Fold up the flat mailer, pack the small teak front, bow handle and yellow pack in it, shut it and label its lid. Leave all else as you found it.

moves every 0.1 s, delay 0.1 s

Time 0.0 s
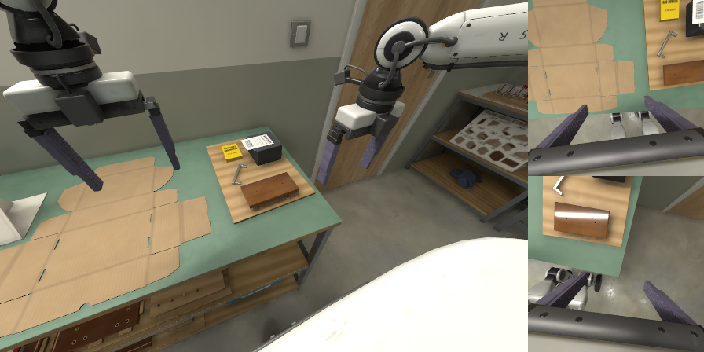C544 R555577335500600500591500542128e616500293 L442561316500600500591500542128e401509254 E475544

hold
E509499
E533495
E567490
E599485
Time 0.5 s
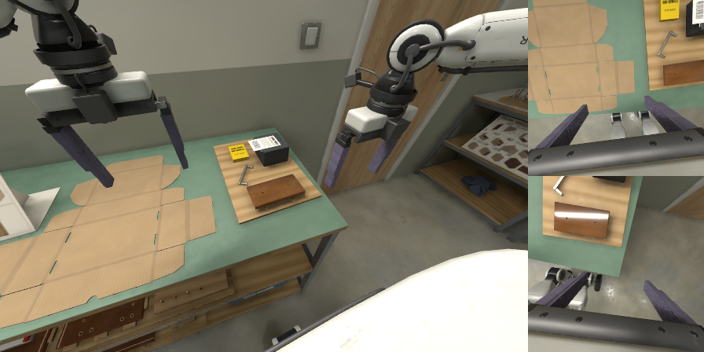C543 R567577328500600500595500531128e623500279 L452561322500600500595500531128e404509266 E482543

E621482
E628481
E618483
E594486
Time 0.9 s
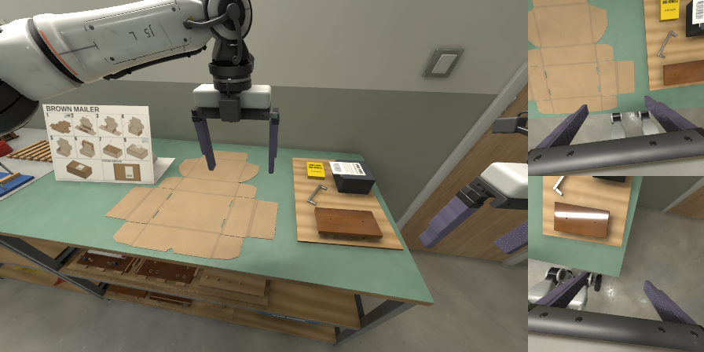C539 R607579283500600500598500479128e630501212 L504563335500600500598500479128e435511310 E512539

E559492
hold
hold
hold
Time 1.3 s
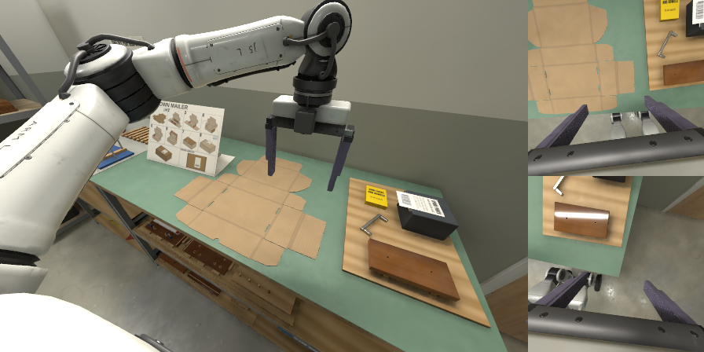C537 R615579261500600500592500460128e624502187 L525563333500600500592500460128e452511322 E524537

hold
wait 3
R500496500e500496500 L500496500e500496500
R500488500e500488500 L500488500e500488500
R500480500e500481500 L500480500e500481500
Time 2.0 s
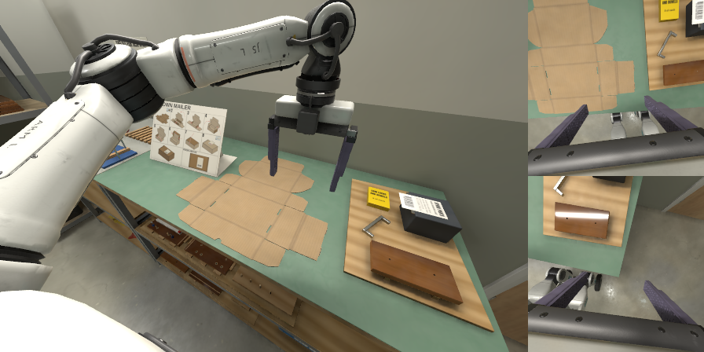C537 R615579260500600500592500460128e624502186 L526563333500600500592500460128e453511322 E524537

R500475500e499478500 L500475500e500477499
R500476500e499478500 L500476500e501478499
R500479500e500480500 L500479500e500480500
R500479500e500480500 L500479500e500480500
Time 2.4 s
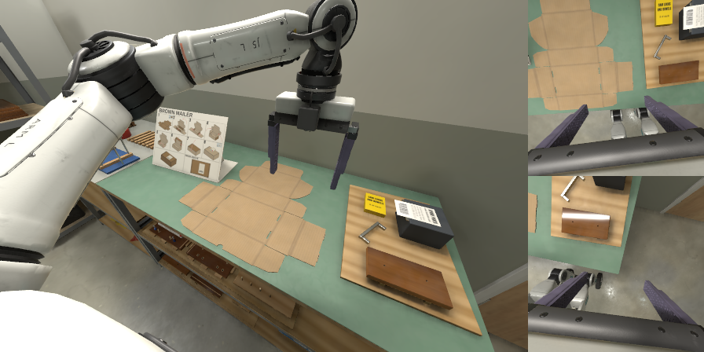C537 R615578260500600500591500460128e624502186 L526561333500600500591500460128e453512322 E524537

R500480500e500480500 L500480500e500480500
R500484500e501481501 L500484500e499482501
R500492500e501487501 L500492500e499488501
hold
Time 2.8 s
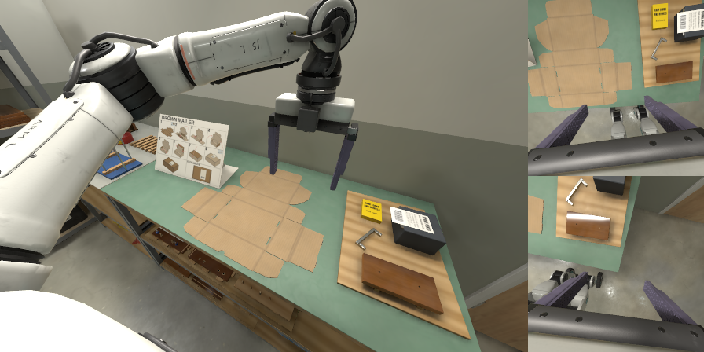C537 R615579260500600500592500460128e624502186 L526563333500600500592500460128e453511323 E524537

L500501500
hold
hold
hold
L501500500
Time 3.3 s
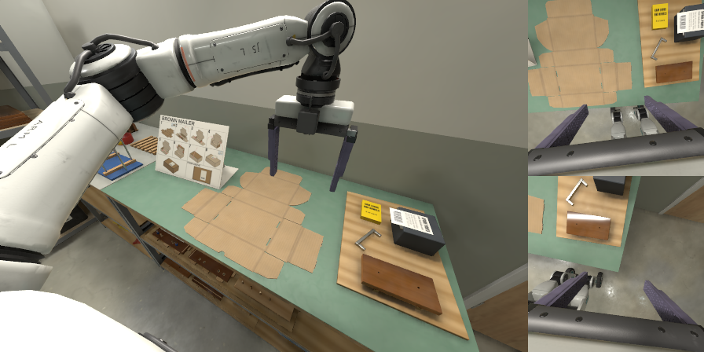C537 R615579260500600500592500460128e624502186 L526563332500600500592500460128e453511323 E524537

L503501498499499498500
L507502495497496496500
R500500500 L511503491495494494500
L516504488494492492500e496503502
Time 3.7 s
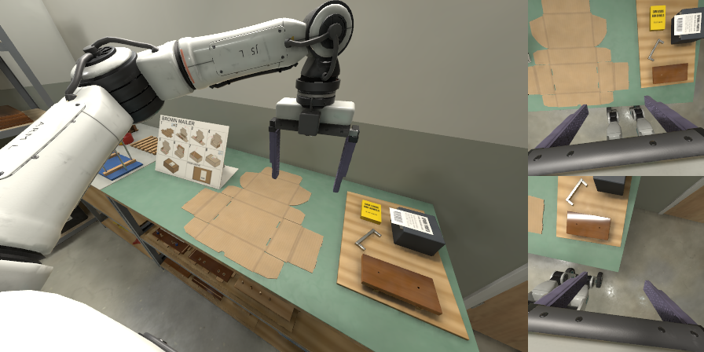C537 R615579260500600500592500460128e624502186 L529564330506600496593493465128e452513323 E524537

L520504484491489490500e494503502
L524502481489486488500e493507503
L527500478486484487500e492509503
L530496475483482486500e491509503
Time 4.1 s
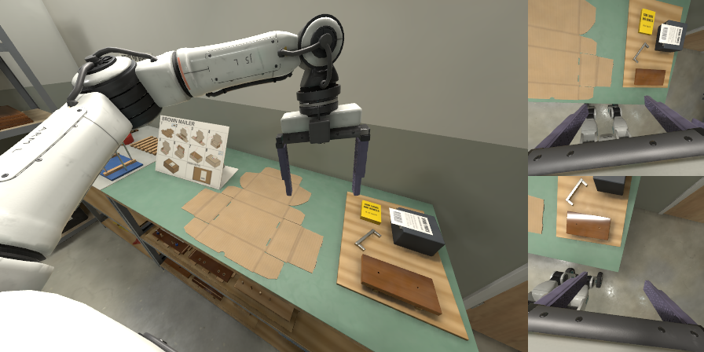C537 R615580260500600500592500460128e624502186 L539565322524596483595473486128e449515324 E524537

L532491474479479486500e489510503
L533485473475477486500e489514504
L534479474471475486500e489515504
L534473478467473487500e486514503
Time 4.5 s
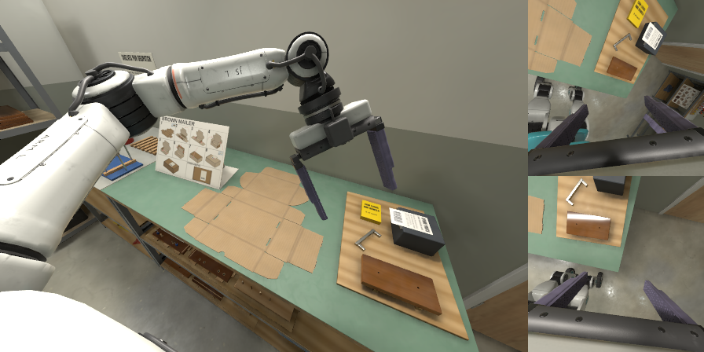C537 R615580260500600500592500460128e624502186 L553559311552578465585458532128e445521326 E524537

L532465483462471488500e485513502
L529459489458471489500
L525456498454471491500
L521454508450471492500
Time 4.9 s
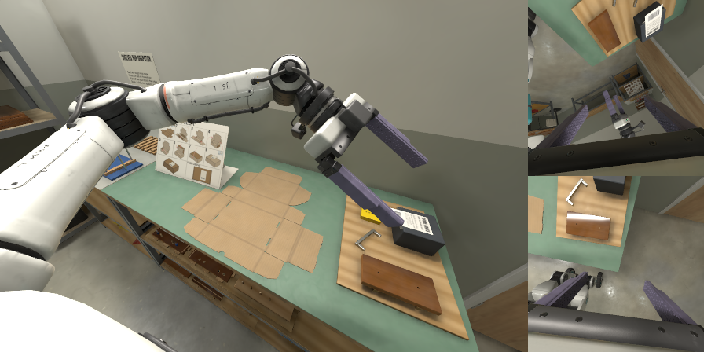C537 R615579260500600500592500460128e624502186 L566542306580542457553484583128e439527326 E524537

L516454519447472492500
L509457530444473493500
L503462541442475493500
L496470551441476492500
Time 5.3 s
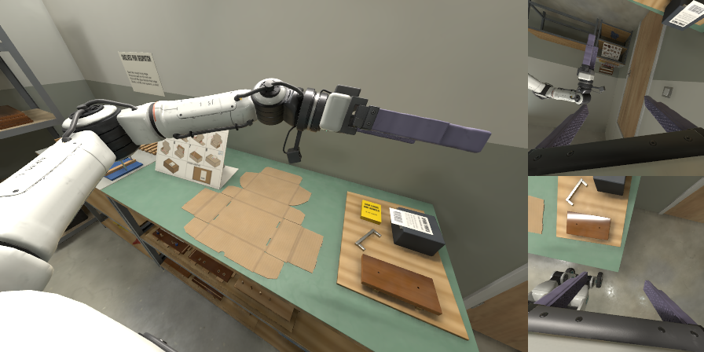C537 R615579260500600500592500460128e624502186 L570524318597502476519555581128e431533326 E524537

L489479558440477491500
L483488561440478490500
L477496563442478489500e486514496
L470503563444478487500e484513495
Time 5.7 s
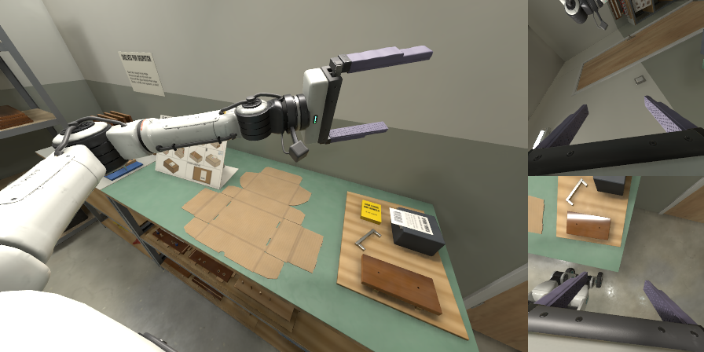C537 R615579260500600500592500460128e624502186 L563518344597484518514598512128e424540324 E524537

L464510559447479485500e487510495
L461518554450479484500e488511495
L459524547453479484500e489510495
L457531539456479484500e490507495
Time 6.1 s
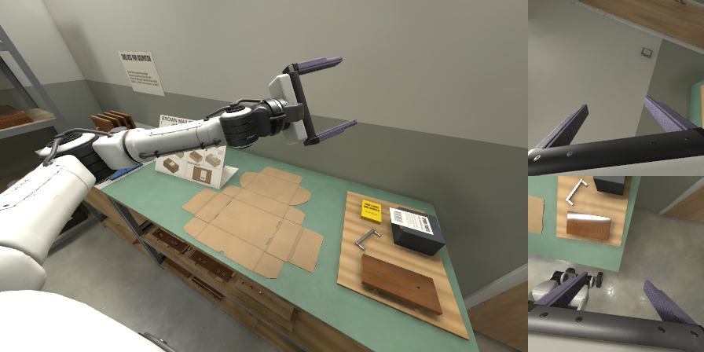C537 R615579260500600500592500460128e624502186 L547525368582492557542575449128e418544322 E524537

L456536531459479485500
L456538524463480486500
L458538517467480488500
L461537511471481490500e492503496
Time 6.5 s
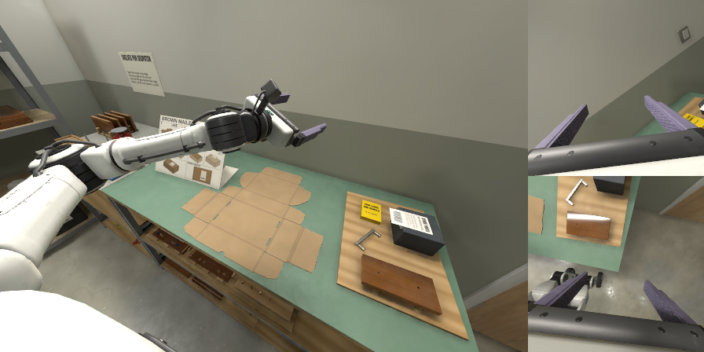C537 R615579260500600500592500460128e624502186 L528541378562516577572528437128e413548319 E524537

L464535505475482491500e492502496
L466531501478483492500e492502496
L470528499481485494500
L474524497485487495500
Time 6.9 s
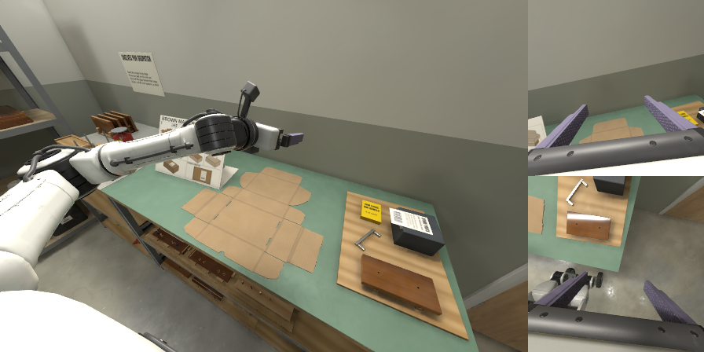C537 R615579260500600500592500460128e624502186 L513555379545536582588498452128e410549317 E524537

L479519496488489496500
L484514496491492498500
L489509497494495499500
L494505499497497499500
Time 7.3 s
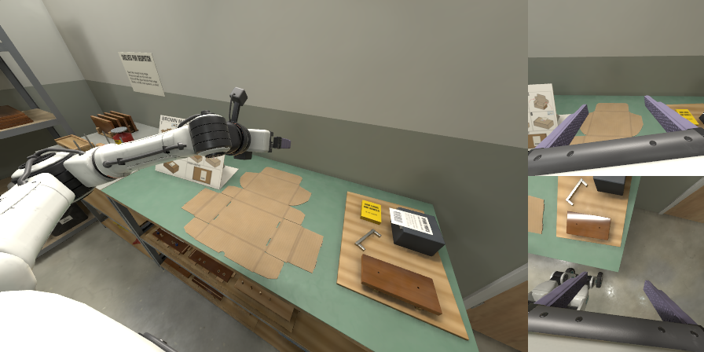C537 R615579260500600500592500460128e624502186 L505562378537546581593488465128e408550316 E524537

hold
hold
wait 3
R499500501501501501500
R496500504503504503500
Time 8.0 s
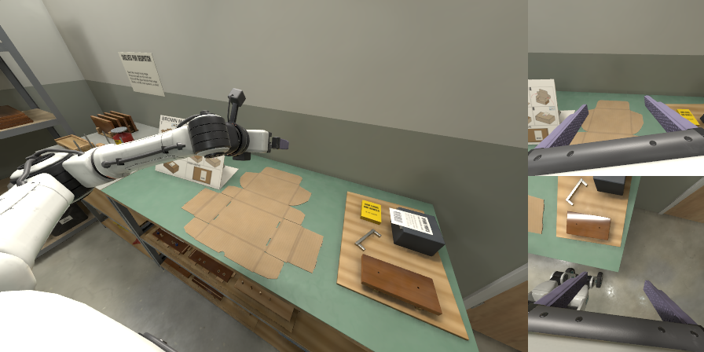C537 R615579260500600500591500460128e624502186 L505562378536546581593488466128e408550316 E524537

R492500508505508505500
R489500513507511507500e500503494
R485498518509515511500e500504492
R482495522511519514500e502509489
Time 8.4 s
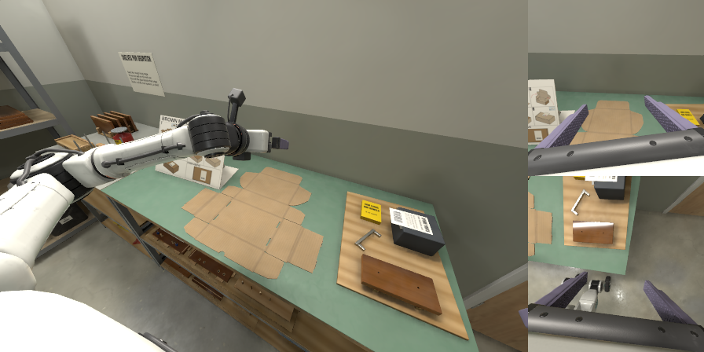C537 R611579265491599509585512448128e624504184 L505562378536546581593488466128e408550316 E524537

R480492527513522518500e503513487
R478487532514525521500e503515486
R478480536515529526500e503519486
R479472540515531530500e504522485
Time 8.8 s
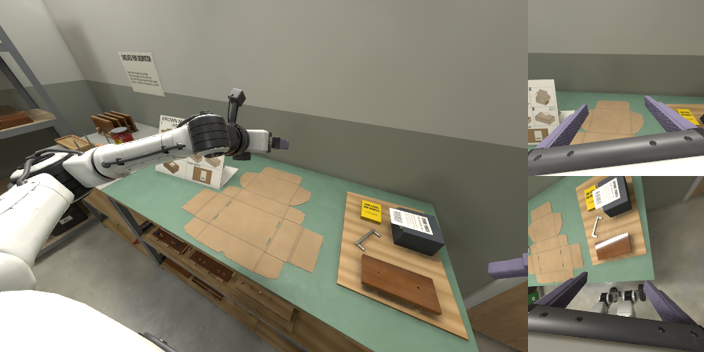C537 R604576275474592531559540430128e625508180 L505562378536546581593488466128e408550316 E524537

R483464542514532535500e504523487
R488456542513533541500e504526489
R495449542512533546500
R502444540511532550500
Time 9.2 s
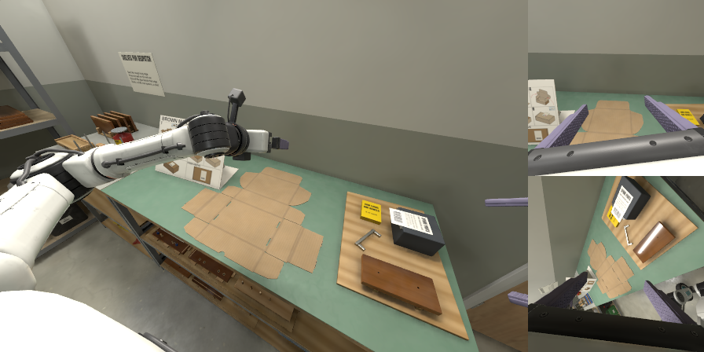C537 R596558295456557569482570431128e627521173 L505562378536546581593488466128e408550316 E524537

R511442537509530554500
R520442532508527559500e505532500
R529446528507524563500e506535505
R536453524506521565500
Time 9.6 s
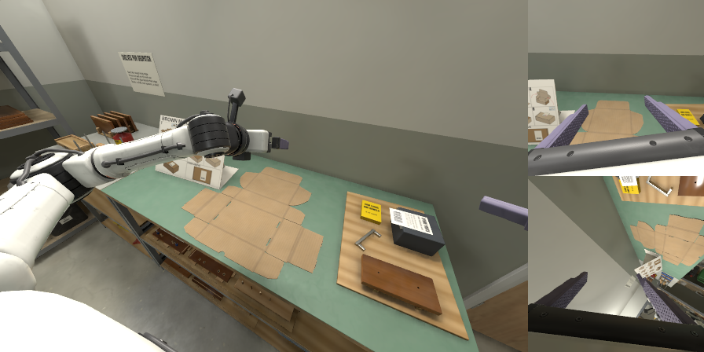C537 R602533310463510592412527462128e630534174 L505562378536546581593488466128e408550316 E524537

R540464521505518566500
R540476519505514566500
R538488518505512566500e505528522
R535503517503510565500e504524524
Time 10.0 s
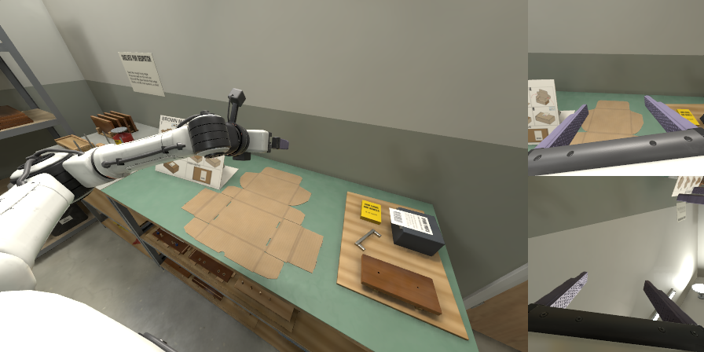C537 R619519319494481598424437483128e632546181 L505562378536546581593488466128e408550316 E524537

R527512517502508562500e503521527
R520523517501507560500e503516527
R511531516500508556500e502513530
R502535515498508552500e502510529
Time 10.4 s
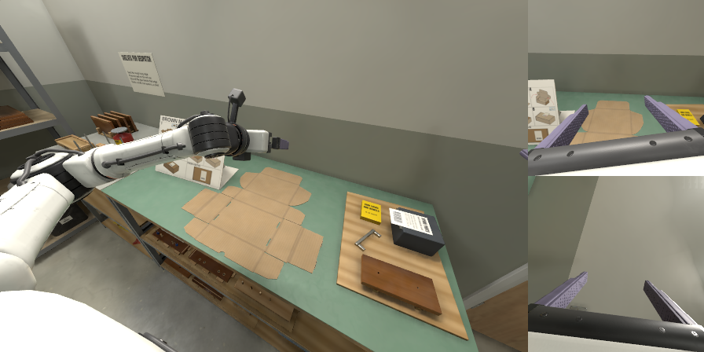C537 R629526327522487597504401486128e633554193 L505562378536546581593488466128e408550316 E524537

R494537513496507547500e501506529
R488538510495508542500e501503527
R484538507495508537500e499501527
R481535504494508533500e498499527
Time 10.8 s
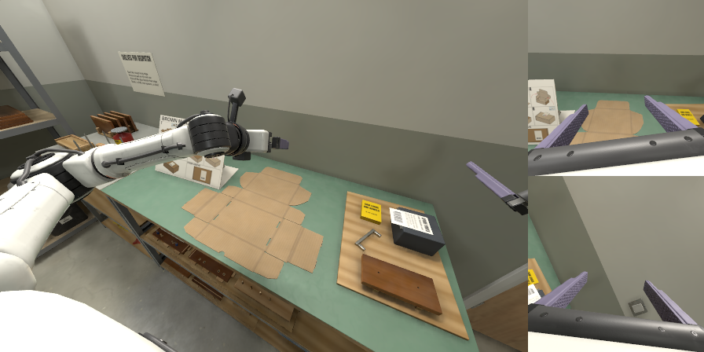C537 R626543332534513593565425487128e633556205 L505562378536546581593488466128e408550316 E524537

R480531501494508528500e498499524
R481527499494508523500e498496522
R483523497494508519500e498495520
R486519496494507515500e498495517
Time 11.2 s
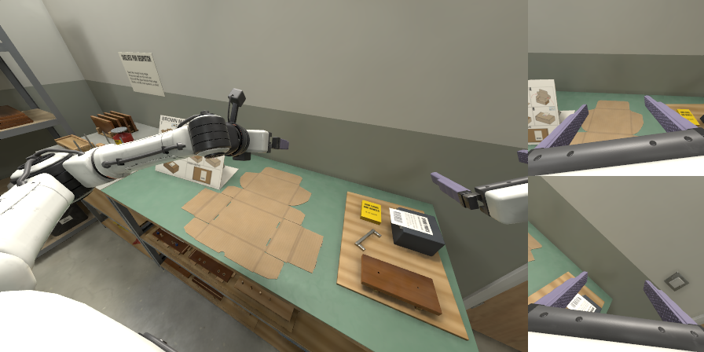C537 R617556332535535587587455483128e632555214 L505562378536546581593488466128e408550316 E524537

R488515496495505511500e498496513
R491511496496504508500e499497509
R494507497497503505500e499498507
R497504499e499499504
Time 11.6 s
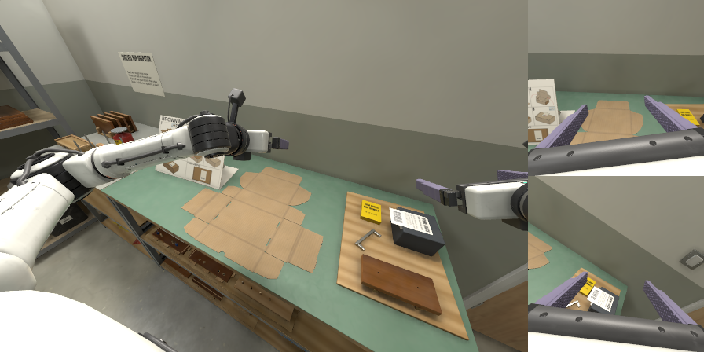C537 R613562330536546581592467478128e632553219 L505562378536546581593488466128e408550316 E524537

hold
hold
hold
B500500499
B500500493
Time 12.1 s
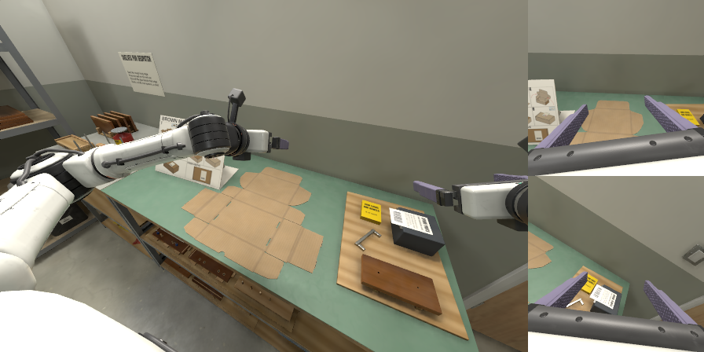C537 R612563330536547581592468478128e631553219 L505562378536546581593488466128e408550316 E524537

B500500485
B500500475
R501500499 L501500500 B500500466
L502500500 B500500458
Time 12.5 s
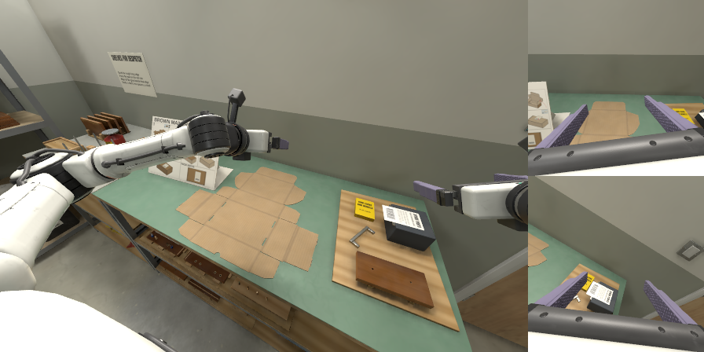C537 R612563330536547581592468478128e632553219 L505562378536546581593488466128e408550316 E524537

B501500451
B501500444
R501500500 B500500437
L501500499 B500500431
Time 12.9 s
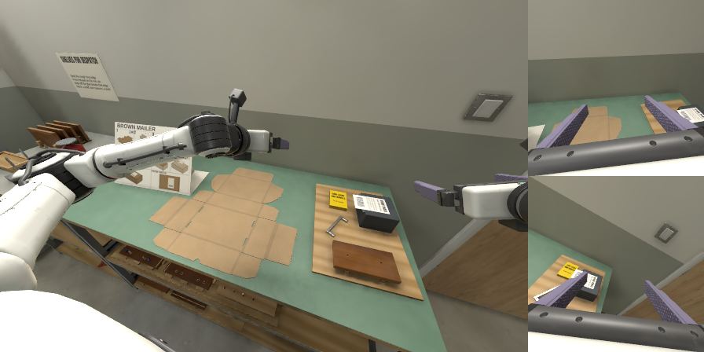C537 R612563330536547581592468478128e632553215 L505563378536547581593488466128e411550319 E524537

B500500427
B501500424
R500500500 L500500500 B501500421
R500500499 B501500419
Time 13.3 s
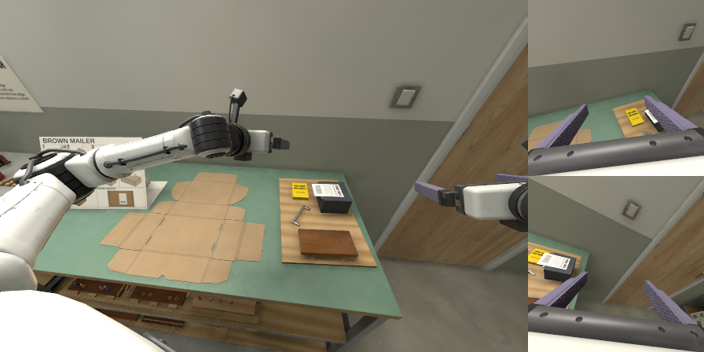C537 R613562330536547581592468478128e632553214 L505563378536546581593488466128e412550319 E524537

B500500419
B500500420
B500500422
B501500424
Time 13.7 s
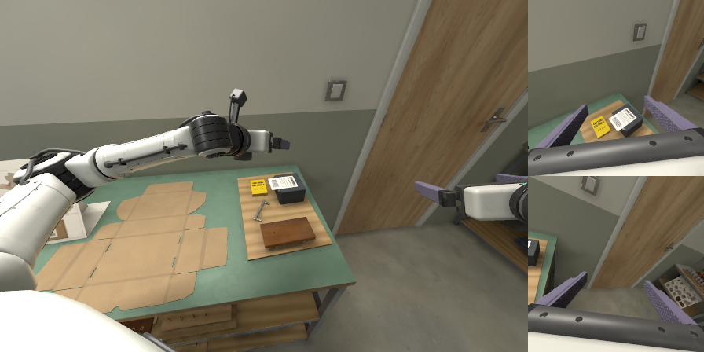C537 R613562330536547581592468478128e632553214 L505562378536547581593488466128e412550319 E524537

B501500427
B501500432
B500500438
B500500445
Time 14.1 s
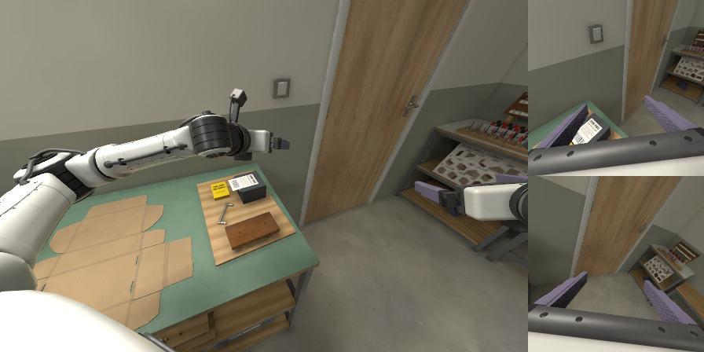C537 R613562330536547581592468478128e632553218 L505562378536547581593488466128e409550317 E524537

R499500501 B500500452
L499500500 B500500459
B500500467
L499500500 B500500476
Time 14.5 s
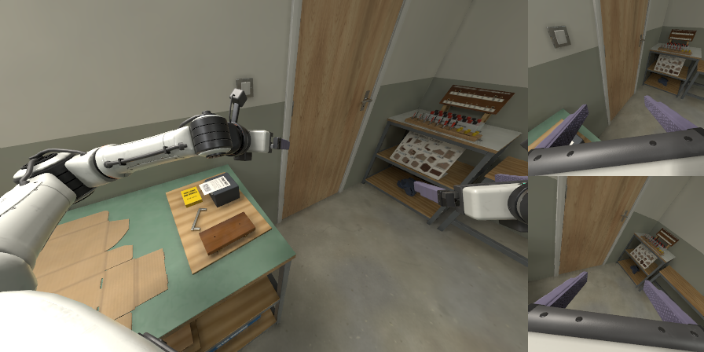C537 R612563330536547581592468478128e632553218 L505562378536547581593488466128e409550317 E524537

L499500500 B500500486
R499500501 L498500500499500500500 B500500494
B496500500
B488500504
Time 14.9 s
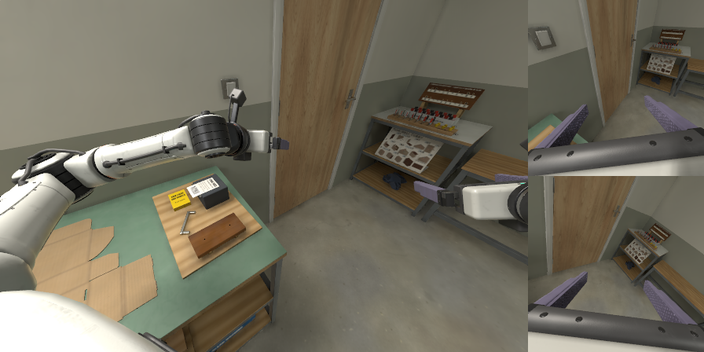C537 R612563330536547581592468478128e631553218 L505562377536547581593487466128e408550316 E524537

B478500506
B469500507
B461499508
B453499510
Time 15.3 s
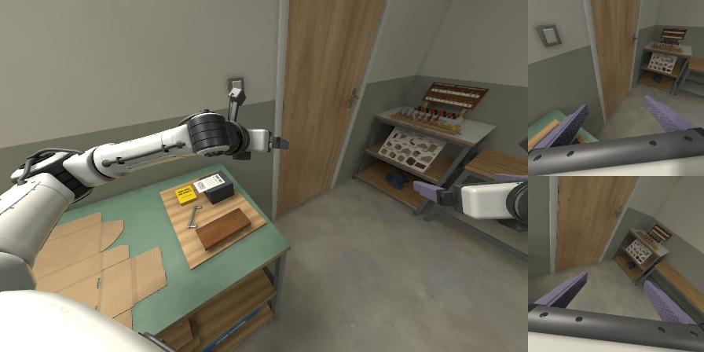C537 R612563330536547581592468478128e631553217 L505563378536547581593487466128e407550314 E524537

B447499512
B442500514
B438500515
L500500500 B434499516
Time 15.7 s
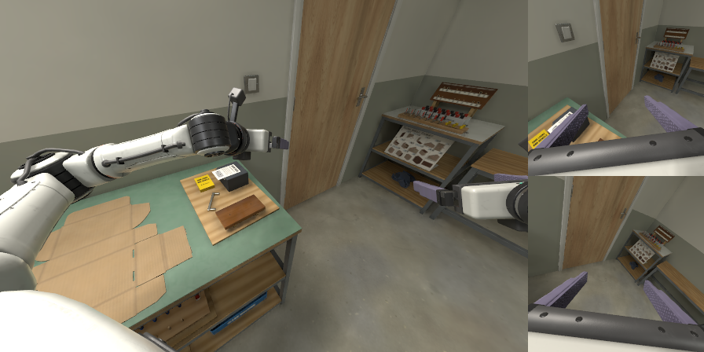C537 R612563330536547581592468478128e630553216 L505562378536547581593487466128e406550313 E524537

B432499516
B431499516
B431499516
B433499516
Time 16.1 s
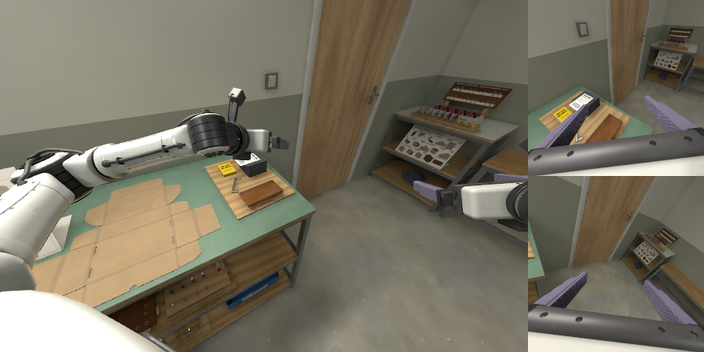C537 R612562330536547581592468478128e630553216 L505562378536547581593487466128e406550312 E524537

B435499515
B439499514
B444499513
B451499512
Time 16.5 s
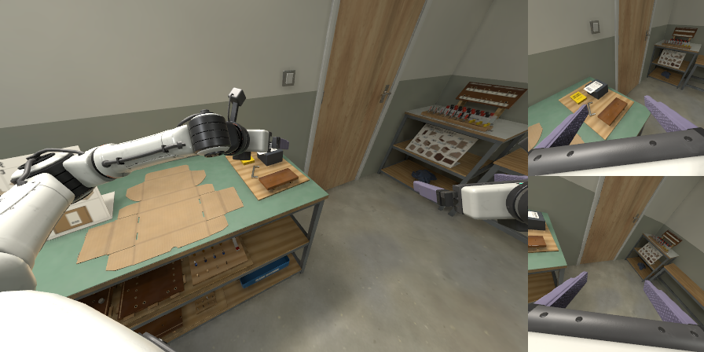C537 R612562330536547581592468478128e630554217 L505562378536547581593487466128e407550314 E524537

B458499510
B465500508
B473500507
B482500505
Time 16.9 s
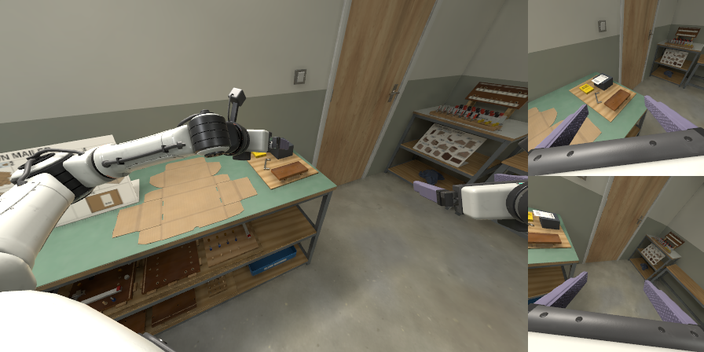C537 R612562330536547581592468478128e631554218 L505562378536547581593487466128e408550315 E524537

B491500502
B499500503
B506500512
B512500524
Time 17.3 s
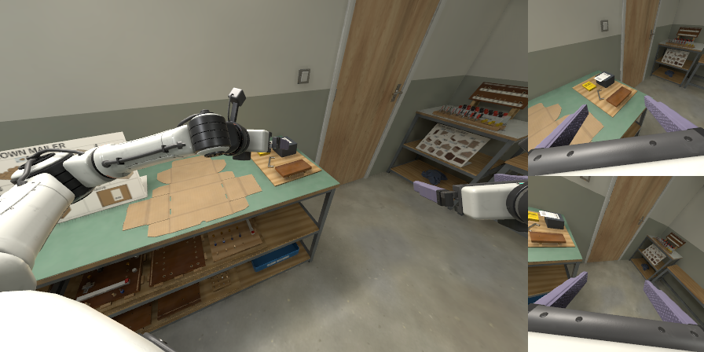C537 R612562330536547581592468478128e632554220 L505562378536547581593487466128e408550317 E524537

R499500502 L499501501 B518501536
B523501547
R499500502 L499501501 B527501556
L499500501 B530502564
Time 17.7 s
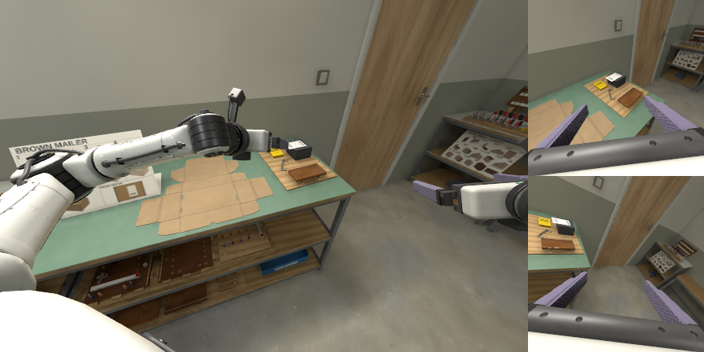C537 R612562330536547581592468478128e632554224 L505562378536547581593487466128e406550316 E524537

L499500501 B533503570
R499500501 B535503574
B536502576
B537502577
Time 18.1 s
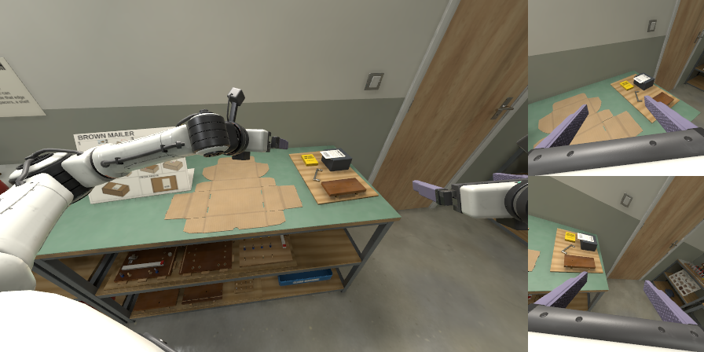C537 R612562331536547581592468478128e632554225 L504562378536547581593487466128e406550315 E524537

B536502575
L499500500 B534503572
B531503566
B528502559
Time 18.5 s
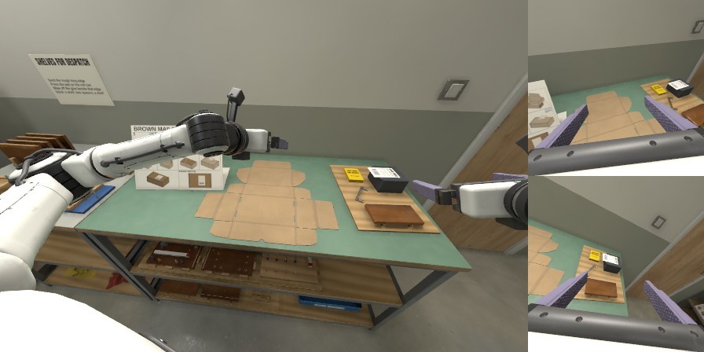C537 R612563331536547581592468478128e632554224 L504562378536547581593487466128e406550315 E524537

B524501550
L501500499 B519500540
L501500499 B514500529
R500499498 L501499499 B508500517
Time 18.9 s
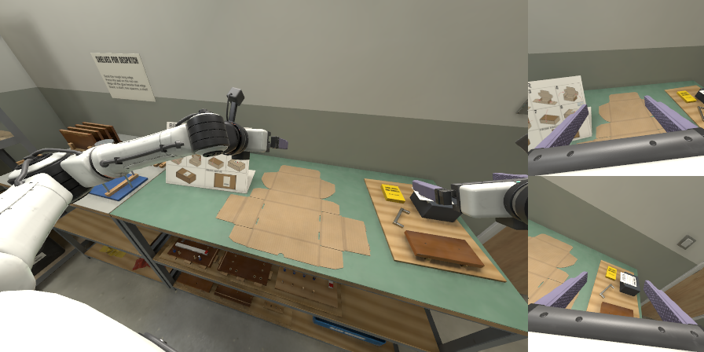C537 R612562331536547581592468478128e631553221 L504563378536547580593487466128e407550316 E524537

R501500497 L502499500
hold
R501500499
hold
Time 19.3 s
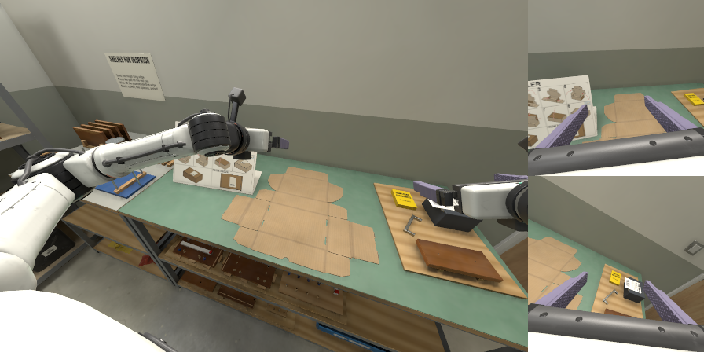C537 R612562330536547581592468478128e631554219 L505562378536547581593487466128e408550317 E524537

R500500501
hold
L500500499
hold
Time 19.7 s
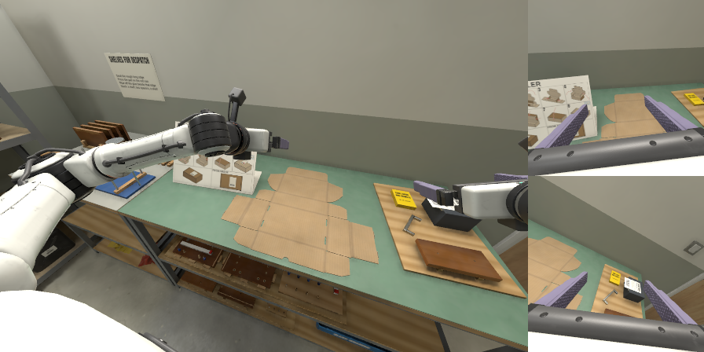C537 R612562330536547581592468478128e631553219 L505562378536547581593487466128e408550317 E524537

hold
L500500500
E488504
E462512
E433522
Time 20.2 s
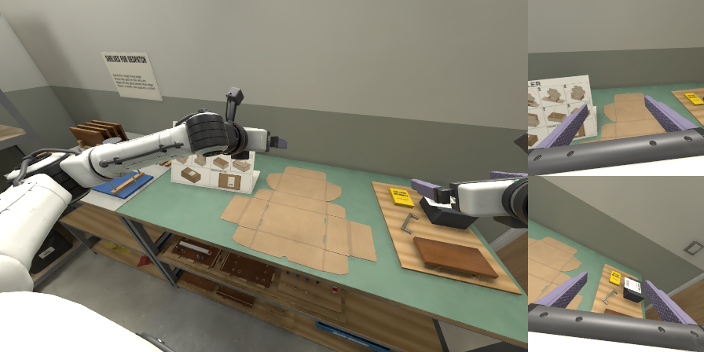C538 R607562336532547582593468483128e632553225 L497562378532547582595487471128e404550312 E521538

E416528
E420527
E445518
hold
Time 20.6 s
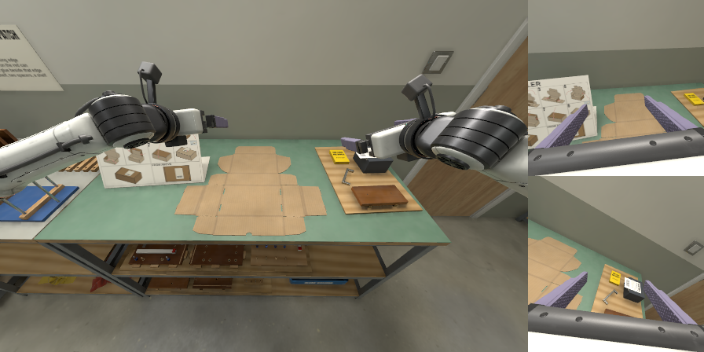C544 R571560363506547588594468511128e628551265 L454560370506547588599487500128e384548279 E504544

hold
hold
hold
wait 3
Le503510501
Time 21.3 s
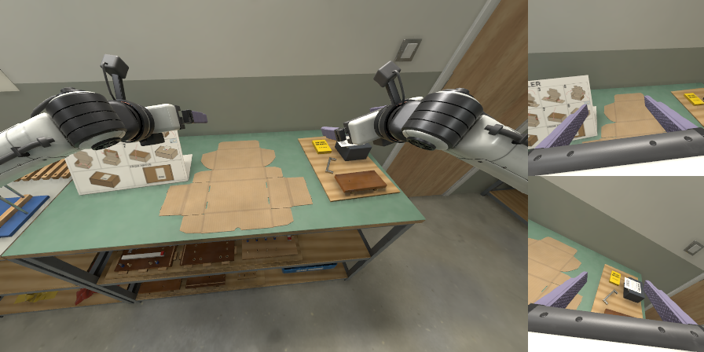C545 R562560367500547588593468517128e625551273 L445560367500547588599487507128e382547272 E500545

Le506520502
Le508526502
Le511527503
Le513528503
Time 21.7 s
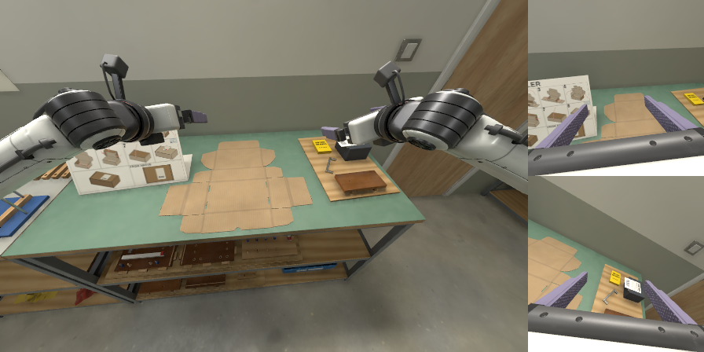C545 R562560367500547588593468517128e625551273 L445560367500547588599487507128e385557273 E500545

Le515529503
L501500500e517529503
Le520529503
L500500500e519525502
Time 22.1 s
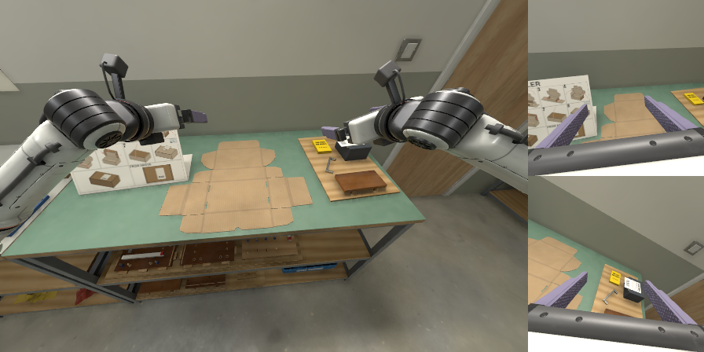C545 R562560367500547588593468517128e625551273 L445560367500547588599487507128e390567274 E500545

Le511514501
hold
hold
R491519508497501500460 L495518511498496500460
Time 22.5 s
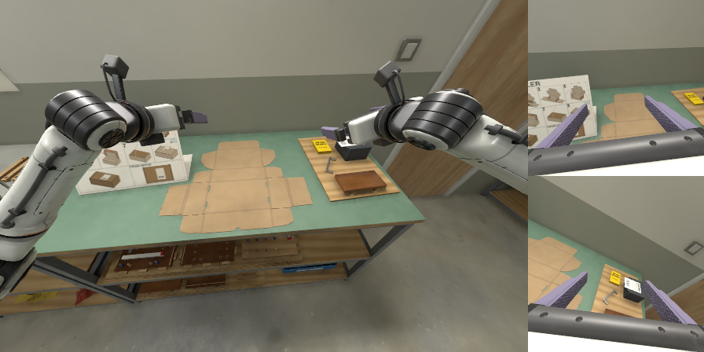C545 R562560367500547588593468517128e625551273 L445560367500547588599487507128e395573274 E500545

R482537517495502500460 L490537523495493499460
R477546521494502500460 L489547528493492498460
R478544520493502501500 L489545527493492499460
R478544518493502501500 L489544525494492499460
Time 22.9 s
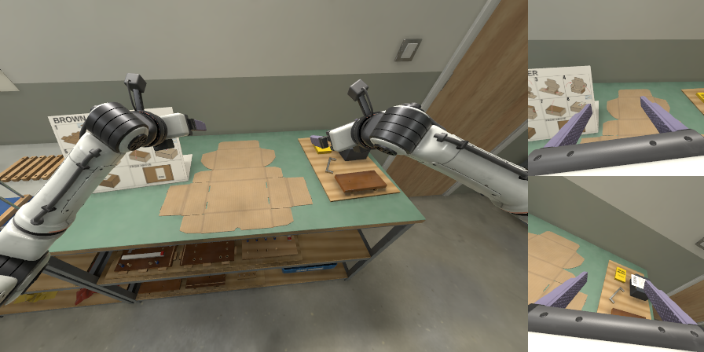C545 R555575374502554584594469517125e615558281 L441575376492554584598487518089e400578276 E500545

R478544518494502500460e473513517 L489544525494491499460
R478544519494502500460e472512516 L489545526494491499460
R479543519494502501460e471513514 L489544526494491499460
R479544518494502501460e469513513 L489544526494492499460
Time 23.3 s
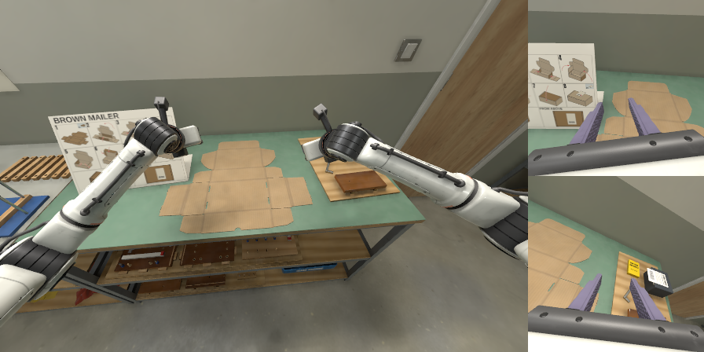C545 R545594382505562578594472517043e602564289 L436595387482562576594488532048e409581280 E500545

R478543518494502501466 L489543526494492499460
R478544519493502501500 L488543526494491499460
R480541517494501500500 L490540524495492498500
R487525510497501500500 L495525514497495499475
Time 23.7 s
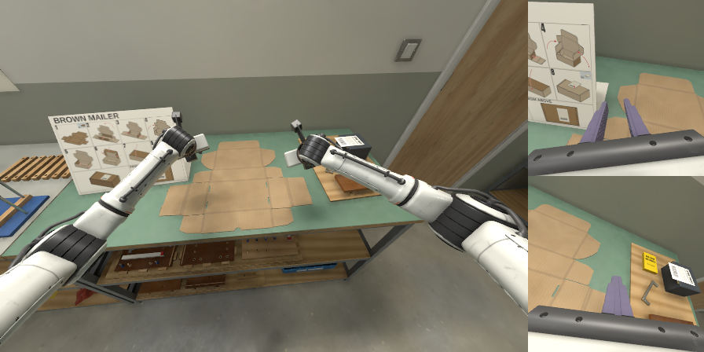C545 R536614391507569572595474516000e587569294 L431614398474570567589490545014e420580286 E500545

L498507505
R500499500
hold
hold
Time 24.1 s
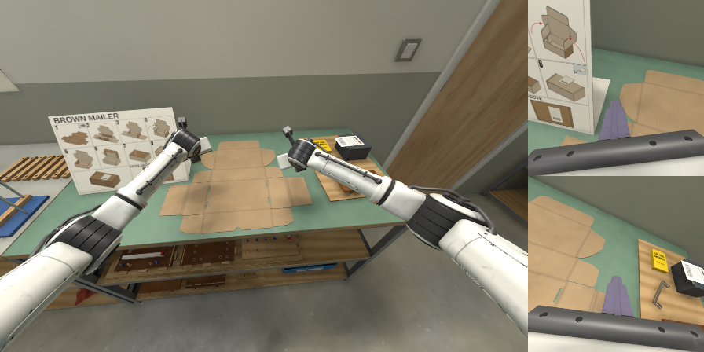C545 R534618392507570571595474516000e585570294 L430618401473571565588490547000e421579288 E500545

L500500500
hold
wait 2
R500520507 L499520506
R499538512 L499539511
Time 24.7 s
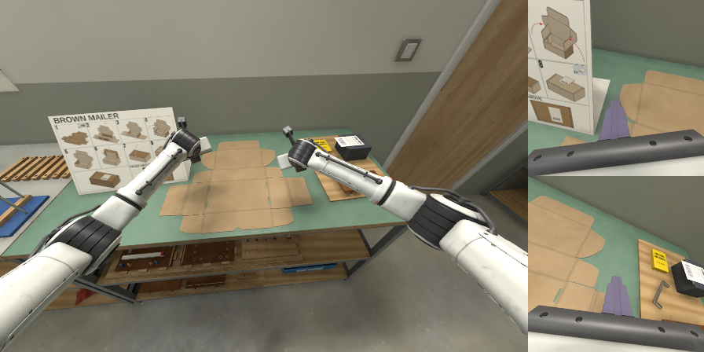C545 R534618392507570571595475516000e585570294 L430618401473571565588490547000e421579287 E500545

R498541510 L500541509
R499530506 L500530505
R500522500e495505498 L501521500
R500515497 L501516498
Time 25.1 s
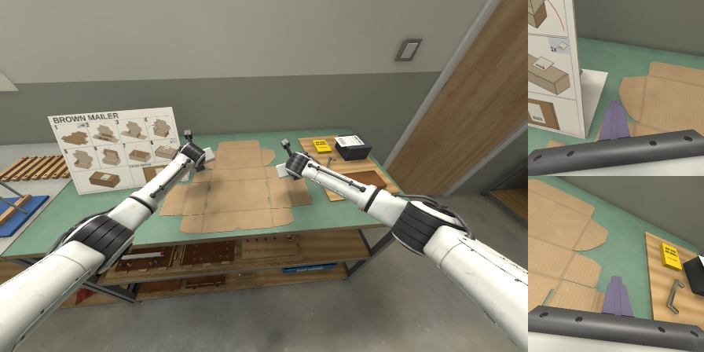C545 R534634396507570571595474516000e578575293 L430634404473571565588490547000e428581288 E500545

R500508498 L500509498
R500504499499500500500
hold
hold
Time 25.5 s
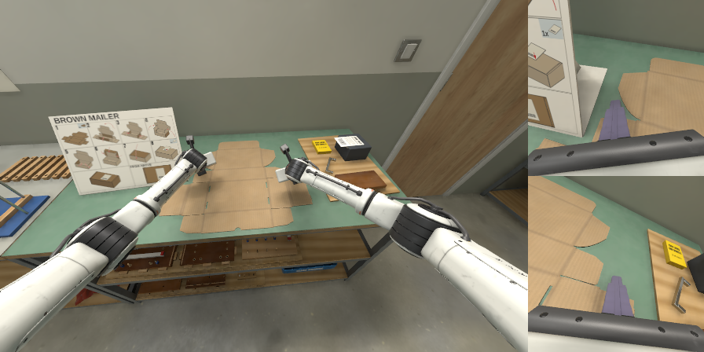C545 R533636396507570571595474516000e578575293 L430636404473570566588490547000e428581288 E500545

R502503490 L501503492e491503495
R503502480499501500500 L504502486499501499500
R506502473499503500500 L508502486499504500500
R508501470499505500500 L513502489499505500500
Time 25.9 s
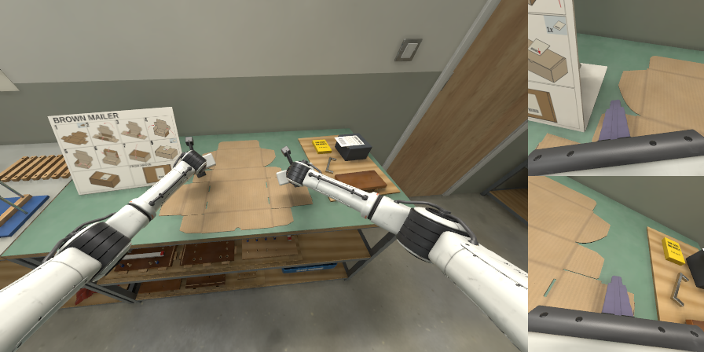C545 R534636391508570571596475515000e581576291 L431636401474570566588490546000e425583286 E500545

R509502470499507500500 L516502492499506500500
R509502470499507500500 L516502493499507499500
R509503469498507500500e512505491 L517503493499507499500
R510503469498508500500e511504492 L517503493499507499500
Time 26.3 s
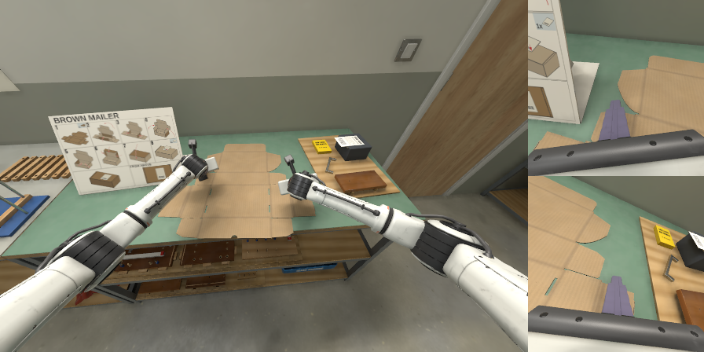C545 R539636377515570570597475505000e589581286 L438636398481570569593490536000e422586282 E500545

R510503469499508500500 L517504493499507499500
R510503468499507499500 L517504493499508499500
R510504468498507499500 L518504492499508500500
R510504468498507500500 L518504492498507500500
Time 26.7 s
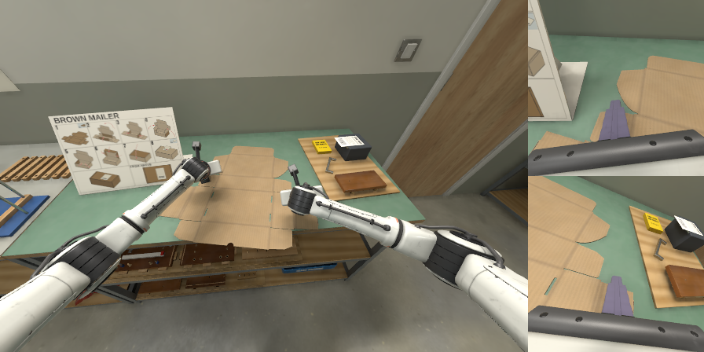C545 R542635364522570568597475494000e593583282 L445635395488570571596490526000e420587280 E500545

R510504468498507500500 L517505492498507499500
R511504468498508500500 L517505493499507499500
R510504468498508499500e505505492 L517504493499507499500
R510504470498507499500e504504493 L516504493499507500500
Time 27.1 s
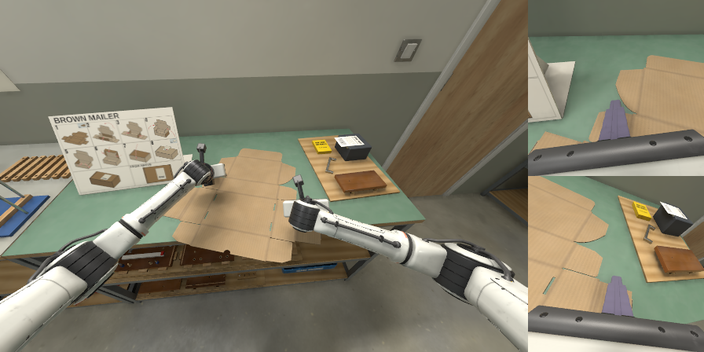C545 R546635352528570566596476486000e596586278 L451636393494570571598490518000e419588279 E500545

R507504480e503503495 L510504495
R504504491498502500500 L504503497499502499500
R502504497 L501503499
hold
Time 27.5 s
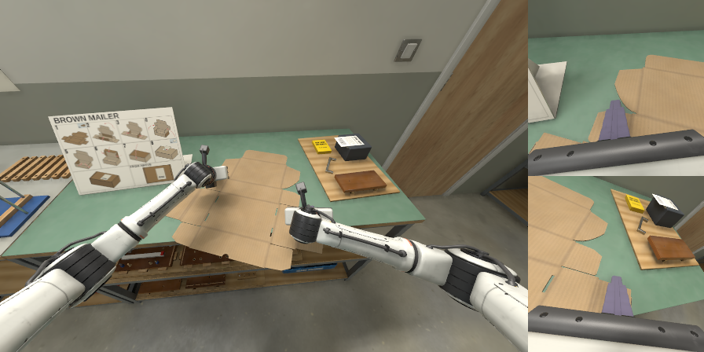C545 R547635346531570564595476481000e597587276 L454636391498570571599490512000e418589278 E500545

R501500499 L499500500
R500484505 L496484501499499499500
R498466511499498500500 L493467500499498497500
R495461510498497504500 L496470486499501491500
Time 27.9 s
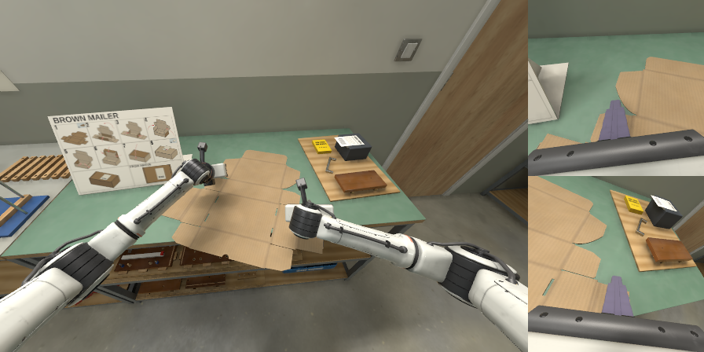C545 R547628348530571564595475483000e597585278 L453629391499571571598488514000e416587278 E500545

R495469504496497509500 L500485469498504486500e467501478
R494478498495497513500 L502495460497505484500
R495484494495497515500e518490495 L504496457497506482500
R495486492494497516500e519492492 L505497455497507481500
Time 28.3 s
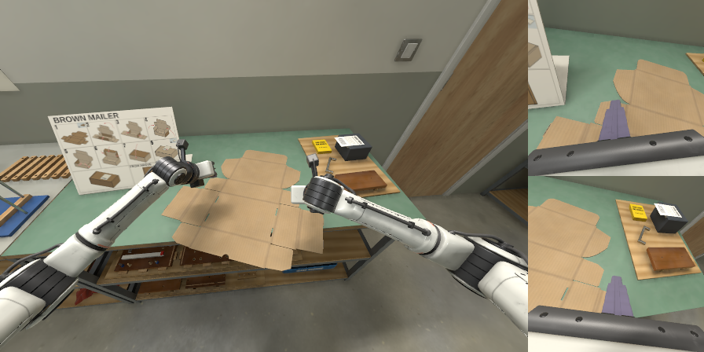C545 R545618348516578560599489488000e601581279 L453625378517571568595470509000e405588270 E500545

R494486492494497516500e517494491 L505497455498507482500
R493486491494497516500 L505497455497506482500
R494485492494497516500 L504496455497506481500
R495485492493497516500 L504496456497507481500
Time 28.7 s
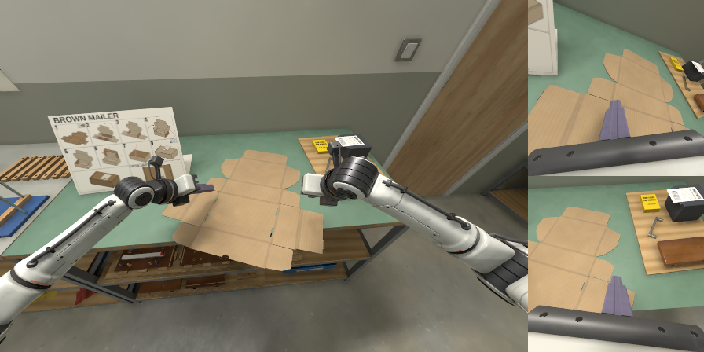C545 R542612345494584553599512492000e608578275 L455623358541566563584445502000e391587253 E500545

R494485491493497516500 L505497457497507482540
R494484491494497516500 L505498458497507482540
R494484491494497516500 L505499460497507482540
R494484491494497517500 L505500462497507482540
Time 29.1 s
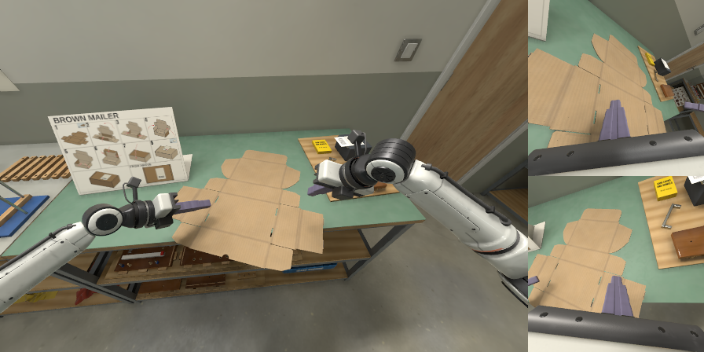C545 R539604340468584543592538494000e616576269 L457622338566552554563423496000e379578234 E500545

R494484492494497517500 L506502464497507482540
R494483491494497516500 L505503464497507482540
R495482491494497516500 L503504463497507482540
R495483491493497516500 L498507462497505482526
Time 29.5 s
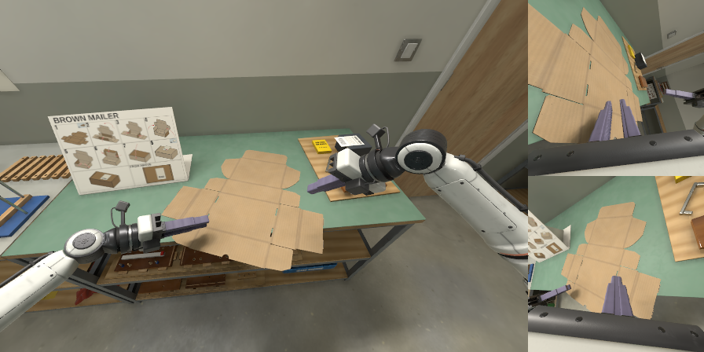C545 R537596336446577534580559494000e620576264 L459623321583534545540409495039e382583221 E500545

R495484492494497515500 L493510461497503481500
R496489495497498509500 L489514459497502481500
R499496499499499503500 L488518461498501482500
R500500500 L496527474498502484500
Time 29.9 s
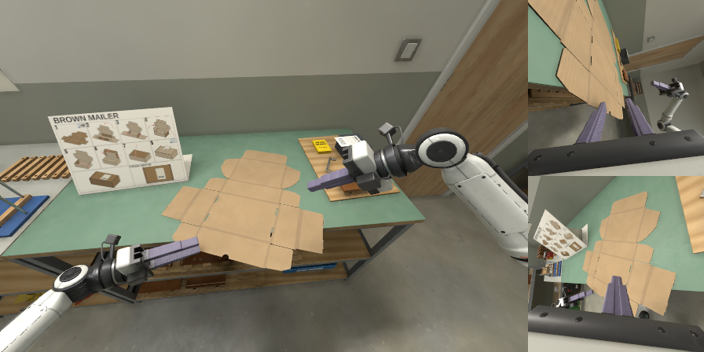C545 R536592334434570528571570492000e621576262 L454629304590511542513401498044e392590208 E500545

L506533489498503486500
L508523497498502491500
hold
L501501500
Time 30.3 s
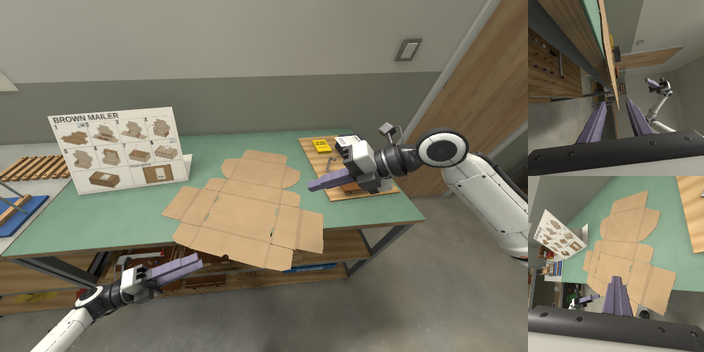C545 R536592334434570527571570492000e621576261 L456638301592499540499400500044e399598211 E500545

hold
hold
hold
L512500515
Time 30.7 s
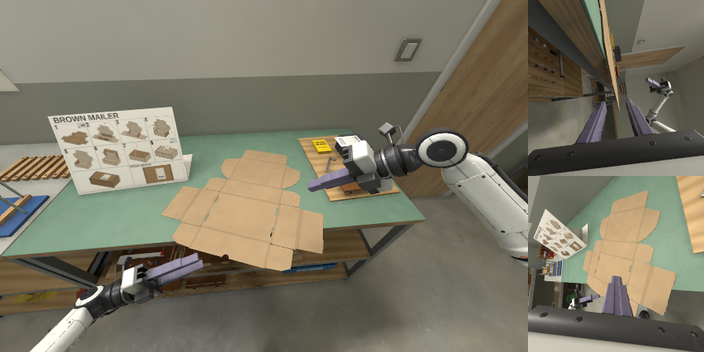C545 R536592334435570527572569492000e621576262 L456638301592500539500400500044e399598211 E500545

L524500529500500500492
L527500531e510510524
L522501525
L513500514
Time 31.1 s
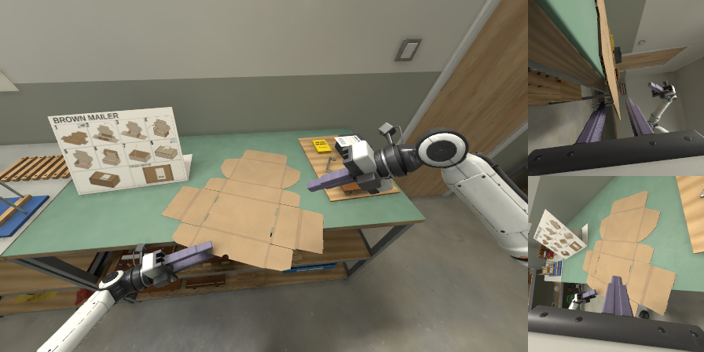C545 R536592334435570527572569492000e621576261 L466638313592499539499400500044e403602221 E500545

hold
hold
L499500500500500501464
hold
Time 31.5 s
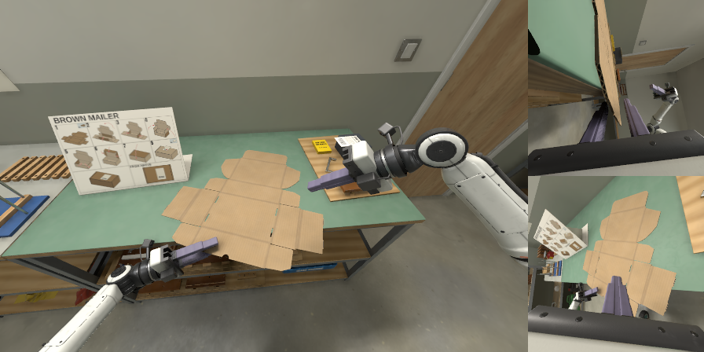C545 R536592334435570527572569492000e621576261 L467638314592500539500400500016e404602222 E500545

L500500500
hold
hold
hold
R503499499498500505540 L500497500492500502500
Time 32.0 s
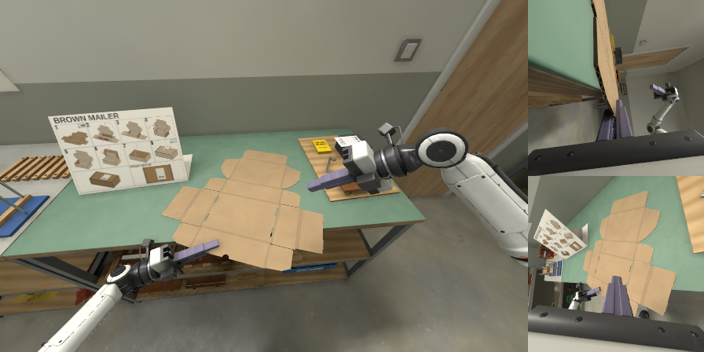C545 R536592334435570527572569492000e621576261 L467638314592500539500400500003e404602222 E500545

R506499497497499509540 L500494500484500504500
R507500496496498510540 L500493500481500505500
R506499497496498510540 L500493500481500505500
R507499497496498510540 L500493499481501505500
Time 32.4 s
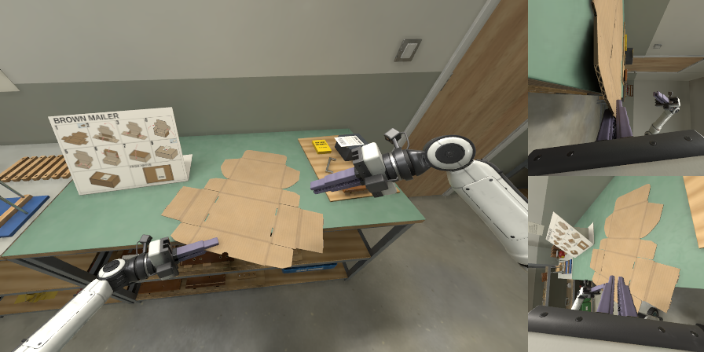C545 R538591333425562522561578490029e623578257 L467635314591515538506403525003e394596221 E500545

R507499496496498510540 L500494498480501505500
R507499496496498510522 L500495495480502505500
R507499497496498510500 L500495494480502505500e475472519
R507499497497498510500 L501495493479502506500e477473521
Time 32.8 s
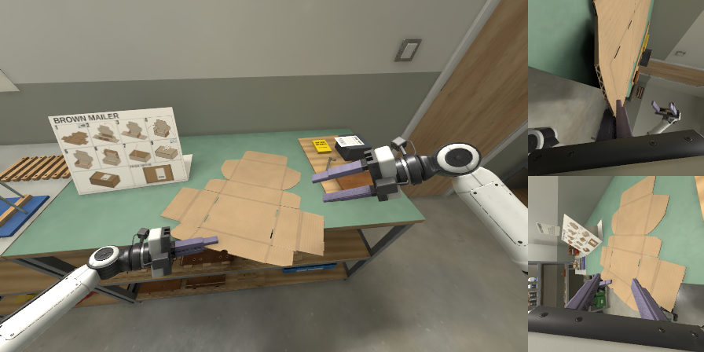C545 R542591331415551517549586487070e623580253 L468632313590531530513414550003e384586226 E500545

R507499496497498510500 L501495494479502506500e483477522
R507498497496498509500 L501495494480502506500
R507498497496498509500 L501496495480502506500
R508499497496498510500 L501497495480502506500
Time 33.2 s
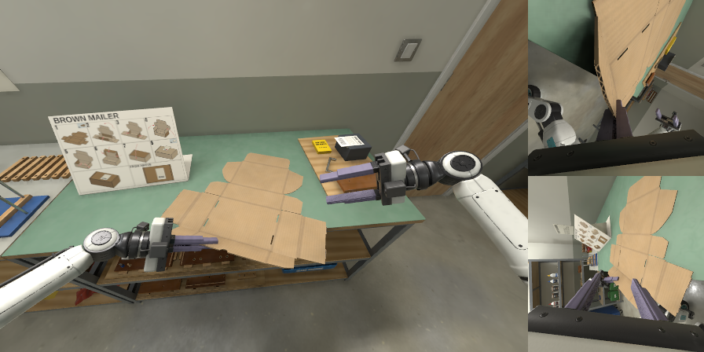C545 R545590330408538512536592483070e622583251 L468630311588545517520434572003e378577234 E500545

R508499496496498510500 L502496495480502506500
R508498497496498510500 L502496495480502506500
R508499497496498510500 L502497496480501506500
R508499497496498509500 L502498497480501506500
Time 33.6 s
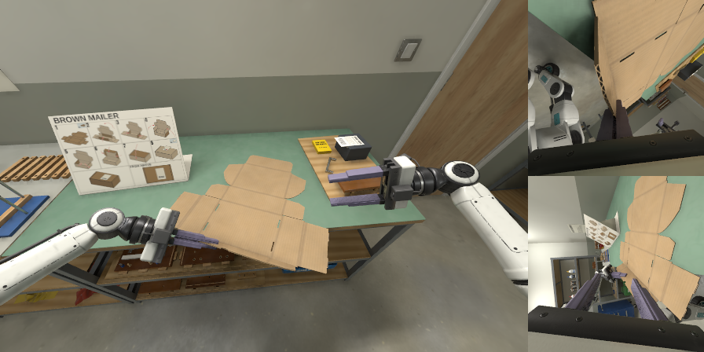C545 R548589329404526507524595479070e620585250 L469628309584554503526455585003e378575241 E500545

R507498497496498509500 L503498497480502506500
R505499498497499507500 L503499496480502506500
R503500499498499504500 L503499496480501506500
R502499499499500502500 L503499497481501506500
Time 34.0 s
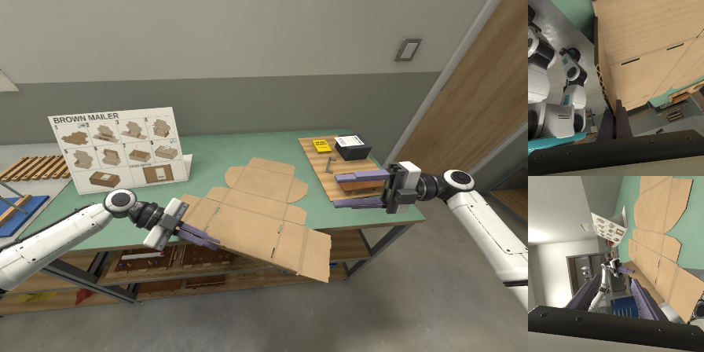C545 R551589327401514504513596474070e618587250 L470627307578560482531488594003e383576253 E500545

R501500499500500501500 L503500497481501506500
L503501496481502506500
R500500500 L503501497481502506500
L503501497481501507500
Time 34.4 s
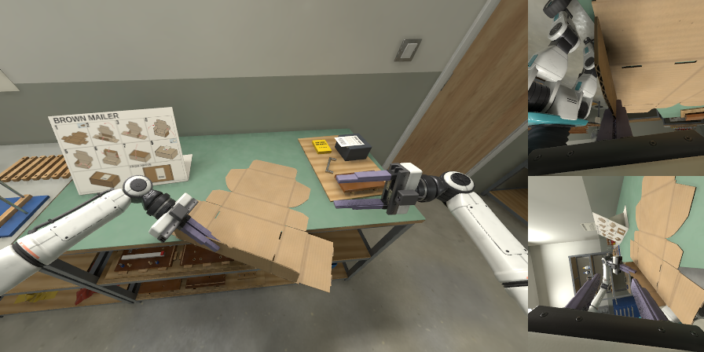C545 R551589327401513504512596474070e618588250 L471627306572560464533517593003e390578264 E500545

L504501497481501507500
L503503499481501507500
L502502502483501506500
L501497501490500502500
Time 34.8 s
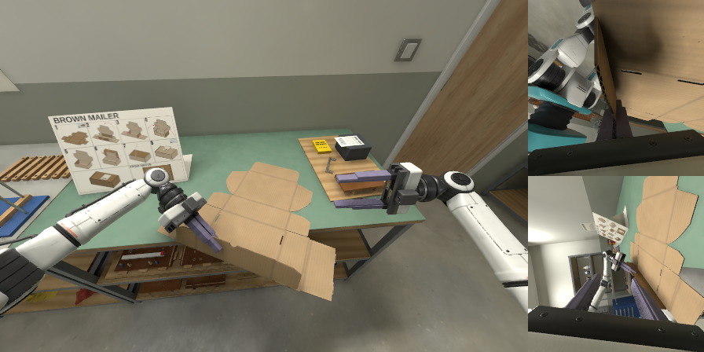C545 R551589327401513504512596474070e618587250 L472628306566554447531545584003e399579273 E500545

L500491497499500498500
L498485493508500494500
R500500500 L497481491513500490500
L497479490516500489500
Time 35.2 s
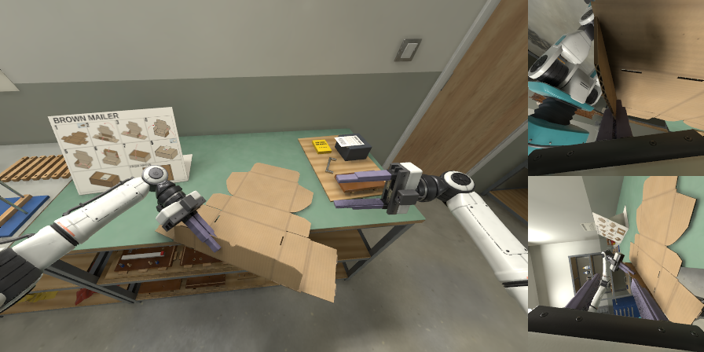C545 R551589327401513504512596474070e618588250 L472622304570554453533534588003e393578268 E500545

L497480489516500489500
R500501500 L497480489515500489500
R500503500 L497481490515500489500e478488473
R500510500 L497481490515499489500
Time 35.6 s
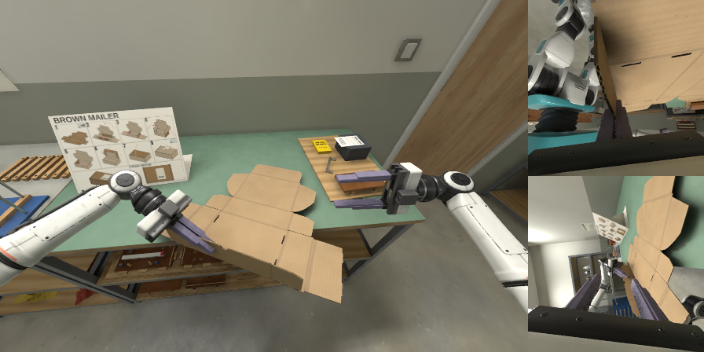C545 R551589327401513504512596474070e618588250 L470614299578553467536506593003e382573255 E500545

R500517500 L496482490516499489500
R500525500 L496484490516499489500
R500531500 L497487490515498489500
R500533500 L497491491515497489500
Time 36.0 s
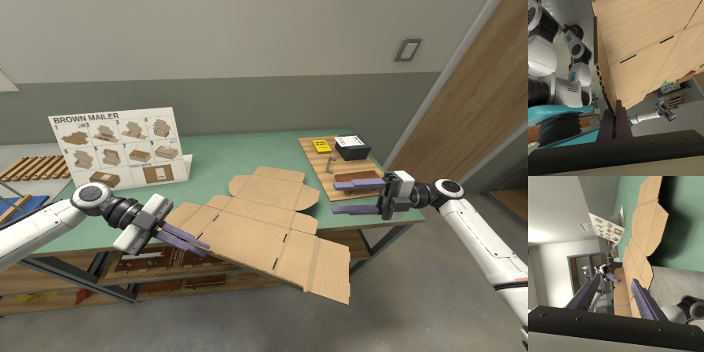C545 R551600327401513504512596474070e615590249 L469607295587546481532477592003e374567242 E500545

R500531500500500500500 L497494492516497490500
R499529500 L497499493516497490500
R499527500 L498502494515497490500
R500517500 L498503497509498494500
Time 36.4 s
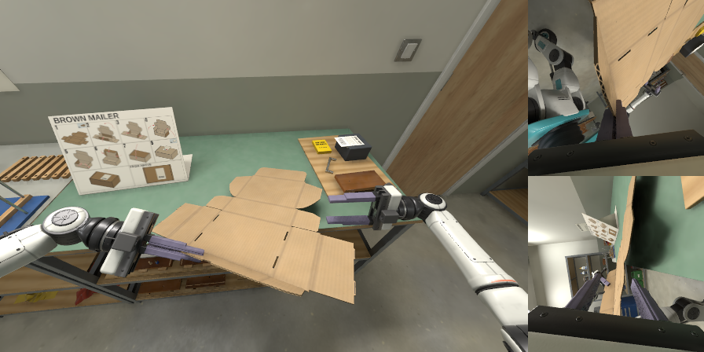C545 R551613327401513504511596474070e611593250 L468606292594535496522452585003e370560232 E500545

L499501499
hold
hold
R481502501e497502501
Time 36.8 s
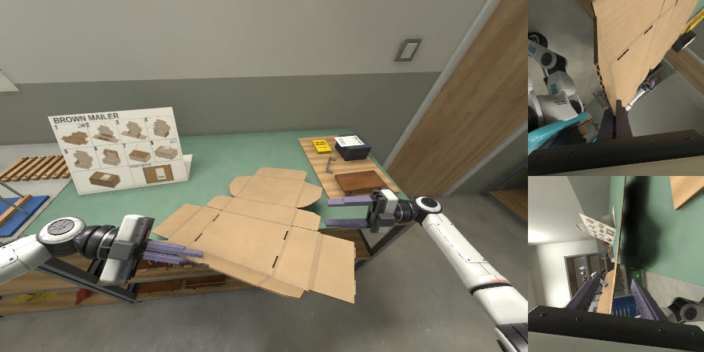C545 R551614327401513504511596474070e611594250 L467606291594534497521449584003e370559231 E500545

R463505503501499500500 L500500500501500499500
R455506503502499500500
R457506503502500499475
R461505502
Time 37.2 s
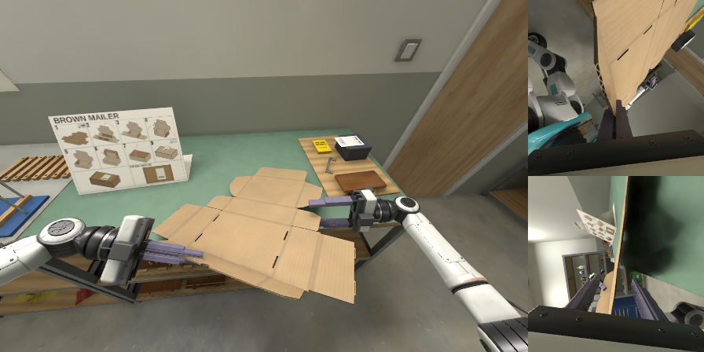C545 R534616328401513503512596476070e605597252 L467607291594534497521449583003e370559231 E500545

R468504501501500500500
R482503501
R494501500
R500500500
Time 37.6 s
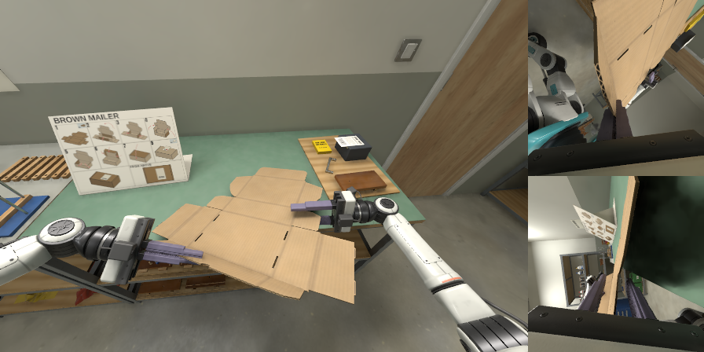C545 R525617329401513503512597477045e601600252 L467607291594534497521449583003e370559231 E500545

R501500500500500500460
R501500500500500500460
R500500500500500500476
hold
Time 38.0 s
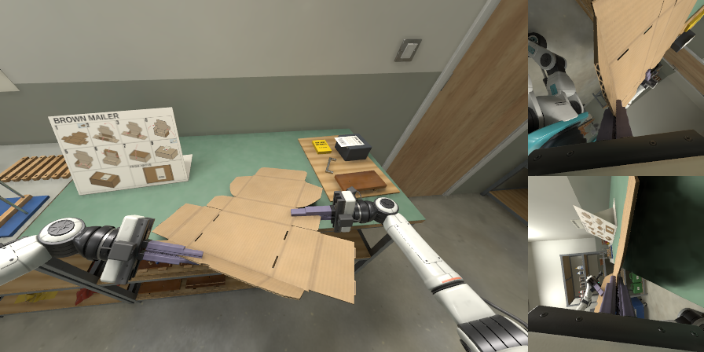C545 R525618329401513503512597477002e601600252 L467607291594534497521449583003e370559231 E500545

hold
hold
R500495500507499497500
R500490500515497493500 L501500499501500499500
R499489501518496492500
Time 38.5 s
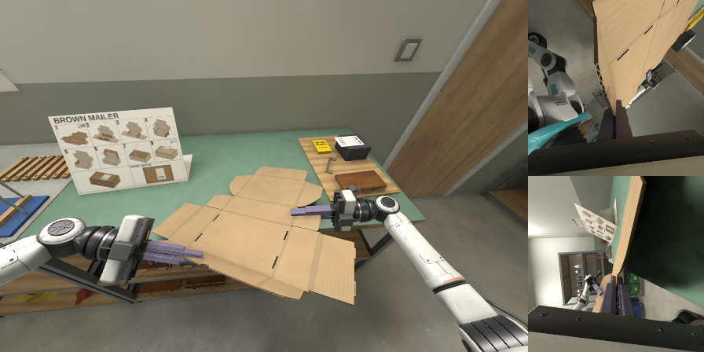C545 R525615329402518503517598487002e602599252 L467607291594533497521448583003e370560231 E500545

R498491501518496493500
R498492500519496493500 L500499500501500499500
R499492499519496493500
R501493500519496493500 L503500502501500499500
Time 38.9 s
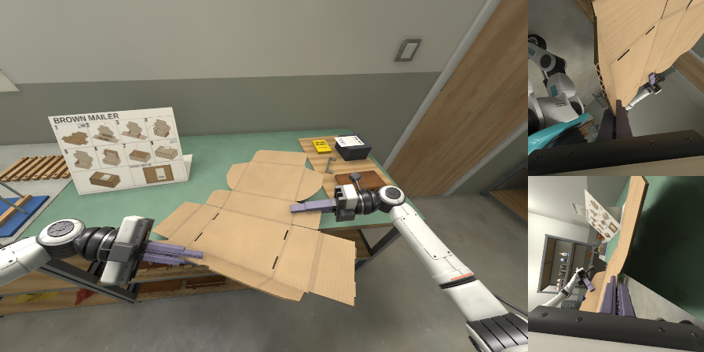C545 R524611329404527503527595514002e605597253 L467607291594534498521447582003e370559230 E500545

R504495502520496493500 L506500505501500499500
R507496504520496494500 L510501508502500500500
R510498505519497495500 L512501509502500501500
R512500505519497495500 L514502510502500501500
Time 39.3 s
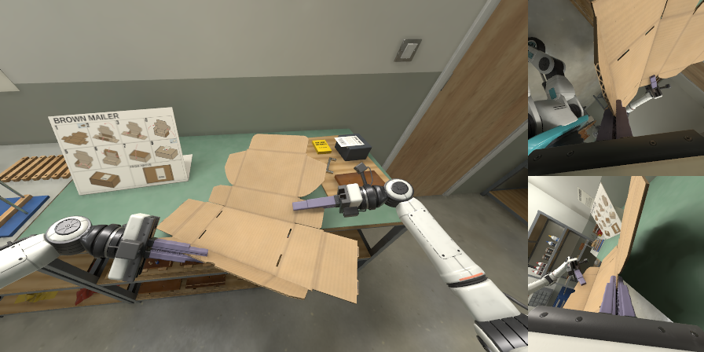C545 R527609330406533507533585541002e607596253 L471608294593536498523445581003e371564233 E500545

R512502505520497495500 L514503511501500501500
R512504505520498495500 L514503511501500501500
R512505505520498495500 L514504511501501502500
R513505504520498495500 L515505511501501502500
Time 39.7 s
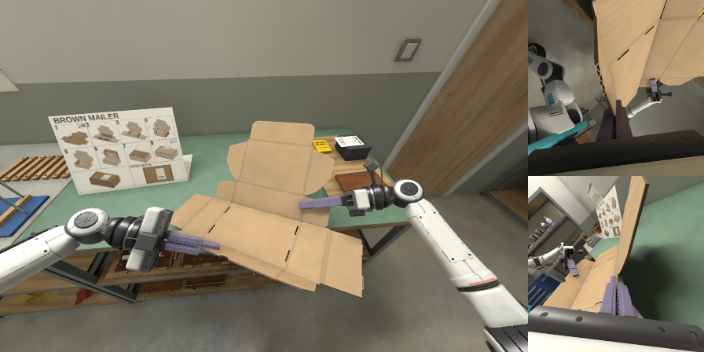C545 R532611333408536514536567564002e608596250 L477609299592540498526445579003e375570238 E500545

R513506504519499495500 L515505511502501501500
R512507504519499494500 L515505510502500501500
R512507503520499494500 L514506510501500501500
R512509503520499495500 L514507511501501502500
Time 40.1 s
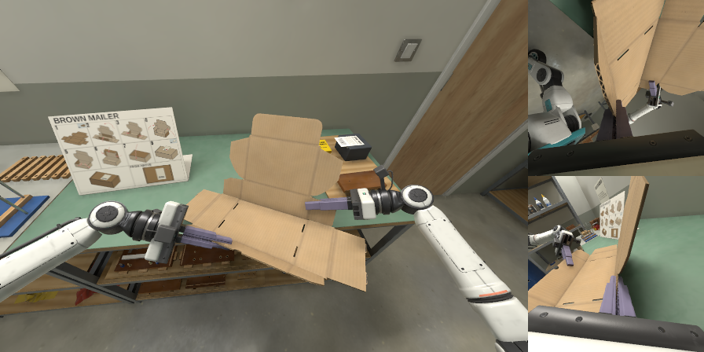C545 R537613334410538522539547579002e609596246 L483612302590543498528444578003e378574243 E500545

R512510503520499495500 L515507511501501502500
R512511503519500495500 L515507510501501501500
R512511502519500494500 L514508510501501501500
R512512503520500494500 L514508510501501502500
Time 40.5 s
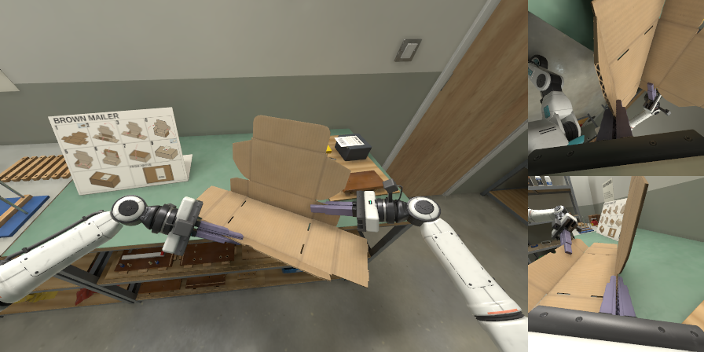C545 R543618335413537533541516590002e609599238 L490616308588547497533444576003e385580251 E500545

R511513503519500495500 L514509510502501502500
R510512503514501496500 L511511507
R507511503509501498500 L507513505502500499500
R504510503502500500500 L503516502503500498500
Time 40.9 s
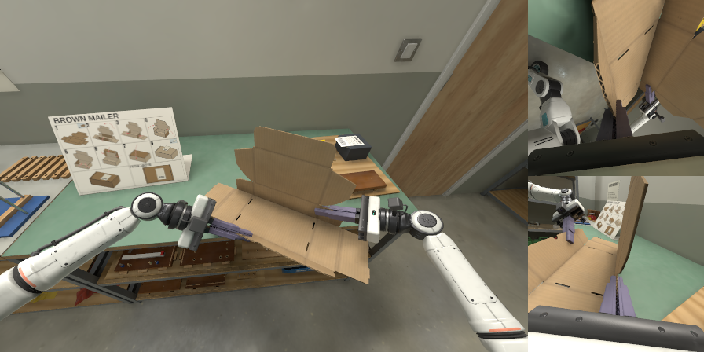C545 R547623336415534541542496591002e606601233 L495621311587550498535443574003e389584255 E500545

R502508503497500502500 L501518500503500498500
R501507503496500502500 L500519498502500498500
R501507502496500502500 L499518498502500498500
R501503502497500502500 L499511499
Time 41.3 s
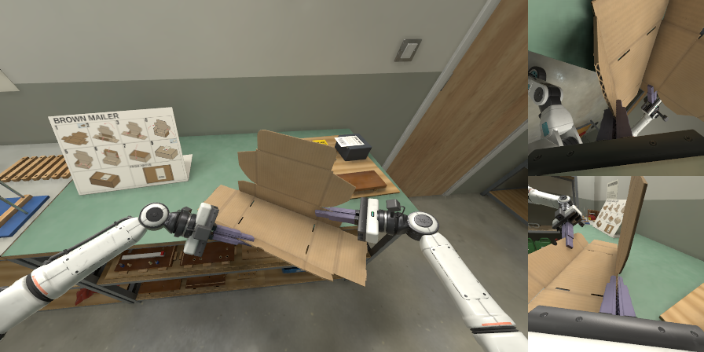C545 R548626338414534539542502591002e606601236 L495629311588548500533439572003e391587252 E500545

hold
R500502500
hold
L500501500500500500531
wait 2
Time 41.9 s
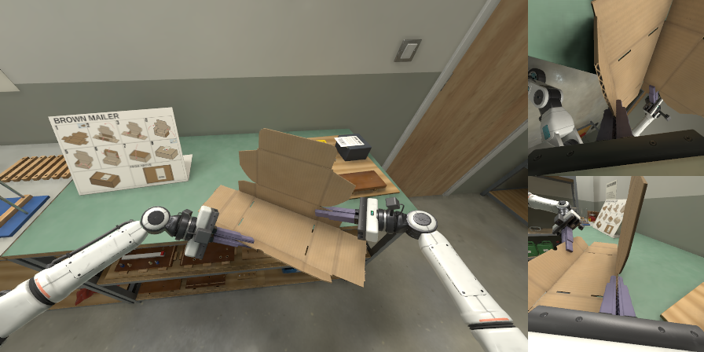C545 R548626338414533538542504591002e606601237 L495630311588548500533438571003e391588252 E500545

hold
hold
hold
L497499502500500500540
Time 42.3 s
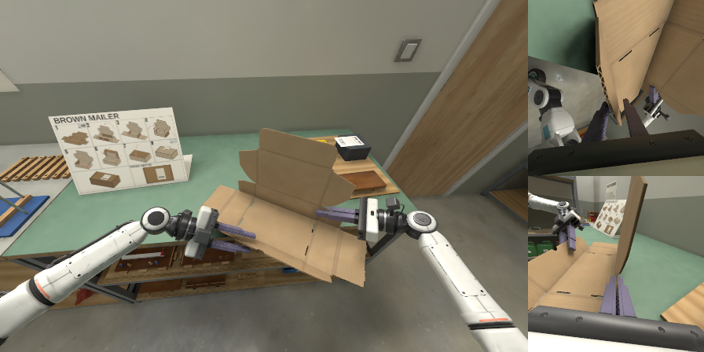C545 R548626338414533538542504591002e606601237 L495630311588548500533438571034e391588251 E500545

L484498512501498503540
L469497523503495506524
L461496530504493508500
L459496531504492508500e485481502
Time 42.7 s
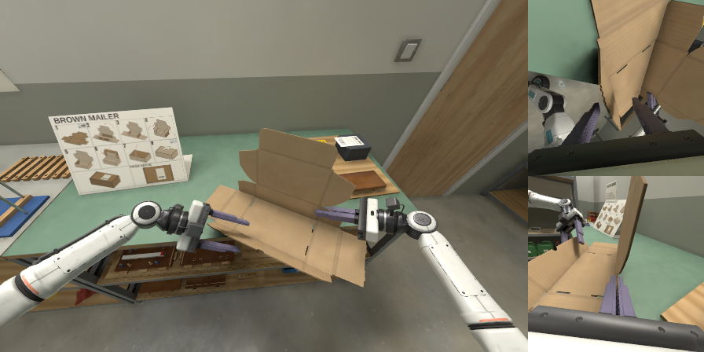C545 R548626338414533538542504591002e606601237 L484629319584554507533438571074e387583252 E500545

L460495532504493508500
L465492532503493508500
L482486531502494506500
L502481528500496503500
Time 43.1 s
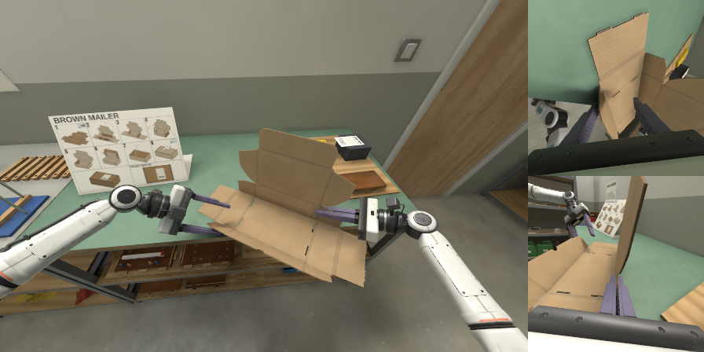C545 R548626338414533538542504591002e606601237 L470626331577562517533439572078e384577253 E500545

L520480521499497501500
L530481514500496501500
L536487501500496500500
L537494491499496500500
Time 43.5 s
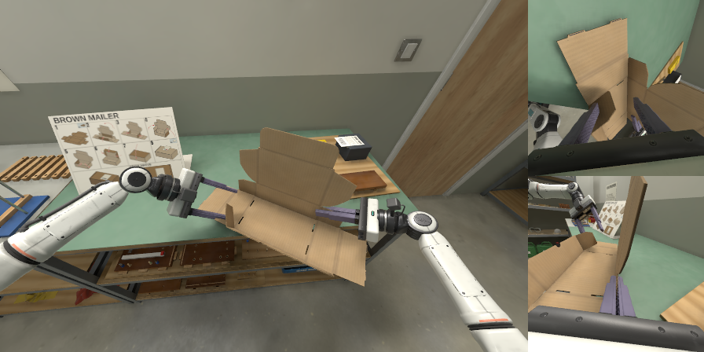C545 R548626338414532539542504591002e605601237 L479618339574564521531440574078e387577261 E500545

L533504480499497500500
L526509476499497500500
L515508483
hold
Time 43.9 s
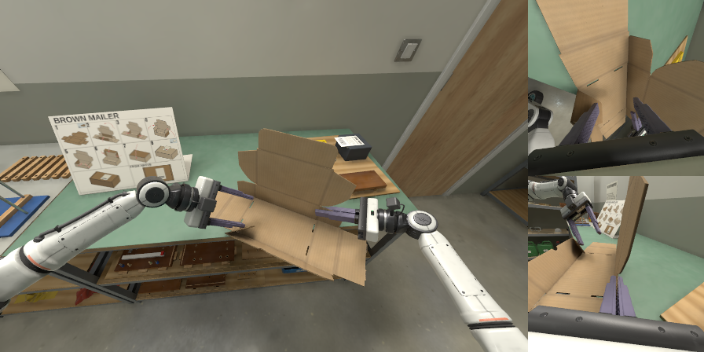C545 R548626338414533538542504591002e606601237 L492620331573565524528441576078e390580262 E500545

L501500500
L500500500
L497499502500499500460
L484493516499495501460
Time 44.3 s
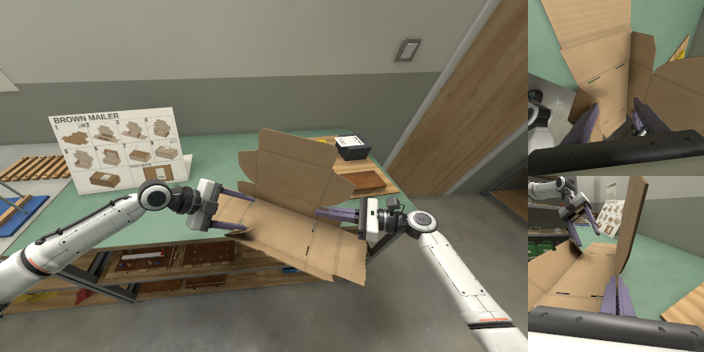C545 R548626338414533538542504591002e606601237 L491619331573564524527441576078e390580261 E500545

L470489530498492502460
L467493539498493502500
L471501543498496501460
L476509546499498501460
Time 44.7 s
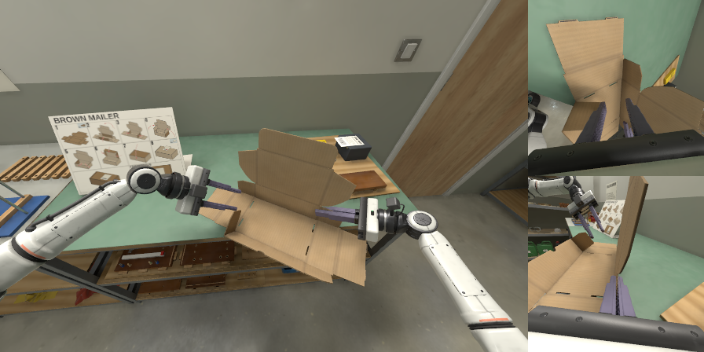C545 R548626338414533538542504591002e606601237 L479617346569567528521444580027e390577265 E500545

L479514547500499500473
L483516545e522500524
L490517543e525499526
Re503499498 L507519537
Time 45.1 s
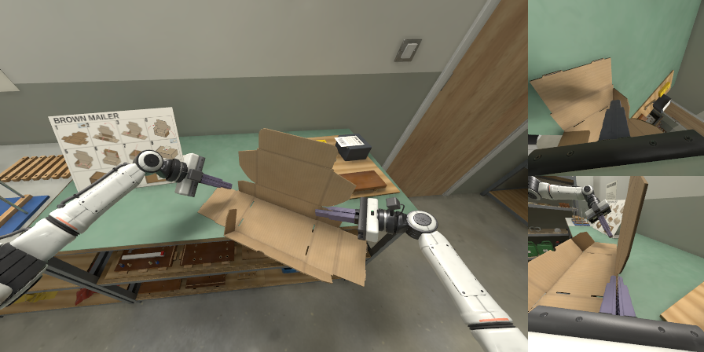C545 R548626338414533538542504591002e606601237 L471623366569566528521444581000e400577276 E500545

L524520527500499502500
L529515506499496503500
L525509484497493504500
R497502500501500500500 L523505461494491505500
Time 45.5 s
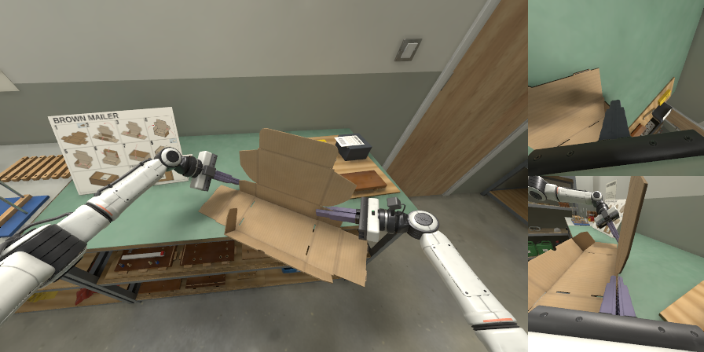C545 R550626338414533539542504591002e607600237 L479628371564570532517446583000e407578281 E500545

R494502501 L527504448491490506500
L538504448490489505500
L536502465491487506500
L543499482494491504500
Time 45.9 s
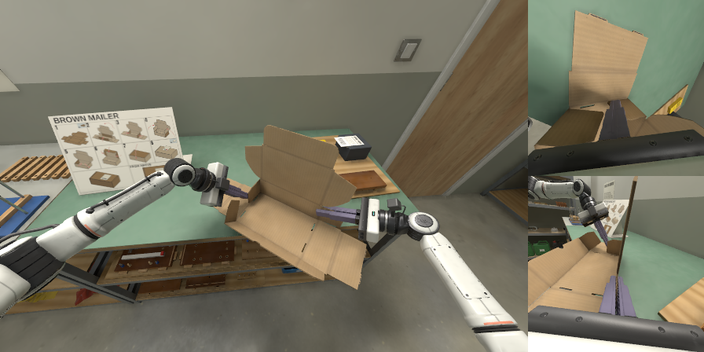C545 R549626338415533540544503590003e607601236 L491629353551579533507458591000e403579277 E500545

L546498498497495502500
L530500502
L511500500
hold
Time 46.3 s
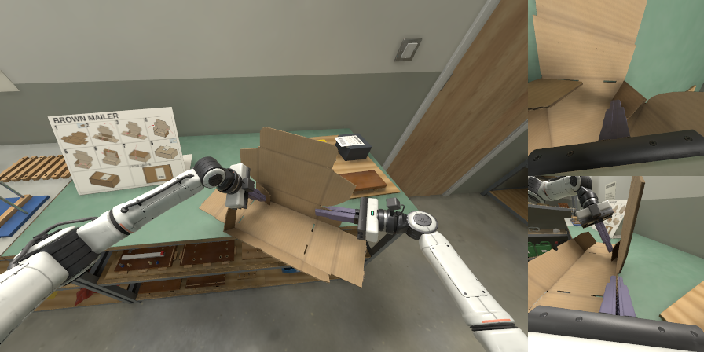C545 R548626338414533539543504590002e606601236 L503629352548581533503461592000e413581282 E500545

hold
L500500500
L498493496501501499500
L494476486502503498500e482491496
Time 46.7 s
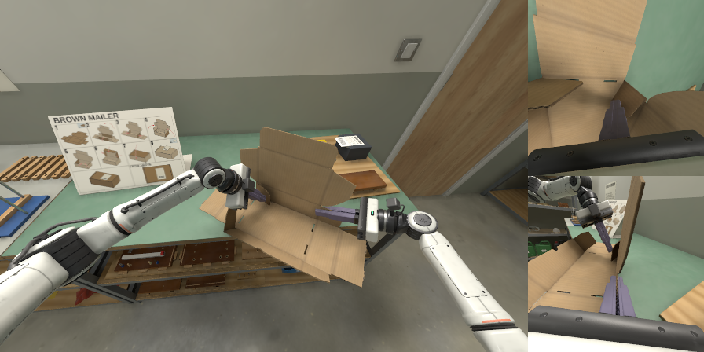C545 R548626338414533539543503590002e606601236 L503627351549581533504460592000e412581282 E500545

L488464478502504498500
L479466479503505498500
L470476484503506497500
L459487489502506497500
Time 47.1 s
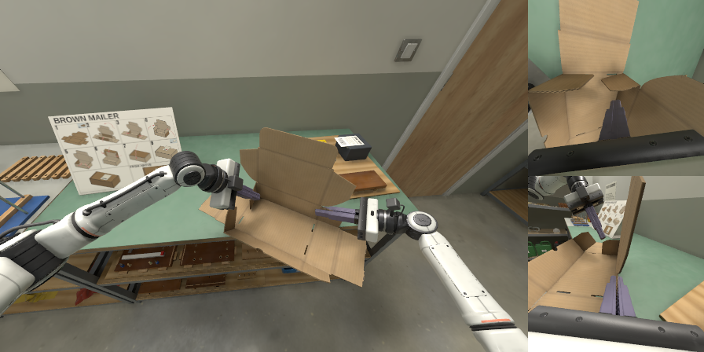C545 R548626338414533539542503590002e606601237 L494614343554578533509456589000e399576276 E500545

L452495493503506497500
L449499495503506496500
R500502498500500500500 L449502496503505497500
R501501498501500501500 L452507496503505497500
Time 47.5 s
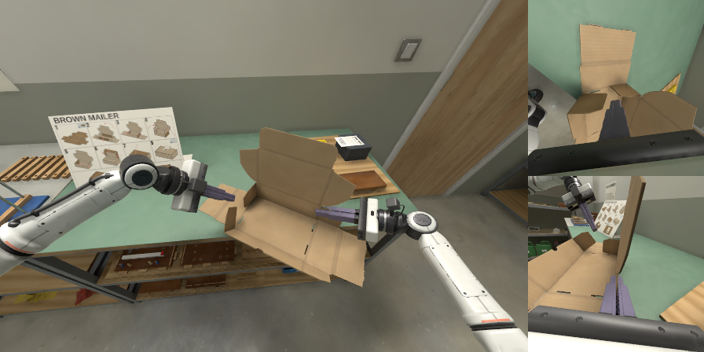C545 R548626338414532539543503590002e606601236 L473613340560573532514451586000e383570262 E500545

R501499498501499503500 L455514494503506497500
R502498498502499505500 L458522493503505498500
R503496498503500506500 L461529492503505498500
R504495498504500507500 L464534491502505498500
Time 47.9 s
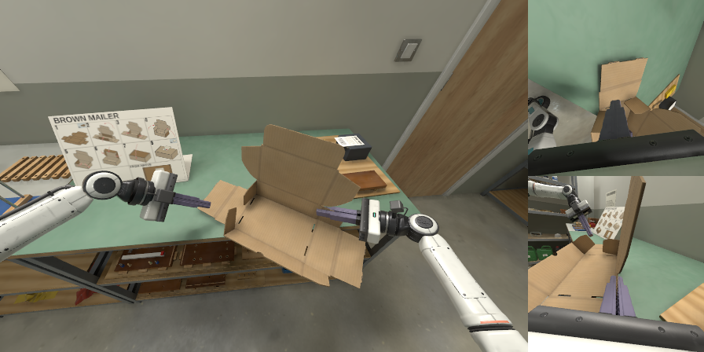C545 R549625338412526540542504591002e605601236 L456620337565570530518447583000e377567252 E500545

R504495498504500507500 L472535495502504498500
R503496499503500505500 L490530505502503499500e507512502
R502498500502501503500 L504522510501502500500e510513510
R501499501 L505511507
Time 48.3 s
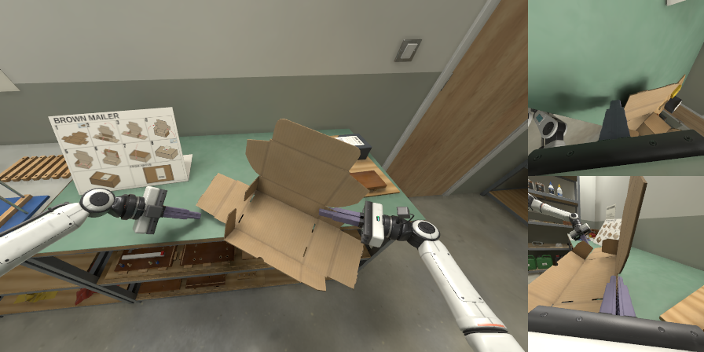C545 R550623337410516540541503591002e602603235 L448634338569567529521444580000e379572249 E500545

hold
R500500500500500500500 L500500500500500500500
hold
hold
L509499510
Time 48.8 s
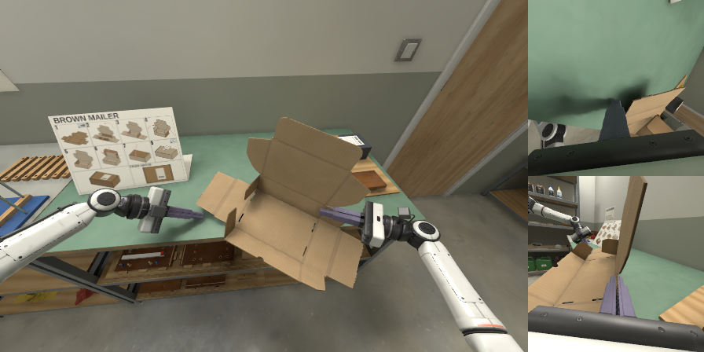C545 R550623337410515541542504591002e602603235 L448635338569567529521444580000e379572250 E500545

R499501500500500499500 L517498521500500500540
R498503501499500497500 L518494521500500500540
R497505501498500494500 L515488515500500500540
R494508500496499490500 L512482507501500500540
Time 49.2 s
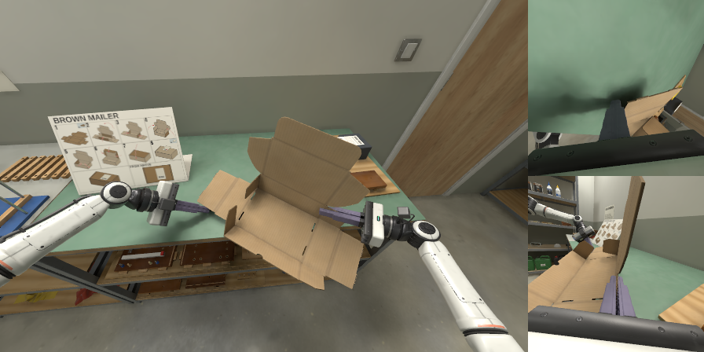C545 R550623337411518542543504590003e603603234 L454633345569567528521445581009e384575257 E500545

R492509500495498489500 L511478501501500500540
R494507500496497492500 L511478496500500500540
R497505499498498495500 L511481493500500500540
R498504499499498496500 L511486490499500499530
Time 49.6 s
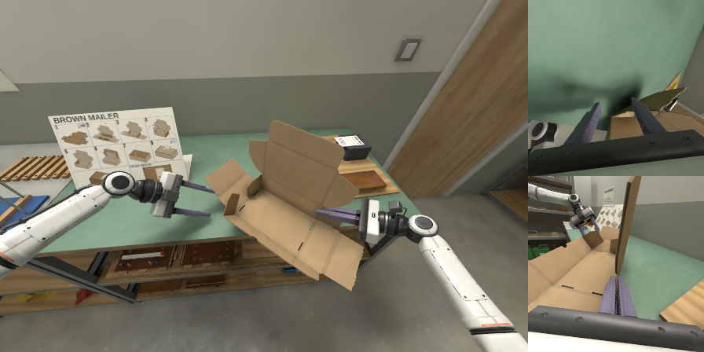C545 R548626338414531541544504590004e606601236 L459625345568567529521444580089e382572258 E500545

L511489487498499498500
L511492483497498496500
L511495478495498494500
L510497474493497493500
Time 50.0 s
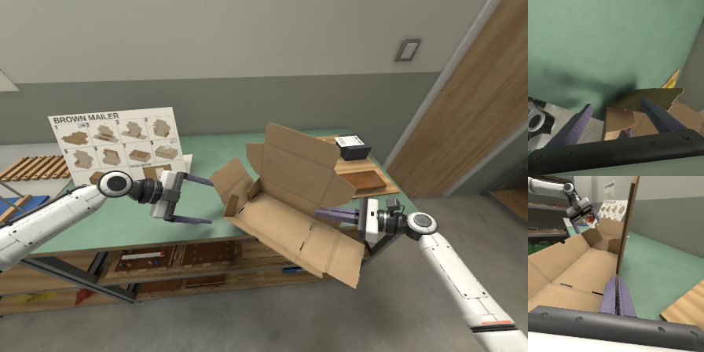C545 R548626338414533540543504590004e606601236 L463621340570566529517446582109e380571255 E500545

L511499472493497492503
L514500474494497493500
L517500476495496494500
L522500482498495496500e497497494
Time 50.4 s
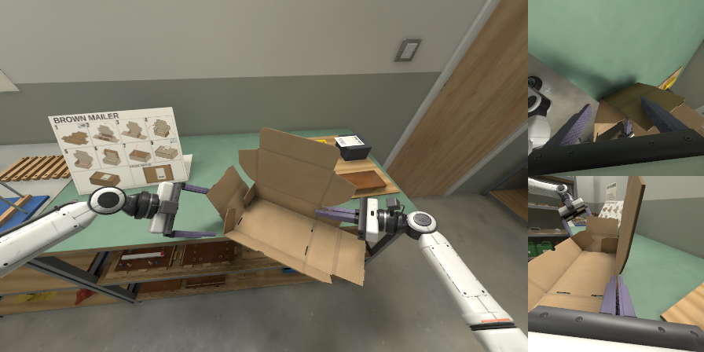C545 R548626338414532539542504591002e606601237 L469620328575560527506453588112e376569247 E500545

L527500491501496498500
L528499506
L526498520501502499500
L523498524501504501500
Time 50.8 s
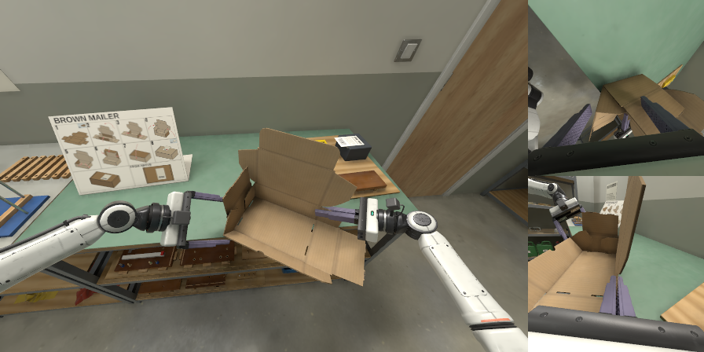C545 R548626338414533539542503591002e606601237 L479620327576558531500453588112e380573252 E500545

L522496522502506503500
L521494515503509506500
L519495507504512508497
L513496502504508505500
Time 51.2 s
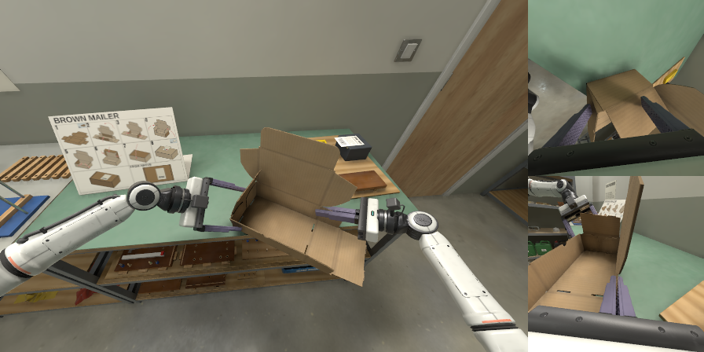C545 R549626338414533540543503590002e607601236 L488618335575562524513451586112e388576263 E500545

L507497500502504501500
L504499499
hold
hold
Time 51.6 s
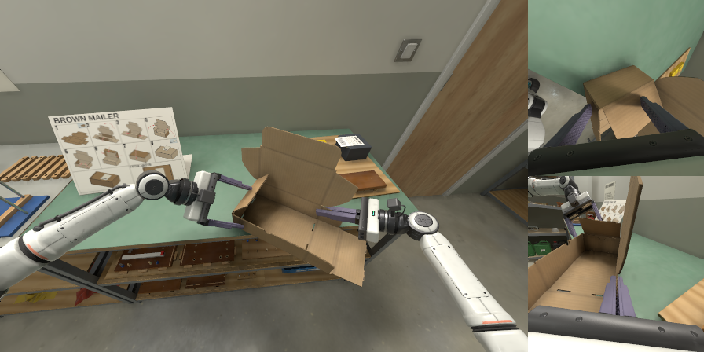C545 R549626338414533540543503590002e606601236 L489617335574564522519449584111e389576265 E500545

hold
L506501500501505506496
L509503500501510512500
L510505501501512515500
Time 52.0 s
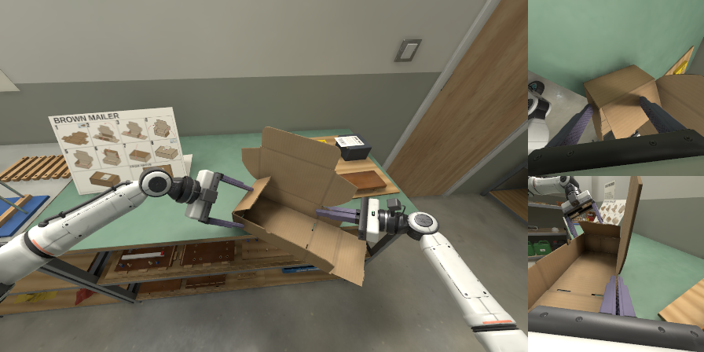C545 R549626338415533540544503590002e606601236 L491618335569571518529451582107e392575270 E500545

L509507501501511515500
L507511500501510516500
L503514500502508517500
L500516500503507517500
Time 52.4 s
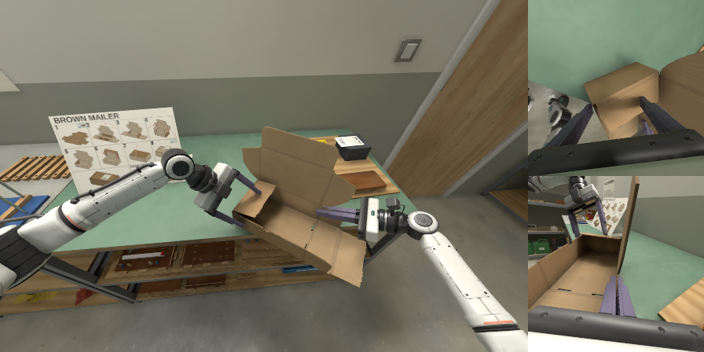C545 R549626338415535540544503590003e607600236 L493621336551585511551459576107e401572281 E500545

L497515500502507517509
L493510499500509516500
L489504499498512514497
L489500499497514512500e513485515
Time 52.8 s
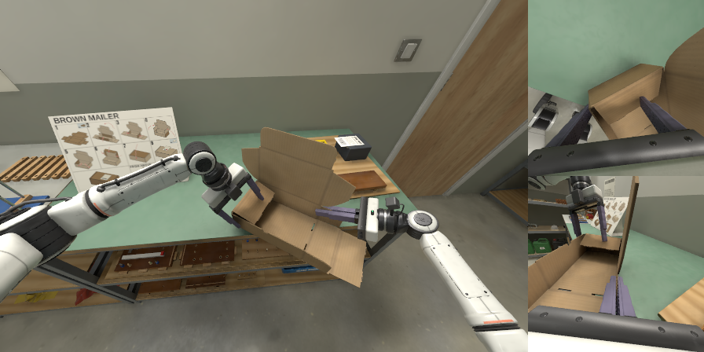C545 R548626338415535540544503590003e607600236 L491625336532594507569472567115e408568288 E500545

L490499501498516510500
L491500503499517509500
L492500505500517508500
L493500506501517508500
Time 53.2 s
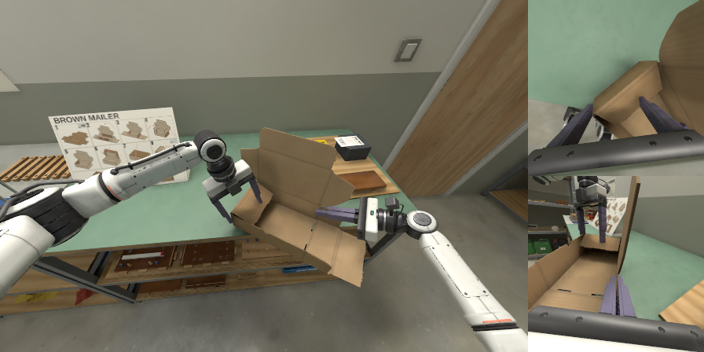C545 R548626338415535540543503590002e607600237 L488624337521598499586482548104e413563293 E500545

L494500507502518507473
L496500507502518507500
L496501508502517507500
L499501508502517506500
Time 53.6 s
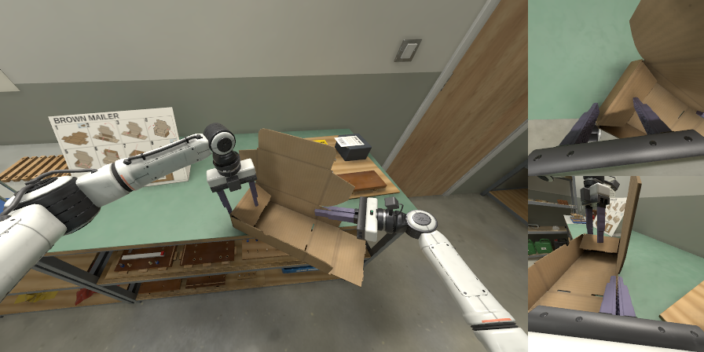C545 R548626338415535539543503590002e607600237 L486623340511599498597490522077e419560296 E500545

L501502508502518505500
L503503507502518504500
L504503507502518504475
L504503507502518504500
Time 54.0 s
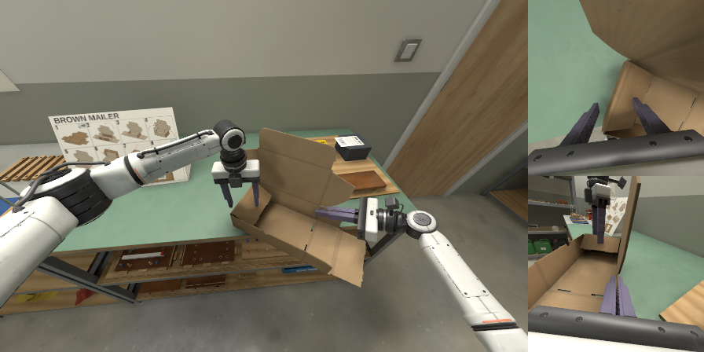C545 R548626338415535540543503590002e607600237 L487623343504600499600496495077e424558299 E500545

L505505506502519503500
L506506505501519502500
L504507505501518502478e508496503
L502511502501515501500
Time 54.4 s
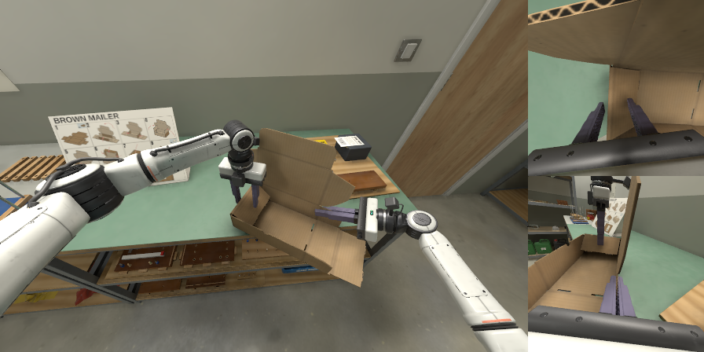C545 R548626338415535539543503590002e607600237 L490625345501600499595498470045e428557300 E500545

L501516499500510501500
L500524494500505501500
L498526493
L496519495
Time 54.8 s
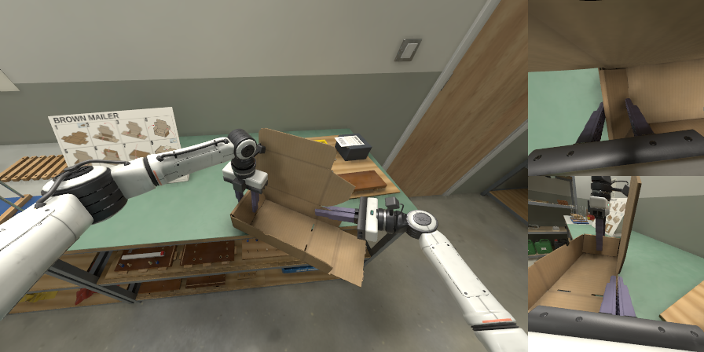C545 R548626338415534539543503590002e607600237 L489633343500600500591500458044e429560299 E500545

L496509499500500500478
L495502502
L493499503500500500460
L495497503500500500460
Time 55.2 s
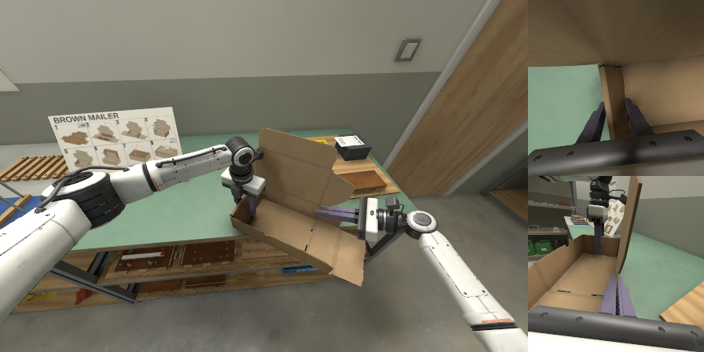C545 R547626338414533539542503591002e606601236 L488635343501600500590499457030e427561299 E500545

L495498503500499501470
hold
hold
L502499500
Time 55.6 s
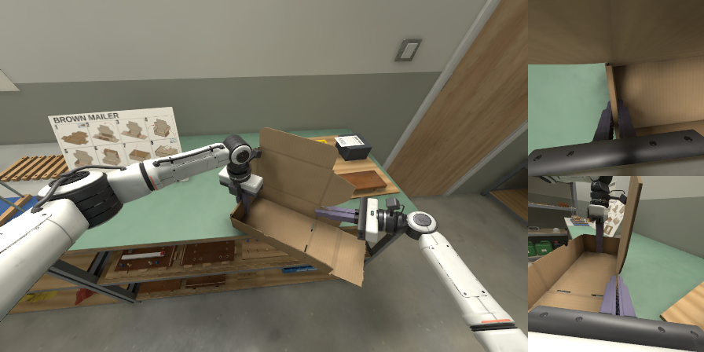C545 R548626338414533539543503590002e607601236 L486635344499600500590501457009e427560299 E500545

L502498500
R500502499
hold
hold
L502503500499499498504
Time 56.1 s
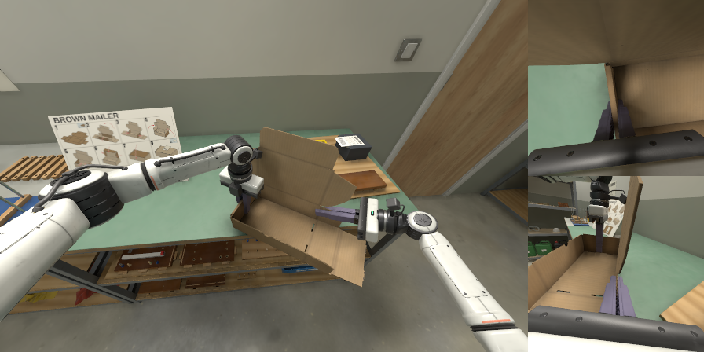C545 R548626338414533539543503590002e606601236 L486634344499600501590501457009e427560299 E500545

L502506500
L501508500500499499500
L501509500
L501509500
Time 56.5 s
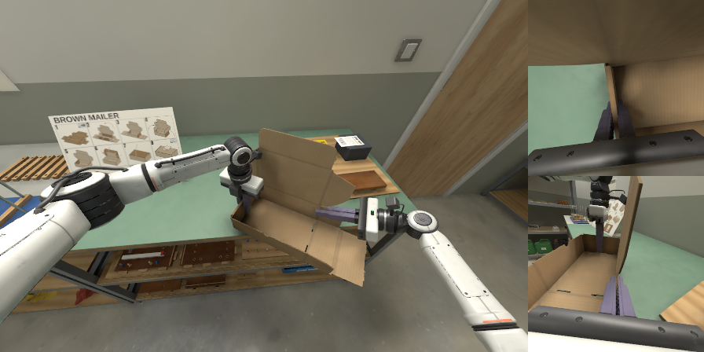C545 R548626338415535539543503590002e607600237 L487636344500600500590500457009e428561299 E500545

hold
hold
hold
hold
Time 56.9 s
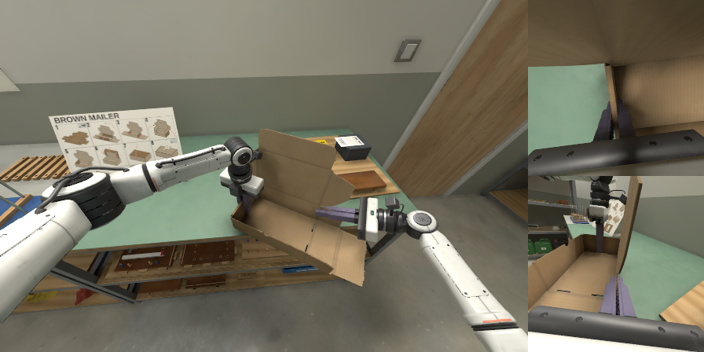C545 R548626338415535539543503590002e607600237 L487636344500600500590500457009e428561299 E500545

R500502499500499502527 L501508499500499500490
hold
hold
hold
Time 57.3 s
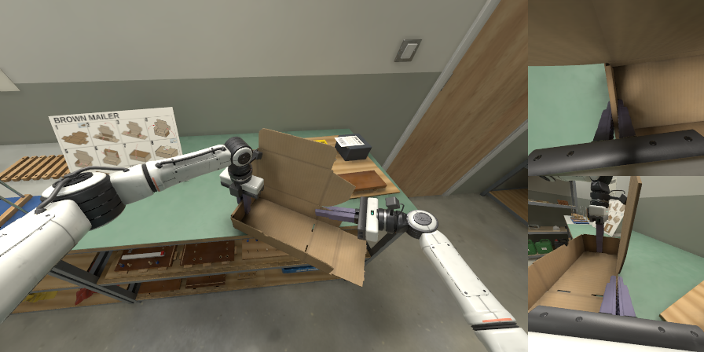C545 R548627338415535539542503591019e607600237 L487636344500600501590500457009e428561299 E500545

L500508499
hold
R503498500
R519493493 L500505499
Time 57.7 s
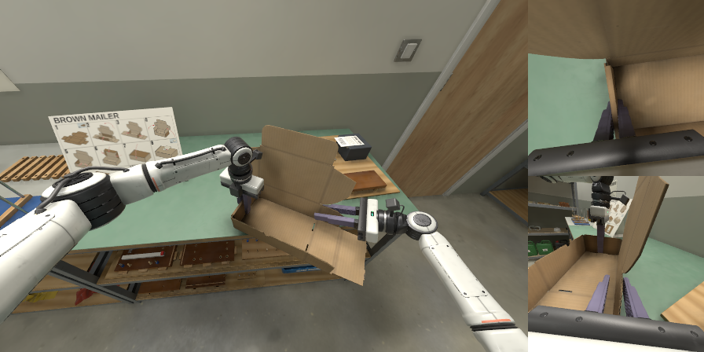C545 R548626338414533539542503591029e607601237 L487636344500600501590500457009e427561299 E500545

R535488485499501500500 L500502499
R539487485497502501500 L499500500
R534491489494504502500 L496497501
R527497496490506502500 L488496504
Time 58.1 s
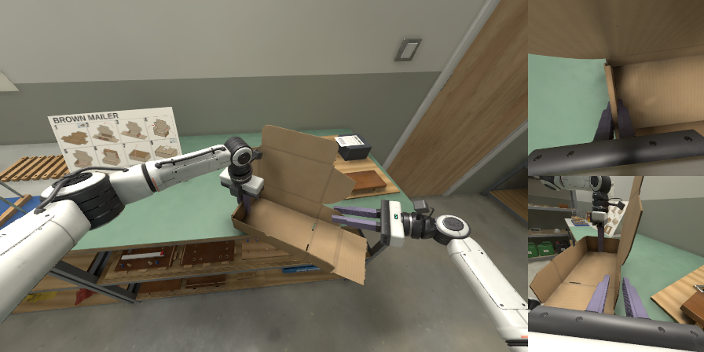C545 R564622332415534540545508589029e614596230 L486635344500600501591500458009e427561298 E500545

R522502500486508502500 L480497508
R519504502485509503500 L474499511
R517504503485509503500 L471500513
R514504504485510503500 L471500513500501499500e486494498
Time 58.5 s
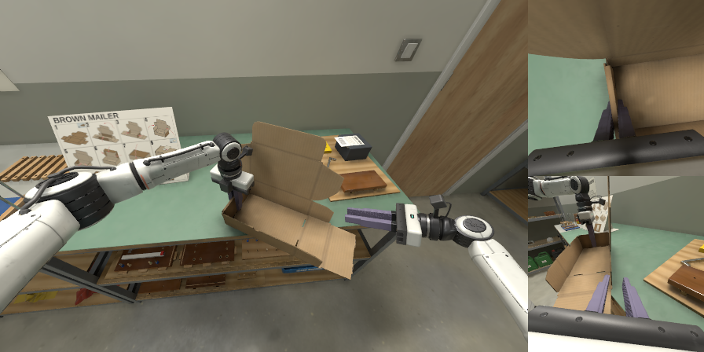C545 R572623332419540543555529578029e618592229 L476634349500600500591501458009e421560297 E500545

R509504505485510503470 L471500513
R503504506485509503500e508491503 L471500513500500500500
R497503508485509503500 L471500512
R491502509485509503500 L471499513
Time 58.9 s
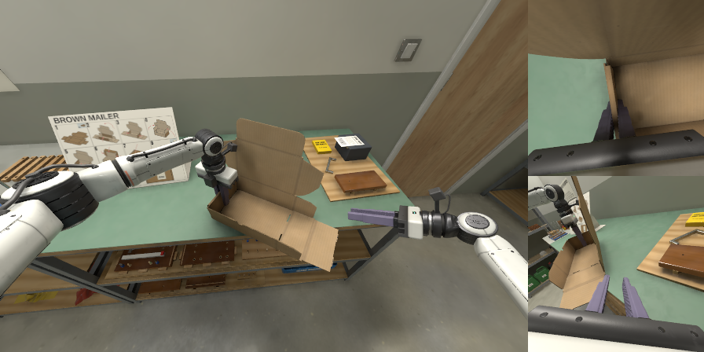C545 R574625335423547544564548561027e621589230 L463635354500600500590500457009e416558296 E500545

R485501510485510503500 L471500513
R479501512485510503500 L470500513
R474501513485509504500 L471500513500501500500
R472501513485509504500 L471500513
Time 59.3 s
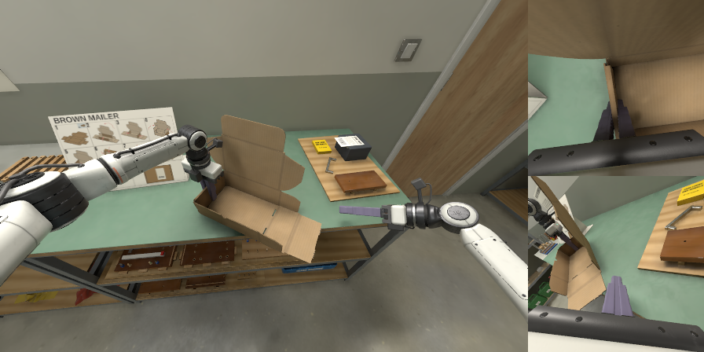C545 R565625340427553543568562539000e621589236 L450635360500600500590500456009e414557295 E500545

R471500513485510504500 L473500512
R470500513484510504500 L483501507
R470501513484509504500 L495503502
R471501514485509503500
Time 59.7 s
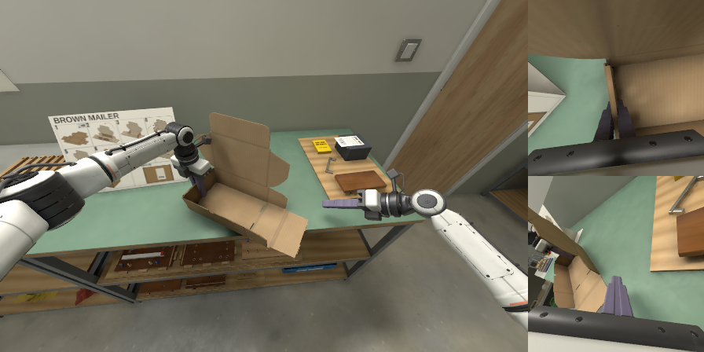C545 R552625346430559540568572513000e617590246 L443635363500600500590500456009e413557295 E500545

R471501513485510503500
R470500513485510504500 L500500500
R470500513485509504500
R470500513485509504500
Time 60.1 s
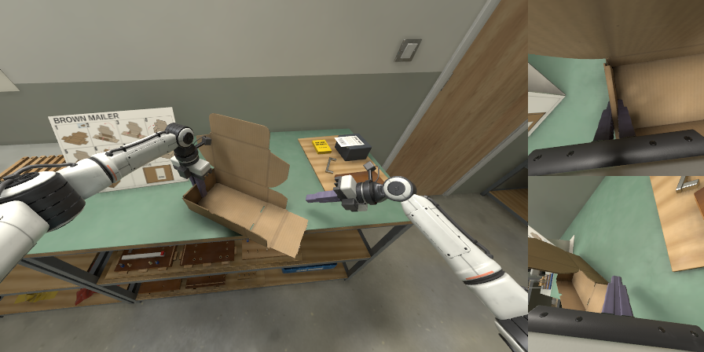C545 R539626352432564536564575487000e610592257 L443636363500600500590500456009e413557295 E500545

R473500512486509503500
R483500507491506502500
hold
hold
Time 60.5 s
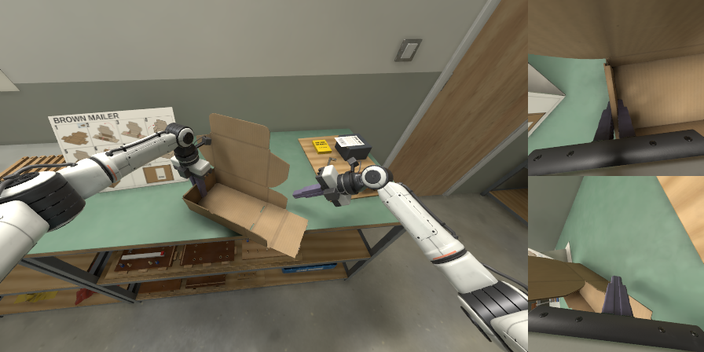C545 R532626355433567533560574471000e604592264 L443636363500600500590500456009e413557295 E500545

hold
R480504505499500499500
R462507506499500497500
R465506489499500497500
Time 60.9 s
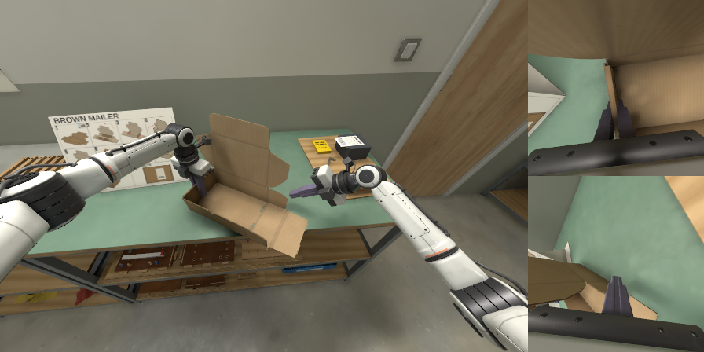C545 R523627356434568532561573470000e599593267 L443636363500600500590500456009e413557295 E500545

R477503469
R477501465500503500500
R469501472500505500500
R465501485500509500500
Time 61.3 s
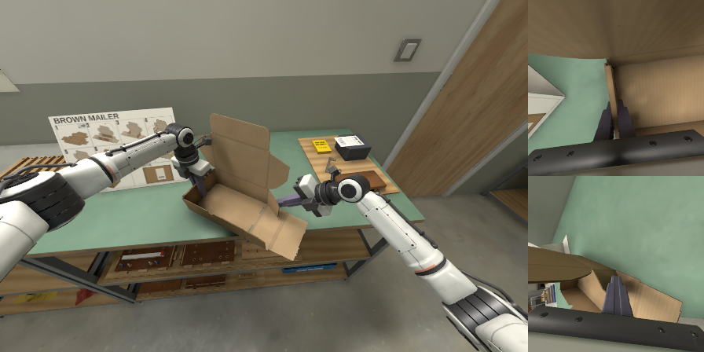C545 R512628344437569535561572467000e597598261 L443635363500600500589500455009e413557295 E500545

R468500496500514500500
R472499504500517501500
R476500509500517501500
R479500515500517500500
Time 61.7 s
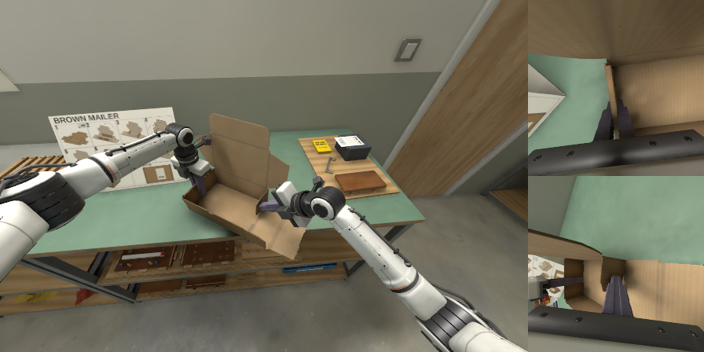C545 R500628345446569548551572454000e584604259 L443636363500600500590500456009e413557295 E500545

R483500519499517500500
R488499522500517500500
R492500523501516500500
R496499520501513500500
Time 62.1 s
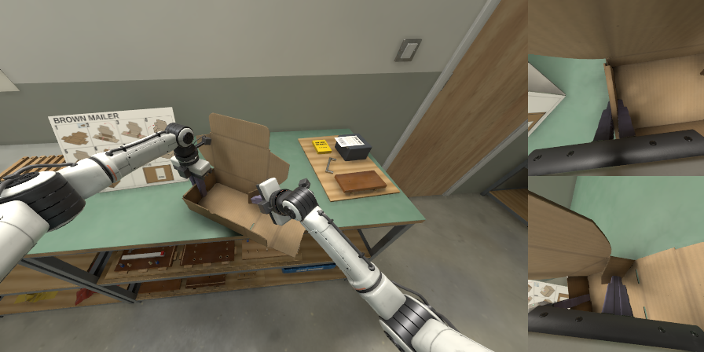C545 R494628353460569560538572442000e569606261 L443636363500600500590500457009e413557295 E500545

R500499514500509500500
R501500504500502500500
R502498493500496500500e511500499
R510487478500493500500e523502494
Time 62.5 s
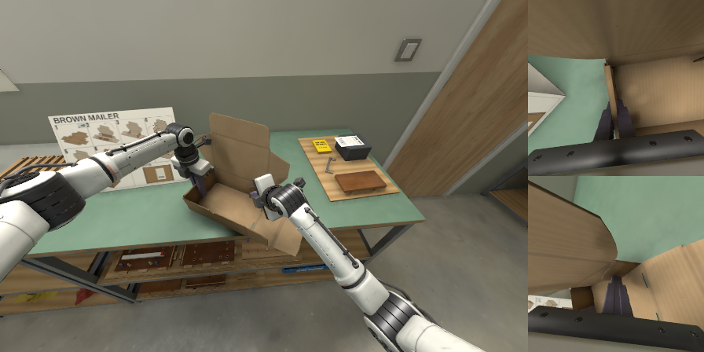C545 R494627355463569562535572440000e567606262 L443636363500600500590500457009e413557295 E500545

R518476466500491500500e531503489
R521475460500489500500e536501487
R520481460500486500500
R519489461500483500500
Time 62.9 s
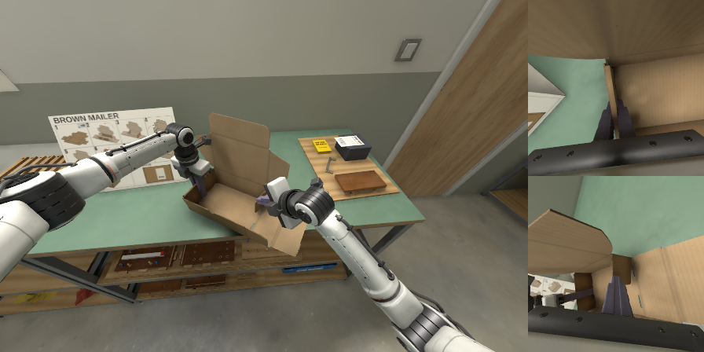C545 R502618340453569555544572447000e582606256 L443635363500600500590500456009e413557295 E500545

R518495460500482500500
R518497459499481500500
R517498460499480500500
R511502460500483500500
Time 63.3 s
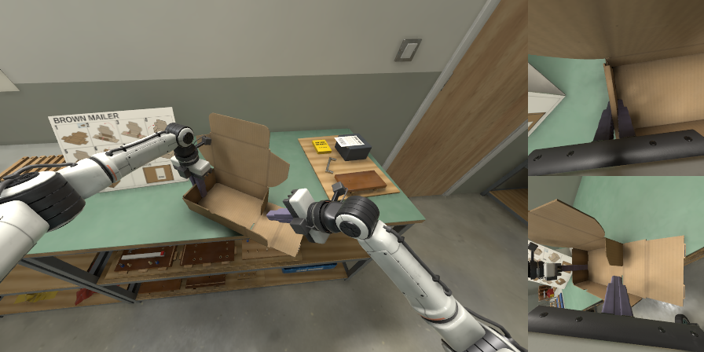C545 R510616323440569541557572461000e600602249 L443635363500600500590500456009e413557295 E500545

R503507458500487500500
R491513457500491500500
R482519461
R475521478
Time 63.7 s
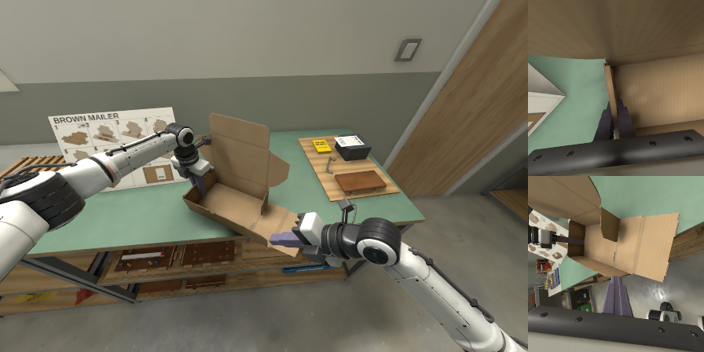C545 R507621305435569532562572470000e605602238 L443635363500600500590500456009e413557295 E500545

R473518499
R483514521
R496509536
R505504546
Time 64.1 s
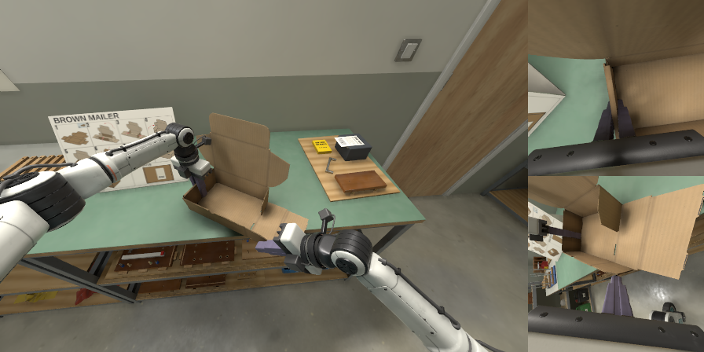C545 R500628311435569532562572469000e597605242 L443635363500600500590500456009e413557295 E500545

R505500549
R490499546500500500500
R472500539
R457500521
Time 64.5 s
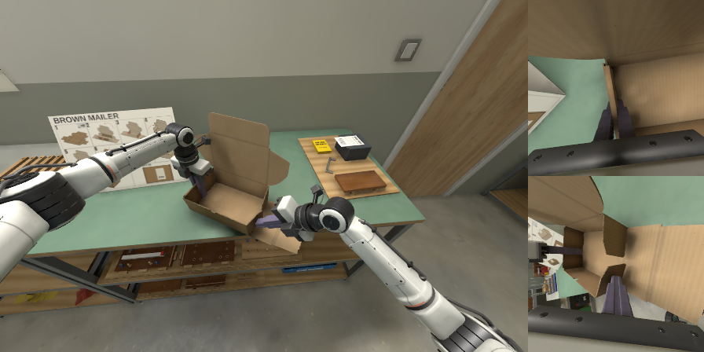C545 R495628330435569531562572469000e588604257 L443635363500600500591500458009e413557295 E500545

R452499503
R464499493
R482499491
R496500496
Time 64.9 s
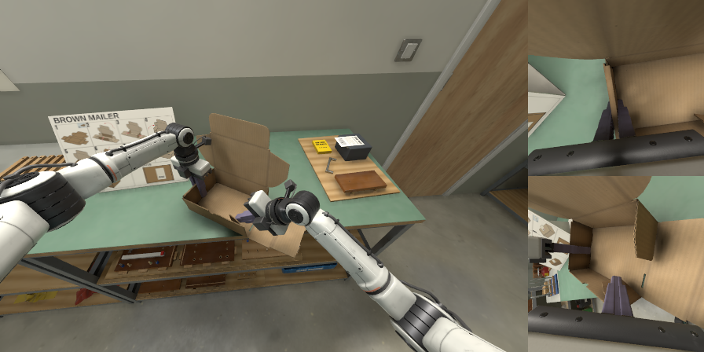C545 R481628330436569532562572470000e578605261 L443636363500600500590500456009e413557295 E500545

R506498502
R521488501e519495502
R534478495
R542478490
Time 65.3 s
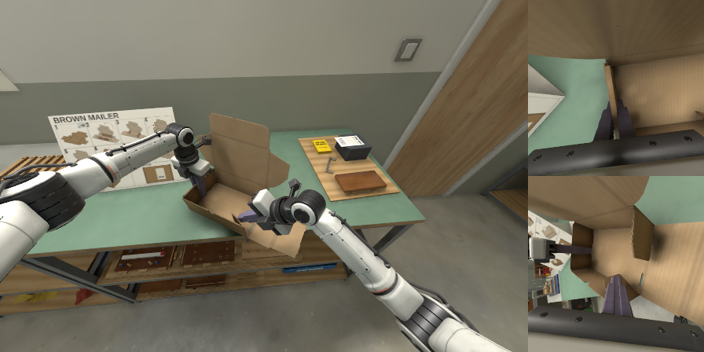C545 R488623329435569532562572470000e584604260 L443636363500600500590500456009e413557295 E500545

R544486487499500499500
R546497485
R547506482499499498500
R548511481498499498500
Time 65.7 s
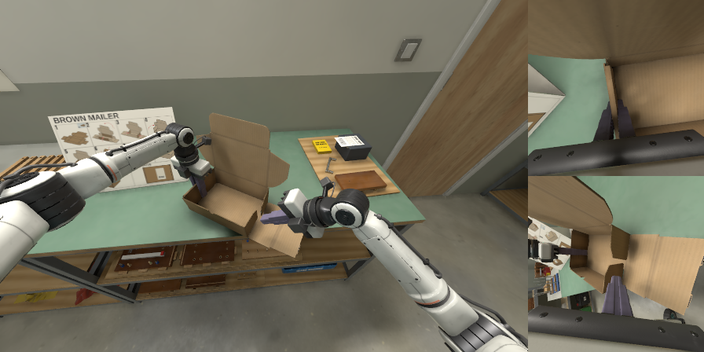C545 R508620323437570532563571469000e600600252 L443635363500600500590500456009e413557295 E500545

R548512481498500498500
R548512481499500498500
R547513481499500498500
R541518483499500498500
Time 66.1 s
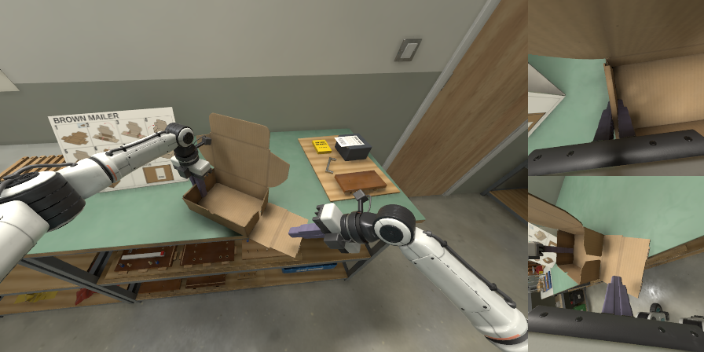C545 R527625316438572531565569468000e613595241 L443635363500600500590500456009e413557295 E500545

R532525487499500498500
R517536494
R504542499
R498529500
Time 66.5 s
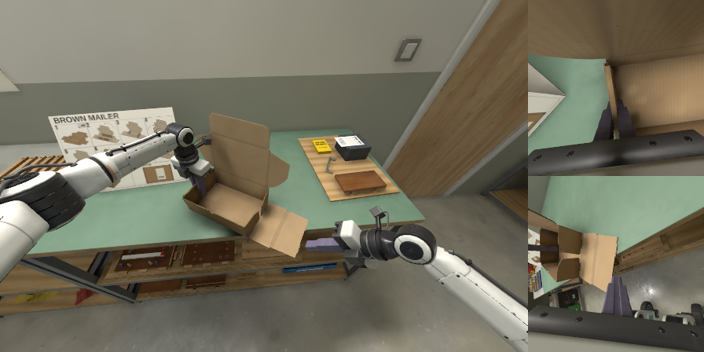C545 R538640311439574530566568467000e620590229 L443635363500600500590500456009e413557295 E500545

R499510500500500499500
R500501500
hold
R498499501
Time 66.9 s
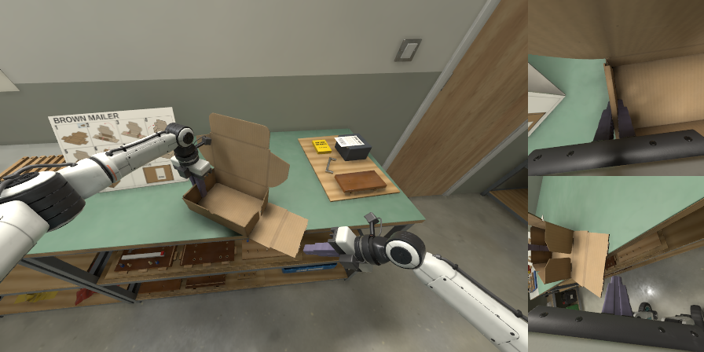C545 R538642311440574530567567467000e619591228 L443635363500600500590500456009e413557295 E500545

R489497507
R479494513
R478483515
R481469514
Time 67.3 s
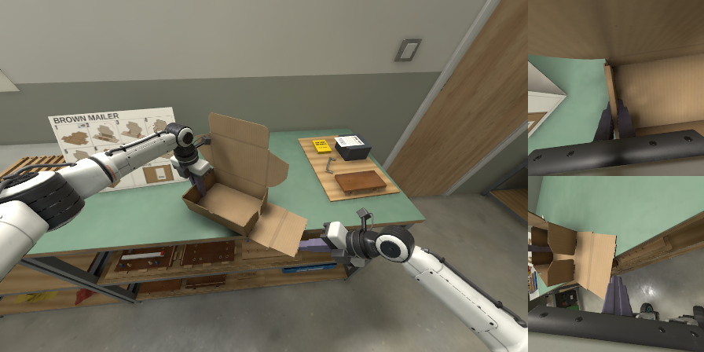C545 R532639315441575529568566467000e615594234 L441635364499600501590501457009e412557295 E500545

R481460513
R483461510
R482461509500500500500
R480466510499500499540
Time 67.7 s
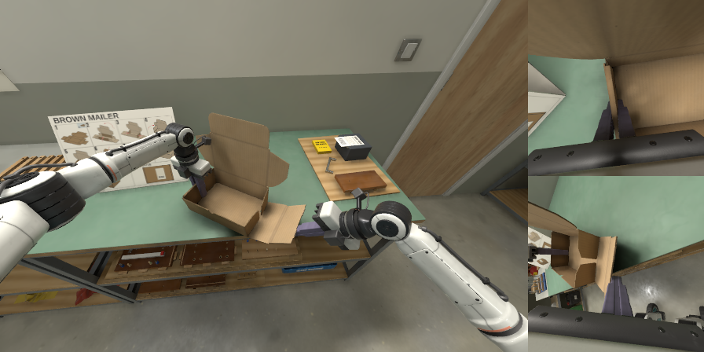C545 R524622320440575529567567467000e611595246 L443636363500600500590500456009e413557295 E500545

R483477516500500500540
R486489521500500501540
R484494521501500501540
R479494520501500501537
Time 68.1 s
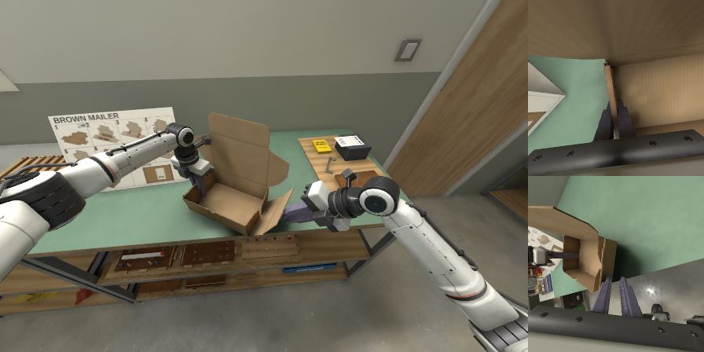C545 R517616327440575529567567467039e603596257 L443635363500600500590500457009e413557295 E500545

R474494518500500500500
R470494517499500498500
R469497515498500495500
R471501514496501491500
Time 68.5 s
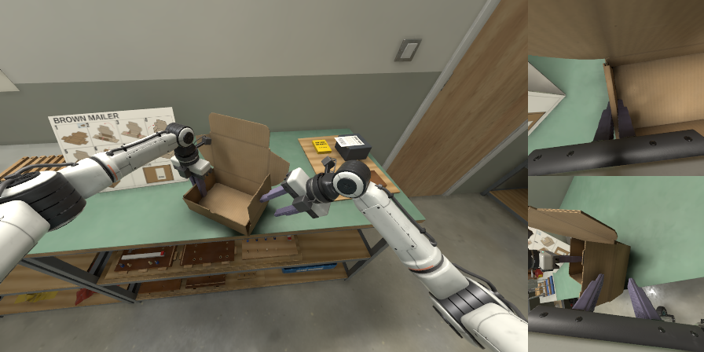C545 R504613335443577527570564466055e591595270 L443635363500600500590500457009e413557295 E500545

R477506512494501488500
R482508509493500486500
R488511506493500484500
R492514504493500483500
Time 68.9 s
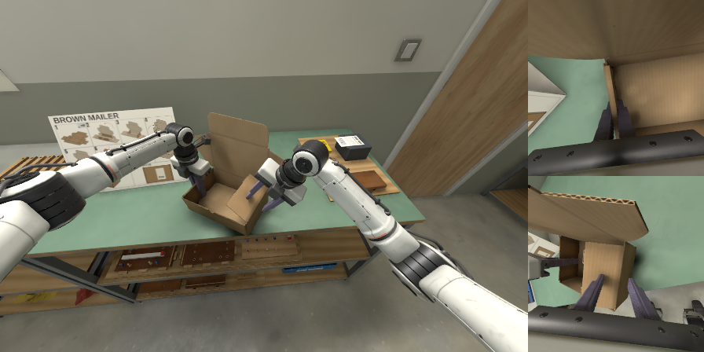C545 R496617339461590519581544461055e576588283 L442636363500600500590500457009e413557295 E500545

R496515502492500483500
R498515501492501484495
R501514500492501484500
R503514499492500484489
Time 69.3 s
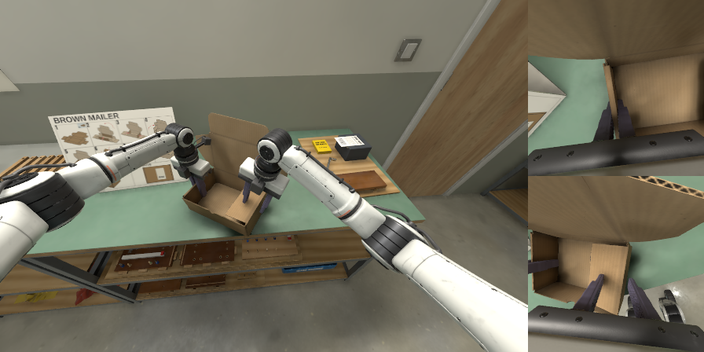C545 R495621340481598510588521457055e566582290 L442636363500600501590500457009e413557295 E500545

R503519498493500486500
R503523498494500489500
R502525499
R501526500
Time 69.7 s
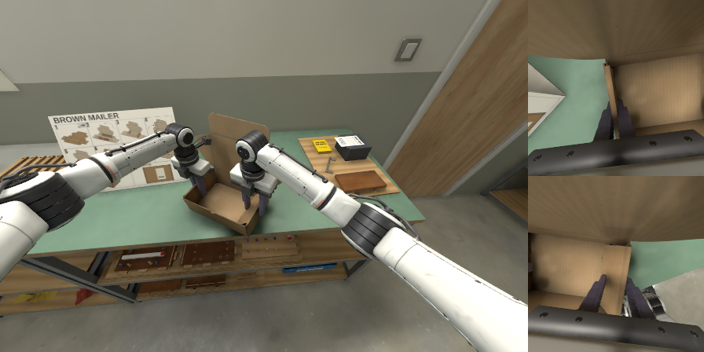C545 R496630339500600500590500456044e554576293 L443635363500600501590500456009e413557295 E500545

R502519499
R503508498500500500478
R505500498
R507498497500500500460
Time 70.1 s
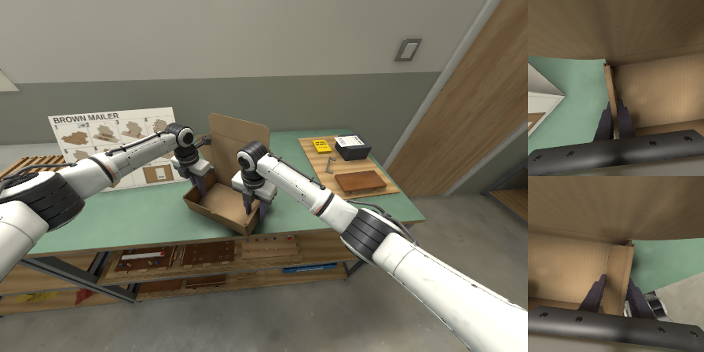C545 R497635339500600500590500456041e554578291 L443635363500600500590500456009e413557295 E500545

R506497498500500500470
R503498499
hold
hold
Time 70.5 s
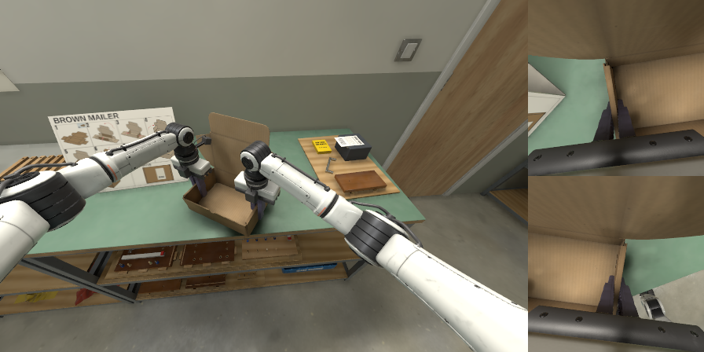C545 R499634338500600500590500457009e556579291 L443635363500600500590500456009e413557295 E500545

hold
R499502500500500500504
R499506500
R500508500
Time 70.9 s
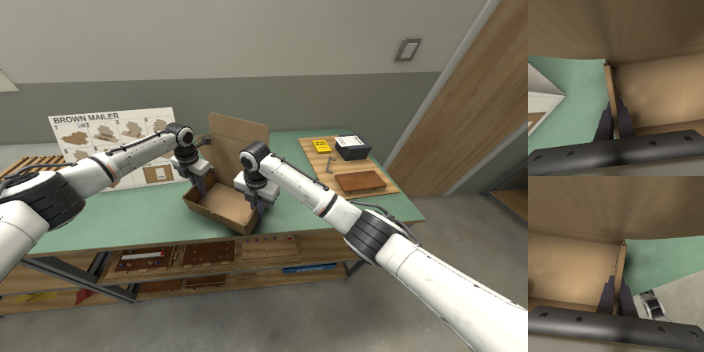C545 R498635338500600500590500457009e556579291 L443636363500600500590500456009e413557295 E500545

R500510500
hold
R501510500
hold
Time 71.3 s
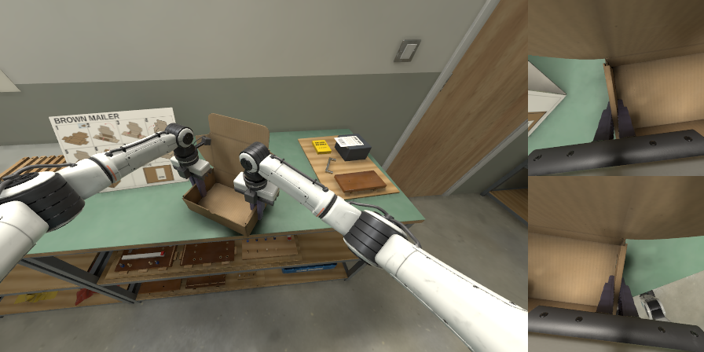C545 R498635338500600501590500457009e556579292 L442635363500600501590500457009e413557295 E500545

hold
hold
R500510500e506497502
Re510490507
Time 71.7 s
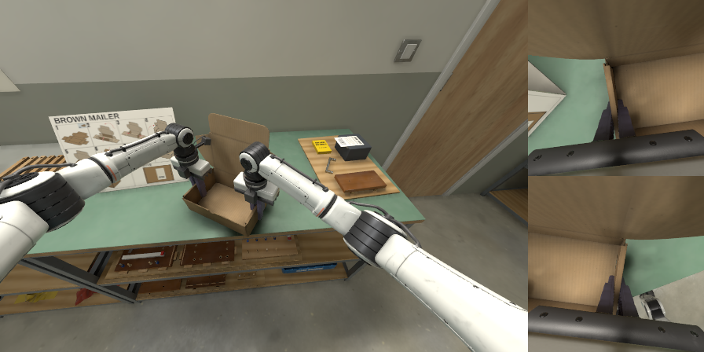C545 R498635338500600501590500457009e557578292 L442635363500600501590500457009e413557295 E500545

Re511485510
Re510485509
Re509484509
Re508482509
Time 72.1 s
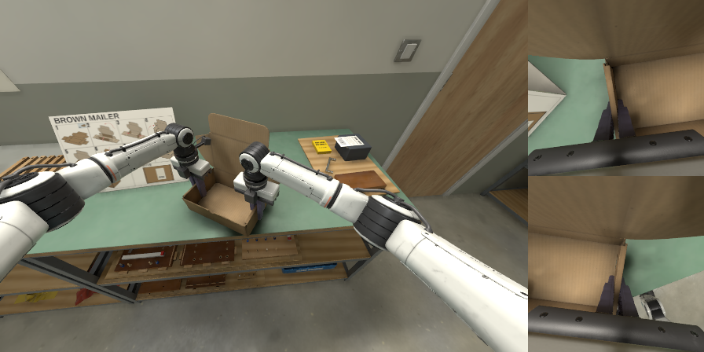C545 R498635338500600501590500457009e561570297 L442635363500600501590500457009e413557295 E500545

Re505486506
hold
hold
hold
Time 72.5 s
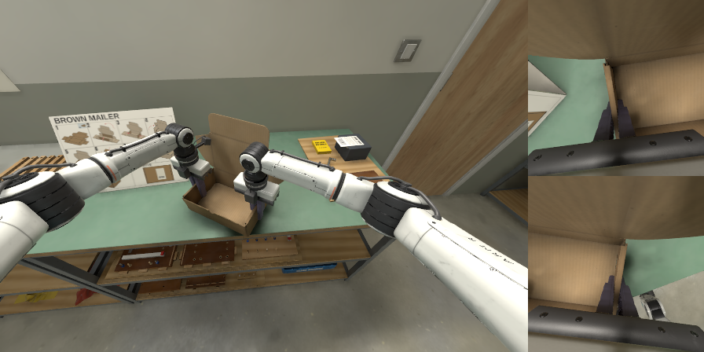C545 R498635338500600501590500457009e562566299 L442635363500600501590501457009e413557295 E500545

R500507500499501501517 L502500502499501500517
R500504500 L502500503
R500502500 L502499504
R500496500 L502496504
R500477500 L501478502
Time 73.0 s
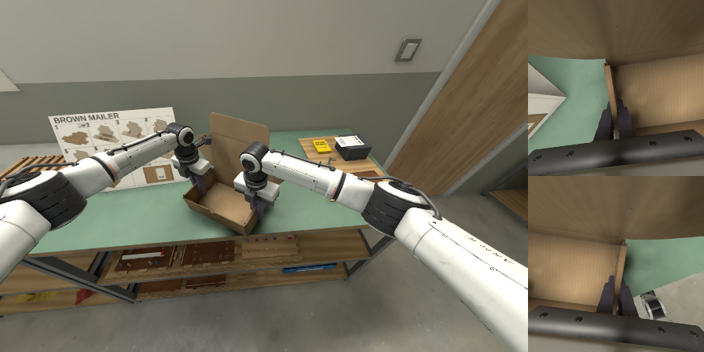C545 R498635338500600500590500456025e563566299 L443635364500600500590500456023e415557296 E500545

R500459500500500500500e504480508 L500460500
R501455499 L498454500e492477502
R503461498 L497461501e495479502
R506478496 L494478503
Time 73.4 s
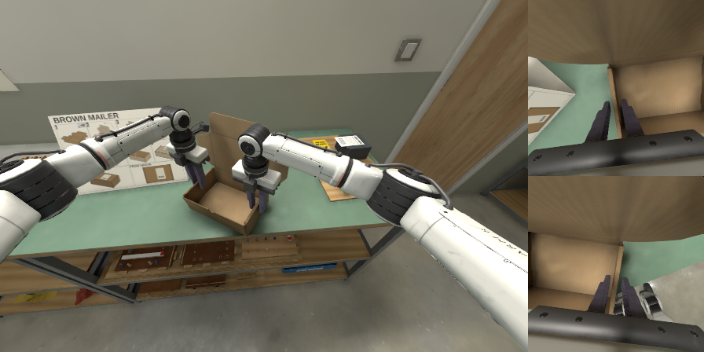C545 R499619338500600500590500456026e565558302 L443619365500600500590500456026e412548296 E500545

R509496495 L491496504
R507508497 L493508504
R502512499 L498512502
R500514500 L500514500
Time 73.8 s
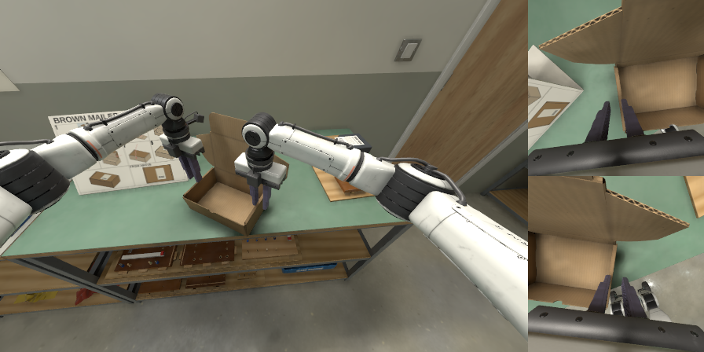C545 R501617336500600500590500456026e567558301 L440617366500600500590500456026e412548297 E500545

R500514500 L500515500
R500515500 L500516500
hold
hold
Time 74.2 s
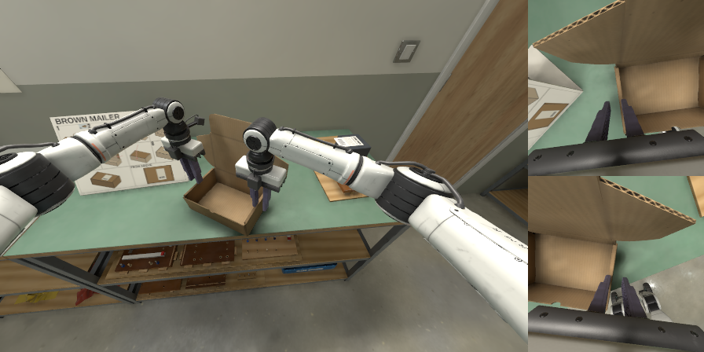C545 R501619338498600502590502456025e567560302 L440618367500600500590500456025e412549298 E500545

L499515500500500500500
hold
hold
hold
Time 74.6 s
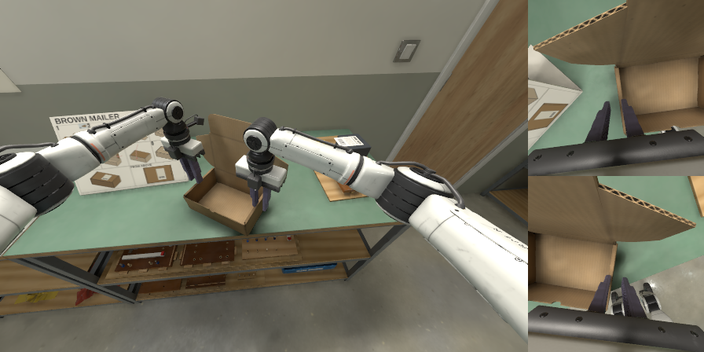C545 R501618338498600502590502456025e567560302 L440618367501600500590499456025e412549298 E500545

hold
hold
R502503498502500505500 L500503499499500501509
R504491496505500512500 L502493499
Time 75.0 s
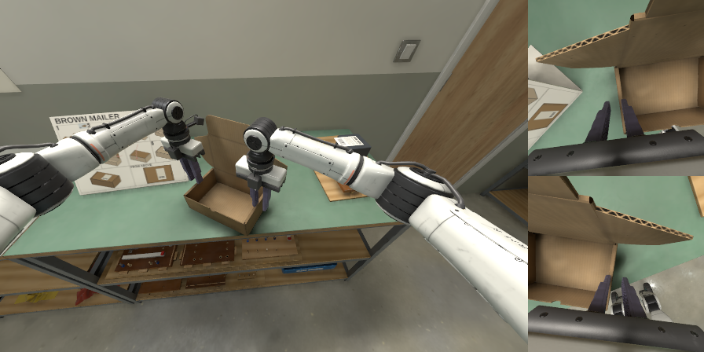C545 R501618337497600502590503456026e571561301 L440618367501600501590499456025e412549297 E500545

R506480492507500516500 L506492497
R508473488508500517500 L510498495
R511476482508500516500 L507522496
R514479478508500516500 L502541499500500500466
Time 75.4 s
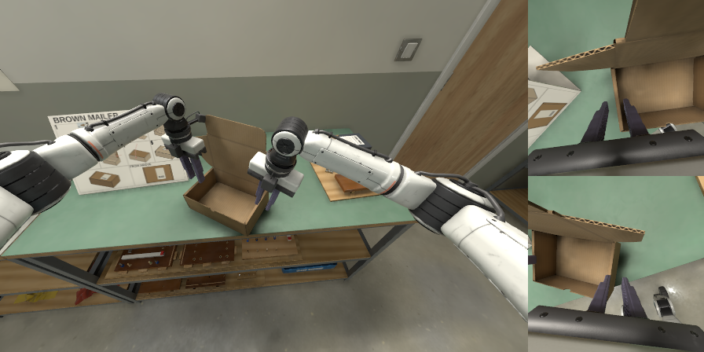C545 R504610333474596513586529458026e591565294 L443617365500600500590500456034e412550297 E500545

R516481474507500516500 L500531500
R520481475507500515500 L500511500
R528486492504505510500
R537493513500511504540e530491478 L500501500
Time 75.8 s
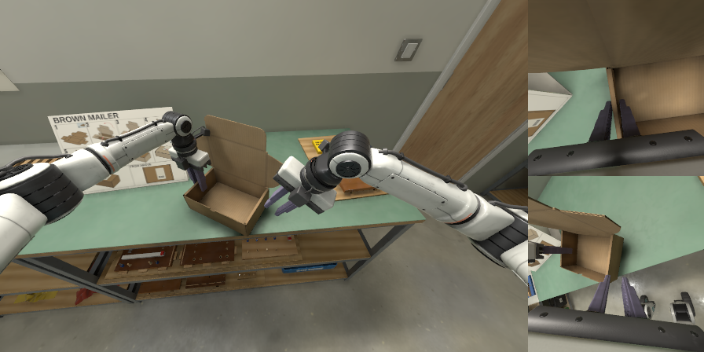C545 R512601322454585525576552462026e612567280 L443628365500600500590500456009e413554296 E500545

R544498524497515499540 L500501501500499500500
R548500525496517497540 L499501500501498500500
R550500522496518497540 L496501498501492500500e494497499
R552500519496518498540 L493501497500485500500
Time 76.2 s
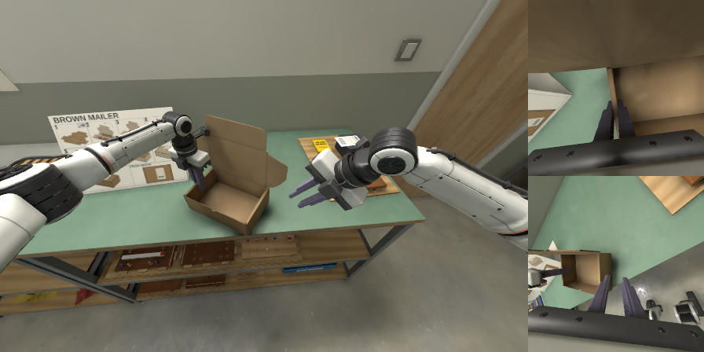C545 R532600332461586531565550443033e621562273 L443628364500600500591500458009e412553296 E500545

R553499515496518498540 L492500497500481500500
R553500512496518497540 L494500497500481500500
R553500509496518497524 L494500496500481500500
R554499507496518498500 L496500496500481500500
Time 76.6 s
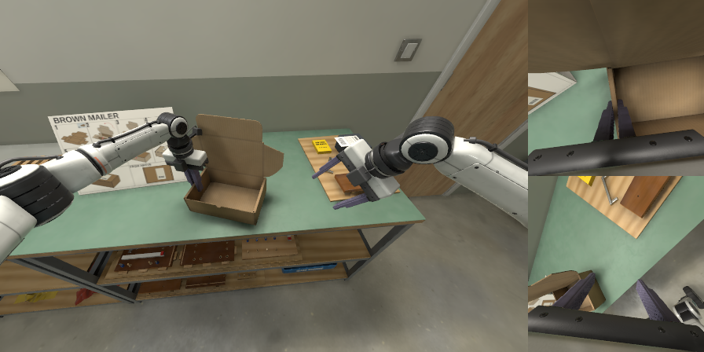C545 R555600338473590535549544425108e628558265 L440628363500600500599500485009e409554294 E500545

R555499503496518499500 L497500495500481500500
R555499501496518499500 L499500495500481500500
R554499497495518498500e513484480 L501500496500481500500
R554499495495518498500 L502500497500481500500
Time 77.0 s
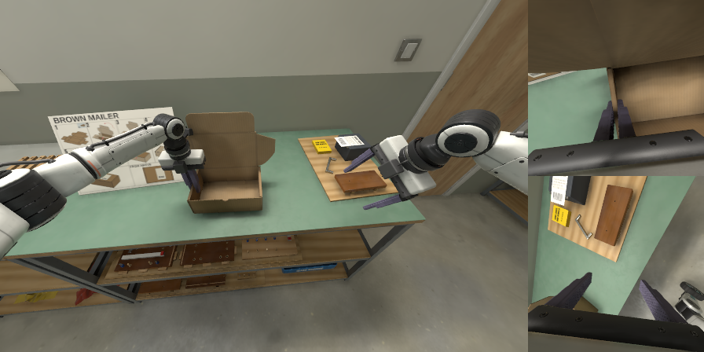C545 R579599339484592535527539412108e635552256 L439628361500600500599500514009e407555293 E500545

R554498492496518499500 L503501496500481500500
R553498488496518499500 L505501496500481500500
R552497485495518499500 L506501497500481500500
R551498483495517500500 L507502498500482500527
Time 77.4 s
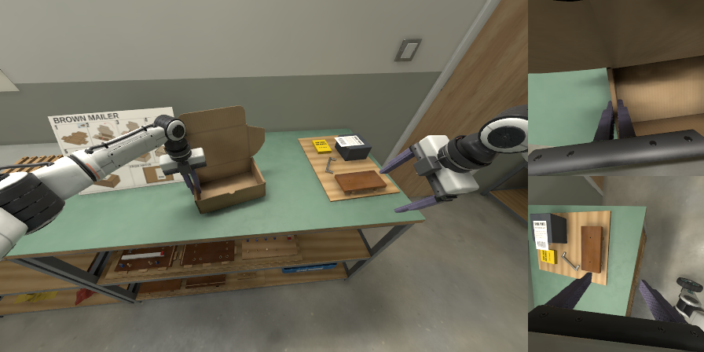C545 R602598335494595532502532405108e639546246 L441628359500600500591500542009e407556292 E500545

R551498480495517500500 L504502499500489500500
R550498478496518500500 L502502499
R548497477497517500500
R545495478497514500500 L500496500e498493501
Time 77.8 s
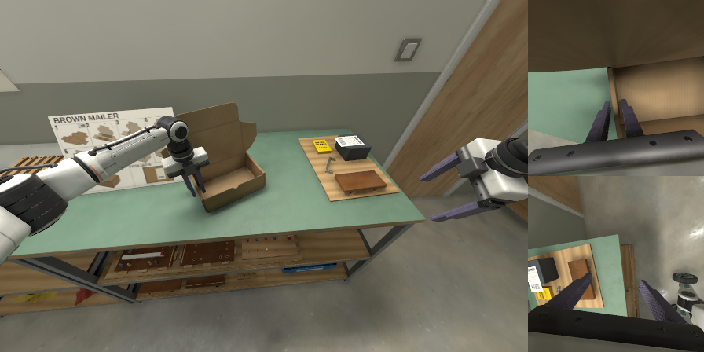C545 R624597326501597526476526406108e642537234 L442628359500600500584500554036e407556292 E500545

R528497486498508500500 L500477499e495486501
L499457497500500500512
R500500500 L498452489
R499500500 L498455480
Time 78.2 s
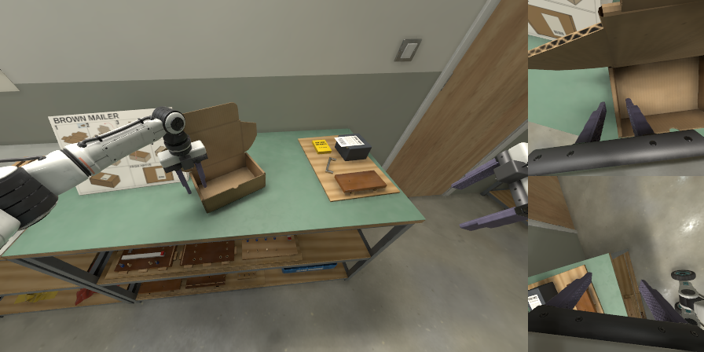C545 R634596321504597524467524409108e642535231 L442616358500600500584499554048e403550292 E500545

L497459473500501500500
R500500500 L497462470500502501488
L497468474501506501500
L497474481502510502500
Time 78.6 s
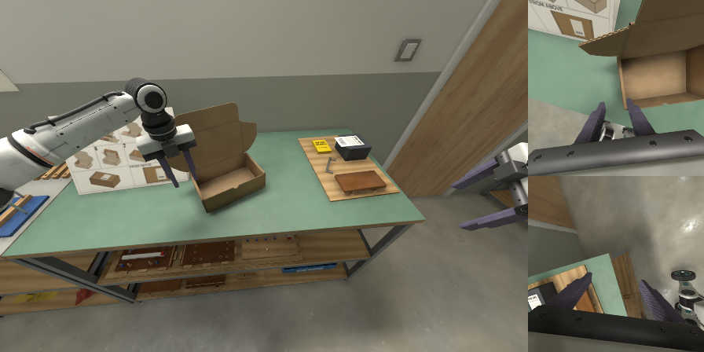C545 R634596321504597524467524409108e642535231 L441599346499600502586500552048e395544286 E500545

L498480488504513502500
L499483493505515503500e492490494
L499485496505517503500e493489495
Re500501500 L500485497505518503500
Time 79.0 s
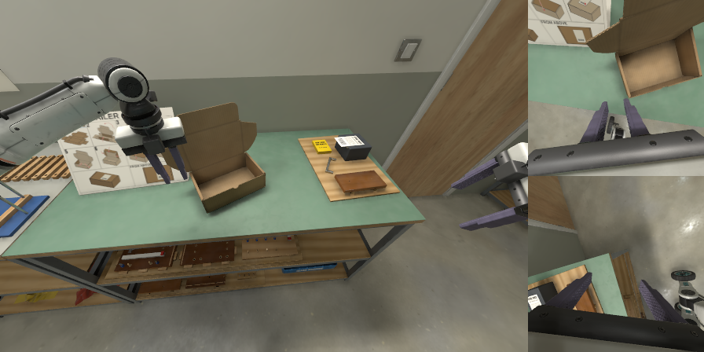C545 R634596321504597524467524409108e642535231 L440590341496600509594500533036e391540283 E500545

L499485496505517503500
L499484497506517503500
L499485497506517504500
L500484497506517504500
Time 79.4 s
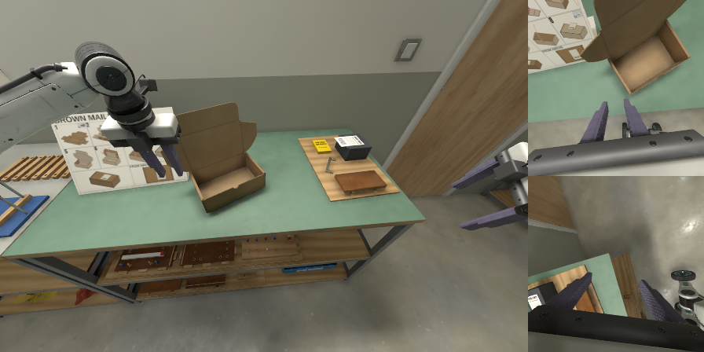C545 R634596321504597524467524409108e642535231 L440583340495598519600503507036e387537280 E500545

L500484496505517503500
L500484496505517503500
L500485496506517503500
L501485496506517503500
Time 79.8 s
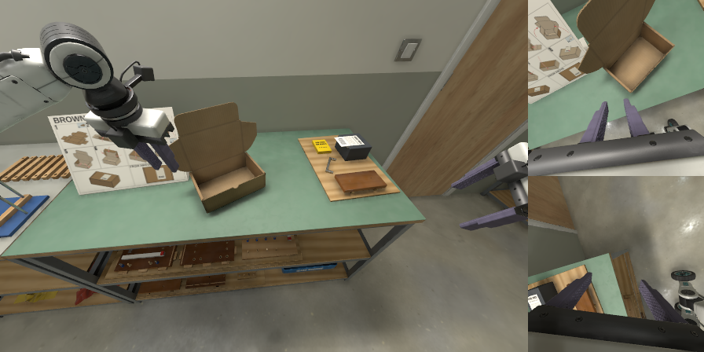C545 R634596321504597524467524409108e642535231 L440576338496596529598509481036e384535276 E500545

L500484497506517503500
L500484497506517503500
L501485496505517503500
L501484496505517503500
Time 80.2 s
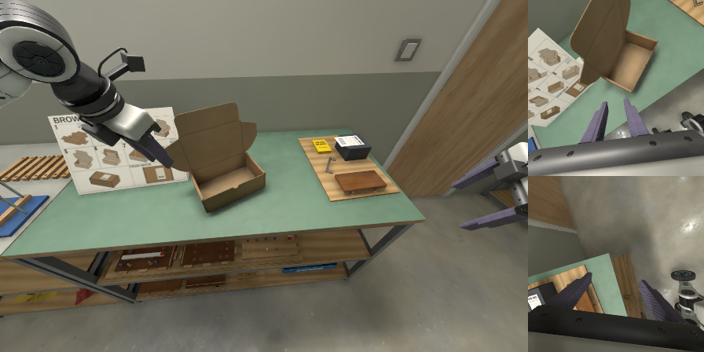C545 R634596321504597524467524409108e642535231 L440570337500593537591516461036e381534273 E500545

L501484496506517503500
L501484496506517503500
L501485495506518504500
L501484495506517504500
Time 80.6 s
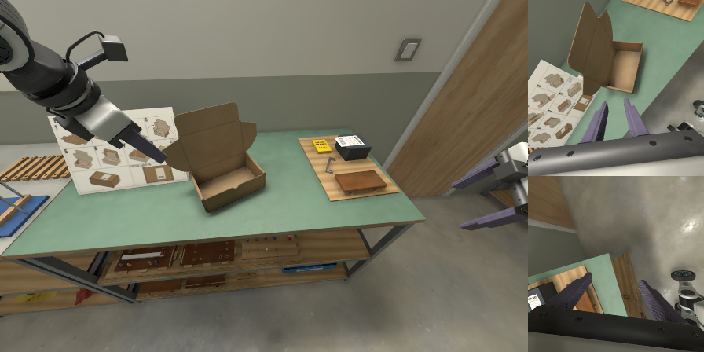C545 R634596321504597524467524409108e642535231 L440563335506589544577524440036e378533268 E500545

L501484496506517503500
L501484496505517503500
L501484495506517503500
L502484495506517503500
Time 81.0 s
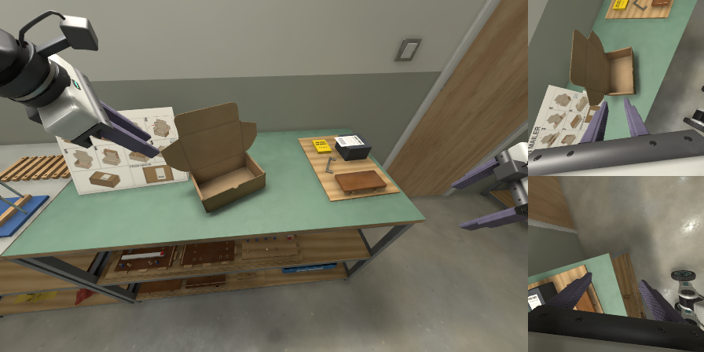C545 R634596321504597524467524409108e642535231 L441555333515585550554535424036e375532262 E500545

L501485495506517503500
L501485496505516503500
L501491497503510502500
hold
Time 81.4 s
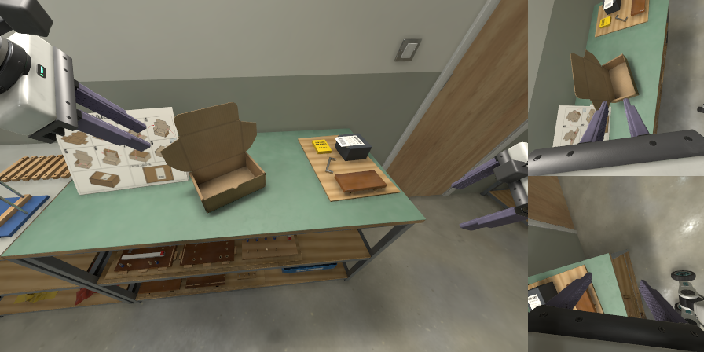C545 R634596321504597524467524409108e642535231 L441548331523582552533544416036e373532258 E500545

hold
L500500500500500500500
B499500499
B494500492
B485500478
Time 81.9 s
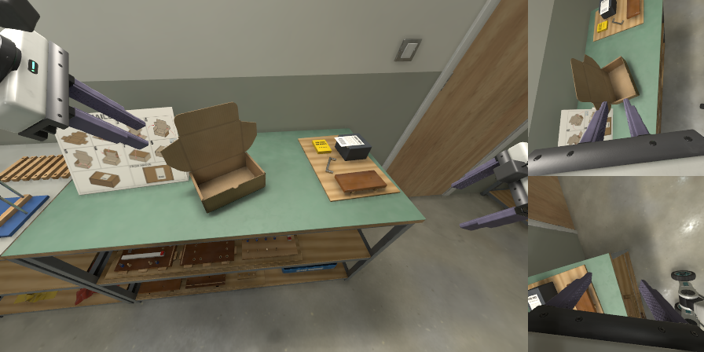C545 R634596321504597524467524409108e642535230 L441548330524582552532544416036e373532258 E500545

R501499498 L501500499 B473501462
R502499497501501500500 B463502449
L501499498 B456502439
B453503433
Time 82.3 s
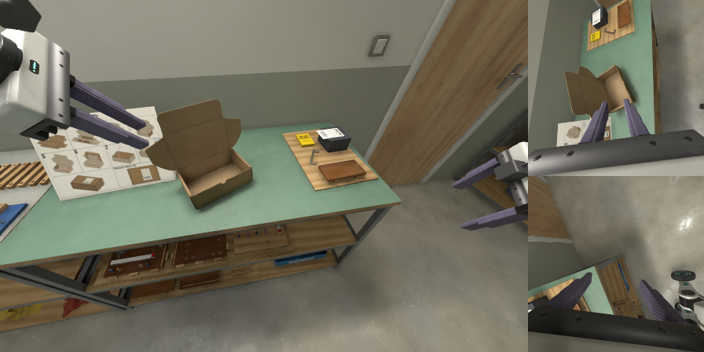C545 R634596321504597524466524409108e642534224 L442548331524582552532544416036e374532259 E500545

R500500499 B451503430
B452503431
B455503436
B461502445
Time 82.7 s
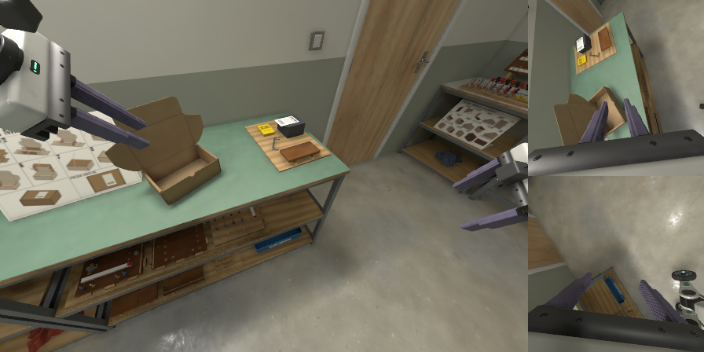C545 R634596321504597525466524409108e642534225 L442548331524582552532544416036e374532259 E500545

R499500502 B470501457
B480501472
R499501502 L499501502 B491501487
R498501503 L498501501 B504500495
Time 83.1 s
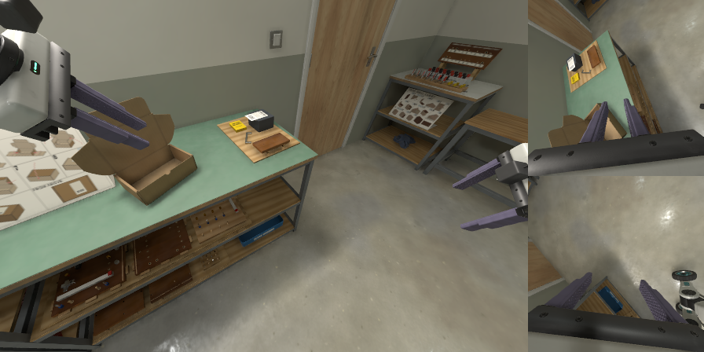C545 R634596321504597525466525409108e642534230 L442548331524582552532544416036e373532259 E500545

B516500494
R500501502 B528500488
L500501502 B539499482
B549499477
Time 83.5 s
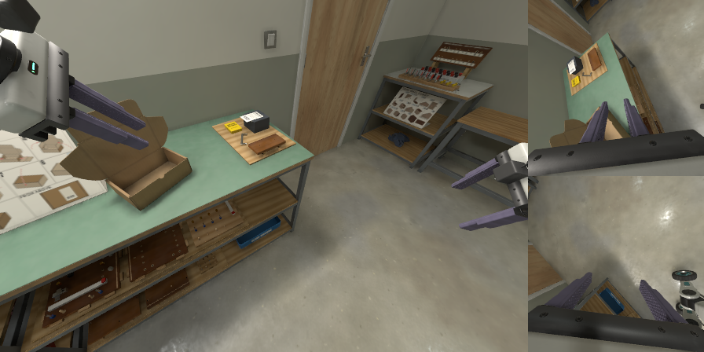C545 R634596322504597525466524409108e642535231 L441548331524582553532544416036e373532258 E500545

R501501501 L501501502 B556498474
B561498472
B563498471
B563499470
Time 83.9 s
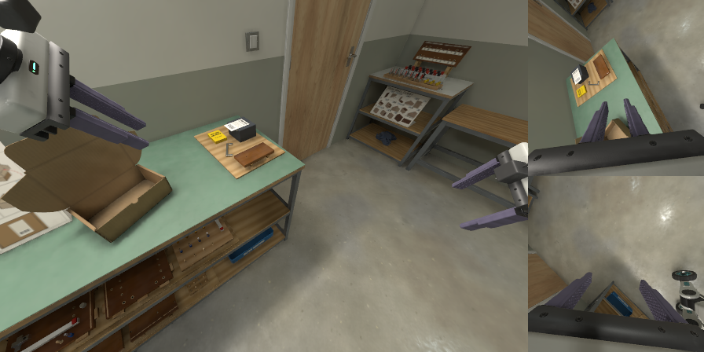C545 R634596321504597524466524409108e642534233 L442548331524582552532544416036e373532263 E500545

B560499471
B555499474
B548498478
L500499499 B538499482
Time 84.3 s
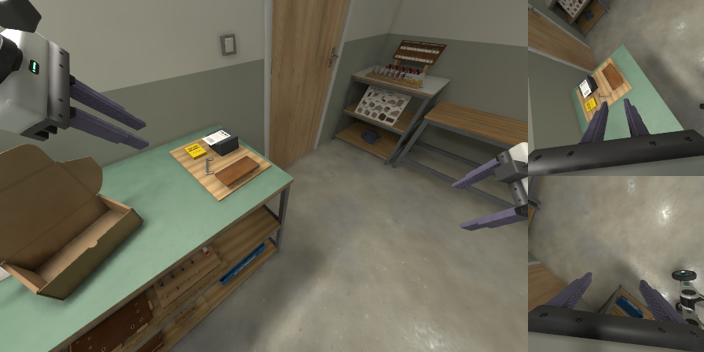C545 R634596321504597524466524409108e642534232 L442548331524582552532544416036e373532261 E500545

B527500487
R499499499 L499499498 B515500493
B505500500
B500500508
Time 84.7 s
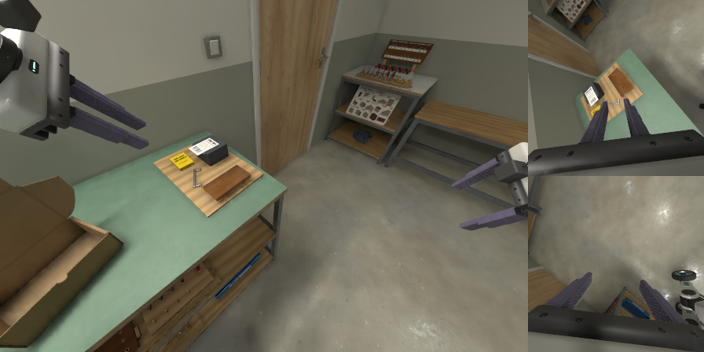C545 R634596321504597524466524409108e642534230 L441549331524582552532544416036e373532258 E500545

B500500516
B503500524
B505500532
R499500501 L499500500 B506500541
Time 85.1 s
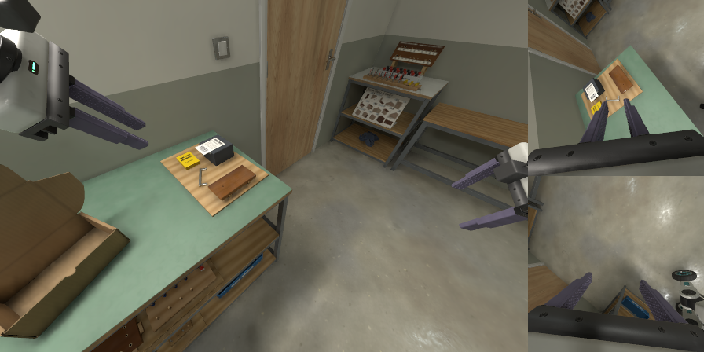C545 R634596321504597524466524409108e642534233 L441548331524582552532544416036e372532257 E500545

R499500501 B506500548
R499500501500499500500 B507500555
B508501561
B508501567
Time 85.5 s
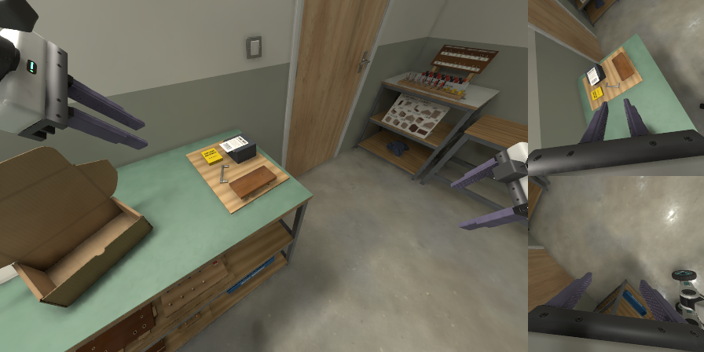C545 R634596322504597524467524409108e641535235 L441548330524582552532544416036e372532255 E500545

L499501500 B509501571
R500499500 B509500575
B510500578
L500500500 B510501580
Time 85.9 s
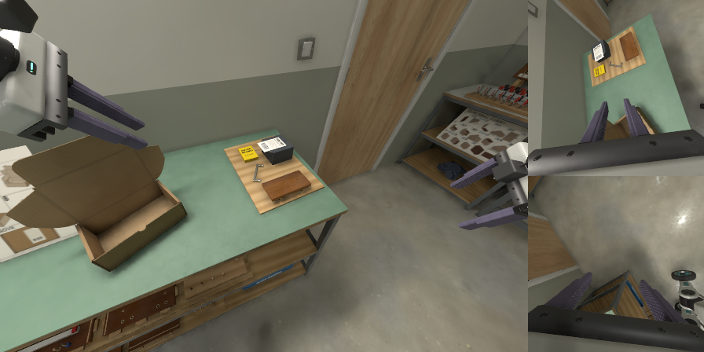C545 R634596322504597524467524409108e641535236 L441548330524582552532544416036e371532254 E500545

B510501581
B510501582
B510501581
R500500500 B509501579
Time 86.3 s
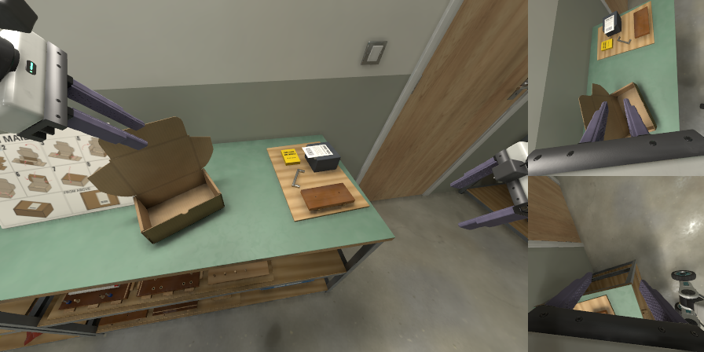C545 R634596322504597524467524409108e641535236 L441548330524582552532544416036e371532254 E500545

B509501577
B509500574
B509500569
B508500563
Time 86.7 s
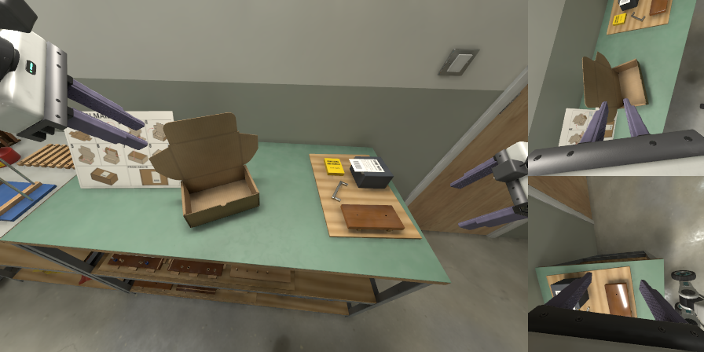C545 R634596322504597524467524409108e642535235 L441548330524582552532544416036e372532255 E500545

B507501558
B506501552
R500500499 B505500544
B504500536
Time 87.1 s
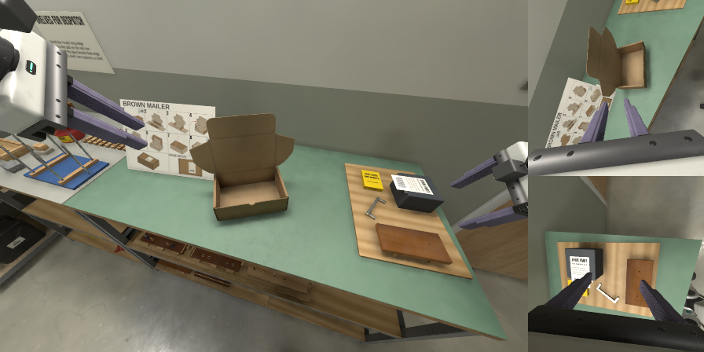C545 R634596322504597524467524409108e642535234 L441548330524582552532544416036e372532256 E500545

B504500528
L501500500 B503500520
R501500500 L501500501 B501500511
R502500499500501500500
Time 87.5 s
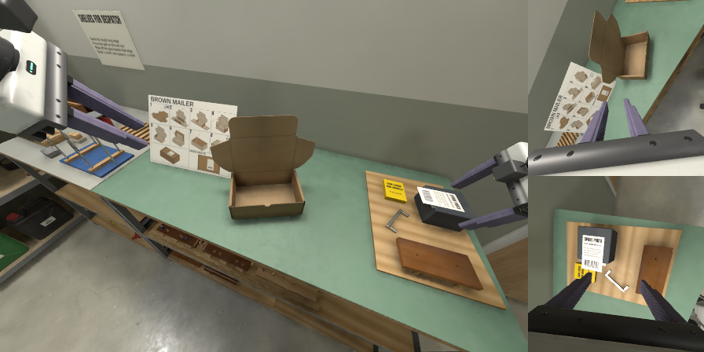C545 R634596322504597524467524409108e642535231 L441548330524582552532544416036e373532257 E500545

hold
hold
hold
hold
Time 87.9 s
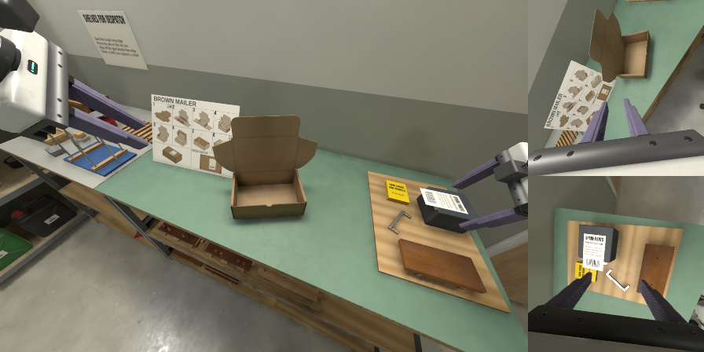C545 R634596322504597524466524409108e642535231 L441548331524582552532544416036e373532258 E500545

R497510485498500504500
R494520470496499509500
R491523465496498512500
R490522466495497513500
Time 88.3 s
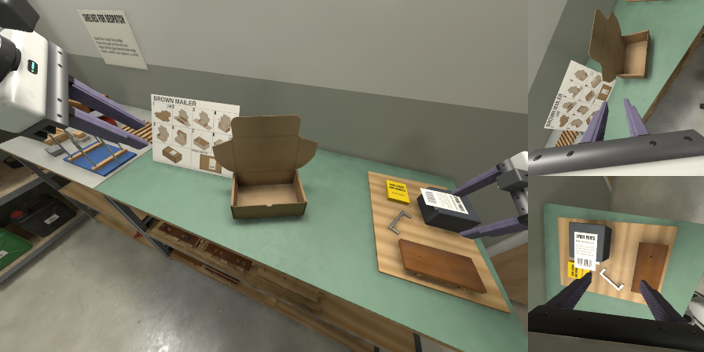C545 R632601313496598520465518408108e642528224 L441548331524582552532544416036e373532258 E500545

R492521468495496513500
R496519471496497514500
R502518475496498513500
R507516479497499511500
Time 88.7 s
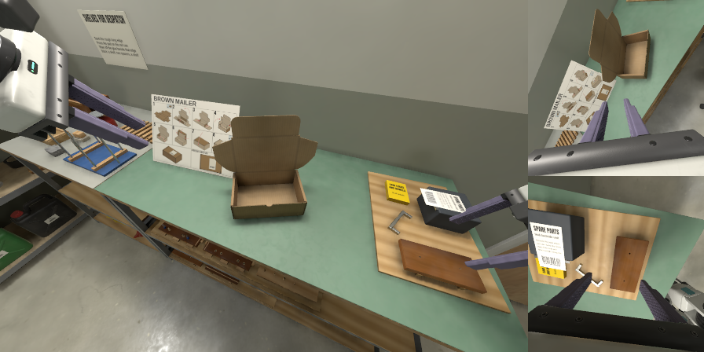C545 R630610300475596514467505406108e641524219 L441548331524582552532544416036e373532258 E500545

R506510488
R502503496499500502500
hold
R500500500
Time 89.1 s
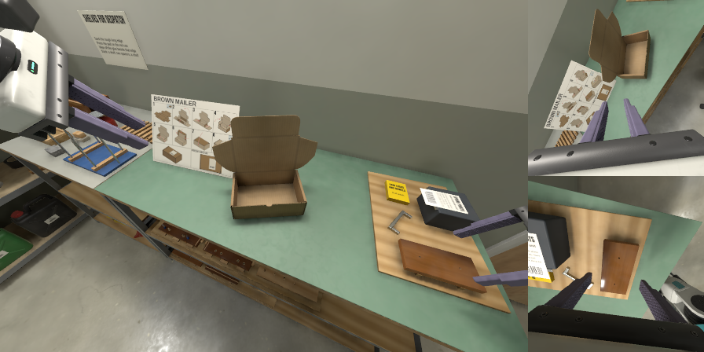C545 R632614296467594511468500405108e641524219 L441548331524582552532544416036e373532258 E500545

R500503500
R495516501
R490529503
R489532504
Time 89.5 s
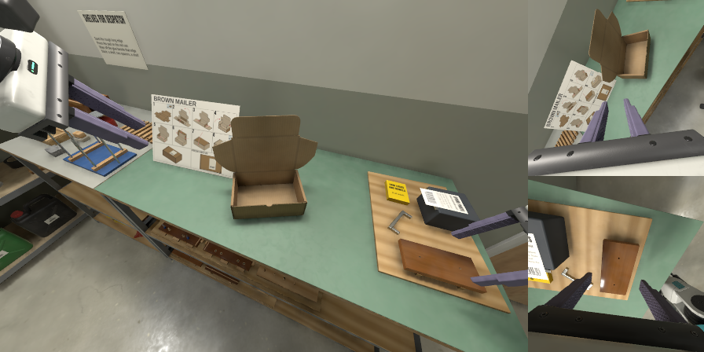C545 R631616296468594511468500405108e641525220 L441548331524582552532544416036e373532258 E500545

R490528504
R492523503
R494517502
R497510501
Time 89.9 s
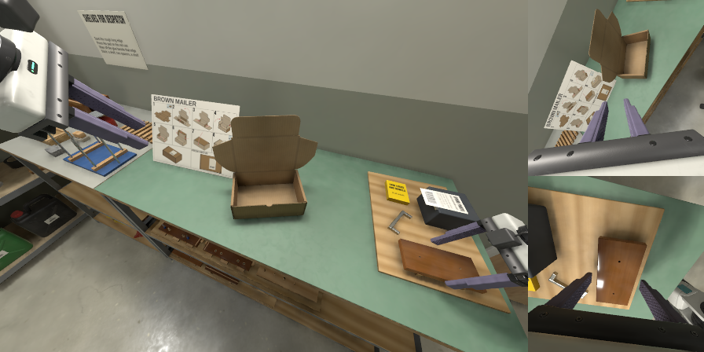C545 R626630298467594511468500405108e642530225 L441548331524582552532544416036e373532258 E500545

hold
hold
R500499500500500500460
R500500500500500500460
R500500501500500500460
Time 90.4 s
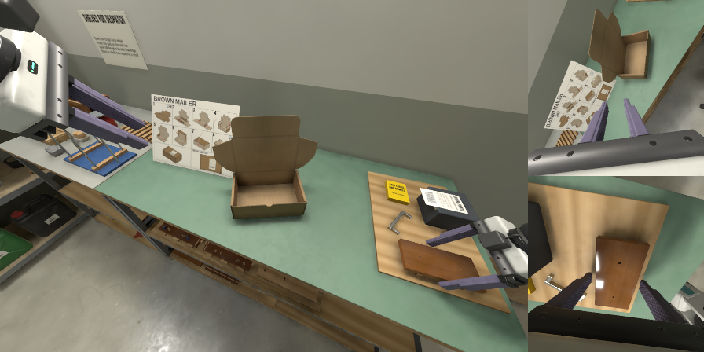C545 R626631298468594511468500405108e642531225 L441548331524582552532544416036e373532258 E500545

hold
R500500500500500500460
R500500500501500500490
R500500500501500500490
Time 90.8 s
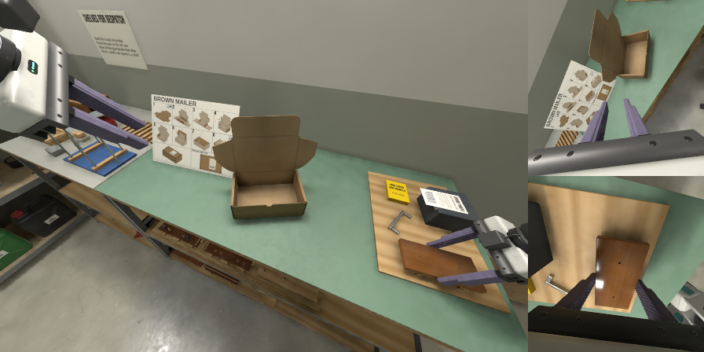C545 R626631298468594511468500405089e642531225 L441548331524582552532544416036e373532258 E500545

R500500500500500500490
hold
hold
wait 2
R500481500
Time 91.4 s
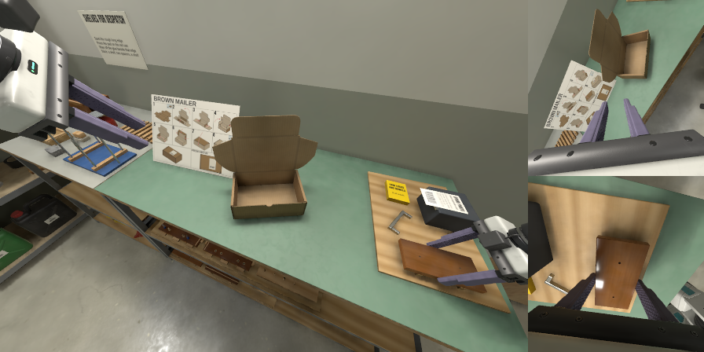C545 R626632298468594511468500405089e642531225 L441548331524582552532544416036e373532258 E500545

R498464501500499500500
R492460504500497500500
R482466509500495500500
R470475517500495500500
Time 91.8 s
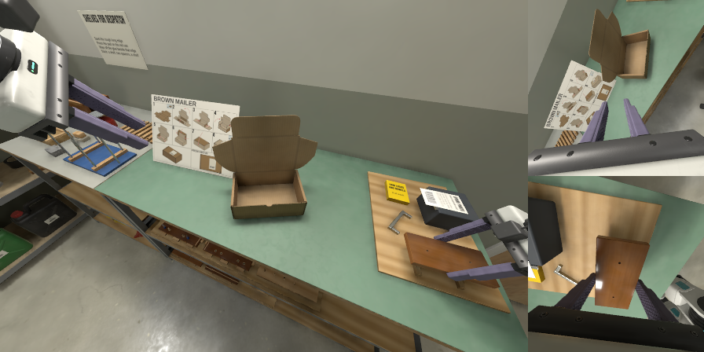C545 R623618299468594510470500404089e641527222 L441548331524582552532544416036e373532258 E500545

R459482524500496501500
R455485526500496501500
R454486525500496500500
R454485524501496500500
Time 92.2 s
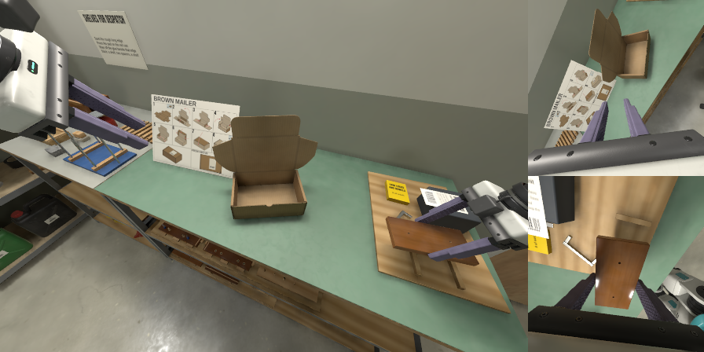C545 R606610309467594507477500403089e642537232 L441548331524582552532544416036e373532258 E500545

R453484524501496501500
R453484524500496501500e491524540
R454485524500496500500e487521543
R455485525501496500500e483518545
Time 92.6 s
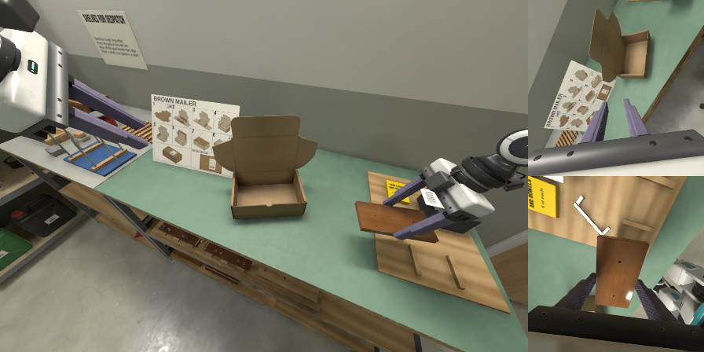C545 R585603319467594506483500401089e638547249 L441548331524582552532544416036e373532258 E500545

R455486525501496501500e480515544
R454486526500496501500
R454486526500496501500
R455486526501497500500
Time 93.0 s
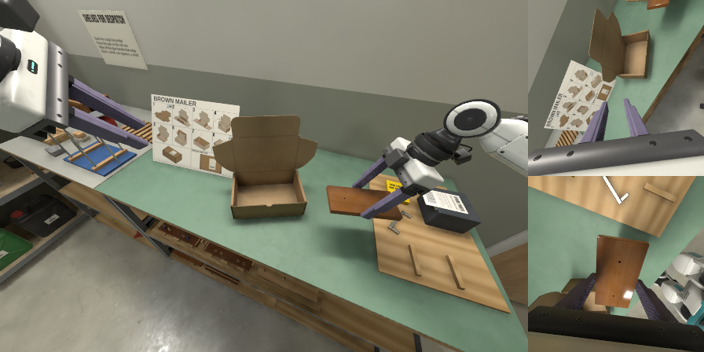C545 R565597330466594503489500401089e627553270 L441548331524582552532544416036e373532258 E500545

R455486526501497500500
R454487525500497500500
R453488525501497501500
R453488523501497501500
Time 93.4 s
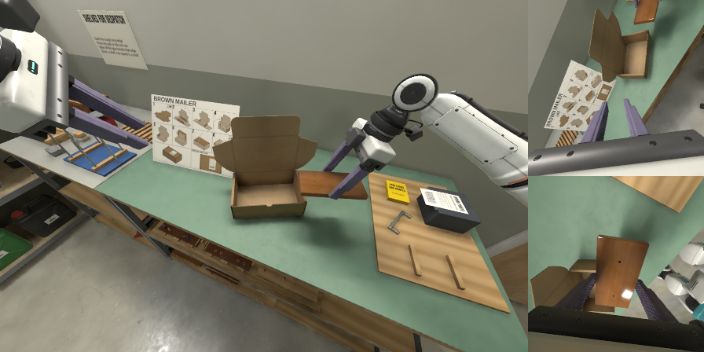C545 R545592341466594501494499400089e611553287 L441548331524582552532544416036e373532258 E500545

R453488522501497500500
R451489520501497500500e457488527
R451491518501497500500e458487522
R456499514501497501500e462492517
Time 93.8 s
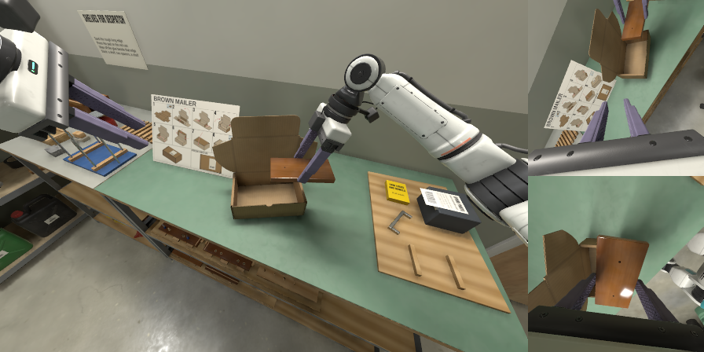C545 R527587349466594500498500400089e597550296 L441548331524582552532544416036e373532258 E500545

R462511510501496501500
R473529506501496501500
R483545503500497500500
R487552502500497500500
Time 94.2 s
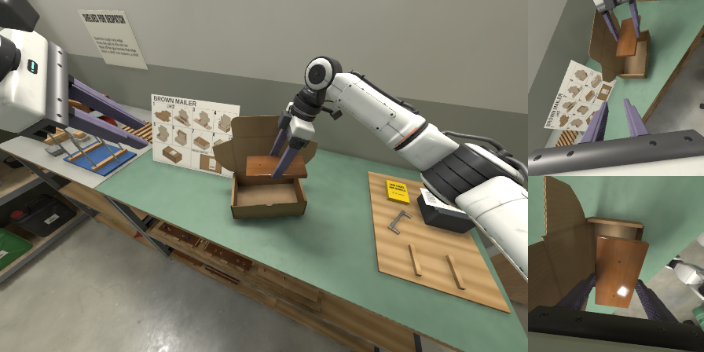C545 R510595354466594499505500400089e581552301 L441548331524582552532544416036e373532258 E500545

R488549501
R493529501501499500500
R498509500
hold
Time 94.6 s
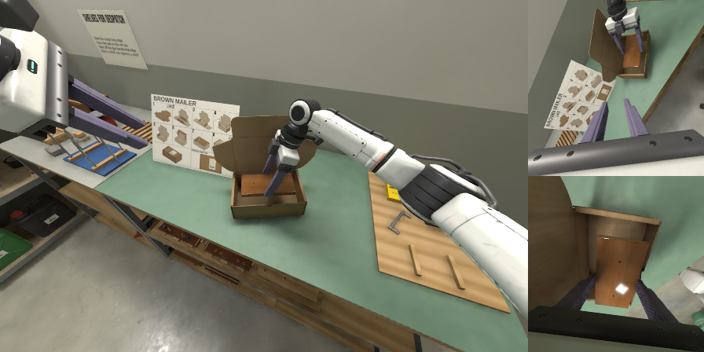C545 R505612355466594498507501400089e578558300 L441548331524582552532544416036e373532258 E500545

hold
R500499500
R500499500499500500500
R500510502
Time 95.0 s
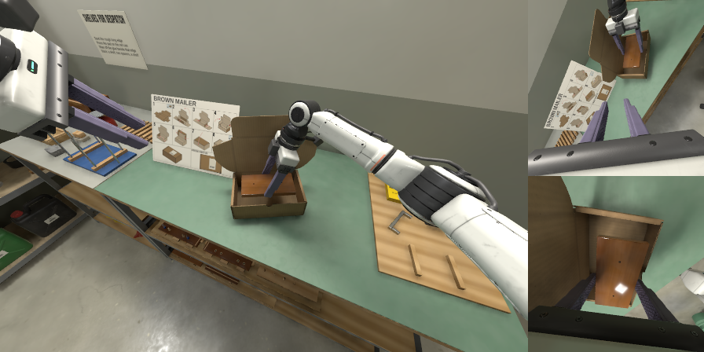C545 R505612355466594498507501400089e578558300 L441548331524582552532544416036e373532258 E500545

R499531505
R499544505e492514496
R499543505e492513496
R500535504
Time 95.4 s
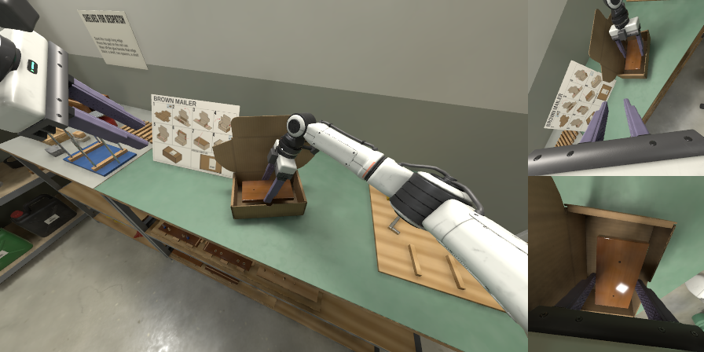C545 R505626357466594497508500400089e574564299 L441548331524582552532544416036e373532258 E500545

R500527501
R501517500
hold
R500503500500500500514
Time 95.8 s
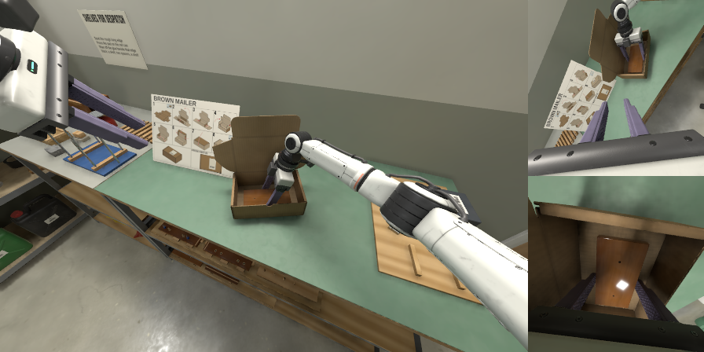C545 R505635357466594497507500400089e572566298 L441548331524582552532544416036e373532258 E500545

hold
hold
hold
hold
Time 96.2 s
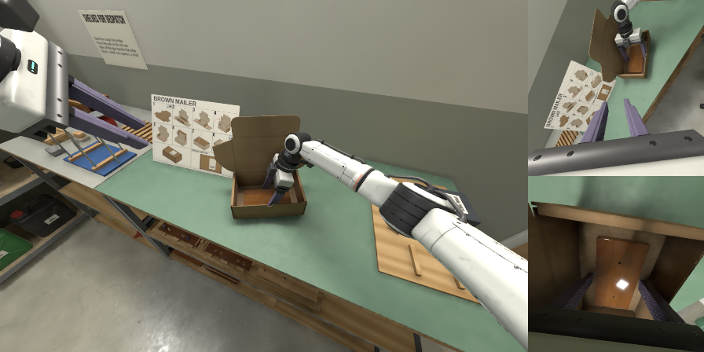C545 R505636357466594497507500400103e572567298 L441548331524582552532544416036e373532258 E500545

R500499500
hold
hold
R500481498
R500462497
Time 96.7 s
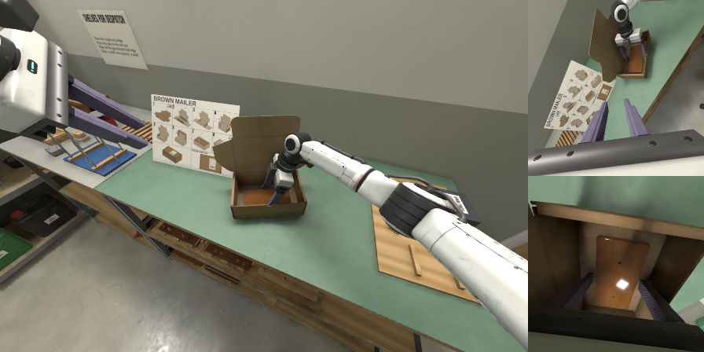C545 R505635357466594497507500400103e572567298 L441548331524582552532544416036e373532258 E500545

R501453496
R503453493500499500482e513481505
R513459492501497498500e518481503
R526468491502494497500
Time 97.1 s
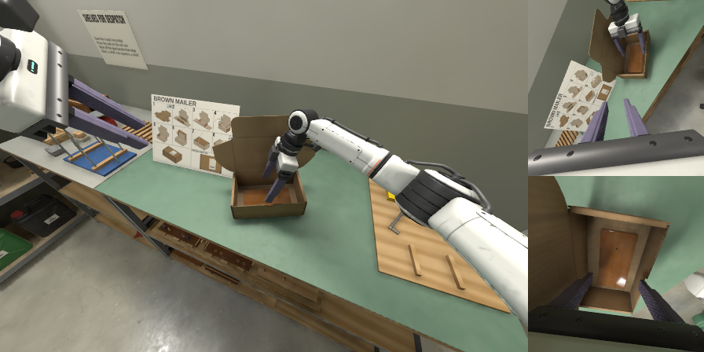C545 R506615355466594498508501400103e577560300 L441548331524582552532544416036e373532258 E500545

R540480491503490496500
R549487492503487494500
R551492495504485493500
R551495498505485493500
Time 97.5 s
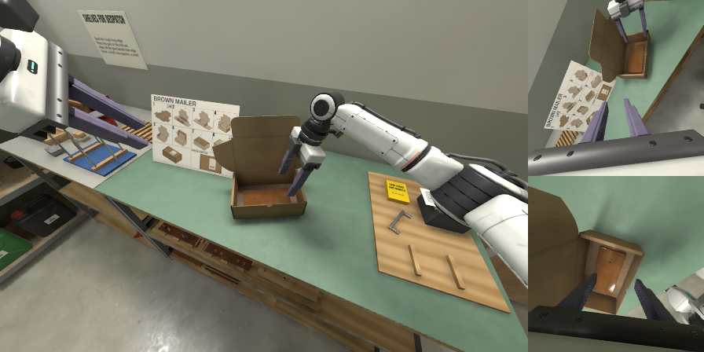C545 R527606351475597499527506404085e593555297 L441548331524582552532544416036e373532258 E500545

R552498501505485493500
R552498502504484492500e524489490
R551498503505484492500
R551498503505484492500
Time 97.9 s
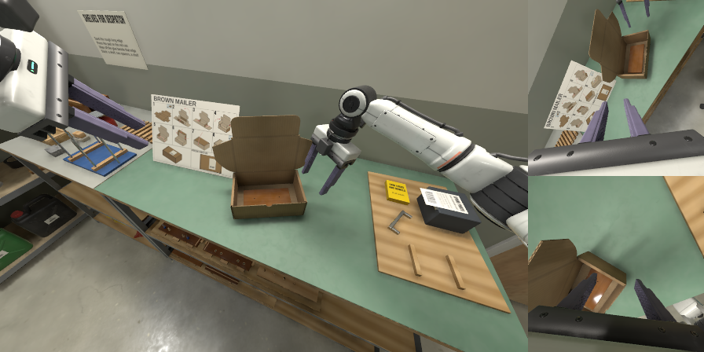C545 R550605352486599502550509414085e605551292 L441548331524582552532544416036e373532258 E500545

R551499505505485492500
R551500508505485493500
R551501510504486493500
R552501512504487493500
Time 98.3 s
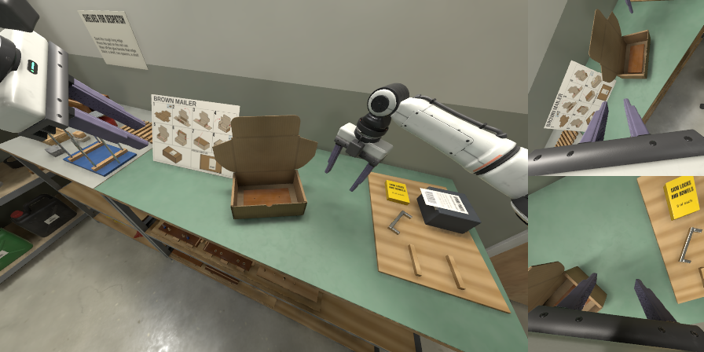C545 R569605354494600507567509426085e611550287 L441548331524582552532544416036e373532258 E500545

R551502514504487494500e513493490
R552503516504488494500e511493491
R552504517504488494500
R552504518504489494500
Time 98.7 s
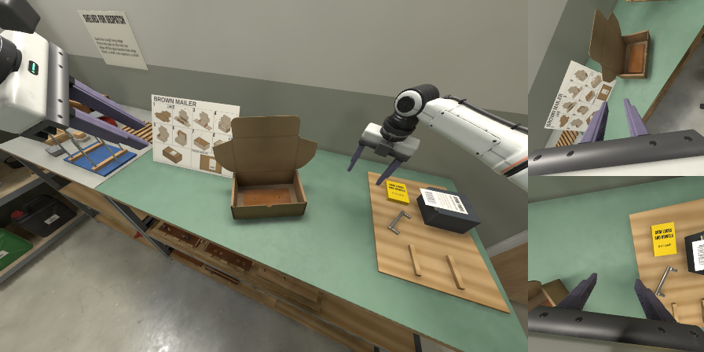C545 R595607362502599513582506443085e618547282 L441549331524582552532544416036e373532258 E500545

R551504517504489495500
R551505515504489495500
R551509509504491495500
R549514503504492496500
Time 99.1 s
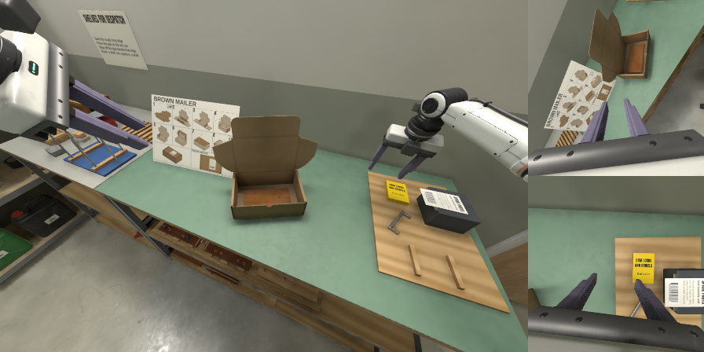C545 R615609368506598518589503455085e619547281 L441549331524582552532544416036e373532258 E500545

R549518497503493496500
R546519493502494497500
R528512495501497498500
hold
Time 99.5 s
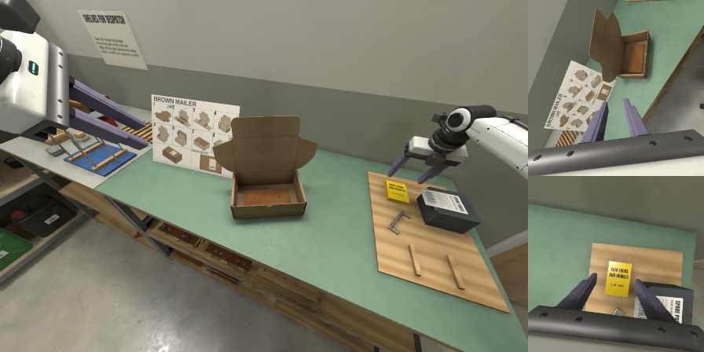C545 R635616366508597522593500464085e623550276 L441548331524582552532544416036e373532258 E500545

hold
R499500500
R500503501500500500497e500497500
R501516504
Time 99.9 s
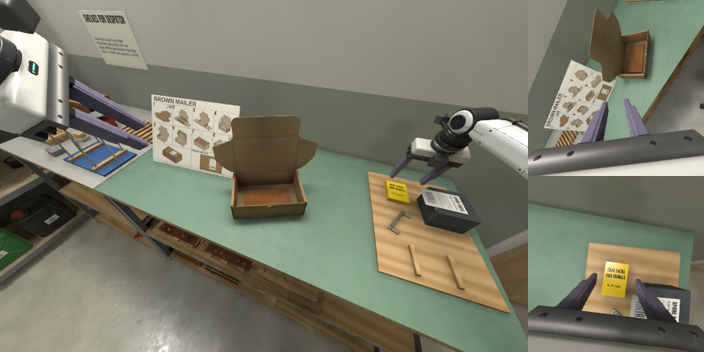C545 R635616366509597522593500464085e623550276 L441549331524582552532544416036e373532258 E500545

R502529508
R502534509
R503530508
R502523506
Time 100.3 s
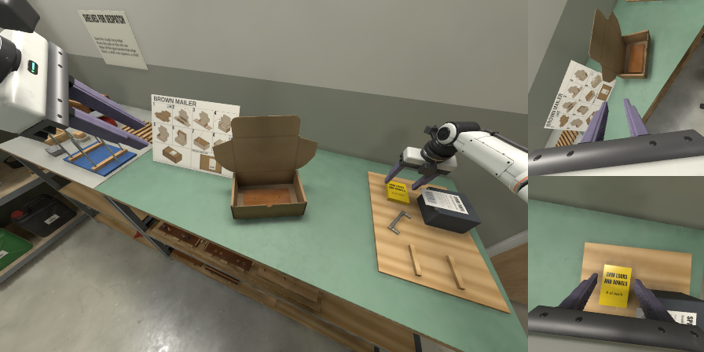C545 R636629370508597522593500464082e617554282 L441548331524582552532544416036e373532258 E500545

R501518504
R501510503
hold
hold
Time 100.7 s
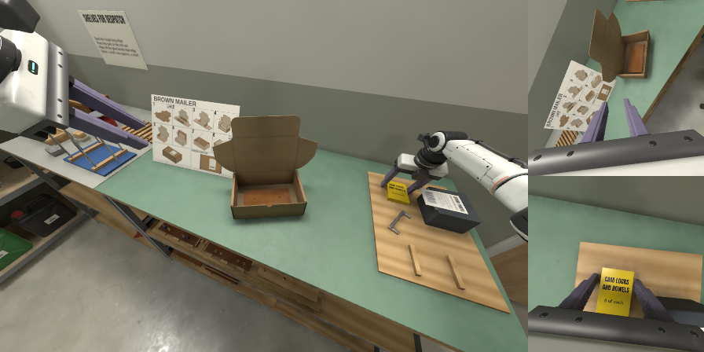C545 R637634371509597522593500464082e613556284 L441548331524582552532544416036e373532258 E500545

R500499500500500500497
hold
hold
hold
R500500500501500500497
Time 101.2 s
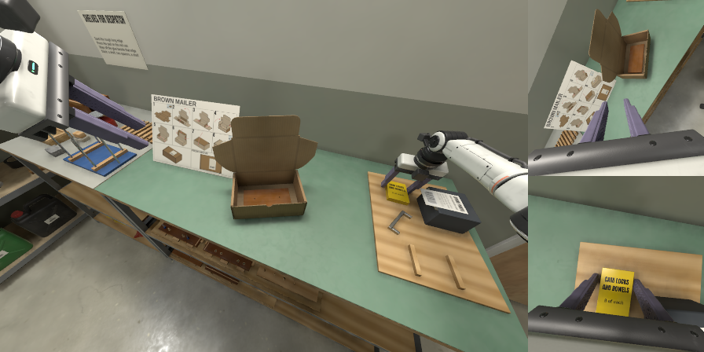C545 R637634371509597522593500464079e613556284 L441548331524582552532544416036e373532258 E500545

hold
R500500500500500500497
R500500500
R500500500500500500497
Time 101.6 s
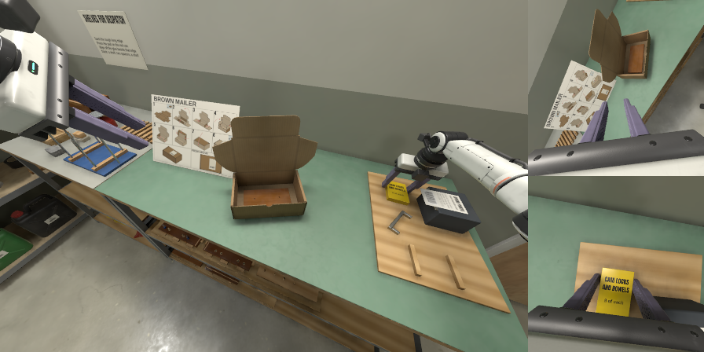C545 R637634371509597523593500464074e614556283 L441548331524582552532544416036e373532258 E500545

hold
R500500500500500500497
hold
R500500500500500500497
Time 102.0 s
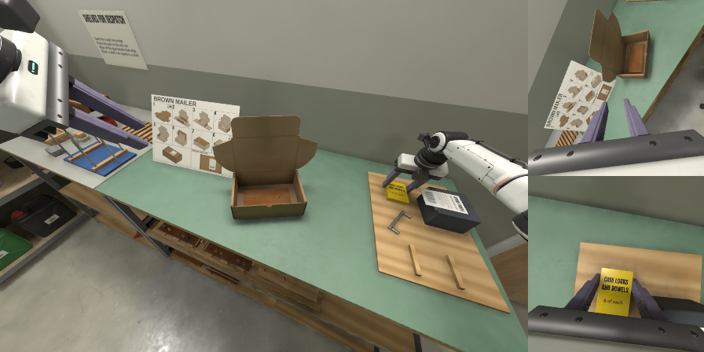C545 R637634371508597523593500464069e614556283 L441548331524582552532544416036e373532258 E500545

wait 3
R491485499
R483469497
R482460495
R484460495
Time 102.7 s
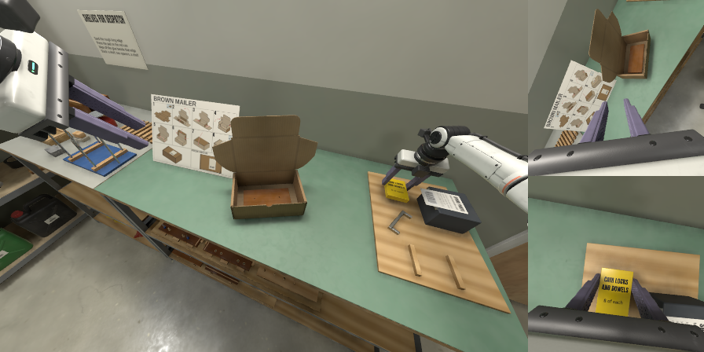C545 R632626370509597523593500464069e619552279 L441548331524582552532544416036e373532258 E500545

R486461496e509483496
R488463497
R493476498
hold
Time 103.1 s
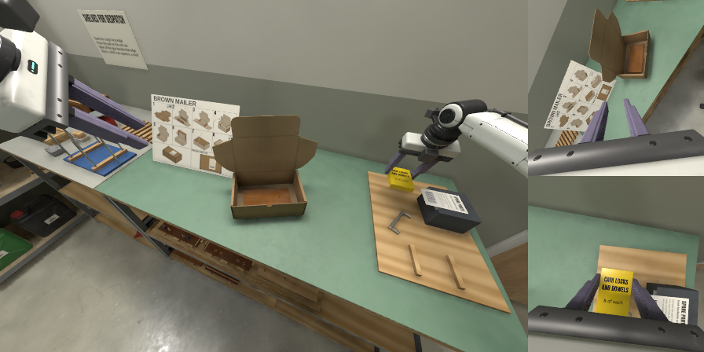C545 R626609368509597523593500464069e622546278 L441548331524582552532544416036e373532258 E500545

hold
hold
R476500499500497500500
R453500497500495500500
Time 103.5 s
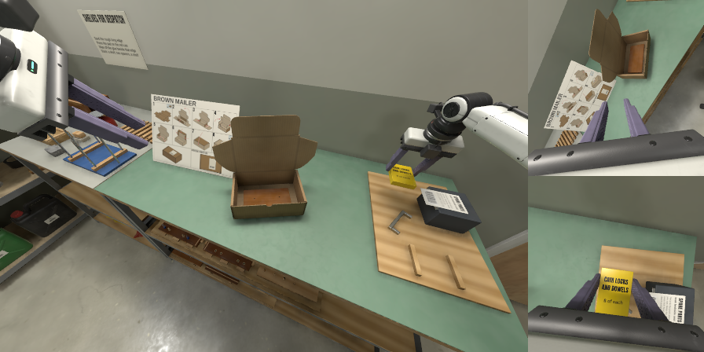C545 R626609368509597523593500464069e622547278 L441548331524582552532544416036e373532258 E500545

R444500495500494500500
R445500495499494500500
R445500496499494500500e491501509
R444500496500494500500e490500510
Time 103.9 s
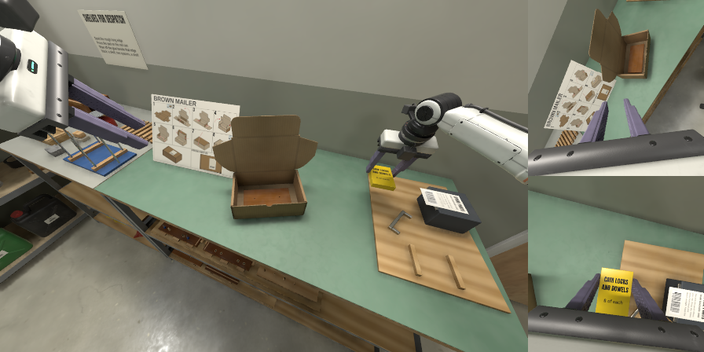C545 R601609366507597523596500473069e620548280 L441548331524582552532544416036e373532258 E500545

R445499495500494500500e488501512
R445500495499494501500e485503513
R445500496500494501500e482502516
R445500497500494500500
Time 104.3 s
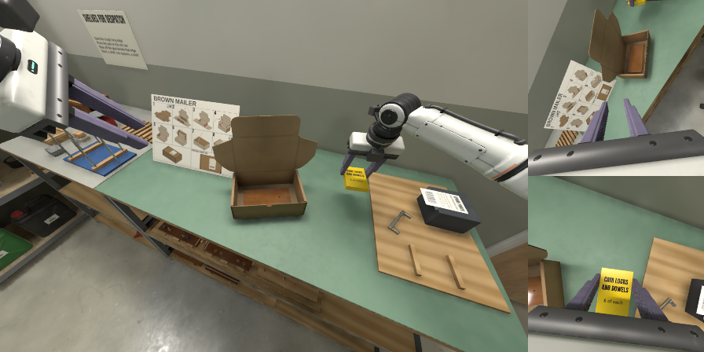C545 R577609364505597524598500481069e613549286 L441548331524582552532544416036e373532258 E500545

R446500497500494500500
R445500497500494501500
R445502498500494501500
R445502499500495500500
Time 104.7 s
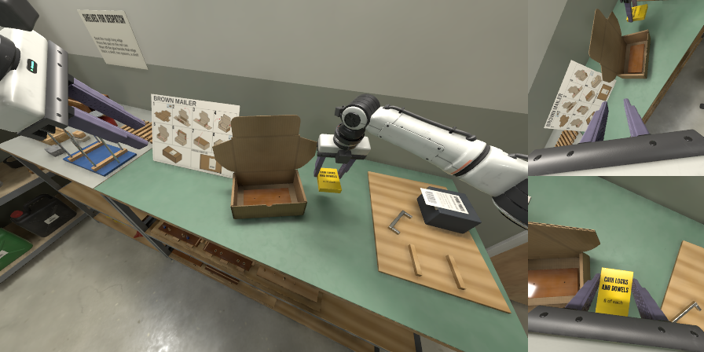C545 R556609363503597524599500489069e605550292 L441548331524582552532544416036e373532258 E500545

R445502499500495500500
R445502500500494501500e463498516
R445503501500494501500
R446503501500494500500
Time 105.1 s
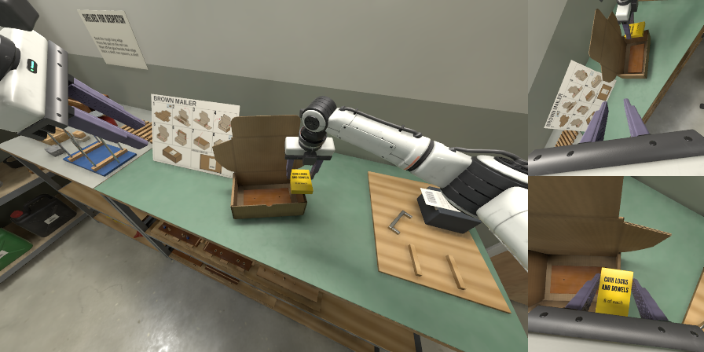C545 R529610363500597524600500499069e585551300 L441548331524582552532544416036e373532258 E500545

R445503500500494500500
R449502500500494500500
R469502500
R490501500501499501500
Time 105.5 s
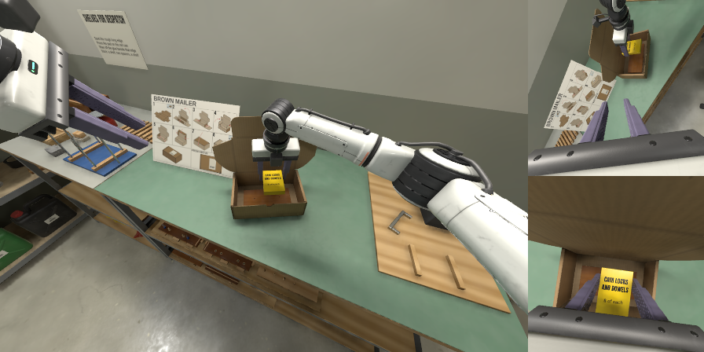C545 R507612363499597523600499507069e568551303 L441548331524582552532544416036e373532258 E500545

hold
R501499500
hold
hold
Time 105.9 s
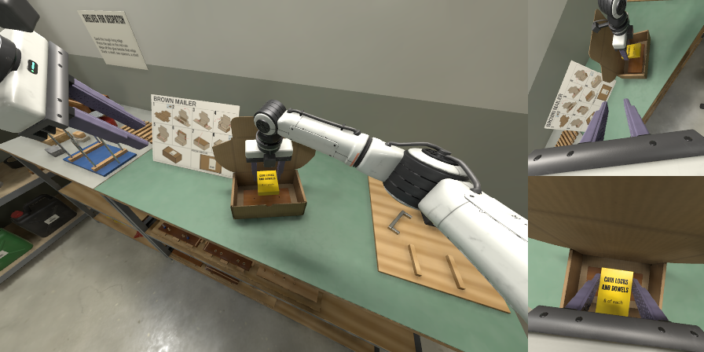C545 R506612363498597524600500507069e569551303 L441548331524582552532544416036e373532258 E500545

R500519504
R500536507
R500539505e493515497
R500531504e494510498
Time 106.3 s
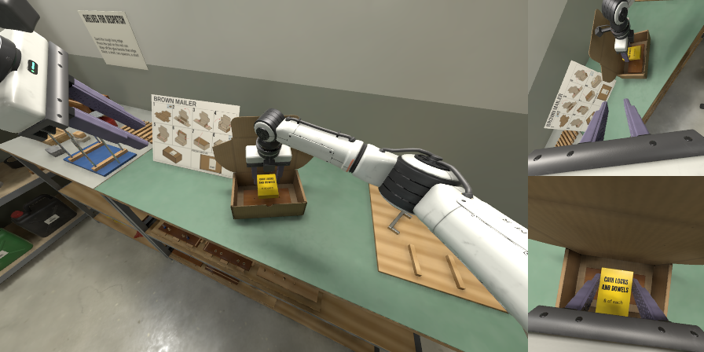C545 R506622365498597524600500507069e566556302 L441548330524582552532544416036e373532258 E500545

R499525502
R500519501
R500510500
R500503500500500499515
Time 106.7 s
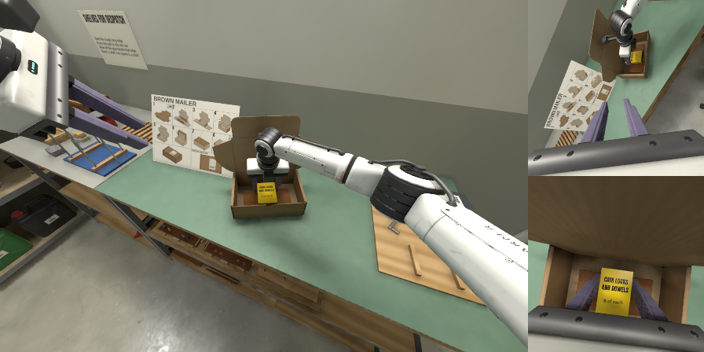C545 R506632365498597524600500507069e565560301 L441548331524582552532544416036e373532258 E500545

hold
hold
hold
hold
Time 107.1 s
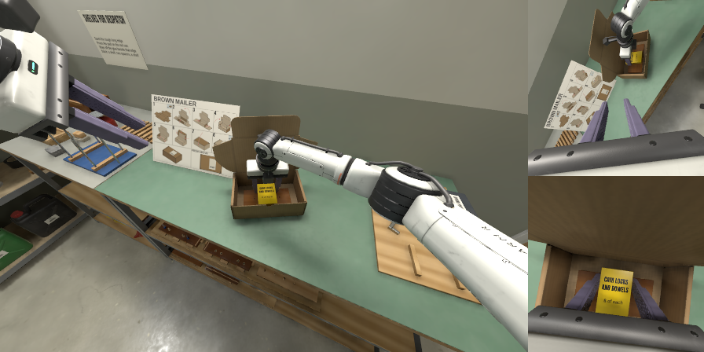C545 R506632365499597524600499507072e564559301 L441548331524582552532544416036e373532258 E500545

hold
hold
hold
R500482498
R500464497
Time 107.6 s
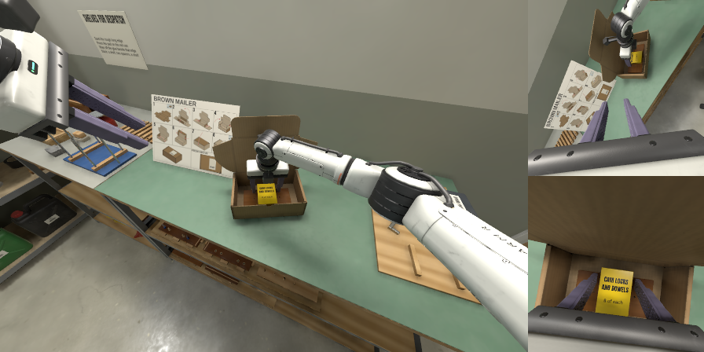C545 R506631365499597524600499507084e564559301 L441548331524582552532544416036e373532258 E500545

R501455495
R504457492
R519470491500503500500e524487501
R536486491500507500460e536494497
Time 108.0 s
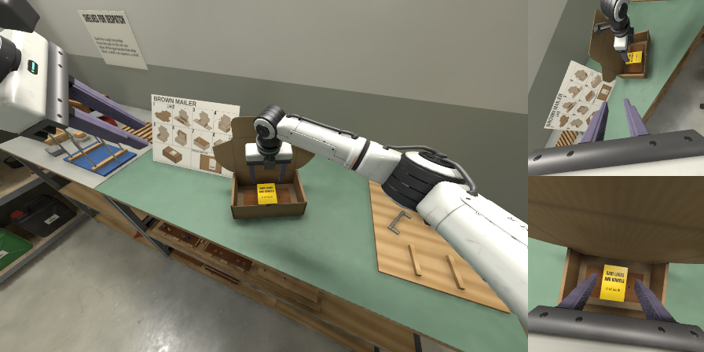C545 R509612362499597525600499506084e572551303 L441548331524582552532544416036e373532258 E500545

R547497490500509500460e542500493
R550501490501510500460e544503489
R551502489501511500464
R551502487500512500500
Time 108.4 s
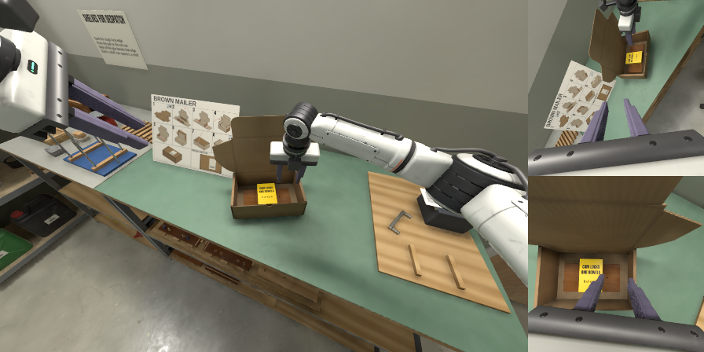C545 R530611358503596527600500491044e591552298 L441548331524582552532544416036e373532258 E500545

R550502486500512500500
R550502485501512499500
R550501484501512499500
R550502483501513499500e534498476
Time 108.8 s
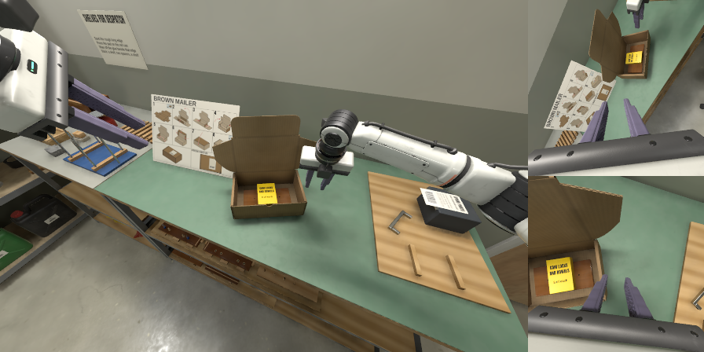C545 R552612351508596527596500473038e608553289 L441548331524582552532544416036e373532258 E500545

R550503484501513499500e533496474
R550504484501513499500e530497473
R550505484501514499500e528496472
R550505484501515499500
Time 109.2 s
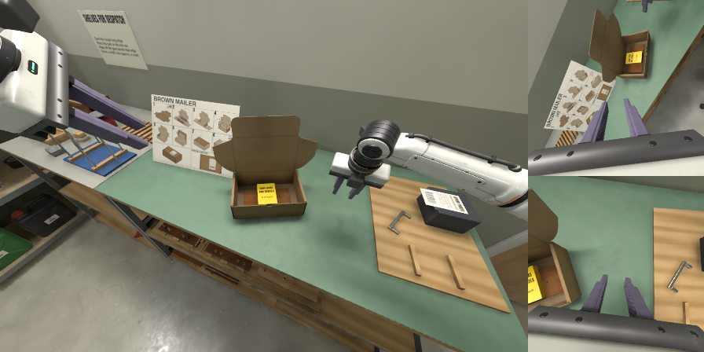C545 R574613344514595527589500454038e622552277 L441548331524582552532544416036e373532258 E500545

R551505484501515499500
R551504485501515499500
R551504485501515499500
R550505485501515499500
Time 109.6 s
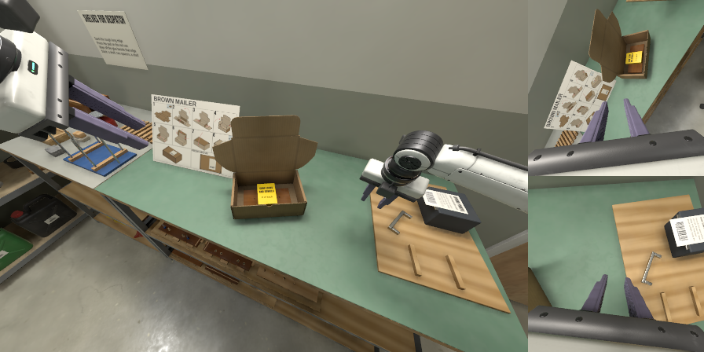C545 R597615337521595525576500435038e631550264 L441548331524582552532544416036e373532258 E500545

R550505484501515499500
R546504483501514499500
R529503489500509499500
hold
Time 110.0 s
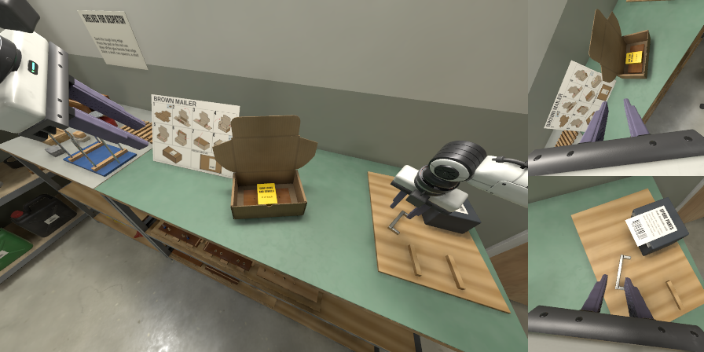C545 R615617331526594522562501422038e637547253 L441548331524582552532544416036e373532258 E500545

R500500500
hold
R501502501500500500489
R505516504
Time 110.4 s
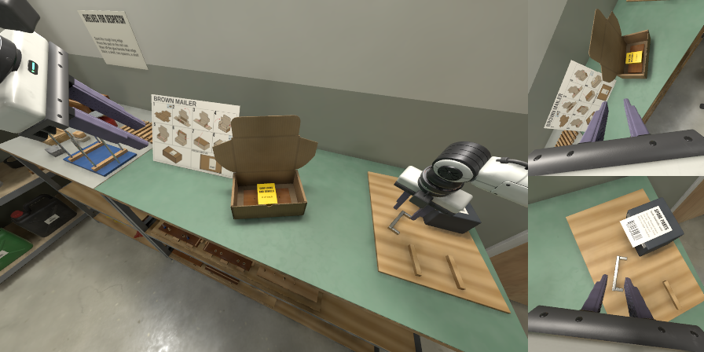C545 R615617331527594521562500421038e637547253 L441548331524582552532544416036e373532258 E500545

R508529508
R509532508e497507505
R509529507e497504506
R507522506e497505505
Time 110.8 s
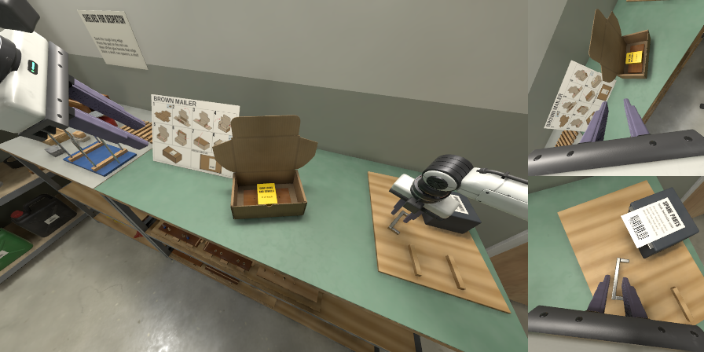C545 R619630334527594521562500421027e635550255 L441548331524582552532544416036e373532258 E500545

R505517504
R503510502
hold
hold
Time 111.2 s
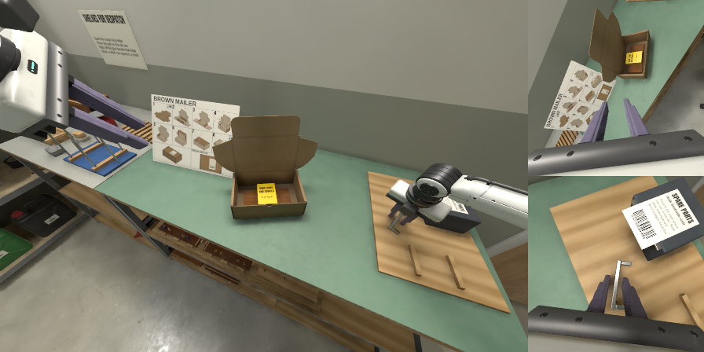C545 R620635336527594521562500421027e635552256 L441548331524582552532544416036e373532258 E500545

R499500500500500500473
R500500500
hold
hold
hold
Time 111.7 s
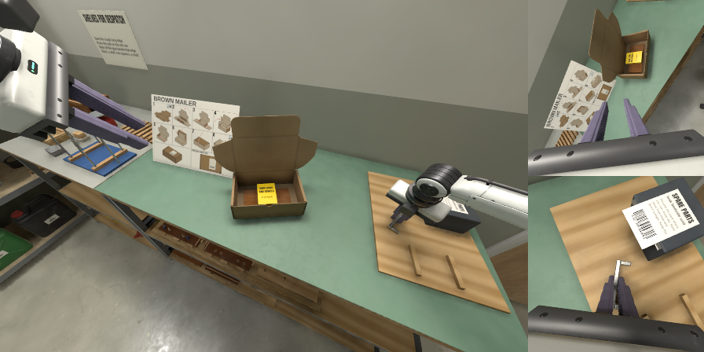C545 R620635336527594521562500421009e635552256 L441548331524582552532544416036e373532258 E500545

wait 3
R500481500
R500461500
R500453500
R498456500
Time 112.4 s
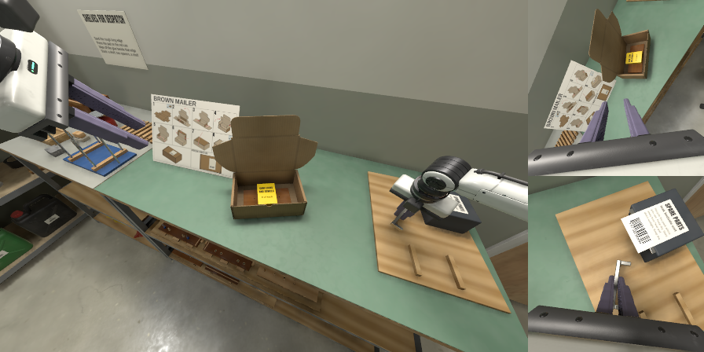C545 R620624336527594521562500421009e636548255 L441548331524582552532544416036e373532258 E500545

R489463503500498500500
R478473506500494499500
R462487509500490499500
R449497512500487500500
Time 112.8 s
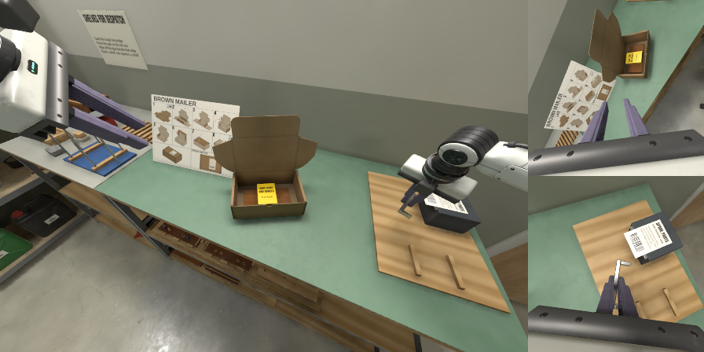C545 R613610337526594523567500425009e634547259 L441548331524582552532544416036e373532258 E500545

R444501512500485500500e485504528
R443501511500484500500
R443501511500484501500
R443502511500484501500
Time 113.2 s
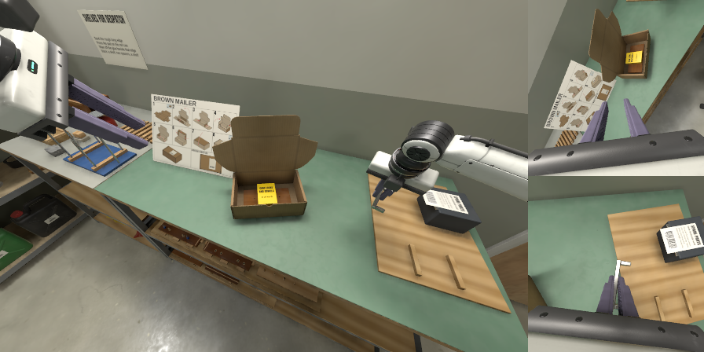C545 R589610342520594528582500442009e627550271 L441548331524582552532544416036e373532258 E500545

R444502512500485500500
R444501513500485500500
R444501513500485500500
R444501514500486501500e468502527
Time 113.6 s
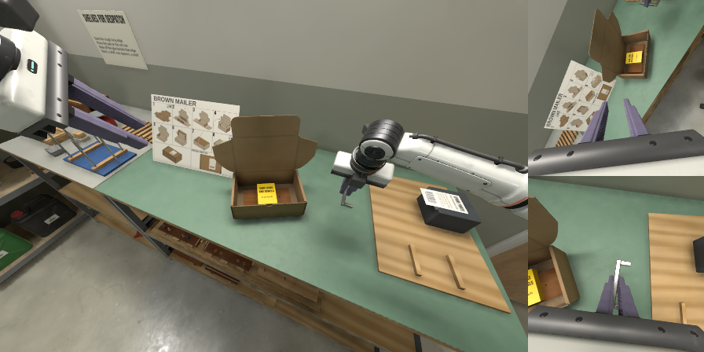C545 R564610347513594532593499463009e614553284 L441548331524582552532544416036e373532258 E500545

R444501514500487501500e466500526
R444501513501487500500e464501524
R444501513501487500500
R444501512500487501500
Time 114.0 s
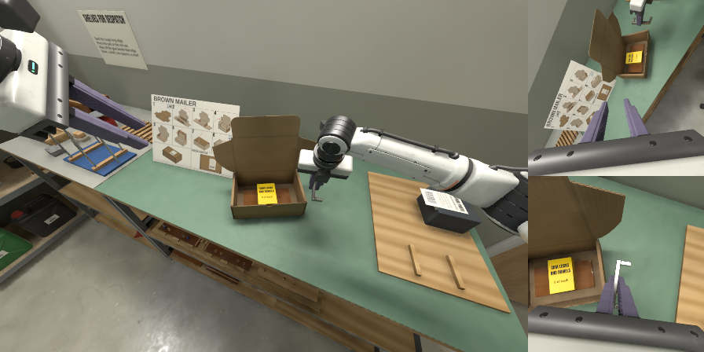C545 R543611353508594533598499480009e603553292 L441548331524582552532544416036e373532258 E500545

R443501510500488501500
R443501508501489500500
R443501507501489500500e457497512
R447501505500490501500e460495509
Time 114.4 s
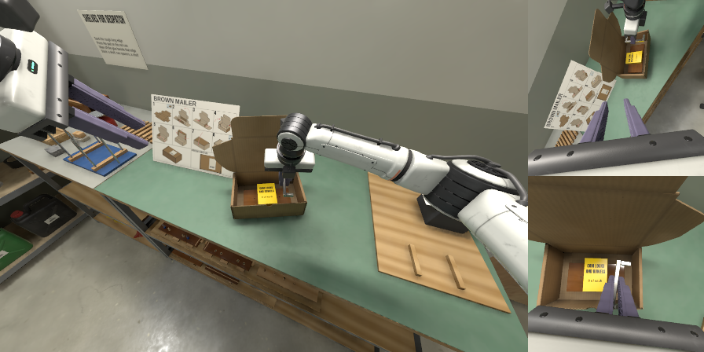C545 R515612357501594534600499500009e579554301 L441548331524582552532544416036e373532258 E500545

R468501502500494501500
R489500500
hold
hold
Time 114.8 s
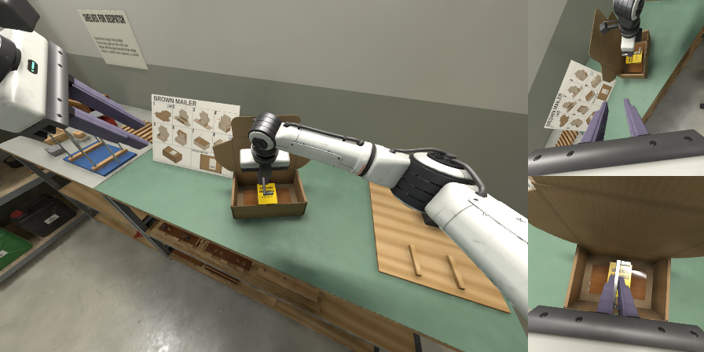C545 R503612358498594534600500507009e572553302 L441548331524582552532544416036e373532258 E500545

hold
hold
R500514504
R500528508
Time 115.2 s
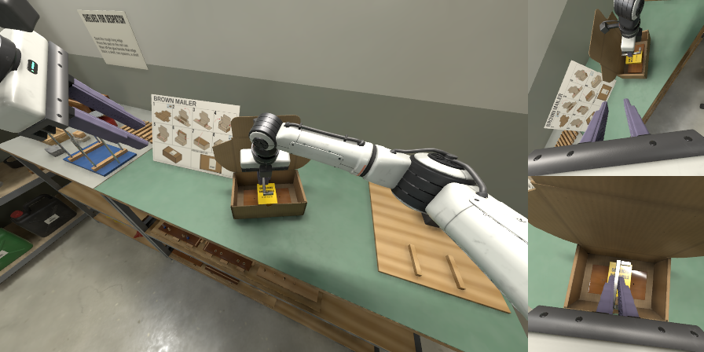C545 R503613358497594534600500507009e572554302 L441548331524582552532544416036e373532258 E500545

R500530507
R500523504
R500518501
R500515500
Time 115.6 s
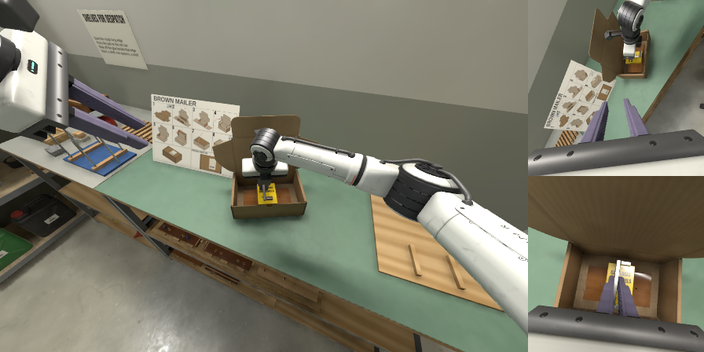C545 R503624361498594534600500507009e570559301 L441548331524582552532544416036e373532258 E500545

R500509500
R500503500500500500515
hold
hold
hold
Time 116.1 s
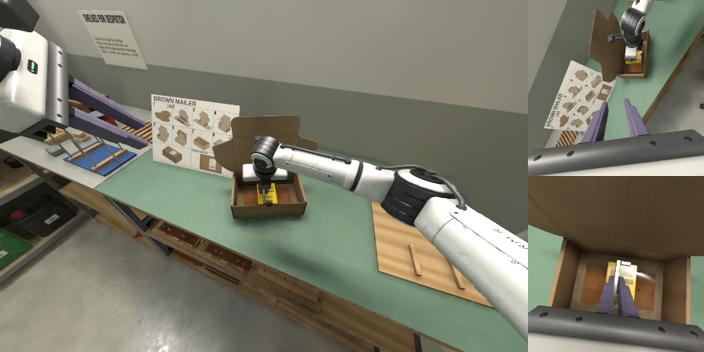C545 R503628361497594534600500507009e570560301 L441548331524582552532544416036e373532258 E500545

hold
hold
hold
hold
R500481499
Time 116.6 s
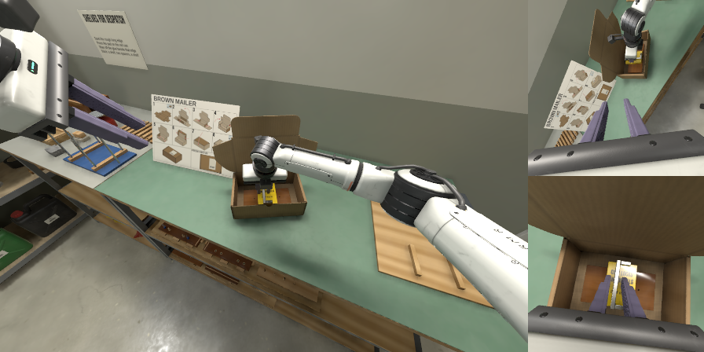C545 R503628361497594534600500507024e570560301 L441548331524582552532544416036e373532258 E500545

R501463497500499500516
R503458494500497500500e510479505
R506464492500494499500
R511474496501489498500
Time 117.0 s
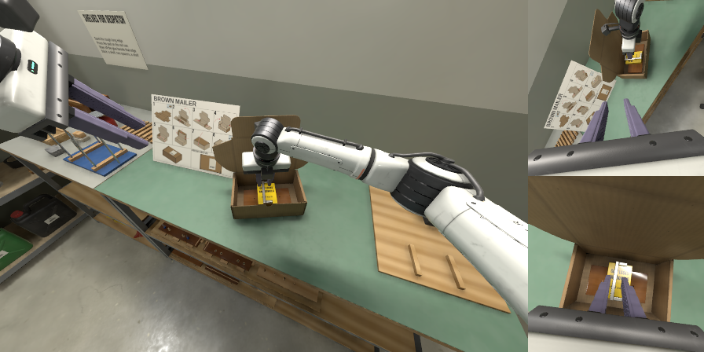C545 R505611359496594534599500512036e574553302 L441548331524582552532544416036e373532258 E500545

R516483500501484498500
R518487502500482498500
R518488502500481497500
R518488502501481497500
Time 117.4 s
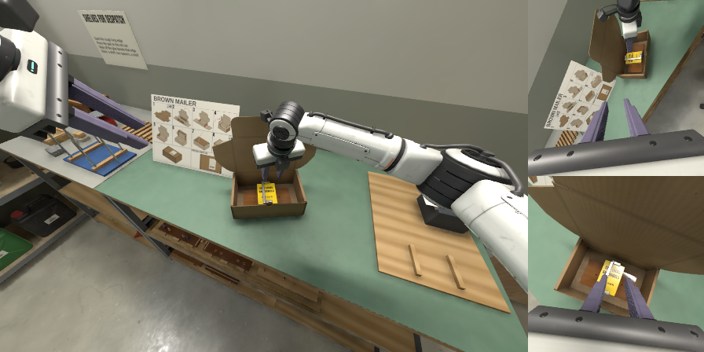C545 R512605359491594534593496537040e584550301 L441548331524582552532544416036e373532258 E500545

R518488503501481498500
R518488503500481498500
R518488502500482498500
R518487502501482497500
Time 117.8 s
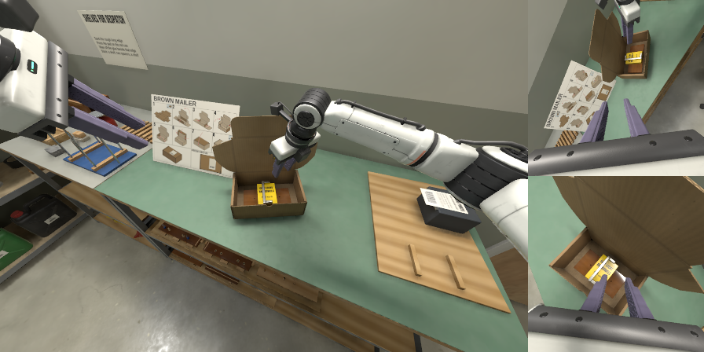C545 R520599360484594531578493562040e593547298 L441548331524582552532544416036e373532258 E500545

R518487502501481497500 L500502501500501499512
R519488501501481498500e516490494 L503514509499505495500
R519489501501481498500 L506528517497510491500
R518488502501481497500 L507534521497512489500
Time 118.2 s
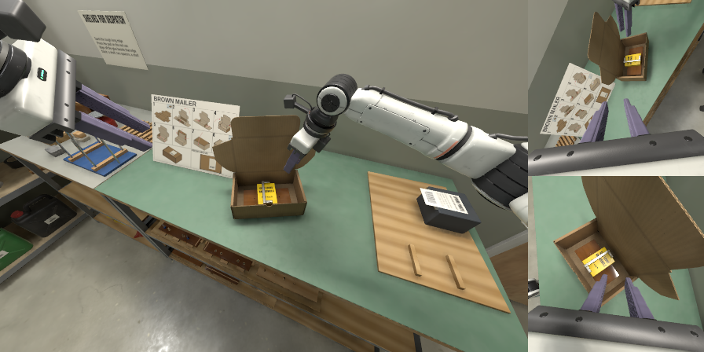C545 R528594361479594528557489581040e600544296 L443554334534581548528540413036e372535256 E500545

R518488502500481497500 L506534521498512489500
R519488502500481498500 L506533520498512489500
R519488502501481498500 L507532520497512489500
R519488502501482497500 L508531522497512489500
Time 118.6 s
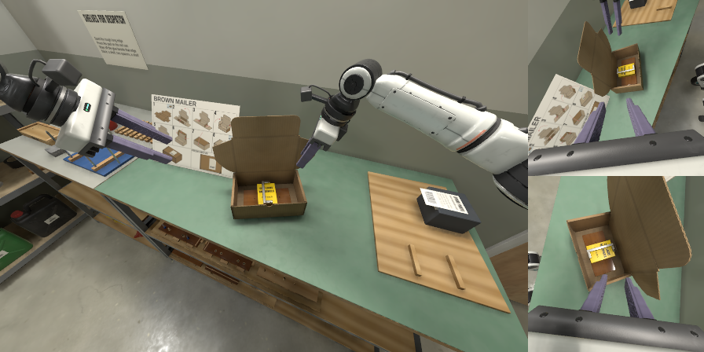C545 R536589361475594522531487594040e604541294 L445569343555575536518532407048e373542257 E500545

R519488501501482497500 L508531524497511490492
R519488501501481498500 L508529527496508493500
R518488503501482498500 L509527531495506495500
R514490513501485498500 L510524536495503497500e528510537
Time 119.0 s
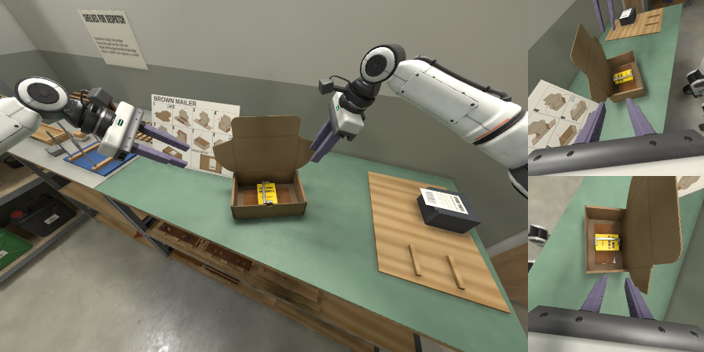C545 R544583362473595516504485599040e605539293 L449582355568569523508524403040e381550270 E500545

R508493523500488498500 L510523538495501498500e532506538
R502496532 L509520538495500500500e535500537
R497497539501498499500 L509518536495499500500e539499537
R497499532 L506512527496499501500
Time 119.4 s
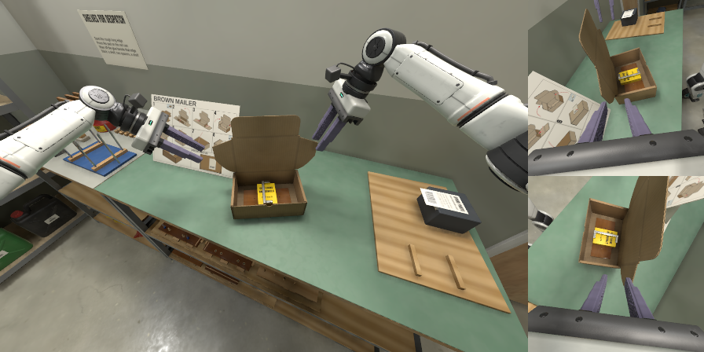C545 R546581375473595513493485599040e593535299 L454591371570569516507515401040e396551286 E500545

R498500516 L502505513
R500500504
hold
R500500501500500500500 L500500500500499500500
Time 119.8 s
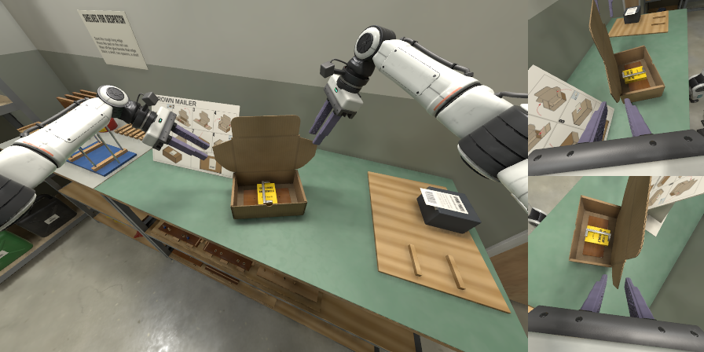C545 R545581379473595513492484598040e588533301 L454592374570570515507514401040e401550290 E500545

hold
hold
hold
R497511501 L510510502
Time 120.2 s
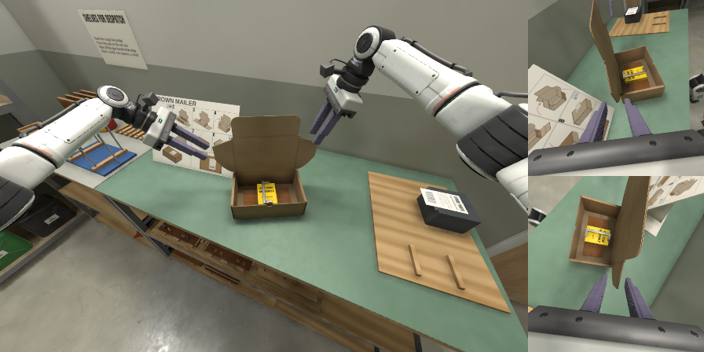C545 R545581379473595513492484598040e587533301 L454592374570570515507514401040e400551290 E500545

R493524503 L520521505
R491530504 L525526505
R492527503500500500460 L522523505500500500460
R495516498 L514514500
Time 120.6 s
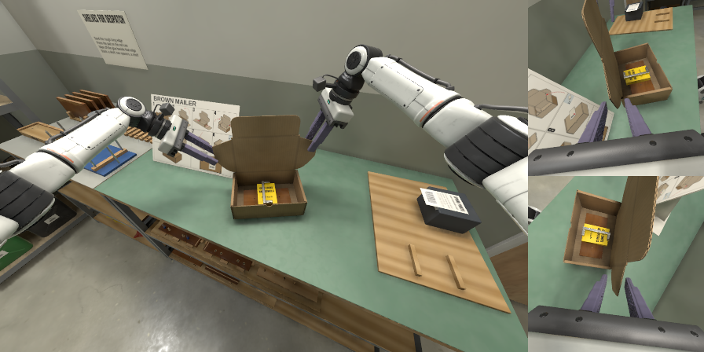C545 R542592380473595513492485599040e585539302 L464602376570570515507514401040e406555292 E500545

R499505494 L505505495
R501500492 L500500494
R500500492 L500500494
R500500495
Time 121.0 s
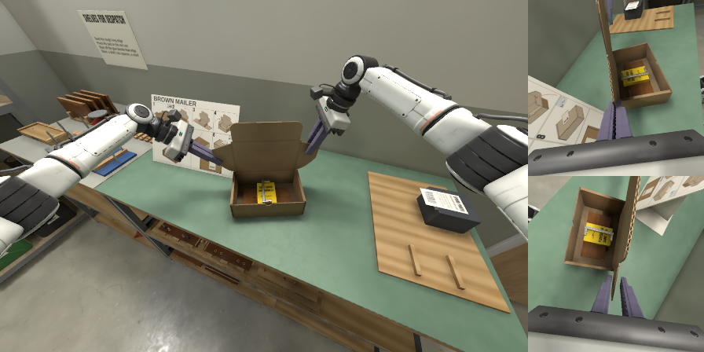C545 R542593378473595513492484598003e589541301 L465603374570570515508514401002e404556290 E500545

hold
hold
hold
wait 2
R500500499500508501500e509499496 L501500497499492499500
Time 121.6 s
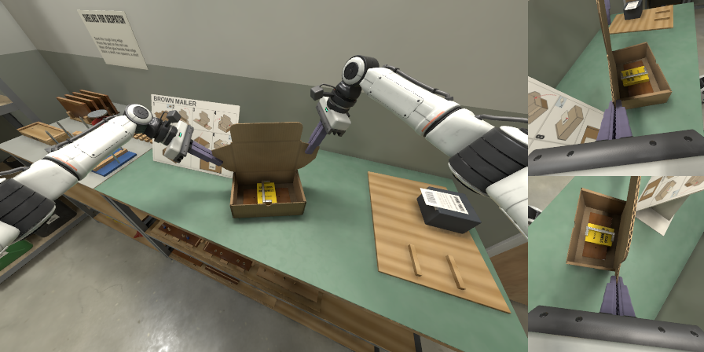C545 R542593377473596512492485599002e589541300 L465603374570570515507514401002e403557290 E500545

R500500497500516503500 L501500494499484498500e472504478
R499500495500519503500 L502500492499481497500e470502475
R499500495499520503500 L502500493498481497500
R498501496499520503500 L503501493498481498500
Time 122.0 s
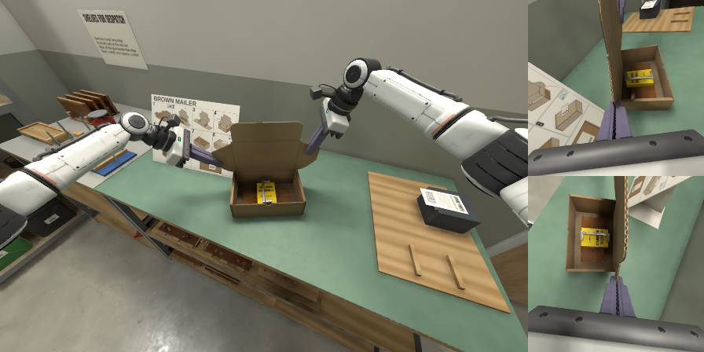C545 R542593376474595518515486598002e595541298 L465603372566568531530513406002e392558280 E500545

R498500496499519503500 L503501493498481498500
R498500496499519503500 L504501493498481498500
R497500496499520503500 L504501494498481498500
R497500496500520503500 L505501494498481498500
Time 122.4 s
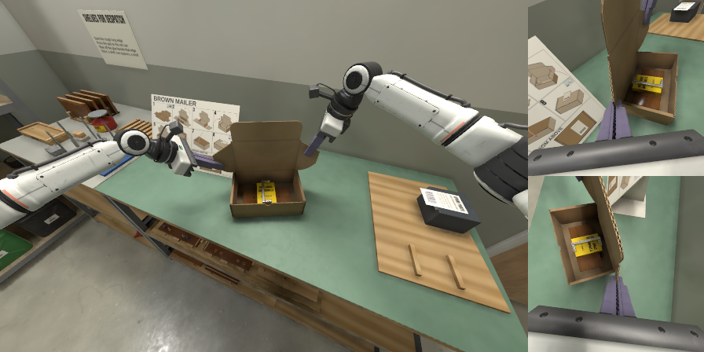C545 R541594374476594523544489589002e599542296 L467604369557566548557510418002e385557274 E500545

R497500495500519503500 L506501494499481498500
R496500495500519503500 L506501494499481498500
R496501496500519503500 L506501495499481498500
R495501496500519503500 L506501496499481498500
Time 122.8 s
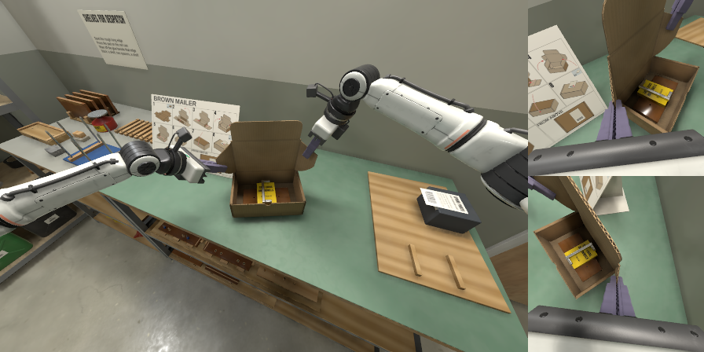C545 R540594372480594529565491575002e600543295 L469604367545564562576508436002e385558272 E500545

R495501496500519503500 L507502497499481498500
R495501497500519503500 L507501497499481498500
R495500497500519503500e497497502 L507501498499481498500
R494500498500519503500 L507500499499481498500
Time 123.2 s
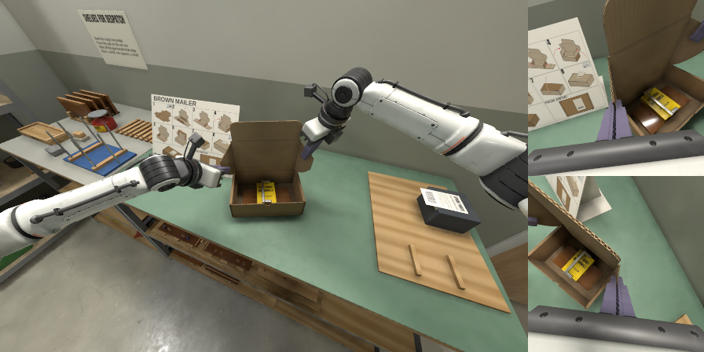C545 R538594370486593534586495550002e600543296 L472604365525563574593505464002e393567276 E500545

R494500498500519503500 L507500499499481498500
R494501498501519503500 L507501499499481498500
R494501498501519503500 L507500499499482498500e531510517
R494500499500519503500 L507501499499482498500e533508517
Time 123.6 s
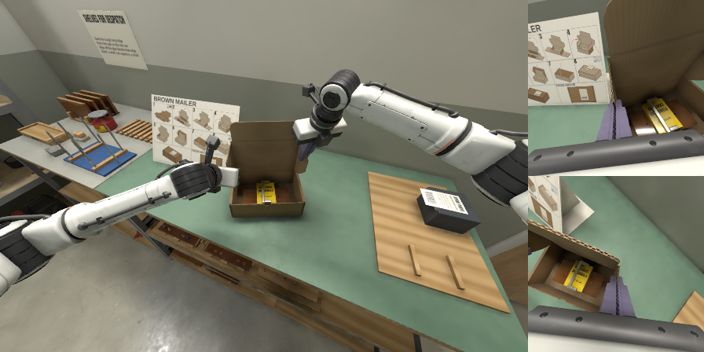C545 R535594369494593537597498523002e596544297 L475604364505562578600501493002e405573283 E500545

R494500499502518502500 L507501499501482498500e533508514
R497503495508512502500 L505504497507488499500
R500507489515505502500 L502507494513496501500
R502510486518502502500 L501509492517500502500
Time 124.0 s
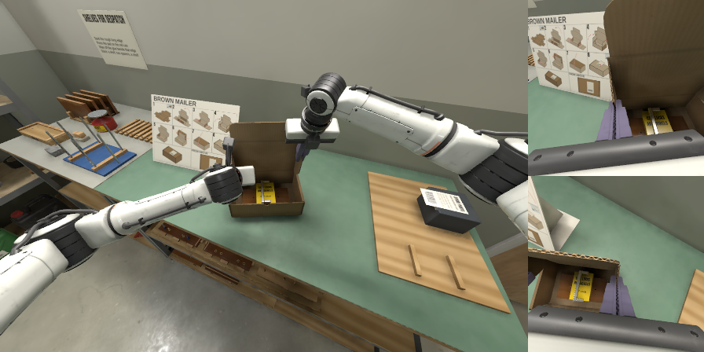C545 R534595367499590544600500501002e598546296 L478605363489556582599498514002e414579284 E500545

R501511486519501502500 L500510492518499502500
R501513487519500502500 L500511493518499502500
R501514487519500502500 L500511494518499502500e502514489
R502514488519500501500e514519485 L500511495518500502500
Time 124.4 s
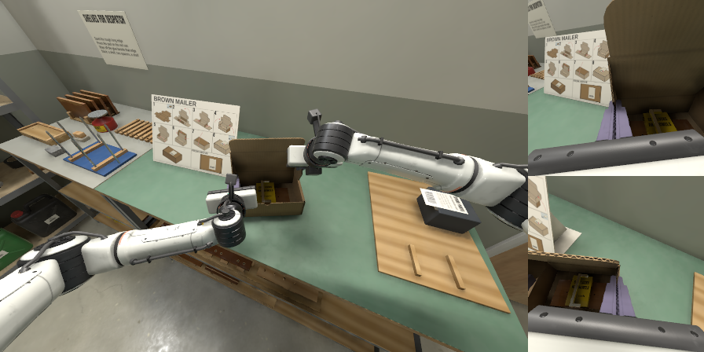C545 R534600362497573568600503501002e607554289 L478610360488530595599496514002e413586278 E500545

R501514489518500501500 L501511496517500502500
R500509493511500501500 L501507497510499502500
R500503498
hold
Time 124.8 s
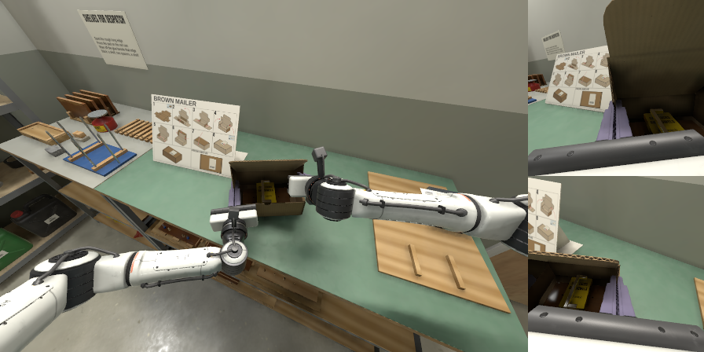C545 R534604358496557582600504502002e610560285 L478614358488510599599495513002e415590275 E500545

hold
R500501500500500500518 L499500500500501501500
L499500500499502502500
L499500500499502503500
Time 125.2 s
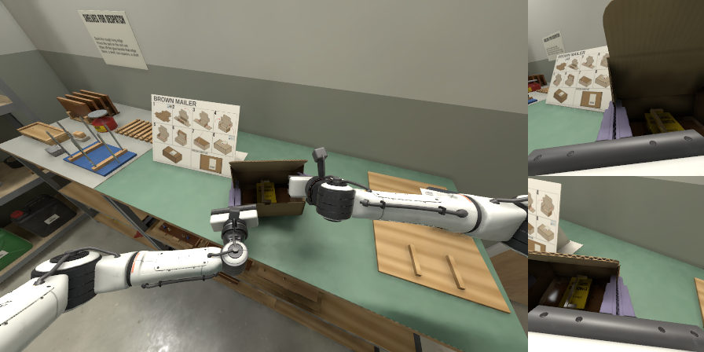C545 R534604358496557582600504502002e610560285 L478614358489510599599496511002e414589275 E500545

R500499497 L499500500499502503500
R502487484500499500500 L499499501
R505475471500498499500
R510473474498494495500
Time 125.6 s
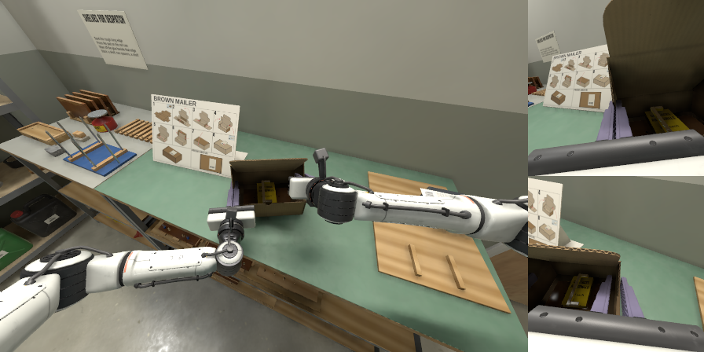C545 R535601353495558582600504503020e613558284 L478614358492512599600499508002e412588275 E500545

R514477484497489491500e521473489
R516479492496487490500
R517479494495486489500
R513478496495486489500
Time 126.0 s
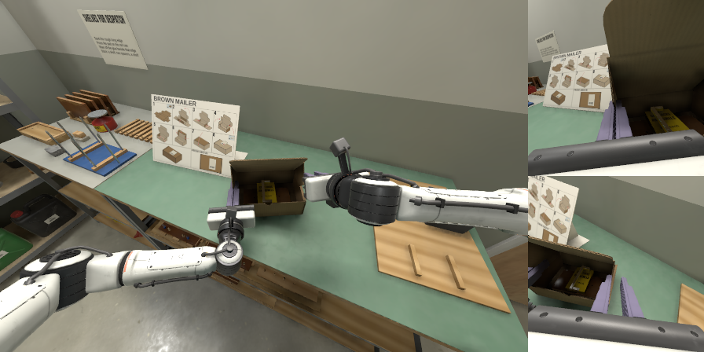C545 R541591346490562578598492519020e622547278 L478614358492512599600499509002e412588275 E500545

R507477498495486489500
R502475500495486488500
R499474501496485488500
R496475502496485489500
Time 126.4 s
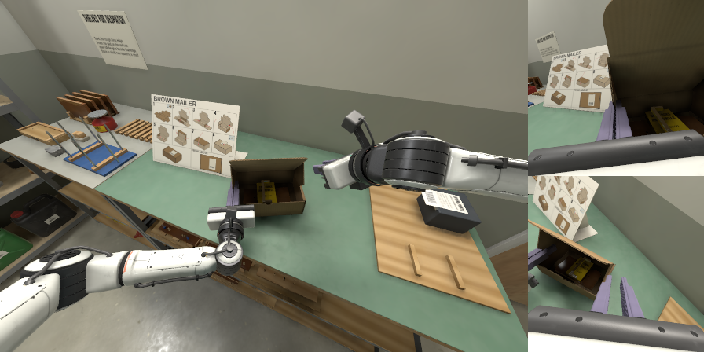C545 R543580345485570570588477541020e625537276 L478614358492512599600499509002e412588275 E500545

R494477503495486489540
R490480505495486488540
R485485507496486488540
R480491509496486489540
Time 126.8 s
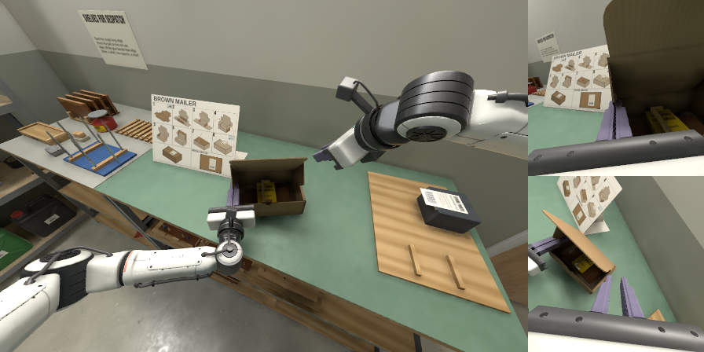C545 R540571347483577562572467561027e620530281 L478614358492512599600499509002e412588275 E500545

R477495510496485489524
R475497511495485489500e471486522
R475498512496486489500
R475498512496486489500
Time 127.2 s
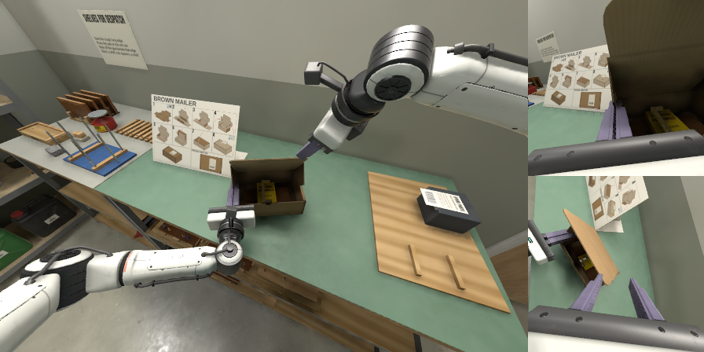C545 R530568351484584552551462577062e608525291 L478614358491512599600499509002e412588275 E500545

R475498511496486489500
R475498511496486489500
R476499510496485489500
R479503507496485489500
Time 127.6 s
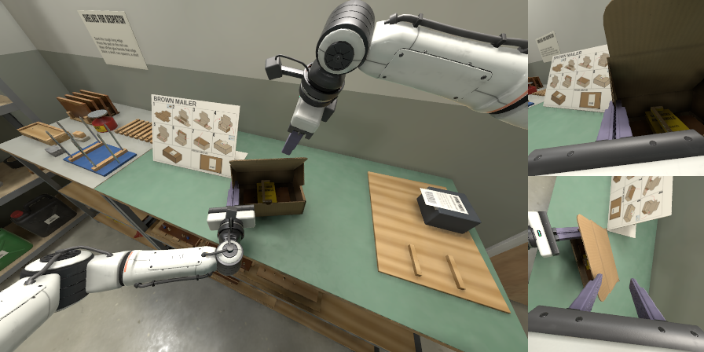C545 R519568356489589543526461588062e592521298 L478614358491512599600499509002e412588275 E500545

R482507504496486489500
R486512501497487489500
R489515497497488490500
R494518488498491494500
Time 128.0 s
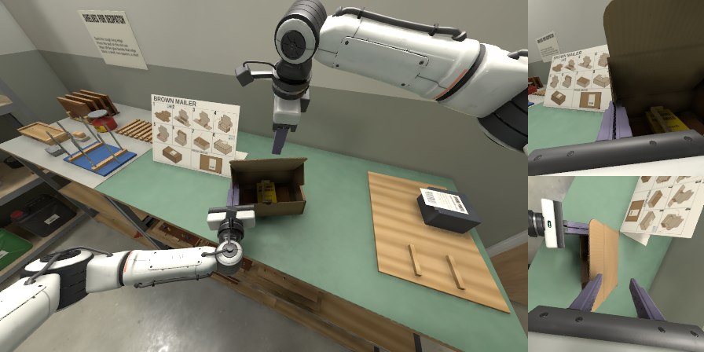C545 R511572357496593536500464593062e580521301 L478614358492512599600499509002e412588275 E500545

R498521481499496497500
R501526481e507508500
R500532485e508512500
R500536493e505515501
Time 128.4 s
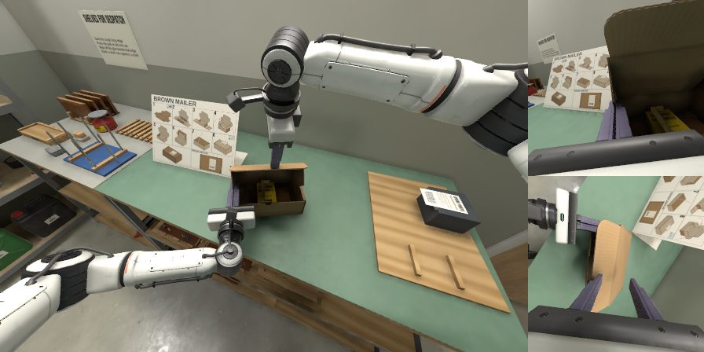C545 R511581351498594535493465593061e582524302 L478614358491510599600499509002e413588275 E500545

R500536501499500501491 L500499501499500500500
R499530506
R499524507500500500482
R499518508502500500500
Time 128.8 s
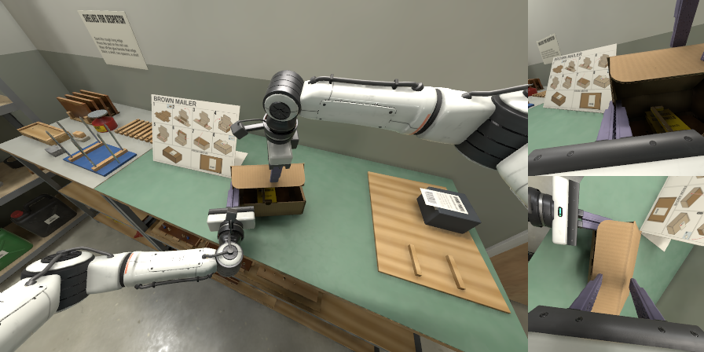C545 R510593352498594534493465594062e582530302 L478614358492510599600499508002e412588275 E500545

R500513507504500500500 L500499500
R501512506505500501500
R501513507506500501500
R501511505504500500500
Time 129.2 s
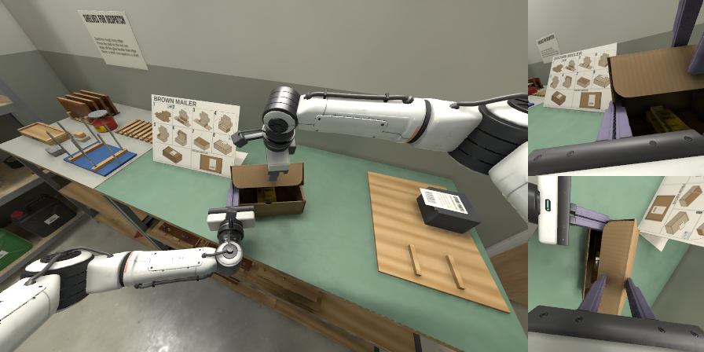C545 R510596355497591542493458591044e583532302 L478614359492511599600499509002e412588275 E500545

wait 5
L501498500
hold
hold
hold
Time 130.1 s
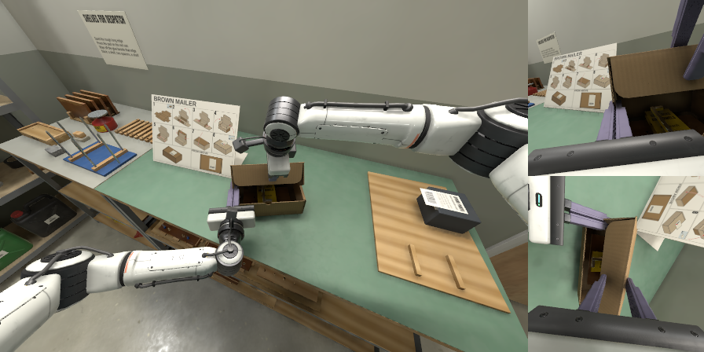C545 R510597356497589545493455589044e583532302 L478614358491511599600499509002e413588275 E500545

L501499500501500500518
hold
hold
R500505500
L499502500
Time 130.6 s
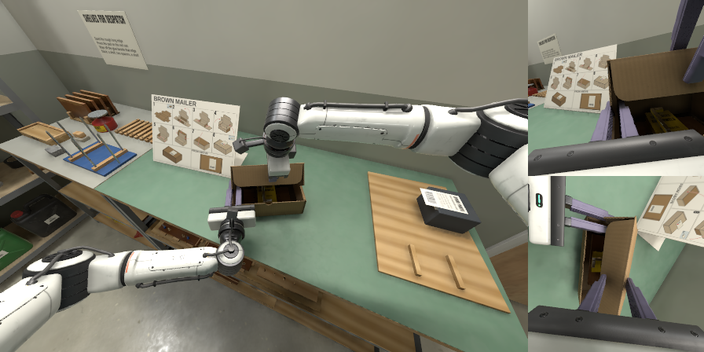C545 R510598356497590544493456589045e583532303 L478613359491510599600499509020e413588275 E500545

hold
R500504501500501500500 L500501489
R500505500501501500500 L502498470e496505492
R501508497505500500500 L502496459e495506490
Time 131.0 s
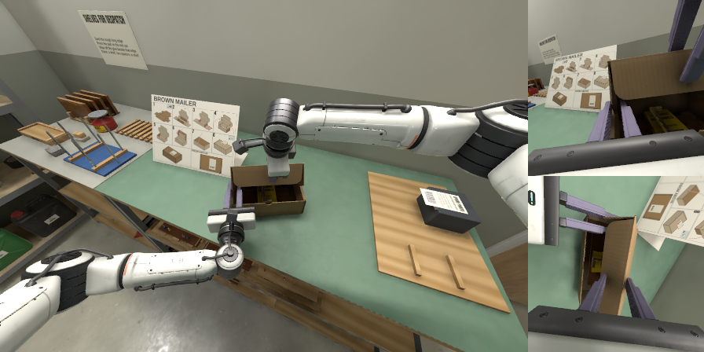C545 R510598356497589545493455589044e583533302 L478612352491510599600499509020e412589274 E500545

R501514493510500501500 L501495460e495506489
R501517491512500501503 L495494471e492503490
R501518490510500501500 L487492484e486497493
R501517491507500501500 L480490496
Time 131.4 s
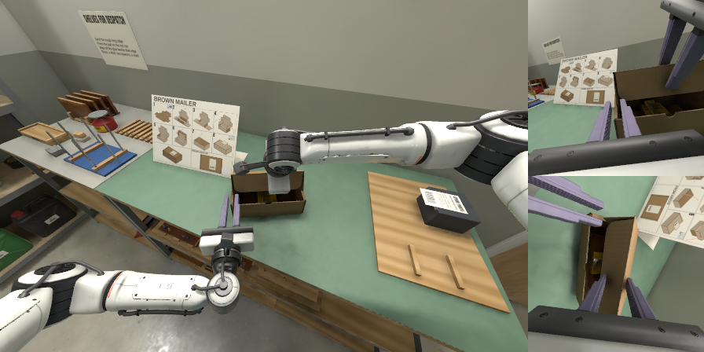C545 R510604352496581559493441581048e586536302 L476610339491510599600499509020e408590270 E500545

R501515493505500501497 L477489502
R501515493500500500500 L481491504
R501515493494501500500 L489495503
R501513494493501500510 L496499502
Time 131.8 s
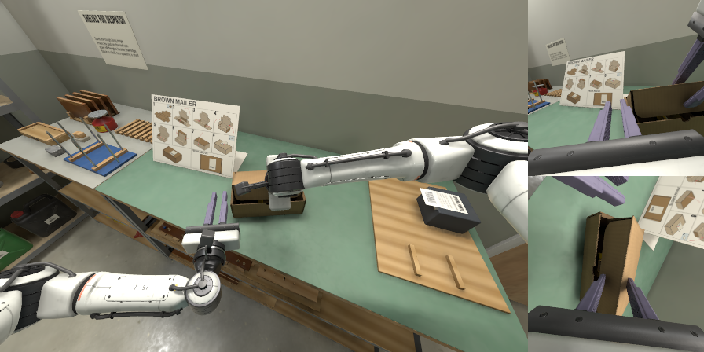C545 R511610349496580559494440580047e587540302 L469606340491510599600499509020e401586268 E500545

R501507498496500500503 L499500501
hold
hold
hold
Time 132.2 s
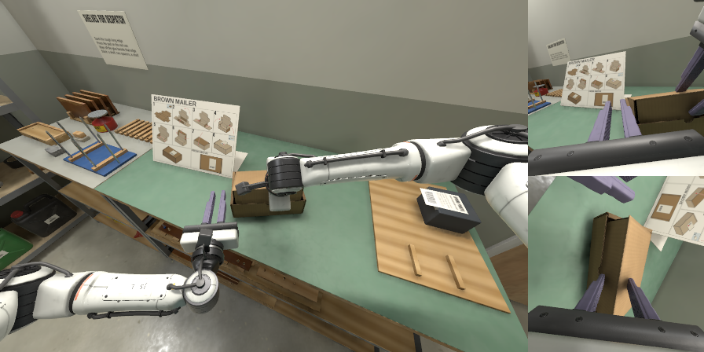C545 R511611348496582557493443582051e587540301 L468606340491510599600499509020e400586267 E500545

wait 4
L499501500
hold
hold
hold
R501501499492500499535
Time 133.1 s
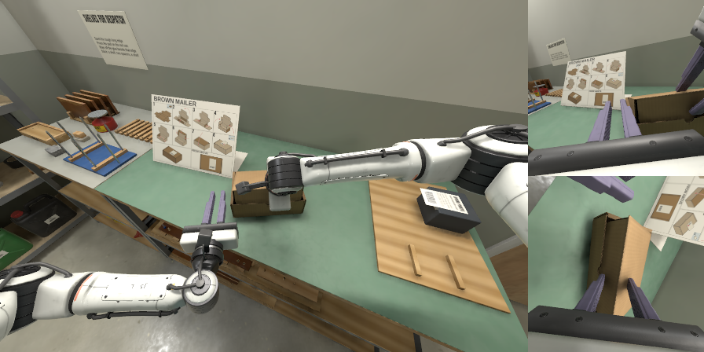C545 R511611348496582556494443582051e587540301 L468606340491510599600499509020e400586267 E500545

R502501496484500498500e495490502
R502501494481500499500
R501501492482500499500
R500502493485500499500
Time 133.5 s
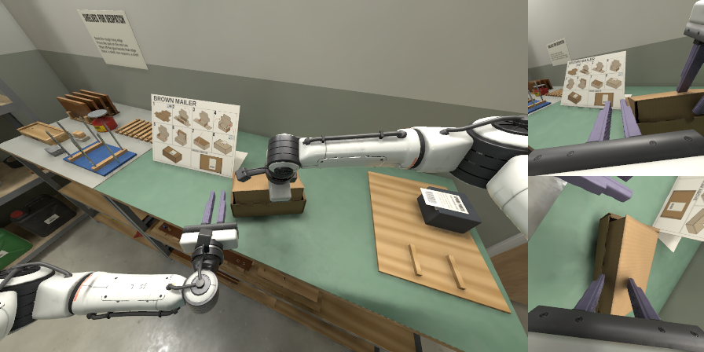C545 R512611346497593537493463593073e585537302 L468606340491510599600499509020e400586267 E500545

R499505494489500499500
R500511495
R500515495
R500517496
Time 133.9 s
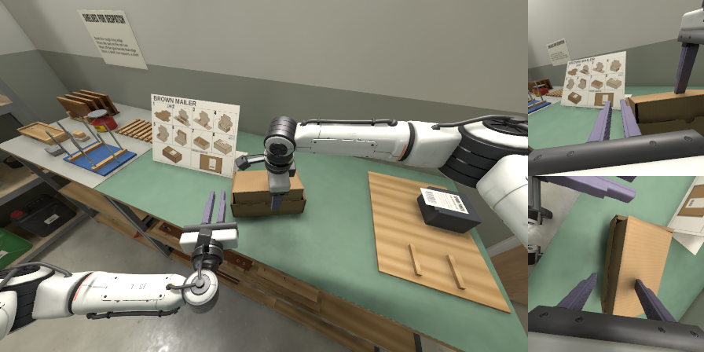C545 R511614344499597525493475597087e583539303 L468605340491510599600499509020e400586267 E500545

R500516497499499500500
R500515498
R500513498
R500509499
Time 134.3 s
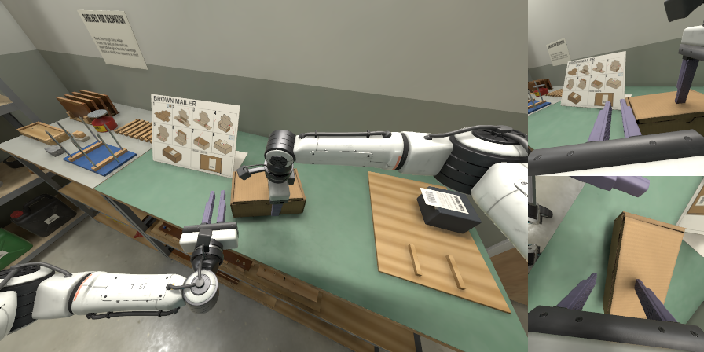C545 R512620343498597525492475597086e583542302 L468606340491510599600499509020e400586267 E500545

hold
hold
R500477499499500500460
R501455500500501500460e505475500
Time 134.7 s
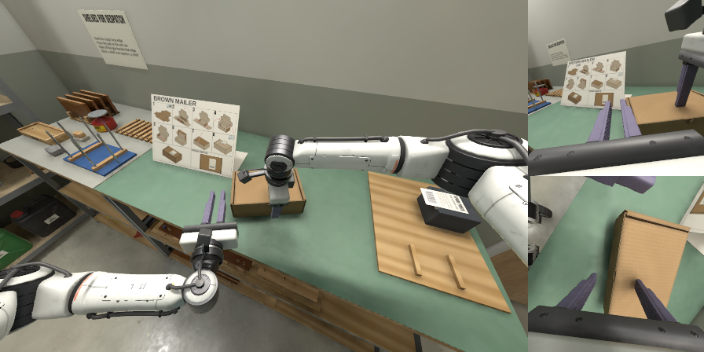C545 R512621342499597524492476597086e583541302 L468606340491510599600499509020e400586267 E500545

R509455504501502500460e509474498 L500500500
R520470507501504499500
R531486513503510497460
R539497516506515496473
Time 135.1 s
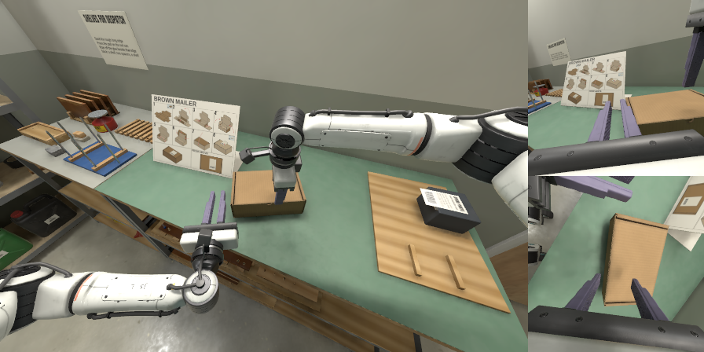C545 R517604345500597526497474596048e588533301 L468606340491510599600499509020e400586267 E500545

R543501516507517495500
R544501515507518495500
R543500514507518495500
R544500511507518495500e513495494
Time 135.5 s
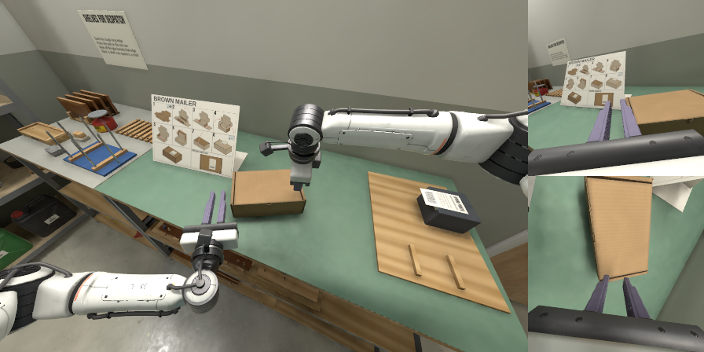C545 R534605351513594533517465592032e594533299 L468606340491510599600499509020e400586267 E500545

R544499510507518496500
R544498508507518496500
R544498506507517495500
R544498505506517495500 L501498501499501500480
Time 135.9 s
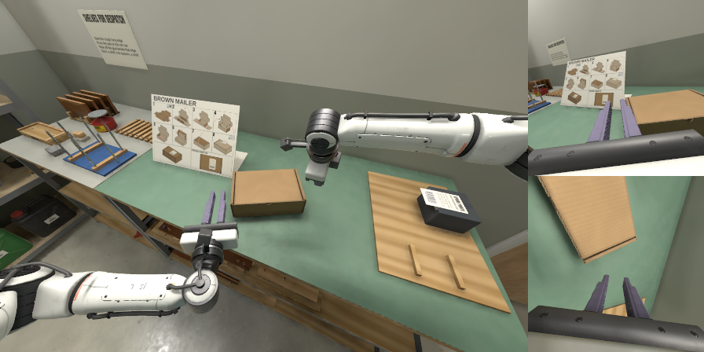C545 R555604355530588537540453579032e601532295 L468606340491510599600499509020e400586267 E500545

R543497504506518495500 L502488503498503500500
R542497503507518495500e508499495 L504480505497506501500e489483506
R542497501507518495500e508498495 L507487509494510503500
R542496500507518495500 L510498513492514503500
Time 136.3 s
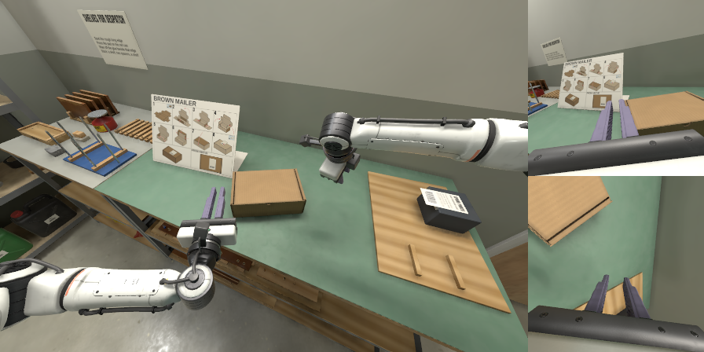C545 R574603357546581536555442560032e605532293 L469601342498514599600500502000e396580269 E500545

R541496499506517495500 L510503514492515503500
R540496498506517495500 L510503513491515503500
R539496497507518496500 L510503512491515504500
R539496496507518495500 L510503512491516504500
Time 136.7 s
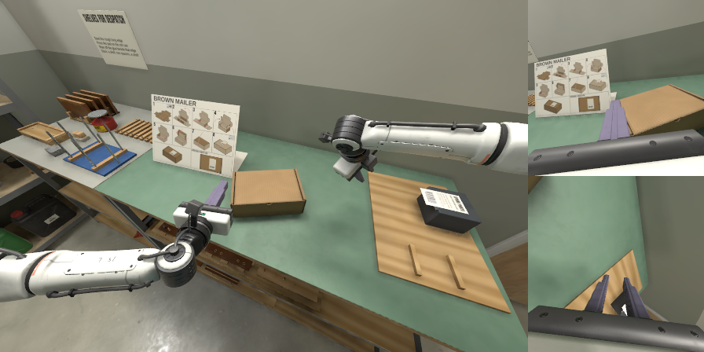C545 R592601356560574529564433538032e609533291 L474601348518527595598504480000e388569270 E500545

R538496494507517495500e504500497 L510504512491516503500
R537496494507517495500 L510503512491515503500
R535496493507518496500 L510503511491515503500e494472507
R535498492506518496500 L510503511491516503500e497470509
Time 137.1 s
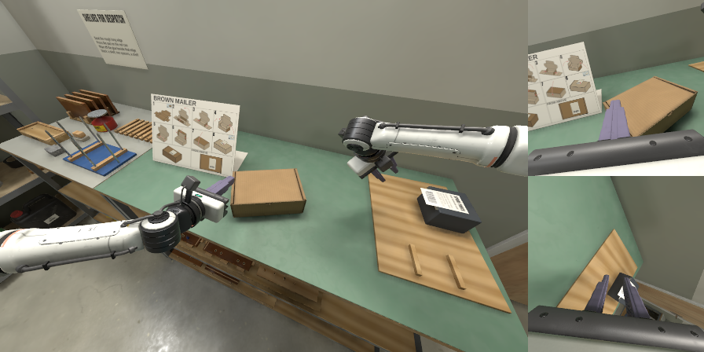C545 R608599354571567519566426513032e611534289 L478602353537540584590505457000e384558271 E500545

R534498491506517495500 L509504510491516503500e500470511
R533498491507517495500 L510504510491516503500
R536500494506515496500 L510503509491516504500
R538503498505512497500 L509502509492514503500
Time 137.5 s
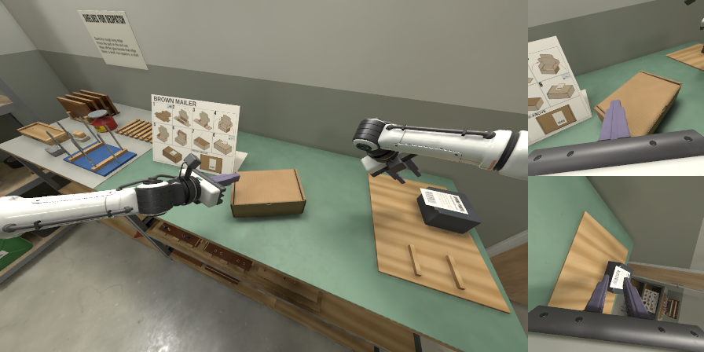C545 R624599350579561506561422488032e613536288 L483605358553552567577502436000e386544278 E500545

R525502500503507498500 L504500507495508502500
R508500501
hold
hold
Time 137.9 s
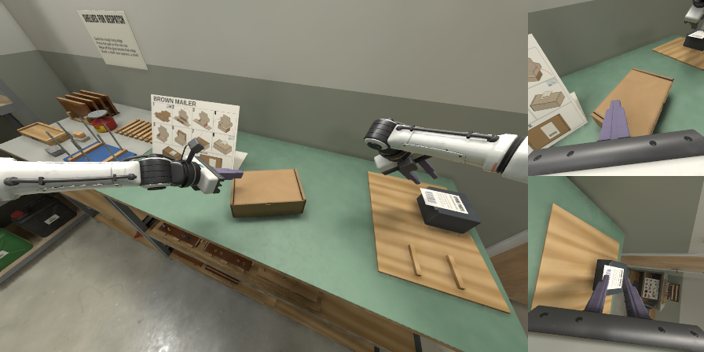C545 R632599350580559501558421480032e613537288 L484605360558557558570500429000e388536281 E500545

hold
hold
L501500499
R500500499
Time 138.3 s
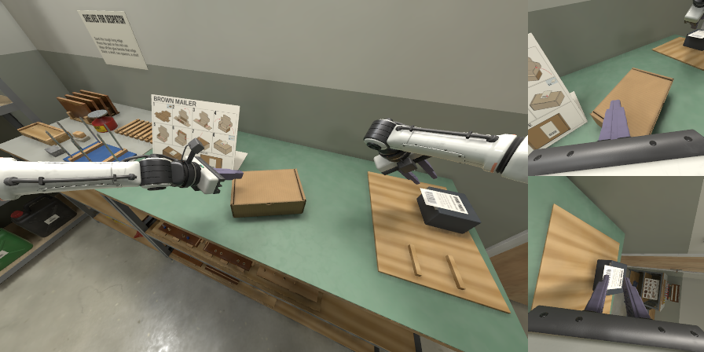C545 R632599350581559501558421480032e613537288 L484605360558557558570500429000e389536281 E500545

hold
hold
hold
R502514499
R505527498500501500500
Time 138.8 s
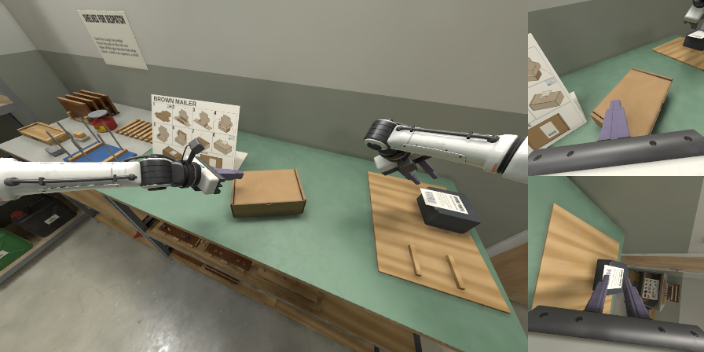C545 R632599350581559501558421480032e613537287 L484605360558557558570500429000e389536281 E500545

R509529498
R511522497
R512517496
R513513495e504502497
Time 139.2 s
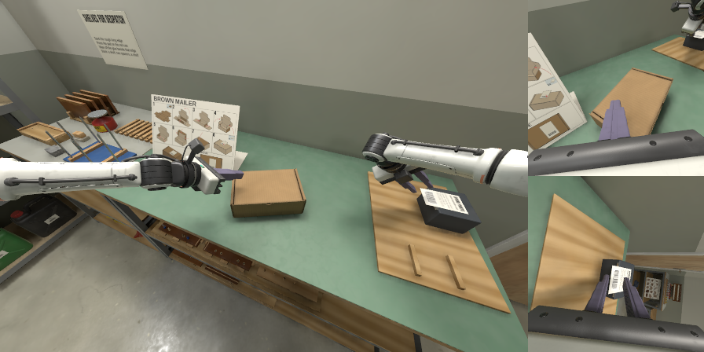C545 R636611349581559500558421480032e614543287 L484605360558557558570500429000e389536281 E500545

R514512495
R514509496500499500488
R510501497
R505492498
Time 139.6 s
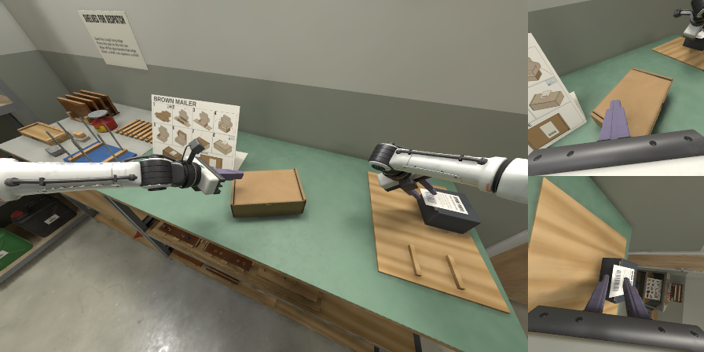C545 R642616347581559500558421480032e616544285 L484605360558557558570500429000e389536281 E500545

R501491500
hold
hold
R502501499500501500479
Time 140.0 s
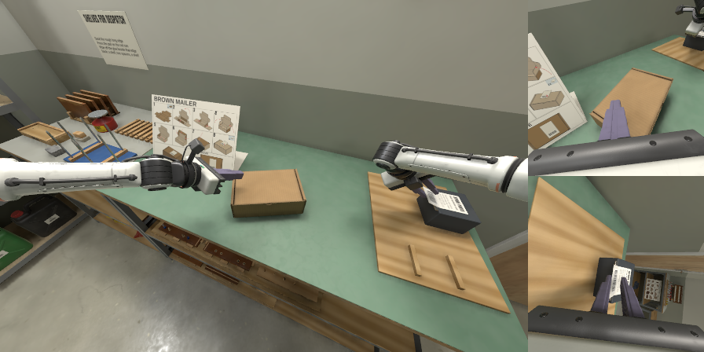C545 R642613347581559501558421480020e617543284 L484605360558557558570500429000e389536281 E500545

hold
hold
hold
hold
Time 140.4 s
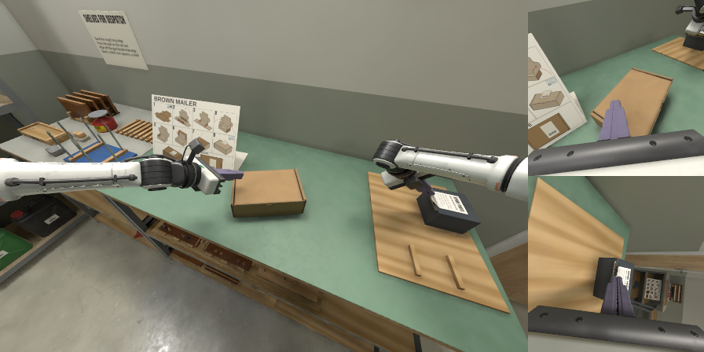C545 R642613347581559500558421480000e617542284 L484605360558557558570500429000e389536281 E500545

hold
R501494499
R499484500
R497475501
R494472502
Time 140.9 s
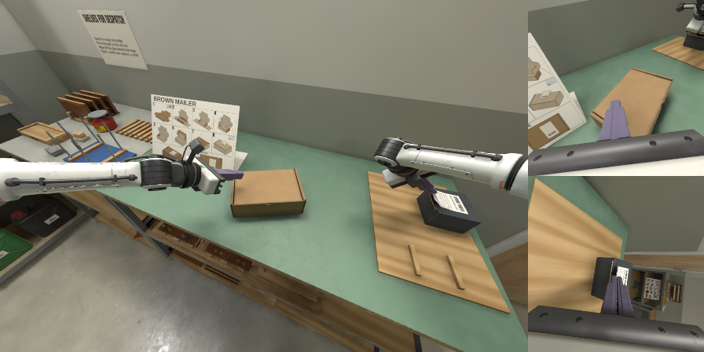C545 R642609347581559500558421480000e617541284 L484605360558557558570500429000e388536281 E500545

R495470502
R494470501e501485499 Le499500500
R492470499e501483498
R488473498500499499500
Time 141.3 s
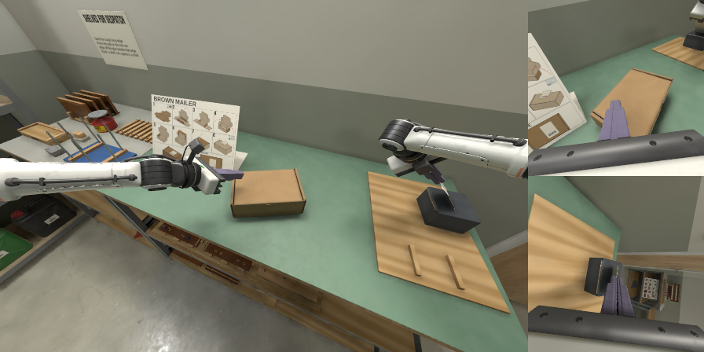C545 R640597347580560500558421480000e618536283 L484605360558557558570500429000e388536281 E500545

R482483503500493499500
R477493510501487499500
R474499516501483498500
R473501519502481497500
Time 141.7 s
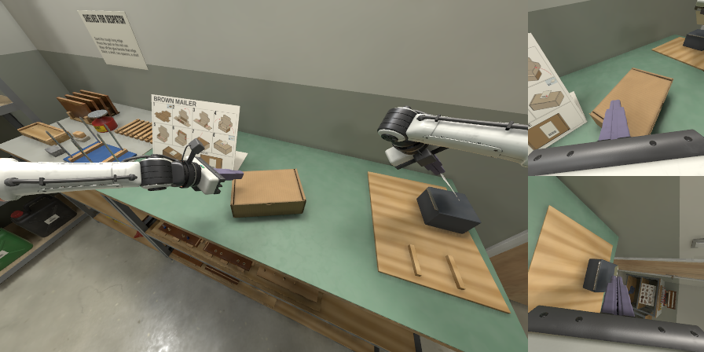C545 R631589350580558512559421487000e619531282 L484605360558557558570500429000e389536281 E500545

R472501520502481498500
R471501519501481498500
R468501518501481498500
R466501517502481498500e498498502
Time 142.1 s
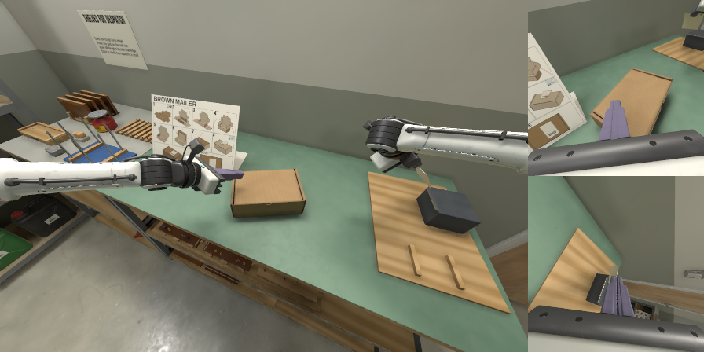C545 R618589358576555536558418503000e618532283 L484605360558557558570500429000e388536281 E500545

R465501516502481498500e496495503
R463500515502481498500
R461500513501481498500
R460500512501481498500
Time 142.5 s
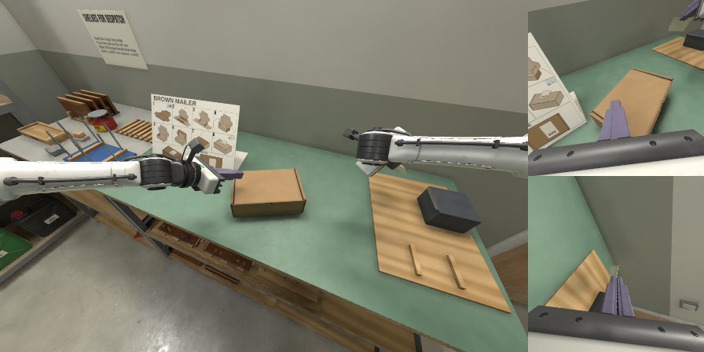C545 R602588365564551558552416516000e617530284 L484604360558557558570500429000e389535281 E500545

R459501510501481498500
R457501509502481498500e494498505
R455501507502481499500
R454500505501481499500
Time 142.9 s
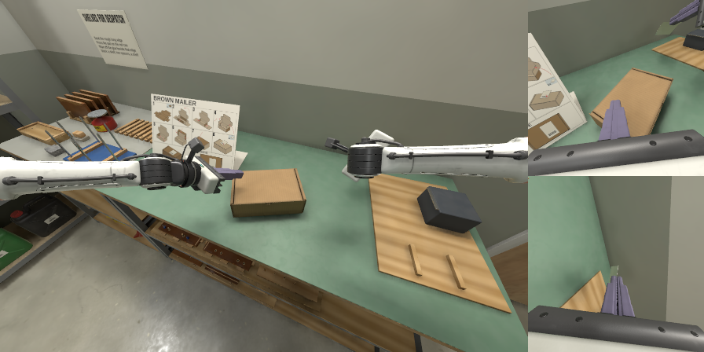C545 R584589369546548575543414528000e614530286 L484604360558557558570500429000e388536281 E500545

R454501503501481498500
R453501502502481498500e492500506
R452502500502481498500e493498506
R452501498501481498500e492498506
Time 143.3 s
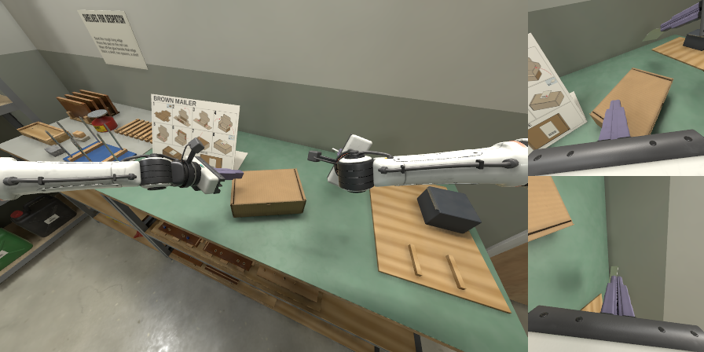C545 R563589370525545586531412537000e611530289 L484604360558557558570500429000e389536281 E500545

R451502495501481498500
R451502493502481498500
R450502490502481499500
R451502487501481498500e491498506
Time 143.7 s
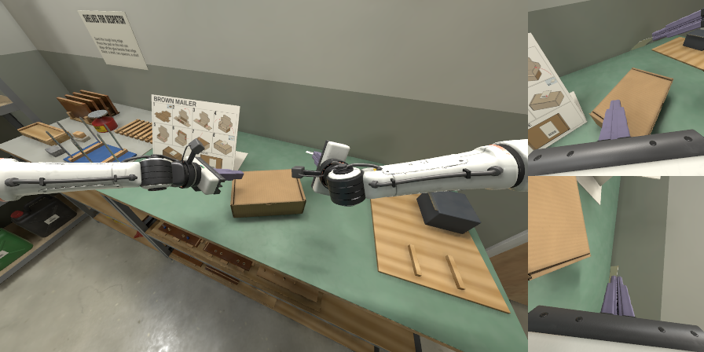C545 R542591368501543590517411542000e608532291 L484605360558557558570500429000e389536281 E500545

R451502485501481498500e491498506
R452503483501481498500e490499506
R453506478501483499500e490502507
R457507476502485499500e487505508
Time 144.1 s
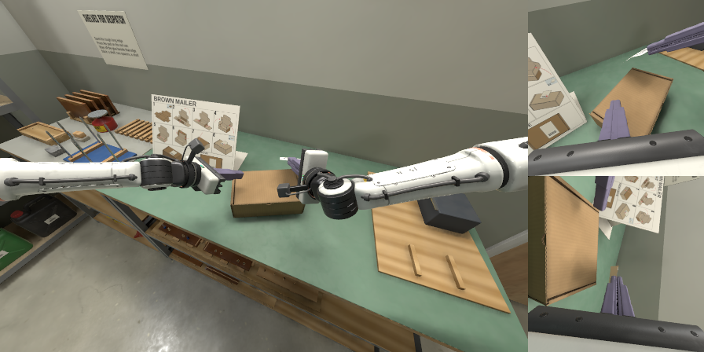C545 R521592361477541588502410543000e603531294 L484605360558557558570500429000e389536281 E500545

R474505483501491499500e491505505
hold
hold
hold
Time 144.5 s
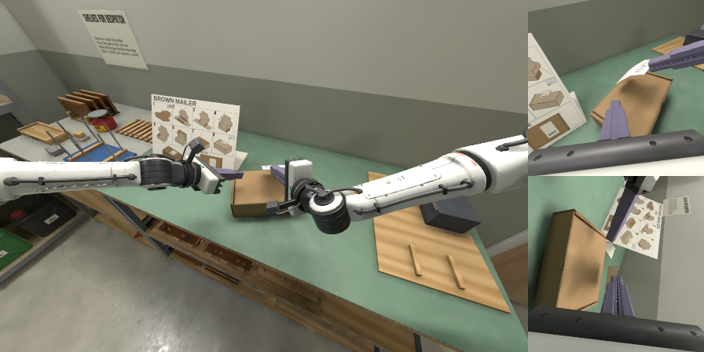C545 R512593355468541586496409542000e600532296 L484604360558557558570500429000e389536281 E500545

hold
R500500500
R499507499
R498519497500499500500
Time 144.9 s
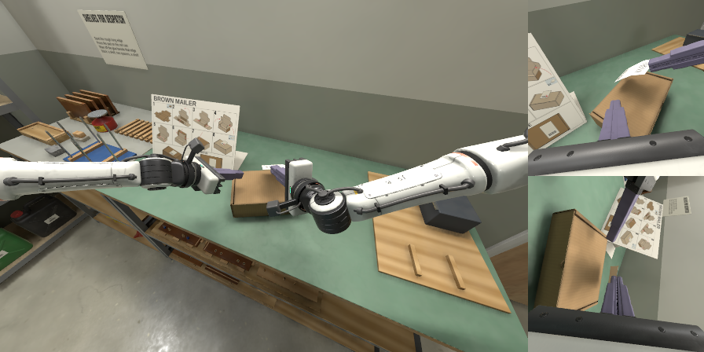C545 R512593355468541586497409542000e600533296 L484604360558557558570500429000e388536281 E500545

R498526496
R499525495500499500500
R499521493e497514501 L507506504
R500517493e497510501 L519516510
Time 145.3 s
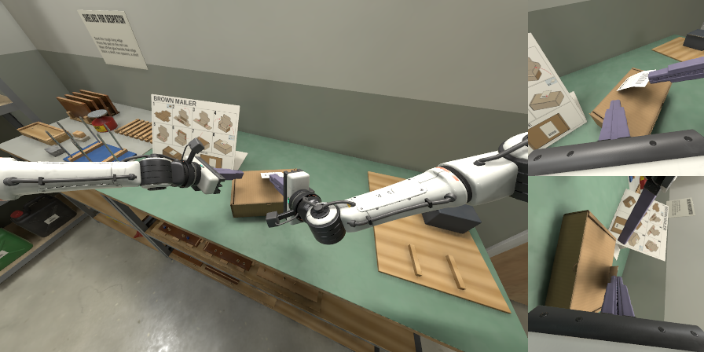C545 R511604353467541585496409542000e599541297 L484605360558557558570500429000e389537282 E500545

R501516493e498511500 L525522513
R501516493e498511500 L522522512
R500516493 L514518508
R500515494 L506514503
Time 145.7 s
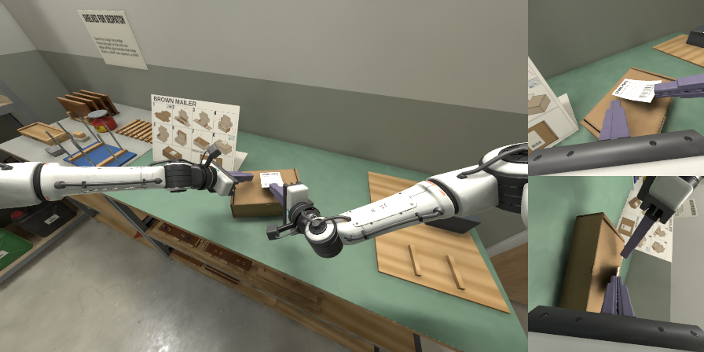C545 R511611350467541585496409542000e598546297 L494614365558558557570500429000e398545288 E500545

R501512496 L501509501
L500505500
hold
hold
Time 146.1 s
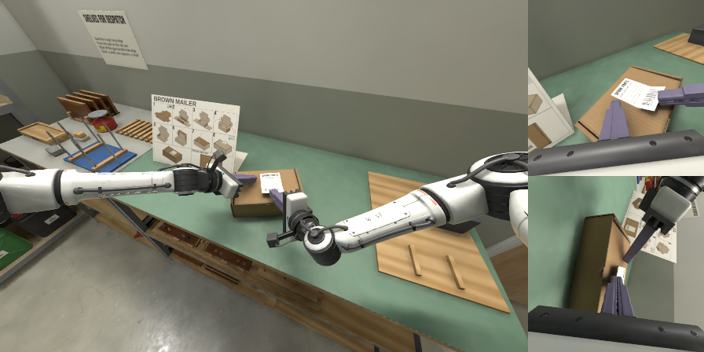C545 R511615349467540585496409541000e597548296 L495616366559557558570500429000e398548289 E500545

hold
R500500499499500500514
R500499499
R500498499
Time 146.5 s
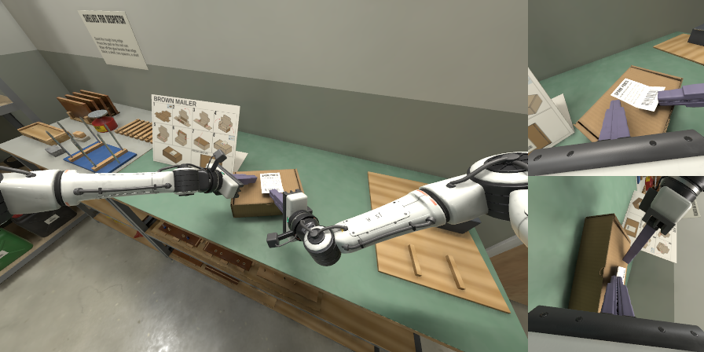C545 R511615349467541585496409542000e597548297 L495616366559556558570500429000e398548288 E500545

R500498498
R501497497
R501497496
R501496490
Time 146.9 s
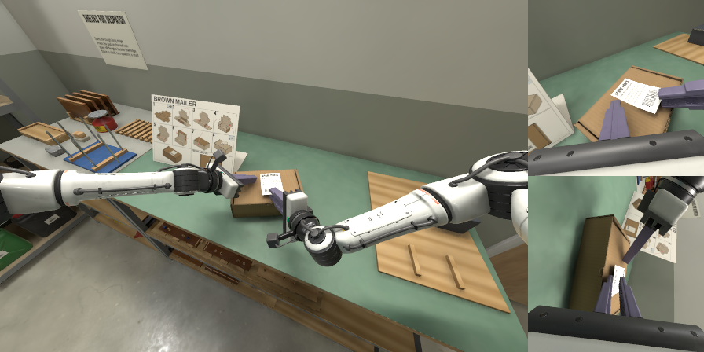C545 R511614348467541585496409542014e598547296 L495616366559556558570500429000e398548289 E500545

R500494487499500500486
R500490496496500497500
R500487508492499494500e497470504
R498488521488499492500e493458506 Le501499501
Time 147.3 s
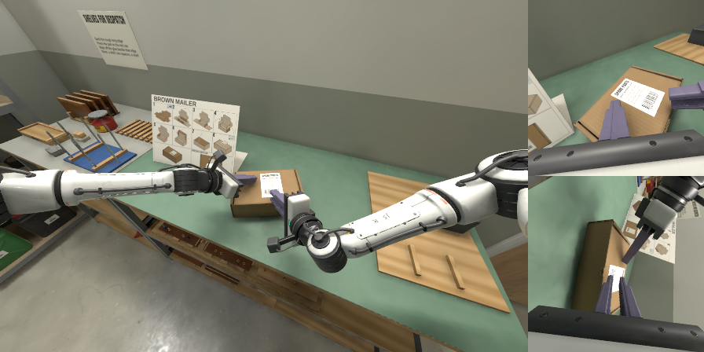C545 R511610345468545583493411546002e598541297 L495616366559556558570500429000e398548289 E500545

R497490531486499491500
R496497540486499491500
R497504545487499492500
R497509543488499493500
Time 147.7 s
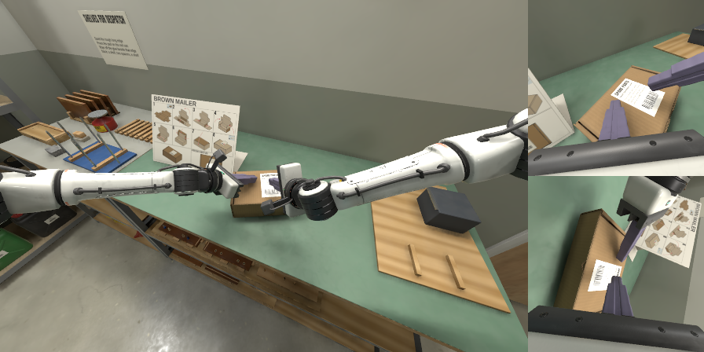C545 R510607359474564572481423562000e591526300 L495616366559556558570501429000e398548289 E500545

R497512538491499494500e471487507
R498517526494499497500
R499520513497500499500
R502518499
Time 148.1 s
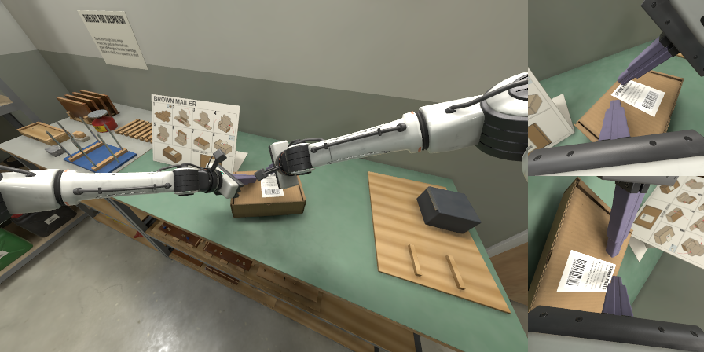C545 R509613373477574563476433570000e581525302 L495616366559556558570500429000e398548289 E500545

R502512488500500499500
R502505481
R501503477
R502503476
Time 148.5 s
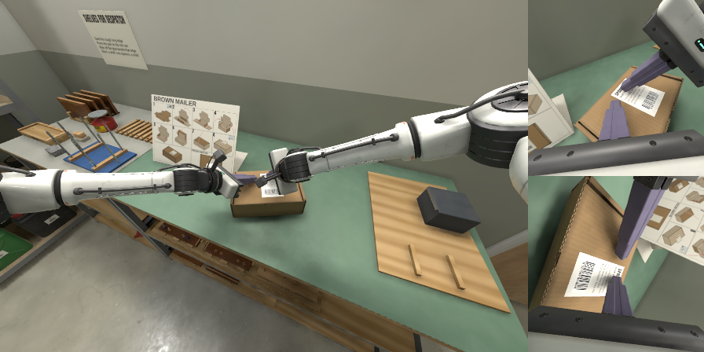C545 R509617368478574564475433570000e584527302 L495616366559556558570500429000e398548289 E500545

R502503476
R502503475e507499498
R502503475e506498498
R502502476e506497498 L498504500
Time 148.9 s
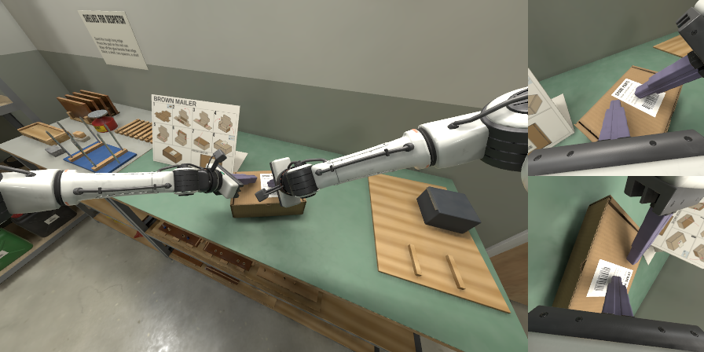C545 R510617358478574564475432569000e587527301 L495616366559556558570500429000e398548289 E500545

R502499478 L498501500
R502488483 L498492500
R501478489 L499483499
R501483494 L500484499
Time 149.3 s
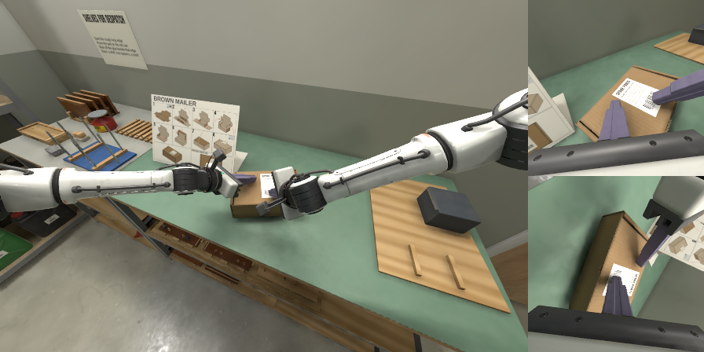C545 R511613349478574564475433570000e590523299 L494613366558557558570500429000e398544288 E500545

R500494498
hold
hold
hold
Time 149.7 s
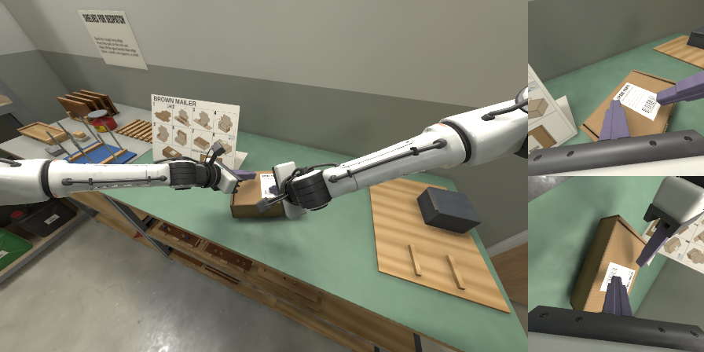C545 R511611348478574563475433570000e590522299 L495611365558557558570500429000e397543289 E500545

hold
L500500501
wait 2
L500499500
hold
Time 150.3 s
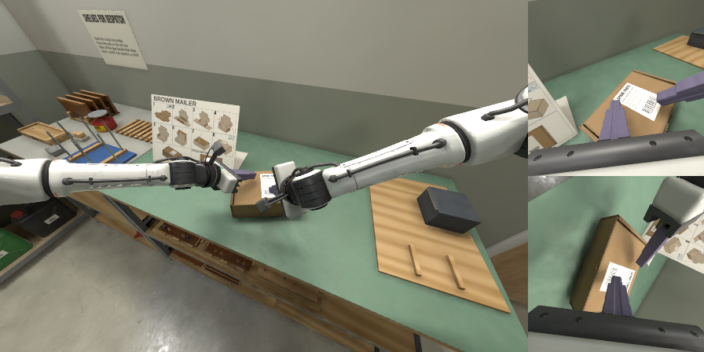C545 R511611348478574563475433570000e590522299 L495611366558557558570500429000e398542289 E500545

hold
R519490494500500500540 L484491486500501500540
R538481488500500500540e538482479 L469481472500501500540
R545476485500500500540e544480472 L464476465500500500540
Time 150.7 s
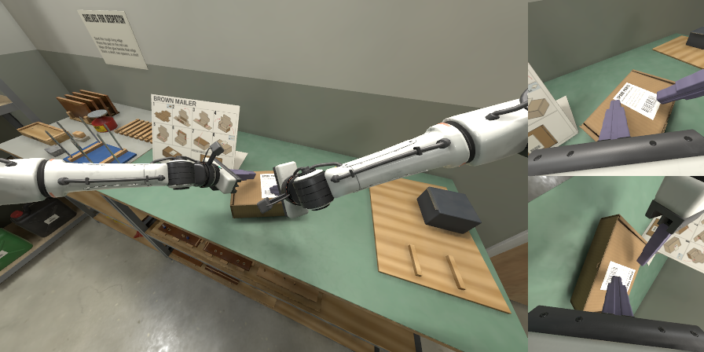C545 R517608346478574563475433570000e598518294 L490608361558557557570500429000e391539283 E500545

R545477485500500500540e549490466 L465477466500500500540
R546478487500500500539e552500460 L463479467499500500540
R542479488e549508458 L466480468499500500539
R526486492e530508472 L480486479
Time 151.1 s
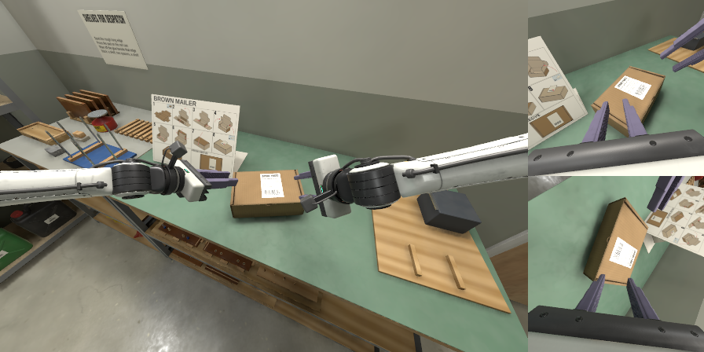C545 R536598340478574563475433570059e620518278 L474598347558557558570500429050e377530266 E500545

hold
hold
hold
hold
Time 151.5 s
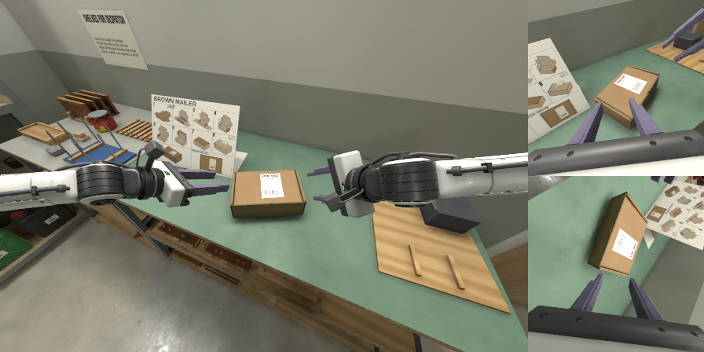C545 R540596339478574563475433570059e622518275 L471596344558558557570500429060e376529263 E500545

hold
hold
hold
hold
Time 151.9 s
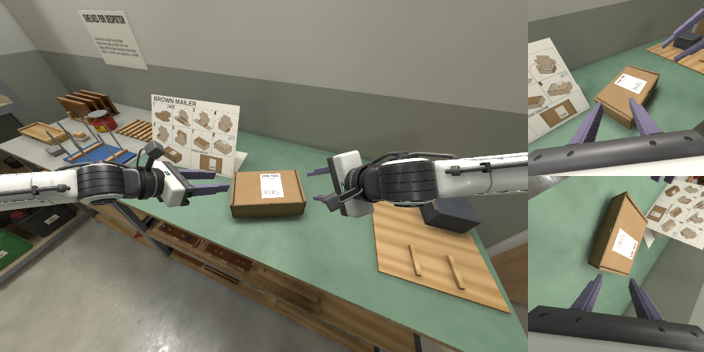C545 R540596339478574563475433570059e622518276 L471596344558558557570500429060e376529263 E500545

hold
hold
hold
hold
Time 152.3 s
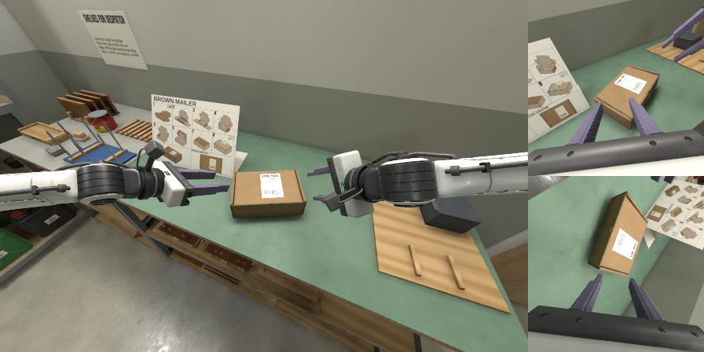C545 R540596339478574563475433570059e622518276 L471596344558558557570500429060e376529263 E500545

hold
hold
hold
hold
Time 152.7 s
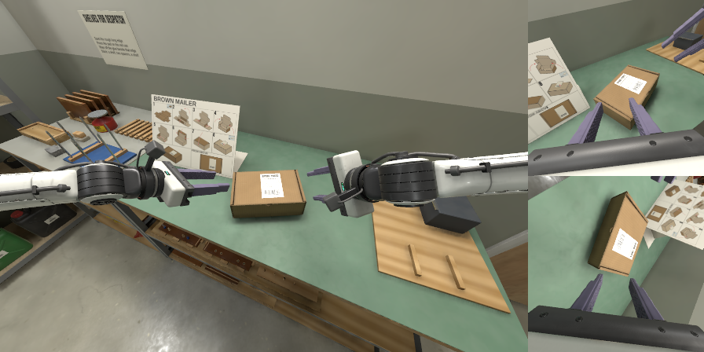C545 R540596339478574563475433570059e622518276 L471596344558558557570500429060e376529263 E500545

done
